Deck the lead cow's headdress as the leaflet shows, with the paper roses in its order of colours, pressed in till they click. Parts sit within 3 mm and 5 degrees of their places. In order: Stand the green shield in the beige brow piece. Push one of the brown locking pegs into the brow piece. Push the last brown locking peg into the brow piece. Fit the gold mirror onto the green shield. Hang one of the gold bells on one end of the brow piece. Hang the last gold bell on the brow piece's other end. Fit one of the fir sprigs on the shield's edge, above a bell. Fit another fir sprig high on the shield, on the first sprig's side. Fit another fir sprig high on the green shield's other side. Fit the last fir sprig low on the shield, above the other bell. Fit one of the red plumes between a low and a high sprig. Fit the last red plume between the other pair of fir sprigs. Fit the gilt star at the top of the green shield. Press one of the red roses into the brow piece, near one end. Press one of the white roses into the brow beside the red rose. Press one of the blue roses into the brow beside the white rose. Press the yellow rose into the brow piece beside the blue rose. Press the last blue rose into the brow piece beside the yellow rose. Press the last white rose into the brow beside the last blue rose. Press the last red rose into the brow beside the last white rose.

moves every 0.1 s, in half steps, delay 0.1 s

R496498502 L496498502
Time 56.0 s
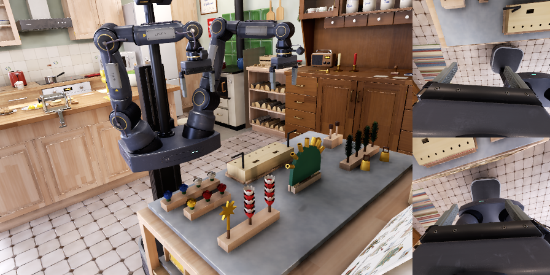C521 R487565523500600500412500452110e409507524 L580573562500600500412500453110e517508608

B502505505
B508516516
B515531531
B519542541
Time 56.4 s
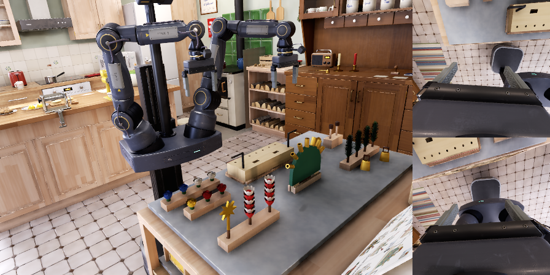C521 R492565524500600500413500450110e413507523 L584573567500600500413500450110e519508610

B521547546
B519542541
B515532531
R488498498 B508517517
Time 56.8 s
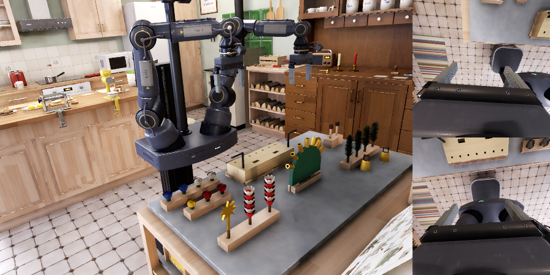C521 R521566533499600500420499440110e440507522 L606574587499600500420499440110e535508621

hold
hold
hold
hold
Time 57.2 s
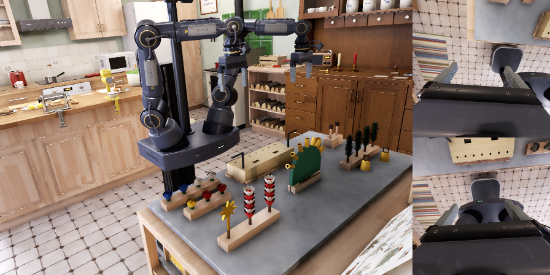C521 R522565534500600500421500438110e445507523 L607573589500600500421500439110e538508624

hold
hold
hold
R505506485497500499460
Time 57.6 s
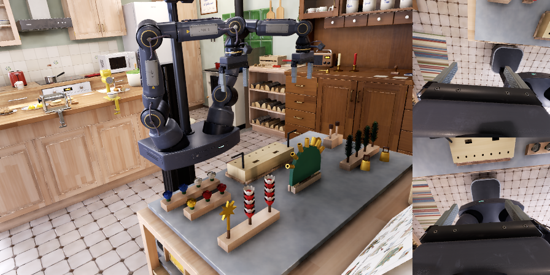C521 R524565535500600500421500438110e446507523 L608573589500600500421500438110e538508624

R518514466496500495460
R529526444493500494460
R536534426490500491500
R544532414487500490500
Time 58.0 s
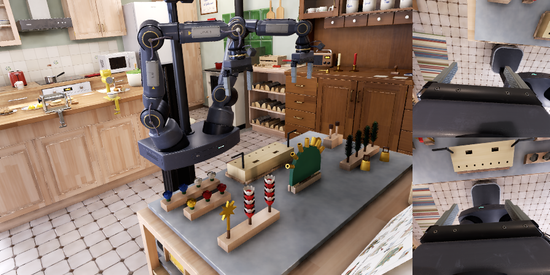C521 R528569526502600497421500438102e448507521 L608573589500600500421500438110e538508624

R552524406487500490460
R556516407487500490460
R558514406486500488460
R558514410486500488474
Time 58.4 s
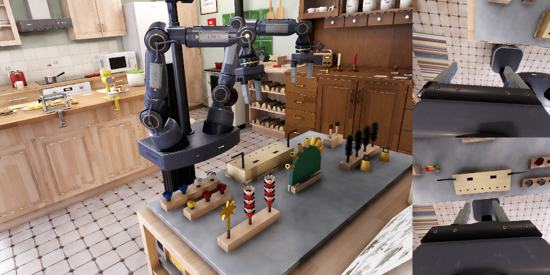C521 R540575507509599488421500438044e456510518 L608573589500600500421500438110e538508624

R559516410486500488500
R560518411486500488500
R561518409485500489500
R558522412487500490500
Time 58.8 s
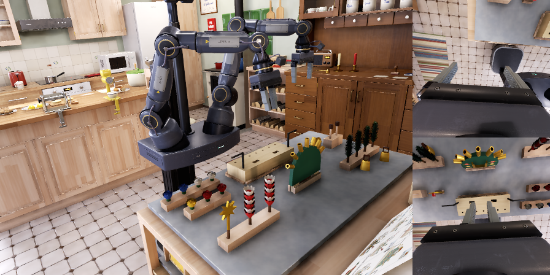C521 R553578489516596479421500438025e465515514 L608573589500600500421500438110e538508624

R560526411486500488500
R557532415486500488500
R553538421487500490500
R539540442490500491500
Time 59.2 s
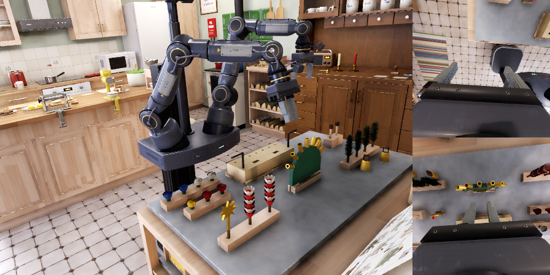C521 R566585471523593471421500438025e476522509 L608573589500600500421500438110e538508624

R527538460492500492500
R514526481
R505516491
R501508497
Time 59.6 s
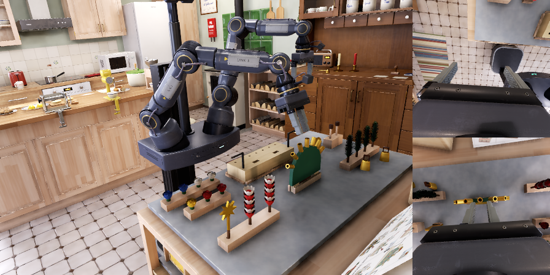C521 R572592464526591467421500438025e482528506 L608573589500600500421500438110e538508624

R499504498
R497502499
hold
R496500502
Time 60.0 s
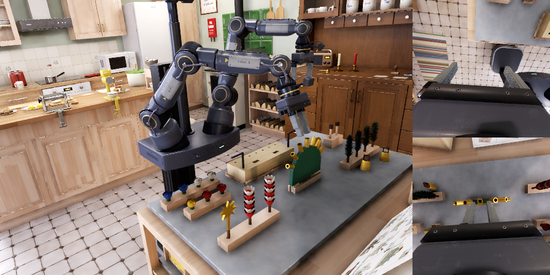C521 R572593463526591467421500438025e483529506 L608573589500600500421500438110e538508624

hold
R498498501
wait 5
R494498502
hold
hold
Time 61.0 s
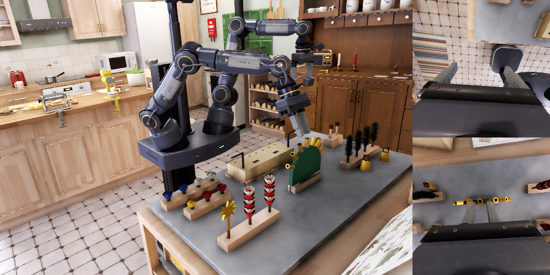C521 R572593463526591467421500438025e482528506 L608573589500600500421500438110e538508624

hold
R499506498
R502518495
R505528491498502501500
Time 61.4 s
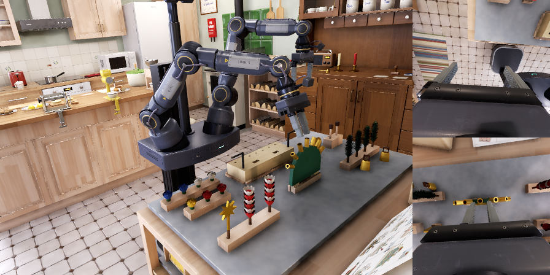C521 R573594463526591467421500438025e482529506 L608573589500600500421500438110e538508624

R506532489
R505526491
R503518492
R500508496
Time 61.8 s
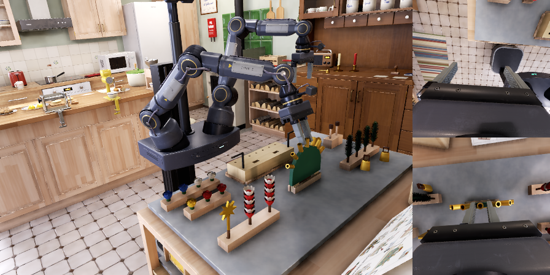C521 R574600461526591466421500439025e485532505 L608573589500600500421500438110e538508624

hold
R496500500
hold
R496498500500500500484
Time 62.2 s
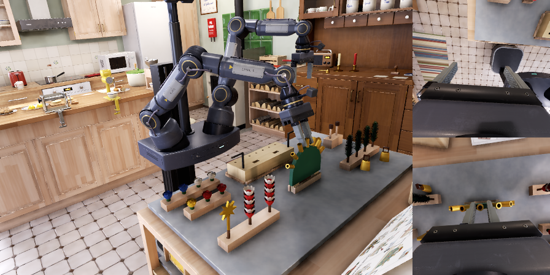C521 R575601461526591466421500439025e486532504 L608573589500600500421500438110e538508624

hold
hold
hold
hold
hold
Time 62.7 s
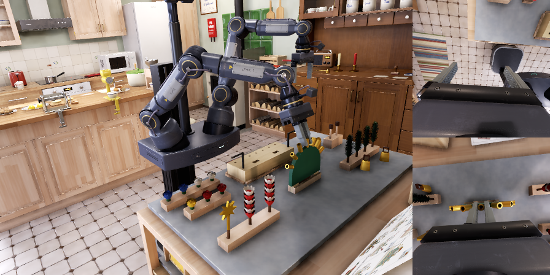C521 R574601461525591466421499439014e486532504 L608573589500600500421500438110e538508624

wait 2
R498488501
R498476501
R498464501
R496456502
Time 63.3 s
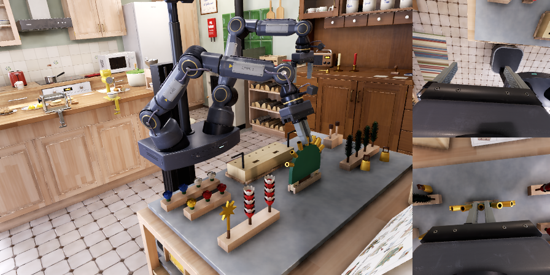C521 R575598461525591466421499439014e486532504 L608573589500600500421500438110e538508624

R491442508
R484428520
R470424541
R453428559e446450521
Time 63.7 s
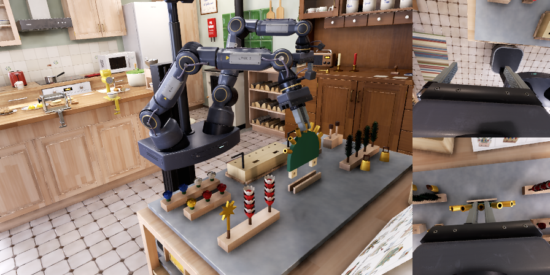C521 R573586463526591466421499439014e484529506 L608573589500600500421500438110e538508624

R442440572e433444526
R436454579
R436470586502500499500
R436486586
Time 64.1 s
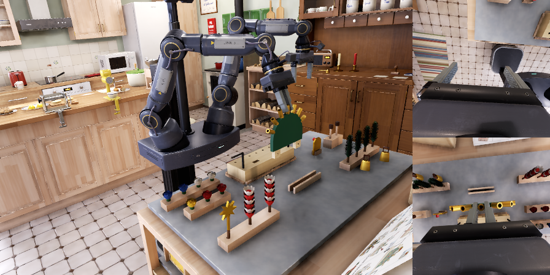C521 R561575478526590466421500439014e470517512 L608573589500600500421500438110e538508624

R436508584
R442530572
R460546549
R478550525
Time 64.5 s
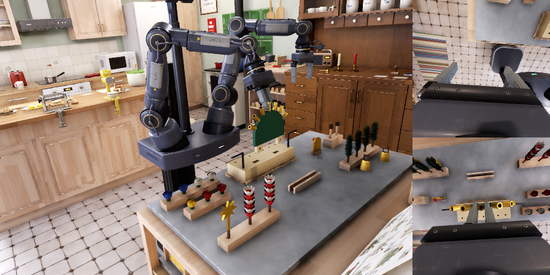C521 R549578494526590466421500439014e458510518 L608573589500600500421500438110e538508624

R491538508
R496524502
R496512502
R496506500
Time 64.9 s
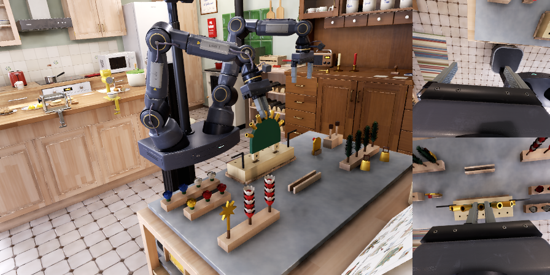C521 R548586496526591467421500439014e457510519 L608573589500600500421500438110e538508624

hold
R497500499
R498498501
hold
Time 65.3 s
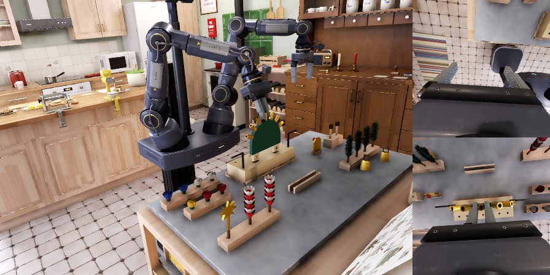C521 R548587495526591467421500439014e457510519 L608573589500600500421500438110e538508624

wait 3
R498500501
R499502503
R498506501
R496508502500498500500
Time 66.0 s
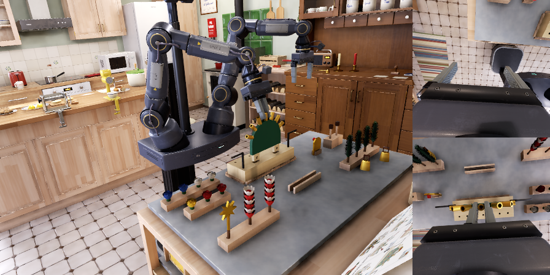C521 R548587496526591467421500439014e458510519 L608573589500600500421500438110e538508624

R496510500
R496508502
R498504501
hold
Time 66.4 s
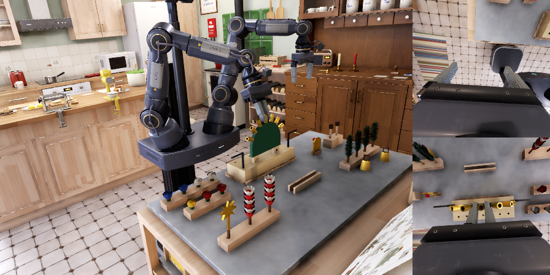C521 R548589496526591467421500438014e458510518 L608573589500600500421500438110e538508624

R496498502
hold
R496500502
R496508502
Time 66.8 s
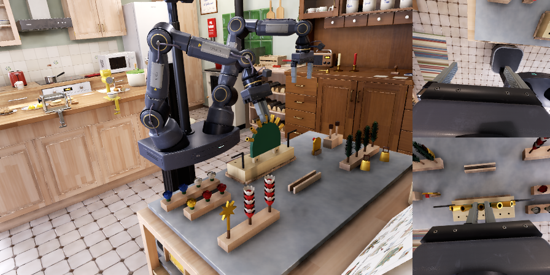C521 R548590496526591467421500438014e458510518 L608573589500600500421500438110e538508624

R496518502
R496522500
R497522499
R497516499
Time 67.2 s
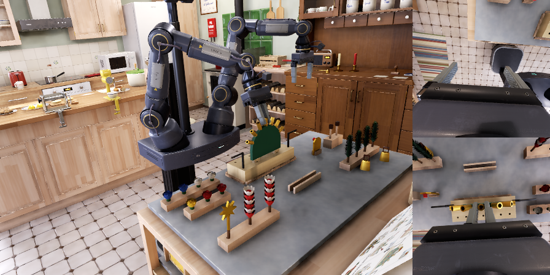C521 R548593496526591467421500438014e459511518 L608573589500600500421500438110e538508624

R498510501
R496504502
hold
hold
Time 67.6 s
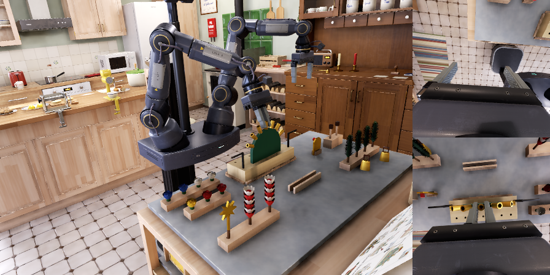C521 R548596496526591467421500438014e461511518 L608573589500600500421500438110e538508624

hold
R496500500500502500511 L497498499500500500460
L498498501500500500460
L496498502500500500460
L496498502500500500460
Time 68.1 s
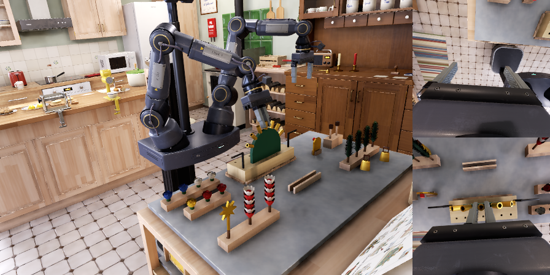C521 R548596496526590466421500439019e461511518 L608573589500600500421500439108e538508624

L496498500500500500460
L497498499500500500460
L498498501500500500472
L496498502
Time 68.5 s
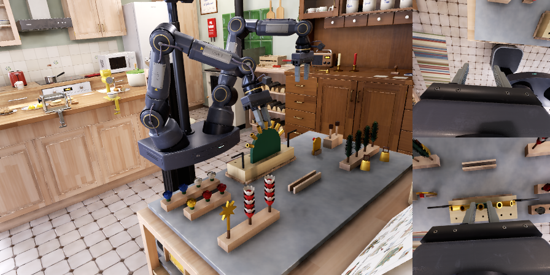C521 R548596496526591466421500439025e461511518 L608573589499600500421500438050e538508624

hold
hold
R495490504 L500502496502502499500
R491472510 L503508486506506500500
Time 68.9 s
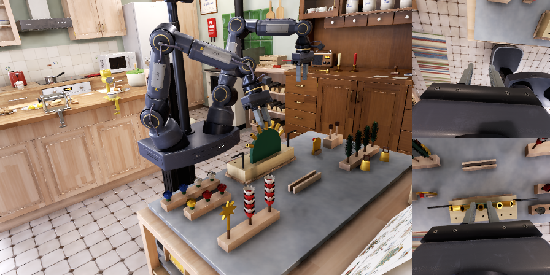C521 R548596496526591466421500439025e461511518 L608573589499600500421499438036e538508624

R477452518 L506516474513512501500
R456434525503500501500 L509522464518518501500
R433434526506498504500 L512526456522522501500
R412448522506498504500 L513528449525524502500
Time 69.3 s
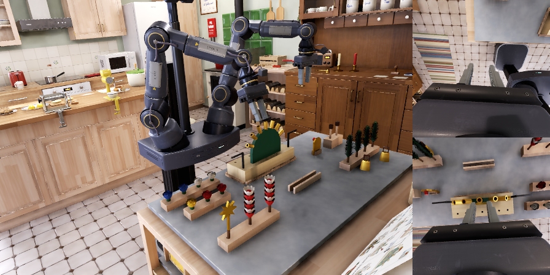C521 R543587499526591467421500439025e454509520 L610577584499600508417504445036e544509620

R395466510506500504500 L514528442527526502500
R387480500507500506500 L514528440527526502500
R385488490507500506500 L514526440525526502500
R382494483505500507500 L514526440528526504500
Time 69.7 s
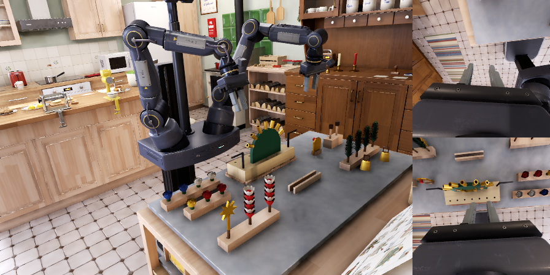C521 R524579501524593471421501438025e434506522 L614583573500596527408510462036e556514609

R387500474505500507500 L514524440528526504500
R389504469507500506500 L514526440527526502500
R390504462507502506500 L515526439527526502500
R392504455506502504500 L516526441527526502500
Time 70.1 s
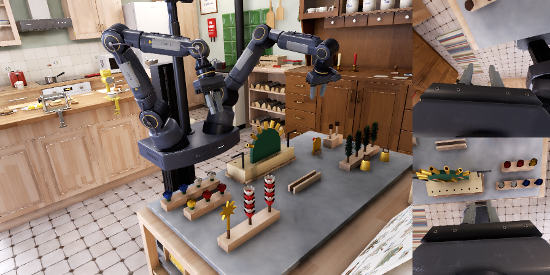C521 R501579496520595475422500438025e414508526 L617588560504589545402513482036e566521593

R396506450506500504500 L518526440525526502500
R399508445505500507500 L519528442525528502500
R404508443505500507500 L520528444527526502500
R405506440505500507500 L523532447527526502500
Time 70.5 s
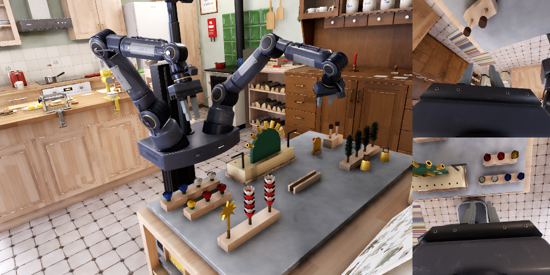C521 R480580485517596479421501438025e401512533 L622594548512580559401512504036e571531576

R407504439506500504500 L527538452527526502500
R407504439504500505500 L530544463527528502500
R407500439504502505500 L532550484528526504500
R413498448505502507500 L533548510525526502500
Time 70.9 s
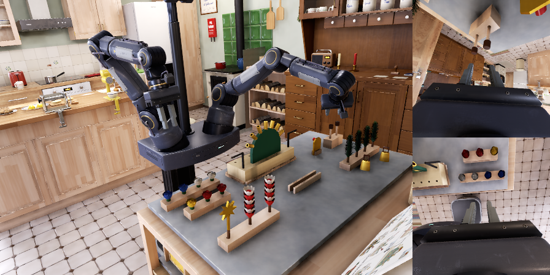C521 R461581472514597483422501438025e398513537 L627602538522567571403506524036e572545560

R425498460504500505500 L530542531519520503500
R442496475502500504500 L523534540509512501500
R464496487501500502500 L516524537
R485498495 L509516527
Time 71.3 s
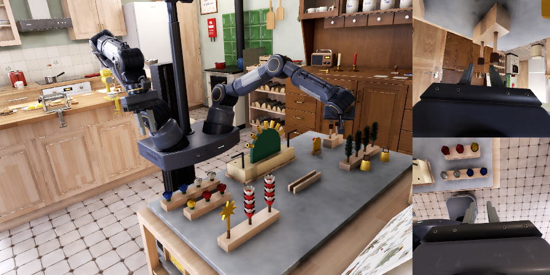C521 R445581462512598486421501438025e399512538 L633611542531558576407500538036e574550558

L504510514500500500500
L501504508
R499498503 L500502506
hold
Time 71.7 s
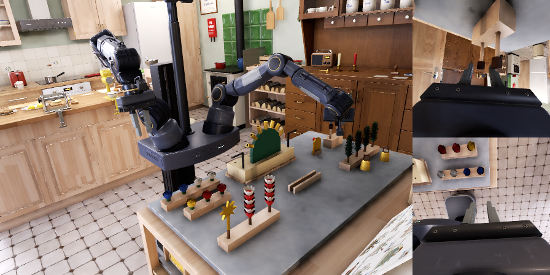C521 R444581461511598486421500438025e399512538 L635614545531557576408500538036e575549560

hold
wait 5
R501498502 L500498504
hold
R502498504 L500498504
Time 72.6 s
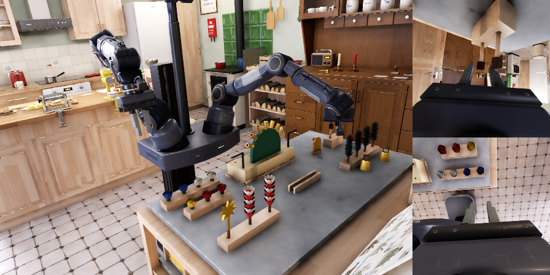C521 R444581462511598486421500438025e399512538 L635614546531557576408500538036e575549560

hold
hold
L501498502500500500477
hold
hold
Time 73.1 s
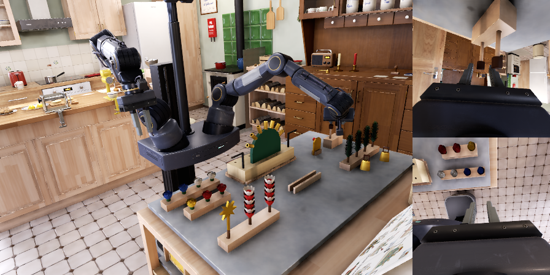C521 R444581462511598486421500438025e399512538 L635614546531557576408500538036e575549560

L499500503
hold
hold
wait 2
L499490503
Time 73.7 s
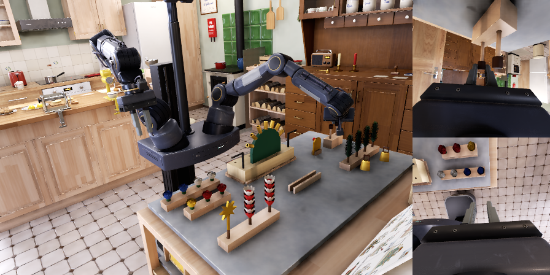C521 R444581462511598486421500438025e399512538 L635614546531557576408500538017e575549560

L499480503
L499466503
L499460503
L499454503
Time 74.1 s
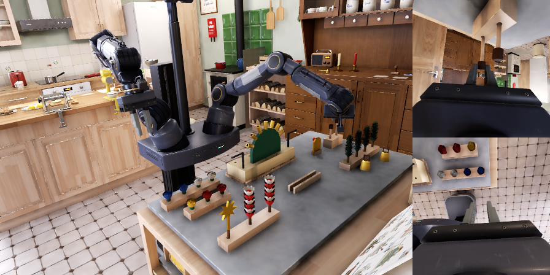C521 R444581462511598486421500438025e399512538 L635609546531557576408500538017e575547561

L496452502497498499500
L480448504491496495500e491464525
L458448509482494493500e482440545
L429460517475494491500e471422560
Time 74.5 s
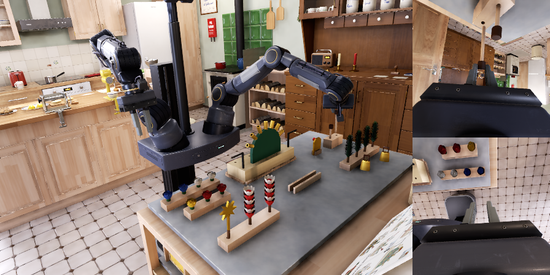C521 R444581462511598486421500438025e399512538 L633599546531560574407504536017e573542564

L406474518472492490500e462420568
L392486517469490489500
L391498516469490489500
L391508514469490489500
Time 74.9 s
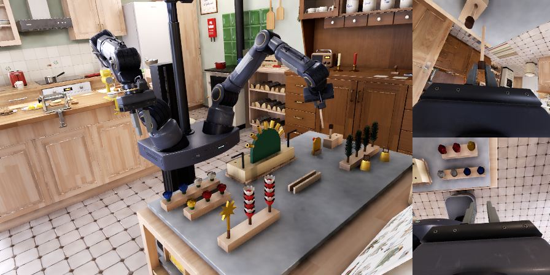C521 R444581462511598486421500438025e399512538 L613595549533571562406519529017e565526577

L390512512469490489500
L391514509469490489500
L390518507467490490500
L394522506469490489500
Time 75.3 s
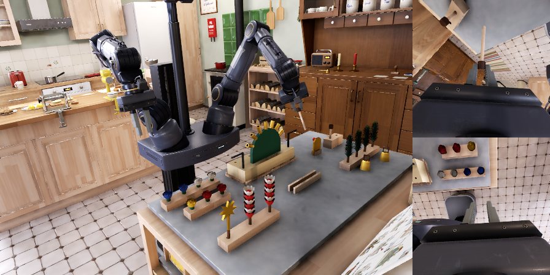C521 R444581462511598486421500438025e400512538 L591597551537580548407533518017e556515590

L395524503469492489500
L394526501469492489500
L393526500469492489500
L393530498467490490500
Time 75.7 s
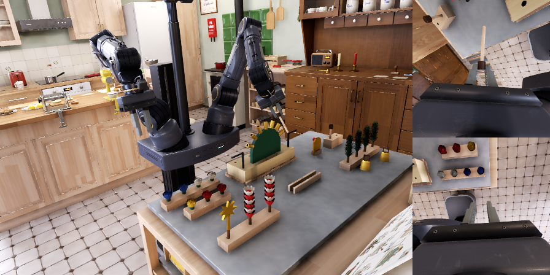C521 R444581462511598486421500438025e400512538 L569602551543585532410544504017e549511597

L396532494467490490500
L399534493469490489500
L396536490469492489500
L399538486469492489500
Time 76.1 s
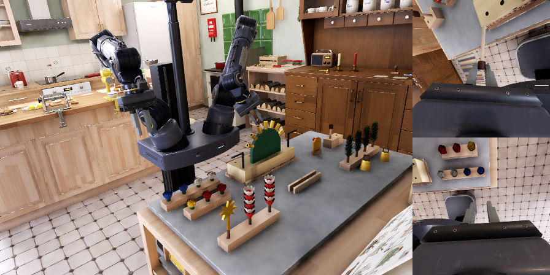C521 R444581462511598486421500438025e400512538 L547609549549586515415551487017e544509596

L399540482469492489500
L402542479469490489500
L402544474467490490500
L406546468467492488500e411526403
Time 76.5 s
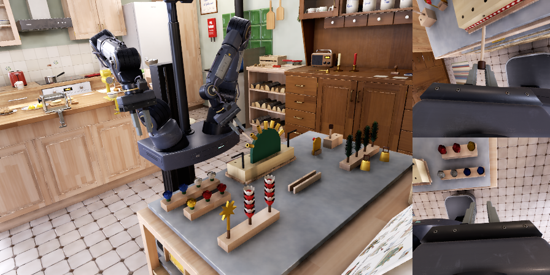C521 R444581462511598486421500438025e400512538 L527618544556583500421554471017e534510580

L413546463469492489500
L422548450469492489500
R501498502 L437546440469492489500
L468534440475494491500
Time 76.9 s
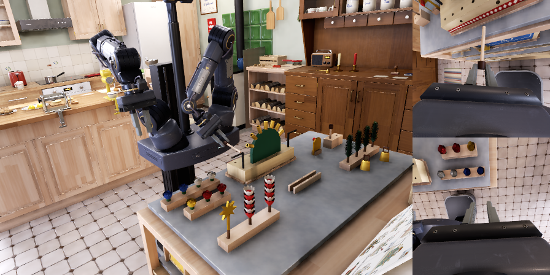C521 R444581462511598486421500438025e400512538 L510628535564576487428553455017e514517561

L496520445480496493500
L513506464488498498500
L515502479
L511498489
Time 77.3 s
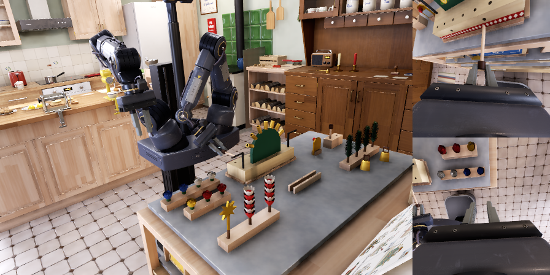C521 R444581462511598486421500438025e400512538 L509632525568571480432550447017e505523554

L506498493
hold
hold
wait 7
L504498500
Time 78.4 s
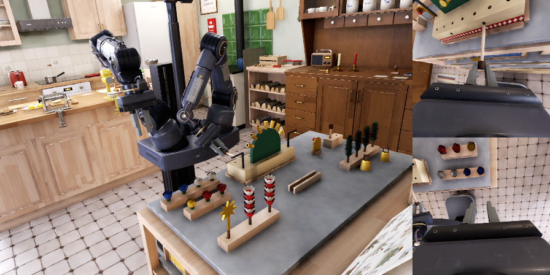C521 R444581462511598486421500438025e400512538 L510632523568571480432550447017e506523553

L506498498
L507498495501500502500
L508500492
L508500492
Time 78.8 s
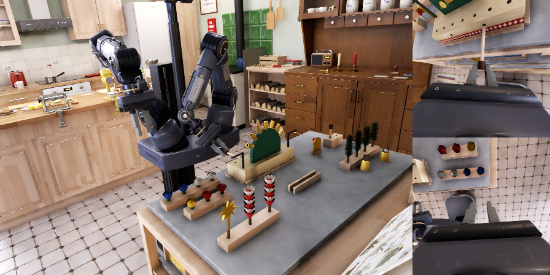C521 R444581462511598486421500438025e400512538 L511631522567572480431550447017e507523553

L508500494
hold
L502498499
hold
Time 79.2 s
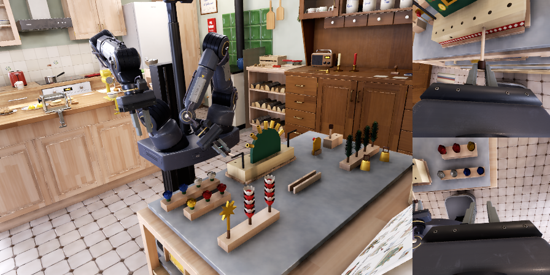C521 R444581462511598486421500438025e400512538 L512632521567572480431550447017e508523553

hold
L509500492
L517500480
L526500469
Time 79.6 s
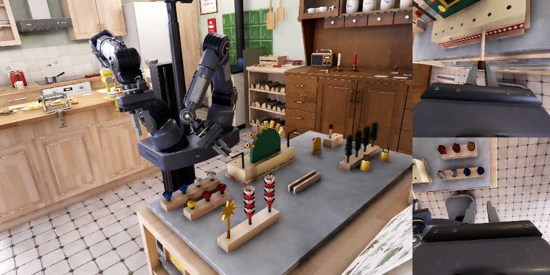C521 R444581462511598486421500438025e400512538 L513632519567572480431550447017e508523553

L530498463
L533498460
L531498461
L527500467
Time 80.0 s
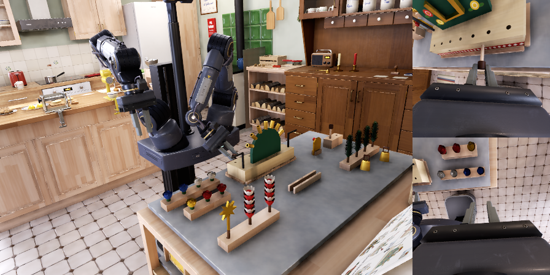C521 R444581462511598486421500438025e400512538 L519632511567572481431550447017e512524551

L523498473
L518498477
L513498486
L508498492e508504494
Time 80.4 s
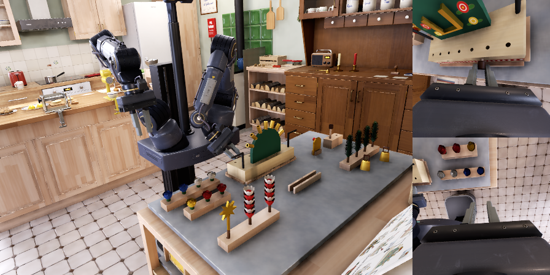C521 R444581462511598486421500438025e400512538 L524632505567572480431550447017e515525550

L504498498e507504495
L502498499
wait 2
L503498501499500498519
hold
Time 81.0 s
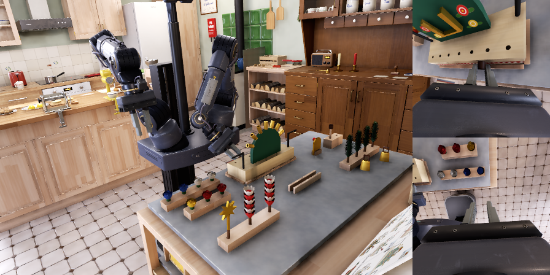C521 R444581462511598486421500438025e400512538 L525632504567572480431550447017e516526549

hold
hold
hold
L499500503
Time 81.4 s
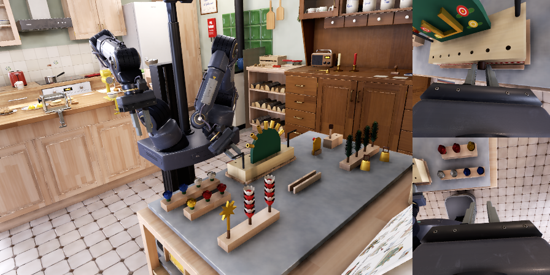C521 R444581462511598486421500438025e400512538 L525631504567571480432550447028e516526549

L497498503
L486486508
L475468513503502501500
L466446523510504504500
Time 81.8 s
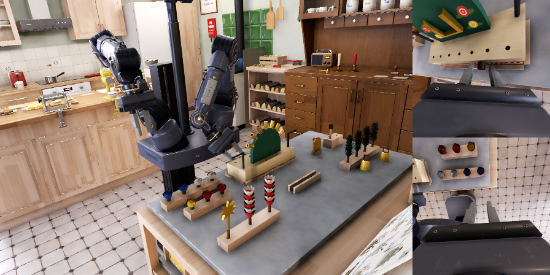C521 R444581461511598486421500438025e400512538 L524631504568571480432550447036e516525549

L472428531522508506500
L497420538529512507500
L529422542534514507500
L557430543536514509500
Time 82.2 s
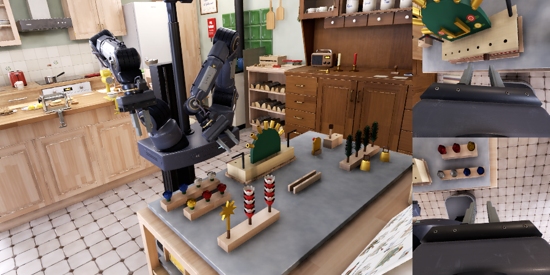C521 R444581462511598486421501438025e400512538 L519617510564576486427554458036e520518559

L574438540537512510500
L582448535536512509500
L589456530536514509500
L593464526536514509500
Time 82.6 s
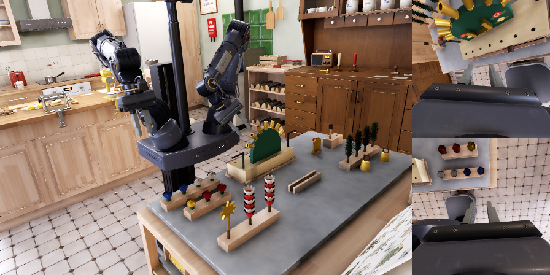C521 R444581462511598486421500438025e400512537 L532604518557582500420556480036e534513572

L599470523536514509500
L597478520536514509500
L598482517535514507500
L604488515535516507500e542518495
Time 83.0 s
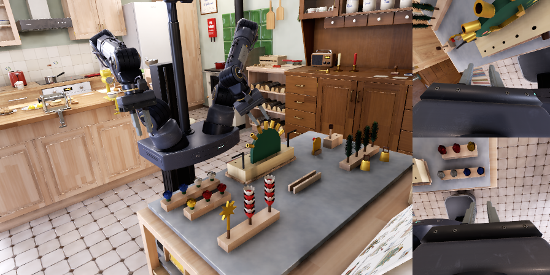C521 R444581462511598486421500438025e400512538 L552598523552584516415552502036e543513579

L603494513536516509500
L602500511536514509500
L602502509536514509500
L602506509535514507500
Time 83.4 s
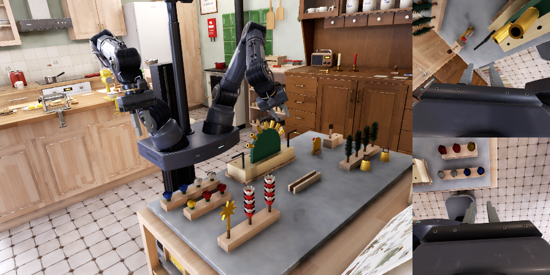C521 R444581462511598486421500438025e400512538 L573597525549581533413543524036e551517577

L602510509535516507500
L602516509536516509500
L601520507536514509500
L597524509534514507500
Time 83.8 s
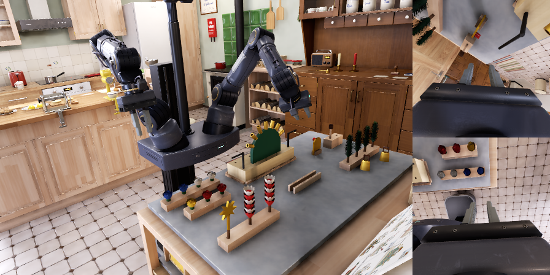C521 R444581462511598486421500438025e399512538 L595599527547574548414528542036e558524570

L597530513535516507500
L594536521536516509500
L585540527534514507500
L564538534521510504500
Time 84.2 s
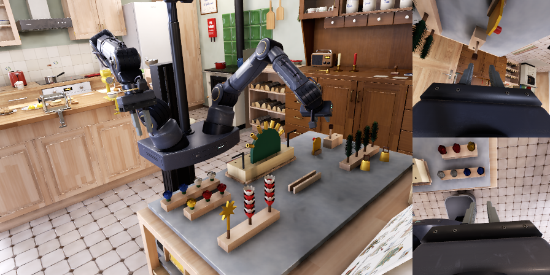C521 R444581462511598486421500438025e399512538 L615605530548563561417509556036e565535562

L542534537512506502500
L524526531
L512516519
L507506510
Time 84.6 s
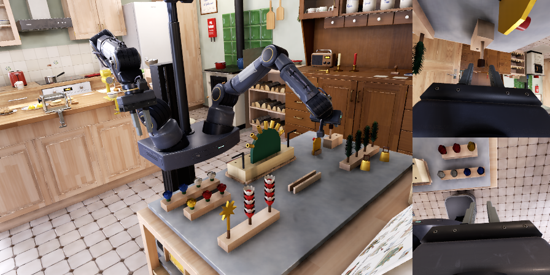C521 R444581462511598486421500438025e399512538 L625613537549557566420500560036e569541561

L503502507
L502502504
hold
hold
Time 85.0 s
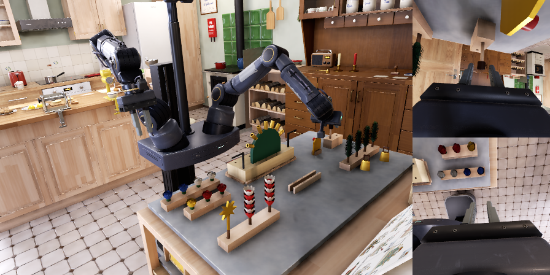C521 R444581462511598486421500438025e399512538 L626614538549557565420500560036e570541562

L499498503
hold
hold
hold
L499498503500500500477
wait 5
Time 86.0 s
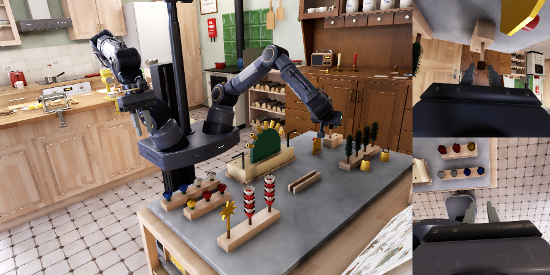C521 R444581462511598486421500438025e399512538 L626614538549557565420500560023e570541562

hold
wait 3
L498490501
L498480501
L501468502e500490511
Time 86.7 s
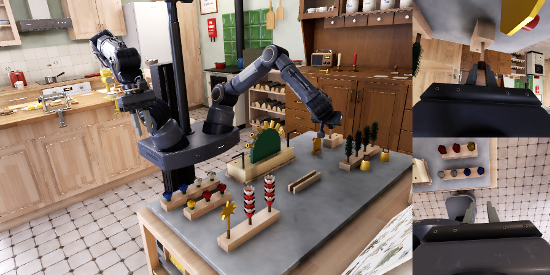C521 R444581462511598486421500438025e399512538 L626614538549557566420500560017e570540562

L499460503e499488513
L499454503
L497452503
L486452508490496498500
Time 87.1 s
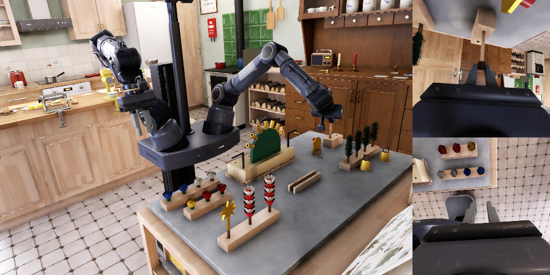C521 R444581462511598486421500438025e399512538 L626606538549557565420500560017e569537564

L468454516480492493500
L443468524471490493500
L424484532466488493500
L415498534466486493500
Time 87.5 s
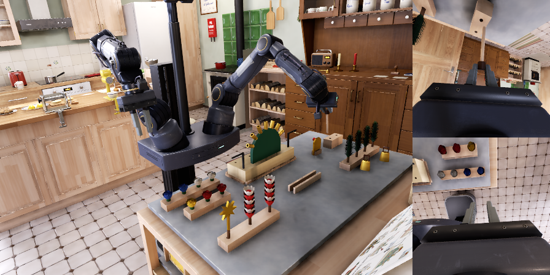C521 R444581462511598486421500438025e399512538 L619597540549563560418511556017e565528572

L412508533465484493500
L411516531464484491500
L413520530464484491500
L414522528465486493500
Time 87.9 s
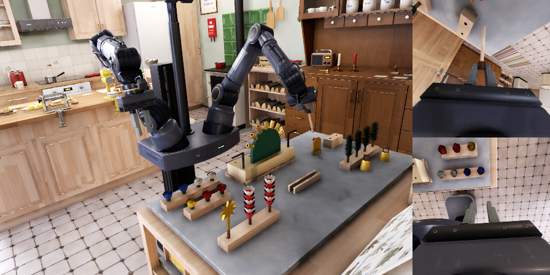C521 R444581462511598486421500438025e400512538 L601599547549574547414529542017e558518586

L413524526465486493500
L411528527465486493500
L414530523466486493500
L415530521465486493500
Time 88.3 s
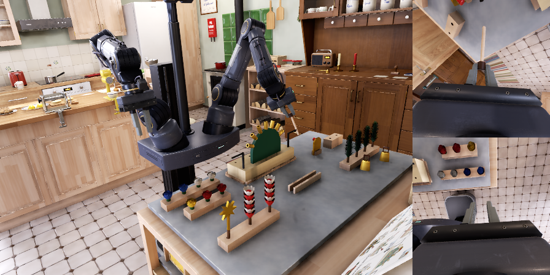C521 R444581462511598486421500438025e400512538 L583604552550580532413544524017e551512597

L413532520464486491500
L412532518464486491500
L413534515464486491500
L418536511465486493500
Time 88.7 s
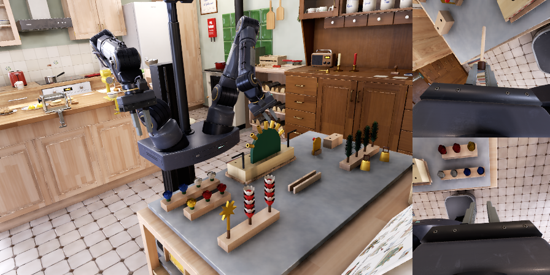C521 R444581462511598486421500438025e400512537 L565611555553583516416554504017e546509602

L417538509465484493500
L415540504465484493500
L417540498465486493500
L421542492465486493500
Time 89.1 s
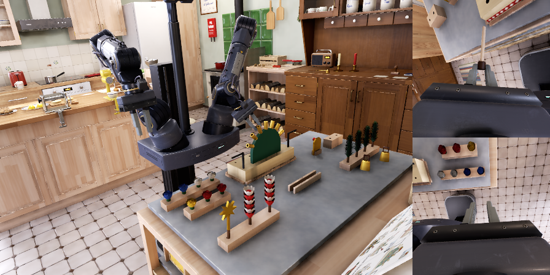C521 R444581462511598486421500438025e400512537 L548619556558582501420557481017e543509594

L424544484464486491500e434526369
L435546469464486491500
L450544454466486493500
L479530450472488495500
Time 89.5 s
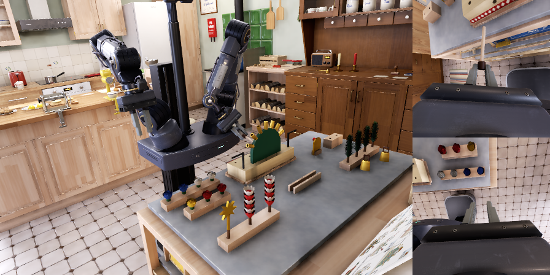C521 R444581462511598486421500438025e400512538 L533628552564576487427555460017e530514568

L505514455479492496500
L515504470488496498500
L516500480
L509498492498500501500
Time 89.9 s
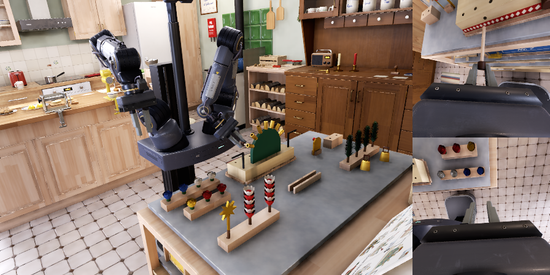C521 R444581462511598486421500438025e400512538 L531632543568571480432551447017e523519558

L507498495
hold
hold
hold
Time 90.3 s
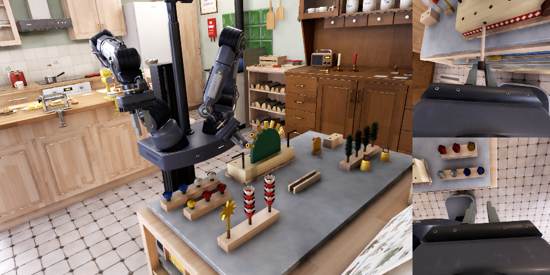C521 R444581462511598486421500438025e400512538 L533632541568571480432550447017e524519558

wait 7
L502500499
L505500496
L506498493
L508498492
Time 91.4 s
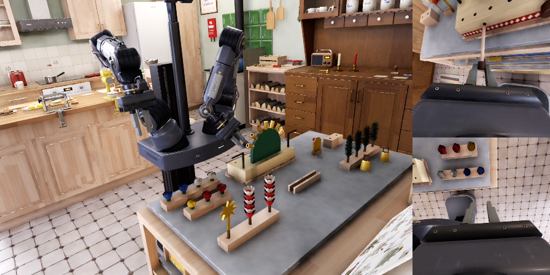C521 R444581462511598486421500438025e400512538 L533632540568571480432550447017e525519558

L508498492
L506500493
L505500496
hold
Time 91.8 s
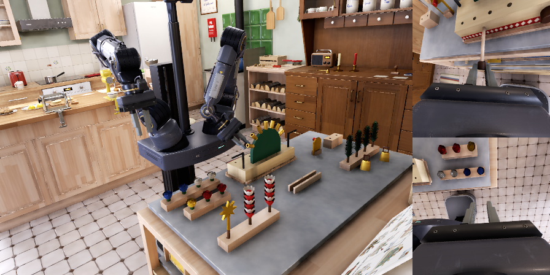C521 R444581462511598486421500438025e400512538 L534632538568571480432550447017e526519558

L501498502500502500500
hold
hold
L508500492
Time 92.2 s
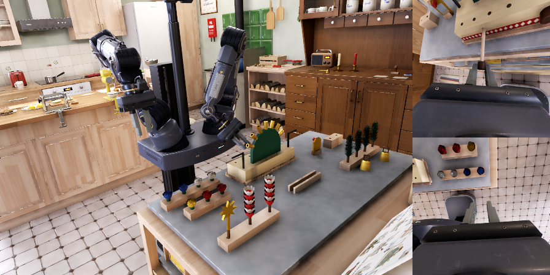C521 R444581462511598486421500438025e400512538 L535632538567571480431550447017e526519558

L517500480
L526500469
L532498463
L533498460
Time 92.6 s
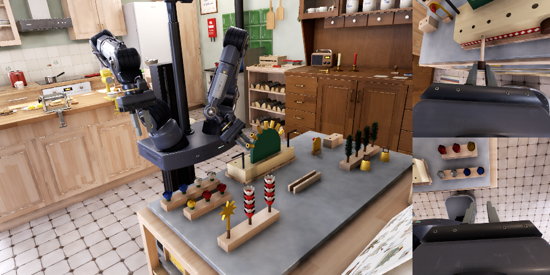C521 R444581462511598486421500438025e400512538 L539632533567571480431550448017e529519558

L531498461
L527500467
L522500471
L516498480
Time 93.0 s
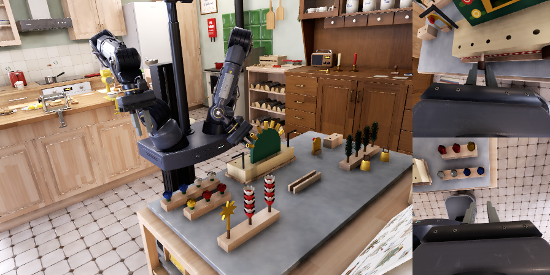C521 R444581462511598486421500438025e400512538 L545632525567571480431550448017e533520558

L512498486
L508498492
L505500496
hold
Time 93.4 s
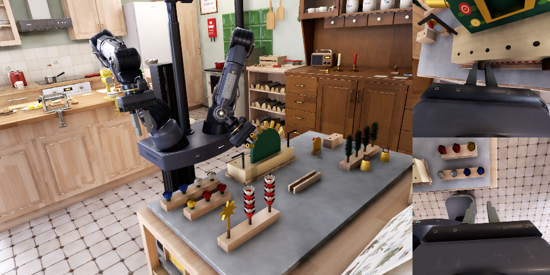C521 R444581462511598486421500438025e400512538 L547632522567571480431550448017e535521558

hold
hold
L500498500500500500519
hold
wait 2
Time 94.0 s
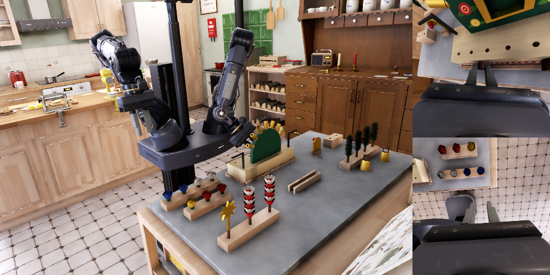C521 R444581462511598486421500438025e400512538 L547632522567571480431550448017e535521558

hold
hold
hold
L502500504
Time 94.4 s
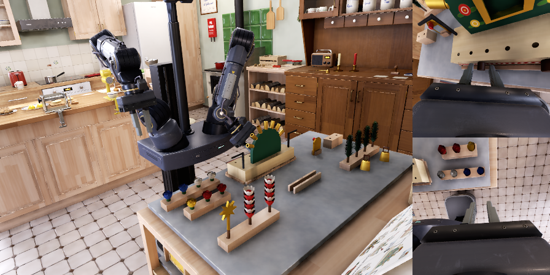C521 R444581461511598486421500438025e400512538 L547632521567571480431550448036e535521558

L498490505
L492474506
L483452507499500503500
L482430508498500505500
L497416503496498510500
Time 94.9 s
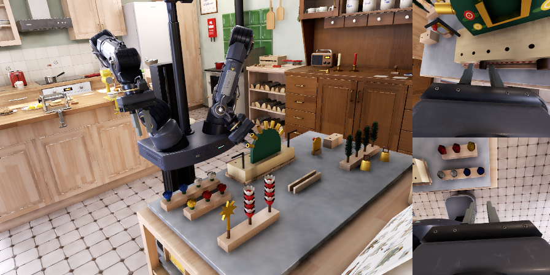C521 R444581461511598486421500438025e400512538 L546627522567571480431550447036e535518563

L528414495494498516500
L558424488493498518500
L578436489493498520500
L587450491493498520500
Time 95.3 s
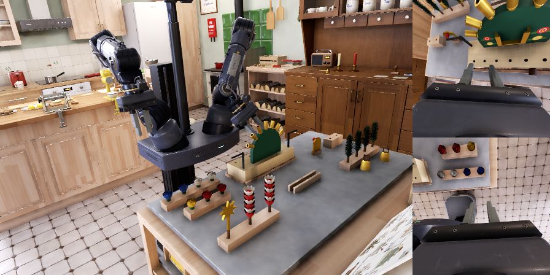C521 R444581462511598486421501438025e400512537 L550610521560577477427540445036e541510584

L591460494493498518500
L598470500493498518500
L598482506494498518500
L599496514494498518500
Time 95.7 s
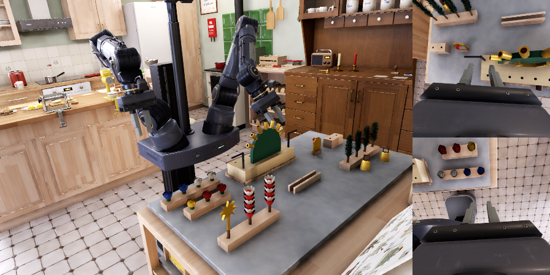C521 R444581462511598486421500438025e400512537 L569602520549583474423527442036e546509600

L598508521493498518500
L592526526493498518500
L583542526493498518500
L570562521493498518500
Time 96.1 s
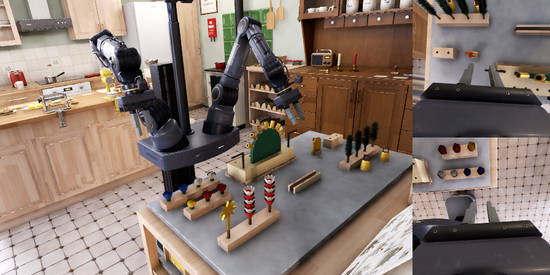C521 R444581462511598486421500438025e400512538 L589603524537588471421513440036e550511605

L551576507494500518500
L535574496495500513500
L519558490
L511540489
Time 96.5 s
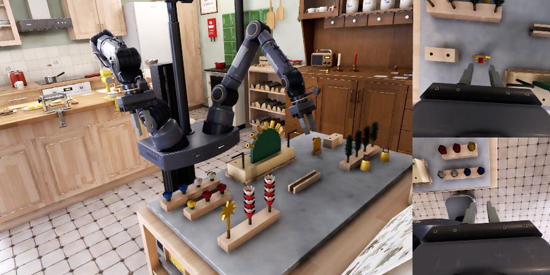C521 R444581462511598486421500438025e400512538 L601618525527591467421501439036e560516601

L505522491500500500500
L503512497
L502506499
L499504498
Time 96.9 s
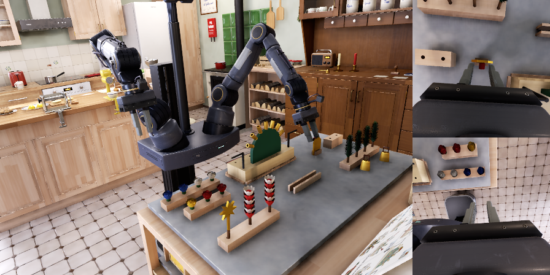C521 R444581462511598486421500438025e400512538 L603624523526591467421500439036e563519596

hold
hold
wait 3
L499500503500500500473
hold
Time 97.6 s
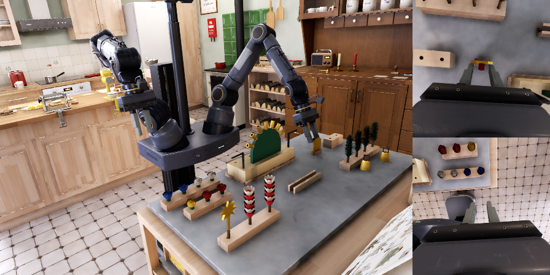C521 R444581462511598486421500438025e400512538 L603625523526591467421500439036e564519596

hold
hold
hold
hold
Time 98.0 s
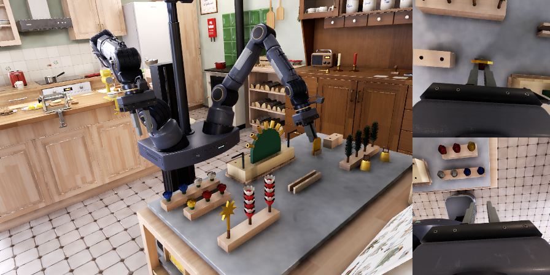C521 R444581462511598486421500438025e400512538 L603625523526591467421500439013e564519596

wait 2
L499490503
L499480503
L498472501
L498466501
L495446498
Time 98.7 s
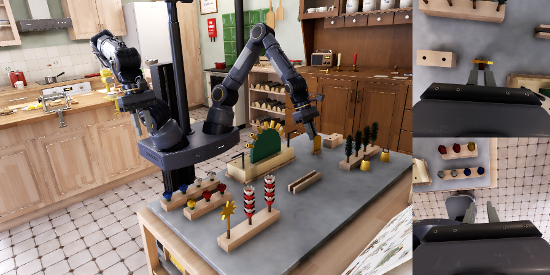C521 R444581462511598486421500438025e400512538 L603622523526591467421500439013e563518597

L491424495
L485404489
L474398485
L465396480
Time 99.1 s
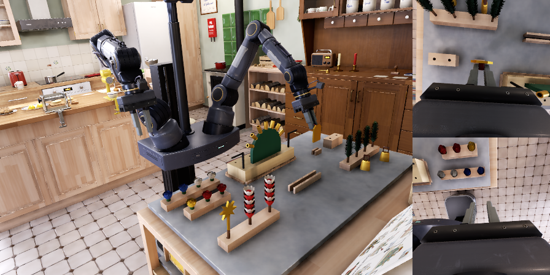C521 R444581462511598486421500438025e400512538 L601608522526591467421500439013e558515603

L456396479
L448402481
L439406480
L427418481
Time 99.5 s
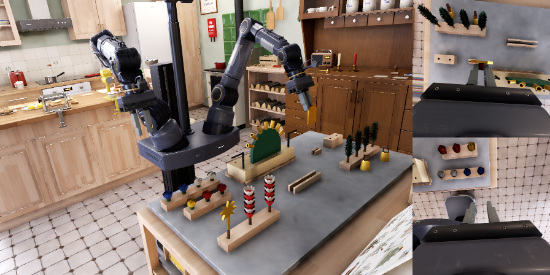C521 R444581462511598486421500438025e400512537 L593586517526591467421500439013e551511607

L414430482
L405450486
L398470489
L390498492
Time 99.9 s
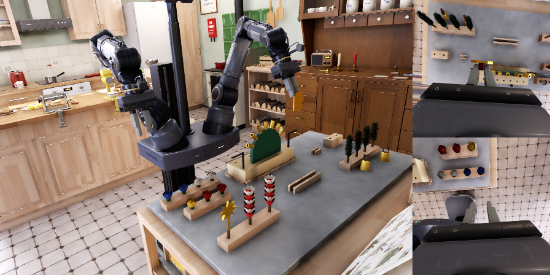C521 R444581462511598486421500438025e400512537 L576572513526591467421500439013e547509609

L390520497
L397544498
L406560499e504502474
L419576493
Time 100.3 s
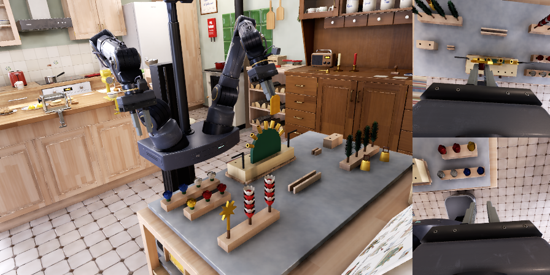C521 R444581462511598486421500438025e400512537 L554575511526591467421501439013e544508608

L435582486
L463568474
L492544466
L509520470
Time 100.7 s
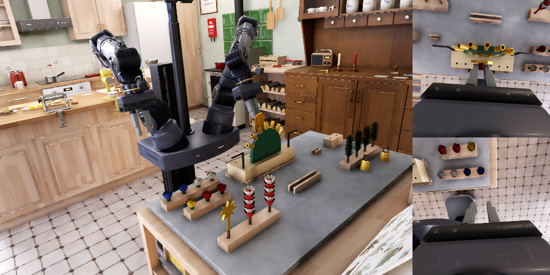C521 R444581462511598486421500438025e400512538 L541591507526591467421501439013e546510597

L513506479
L511498491
L507498495
hold
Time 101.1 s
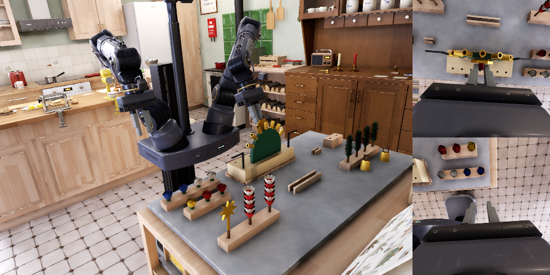C521 R444581462511598486421500438025e400512538 L543594502526591467421500439013e547511592

hold
hold
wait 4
L502500499
L504500494497498499500
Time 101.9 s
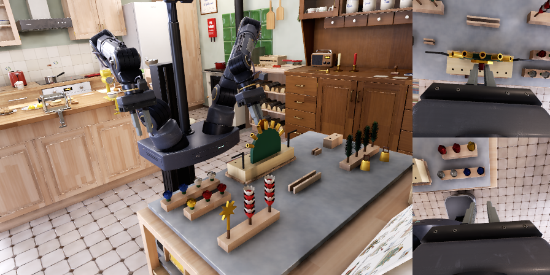C521 R444581462511598486421500438025e400512538 L543594502526591467421500439013e547511591

L505502496
L504504498
L501510502500500500500
L501512502
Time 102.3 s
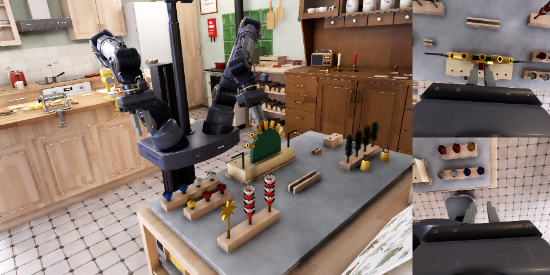C521 R444581462511598486421500438025e400512538 L544594501527590466421500438013e547511590

L499508503
hold
hold
hold
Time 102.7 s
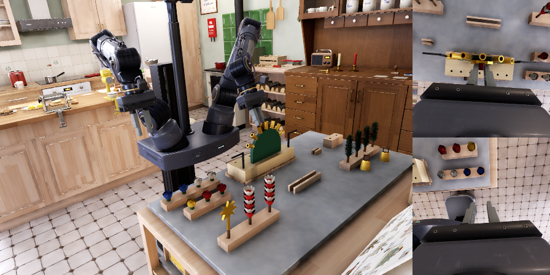C521 R444581462511598486421500438025e400512538 L544596500527590466421500438013e548511589

L499508503
L499518503
L499528503
L500530504
L500528504
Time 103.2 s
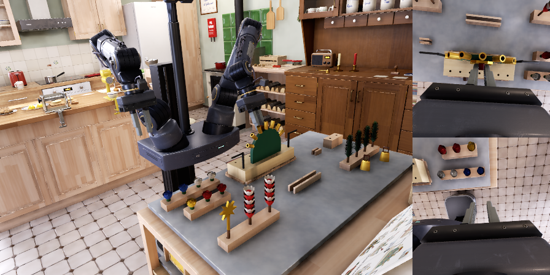C521 R444581462511598486421500438025e400512538 L544600500527590467421500438013e548512588

L500522504
L501514502
L501506502
L499502503
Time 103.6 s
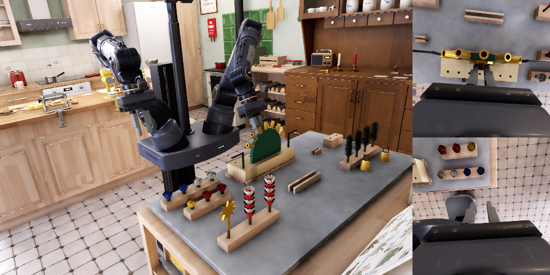C521 R444581462511598486421500438025e400512538 L544605501527590466421500438013e548513585

hold
hold
L499502503500500500527
hold
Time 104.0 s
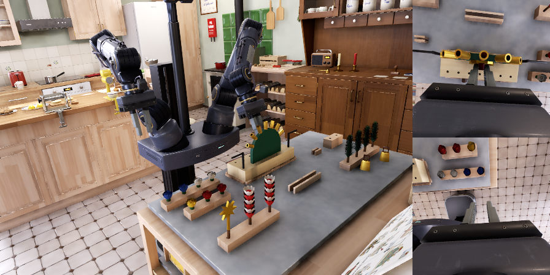C521 R444581462511598486421500438025e400512538 L544605501527590466422500438013e548513585

hold
hold
hold
hold
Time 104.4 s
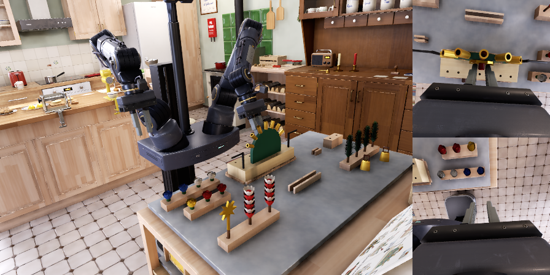C521 R444581462511598486421500438025e400512538 L544605501527590466422500438025e548513585

hold
hold
L496492510
L486482523
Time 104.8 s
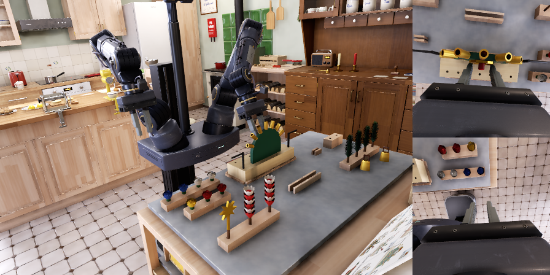C521 R444581462511598486421500438025e400512538 L544606501527590466422500438040e548513585

L472468542501500502500
L463456561503500503500
L467448581503500503500
L481446595506500504500
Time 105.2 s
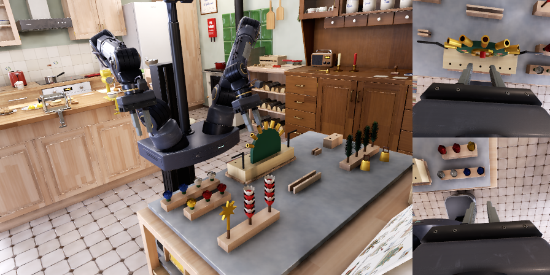C521 R444581462511598486421500438025e400512538 L539600508526591467421500438040e546510593

L501448604507500506500
L518454603507500506500
L534460601509500505500
L548464597509500505500
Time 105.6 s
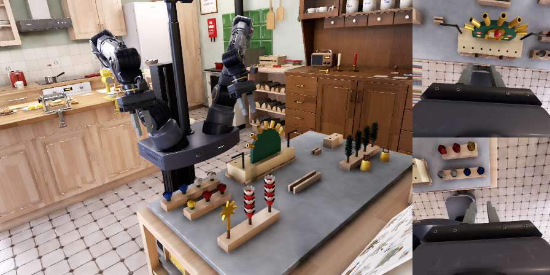C521 R444581462511598486421500438025e400512537 L538589528523593470421500438040e541508617

L559470592509500505500
L571476590507500506500
L583482582507500506500
L590486573509500505500
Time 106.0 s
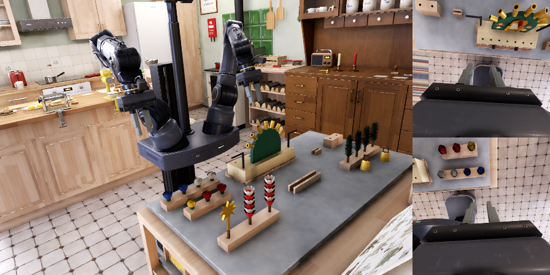C521 R444581462511598486421500438025e400512537 L549583547519595475421500439040e531511638

L593490567509498505500
L596492562509498505500
L598494558508500503500
L601496555508500503500
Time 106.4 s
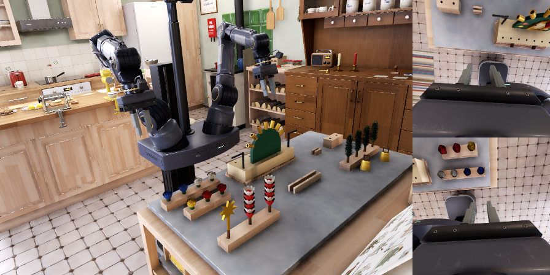C521 R444581462511598486421500438025e400512537 L567581562515597479421499438040e526513644

L598496556508500503500
L589494556506500504500
L571492550505500502500
L550492542505498502500
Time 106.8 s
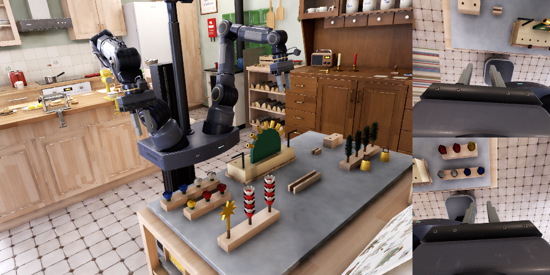C521 R444581462511598486421500438025e400512538 L586580573511598484421499439040e527511639

L529492527
L510496513
L502498504
hold
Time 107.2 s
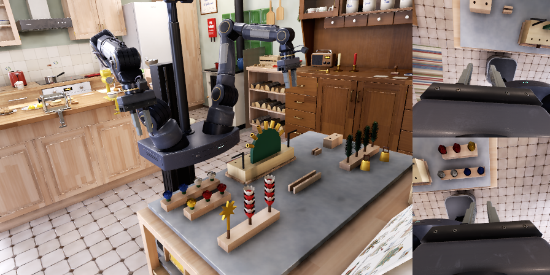C521 R444581462511598486421500438025e400512538 L593578579510598486421499438040e528510637

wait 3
L500500500
hold
L500500500
hold
hold
B500501503
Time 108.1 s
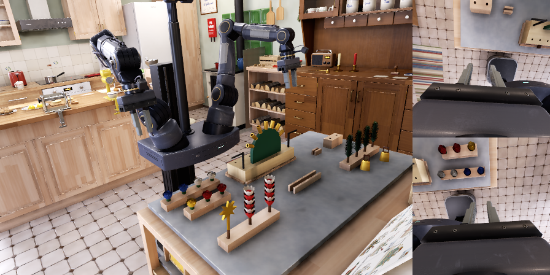C521 R444581462511598486421500438025e400512538 L593579579511598486421500438040e528510637

B499502511
B498503524
B497505536
B496507548
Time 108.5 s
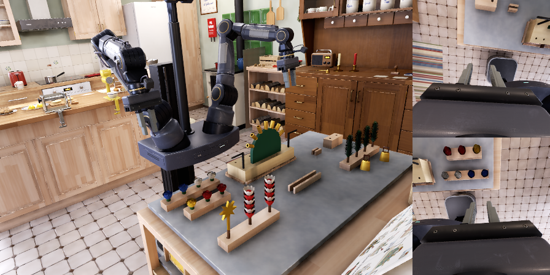C521 R450581462512598487424500435025e402512536 L594579586511598487424500435040e527510640

B495508558
B495509568
B494510573
B493511577
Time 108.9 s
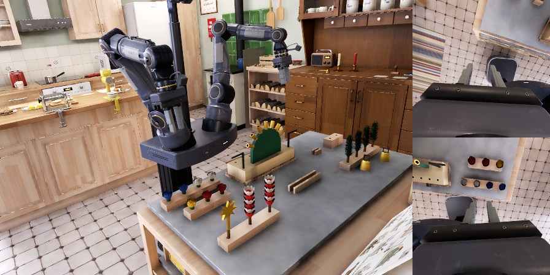C521 R474581465514598489437500422025e412512530 L594578612513598489437500422040e518510652

B493511579
B494511580
B494510577
B494510574
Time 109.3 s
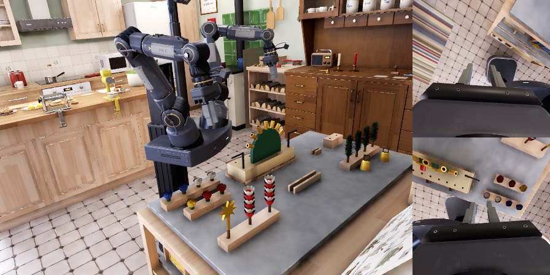C521 R503581475516598493456500410025e428512524 L586579645516598492456500410040e504510667

B494509567
B495508560
B496507550
B497505536
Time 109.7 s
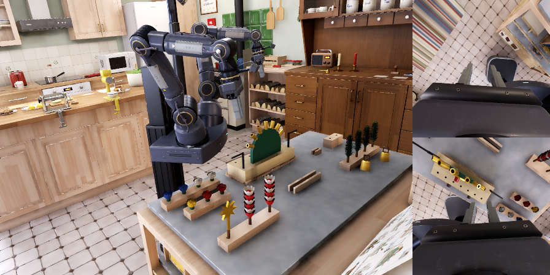C521 R525581487517598496474500403025e443512522 L575579671517598495474500404040e489510677

B498504525
B499502512
B501500508
B503498514
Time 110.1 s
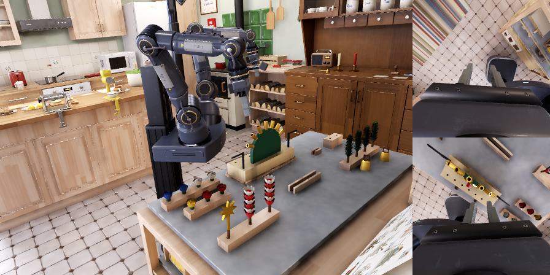C521 R531581493517598497480500402025e449512522 L570579679517598496480500402040e482510681

B505497527
B507496540
B509494551
B511493560
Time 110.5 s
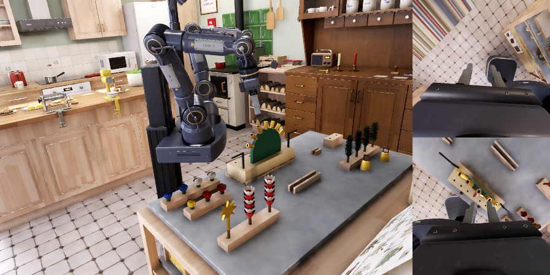C521 R543581497518598498489500401025e456512519 L565579686517598498489500401040e478510680

B513493569
B514493576
B514492578
B515492581
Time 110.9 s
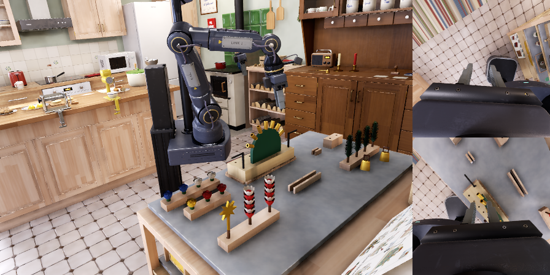C521 R568581510518598502509500400025e477512515 L551579699517598501509500400040e468510677

B515492579
B514493578
B513493574
B512494564
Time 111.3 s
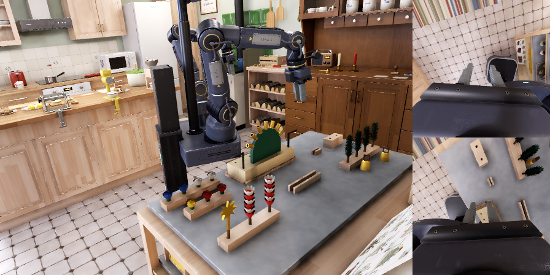C521 R591581531517598506531500405025e502512515 L532579711517598505531500405040e456510671

B511494557
B508495546
B506496534
B504498521
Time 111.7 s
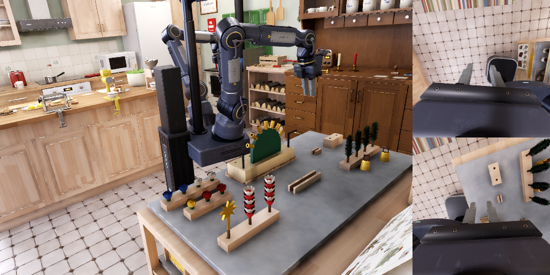C521 R604581548515598508545500411025e520512518 L518579717516598508545500411040e449510664

hold
hold
hold
hold
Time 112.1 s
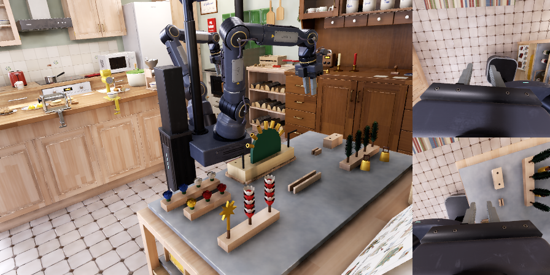C521 R606581551515598509548500412025e524512520 L516579718516598508547500412040e448510663

hold
R501502493503506501509
R501504487503512503500
R502506480507516506500
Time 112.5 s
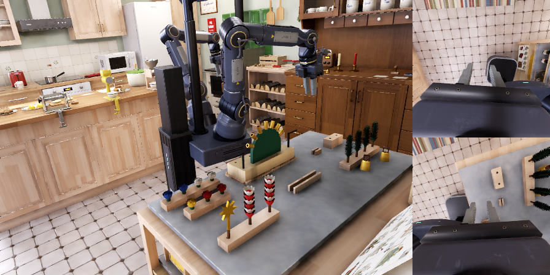C521 R606581550515598509545502411025e524512520 L516579718516598508547500412040e448510663

R502508475508520508500
R499506468509526507500
R495500463510528509500
R492494460513532510500
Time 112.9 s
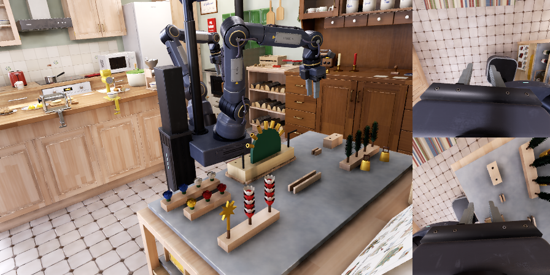C521 R607582544512598513530509405034e524511521 L516579718516598508547500412040e448510663

R492490460511534511500
R495486457511534511500
R499486457513534510500
R505490456513534510500
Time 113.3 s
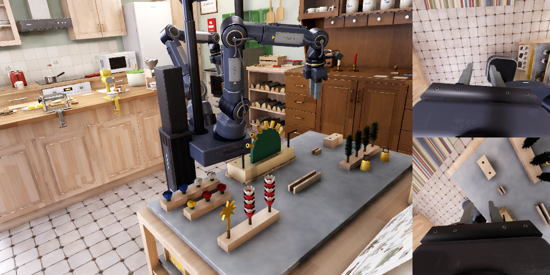C521 R606580535508598519506518402034e524511522 L516579718516598508547500412040e448510663

R508494457513536510500
R511498459513534510500
R513498458514534512500
R515500459512534512500
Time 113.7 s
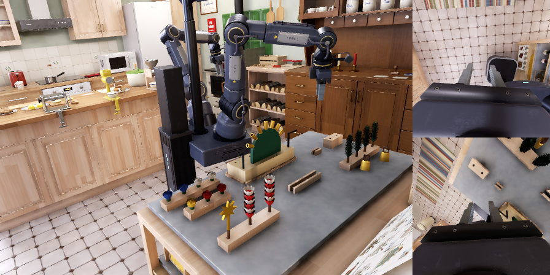C521 R608579527506596526480527406034e528510525 L516579718516598508547500412040e448510663

R518502460511536511500
R518504460513536510500
R517506458513534510500
R518508460513534510500
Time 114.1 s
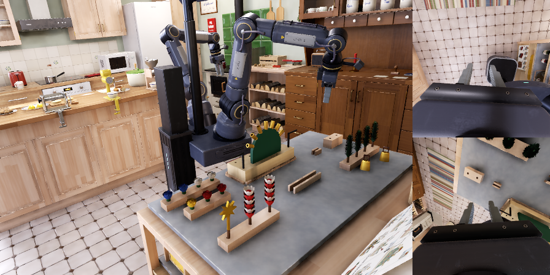C521 R612580518506594534455533417034e538509532 L516579718516598508547500412040e448510663

R519508462513534510500
R519508462513534510500
R519510462511534511500
R519512462511534511500
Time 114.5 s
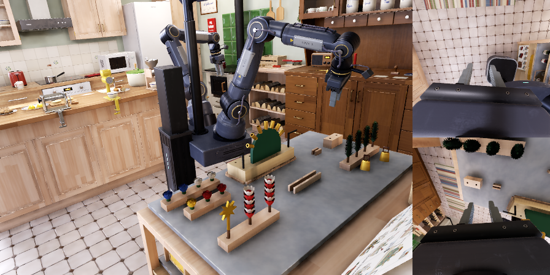C521 R616582510508591540434535434034e552511537 L516579718516598508547500412040e448510663

R519514464513536510500
R519514464513534510500
R519516464513534510500
R519518464513536510500
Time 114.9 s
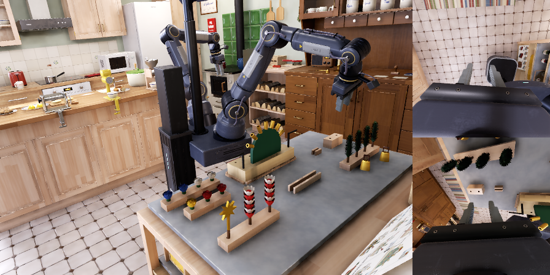C521 R621585503511588546417534455034e564517536 L516579718516598508547500412040e448510663

R520518465513536510500
R521520467513534510500
R519522468513534510500e539538479
R518524466513536510500
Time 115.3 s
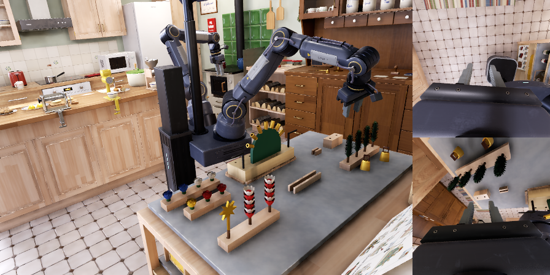C521 R625589496517585550406530481034e573524532 L516578718516598508547500412040e448510663

R517524469511534511500
R518526471511534511500
R516528471513534510500
R516530471513534510500
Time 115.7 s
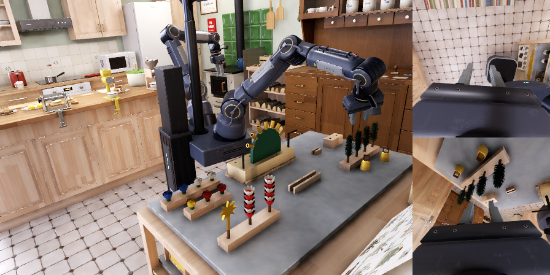C521 R630595489523582553403522507034e579532527 L516579718516598508547500412040e448510663

R515532474513534510500
R515536479513536510500
R511536480511536511500
R510536483510534509500
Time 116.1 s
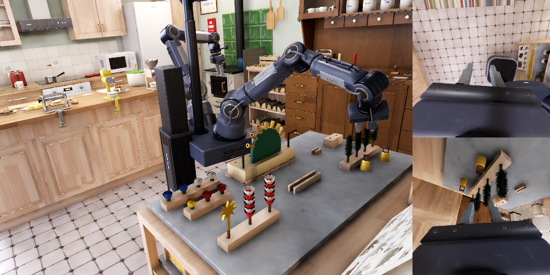C521 R633602484530579554407513533034e582538522 L516578718516598508547500412040e448510663

R507536486510530509500
R505534491510528509500
R503528497509524507500
R501524497507520506500
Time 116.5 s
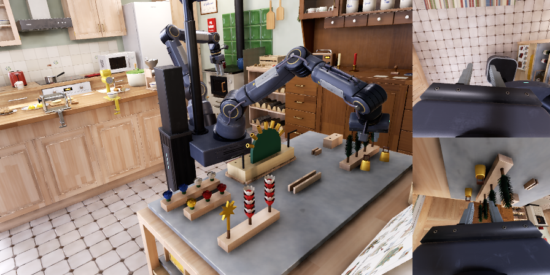C521 R635610481536577552415503553034e584542520 L516578718516598508547500412040e448510663

R499522498504514505500
R499518498503508501500e508510503
R498516501
R498510501
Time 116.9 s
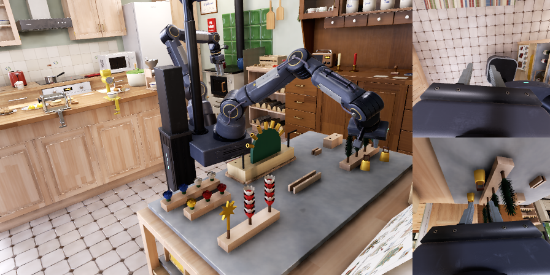C521 R636614481539576551420500560034e585544520 L516579718516598508547500412040e448510663

R498506501
hold
hold
R498498501
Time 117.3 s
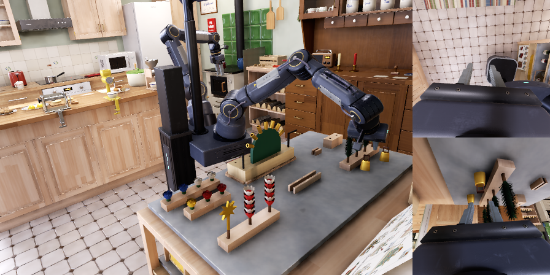C521 R636616481539577551420500560034e586545520 L516578718516598508547500412040e448510663

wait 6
R497512503
R497526503500502500500
R497538503
R498542501
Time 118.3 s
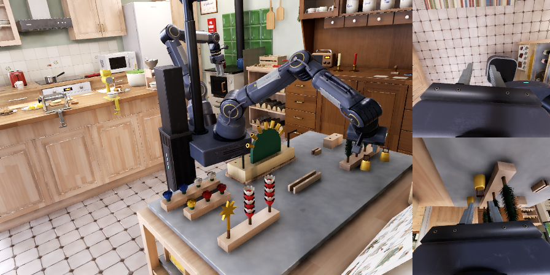C521 R636620482539576551421500561034e587546520 L516578718516598508547500412040e448510663

R498538501
R498526501
R498514501
hold
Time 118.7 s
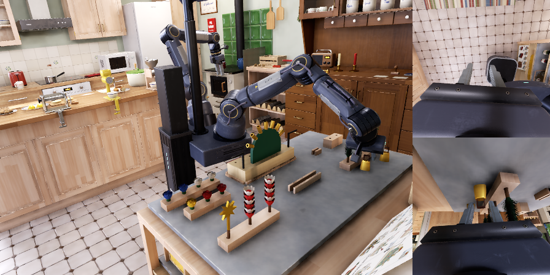C521 R636627482539577551421500561034e588549518 L516578718516598508547500412040e448510663

hold
hold
R498498501500500500481
hold
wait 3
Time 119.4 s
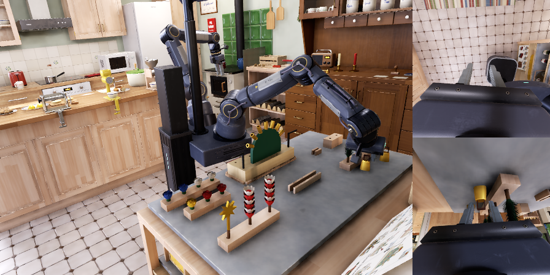C521 R636627482539577551421499561030e588550518 L516578718516598508547500412040e448510663

hold
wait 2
R497482499
R496464500
R484444494
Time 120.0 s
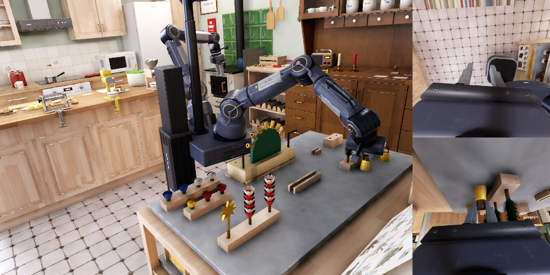C521 R636626482539577551421499561019e588549518 L516578718515598508547500412040e448510663

R468436485500504500500e481468506
R441440473500506500500
R417450463500506500500
R400464460500504500500
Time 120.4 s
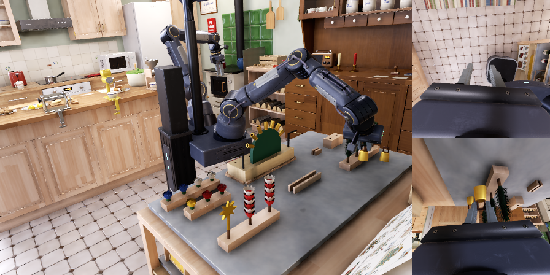C521 R630615478540577550422500563019e584543519 L516579718515598508547500412040e448510663

R397476461500504500500
R391482464500506500500e473488477
R390488466500506500500
R392492470500506500500
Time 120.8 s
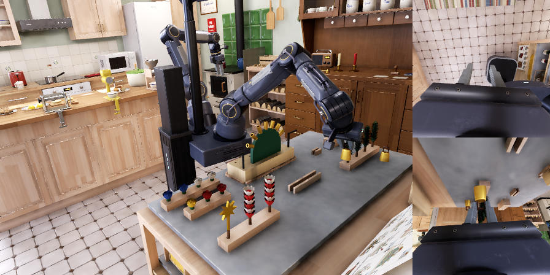C521 R609609470542577548425500566019e577538515 L516578718516598508547500412040e448510663

R390494471500504500500
R390496475500504500500e456490469
R388496478500506500500e447486466
R389498480500506500500e449490467
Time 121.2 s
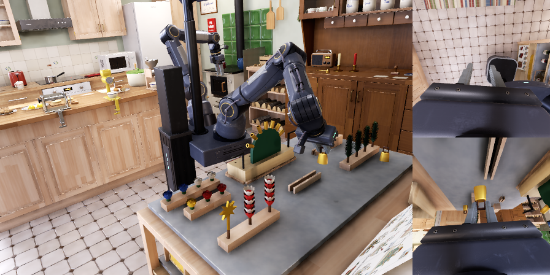C521 R587608463544577547427500569019e570536509 L516578718516598508547500412040e448510663

R388500482501506502500e449496467
R389500484501506502500e449500467
R388500487500504500500e447500468
R387502489500504500500e447504468
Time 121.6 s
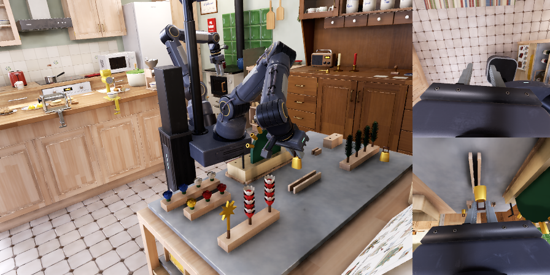C521 R564608459546577545431500572019e559535502 L516579718516598508547500412040e448510663

R386504492500506500500e444506470
R389504495500506500500e444508471
R386502498498506501500
R389504504500506500500
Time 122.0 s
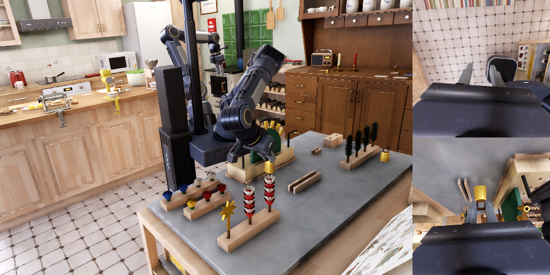C521 R540609456548576543434500575019e548536495 L516578718516598508547500412040e448510663

R387504509501506502500
R388506517500506500500
R402506526500504500500
R434504539500504500500
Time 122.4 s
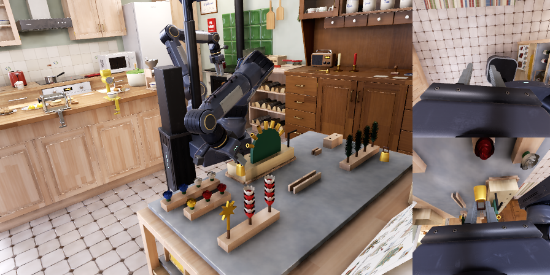C521 R517610457550577541437500578019e538540488 L516578717516598508547500412040e448510663

R472502542
R501500534
R513500521501500502500
R513500510
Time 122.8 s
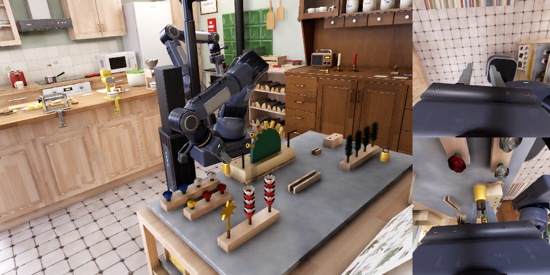C521 R509611464551576539438501579019e535539489 L516578718516598508547500412040e448510663

R509498505
R504498505
hold
hold
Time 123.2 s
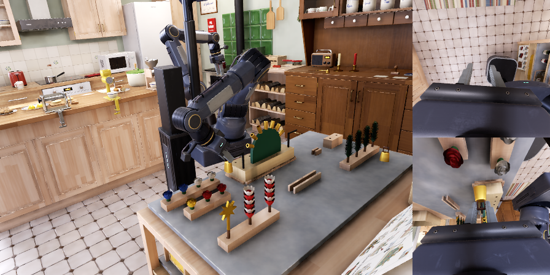C521 R510611466551577540438500579019e536538490 L516578718516598508547500412040e448510663

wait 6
R503500501
hold
hold
hold
R505498502
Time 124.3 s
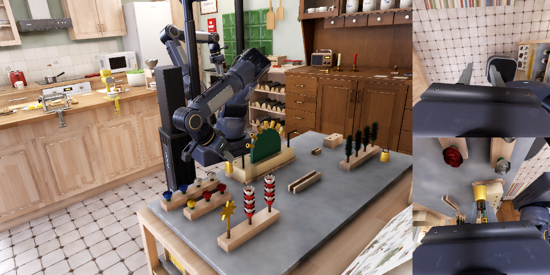C521 R511611466551577540438500579019e537538490 L516578718516598508547500412040e448510663

R511500506501500497500
R518500512
R520498516
R520498517
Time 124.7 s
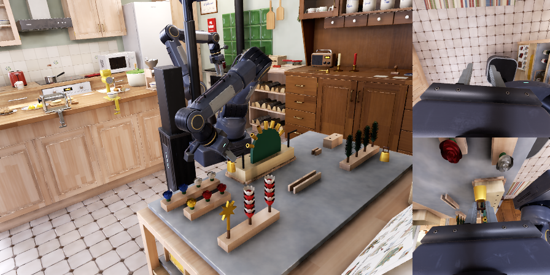C521 R513611468551576540439500579019e537537491 L516578718516598508547500412040e448510663

R520498517
R516500513
R510502509
R504506505
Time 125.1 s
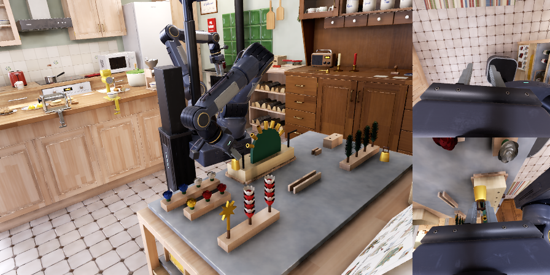C521 R517611470551576540438500579019e540534494 L516578718516598508547500412040e448510663

R503506503
R501504502
R500502500
hold
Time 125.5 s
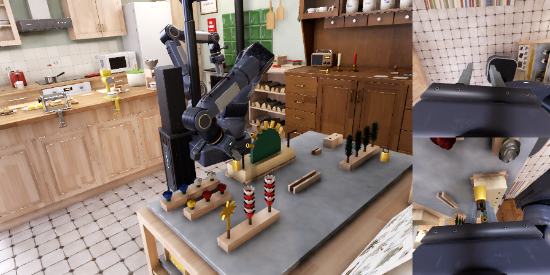C521 R518612471551576540438500579019e540534494 L516578718516598508547500412040e448510663

R500500500
hold
hold
R501500502500500500515
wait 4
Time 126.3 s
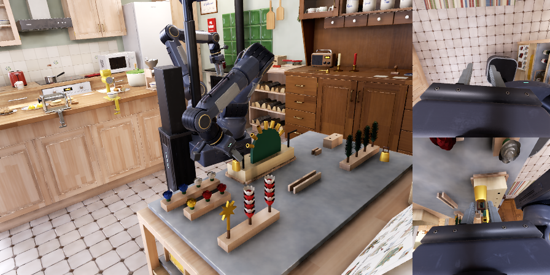C521 R518613471551576540438500579034e540534494 L516578718516598508547500412040e448510663

hold
R494490496
R485478489
R488460481
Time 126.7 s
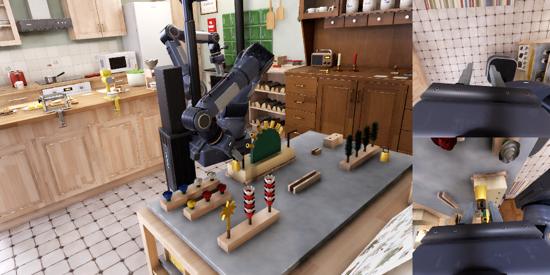C521 R517611470551576540438500579034e540534494 L516578718516598508547500412040e448510663

R502442473498498501500
R536440472497496503500
R573454478497496503500
R599470488498494501500
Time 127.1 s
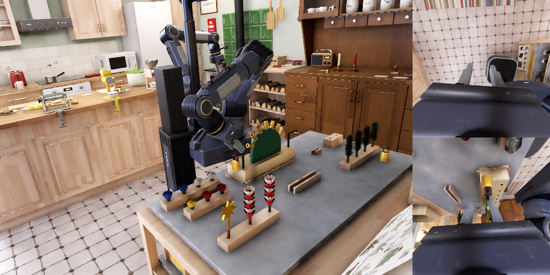C521 R520601465549577540437500578034e540532496 L516578718516598508547500412040e448510663

R607480496498494501500
R611484501496494502500
R610488503497496503500
R609490506496496502500
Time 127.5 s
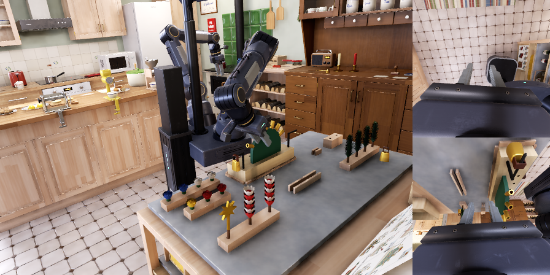C521 R543597464547579541434501575034e547525505 L516578718516598508547500412040e448510663

R610492508496496502500
R609492510496496502500
R610494514498494501500
R607498516498494501500
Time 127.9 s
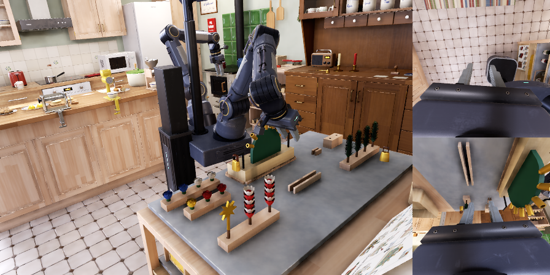C521 R566596466544580541431501573034e550520514 L516578718516598508547500412040e448510663

R608498515496496502500
R607498518497496503500
R607500522497496503500
R604502521496496502500
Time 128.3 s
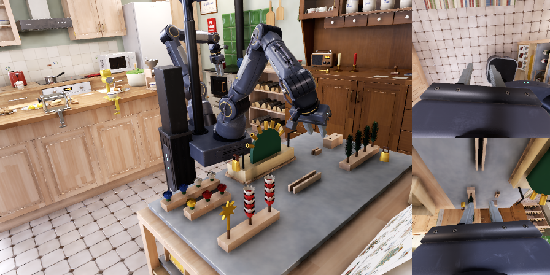C521 R588595470540582541429500570034e552519518 L516578718516598508547500412040e448510663

R605502523498494501500
R604504525498494501500
R605506527496496502500
R603506528496496502500
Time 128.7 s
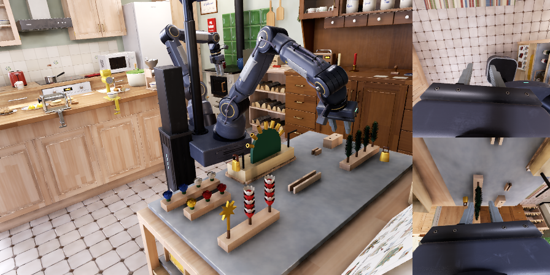C521 R610596476537583541426500567034e558521519 L516578718516598508547500412040e448510663

R605508532496494502500
R603512532496494502500
R604514536
R600516536498496501500
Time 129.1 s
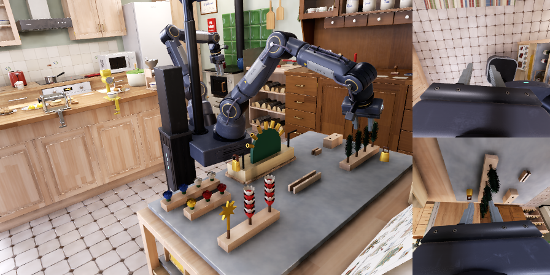C521 R632599483534585540423500564034e567526519 L516578718516598508547500412040e448510663

R596520537498494501500
R593530539496494502500
R591540542496496502500
R571546535498496501500
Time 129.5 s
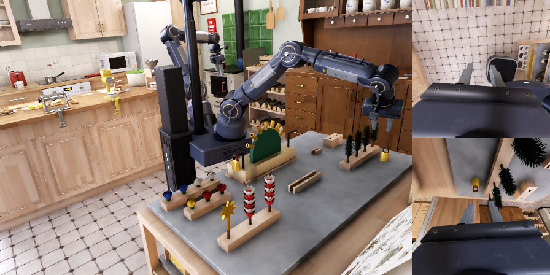C521 R653604491531586540421500561034e578535520 L516578718516598508547500412040e448510663

R544550523498498501500
R519542509
R504528505
R498516501
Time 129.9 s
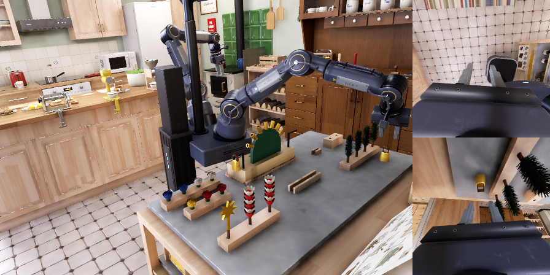C521 R661614495530587540420500560034e585543521 L516578718516598508547500412040e448510663

R496510502
R497506499500498500500
hold
hold
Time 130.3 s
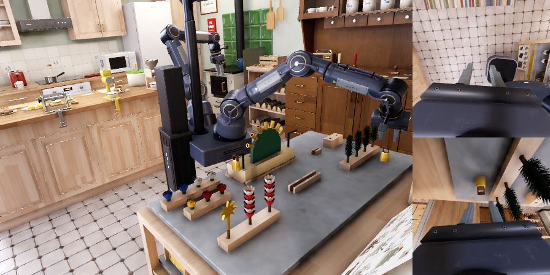C521 R661616495529587540420500560034e586544520 L516579718516598508547500412040e448510663

hold
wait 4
R494496502
hold
hold
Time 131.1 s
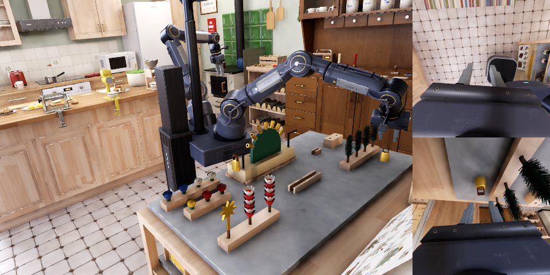C521 R661616495529587540420500559034e586544520 L516579718515598508547500412040e448510663

R497498499
hold
R498500501
R498512501500502500500
R498526501
R498538501e510514504
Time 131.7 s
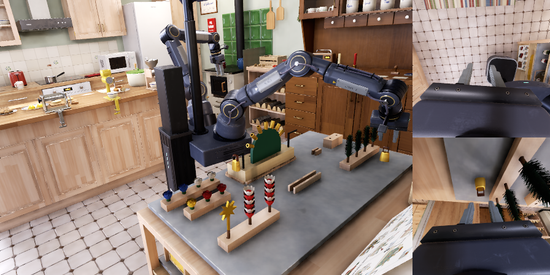C521 R661618495530587540420500560034e586544520 L516579718516598508547500412040e448510663

R498540501
R498536501
R496528500499502498500
R496514500
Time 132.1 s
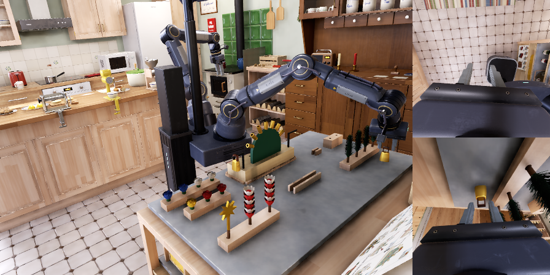C521 R661626495530587540420500560034e588548520 L516579718515598508547500412040e448510663

hold
hold
R498496501500500500481
hold
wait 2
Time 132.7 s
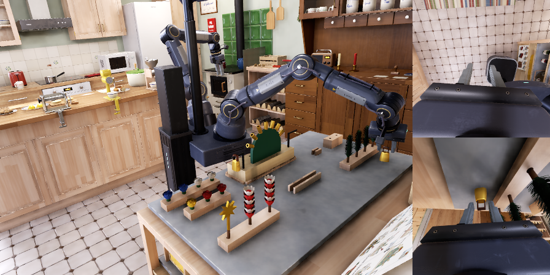C521 R661627495530587539421500561032e588548520 L516579718516598508547500412040e448510663

hold
hold
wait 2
R497484499
R497466499
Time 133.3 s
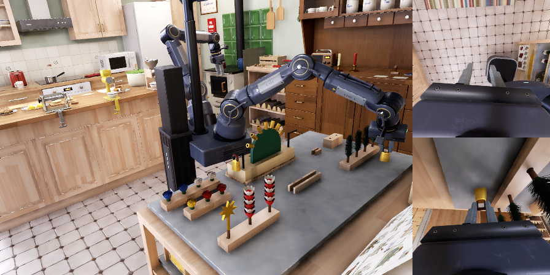C521 R661627495530587539421500561018e588548520 L516579718515598508547500412040e448510663

R496440502500502500500
R493420503
R486402504500504500500
R479394507500506500500
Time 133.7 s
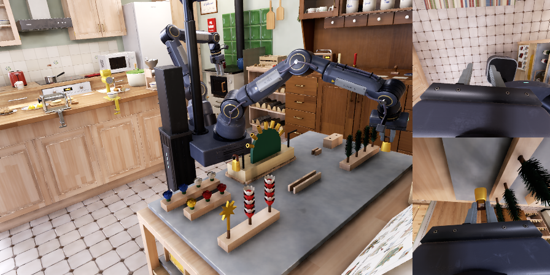C521 R660615495531587539421500562018e586543522 L516579718515598508547500412040e448510663

R471392514500508500500
R463392520500508500500
R452402529500506500500
R439414537502506499500
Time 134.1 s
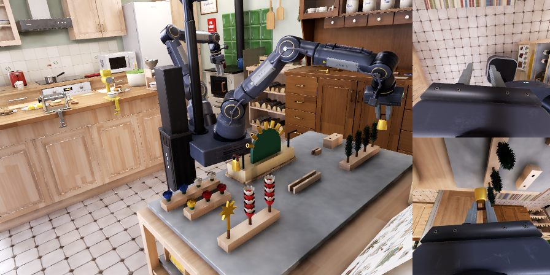C521 R655593498533587537425501566018e577530526 L516579718515598508547500412040e448510663

R424436547502506499500
R417460555501506502500
R410484560501506502500
R408508561501508502500
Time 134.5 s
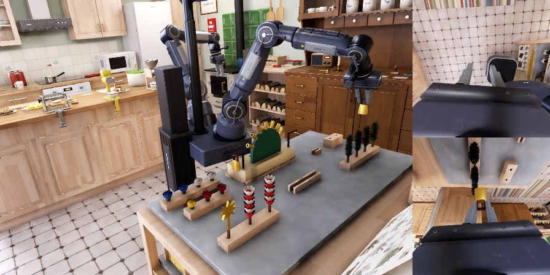C521 R639581508535587536428500570018e559516531 L516579718515598508547500412040e448510663

R409528558500508500500
R411542557500506500500
R413552552501506502500
R419558545501506502500
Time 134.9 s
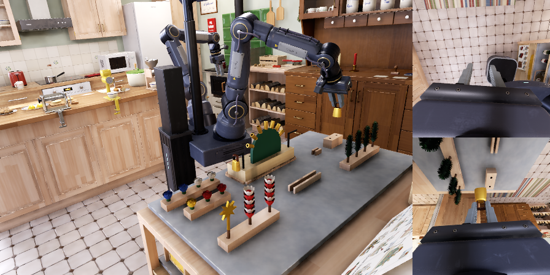C521 R621588520537586534432501573018e535508531 L516579718515598508547500412040e448510663

R419564541500506500500
R418568537500506500500
R418568528501506502500
R418564517501506502500
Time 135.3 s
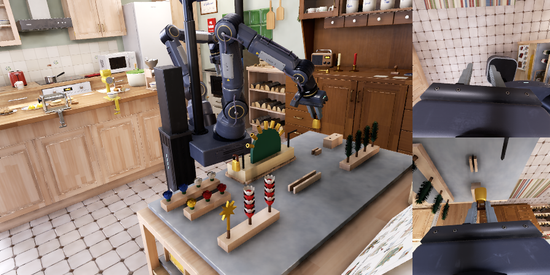C521 R604602528539586532435500576018e521508530 L516579718516598508547500412040e448510663

R426548501500506500500
R439530489500504500500
R461512484
R477504486
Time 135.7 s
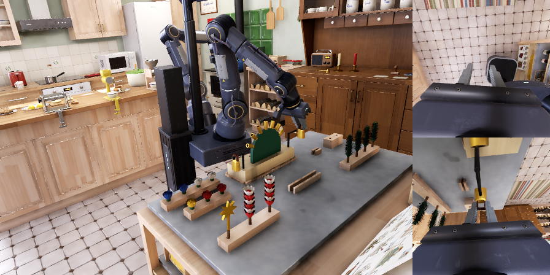C521 R590611528540586531438500579018e513508531 L516578718516598508547500412040e448510663

R487500490
R493500494
hold
hold
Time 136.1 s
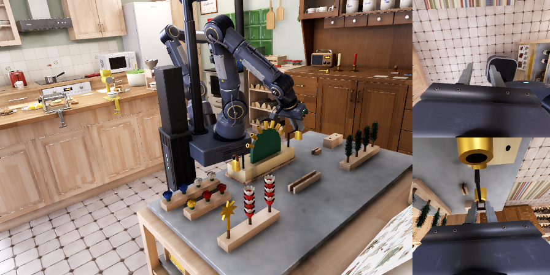C521 R588611526539587531438500579018e511508532 L516579718516598508547500412040e448510663

R499498498
R499498498500502500500
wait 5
R500502500
R502502499
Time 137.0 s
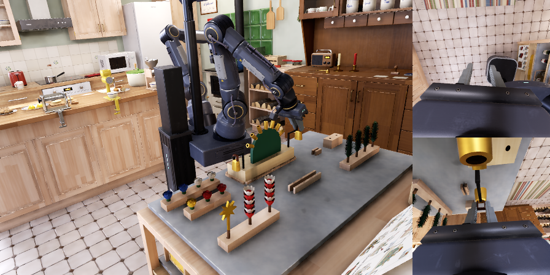C521 R588611526540587531439500579018e511508532 L516579718516598508547500412040e448510663

hold
hold
hold
R497500497
R493500494
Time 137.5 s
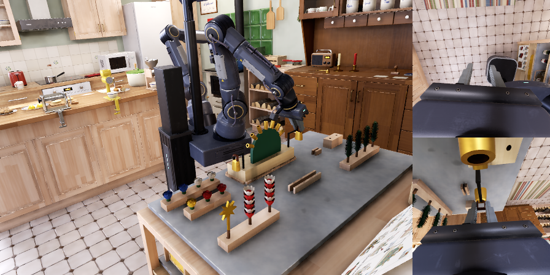C521 R588611525540587531439500579018e512508531 L516579718516598508547500412040e448510663

R487498490
R481498486
R479498485
R479500485e484504498
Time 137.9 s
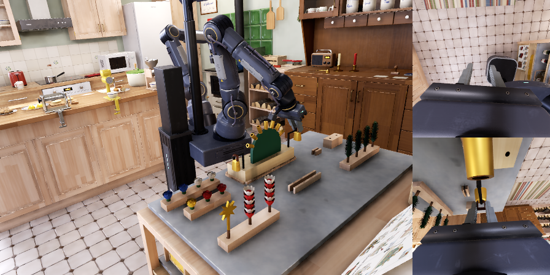C521 R586611524540586531439500579018e510508532 L516579718516598508547500412040e448510663

R482502488
R488504492
R494506496
R498508496
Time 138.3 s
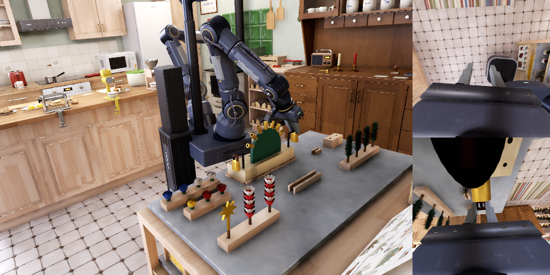C521 R582612521540586531439500579018e508509532 L516578718516598508547500412040e448510663

hold
R500502500
hold
hold
hold
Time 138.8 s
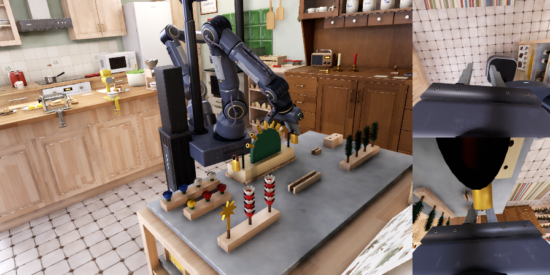C521 R582613521540587531439500579018e509509531 L516579718516598508547500412040e448510663

R498498501
hold
R498498501
hold
R500500500
R500502500
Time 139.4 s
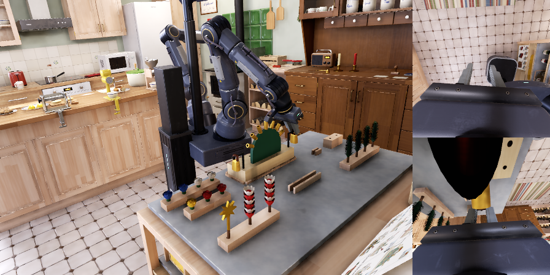C521 R582612521540587531439500579018e508509531 L516579718516598508547500412040e448510663

hold
hold
R498500501500500500515
hold
hold
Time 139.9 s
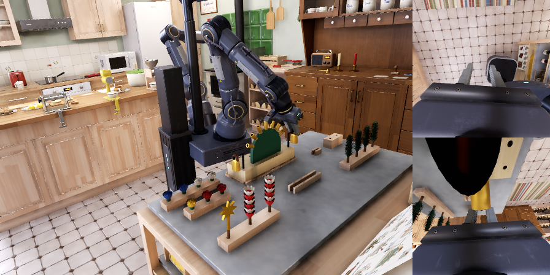C521 R582613521540586531439500579018e508509531 L516579718516598508547500412040e448510663

hold
hold
hold
R499498498
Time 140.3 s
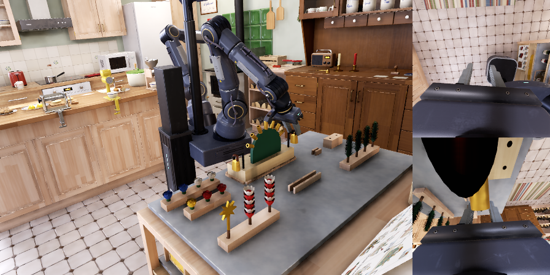C521 R581613521540587531439500579033e508509531 L516579718516598508547500412040e448510663

R493484494
R485468489500498500500
R481460486497488497500
R484464487494478496500
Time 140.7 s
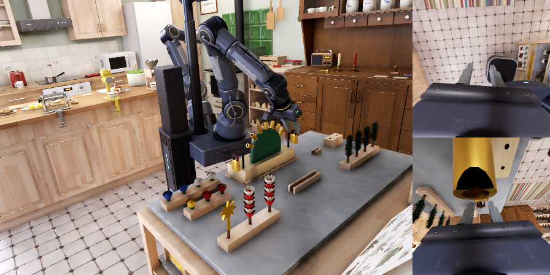C521 R579609520539587531438500578033e505509533 L516579718516598508547500412040e448510663

R488468492491470495500
R490472496489466494500
R493472499488462492500
R496474502488462492500
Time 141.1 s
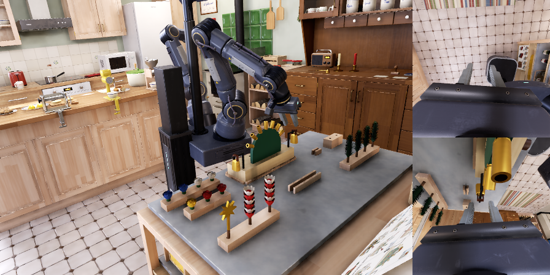C521 R577602518536587533422508563033e499511534 L516579718516598508547500412040e448510663

R500474504489462494500
R503474507489462494500
R507478510489464494500
R507478512488464492500
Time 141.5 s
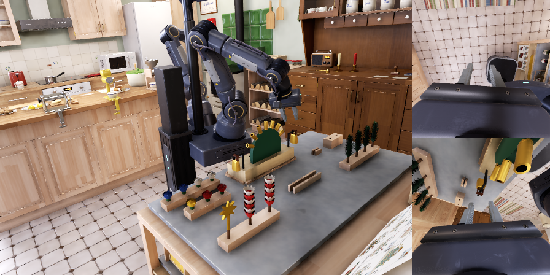C521 R577597519531588535409517538033e496512532 L516579718516598508547500412040e448510663

R508480514490464491500
R511482515490462491500e496510480
R514486518489462494500e501508478
R514486518489464494500
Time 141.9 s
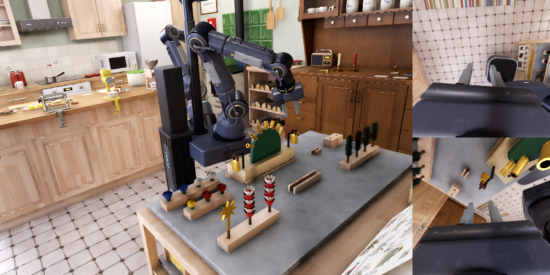C521 R579593522527589536404525512033e495514529 L516579718516598508547500412040e448510663

R516486517489464494500
R516490517488464492500
R517490519488462492500
R514490518489464494500
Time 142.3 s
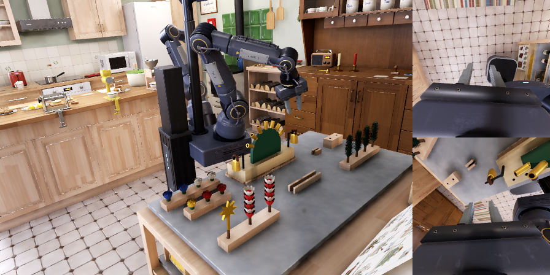C521 R582591526522591534406529484033e497514525 L516578718516598508547500412040e448510663

R516490517489462494500
R516492517491462493500
R516492517490464491500
R516492517488464492500
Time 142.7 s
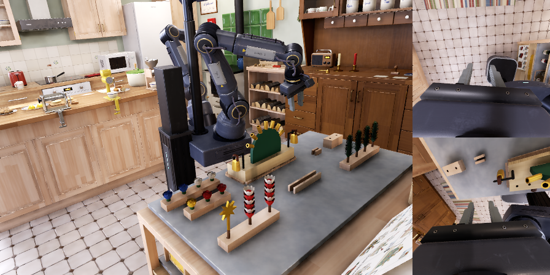C521 R585589530518593533415531457033e500515523 L516579718516598508547500412040e448510663

R516492517488464492500
R517492519489464494500
R516492517489464494500
R518492516488462492500
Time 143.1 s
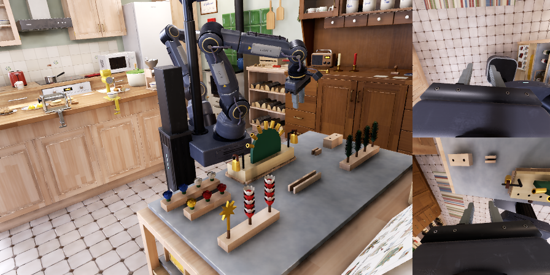C521 R589587534515595529431531434033e504514521 L516578718516598508547500412040e448510663

R519492518490462491500
R516494517489464494500
R516494517489464494500
R518492516488464492500
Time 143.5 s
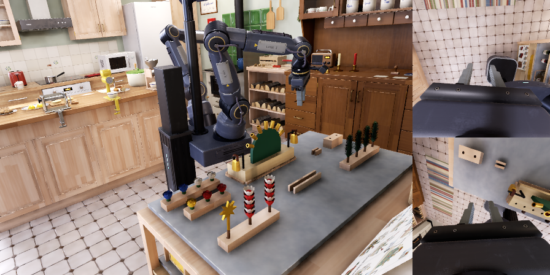C521 R592586537512596525453528416033e508514519 L516578718516598508547500412040e448510663

R518490516488462492500
R516492517488462492500
R516492517491464493500
R518492516491464493500
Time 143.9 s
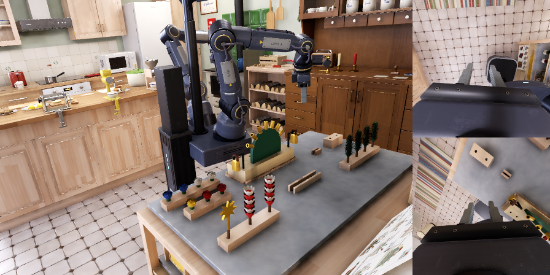C521 R596584541512597520479522405033e513513519 L516579718516598508547500412040e448510663

R518490516489464494500
R518490516488464492500
R516490517488464492500
R518490516488462492500
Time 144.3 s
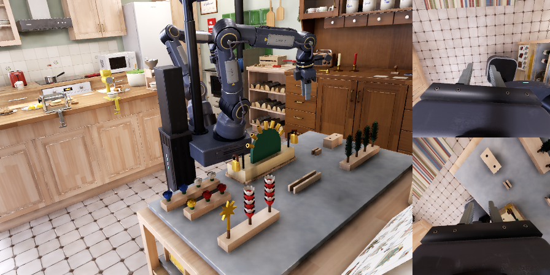C521 R600582544512598515506515401033e517513519 L516579718516598508547500412040e448510663

R518488516488464492500
R516488517491464493500
R514488513491466493500
R514488512491468493500
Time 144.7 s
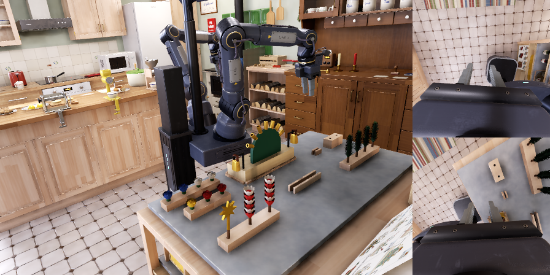C521 R603580548514598511532506406033e521512520 L516579718516598508547500412040e448510663

R511490511491476495500
R505494507495484498500
R502496504497492499500
R500498500
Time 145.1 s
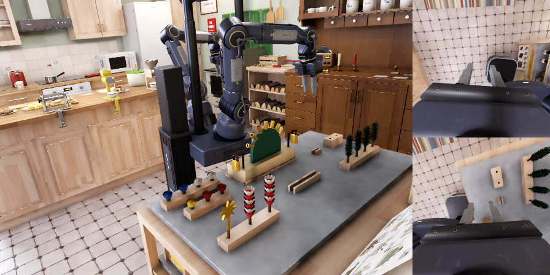C521 R605579550515599508547500412033e523512521 L516579718516598508547500412040e448510663

hold
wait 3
B499501494
B498502483
B496504470
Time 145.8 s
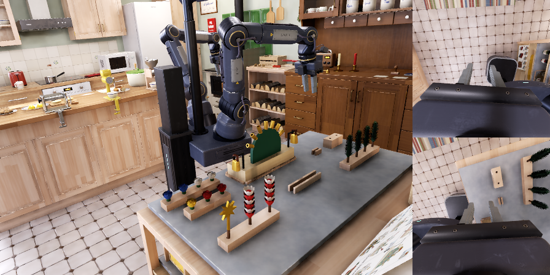C521 R605578549515599508547500411033e522512521 L517579718516598508547500412040e448510663

B494505457
B492506446
B491507438
B491509429
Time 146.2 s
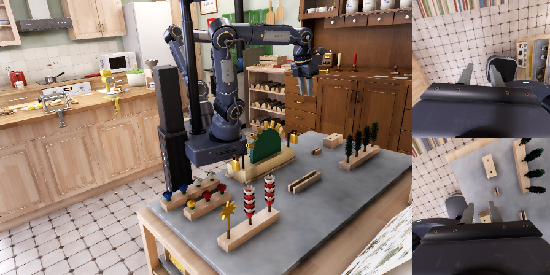C521 R597578537516599506536500407033e511512518 L527579714516598506537500407040e453510668

B490510423
B490510421
B489510420
B489510420
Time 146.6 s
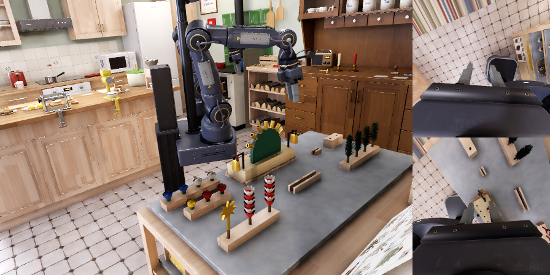C521 R576578517517599503515500401033e489512516 L547579704517598502516500401040e464510675

B490509424
B491509429
B492508436
B493506446
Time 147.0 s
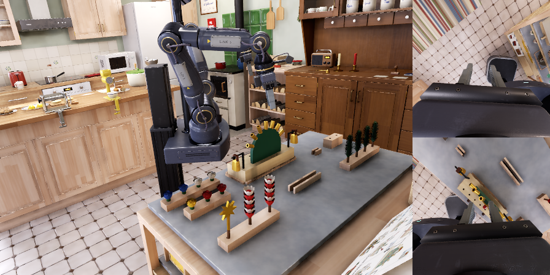C521 R552578500517599499494500400033e466512519 L564578690517598499494500400040e477510680

B494505457
B495504470
B497502482
B500500491
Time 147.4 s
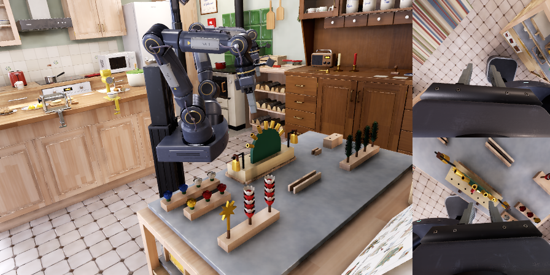C521 R536578494517599497481500402033e453512523 L572579680517598496481500402040e485510681

B501499489
B502498479
B503496465
B505495453
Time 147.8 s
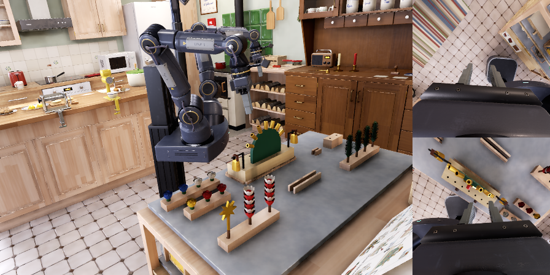C521 R531578491517599496477500403033e450512524 L576579676517598496477500403040e488510680

B506493443
B507492434
B507492426
B507492421
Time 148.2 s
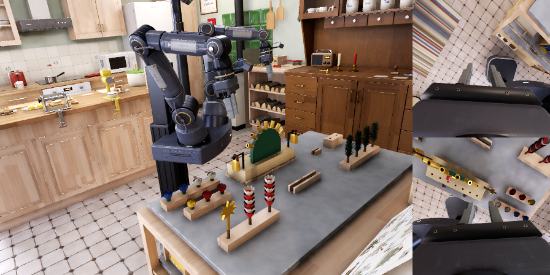C521 R515578480516599493462500408033e440512525 L587579656516598493462500407040e501510674

B507491421
B507491421
B507491423
B507492425
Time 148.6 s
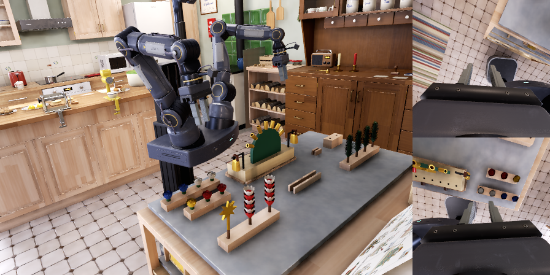C521 R488578469514599490442500419033e425512530 L598579624514598490442500418040e519510661

B507492433
B506493442
B505494451
B503496463
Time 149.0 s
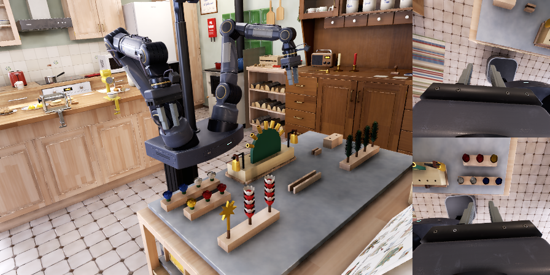C521 R463578465512599488427500432033e413512537 L602579595512598487427500431040e531510647

B502498476
B501499488
hold
hold
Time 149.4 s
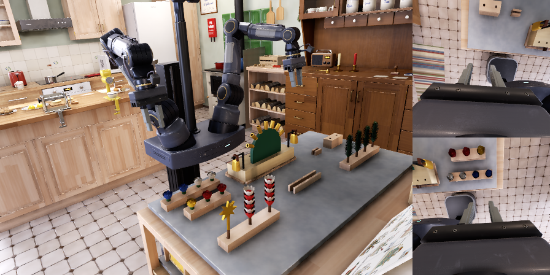C521 R453578464511599487422500438033e409512540 L601579583511598486422500437040e535510641

hold
R481498497 L502506484500500500512
R460496493 L503512462
R432492488 L505518435
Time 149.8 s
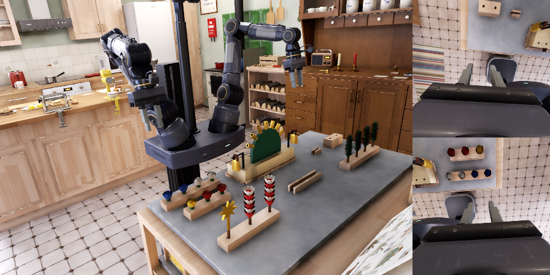C521 R450578464511599487422500438033e409512541 L602579581511598486422500437040e535510640

R415490484 L507522414
R401488481 L508524401
R398488480 L506522396497498497500
R392488481 L504522392492496492500
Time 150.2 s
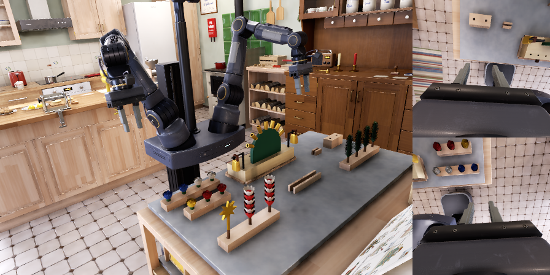C521 R433576460511598487422500437033e407512543 L604584563511599487422500437052e544509629

R395490482 L504520392486492487500
R399490482 L502520391482490484500
R412490483 L498518392482490484500
R432492488 L493520392484492483500
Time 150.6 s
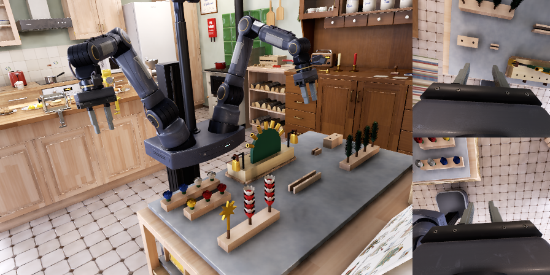C521 R412574456511598487422500437033e410511542 L605589540521596479426501433052e552509617

R456494493 L492522393484492483500
R477496497 L490526394482490484500
R492498501 L491530397482490484500
R499498503 L498538403482490484500
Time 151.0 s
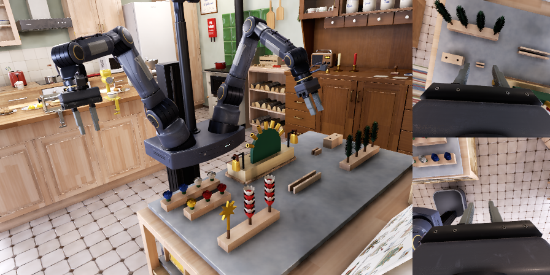C521 R404573454511599487422500437033e413510538 L603594518533590471431502428052e555510603

L509546407481490482500
L528552412481490482500
L545552422482492484500
L561552433485492485500
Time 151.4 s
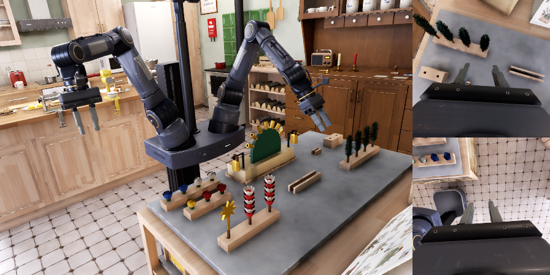C521 R404573453511599487422500438033e413510538 L607604498546581464436501423052e555514584

L567548443486492487500
L559538455490494491500
L548526469496498495500
L533516481
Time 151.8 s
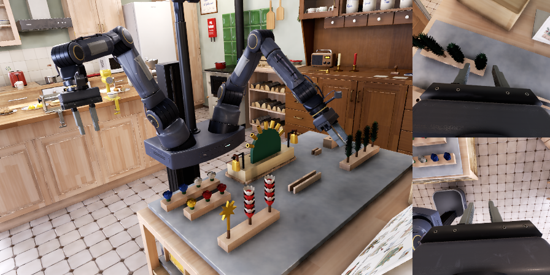C521 R404573453511599487422500438033e413510538 L619614486553575460440500420052e556523566

L520508491
L512504497
L506500500
L503500501
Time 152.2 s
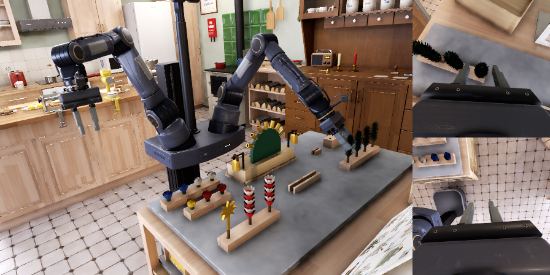C521 R404573454511599487422500438033e413510538 L623616484553574460440500420052e559527563

L503500501
hold
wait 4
R498498505
hold
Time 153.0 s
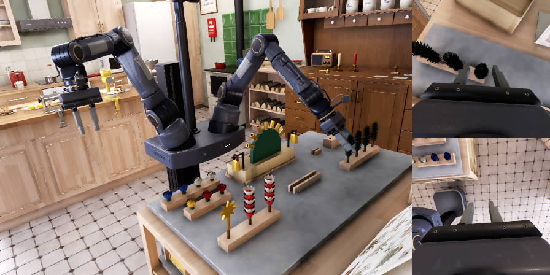C521 R404573454511599487422500438033e413510538 L623616484553574460440500420052e559527563

hold
R500498504
hold
L499500503500500500471
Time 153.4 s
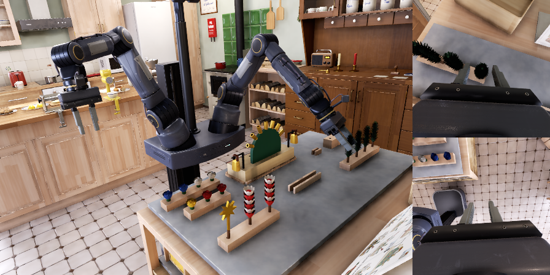C521 R403573454511599487422500438033e413510539 L623616484553574460440500420052e559527563

hold
hold
L502498504
hold
hold
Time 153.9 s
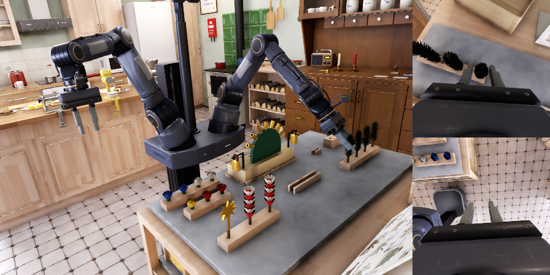C521 R403573454511599487422500438033e413510539 L623616484553574460440500420031e559527563

hold
hold
L499488503
L499476503
L499462503
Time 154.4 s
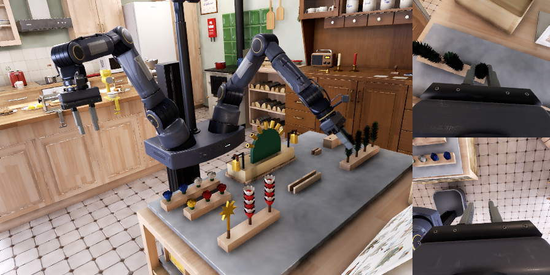C521 R403573454511599487422500438033e413510539 L623616484553575460440500420025e559527563

L498454501
L485444500507506495500
L465438495513510490500
L437442490521514487500
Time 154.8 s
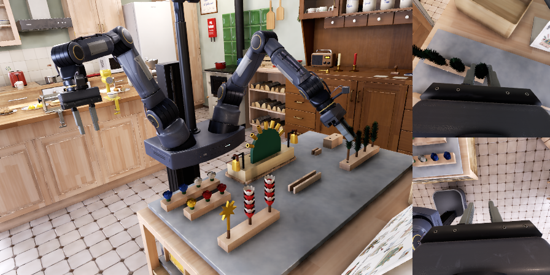C521 R403573454511599487422500438033e413510539 L622607484554575460439502421025e559524568

L415450484524516485500
R501498502 L401462481524516485500
L396472481524516485500
L396478479526518485500
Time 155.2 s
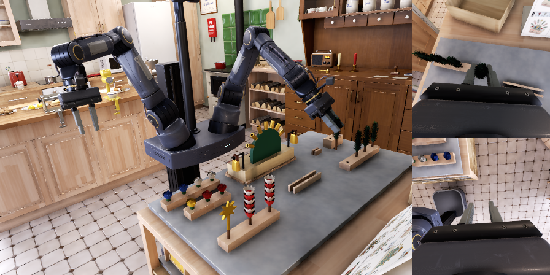C521 R403573454511599487422500438033e413510539 L606597480557575466432520430025e550520568

L394482480527518486500
L394486480525516487500
L394488480524516485500
L394490480524516485500
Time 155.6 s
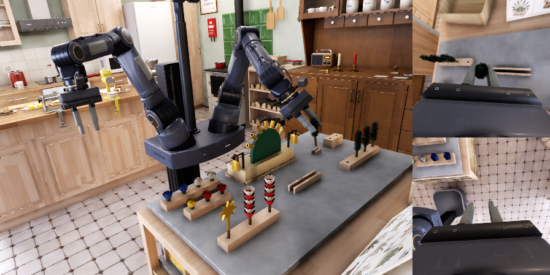C521 R403573454511599487422500438033e413510539 L584593475560575473427539444025e540519563

L394492480526518485500
L396494481524516485500
L395494482524516485500
L395496484524516485500
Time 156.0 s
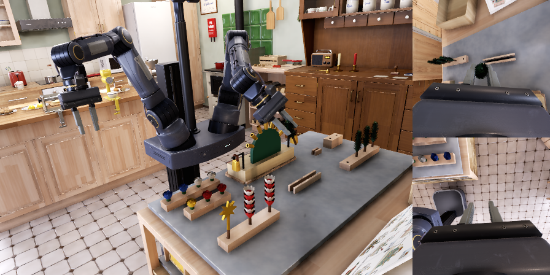C521 R403573454511599487422500438033e413510539 L562591470565573479426556462025e528522556

L395498482524518485500
L395498482524518485500
L393500482524518485500
L393502484524516485500
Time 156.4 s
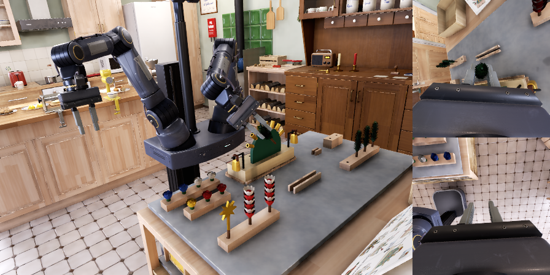C521 R403573454511599487422500438033e413510539 L540591465570569483429568482025e515529549

L396504485524516485500
L394510491526518485500
L406514499524516485500
L440522512519514488500
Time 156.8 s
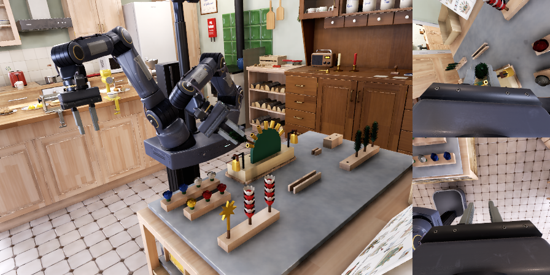C521 R403573454511599487422500438033e413510539 L518592461575564487435576505025e501542542

L478526525513510490500
L508518525507506495500
L514510518
L511504511
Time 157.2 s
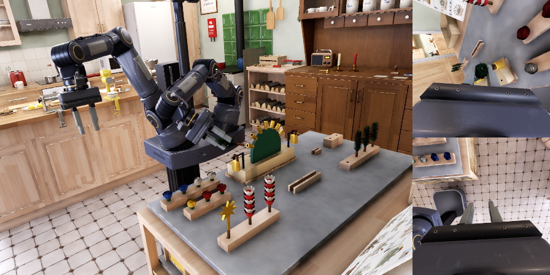C521 R403573454511599487422500438033e413510539 L511597464579560488442579518025e495545542

L508504508
hold
hold
hold
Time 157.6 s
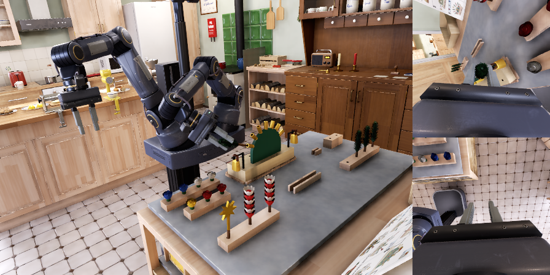C521 R403573454511599487422500438033e413510539 L512598465579561488442579518025e496543543

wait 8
L500498506
hold
hold
hold
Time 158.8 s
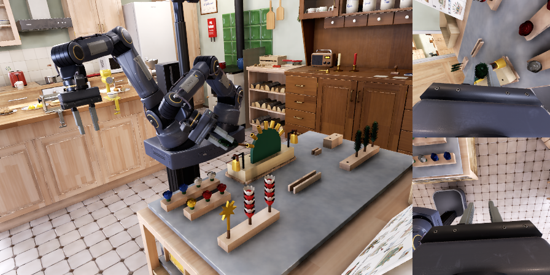C521 R403573454511599487422500438033e413510539 L512598466579561488442579518025e496543543

L502498504
L503498507500498500500
L506500508
L508502509
L508504509
L508502509
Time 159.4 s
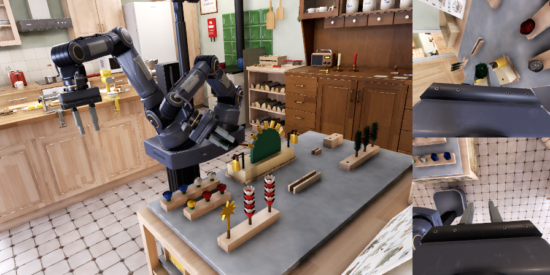C521 R403573454511599487422500438033e413510539 L513598467579561488441579517025e497542543

hold
hold
hold
hold
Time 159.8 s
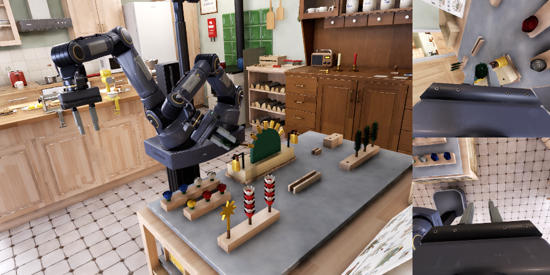C521 R403573454511599487422500438033e413510539 L514599468579561488442579517025e497541544

L508502508
L514506513e514490503
L518508516
L515508515
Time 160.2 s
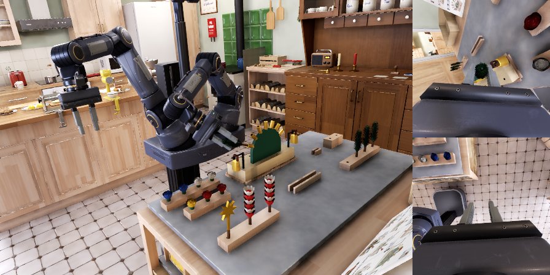C521 R403573454511599487422500438033e413510539 L516600469579561488441579517025e499540544

L512504512
L508502509
L507502506
L504500505
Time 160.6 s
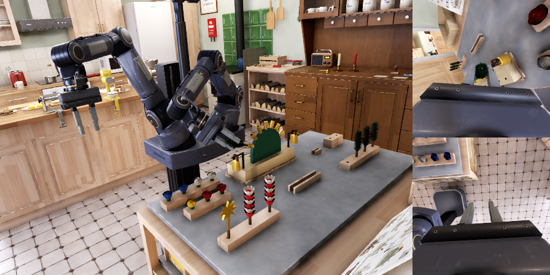C521 R403573454511599487422500438033e413510539 L518601471579561488442579517025e500538545

hold
hold
L502500506500500500532
hold
hold
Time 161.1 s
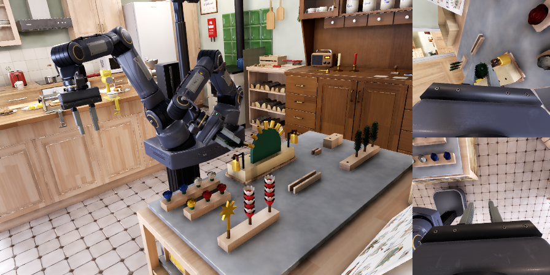C521 R403573454511599487422500438033e413510539 L518601471579561488442579517025e501537546

hold
hold
L501498502
L494492507
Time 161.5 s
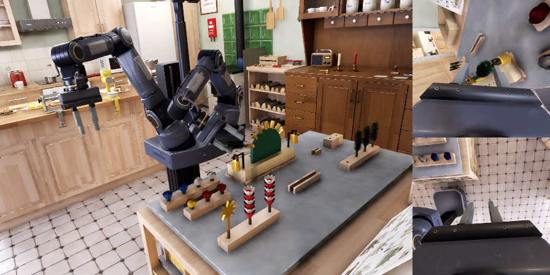C521 R403573454511599487422500438033e413510539 L518601471579561488442579517057e501537546

L484482518
L476466530499498503500
L476450541496496506500
L505444542491492510500
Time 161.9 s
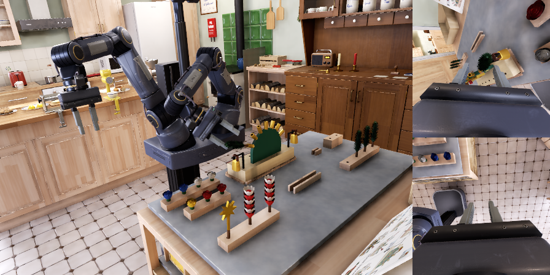C521 R403573454511599487422500438033e413510539 L515597474578561488441579517057e500535548

L549450534489488515500
L587464520488486518500
L603474513488484518500
L602484511488484518500
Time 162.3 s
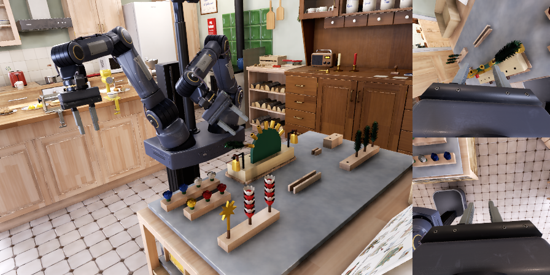C521 R403573454511599487422500438033e413510539 L526587480572569489431573505057e508524556

L602488511488484518500
L602490511486486519500
L605492512486486519500
L605496512486486519500
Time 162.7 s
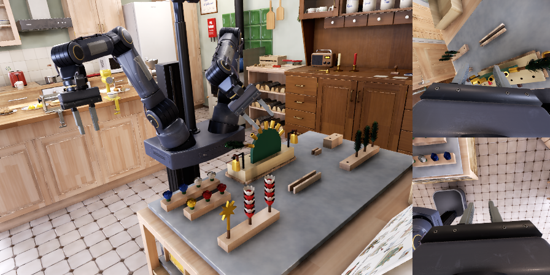C521 R403573454511599487422500438033e413510539 L547585482563577490423563491057e523518561

L603500513487486516500
L602502515487486516500
L602504515486484519500
L605504516486484519500
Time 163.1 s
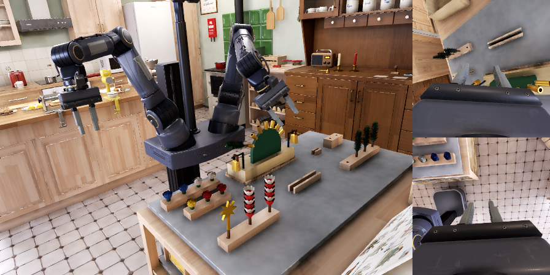C521 R403573454511599487422500438033e413510539 L569586485554583489417551477057e535516567

L603508517486486519500
L604512519486486519500
L602516520486486519500
L600518521487486516500
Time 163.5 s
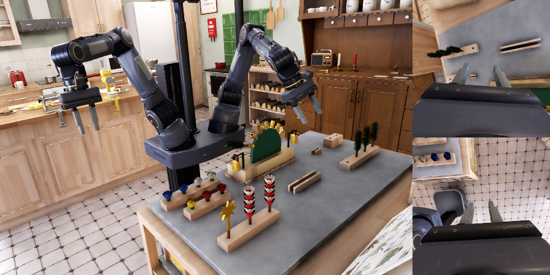C521 R403573454511599487422500438033e413510539 L590588488544589486414537464057e548517571

L599520523487486516500
L597524524487486516500
L600530525486484519500
L594538523486486519500
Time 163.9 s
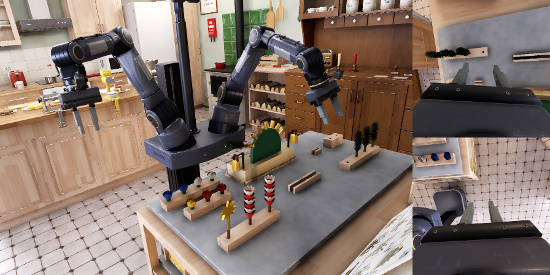C521 R403573454511599487422500438033e413510538 L611593493535592481415522452057e559520574

L590546523486486519500
L582556520485486517500
L567568511487486516500
L550568500490488513500
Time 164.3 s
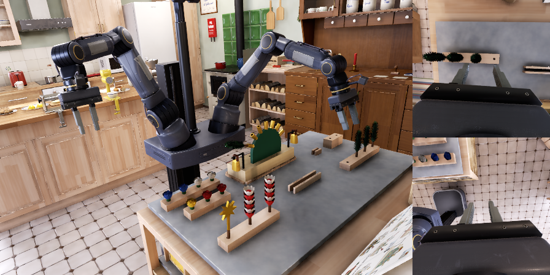C521 R404573454511599487422500438033e413510539 L629604497525594475419506442057e571527575

L529560492494494507500
L511542491
L504526494
L504514498
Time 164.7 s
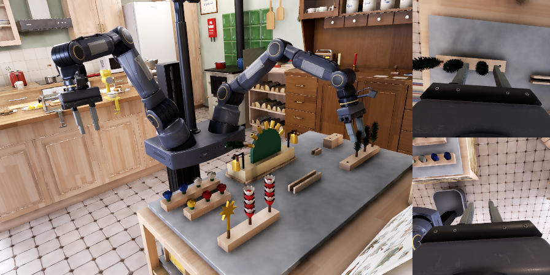C521 R404573454511599487422500438033e413510539 L634615495521594473421500438057e578535572

L502508499
hold
L500502500
hold
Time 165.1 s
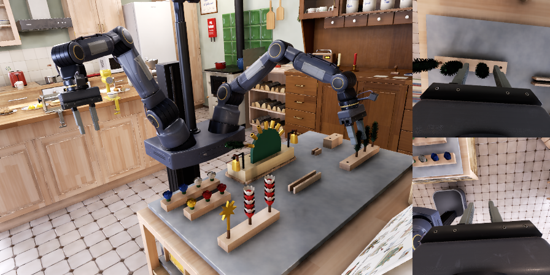C521 R403573454511599487422500438033e413510539 L635617495521594473421500438057e578537571

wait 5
L498498501
hold
hold
hold
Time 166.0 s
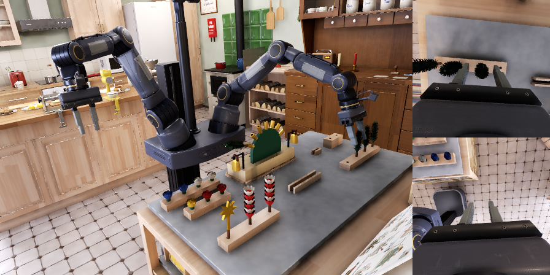C521 R403573454511599487422500438033e413510539 L635617495522594473421501439057e578537571

L498498501498500501466
hold
hold
hold
hold
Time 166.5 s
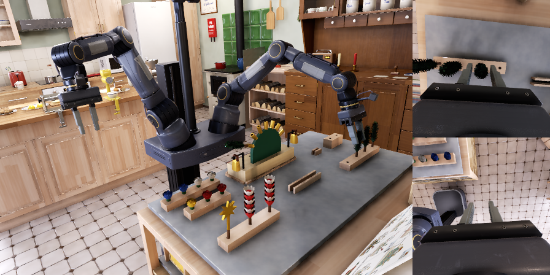C521 R403573454511599487422500438033e413510539 L634617494521594473421500439034e578537571

hold
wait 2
L500488500
L501476502
L499464503
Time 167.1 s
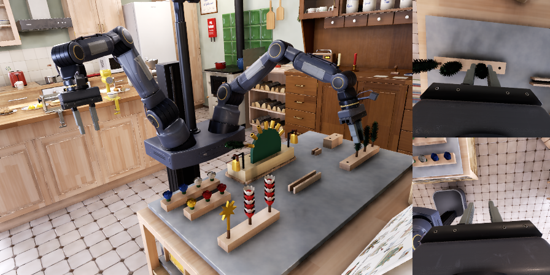C521 R404573454511599487422500438033e413510539 L635616494521594473421500439025e578537571

L497454503
L489442500502500499500
L476434499505500496500
L453428496506500493500
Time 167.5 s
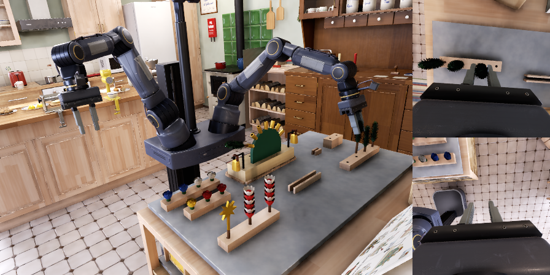C521 R404573454511599487422500438033e413510539 L633606494522594473421501439025e576534572

L433424496506500493500
L419430493506500493500
L414436491505500491500
L411444490505500491500
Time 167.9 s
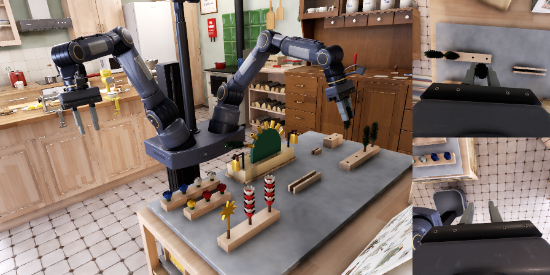C521 R403573454511599487422500438033e413510539 L619591492527594477421507439025e567525573

L409446491506500493500
L405450492506500493500
L405454492508500492500
L403456491508500492500
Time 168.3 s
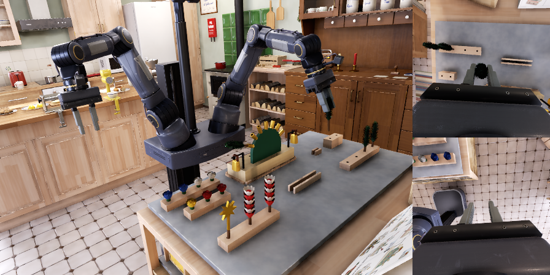C521 R403573454511599487422500438033e413510539 L600581490532593481422514439025e556519574

L402456489506500493500
L401458492506500493500
L404462493506500493500
L401464492506500493500
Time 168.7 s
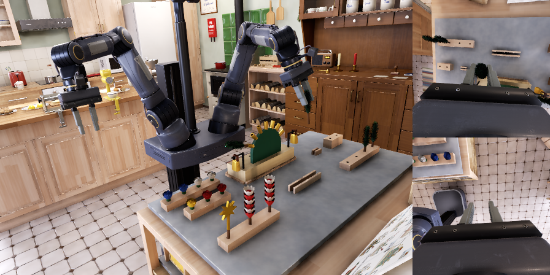C521 R403573454511599487422500438033e413510539 L580572487537592485423521440025e546515573

L401466492506500493500
L399468493506500493500
L399470493505500491500
L399474493505500491500
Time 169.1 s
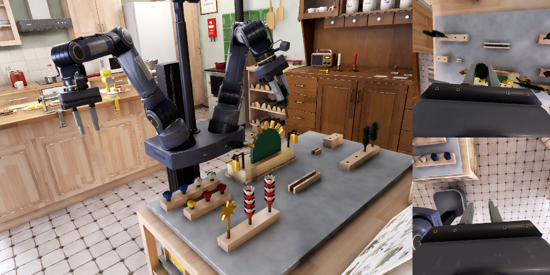C521 R403573454511599487422500438033e413510539 L559565484542590489424528441025e536515570

L400480495506500493500
L399494497506500493500e453514470
L409510501506500493500
L445528508504500494500
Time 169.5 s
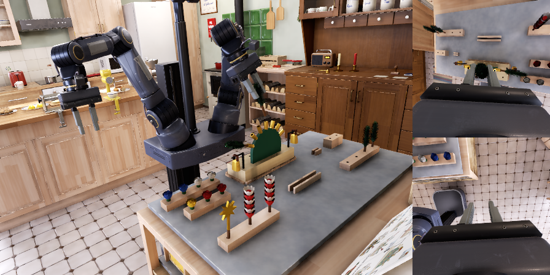C521 R403573454511599487422500438033e413510539 L538562482547588493426535442025e525517564

L479538511503500497500
L501532513
L504520509
L505510507
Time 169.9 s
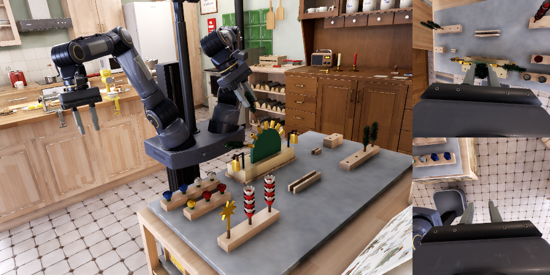C521 R403573454511599487422500438033e413510539 L533569484549587494427537443025e522517563

L502506504
L502502504
hold
hold
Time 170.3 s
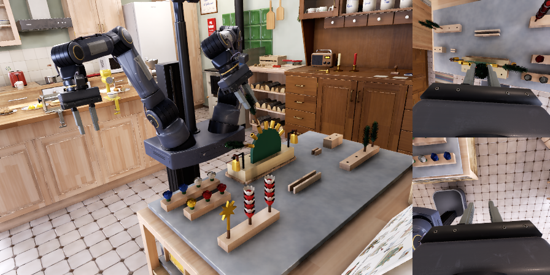C521 R403573454511599487422500438033e413510539 L534570484549587494427537443025e522517564

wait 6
L502500506
hold
hold
hold
L502500504
L502502504
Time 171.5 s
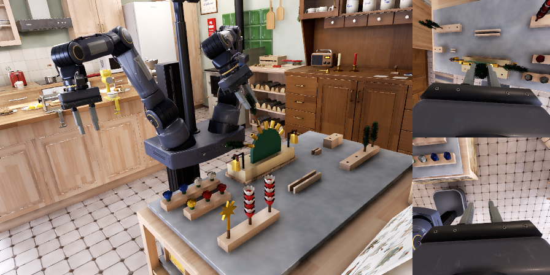C521 R403573454511599487422500438033e413510539 L534571484549587494427537443025e522517564

L502506506
L504508505
L505508507
L505508507
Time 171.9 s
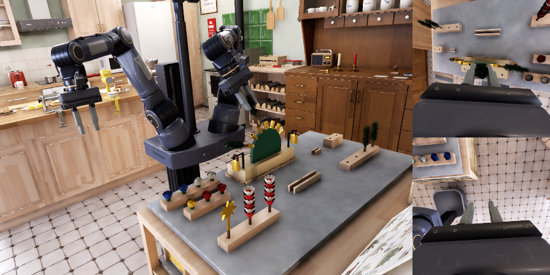C521 R403573454511599487422500438033e413510539 L534572484549587494427537443025e523516564

hold
hold
hold
L502508506499500498500
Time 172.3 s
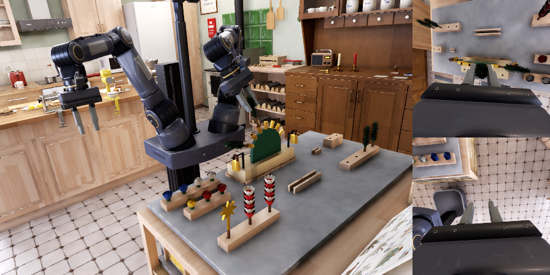C521 R403573454511599487422500438033e413510539 L535573485548587494427537443025e523516565

L506516508
L508520508
L508518508
L506514508
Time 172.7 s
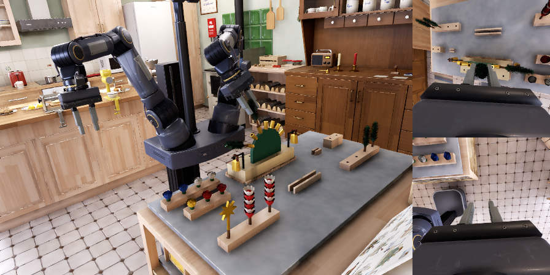C521 R403573454511599487422500438033e413510539 L536577485549587494427537443025e524516565

L503508507
L502504506
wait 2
L503502503500500500531
hold
L502502504
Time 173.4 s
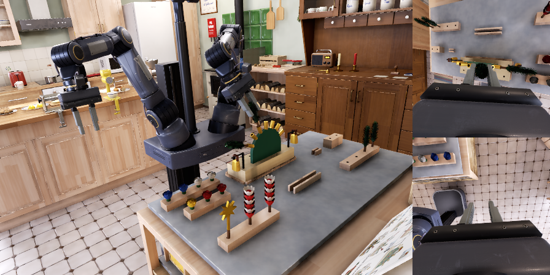C521 R403573454511599487422500438033e413510539 L536578486549587494427537443025e524516566

hold
hold
hold
hold
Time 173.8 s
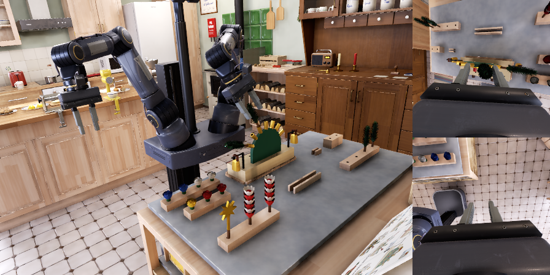C521 R403573454511599487422500438033e413510539 L537579486549587494427537443056e524516566

hold
L493494509
L482484519
L474470535
L474458552497500503500
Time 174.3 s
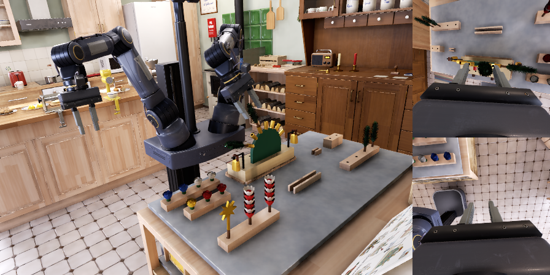C521 R403573454511599487422500438033e413510539 L535577487549587494427537443056e524515567

L505464559496500506500
L554482551496500506500
L594502538496498506500
L606512529495500509500
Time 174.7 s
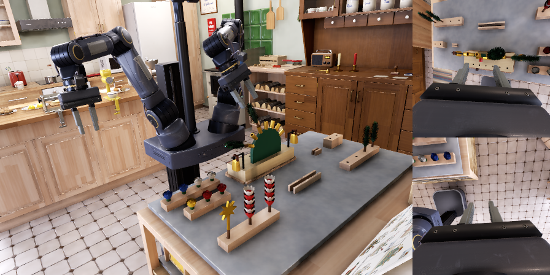C521 R403573454511599487422500438033e413510539 L536571497547588492426534442056e527510578

L608514524495500509500
L606516520494500507500
L607520516494500507500
L607522516494500507500
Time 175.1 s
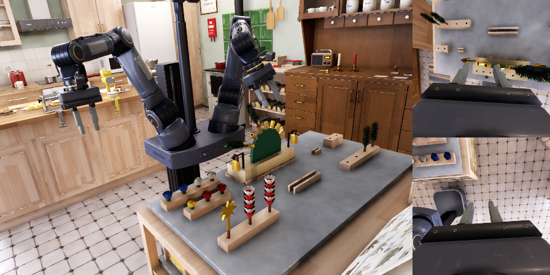C521 R403573454511599487422500438033e413510538 L558574502542590489424528441056e538508586

L607524516494500507500
L606522514494500507500
L607524511494500507500
L604526510494500507500
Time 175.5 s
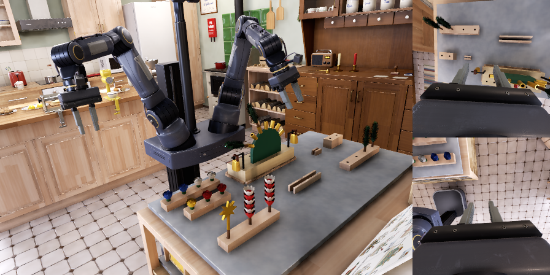C521 R403573454511599487422500438033e413510538 L580580505537592485423521440056e546509590

L604528510494500507500
L605530512494500507500
L604530510494500507500
L601532507494500507500
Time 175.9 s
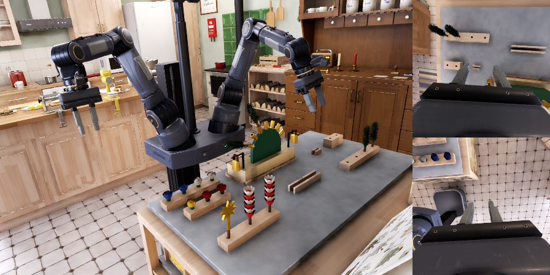C521 R403573454511599487422500438033e413510538 L602586507532593482422515439056e554512589

L602534505494500507500
L603538506494500507500
L599542504494500507500
L598548502494498507500
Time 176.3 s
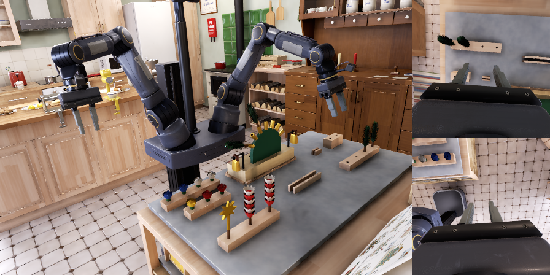C521 R403573454511599487422500438033e413510538 L623593508527594478421508439056e565519584

L590556497493500505500
L579564492493500505500
L560568488493500505500
L538564486
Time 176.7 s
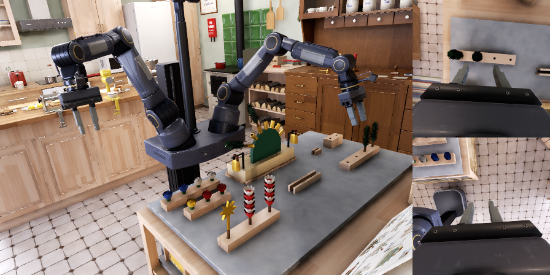C521 R404573454511599487422500438033e413510539 L642605508523594474421502439056e577530579

L514546487498500501500
L505530491
L503516497
L502508499
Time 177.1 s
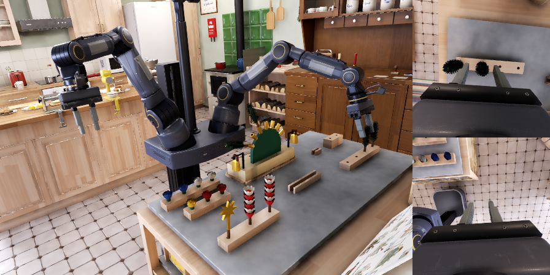C521 R404573454511599487422500438033e413510539 L647615505521594473421500439056e582538575

L500504500
hold
hold
hold
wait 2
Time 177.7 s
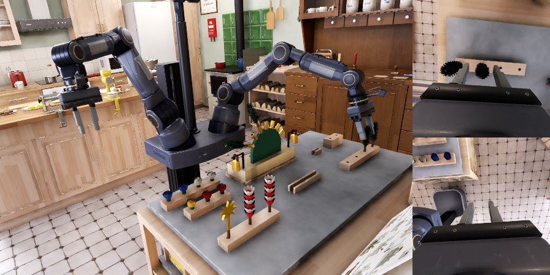C521 R404573454511599487422500438033e413510539 L648617505521594473421500438056e583539575

hold
hold
L498500501
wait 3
L498498501500500500466
L497498499
hold
hold
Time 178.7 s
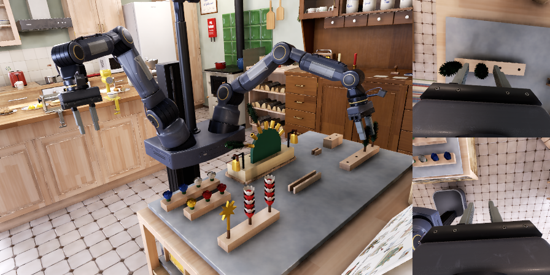C521 R404573454511599487422500438033e413510539 L647617504521594473421500438054e583539574

hold
hold
hold
hold
L499488503
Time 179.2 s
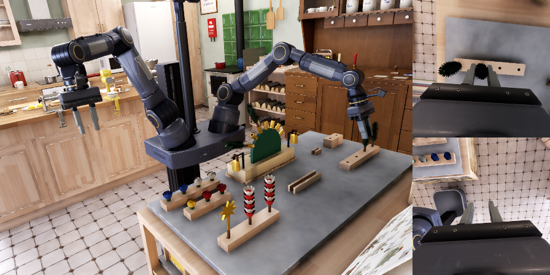C521 R404573454511599487422500438033e413510539 L647617504521594473421500438025e583539574

L499476503
L499462503
L498456501
L490442502499498503500
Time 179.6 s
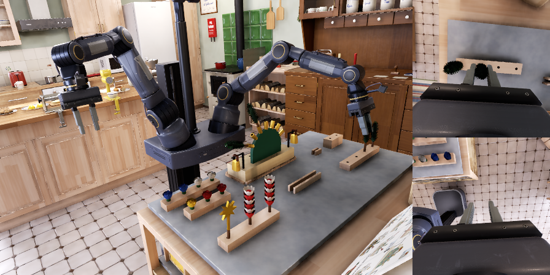C521 R404573454511599487422500438033e413510539 L647612504521594473421500438025e582538575

L480430504496496506500
L459418506495494509500
L441416510493492509500
L427420512494492511500
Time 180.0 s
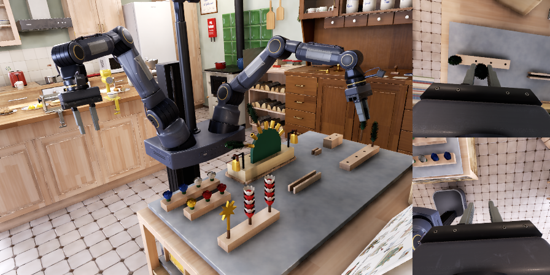C521 R404573454511599487422500438033e413510539 L641597505518594471423495436025e579532578

L419424513494492511500
L413432511496492510500
L410438512496492510500
L408442513494492511500
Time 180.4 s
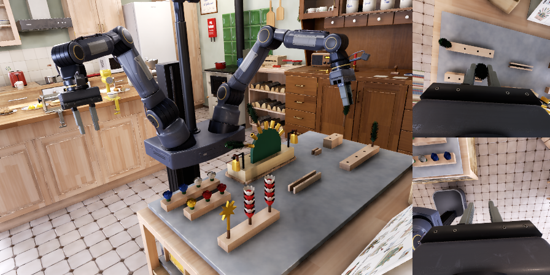C521 R403573454511599487422500438033e413510539 L624582506513594468428487432025e570521586

L406442514494492511500
L403446513494492511500
L401452512496494510500
L401456512496494510500
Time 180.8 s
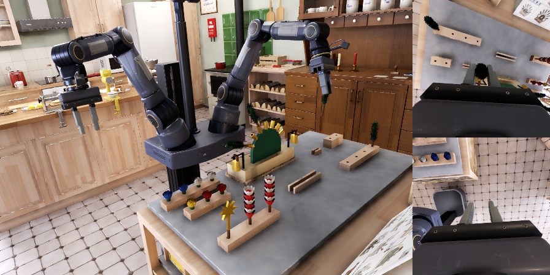C521 R403573454511599487422500438033e413510538 L604571508508593464433479428025e560513595

L400458510494492511500
L397464509494492511500
L395474508494494511500
L398492504496494510500
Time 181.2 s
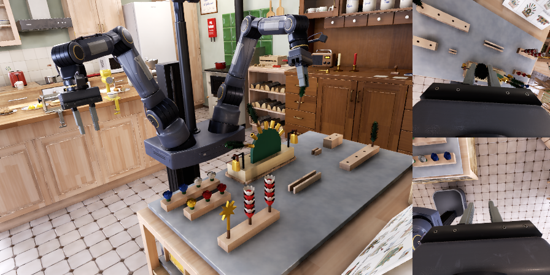C521 R403573454511599487422500438033e413510538 L583563509504592461439471426025e553509604

L402510500496494510500
L429528495495494509500
L456536493496496506500
L481530495
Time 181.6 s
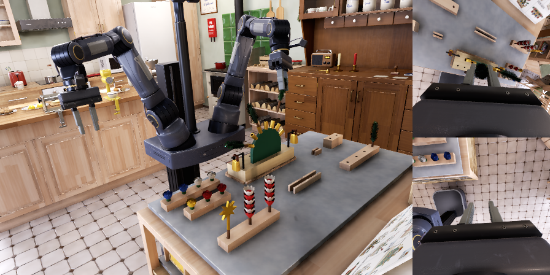C521 R403573454511599487422500438033e413510538 L566566508500591458445465425025e550508609

L490520498
L497510499
L498506501
L499504503
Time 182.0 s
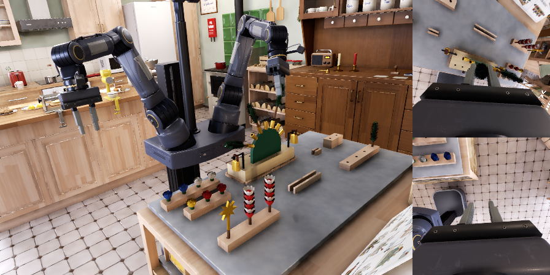C521 R403573454511599487422500438033e413510538 L564570507499591458445464425025e550508609

hold
hold
L501498502
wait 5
L502500504
hold
hold
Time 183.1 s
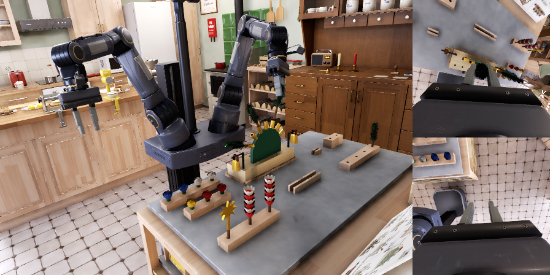C521 R403573454511599487422500438033e413510538 L564571507499591458445464425025e550508608

hold
L499500503498500501500
L498502501
L496506502
L496508502
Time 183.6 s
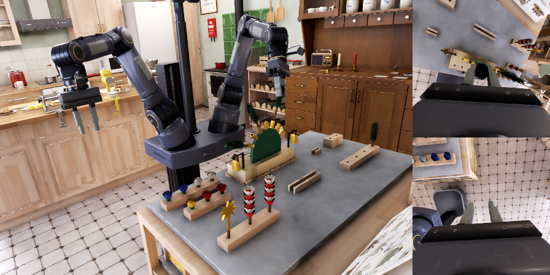C521 R403573454511599487422500438033e413510538 L564571507499590457445463425025e550508609

L496510502
L497510499
L498506501
hold
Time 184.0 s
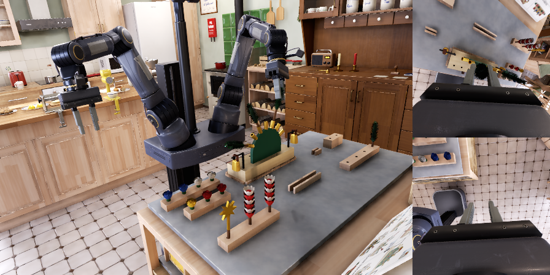C521 R403573454511599487422500438033e413510538 L563573506499590457445463425025e550508608

hold
hold
L498506501
L495516498
L492520497
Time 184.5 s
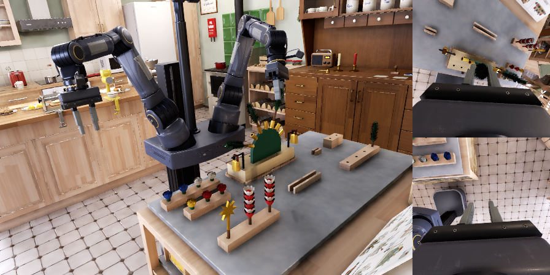C521 R403573454511599487422500438033e413510538 L563575506499590457445463425025e550508608

L493518499
L496514500
L497510499
hold
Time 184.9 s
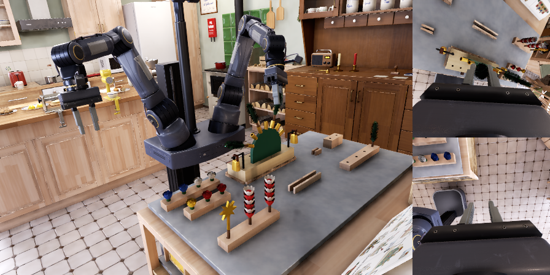C521 R403573454511599487422500438033e413510538 L561578505499590457445463425025e550508606

L499502503
hold
hold
L499502503501500502531
hold
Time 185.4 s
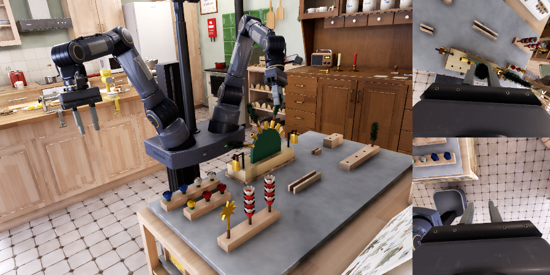C521 R403573454511599487422500438033e413510538 L561579505499590457445463425025e550508606

hold
hold
hold
hold
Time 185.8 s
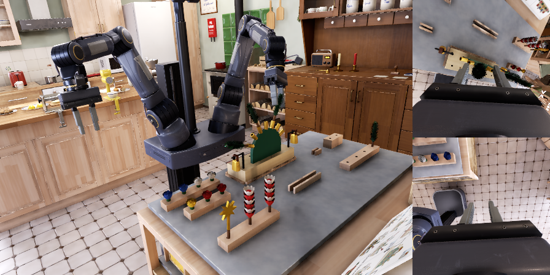C521 R403573454511599487422500438033e413510538 L561579505498590457445463425056e550508606

L500488506
L502472514
L512454523499498498500
L530438529501496493500
L558446523504494490500
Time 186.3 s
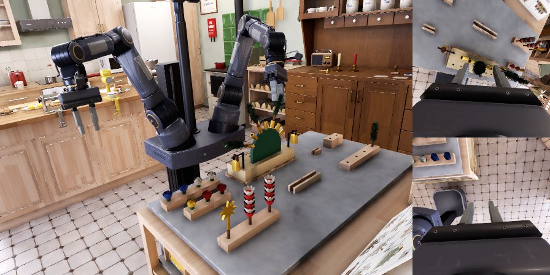C521 R403573454511599487422500438033e413510538 L562574507499590457446463425056e550508609

L587470511504492490500
L608496500504492490500
L615512495506492489500
L613520495505492487500
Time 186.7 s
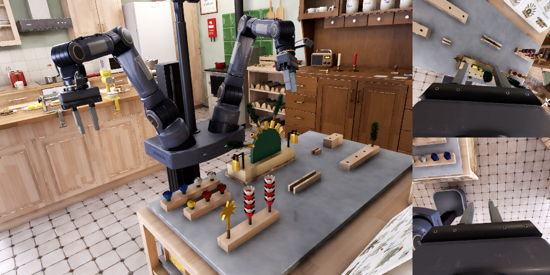C521 R403573454511599487422500438033e413510538 L578567510507591460447469421056e551508608

L608526498505492487500
L607532500505490487500
L605536501505490487500
L604540504503492488500
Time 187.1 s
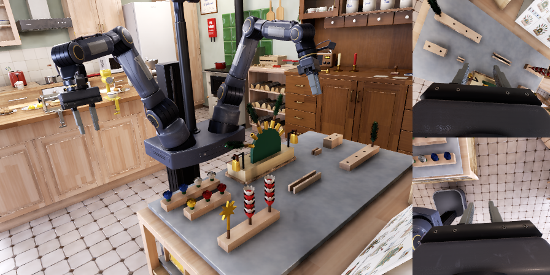C521 R403573454511599487422500438033e413510538 L601573509517592465450478417056e556511599

L603542506503492488500
L601546512505492487500
L599550513505492485500
L596554516505492485500
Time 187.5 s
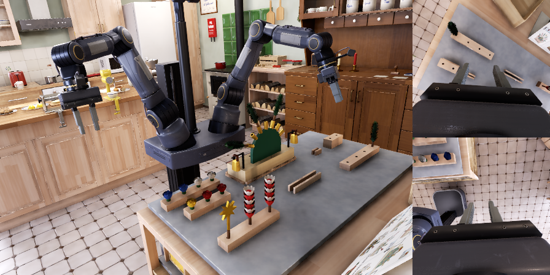C521 R404573454511599487422500438033e413510538 L622582510527591470453485413056e562515591

L595558519503490488500
L588560519503492488500
L587566522505492487500
L579570517505492487500
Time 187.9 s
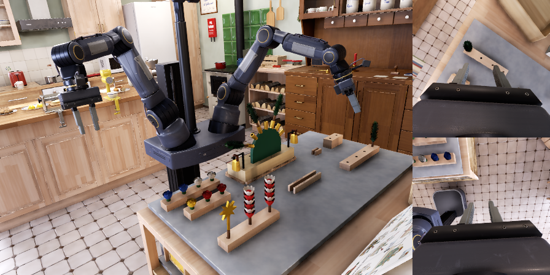C521 R403573454511599487422500438033e413510539 L642594514537590475457492410056e569522585

L573576513505492487500
L556572504502494490500
L540562498501496493500
L524542494
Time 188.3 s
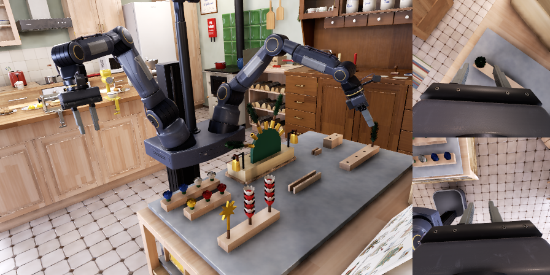C521 R404573454511599487422500438033e413510539 L657609516545587481462499408056e576531577

L513524495
L507514497
L504506500
L500504500
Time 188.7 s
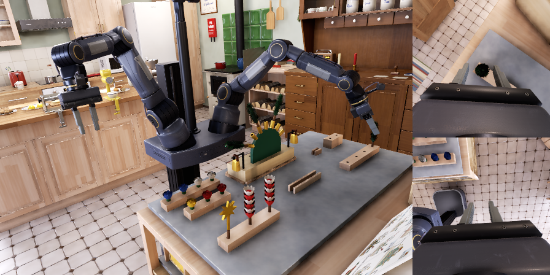C521 R404573454511599487422500438033e413510539 L661616515547586481462500407056e579535574

hold
L498500501
hold
hold
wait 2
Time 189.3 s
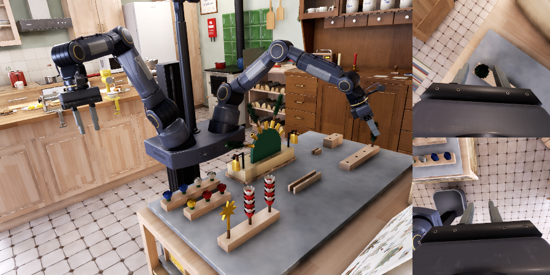C521 R404573454511599487422500438033e413510539 L661617515547586481462500407056e579536574

hold
hold
L500498500
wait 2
L499498503
L499498503500500500466
hold
L500498500
hold
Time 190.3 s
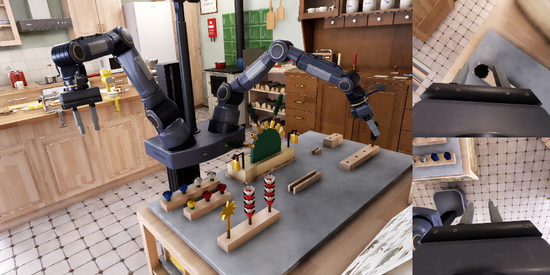C521 R404573454511599487422500438033e413510539 L661617515546587481462500407056e579536573

hold
hold
hold
hold
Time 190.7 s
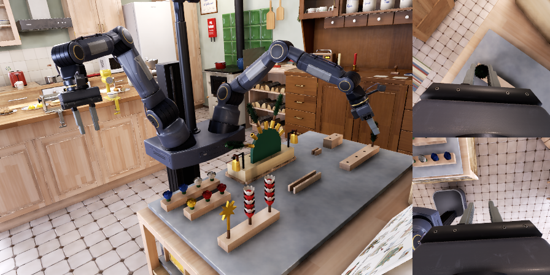C521 R404573454511599487422500438033e413510539 L661617515546587481462500407025e579536573

hold
L499488503
L499476503
L498464501
L496456502499498503500
L491446504494496511500
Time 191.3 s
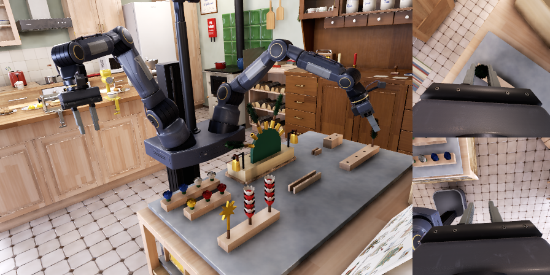C521 R404573454511599487422500438033e413510539 L661613515547586481462500407025e578535574

L482440508489496520500
L460438519483494527500
L437442527481492532500
L421452534482492534500
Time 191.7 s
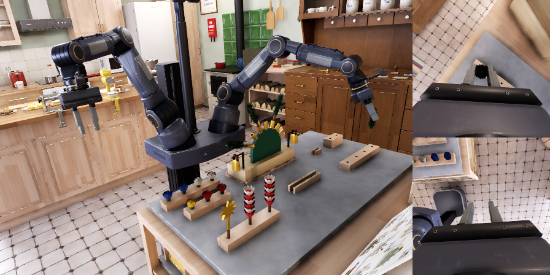C521 R404573454511599487422500438033e413510539 L657601516537590476466489407025e578531580

L412466533482494534500
L408476535480492535500
L405484536481492536500
L402490535481492536500
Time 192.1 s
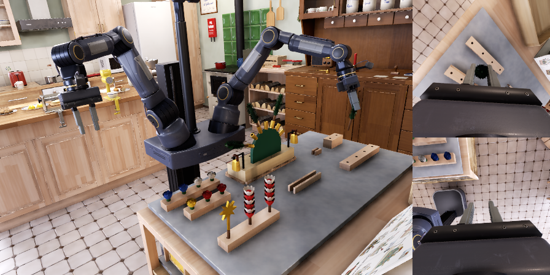C521 R404573454511599487422500438033e413510539 L640593522517592464476469408025e573522594

L402494531481494536500
L401498529481492536500
L400502525482492534500
L399506519482492534500
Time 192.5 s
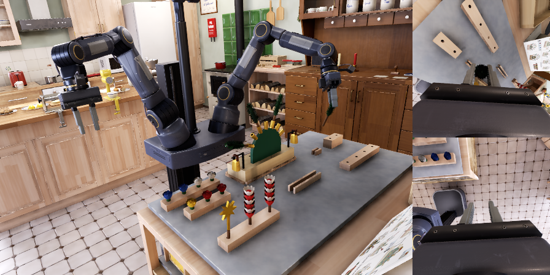C521 R404573454511599487422500438033e413510538 L620592528497587452491452413025e567516607

L401508513480494535500
L403512502480494535500
L410516493482494534500
L426518484486494528500
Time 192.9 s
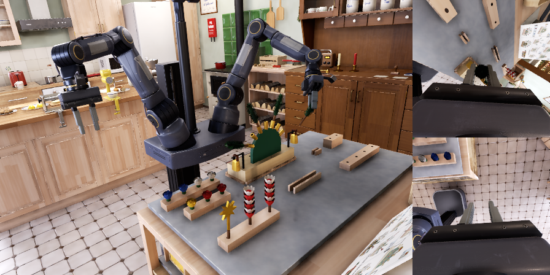C521 R404573454511599487422500438033e413510538 L599593529480577439508439421025e562513615

L444518480490494522500
L464512483494498511500
L480508489498500505500
L487504495
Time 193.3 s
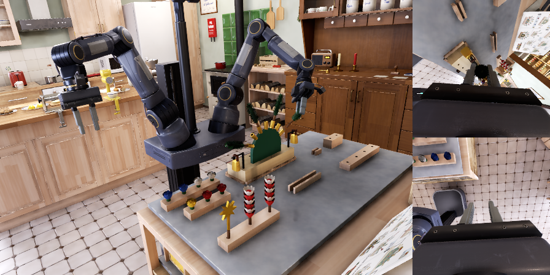C521 R404573454511599487422500438033e413510538 L587597525472568432521435427025e562513615

L492502497
L496500500
L498500501
hold
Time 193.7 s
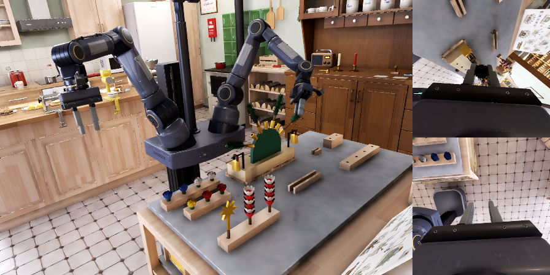C521 R404573454511599487422500438033e413510538 L585598524471568432521436427025e563514614

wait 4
L497500499
L495500498
L494502496
L492502497498500501500
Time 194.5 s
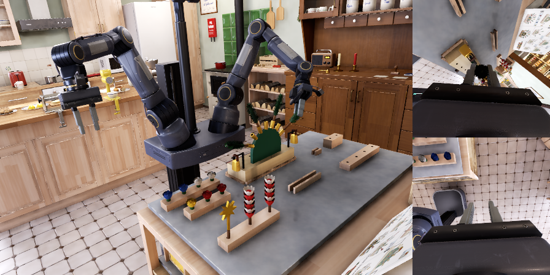C521 R404573454511599487422500438033e413510538 L585598523471568432521436427025e563514614

L491504495
L490504496
hold
hold
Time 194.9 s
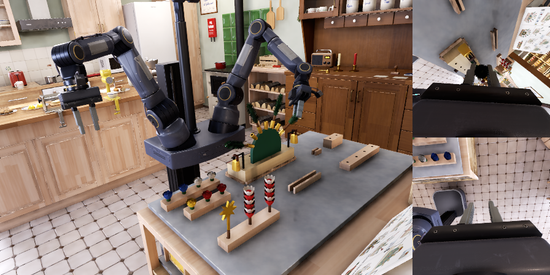C521 R404573454511599487422500438033e413510538 L583599522471567432521435427025e563514614

hold
L492502497
L486506493
L483508490
L485508489
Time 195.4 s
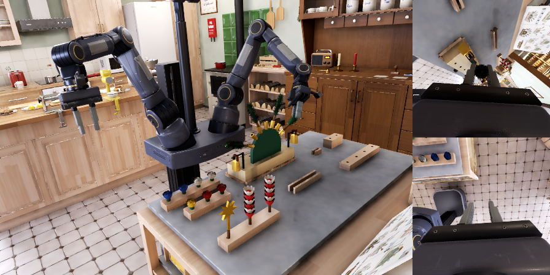C521 R404573454511599487422500438033e413510538 L582600521471567432521435427025e564514613

L488506492
L490504496
hold
hold
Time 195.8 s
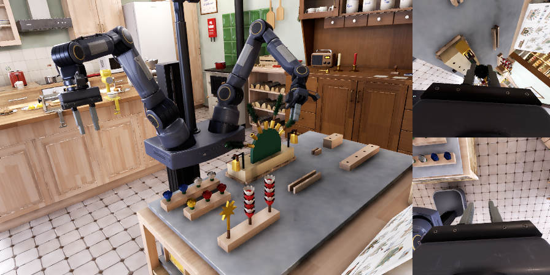C521 R404573454511599487422500438033e413510538 L579601519471567432521435427025e564514612

hold
hold
R499498503500500500519 L498498501500500500531
hold
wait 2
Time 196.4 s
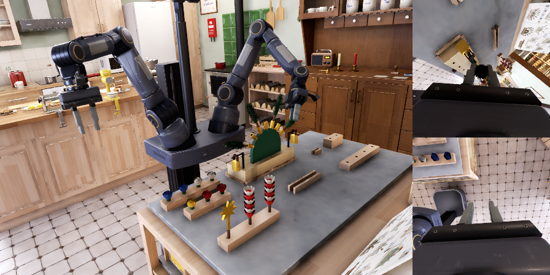C521 R404573454511599487422500438042e413510538 L579601519471567432521435427025e564514612

hold
hold
hold
hold
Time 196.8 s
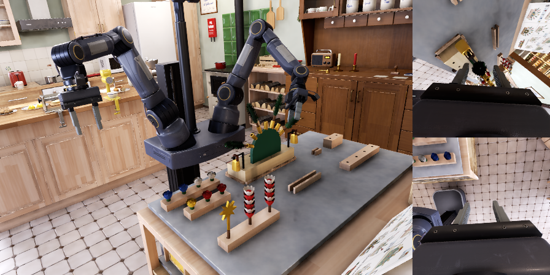C521 R403573454511599487422500438052e413510538 L579601519471567432521435427056e564514612

R509502501499498498500 L498492510
R527506497 L493478520
R551512498497494497500 L489458540503504497500
R577516502496492495500 L483440557505510491500
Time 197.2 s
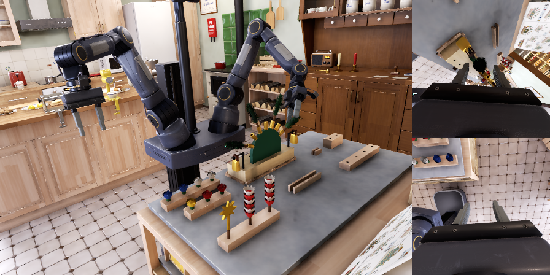C521 R407574453512598486423500437052e413510538 L578598521471567432521435427056e562513614

R593514510495490493500 L477434575507516486500
R604510519495488493500 L477438588511520480500
R609508521495488493500e473512518 L477446599512522477500
R610508519495488493500 L478452607513524475500
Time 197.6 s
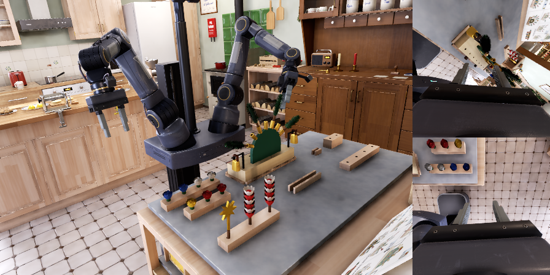C521 R427577456517597484428501431052e409511542 L574585537471575440505439421056e548509626

R611508510495488493500 L481462610514526477500
R610510497495488493500 L487470612514526477500
R611514486494488492500 L493476616514524477500
R606516474494488492500 L499482616514524477500
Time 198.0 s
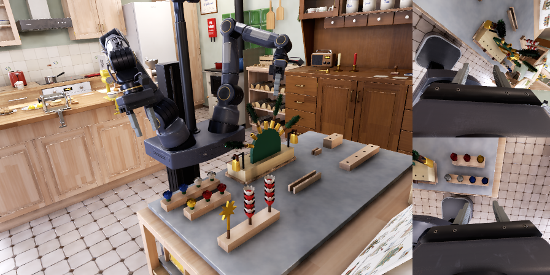C521 R450580457522596483434502425052e408512540 L570578559476584452481447417056e531509638

R606518468495490493500 L511488617514526477500
R602520463495490493500 L525494615514526477500
R599524458494488492500 L543498608514524477500
R597526452494488492500 L559504599514524477500
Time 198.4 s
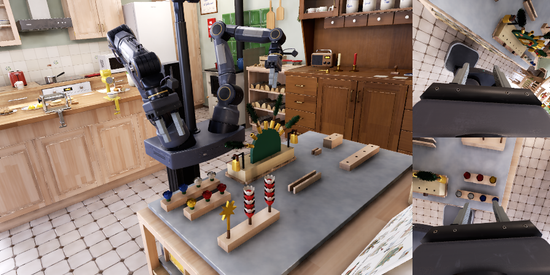C521 R472584451528594482440502420052e419509530 L572576583483592463459460418056e517512645

R598528450494488492500 L581508588516526476500
R596530449495488493500 L598510572515526474500
R591532448493490494500 L605508553513524475500
R590534447492490492500 L612506544515524474500
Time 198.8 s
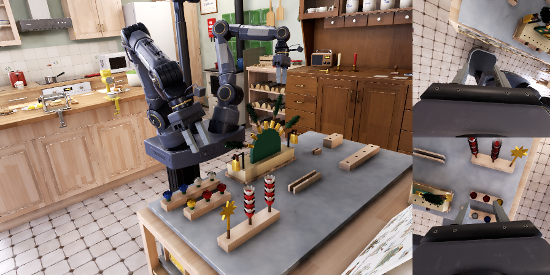C521 R492590441534592482447503415052e435509518 L589577600494596474440476424056e519511644

R590536447494488492500 L609502543516524476500
R588540445494488492500 L602496546514522477500
R587544448492488492500 L580492546511518480500
R584546452492490492500 L550492542506514484500
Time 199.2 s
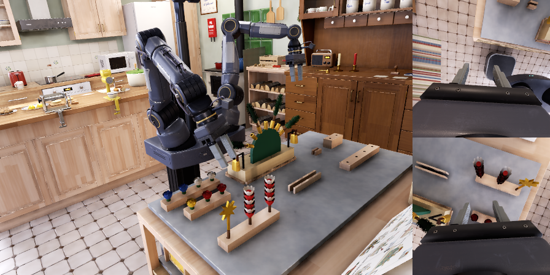C521 R512598431540590481455502411052e450514506 L610577609506598484426493433056e530509638

R581550455495490493500 L526494530504508490500
R577556456495490493500 L509496516502504495500
R569556462496492495500
R552546474497496497500 L498498501
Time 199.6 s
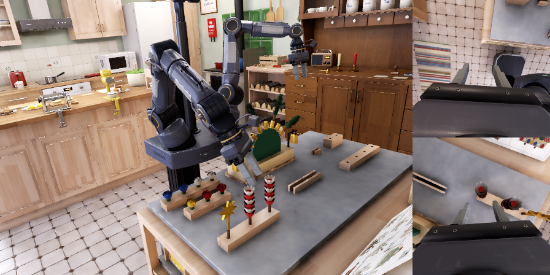C521 R529610422546587482462501408052e463524494 L615576614511598486422499437056e532508636

R534532483
R520518491
R510510493
R505504496
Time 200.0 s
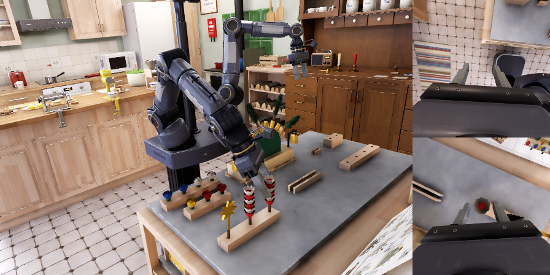C521 R536616419546587482462500407052e469531489 L615576614511598486422500437056e532509637

R503504497
hold
hold
hold
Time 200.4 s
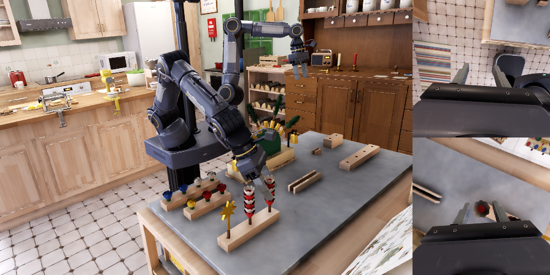C521 R537617418546587481462500407052e470532488 L615576614511598486422500437056e532509637

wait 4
R497498499
hold
hold
R496498502
hold
R498498501500500500470
hold
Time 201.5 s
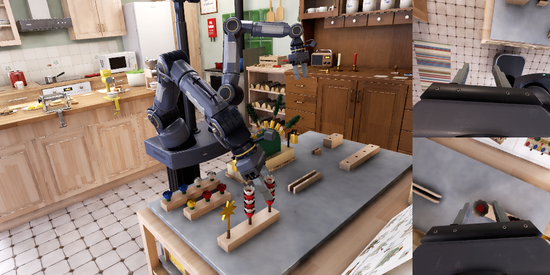C521 R537617418546587481462500407052e470532488 L615576614511598486422500437056e532509636

hold
hold
hold
hold
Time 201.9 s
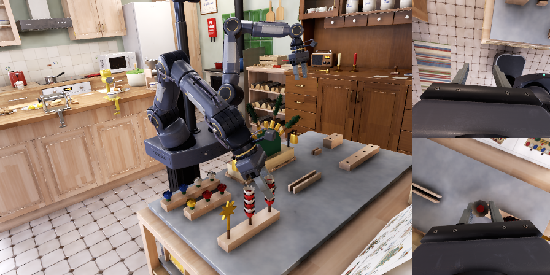C521 R537617418546587481462500407028e470532488 L615576614511598486422500437056e532509636

hold
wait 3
R498488501
R496476502
R496462502e501488513
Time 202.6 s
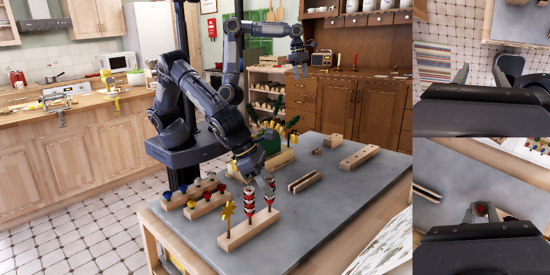C521 R537615418546587481462500407026e470532488 L615576614511598486422500437056e532509636

R499454503e504486516
R508442509498498505500
R519434520493496509500
R536432539491494515500
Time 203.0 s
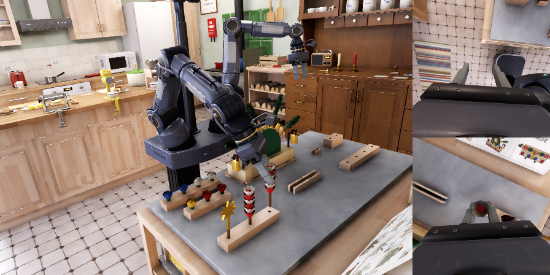C521 R538605419545587481463499407026e470529491 L615576614511598486422500437056e532508637

R550432557492494517500
R557442569492494517500
R560448575489494515500
R558458580490494517500
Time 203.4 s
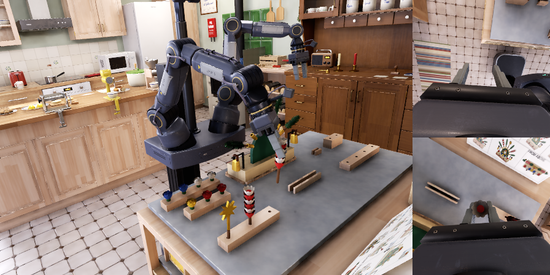C521 R548592431536590477468488406026e477524502 L615576614511598486422500437056e532508637

R557462584492494517500
R555466588492494517500
R550468587492494517500
R550470592490494517500
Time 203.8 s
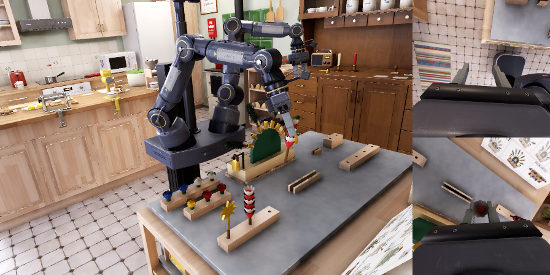C521 R560585449526592472474478406026e484521514 L615576614511598486422500437056e532508636

R546472593490494517500
R545474596491494515500e540504563
R541476596491494515500
R539478598492494517500
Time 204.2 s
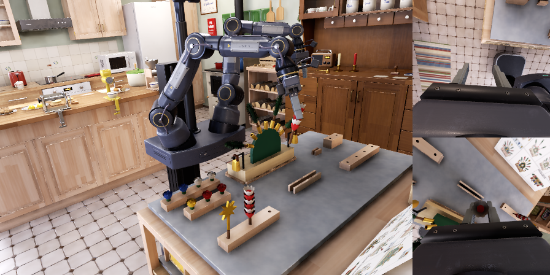C521 R570579468517592466481469407026e492521526 L615576614511598486422500437056e532508636

R535480598492494517500
R531484600492494517500
R528486603490494517500
R526488606490494517500
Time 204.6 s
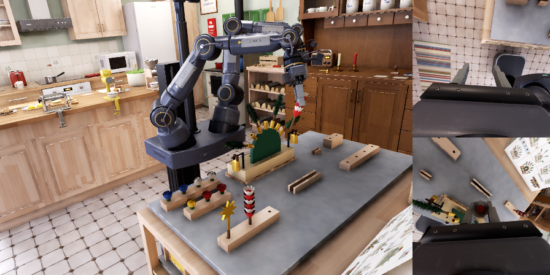C521 R577575489507591460490461409026e498523538 L615576614511598486422500437056e532508636

R520492604492494517500
R513498607492494517500
R504508601491494515500
R487522571492494512500
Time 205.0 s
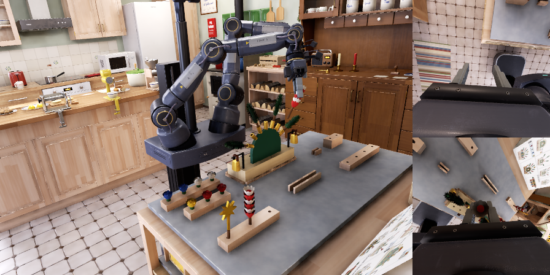C521 R581575511498589454498454411026e505529550 L615576614511598486422500437056e532508637

R474532537496496510500
R473530507
R481518497
R489510494500500500500
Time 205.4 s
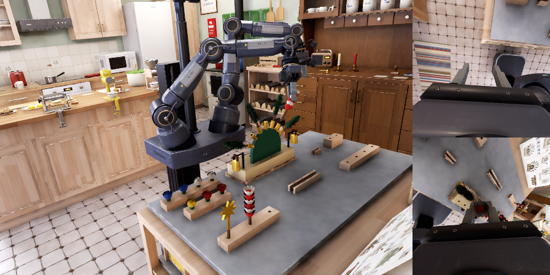C521 R578580518494587451503451413026e503528557 L615576614511598486422500437056e532508637

R492504497
R495502498
R496500500
hold
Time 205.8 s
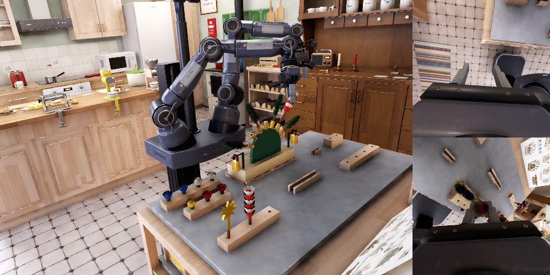C521 R577582517494587451503451413026e502527557 L615576614511598486422500437056e532508636

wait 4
R496500500
R495502498
R492504497
R491504495
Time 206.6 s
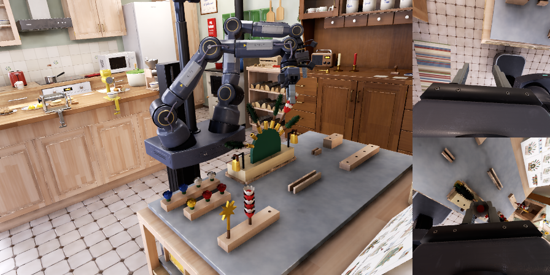C521 R576582517494587451504451413026e502527557 L615576614511598486422500437056e532508636

R490506496
R490506496
hold
hold
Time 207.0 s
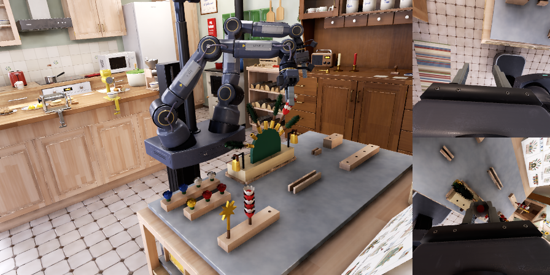C521 R575584516494587451503451413026e501526557 L615576614511598486422500437056e532508636

hold
R491506495
R486512493
R483514490
R485514491
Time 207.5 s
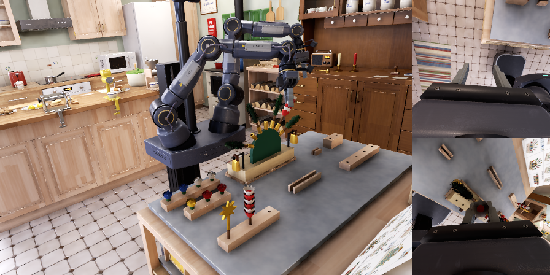C521 R574585515494587451503451413026e500525557 L615576614511598486422500437056e532508636

R489510494
R491506495
R493502499
R496500500
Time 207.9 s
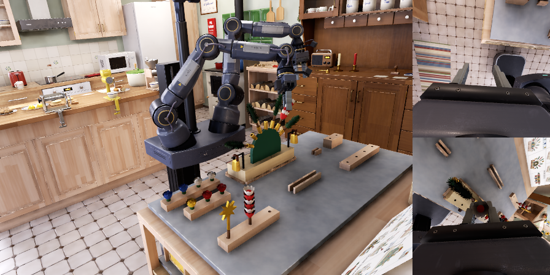C521 R572588514494587451504451413026e499524556 L615576614511598486422500437056e532508636

hold
hold
R496500500500500500530
hold
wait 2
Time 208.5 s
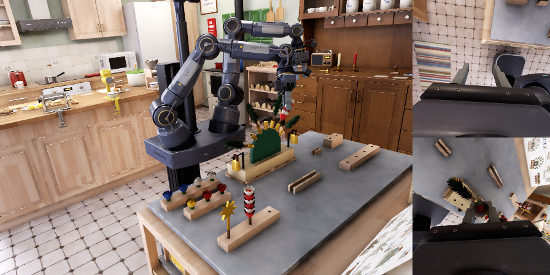C521 R572588514494587451504451413026e499524556 L615576614511598486422500437056e532508636

R497500499
hold
hold
hold
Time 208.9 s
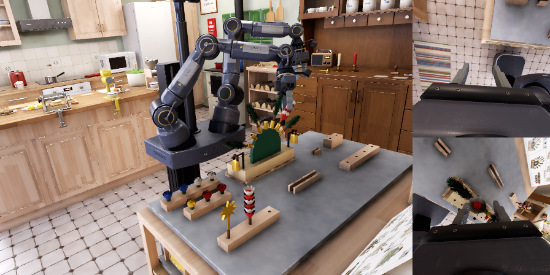C521 R572588513494587451504451413056e499524556 L615576614511598486422500437056e532508636

R498490505
R497474514
R500450526
R502428536502500499500
R497418519505500496500e490492502
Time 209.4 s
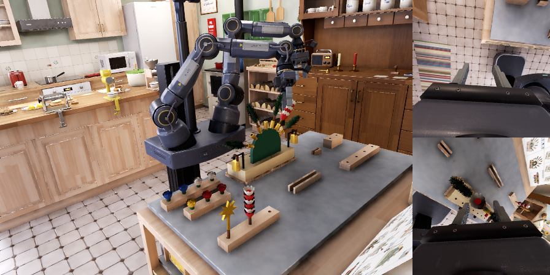C521 R572583516494587451504451413056e498524557 L615576614511598486422500437056e532508636

R486414482507500491500
R474422444508502488500
R466438421508502488500
R464454409508500488500
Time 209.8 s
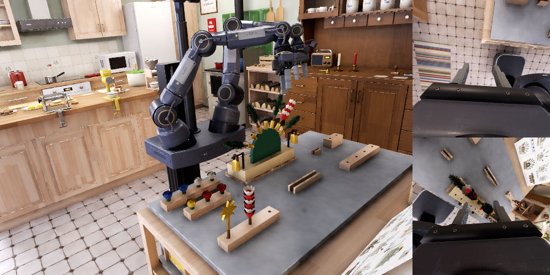C521 R570566514499589455501455411056e494520554 L615576614511598486422499437056e532508636

R461468408508500488500
R458476405508500488500
R458484405508500488500
R456490406508500488500
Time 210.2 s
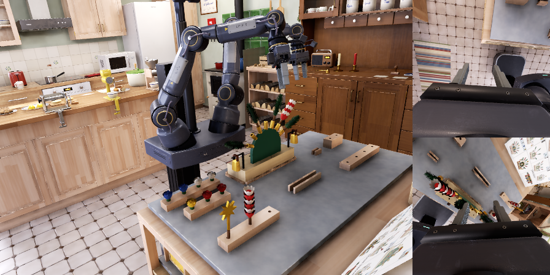C521 R563559494506592461497461408056e486514543 L615576614511598486422499437056e532508636

R451496406508500488500
R449502404510500487500
R450508408510500487500
R449514406508500488500
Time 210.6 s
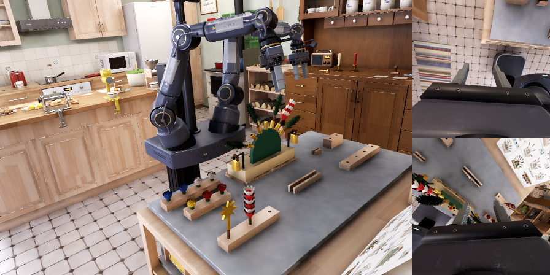C521 R555558475514593467494467406056e478512532 L615576614511598486422499437056e532508636

R449520411508500488500
R445524412508500488500e475504456
R445530412508500488500e477508456
R447534416508500488500e481512454
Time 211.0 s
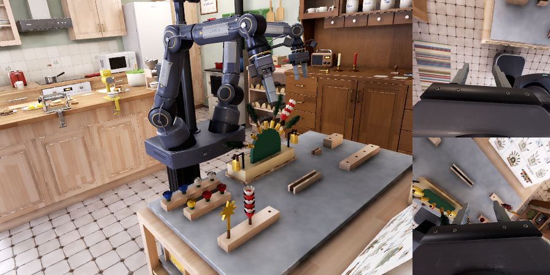C521 R545563455522594473492474404056e472512521 L615576614511598486422499437056e532508636

R447540416510500487500
R446544419509500485500
R448548424508500488500
R446554425508500488500
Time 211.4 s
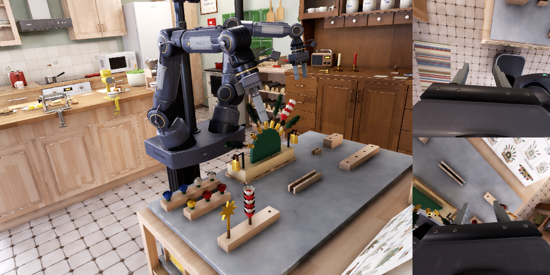C521 R535571438530593479490482402056e468515511 L615576614511598486422499437056e532509636

R448560429508500488500
R450564432508500488500
R454568437508500488500
R455574441508502488500
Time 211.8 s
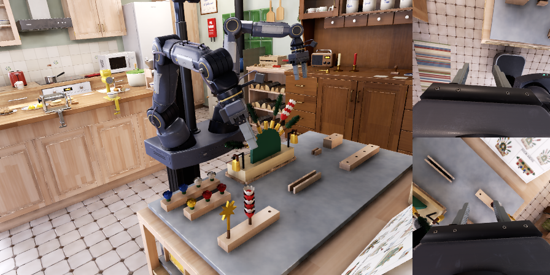C521 R525583422538591485489489401056e465521499 L615576614511598486422500437056e532509636

R461578445507502486500
R471586452509500485500
R485588461508500488500
R499584472507500491500
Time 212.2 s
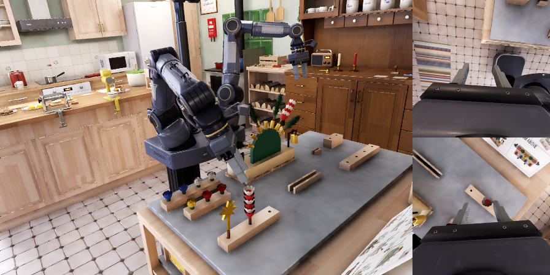C521 R517600410546588491488496401056e462531487 L615576614511598486422500437056e532509636

R513564486
R520542496e520526485
R515526500e519514494
R509514501
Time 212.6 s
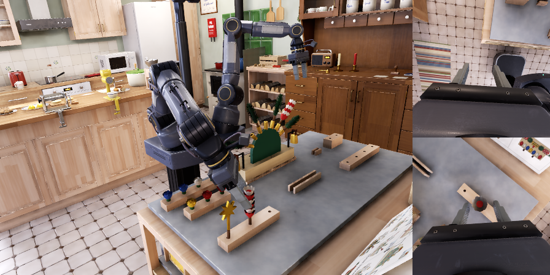C521 R519614406550587494488500401056e464540480 L615576614511598486422500437056e532509637

R503506501
R503502501
R501502502
hold
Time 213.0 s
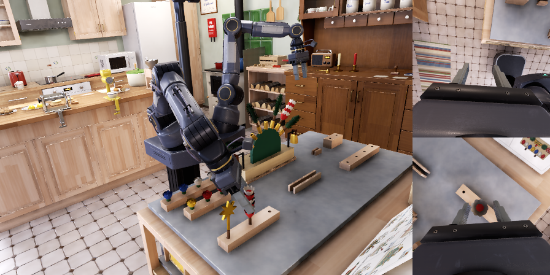C521 R521617406550587494488500401056e465541479 L615576614511598486422500437056e532508637

hold
hold
hold
R499498503500500500467
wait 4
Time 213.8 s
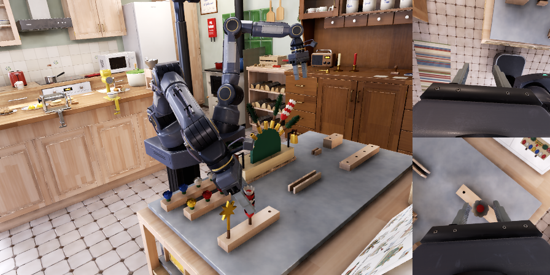C521 R521617406550587494488500401053e465541479 L615576614511598486422500437056e532508636

hold
hold
hold
R499486503
R499474503
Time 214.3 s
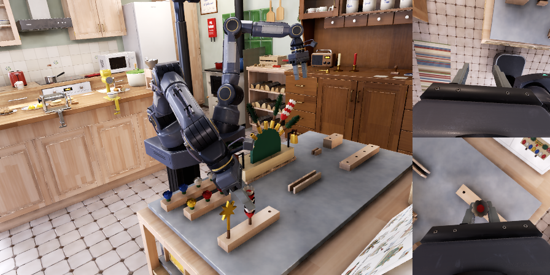C521 R521617406550587494488500401026e465541479 L615576614511598486422500437056e532508636

R498462501
R497456503501500497500
R498440510505500491500
R499426522512500486500
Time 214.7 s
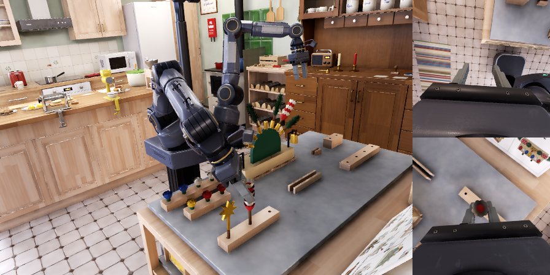C521 R521610406550586494488500401026e465539481 L615576614511598486422500437056e532508636

R492414543514500481500
R488414564517500478500
R485418582518500475500
R484428591518500475500
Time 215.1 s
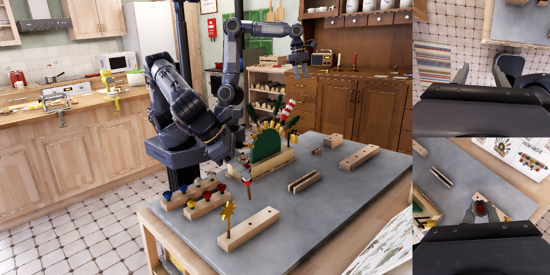C521 R520594414560580501488511401026e457531485 L615576614511598486422500437056e532508636

R485438598518498477500
R484444600518498477500
R485452604518498477500
R487458608518500477500
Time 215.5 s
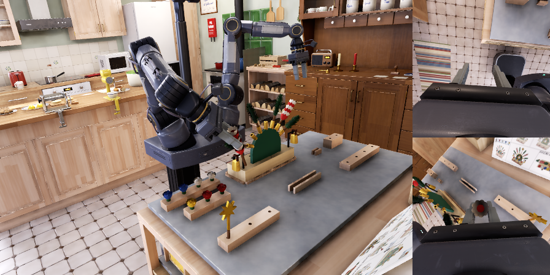C521 R517581433573568511491525404025e445520496 L615576614511598486422500437056e532508636

R491466612520500474500
R496474614520498474500
R507492608518498477500
R519508601517500478500
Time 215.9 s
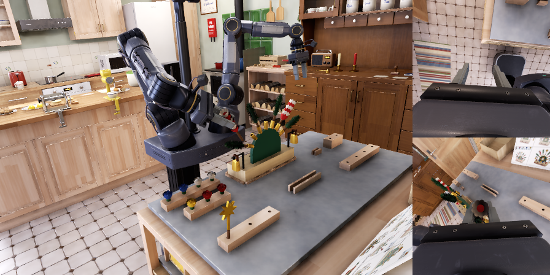C521 R515574456583552519497539408025e433513509 L615576614511598486422500437056e532508636

R526524576515500483500
R526528550510498487500
R520524526506498493500
R513518514
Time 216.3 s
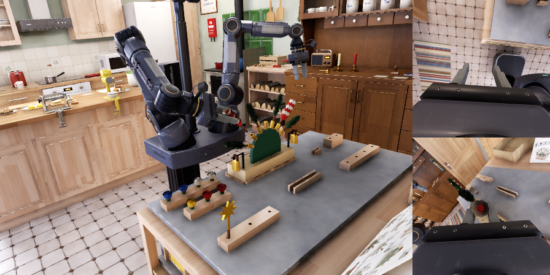C521 R519577472589539524503548412025e431512513 L615576614511598486422500437056e532508636

R505508507
R502506506
hold
hold
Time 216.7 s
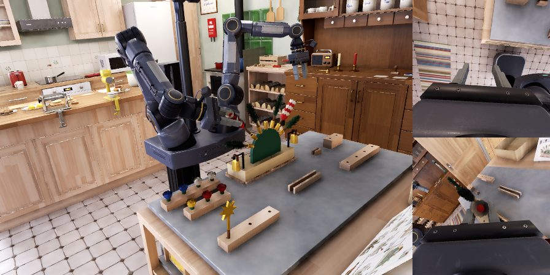C521 R521580474589538525503549413025e432512511 L615576614511598486422500437056e532508636

hold
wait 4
R501500502
R503502503
R504504505
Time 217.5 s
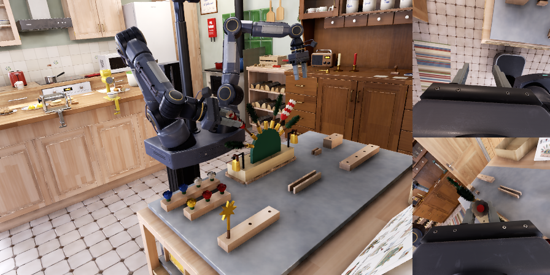C521 R522580474589538525503549413025e432512511 L615576614511598486422500437056e532508636

R502506506
R505506507
R505506507
R502504506
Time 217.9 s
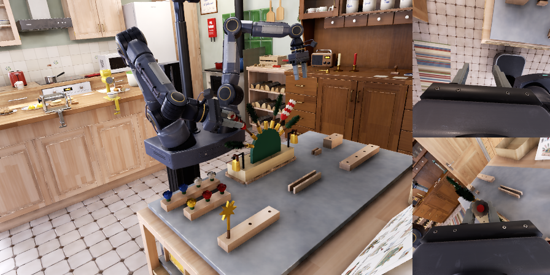C521 R523582475589538525503549413025e433512511 L615576614511598486422500437056e532508636

hold
hold
hold
R503506503
R508512508
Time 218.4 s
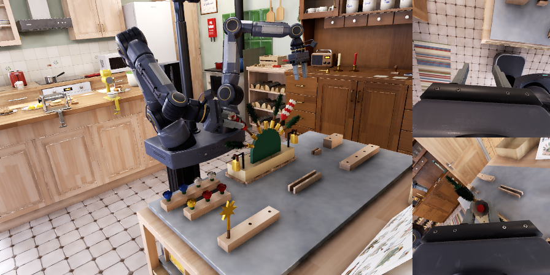C521 R523582475589538525503549413025e433512510 L615576614511598486422500437056e532508636

R511514511e513502495
R509514511
R508512509
R505508507
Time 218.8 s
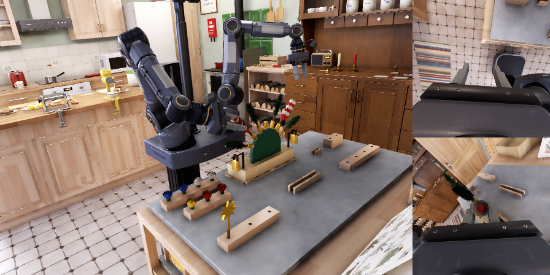C521 R526585477589538525503549413025e435513509 L615576614511598486422500437056e532509636

hold
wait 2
R499500503500500500530
hold
hold
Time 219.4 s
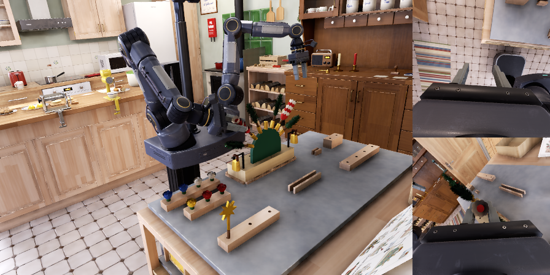C521 R526586478589538525503549413025e435513509 L615576614511598486422500437056e532509636

hold
hold
hold
R488494498
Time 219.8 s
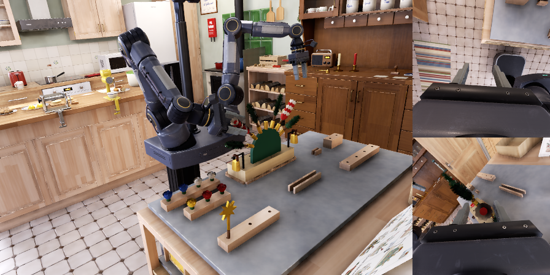C521 R526586478589538525503549413055e435513509 L615576614511598486422500437056e532509636

R474488494
R449482482499506503500
R429480465495514509500
R420488445493520514500
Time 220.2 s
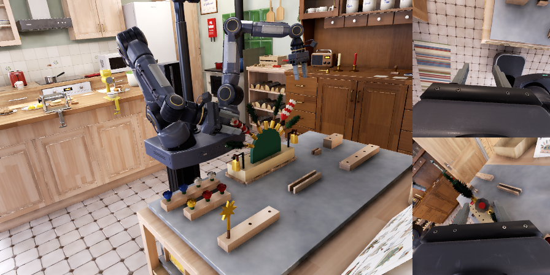C521 R519584475589539522500549413055e433512511 L615576614511598486422500437056e532509636

R426504423490524517500
R440520404489528520500
R454532396490528522500
R463540392490530522500
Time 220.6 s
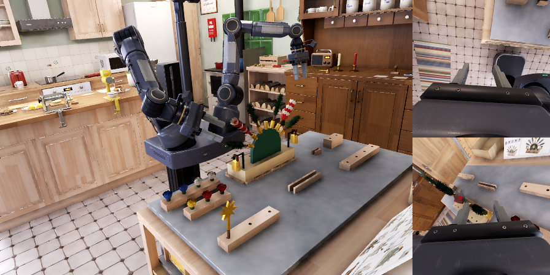C521 R506585458586551503479541411055e429511516 L615576614511598486422500437056e532509636

R470546393489530520500
R475548395489530520500
R479552394489528520500
R484554396489528520500
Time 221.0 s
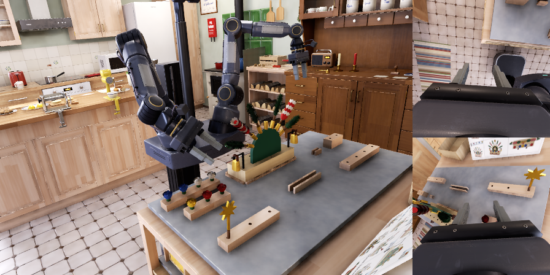C521 R500595435576563482455529415055e433514508 L615576614511598486422500437056e532509636

R489556396489530520500
R495558400489530520500
R498562403490530522500
R505564409489530520500
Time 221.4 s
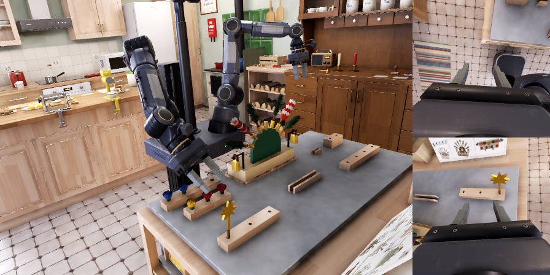C521 R498607414561570463436516425055e441519497 L615576614511598486422500437056e532509636

R513570412489530520500
R518566429492524517500
R525556450494514511500e566546466
R522540469e544536475
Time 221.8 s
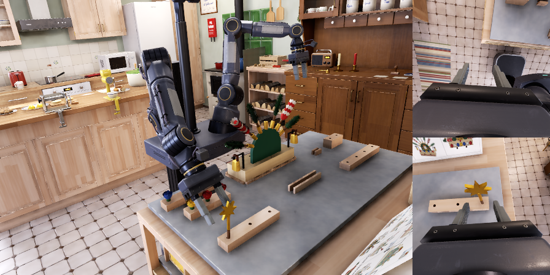C521 R501621397543574449422502437055e456529487 L615576614511598486422500437056e532509636

R515526483498502501500
R507514491
R505506496
R503502497
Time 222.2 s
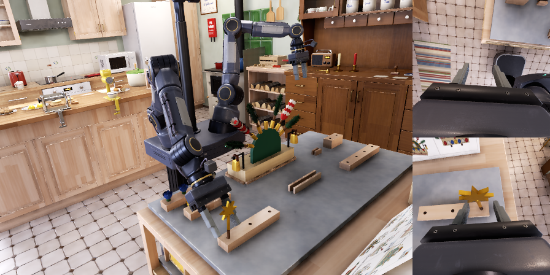C521 R504627393541574447421500439055e462534483 L615576614511598486422500437056e532508637

R502500499
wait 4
R498500501500500500460
R498500501500500500460
R498498501500500500460
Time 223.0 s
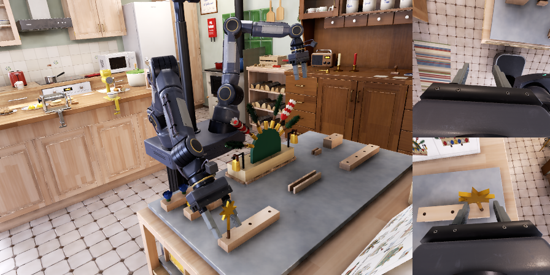C521 R505627393541574447421500438055e462535483 L615576614511598486422500437056e532508636

hold
R499498503500500500461
hold
hold
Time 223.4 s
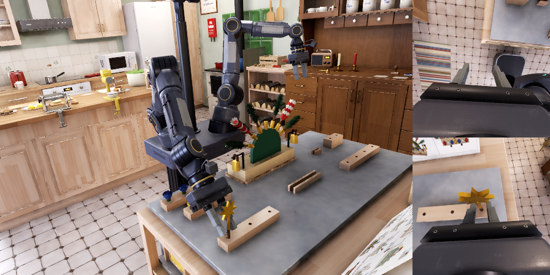C521 R505627393541574448421500439017e462535483 L615576614511598486422500437056e532508636

hold
hold
hold
R498498501500500500497
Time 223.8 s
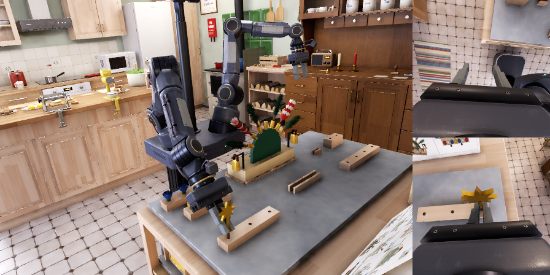C521 R505627393541574448421500439007e463535483 L615576614511598486422500437056e532508636

hold
hold
hold
Re485502495
Re473502492
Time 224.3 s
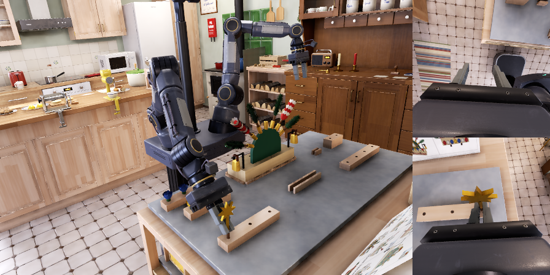C521 R505627393541575448421500439007e463535483 L615576614511598486422500437056e532508636

Re468504492
Re470504491
Re473504492
Re475504491
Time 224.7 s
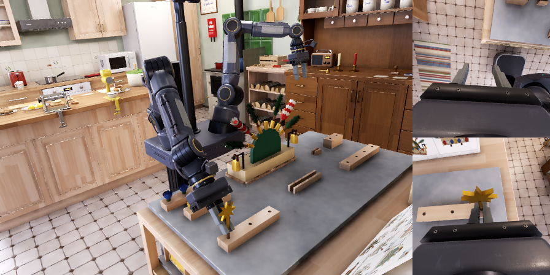C521 R505627393541575448421500439007e457536481 L615576614511598486422500437056e532509636

R498494501
R499484503e487496501
R499472503
R499462503
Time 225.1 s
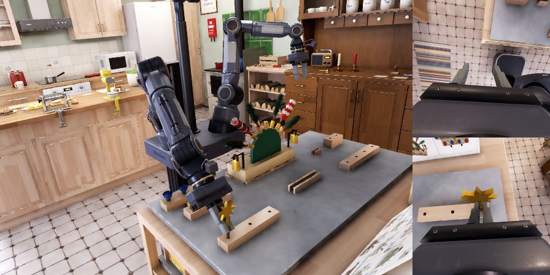C521 R505626393541574448421500439007e453536480 L615576614511598486422500437056e532508636

R503450503
R508438509
R519430520
R533424536
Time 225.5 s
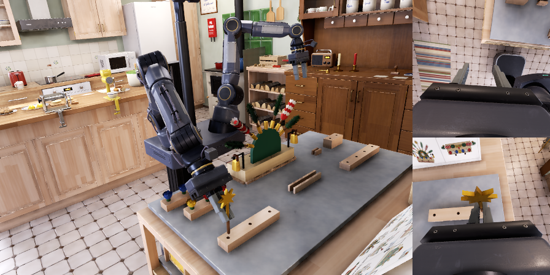C521 R505616393541574448421501439007e453531485 L615576614511598486422500437056e532508636

R545422550
R550426561
R550434566
R549440570
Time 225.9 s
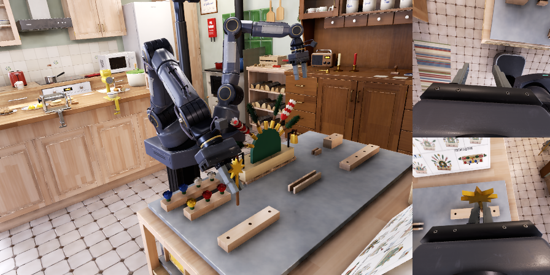C521 R514601403541574447421500438007e458521496 L615576614511598486422500437056e532508636

R550444577
R549446579
R546450583
R544452583
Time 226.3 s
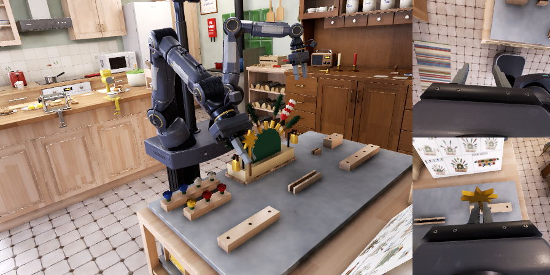C521 R524589419541574447421500439007e461513510 L615576614511598486422500437056e532508636

R544454588500500500500
R539458588
R538462590
R537462593e504486572
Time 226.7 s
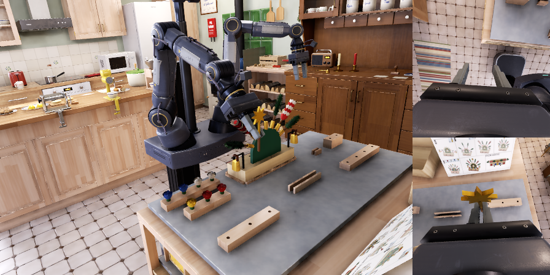C521 R533580436541574447421500439007e462508524 L615576614511598486422500437056e532508636

R535464592
R532468595
R531472598
R529474599
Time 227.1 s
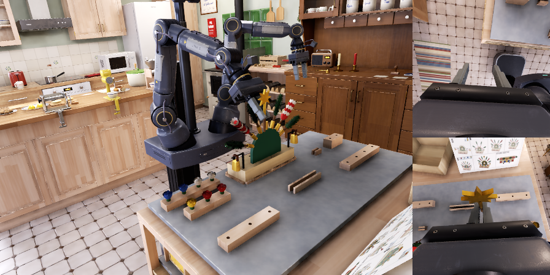C521 R540572456541574447421500439007e461506538 L615576614511598486422500437056e532509636

R526478602
R522482604
R521492600
R517508597
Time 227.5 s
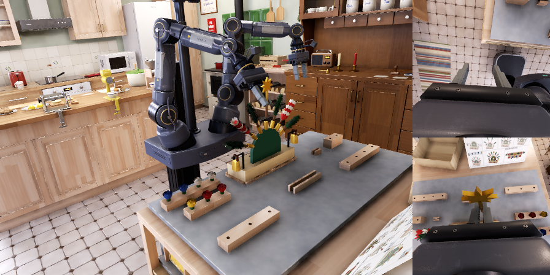C521 R546568477541574447421500439007e459505551 L615576614511598486422500437056e532509636

R514524583
R506536554
R500538526
R499528509
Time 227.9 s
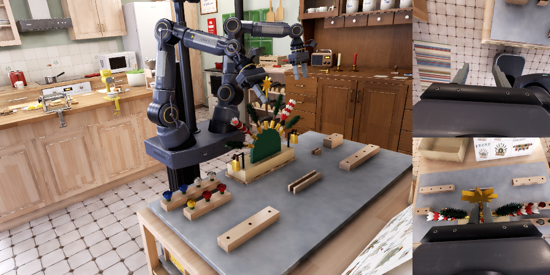C521 R549572494541574447421500439007e459506562 L615576614511598486422499437056e532509636

R499518503
R497510499
hold
R496502500
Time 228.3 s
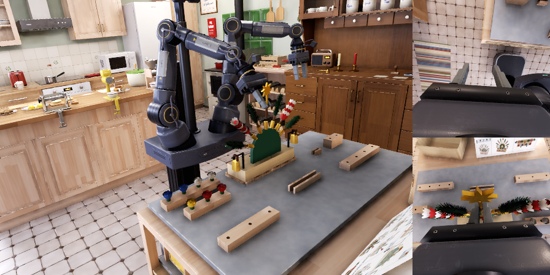C521 R549577495541574447421500439007e461507563 L615576614511598486422500437056e532509636

hold
hold
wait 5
R497500499
R497502499
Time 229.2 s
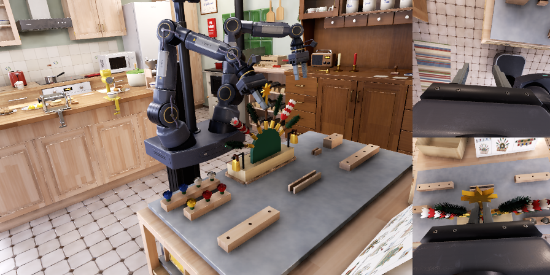C521 R549577495541574447421500439007e461507563 L615576614511598486422500437056e532509636

R497506499
R496510500
R496512500
R497510499
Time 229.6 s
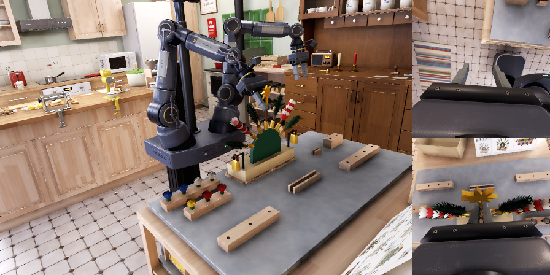C521 R549579495541574447421500439007e461507563 L615576614511598486422500437056e532509636

R497506499
hold
hold
hold
R498508501
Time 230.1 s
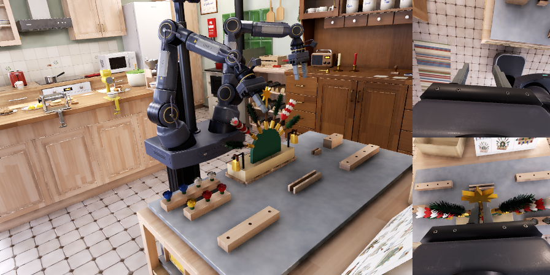C521 R549580495541574447421500439007e462507563 L615576614511598486422500437056e532509636

R498518501
R497522499
R497520499
R496514500
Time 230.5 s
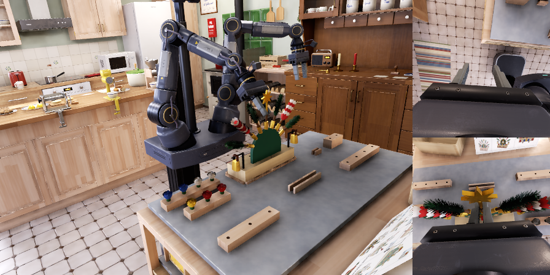C521 R549583495541574447421500439007e464508563 L615576614511598486422500437056e532509636

R496510502
hold
R497502499
hold
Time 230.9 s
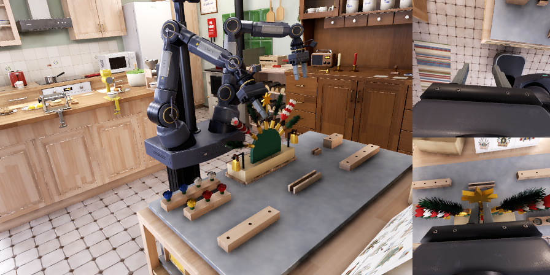C521 R549585495541574447421500439007e465508564 L615576614511598486422500437056e532509636

hold
R497502499500500500533
hold
hold
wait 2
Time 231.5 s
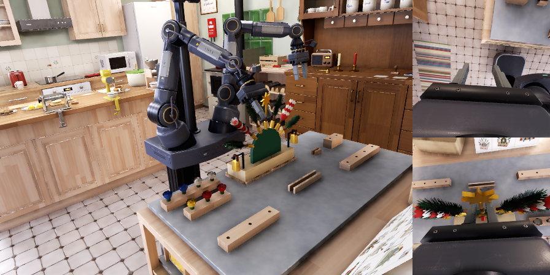C521 R549586495541574447421500439028e465508564 L615576614511598486422499437056e532509636

hold
R496496502
R489486509
R480470519
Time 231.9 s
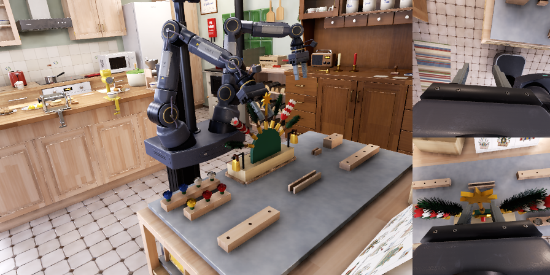C521 R549586495541574447421500439040e465508564 L615576614511598486422499437056e532509636

R471450534501500502500
R462434538
R455422517503500503500
R450420484506500504500e434488467
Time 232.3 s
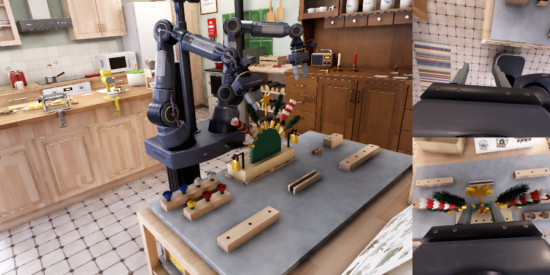C521 R544576501541575447421500438040e454506566 L615576614511598486422499437056e532509636

R450432448509502505500
R449450426509502505500
R446468414508500508500
R444484409508500508500
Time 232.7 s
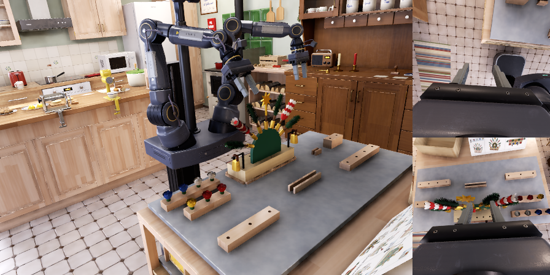C521 R534563493538579451421501439040e443504556 L615576614511598486422499437056e532508636

R443502411507500506500
R441516412507500506500
R438530415507500506500
R439540422507502506500
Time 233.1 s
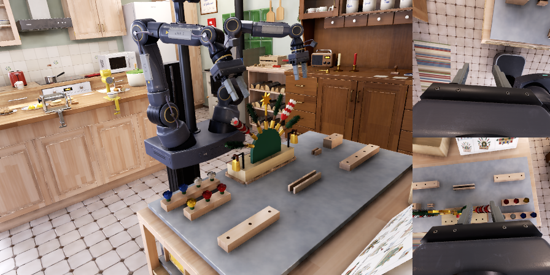C521 R523562474534583456421500438040e439504544 L615576614511598486422499437056e532508636

R442552429507500506500
R442558435506500504500
R441568438507500506500
R444570444507500506500
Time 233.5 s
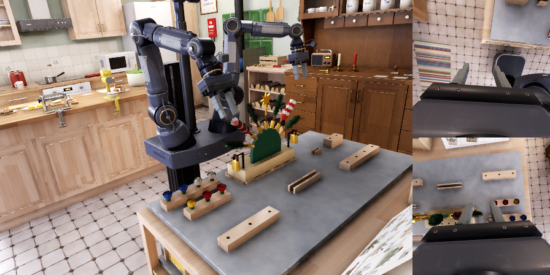C521 R511573458531587460421500438040e440504536 L615576614511598486422500437056e532508636

R446578449509500505500
R446584455509500505500
R449586463507500506500
R451590466507502506500
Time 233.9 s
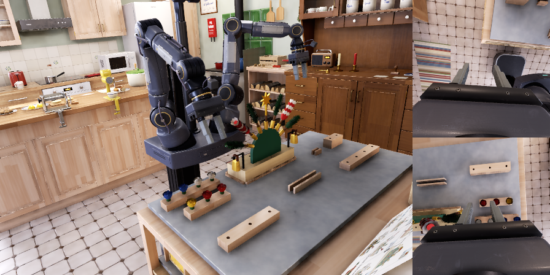C521 R501589447527590466421500438040e447505529 L615576614511598486422500437056e532508636

R457592470506502504500
R462594473507500506500
R471598478507500506500
R482592484506500504500e540532442
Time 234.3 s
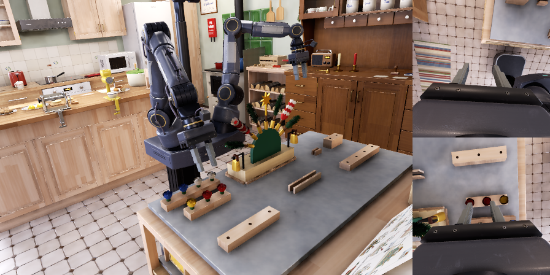C521 R492608440523593470421500439040e454509517 L615576614511598486422500437056e532508636

R492576491
R500556494
R501534497
R501520497
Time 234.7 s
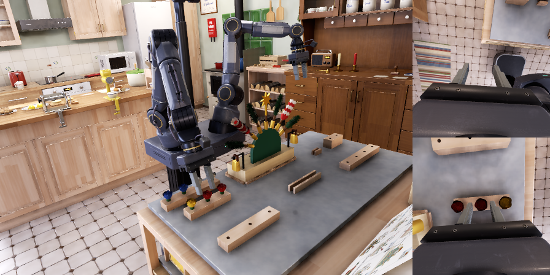C521 R490625437521594473421500439040e461515507 L615576614511598486422500437056e532509636

R500510500
R500506500
hold
hold
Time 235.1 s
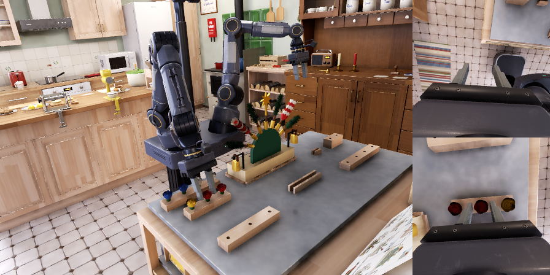C521 R491628437521594473421500439040e462517505 L615576614511598486422500437056e532509636

hold
hold
hold
R498500501500500500487
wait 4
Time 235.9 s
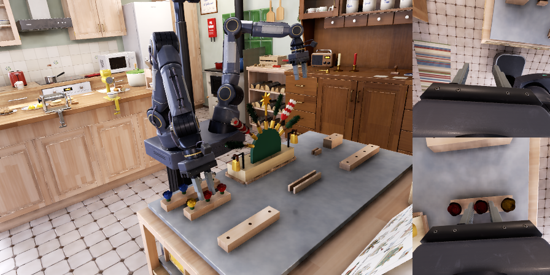C521 R491629437521594473421500439029e462517504 L615576614511598486422500437056e532509636

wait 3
R498488501
R498478501
R498468501
R500462504
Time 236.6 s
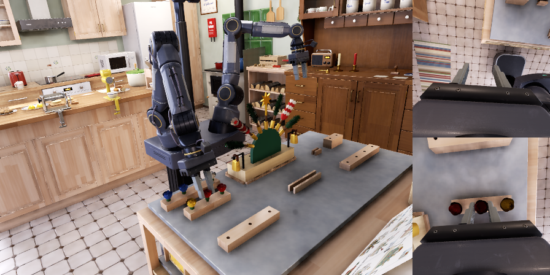C521 R491626437521594473421500439029e462516506 L615576614511598486422500437056e532509636

R501452517
R502444536
R505442563
R510448585
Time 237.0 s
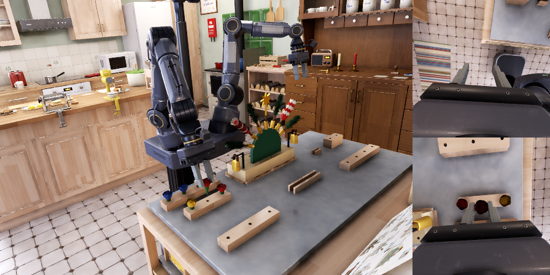C521 R491617440521594473421500439029e458512513 L615576614511598486422500437056e532509636

R517458597
R522466597e467478575
R527472599
R532474602
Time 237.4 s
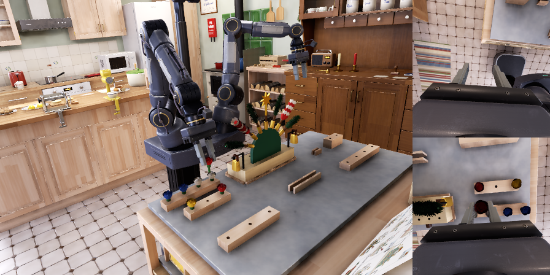C521 R494608458522594472421500439029e450506529 L615576614511598486422500437056e532509636

R537478597
R541480598
R547482595
R554484592
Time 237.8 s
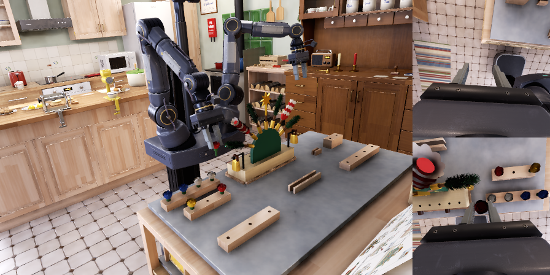C521 R501603479521594472421500439029e444504542 L615576614511598486422500437056e532508636

R559486588
R564488586e534506559
R571490581
R574494573
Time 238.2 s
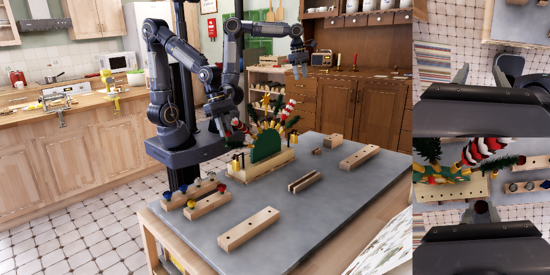C521 R513600498521594472421500439029e448504555 L615576614511598486422500437056e532508636

R581496568
R584500560
R592504554
R594506547
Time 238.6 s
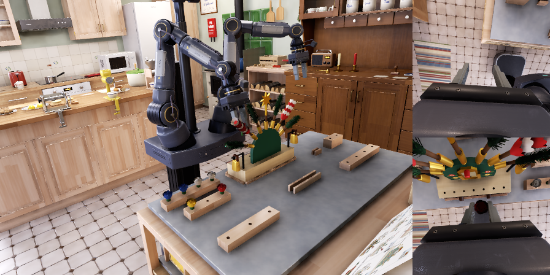C521 R530599512521594472421499439029e459507565 L615576614511598486422500437056e532508636

R596512537
R597520529e584536519
R594532517e588542513
R585542510
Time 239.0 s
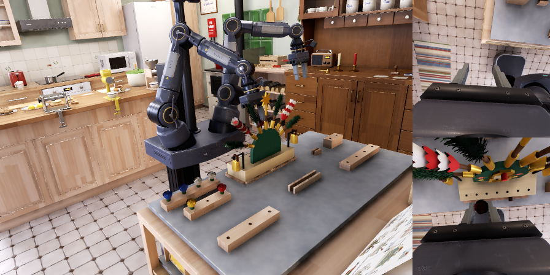C521 R550602521521594472421499439029e475513570 L615576614511598486422500437056e532508636

R556548504
R529544501
R508532499
R501520497
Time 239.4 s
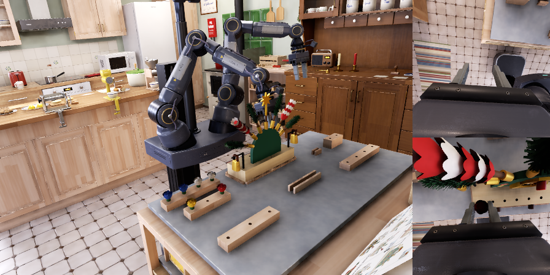C521 R563612523521594473421500439029e488520571 L615576614511598486422500437056e532509637

R497510499
R497506499
hold
R497502499
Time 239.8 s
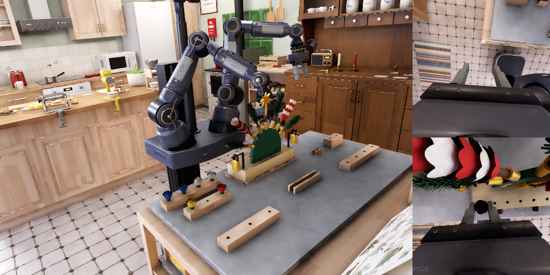C521 R563615523521594473421500439029e490521571 L615576614511598486422500437056e532509636

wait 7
R497498499
hold
hold
R498502501
R496504502
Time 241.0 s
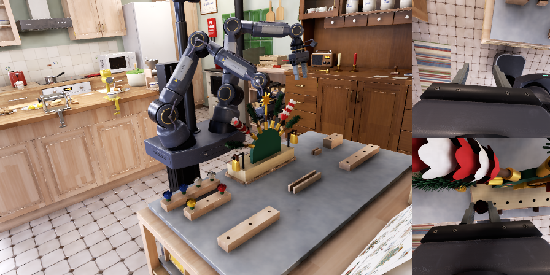C521 R563615523521594473421500439029e490521571 L615576614511598486422500437056e532509636

R496506502
R496508500
R497510499
R497510499
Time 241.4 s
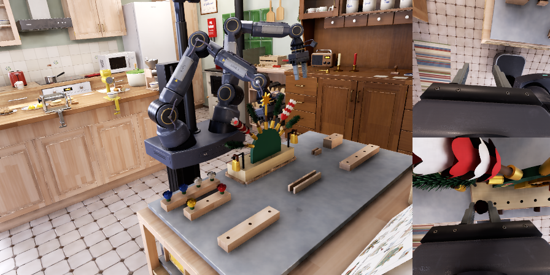C521 R563617523521594473421500439029e491522571 L615576614511598486422500437056e532509636

R498506501
hold
hold
hold
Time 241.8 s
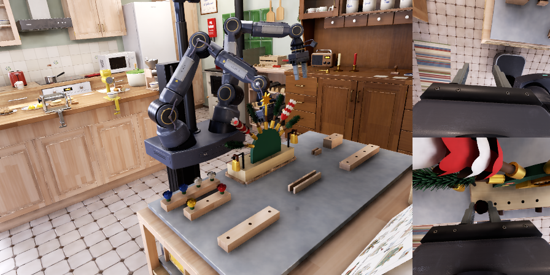C521 R563618523521594473421500439029e492522571 L615576614511598486422500437056e532509636

R498508501
R498516501
R497518499
R497516499
R497512499
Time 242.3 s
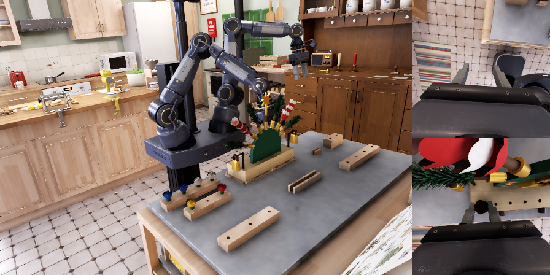C521 R563621523521594473421500439029e493523571 L615576614511598486422500437056e532509636

R498508501
hold
hold
hold
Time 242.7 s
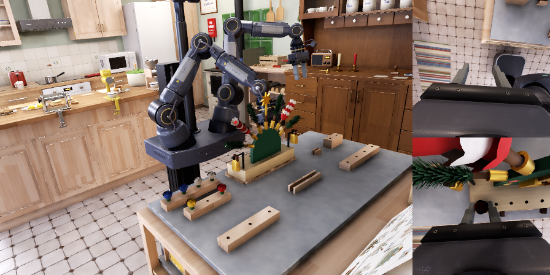C521 R563622523521594473421500439029e493524571 L615576614511598486422500437056e532508636

R497500499
R497494499
hold
hold
hold
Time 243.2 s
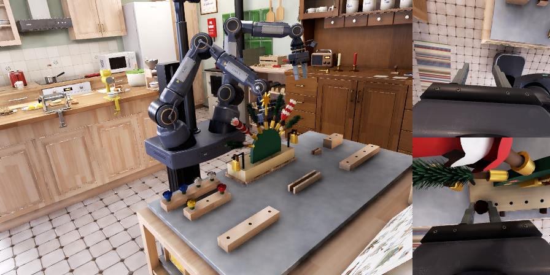C521 R563622523521594473421500439029e493524571 L615576614511598486422499437056e532509636

hold
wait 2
R498494501500500500509
hold
hold
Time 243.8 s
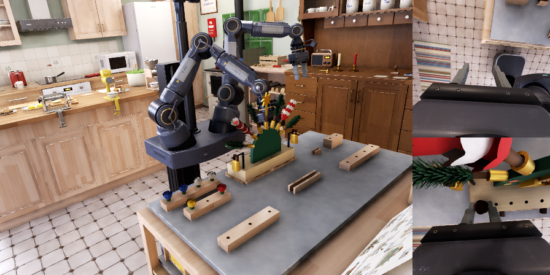C521 R563622523521594473421500439030e493523570 L615576614511598486422500437056e532509637

hold
R494490502 L502498510
R491474508 L511494526
R481452510499506498500 L519490544
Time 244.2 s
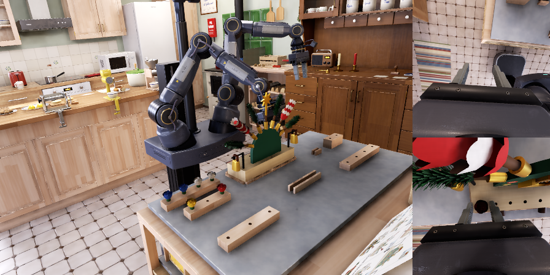C521 R563620523521594473421500439038e493523571 L616576615511598486422499437056e532508636

R465432509500514496500 L527488563
R443428494500524494500 L527488563
R424440474501530493500e429462497 L521490550
R409460454501532493500e428458474 L512494529
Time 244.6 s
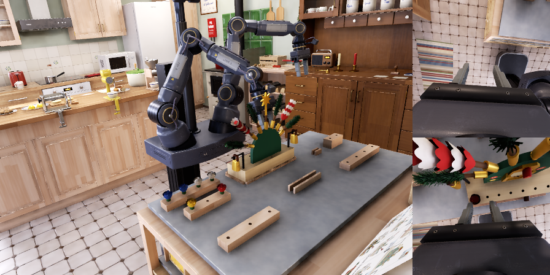C521 R554607523521593470414503449038e483518574 L621574627510598486422499437056e536508633

R406476442501532493500e436464473 L505496513
R406486438500534494500e446476486
R405492436500534494500e456484493
R408496437501532491500
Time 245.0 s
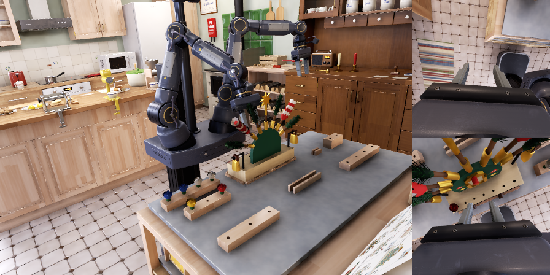C521 R536602511519592467405508470038e469510569 L623574630511598486422499437056e539508632

R408500437501532491500
R408506432500534494500
R410508432500534494500
R412512431501534493500
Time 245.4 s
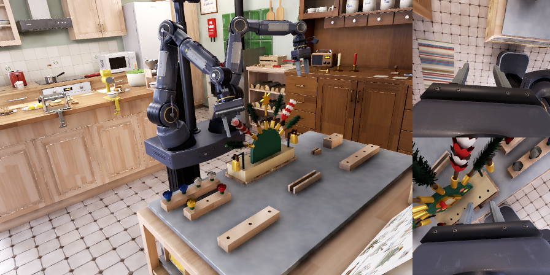C521 R517603497516592463401514493038e461508566 L623574630511598486422499437056e539508632

R410514432501534491500
R411518429499534492500
R416522429500532494500
R419530428500532494500
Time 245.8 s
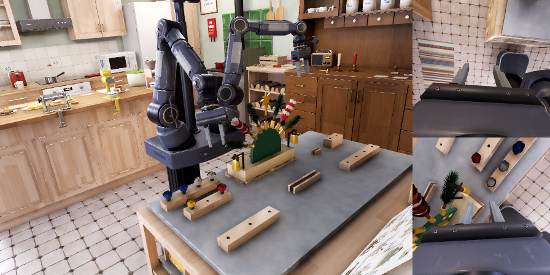C521 R500606482512591461404520517038e459506560 L623574630511598486422499437056e539508632

R422536429499532492500
R432546431501532491500
R445560432501534493500
R464564441500526494500
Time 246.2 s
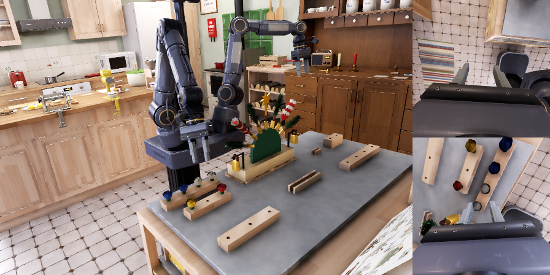C521 R485615468508591459411525539038e462505546 L623574630511598486422499437056e539508632

R483560459498514496500
R497544477499506498500
R502528488
R501516493
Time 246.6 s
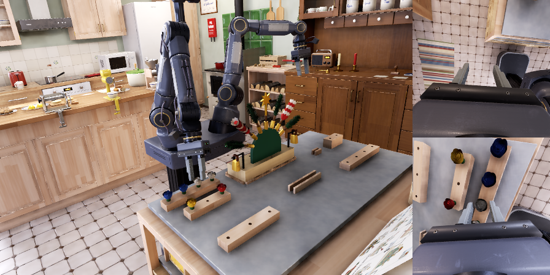C521 R482626460505591458416527548038e470509530 L623574630511598486422500437056e539508632

R498508496 L496498502
R499504498
hold
R498500501
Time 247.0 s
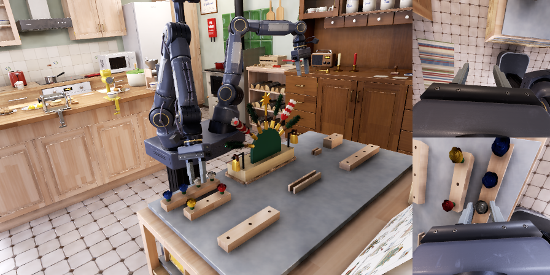C521 R483628459506591458416527548038e471510526 L623574630511598486422500437056e539508632

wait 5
R496500502
hold
hold
hold
R499500503500498500488
hold
hold
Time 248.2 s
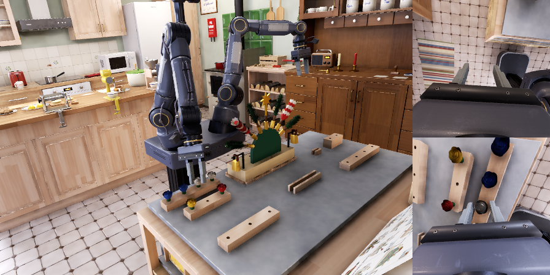C521 R483629459506591458416527547038e471510526 L623574630511598486422500437056e539508632

R496498502
hold
hold
hold
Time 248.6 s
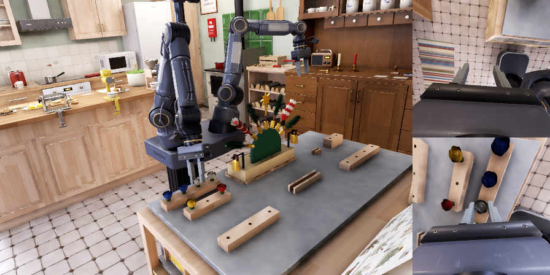C521 R482628459506591458416527547029e470510526 L623574630511598486422500437056e539508632

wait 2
Re493498494
hold
Re483498492
hold
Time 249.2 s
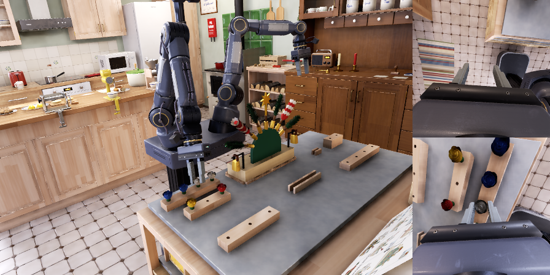C521 R482628459506591458416527547029e470510526 L623574630511598486422500437056e539508632

Re481498491
hold
R498490501e480494500
R498480501
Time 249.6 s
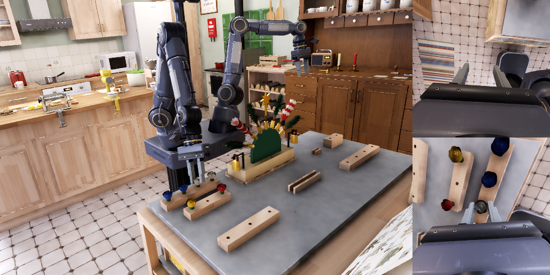C521 R482628459506591458416527547029e466509524 L623574630511598486422500437056e539508632

R498470501
R498464501
R501452508499502498500
R507444521498504496500
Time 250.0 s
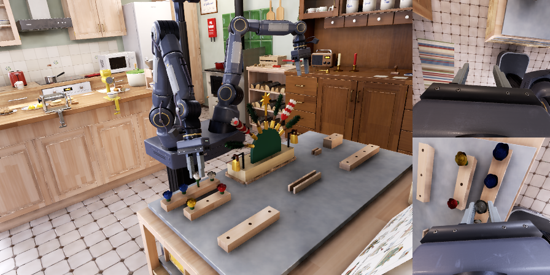C521 R483622459506591458416527547029e461507527 L623574630511598486422500437056e539508632

R523460553500506494500
R539486581499510492500
R551504594499510492500
R556508596498510490500
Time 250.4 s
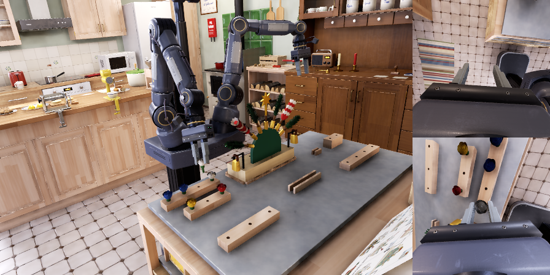C521 R488616472508590457420532551029e457505540 L623574630511598486422500437056e539508632

R561508593500508489500
R564508590501506491500
R569506586500504496500
R574504582501502497500e523518564
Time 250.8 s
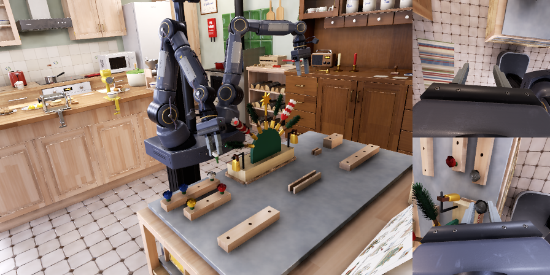C521 R501617491511589456425537555029e464506558 L623574630511598486422500437056e539508632

R578500578
R585496573
R588492565503496501500e525516524
R593490556502494504500e528510504
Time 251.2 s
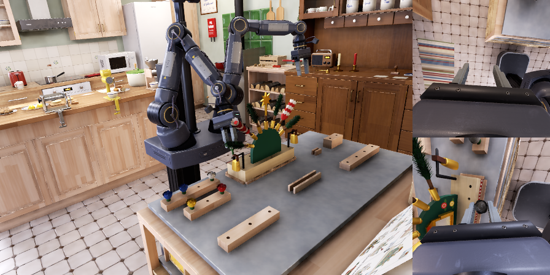C521 R518617507511589455425537555029e469511571 L623574630511598486422500437056e539508632

R597486546502494506500e538512497
R598482537501492508500
R602478524502490510500
R601476514502490510500
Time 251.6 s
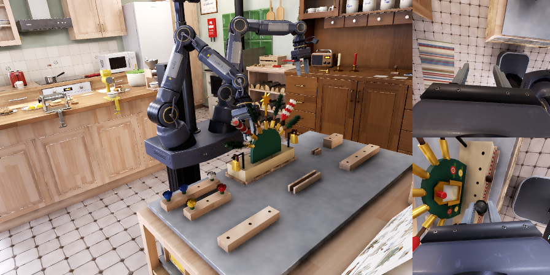C521 R538614517509590456421533552029e476514573 L623574630511598486422500437056e538508632

R583488502503490507500
R559502495502492506500
R530512494
R510516498500498500500
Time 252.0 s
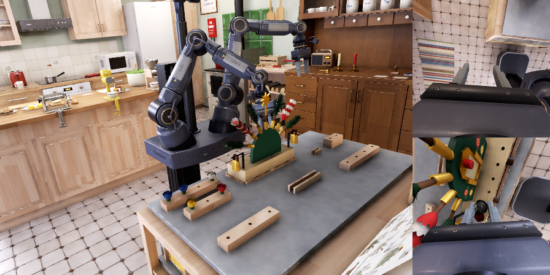C521 R554612517505591458416527547029e488519570 L623574630511598486422500437056e538508632

R500514500
R497508499
hold
R496500500
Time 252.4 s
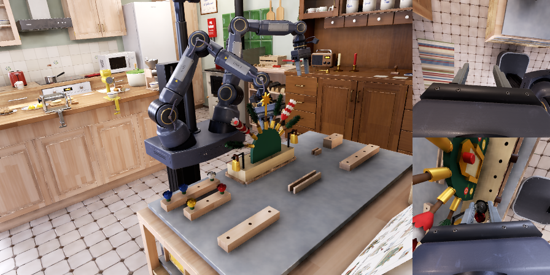C521 R555615517506591458416527547029e491521569 L623574630511598486422500437056e538508632

R496500502
hold
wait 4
R497502499
R497506499
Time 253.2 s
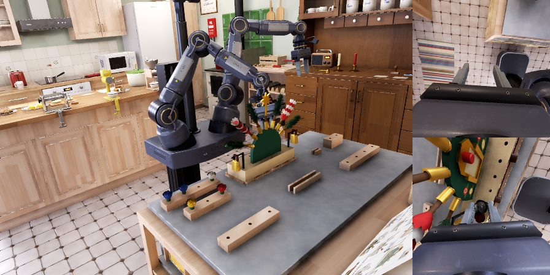C521 R555615517506591458416527547029e491521570 L623574630511598486422500437056e538508632

R498508501
R498508501
R498510501
R497510499
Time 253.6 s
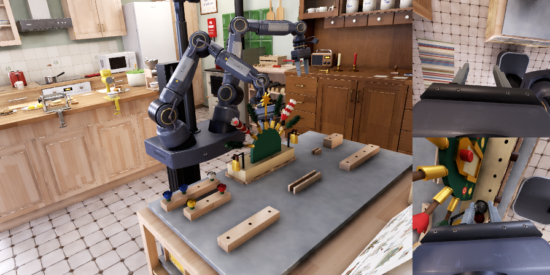C521 R555617517506591458416527547029e491522570 L623574630511598486422500437056e538508632

R497506499
R498502501
hold
hold
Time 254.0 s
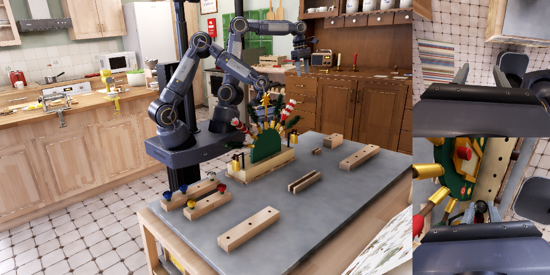C521 R555618517506591458416527547029e492522570 L623574630511598486422500437056e538508632

R498506501
R498514501
R496520502
R498516501
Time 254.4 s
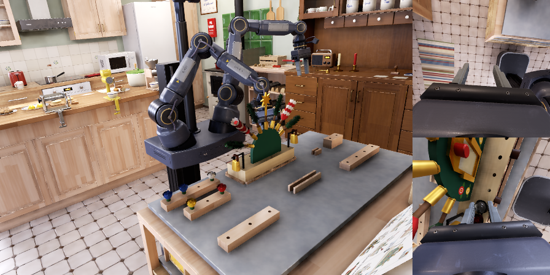C521 R555620517506591458416527547029e493523570 L623574630511598486422500437056e538508632

R497512499
R498508501
R498506501
hold
hold
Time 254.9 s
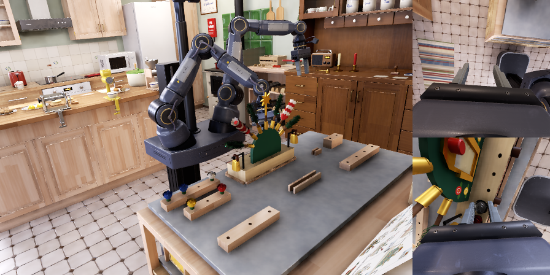C521 R555622517506590458416527547030e494524570 L623574630511598486422500437056e538508632

R498500501
R498496501
hold
R498494501
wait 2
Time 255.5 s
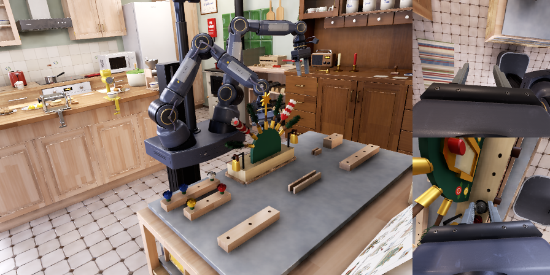C521 R555622517506591458416527547030e494524570 L623574630511598486422500437056e538508632

hold
R498494501500500500510
R498496501500500500508
hold
hold
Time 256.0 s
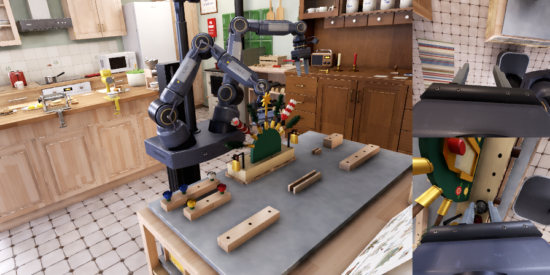C521 R555622517506591459416527547031e494524570 L623574630511598486422500437056e538508632

R496496502
hold
R495490504
R494476511
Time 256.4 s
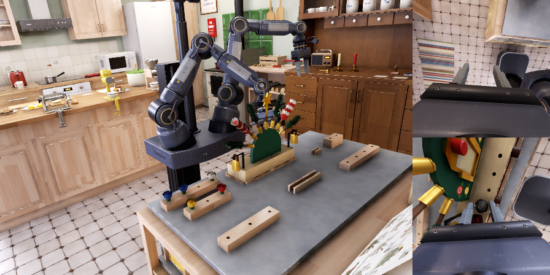C521 R555621517506591458416527547038e494523570 L623574630511598486422500437056e538508632

R486454519501496502500
R472432527500492506500
R447432518502486510500
R420442501501482513500
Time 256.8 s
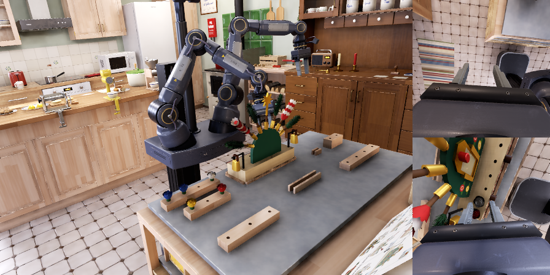C521 R552611522505591459413524544038e487519571 L623574630511598486422499437056e538508632

R403462480502482514500
R396476470502482514500
R398486459502482514500
R397490452503480516500
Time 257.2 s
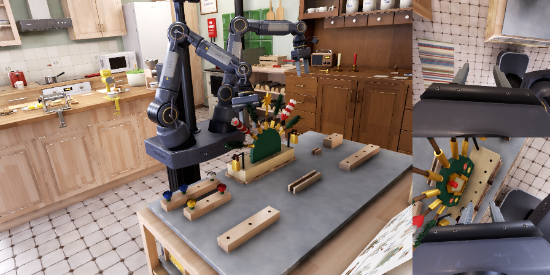C521 R532604517502592461406515532038e471510566 L623574630511598486422499437056e538508632

R403496445503480516500
R403500439500480515500
R407502435500482515500
R410504432502482514500
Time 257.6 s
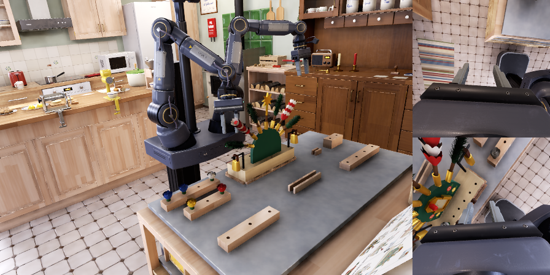C521 R513603505498592461402505518038e457505555 L623574630511598486422499437056e539508632

R415508427502482514500
R418510424502482514500
R422512422500482515500
R424516417500480515500
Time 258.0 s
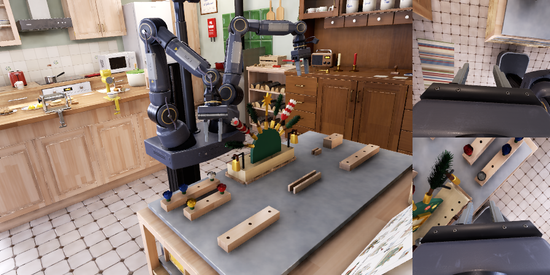C521 R496605490493592463400495505038e447503544 L623574630511598486422499437056e539508632

R427520416500480515500
R434522415502482514500
R437526414502482514500
R444532413500482515500
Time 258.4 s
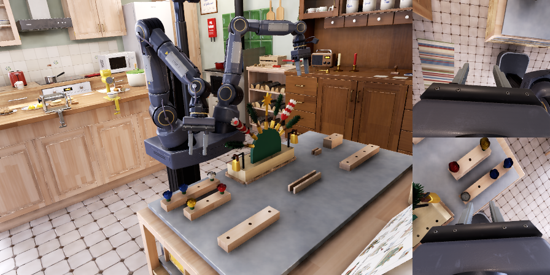C521 R482609472489592463402484490038e445504536 L623574630511598486422500437056e539508632

R448544413500480515500
R458554420501480513500
R466560436500484511500
R479556457
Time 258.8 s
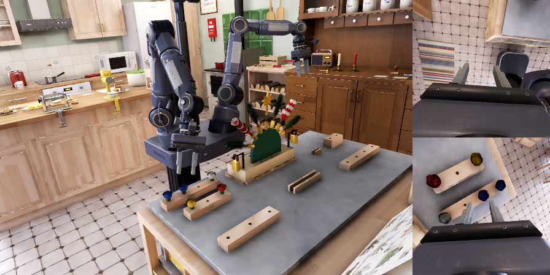C521 R472619455485591462406474477038e456507526 L623574630511598486422500437056e539508632

R490542476
R495526487500500500500
R496514495
R497508497
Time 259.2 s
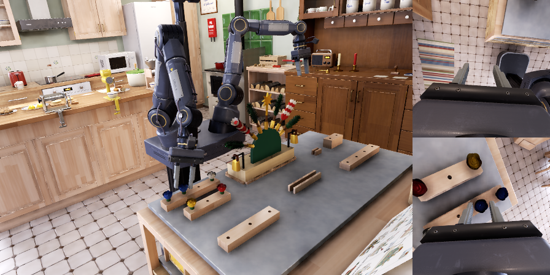C521 R470627450484591461407473475038e465511518 L623574630511598486422500437056e539508632

R497506499
hold
R498500501
hold
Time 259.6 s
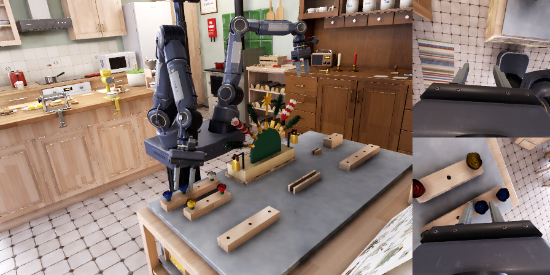C521 R470628450484591461407473475038e467512517 L623574630511598486422500437056e539508632

hold
hold
R498500501500500500489
hold
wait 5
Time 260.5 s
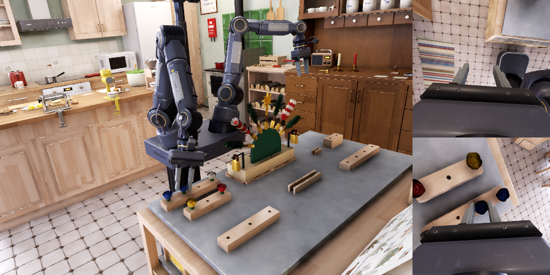C521 R470629450484591461407473475029e467512517 L623574630511598486422500437056e539508632

hold
R498488501
R498478501
R498468501
R497462503499498498500
R503448512499488498500
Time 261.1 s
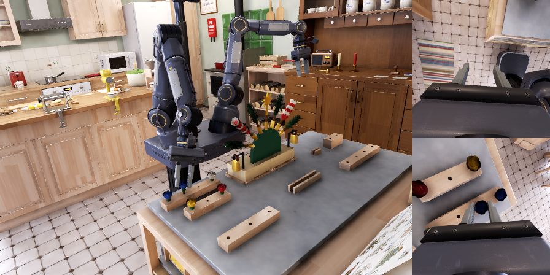C521 R470625450484591461407473475029e463510518 L623574630511598486422500437056e539508632

R513436525500478500500
R529434548500470500500
R543438566500466500500
R554448577500464500500
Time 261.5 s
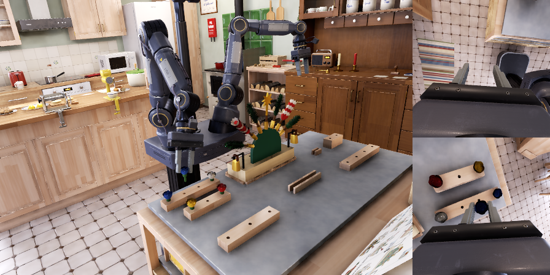C521 R474613455490591459411473462029e447506526 L623574630511598486422500437056e539508632

R562456580500464500500
R569464581500464500500
R573468580500462500500
R578472578500462500500
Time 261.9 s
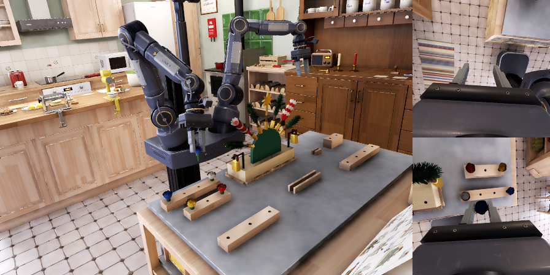C521 R486603471501591458424473441029e430506530 L623574630511598486422500437056e539508632

R581478574500464500500
R585482573500464500500
R591484570502462499500
R593486567502462499500
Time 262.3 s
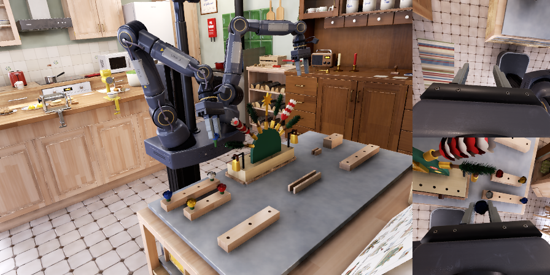C521 R502598487512590459442472423029e431506531 L623574630511598486422500437056e539508632

R596492562500462500500e562490528
R596496557500464500500e569492529
R601500553502462499500
R603510548502462499500
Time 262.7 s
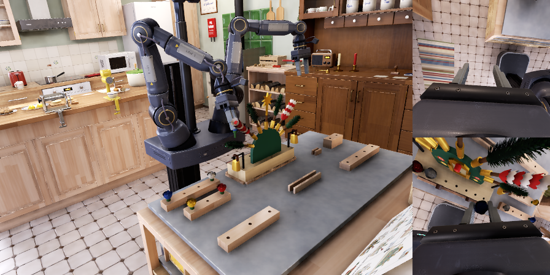C521 R522596501521590463465472411029e443504536 L623574630511598486422500437056e539508632

R600522540501462497500
R587542531501464497500
R570558521501468497500
R540564511500478500500
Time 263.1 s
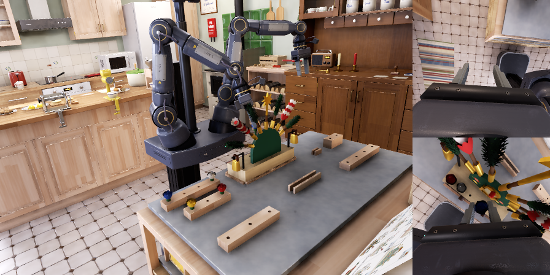C521 R543601510531591471490473404029e460505539 L623574630511598486422500437056e539508632

R515558505499488498500
R500542500
R495526498
R497512497
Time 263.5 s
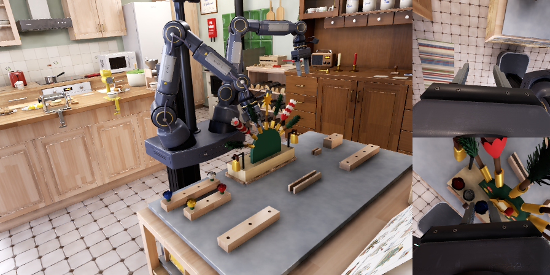C521 R548613512534591474500472404029e471508538 L623574630511598486422500437056e538508632

R497508499
hold
hold
hold
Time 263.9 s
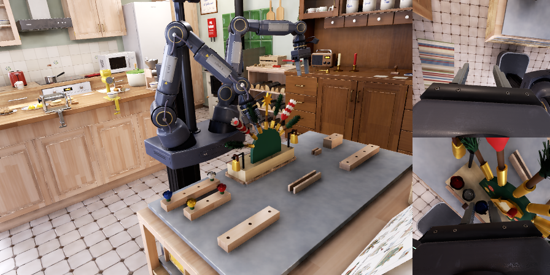C521 R548615511534590474500473404030e472508539 L623574630511598486422500437056e539508632

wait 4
R496502502
R496506500
R496510500
R497510499
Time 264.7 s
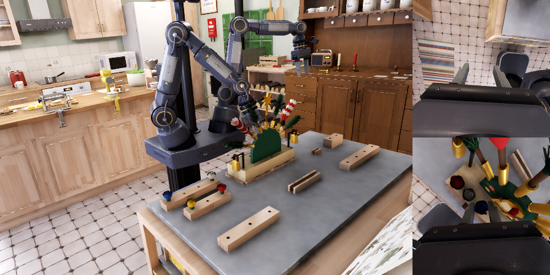C521 R548616511534590474500473404030e473509539 L623574630511598486422500437056e539508632

R498510501
R498508501
R498506501
hold
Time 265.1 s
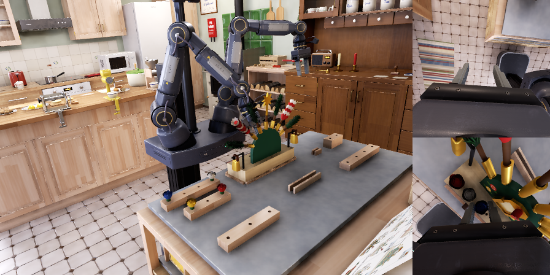C521 R548618512534590474500473404030e474509539 L623574630511598486422500437056e539508632

hold
hold
R496506500
R496514500
R498518501
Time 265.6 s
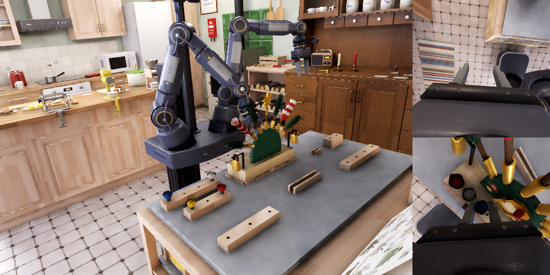C521 R548619511534590474500473404030e475509539 L623574630511598486422500437056e539508632

R498516501
R497512499
R497508499
hold
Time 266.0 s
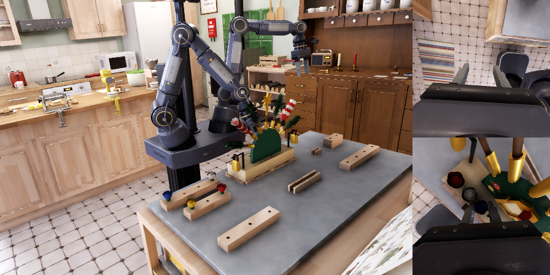C521 R548622511534590474500472404030e478510540 L623574630511598486422500437056e539508632

hold
hold
R496500502
R496496502
hold
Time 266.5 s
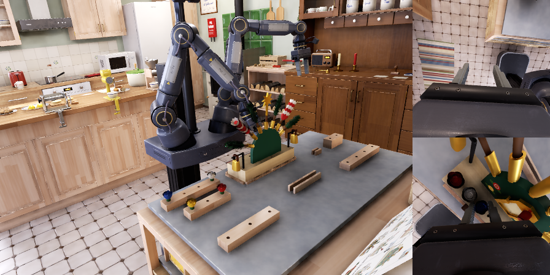C521 R548622511534590474500472404030e478510540 L623574630511598486422499437056e539508632

R498494501
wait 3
R498494501500500500510
R496494502500500500508
hold
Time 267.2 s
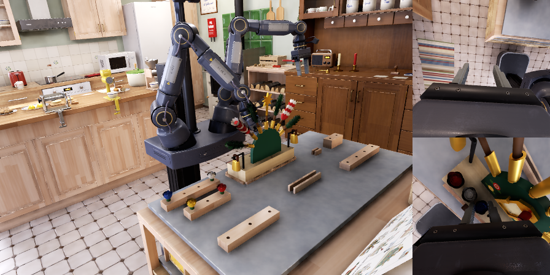C521 R548622511534591474500473404030e478510540 L623574630511598486422500437056e538508632

hold
R494492502
R488476507
R473454507
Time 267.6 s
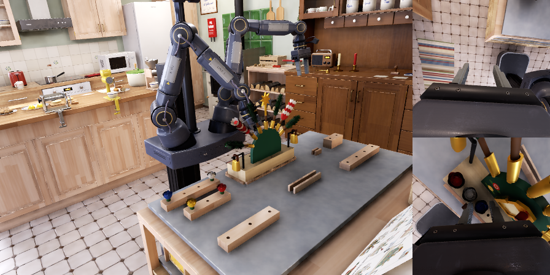C521 R548621512534591474500473404038e477510540 L623574630511598486422499437056e539508632

R456434503
R438434487
R424448465
R413466443500500500500
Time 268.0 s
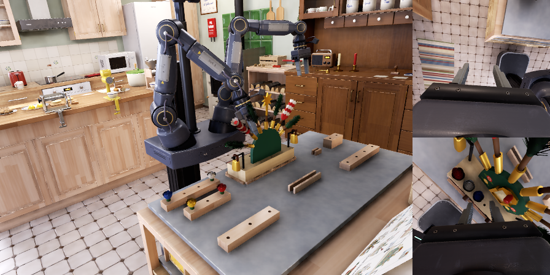C521 R540609512534590474500473404038e461506538 L623574630511598486422499437056e539508632

R414480434
R411486429
R412492426
R416496425
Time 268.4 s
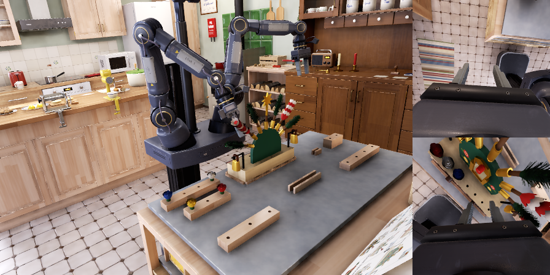C521 R523604499534590475500473404038e442505530 L623574630511598486422499437056e539508632

R419500426
R420504425
R419506421
R423508422
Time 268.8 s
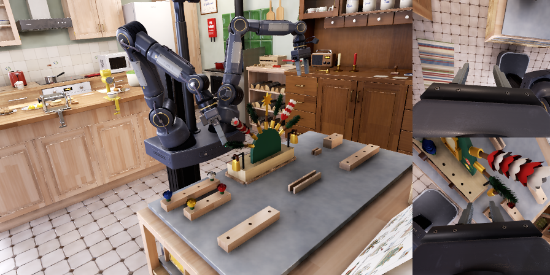C521 R506604483534590475500473404038e429507527 L623574630511598486422499437056e539508632

R425510421
R424512417
R426514418
R427518416
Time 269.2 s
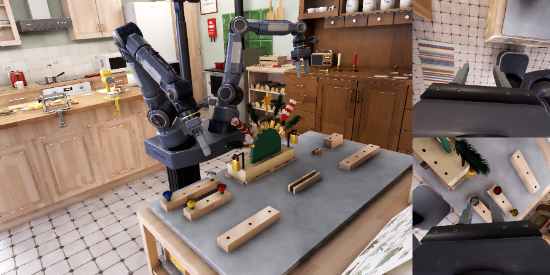C521 R491606466534590475500473404038e427508526 L623574630511598486422500437056e539508632

R432522416
R438528415
R444534413e551516437
R462544416
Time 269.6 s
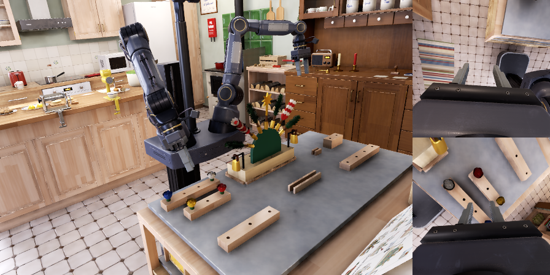C521 R478611448534591475500473404038e434509519 L623574630511598486422500437056e539508632

R488558420
R511560439
R524552459
R527536476
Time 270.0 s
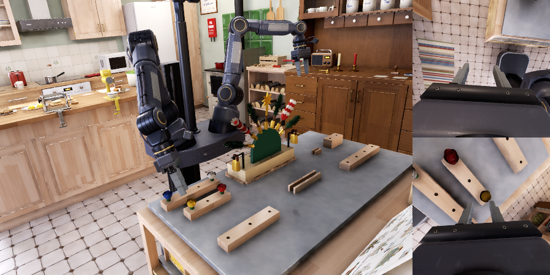C521 R474622432534591475500473404038e444515503 L623574629511598486422500437056e539508632

R521522489
R510512493
R506506498500500500500
R502502499
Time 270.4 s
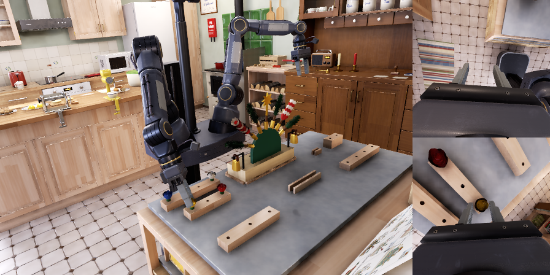C521 R478628428534591475500473404038e448519497 L623574630511598486422500437056e539508632

hold
R500500500
hold
hold
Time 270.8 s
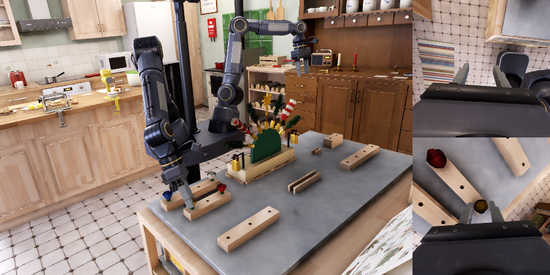C521 R479628428534591475500473404038e449520497 L623574630511598486422500437056e539508632

hold
R499498503500500500489
hold
hold
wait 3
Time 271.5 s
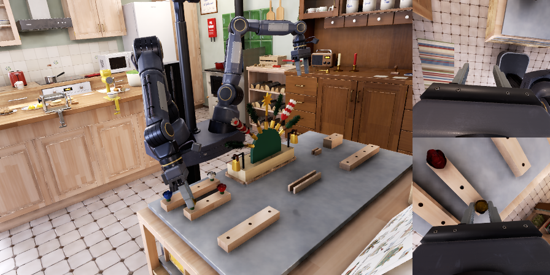C521 R479628428534591475500473404029e449520497 L623574630511598486422500437056e539508632

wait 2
R501488502
R499478503
R498468501
R498464505
R502466532506500504500
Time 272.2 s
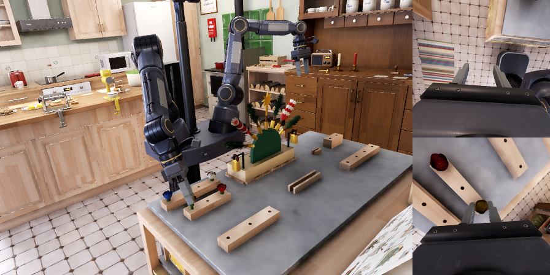C521 R479625428534591475500473404029e448518499 L623574630511598486422500437056e539508632

R506474565513502510500
R514484594519502514500
R520492609521502513500
R524498614521502513500e514476555
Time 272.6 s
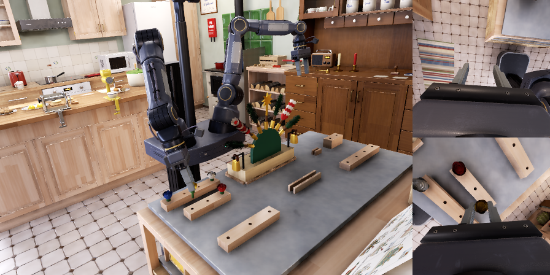C521 R481619439528594481501480402029e449513507 L623573630511598486422500437056e539508632

R530500611518504512500
R538498610515502511500
R543498608512502508500
R549496605509500505500
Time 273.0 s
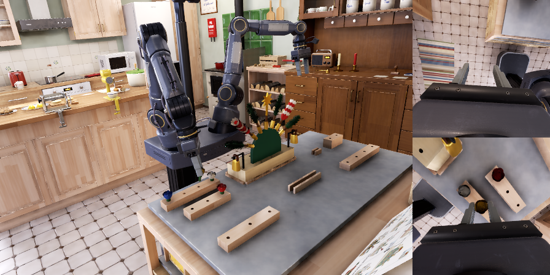C521 R487619462520598493500493400029e450509518 L623574630511598486422500437056e539508632

R556492600506500504500
R564490595501500502500e511488545
R570488588497500497500e515490546
R578486582493498494500e518492547
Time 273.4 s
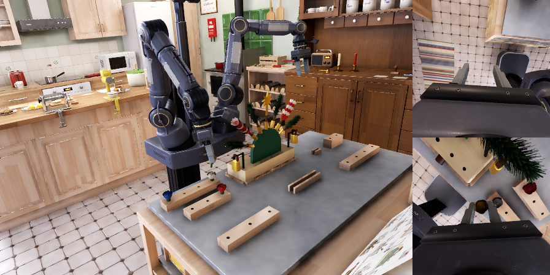C521 R498618483517599496500496400029e451506527 L623574630511598486422500437056e539508632

R583484573491498493500e521496545
R589482560487498490500e531498548
R595478551486498487500e538500553
R601478540483498485500e547504554
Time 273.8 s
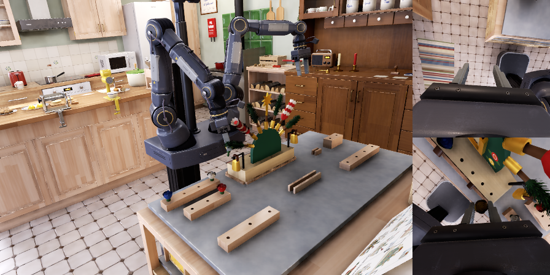C521 R515615499521597489500489401029e456505538 L623574630511598486422500437056e539508632

R602480531480496484500e553510554
R590492518481496486500e555512542
R566504507486498488500e548514527
R534514499
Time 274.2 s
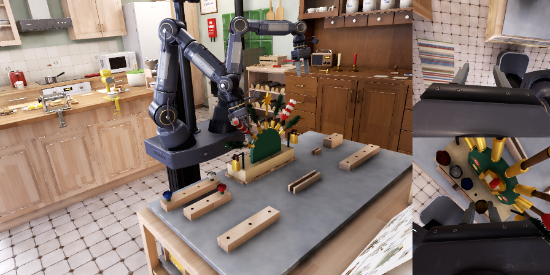C521 R536611506531592477501476403029e466506549 L623574630511598486422500437056e539508632

R508516499
R497514499
R496508500
R497504499
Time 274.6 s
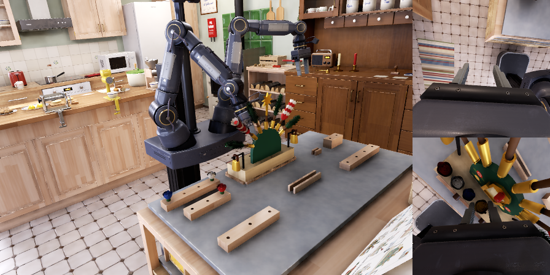C521 R540615506533591475500473404030e471508550 L623574630511598486422500437056e538508632

hold
hold
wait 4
R496502502499500498500
R496506502500500496500
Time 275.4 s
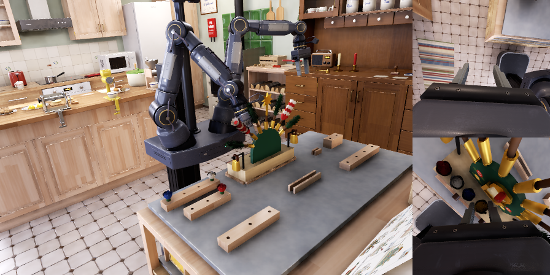C521 R540615506533591475500473404030e472508550 L623574630511598486422500437056e539508632

R496508502
R497508499
R497510499
R497510499
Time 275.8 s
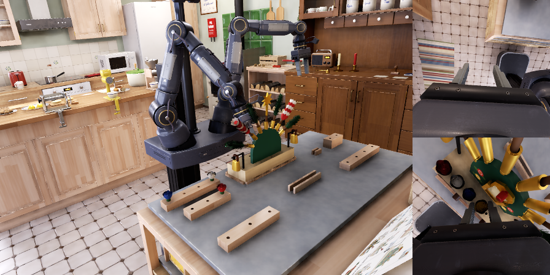C521 R540617506535590475500473404030e472508549 L623574630511598486422500437056e539508632

R498506501
hold
hold
R496508502
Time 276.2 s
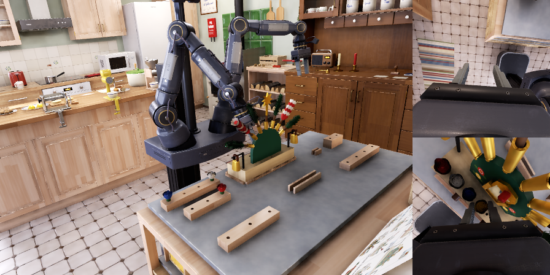C521 R540618506535590475500473404030e473509548 L623574630511598486422500437056e539508632

R496516502
R497518499
R497516499
R498512501
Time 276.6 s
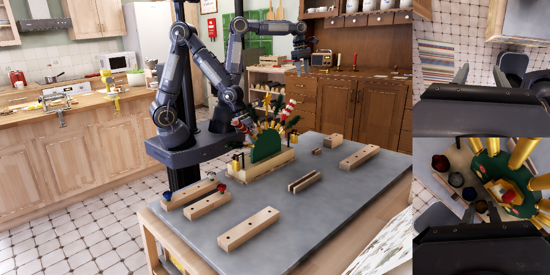C521 R540621506535590475500473404030e475509548 L623574630511598486422499437056e539508632

R496508502
hold
R498508501
hold
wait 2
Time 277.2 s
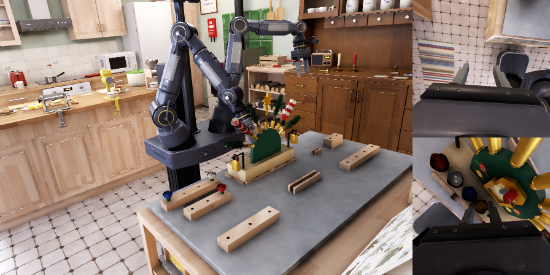C521 R540622506536590474499473404030e476510547 L623574630511598486422500437056e539508632

R496500502
R496496502
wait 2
R498494501
hold
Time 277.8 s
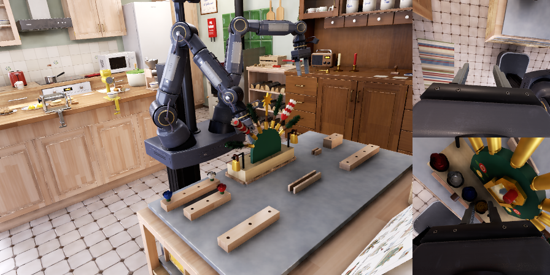C521 R540622506535590475500473404030e476510548 L623574630511598486422500437056e539508632

hold
R496494502500500500508
hold
hold
hold
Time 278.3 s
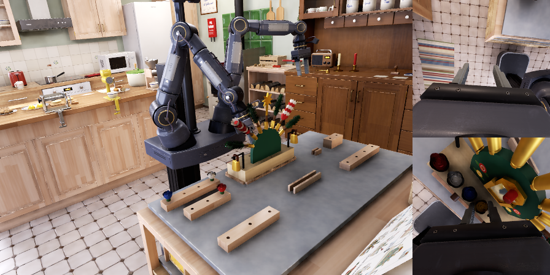C521 R540622506535590475500473404031e476510548 L623574630511598486422500437056e538508632

R496498502
hold
R494492502
R488474507
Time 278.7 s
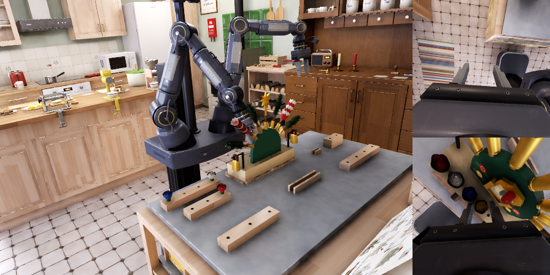C521 R540622506535590475500473404038e476510548 L623574630511598486422500437056e538508632

R478450514
R468428518502504499500
R456420503505510496500
R440430476508520494500
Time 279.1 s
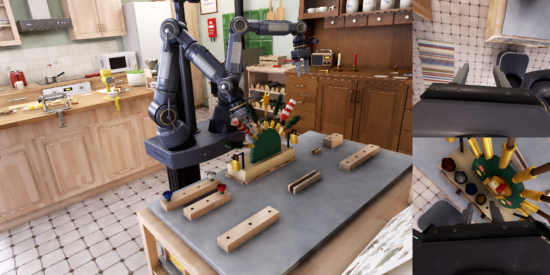C521 R536610508535590475498474403038e466506551 L623574630511598486422499437056e539508632

R429450445513526495500e421488477
R426466427515528494500e433492465
R423480422514528492500
R421490421512528493500
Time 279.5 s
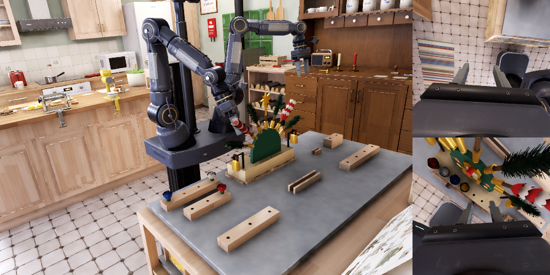C521 R522600497535591477480484403038e449504547 L623574630511598486422499437056e539508632

R418496420512528493500
R420500423513528495500
R419504426512528493500
R418506428512526493500
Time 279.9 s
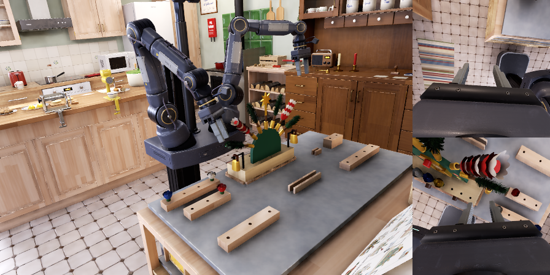C521 R506600481536591479461494408038e436504537 L623574630511598486422499437056e539508632

R416508429512526493500
R414512430513528495500
R414516436513528495500
R413518437512528493500
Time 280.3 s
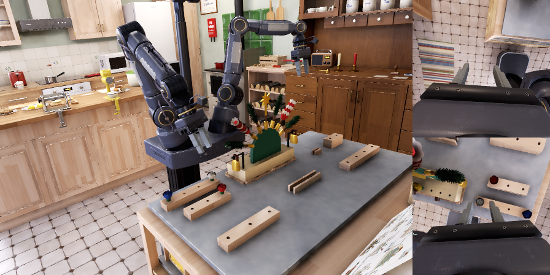C521 R489602466536591481444505418038e428507530 L622573630511598486422500437056e539508632

R411520440512526493500
R411524444512526493500
R409530445514528492500
R409538449514528492500
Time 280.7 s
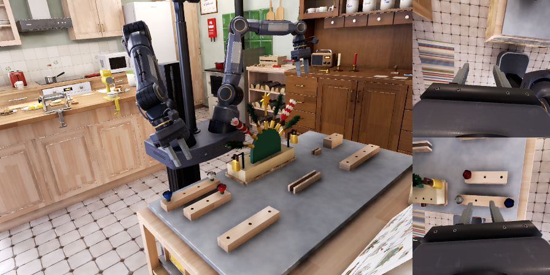C521 R471607453538591483430516431038e434507526 L623574630511598486422500437056e539508632

R421552453513526495500
R439568459513528495500e554534412
R467572468510522493500e546538418
R494564481505512496500
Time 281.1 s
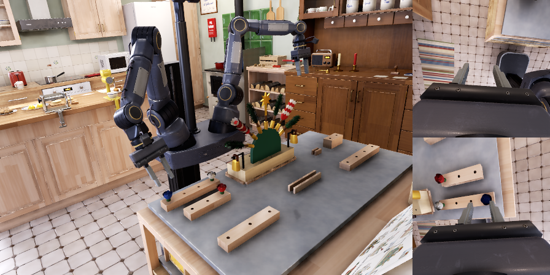C521 R457618443539591484419526448038e446511511 L623573630511598486422500437056e539508632

R507548491
R509528496
R504514500498502501500
R503508501
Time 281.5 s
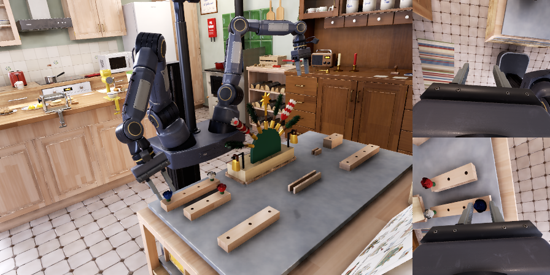C521 R459627441540590484418527450038e450517501 L623574629511598486422500437056e539508632

R501504502
R500502500
hold
hold
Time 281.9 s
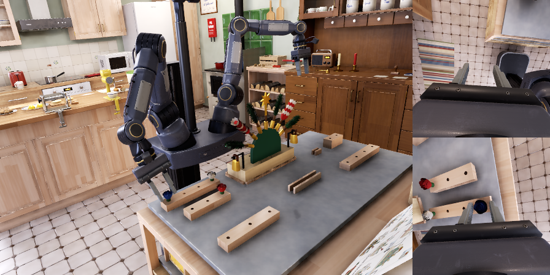C521 R459628441539590484417527451038e451517501 L623574629511598486422500437056e539508632

R498498501
hold
hold
R498498501500500500489
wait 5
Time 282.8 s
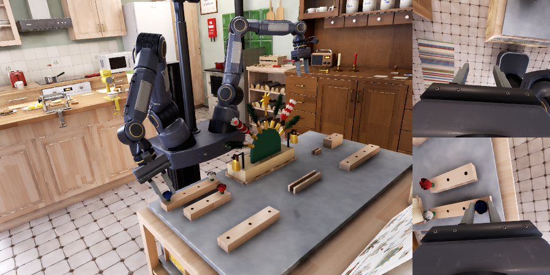C521 R459628441539590484417527451029e451517501 L623574630511598486422500437056e539508632

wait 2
R498490501
R498480501
R498470501
R499460503
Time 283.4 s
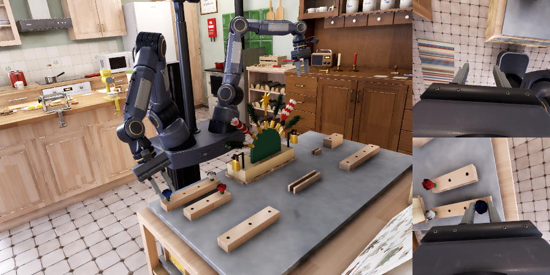C521 R459626441539591484417527451029e450516502 L623574629511598486422500437056e539508632

R505446507500506500500
R514432513500512500500
R530422524500516500500
R543418534500518500500e451466590
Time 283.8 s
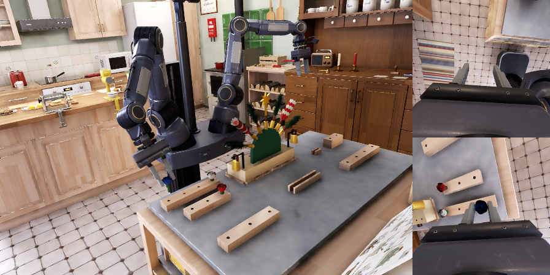C521 R461614443538591481415527455029e448511511 L623573629511598486422500437056e539508632

R549428538502518499500e426478581
R547442539502516499500e404494560
R543454536502514499500e382512535
R549458538500514500500e375528512
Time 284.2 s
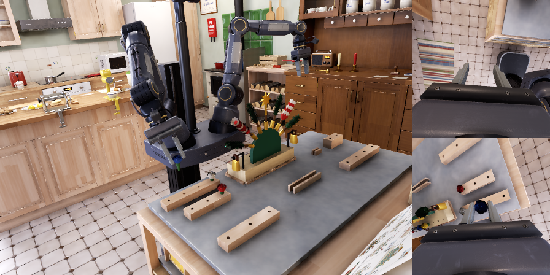C521 R471600450536591478410527466029e433507527 L623574630511598486422500437056e539508632

R551460537500514500500e405530501
R555460542500516500500
R565460551500518500500
R575464559500520500500
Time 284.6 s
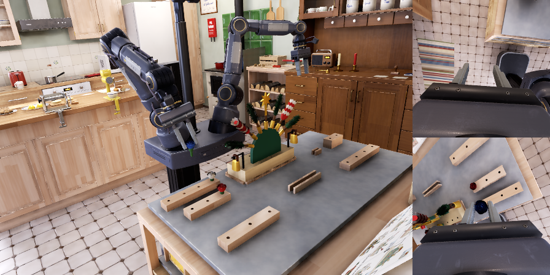C521 R482592459533591474407527476029e413512528 L622573630511598486422500437056e539508632

R579470564500522500500
R579478564500522500500
R582486565502520499500
R583494567502520499500
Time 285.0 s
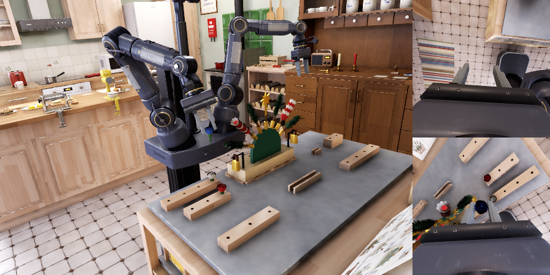C521 R498586472528591469404527490029e416511528 L623573630511598486422500437056e539508632

R582502565502520499500
R582512565499520498500
R581524563499520498500e592480522
R577536563501520497500e602484531
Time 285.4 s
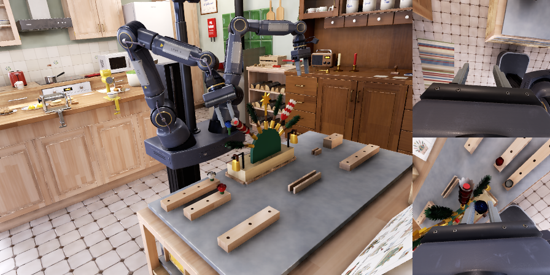C521 R515588486524591465404527503029e430507529 L623574630511598486422500437056e539508632

R572548558502520499500
R562562550500520500500
R547578539500520500500
R531580526501516497500
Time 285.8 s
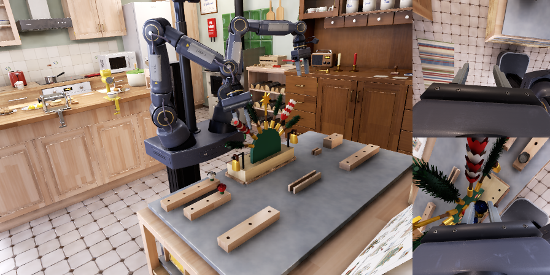C521 R530599497518591462405527518029e452504537 L623574630511598486422500437056e539508632

R512570512501510497500
R500552504
R496532502
R497518499
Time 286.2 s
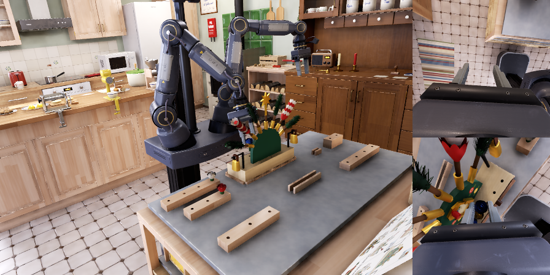C521 R533612500516591461407527524029e467507542 L623574630511598486422500437056e538508632

R497510499
R498506501
hold
R498500501
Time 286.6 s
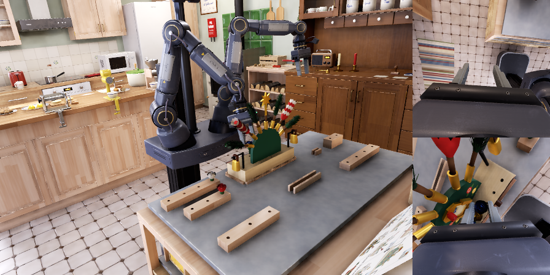C521 R533615500516591461407527524030e470507542 L623574630511598486422500437056e539508632

hold
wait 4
R496502500498500501500
R496504500
R496508500499500503500
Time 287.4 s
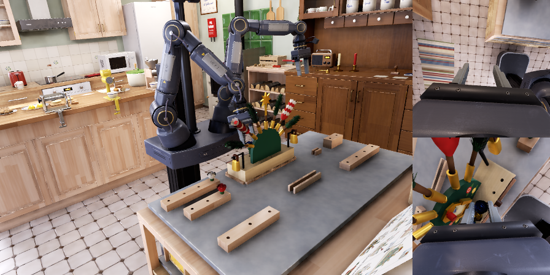C521 R533615500516590461407527524030e470507542 L623574630511598486422500437056e539508632

R496510500
R497510499
R498508501
R496506502
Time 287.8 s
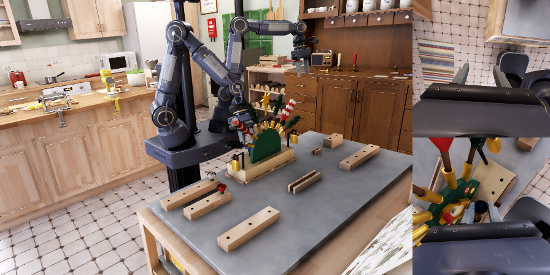C521 R533617500515591460406526523030e472508543 L623574630511598486422500437056e539508632

hold
hold
hold
R497508499
R497516499
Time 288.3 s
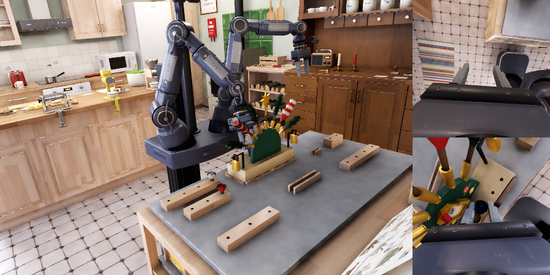C521 R533618500515590460406526523030e473508543 L623574630511598486422500437056e539508632

R498518501
R496514502
R496512502
R498508501
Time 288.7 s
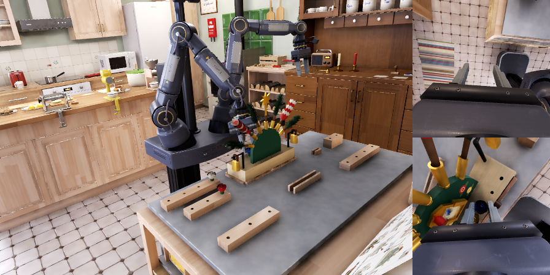C521 R532622500515590460406526524030e476509544 L623574630511598486422500437056e539508632

R498506501
hold
hold
R498500501
R498496501
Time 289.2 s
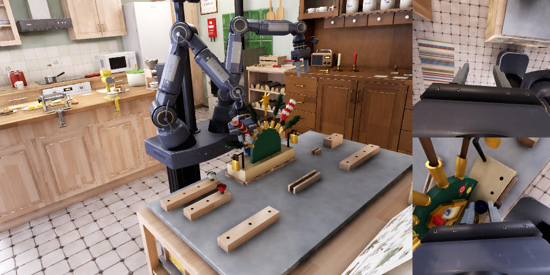C521 R532622500515590460406526524030e477510544 L623574630511598486422500437056e539508632

R498494501
hold
hold
hold
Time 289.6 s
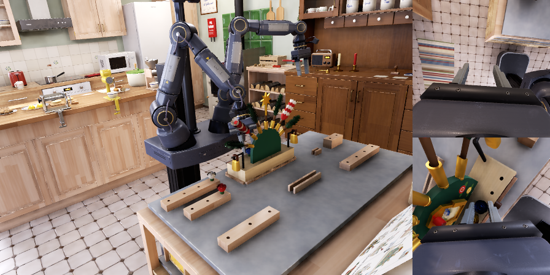C521 R533622500515591461406526524030e476510544 L623574630511598486422500437056e539508632

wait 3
R496496502499500498510
R496496502499500498508
hold
hold
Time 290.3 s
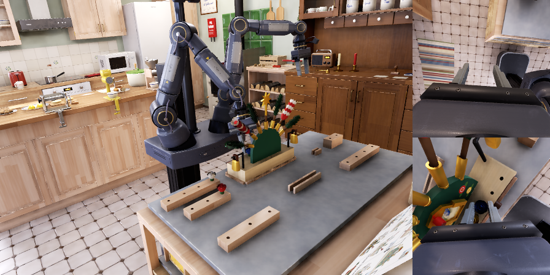C521 R532622500515591460406526524030e476510544 L623574630511598486422500437056e539508632

hold
hold
R495490504
R494474511
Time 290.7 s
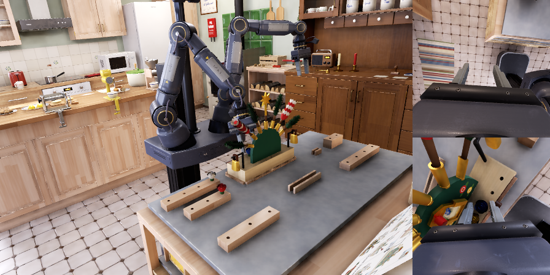C521 R532621500516590460407527524038e476509544 L623574630511598486422500437056e539508632

R488458518499494503500
R483444520499486507500
R471442514497478512500
R460448502495472515500
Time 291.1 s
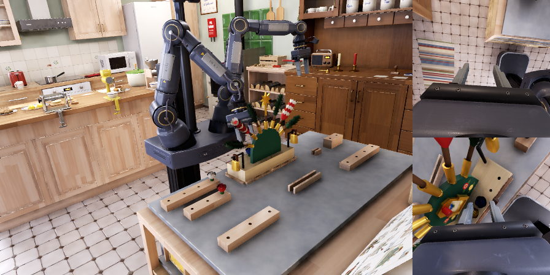C521 R531613503515591460405524519038e467507544 L623574630511598486422499437056e539508632

R449462487496470517500
R442474475497468519500
R438486466495468519500
R440496460494468518500
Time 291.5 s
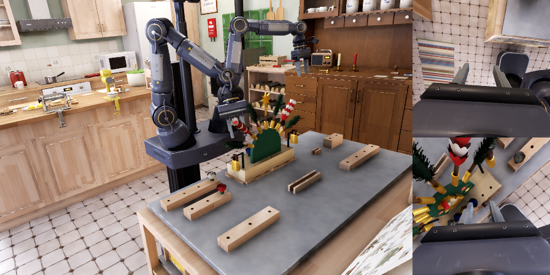C521 R521605501513591461401513498038e452504538 L623574630511598486422499437056e539508632

R440502456494468518500
R445508456497468519500
R444512454497468519500
R446518454494468518500
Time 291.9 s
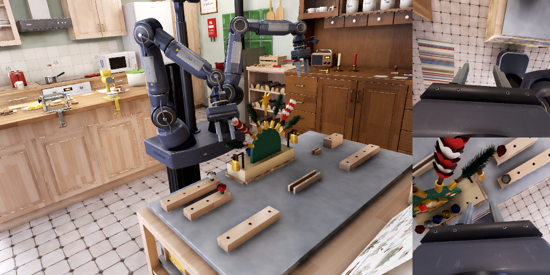C521 R510605492511591461403500474038e443505533 L623574630511598486422499437056e539508632

R449522452494468518500
R453526455494468518500
R458532453494468518500
R463538455496468517500
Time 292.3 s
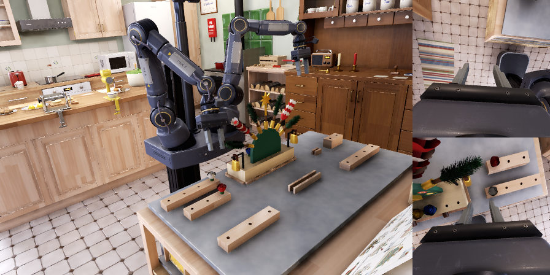C521 R500610482509591460413487452038e440505529 L623574630511598486422500437056e539508632

R471546458497468519500
R482550462496470517500
R491550469495478513500
R496546476498490505500
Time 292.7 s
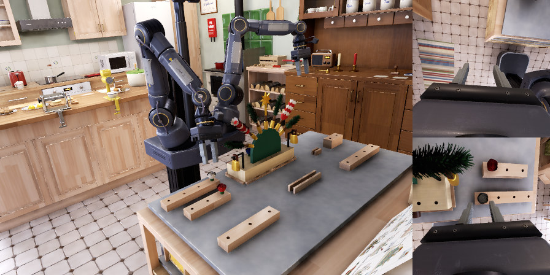C521 R494619473506591459428476435038e448506526 L623574630511598486422500437056e539508632

R499538483
R499524487500500500500
R500514494
R499506498
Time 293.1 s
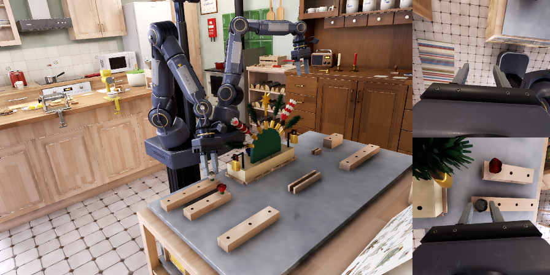C521 R494627469506591458432473432038e460508522 L623574630511598486422500437056e539508632

R497504499
hold
hold
hold
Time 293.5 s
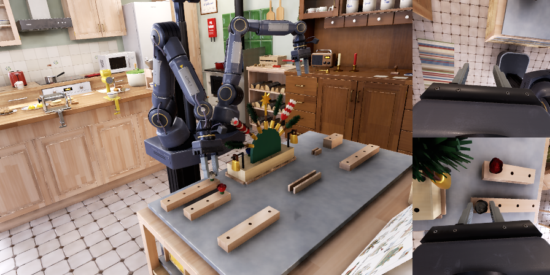C521 R494628468506591458432473432038e461509522 L623574630511598486422500437056e539508632

hold
hold
R498500501500500500489
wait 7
R498488501
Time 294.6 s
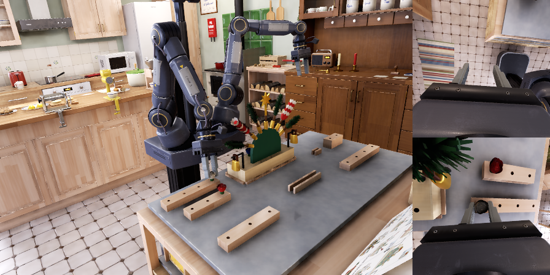C521 R494629468506591458432473432029e462509522 L623574630511598486422500437056e539508632

R498478501
R497468499
R498462501
R498448501500496500500
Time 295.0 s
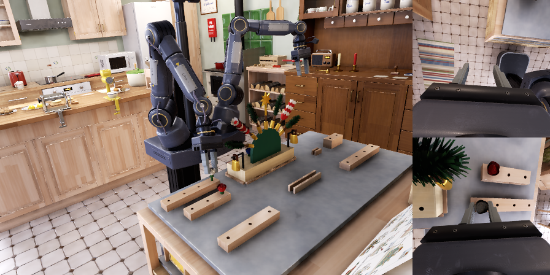C521 R494624468506591458432473432029e456508522 L623574630511598486422500437056e539508632

R502434506500490500500
R515428515500478500500
R533432527500466500500
R549446538500462500500
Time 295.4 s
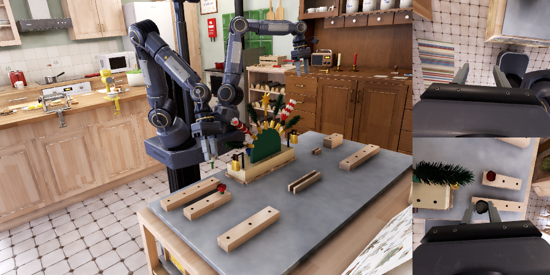C521 R497611470510591459440473425029e442506525 L623574630511598486422500437056e539508632

R559460547500462500500
R566474553500462500500
R566484554499460498500
R567496556499460498500
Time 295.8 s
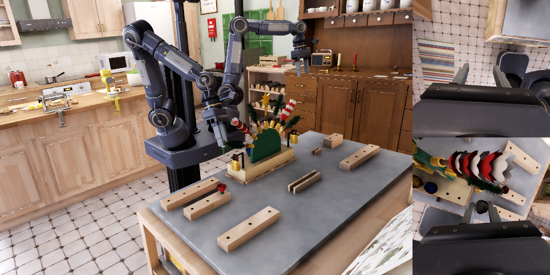C521 R509603480521591463463473411029e436506526 L623574630511598486422500437056e539508632

R566506554500462500500
R560522549500464500500
R548536542502466499500
R530544529502472499500
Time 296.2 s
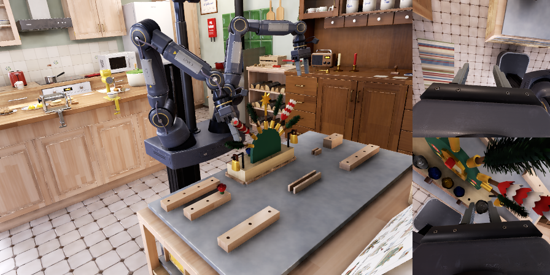C521 R522606491530591470488472405029e443506526 L623574630511598486422500437056e539508632

R513542514500478500500
R502532504499488498500
R498522501
R497512499
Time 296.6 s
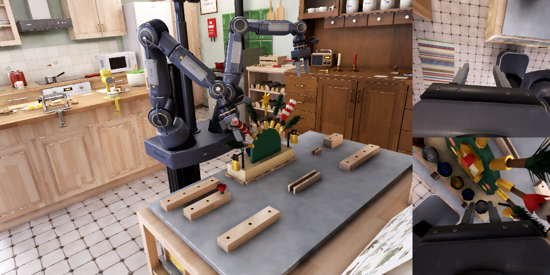C521 R525614494534591474501472404029e450507524 L623574630511598486422500437056e539508632

R498506501
hold
R496502502
hold
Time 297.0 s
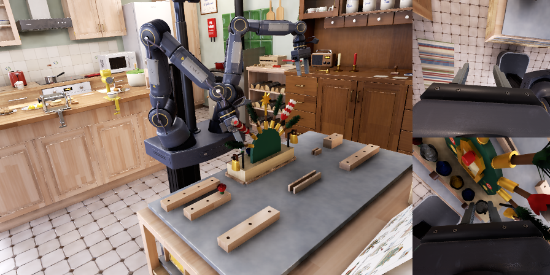C521 R526615494534590474500473404030e452507524 L623574630511598486422500437056e539508632

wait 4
R498502501
R498504501502500499500
R496508502
R498508501
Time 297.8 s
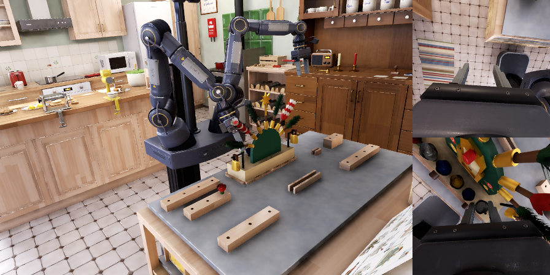C521 R525616494534591475500473404030e452507524 L623574630511598486422500437056e539508632

R498510501
R497508499
R496506500
hold
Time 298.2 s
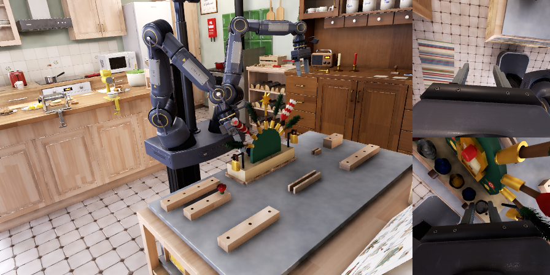C521 R525618494534591475500473404030e454507523 L623574630511598486422500437056e539508632

R498500501
hold
R498500501
R498506501
R498514501
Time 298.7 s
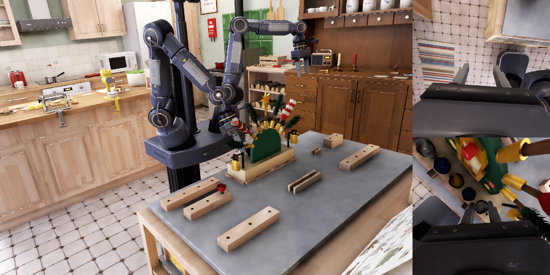C521 R525619494534591475500473404030e455507523 L623574630511598486422500437056e539508632

R498518501
R498516501
R496512500
R496508500
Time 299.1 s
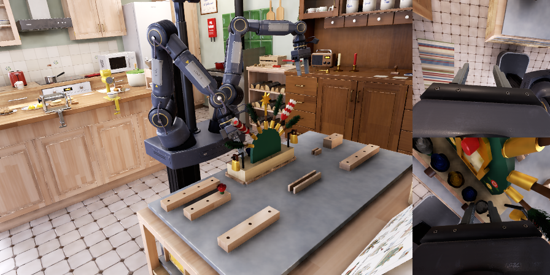C521 R525622494534591475500473404030e458508524 L623574630511598486422500437056e539508632

hold
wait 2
R497500499
R497496499
R497494499
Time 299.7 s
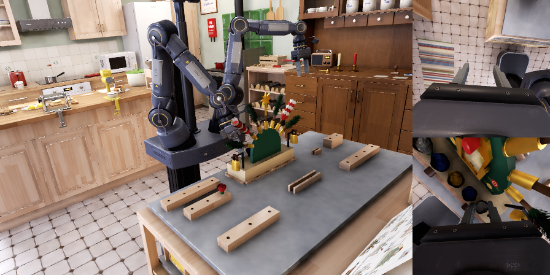C521 R525622494534591475500473404030e458508524 L623574630511598486422499437056e539508632

hold
hold
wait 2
R496494502499500498510
R496494502499500498508
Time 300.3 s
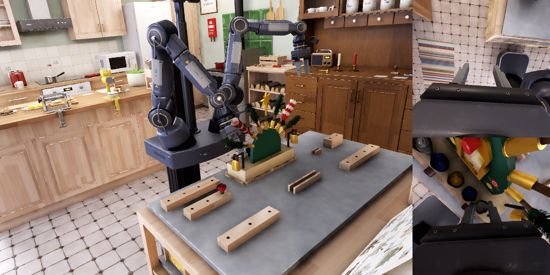C521 R525622494534591475501474404030e458508523 L623574630511598486422500437056e539508632

hold
hold
hold
hold
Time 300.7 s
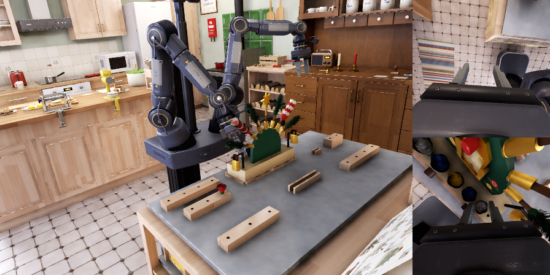C521 R525621494535590475500473404038e458508523 L623574630511598486422500437056e539508632

R493492503
R488474507
R476452510502506499500
R465432509508516494500
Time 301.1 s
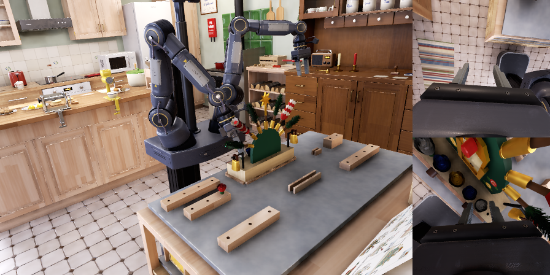C521 R524619495534590475500473404038e454507524 L623574630511598486422499437056e539508632

R454430493513524490500
R444440465516530487500
R440462441516532487500
R440478425518534486500
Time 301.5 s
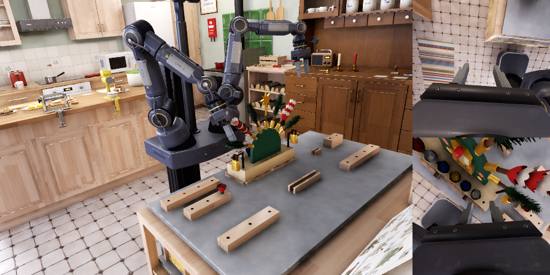C521 R516606493536590477484481403038e434507525 L623574630511598486422499437056e539508632

R444494419519532488500
R448504413518532486500
R452514412516534487500
R456520412516534487500
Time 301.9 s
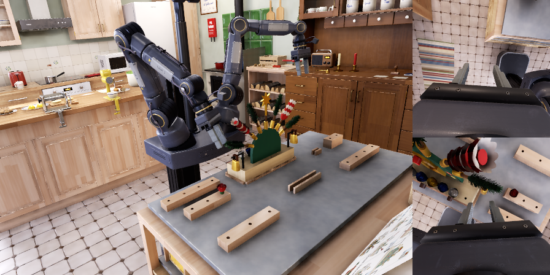C521 R505604476540589480461497408038e428508525 L623574630511598486422500437056e539508632

R463530412516534487500
R471538417516532487500
R485552424516532487500
R501564435518534486500
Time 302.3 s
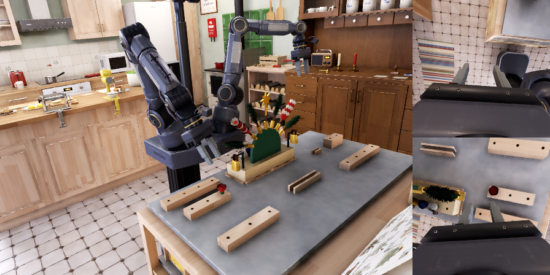C521 R498610458543588481441512420038e435509518 L623574630511598486422500437056e539508632

R515568453515528489500e549530431
R522560471508516494500
R522548486503508497500
R516530496
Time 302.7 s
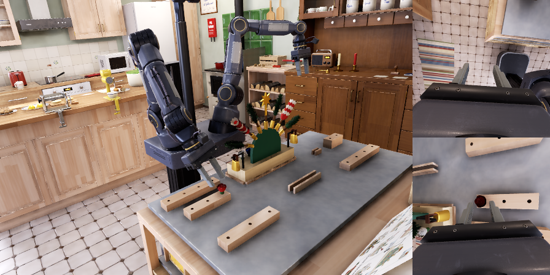C521 R500623447546587482428525435038e445515504 L623574629511598486422500437056e539508632

R508516499
R504508500
hold
R500500500
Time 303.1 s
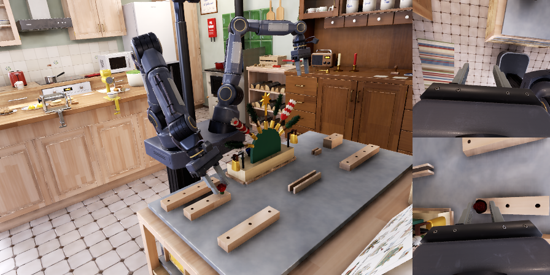C521 R503628446546587481427525436038e447518500 L623574630511598486422500437056e539508632

R500500500
hold
hold
hold
R499498503500500500489
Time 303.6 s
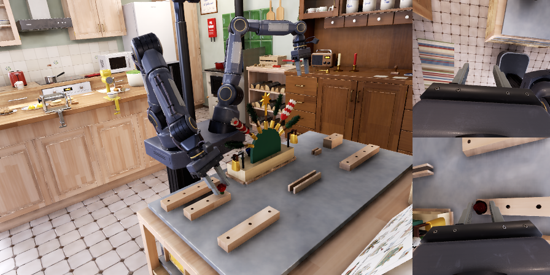C521 R503628446546587481427525436038e447518499 L623574630511598486422500437056e539508632

hold
hold
hold
hold
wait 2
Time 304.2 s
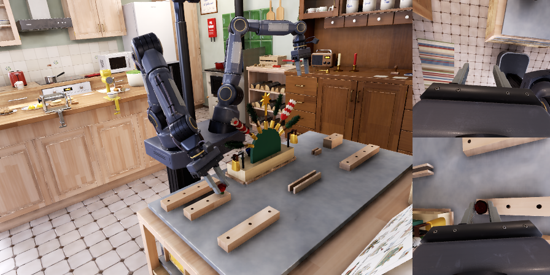C521 R503628446546587481427525436029e448518499 L623574630511598486422500437056e539508632

hold
R496490502
R496478502
R498468501
R498462501500502500500
R498452501500510500500
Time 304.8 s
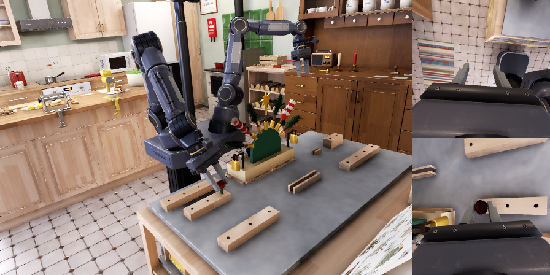C521 R503625446546587481427525436029e447516502 L623574630511598486422500437056e539508632

R496442506500522500500
R495432513500530500500
R494424522500536500500
R494424533500540500500
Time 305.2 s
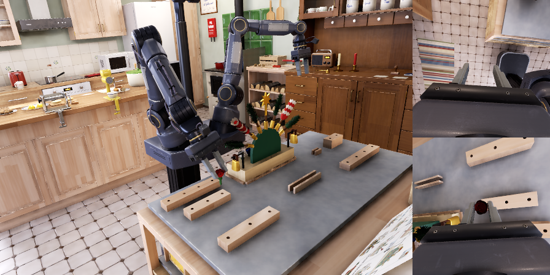C521 R502613447543587475419525446029e446511512 L623574630511598486422500437056e539508632

R495430544500540500500
R495438550500538500500e448486561
R497444555500538500500e434496543
R500450561500538500500
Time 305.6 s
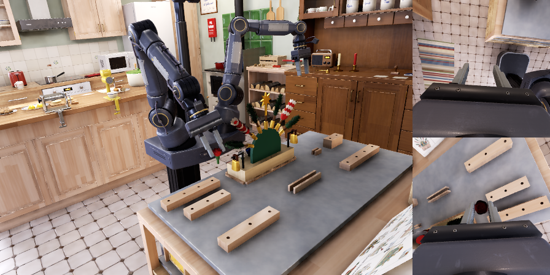C521 R502599455535587464408525470029e438506527 L623574630511598486422500437056e539508632

R505456568502538499500
R510464570500540500500
R516470574500542500500
R527482573500540500500
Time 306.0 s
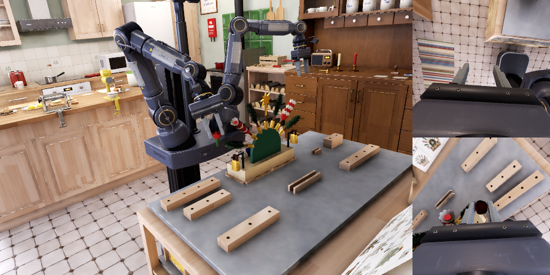C521 R502590469525587456403525496029e426507530 L623573630511598486422500437056e539508632

R535498572500540500500
R544524562500536500500
R551550548500530500500
R546576531502520499500
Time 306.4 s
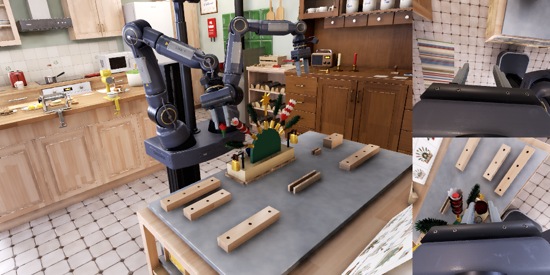C521 R509589483511586451406525523029e437504537 L623574630511598486422500437056e539508632

R536592517
R518588507502500499500
R507574501
R500550500
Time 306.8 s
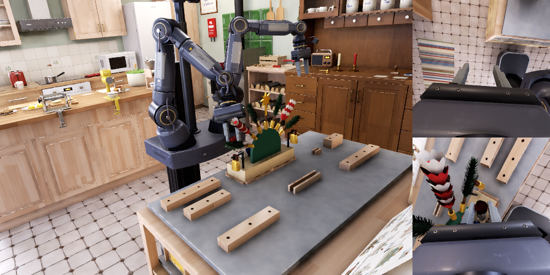C521 R517607488506586450408525531029e461505547 L623574630511598486422500437056e539508632

R498530501
R498514501
R498508501
hold
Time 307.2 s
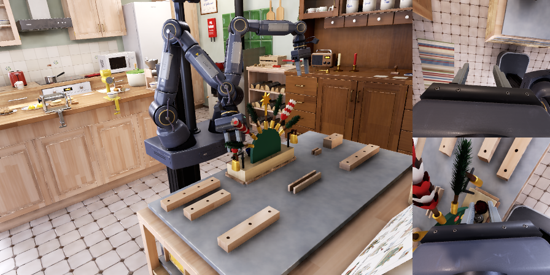C521 R517614487507587450408525531030e469507548 L623574630511598486422500437056e538508632

R496502502
hold
R497500499
hold
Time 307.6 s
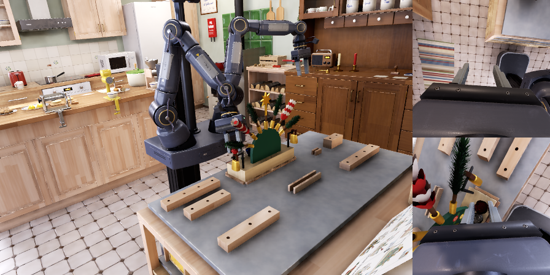C521 R517615488507587451408525531030e469507548 L623574630511598486422500437056e539508632

hold
hold
R496502500
R496506500499500503500
R497508499
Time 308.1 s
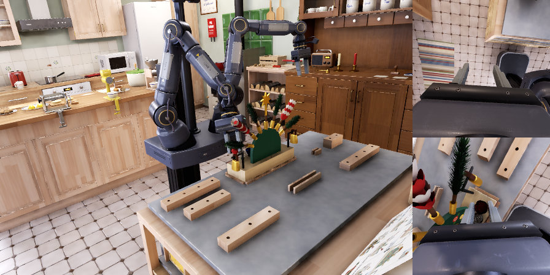C521 R517615488507587451408525531030e469507548 L623574630511598486422500437056e539508632

R497508499500500500500
R497510499
R496510500
R498506501
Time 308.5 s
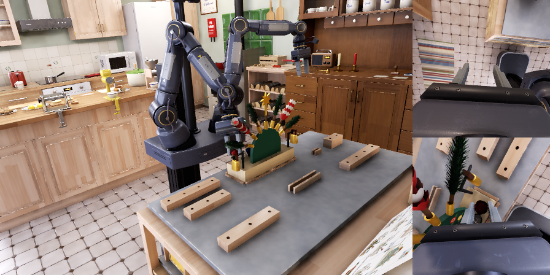C521 R517618487506587450408524531030e472508548 L623574630511598486422500437056e539508632

R498502501
hold
hold
R497508499
R497516499
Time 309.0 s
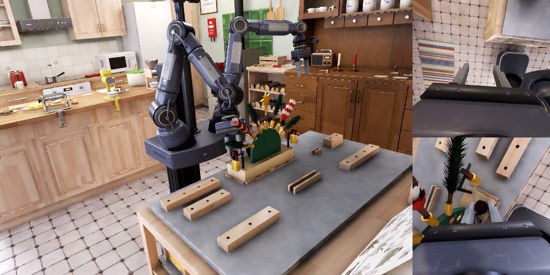C521 R517618488506587450408524531030e473508549 L623574630511598486422500437056e539508632

R497518499
R498516501
R498512501
R497508499
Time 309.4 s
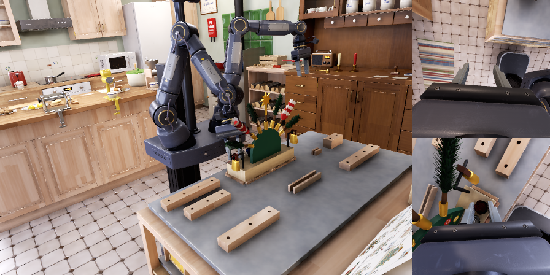C521 R517622488506587450408524531030e476510549 L623574630511598486422500437056e539508632

R497508499
hold
R497506499
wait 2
R497500499
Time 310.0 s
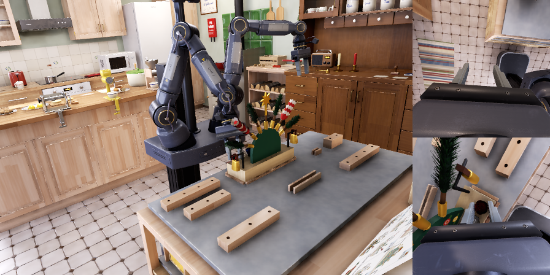C521 R517622488507586450408525530030e477510550 L623574630511598486422500437056e539508632

R497496499
hold
R497494499
hold
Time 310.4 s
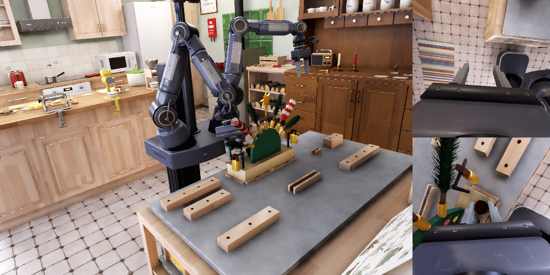C521 R517622487507587450408524531030e477510549 L623574630511598486422500437056e539508632

hold
hold
hold
hold
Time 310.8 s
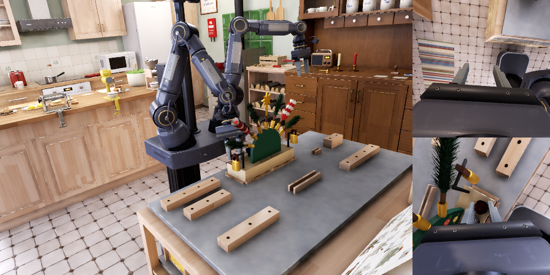C521 R517622487506587451408524531030e477510549 L623574630511598486422500437056e538508632

hold
R496496502500500500510
R496496502500500500508
hold
hold
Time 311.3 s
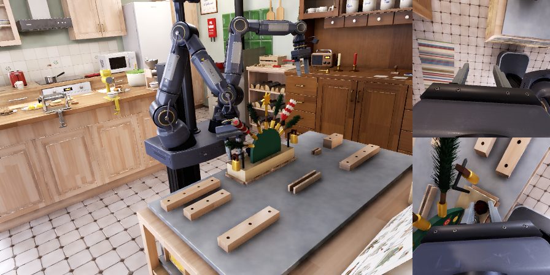C521 R517622487506587451408524531031e477510549 L623574630511598486422500437056e538508632

hold
hold
R498492505
R495476515
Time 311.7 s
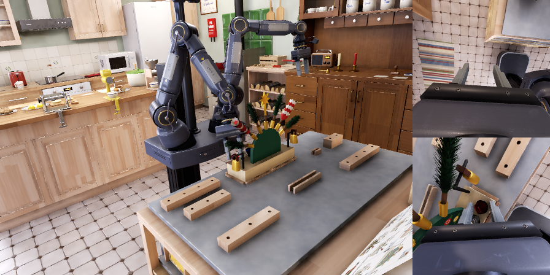C521 R517621487506587451408524531038e476510549 L623574630511598486422499437056e539508632

R494452526
R491428536
R490410533
R487398521
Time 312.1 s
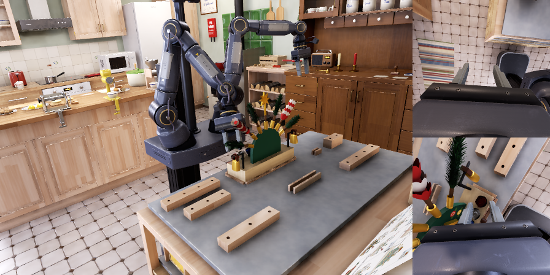C521 R517613492506587451408524531038e465506550 L623574630511598486422499437056e539508632

R475406491
R458424457
R439450437
R424474432
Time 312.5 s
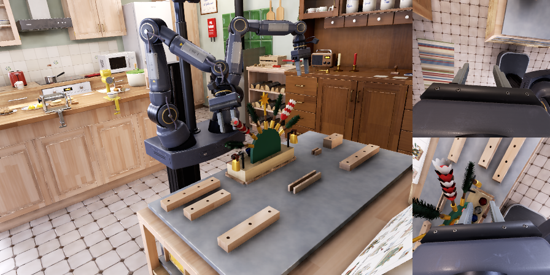C521 R512594491507587451408524530038e444504544 L623574630511598486422499437056e539508632

R409490443
R401498457
R401498470e353574393
R403492476e358592410
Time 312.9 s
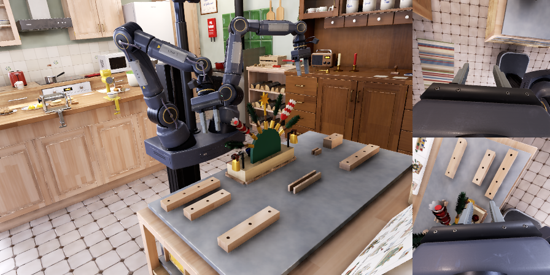C521 R495590479507587451408524530038e421509528 L623574630511598486422499437056e539508632

R417484483e389584447
R439482489e424562474
R463486494498502501500
R484492498
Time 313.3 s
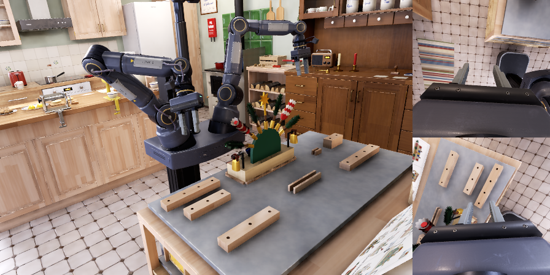C521 R478588475507587451408525530038e397526513 L622573630511598486422500437056e539508632

hold
hold
hold
hold
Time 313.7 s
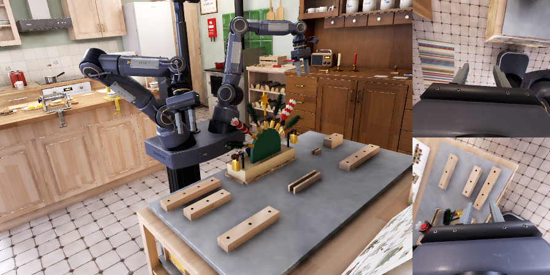C521 R476587475507587450408525531038e395528513 L623574630511598486422500437056e539508632

hold
hold
hold
hold
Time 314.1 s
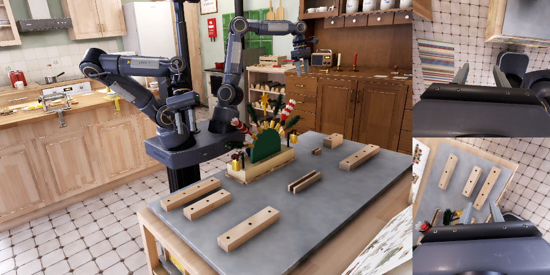C521 R476587475507587450408525531038e395528513 L623573630511598486422500437056e539508632

hold
hold
hold
hold
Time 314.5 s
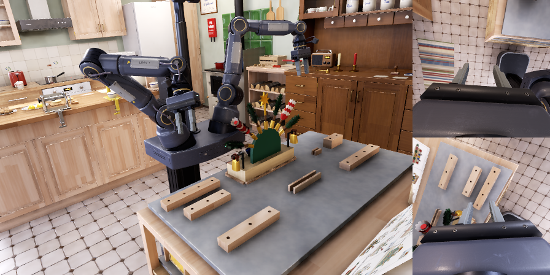C521 R476587475507587450408525531038e395528513 L623573630511598486422500437056e539508632

done
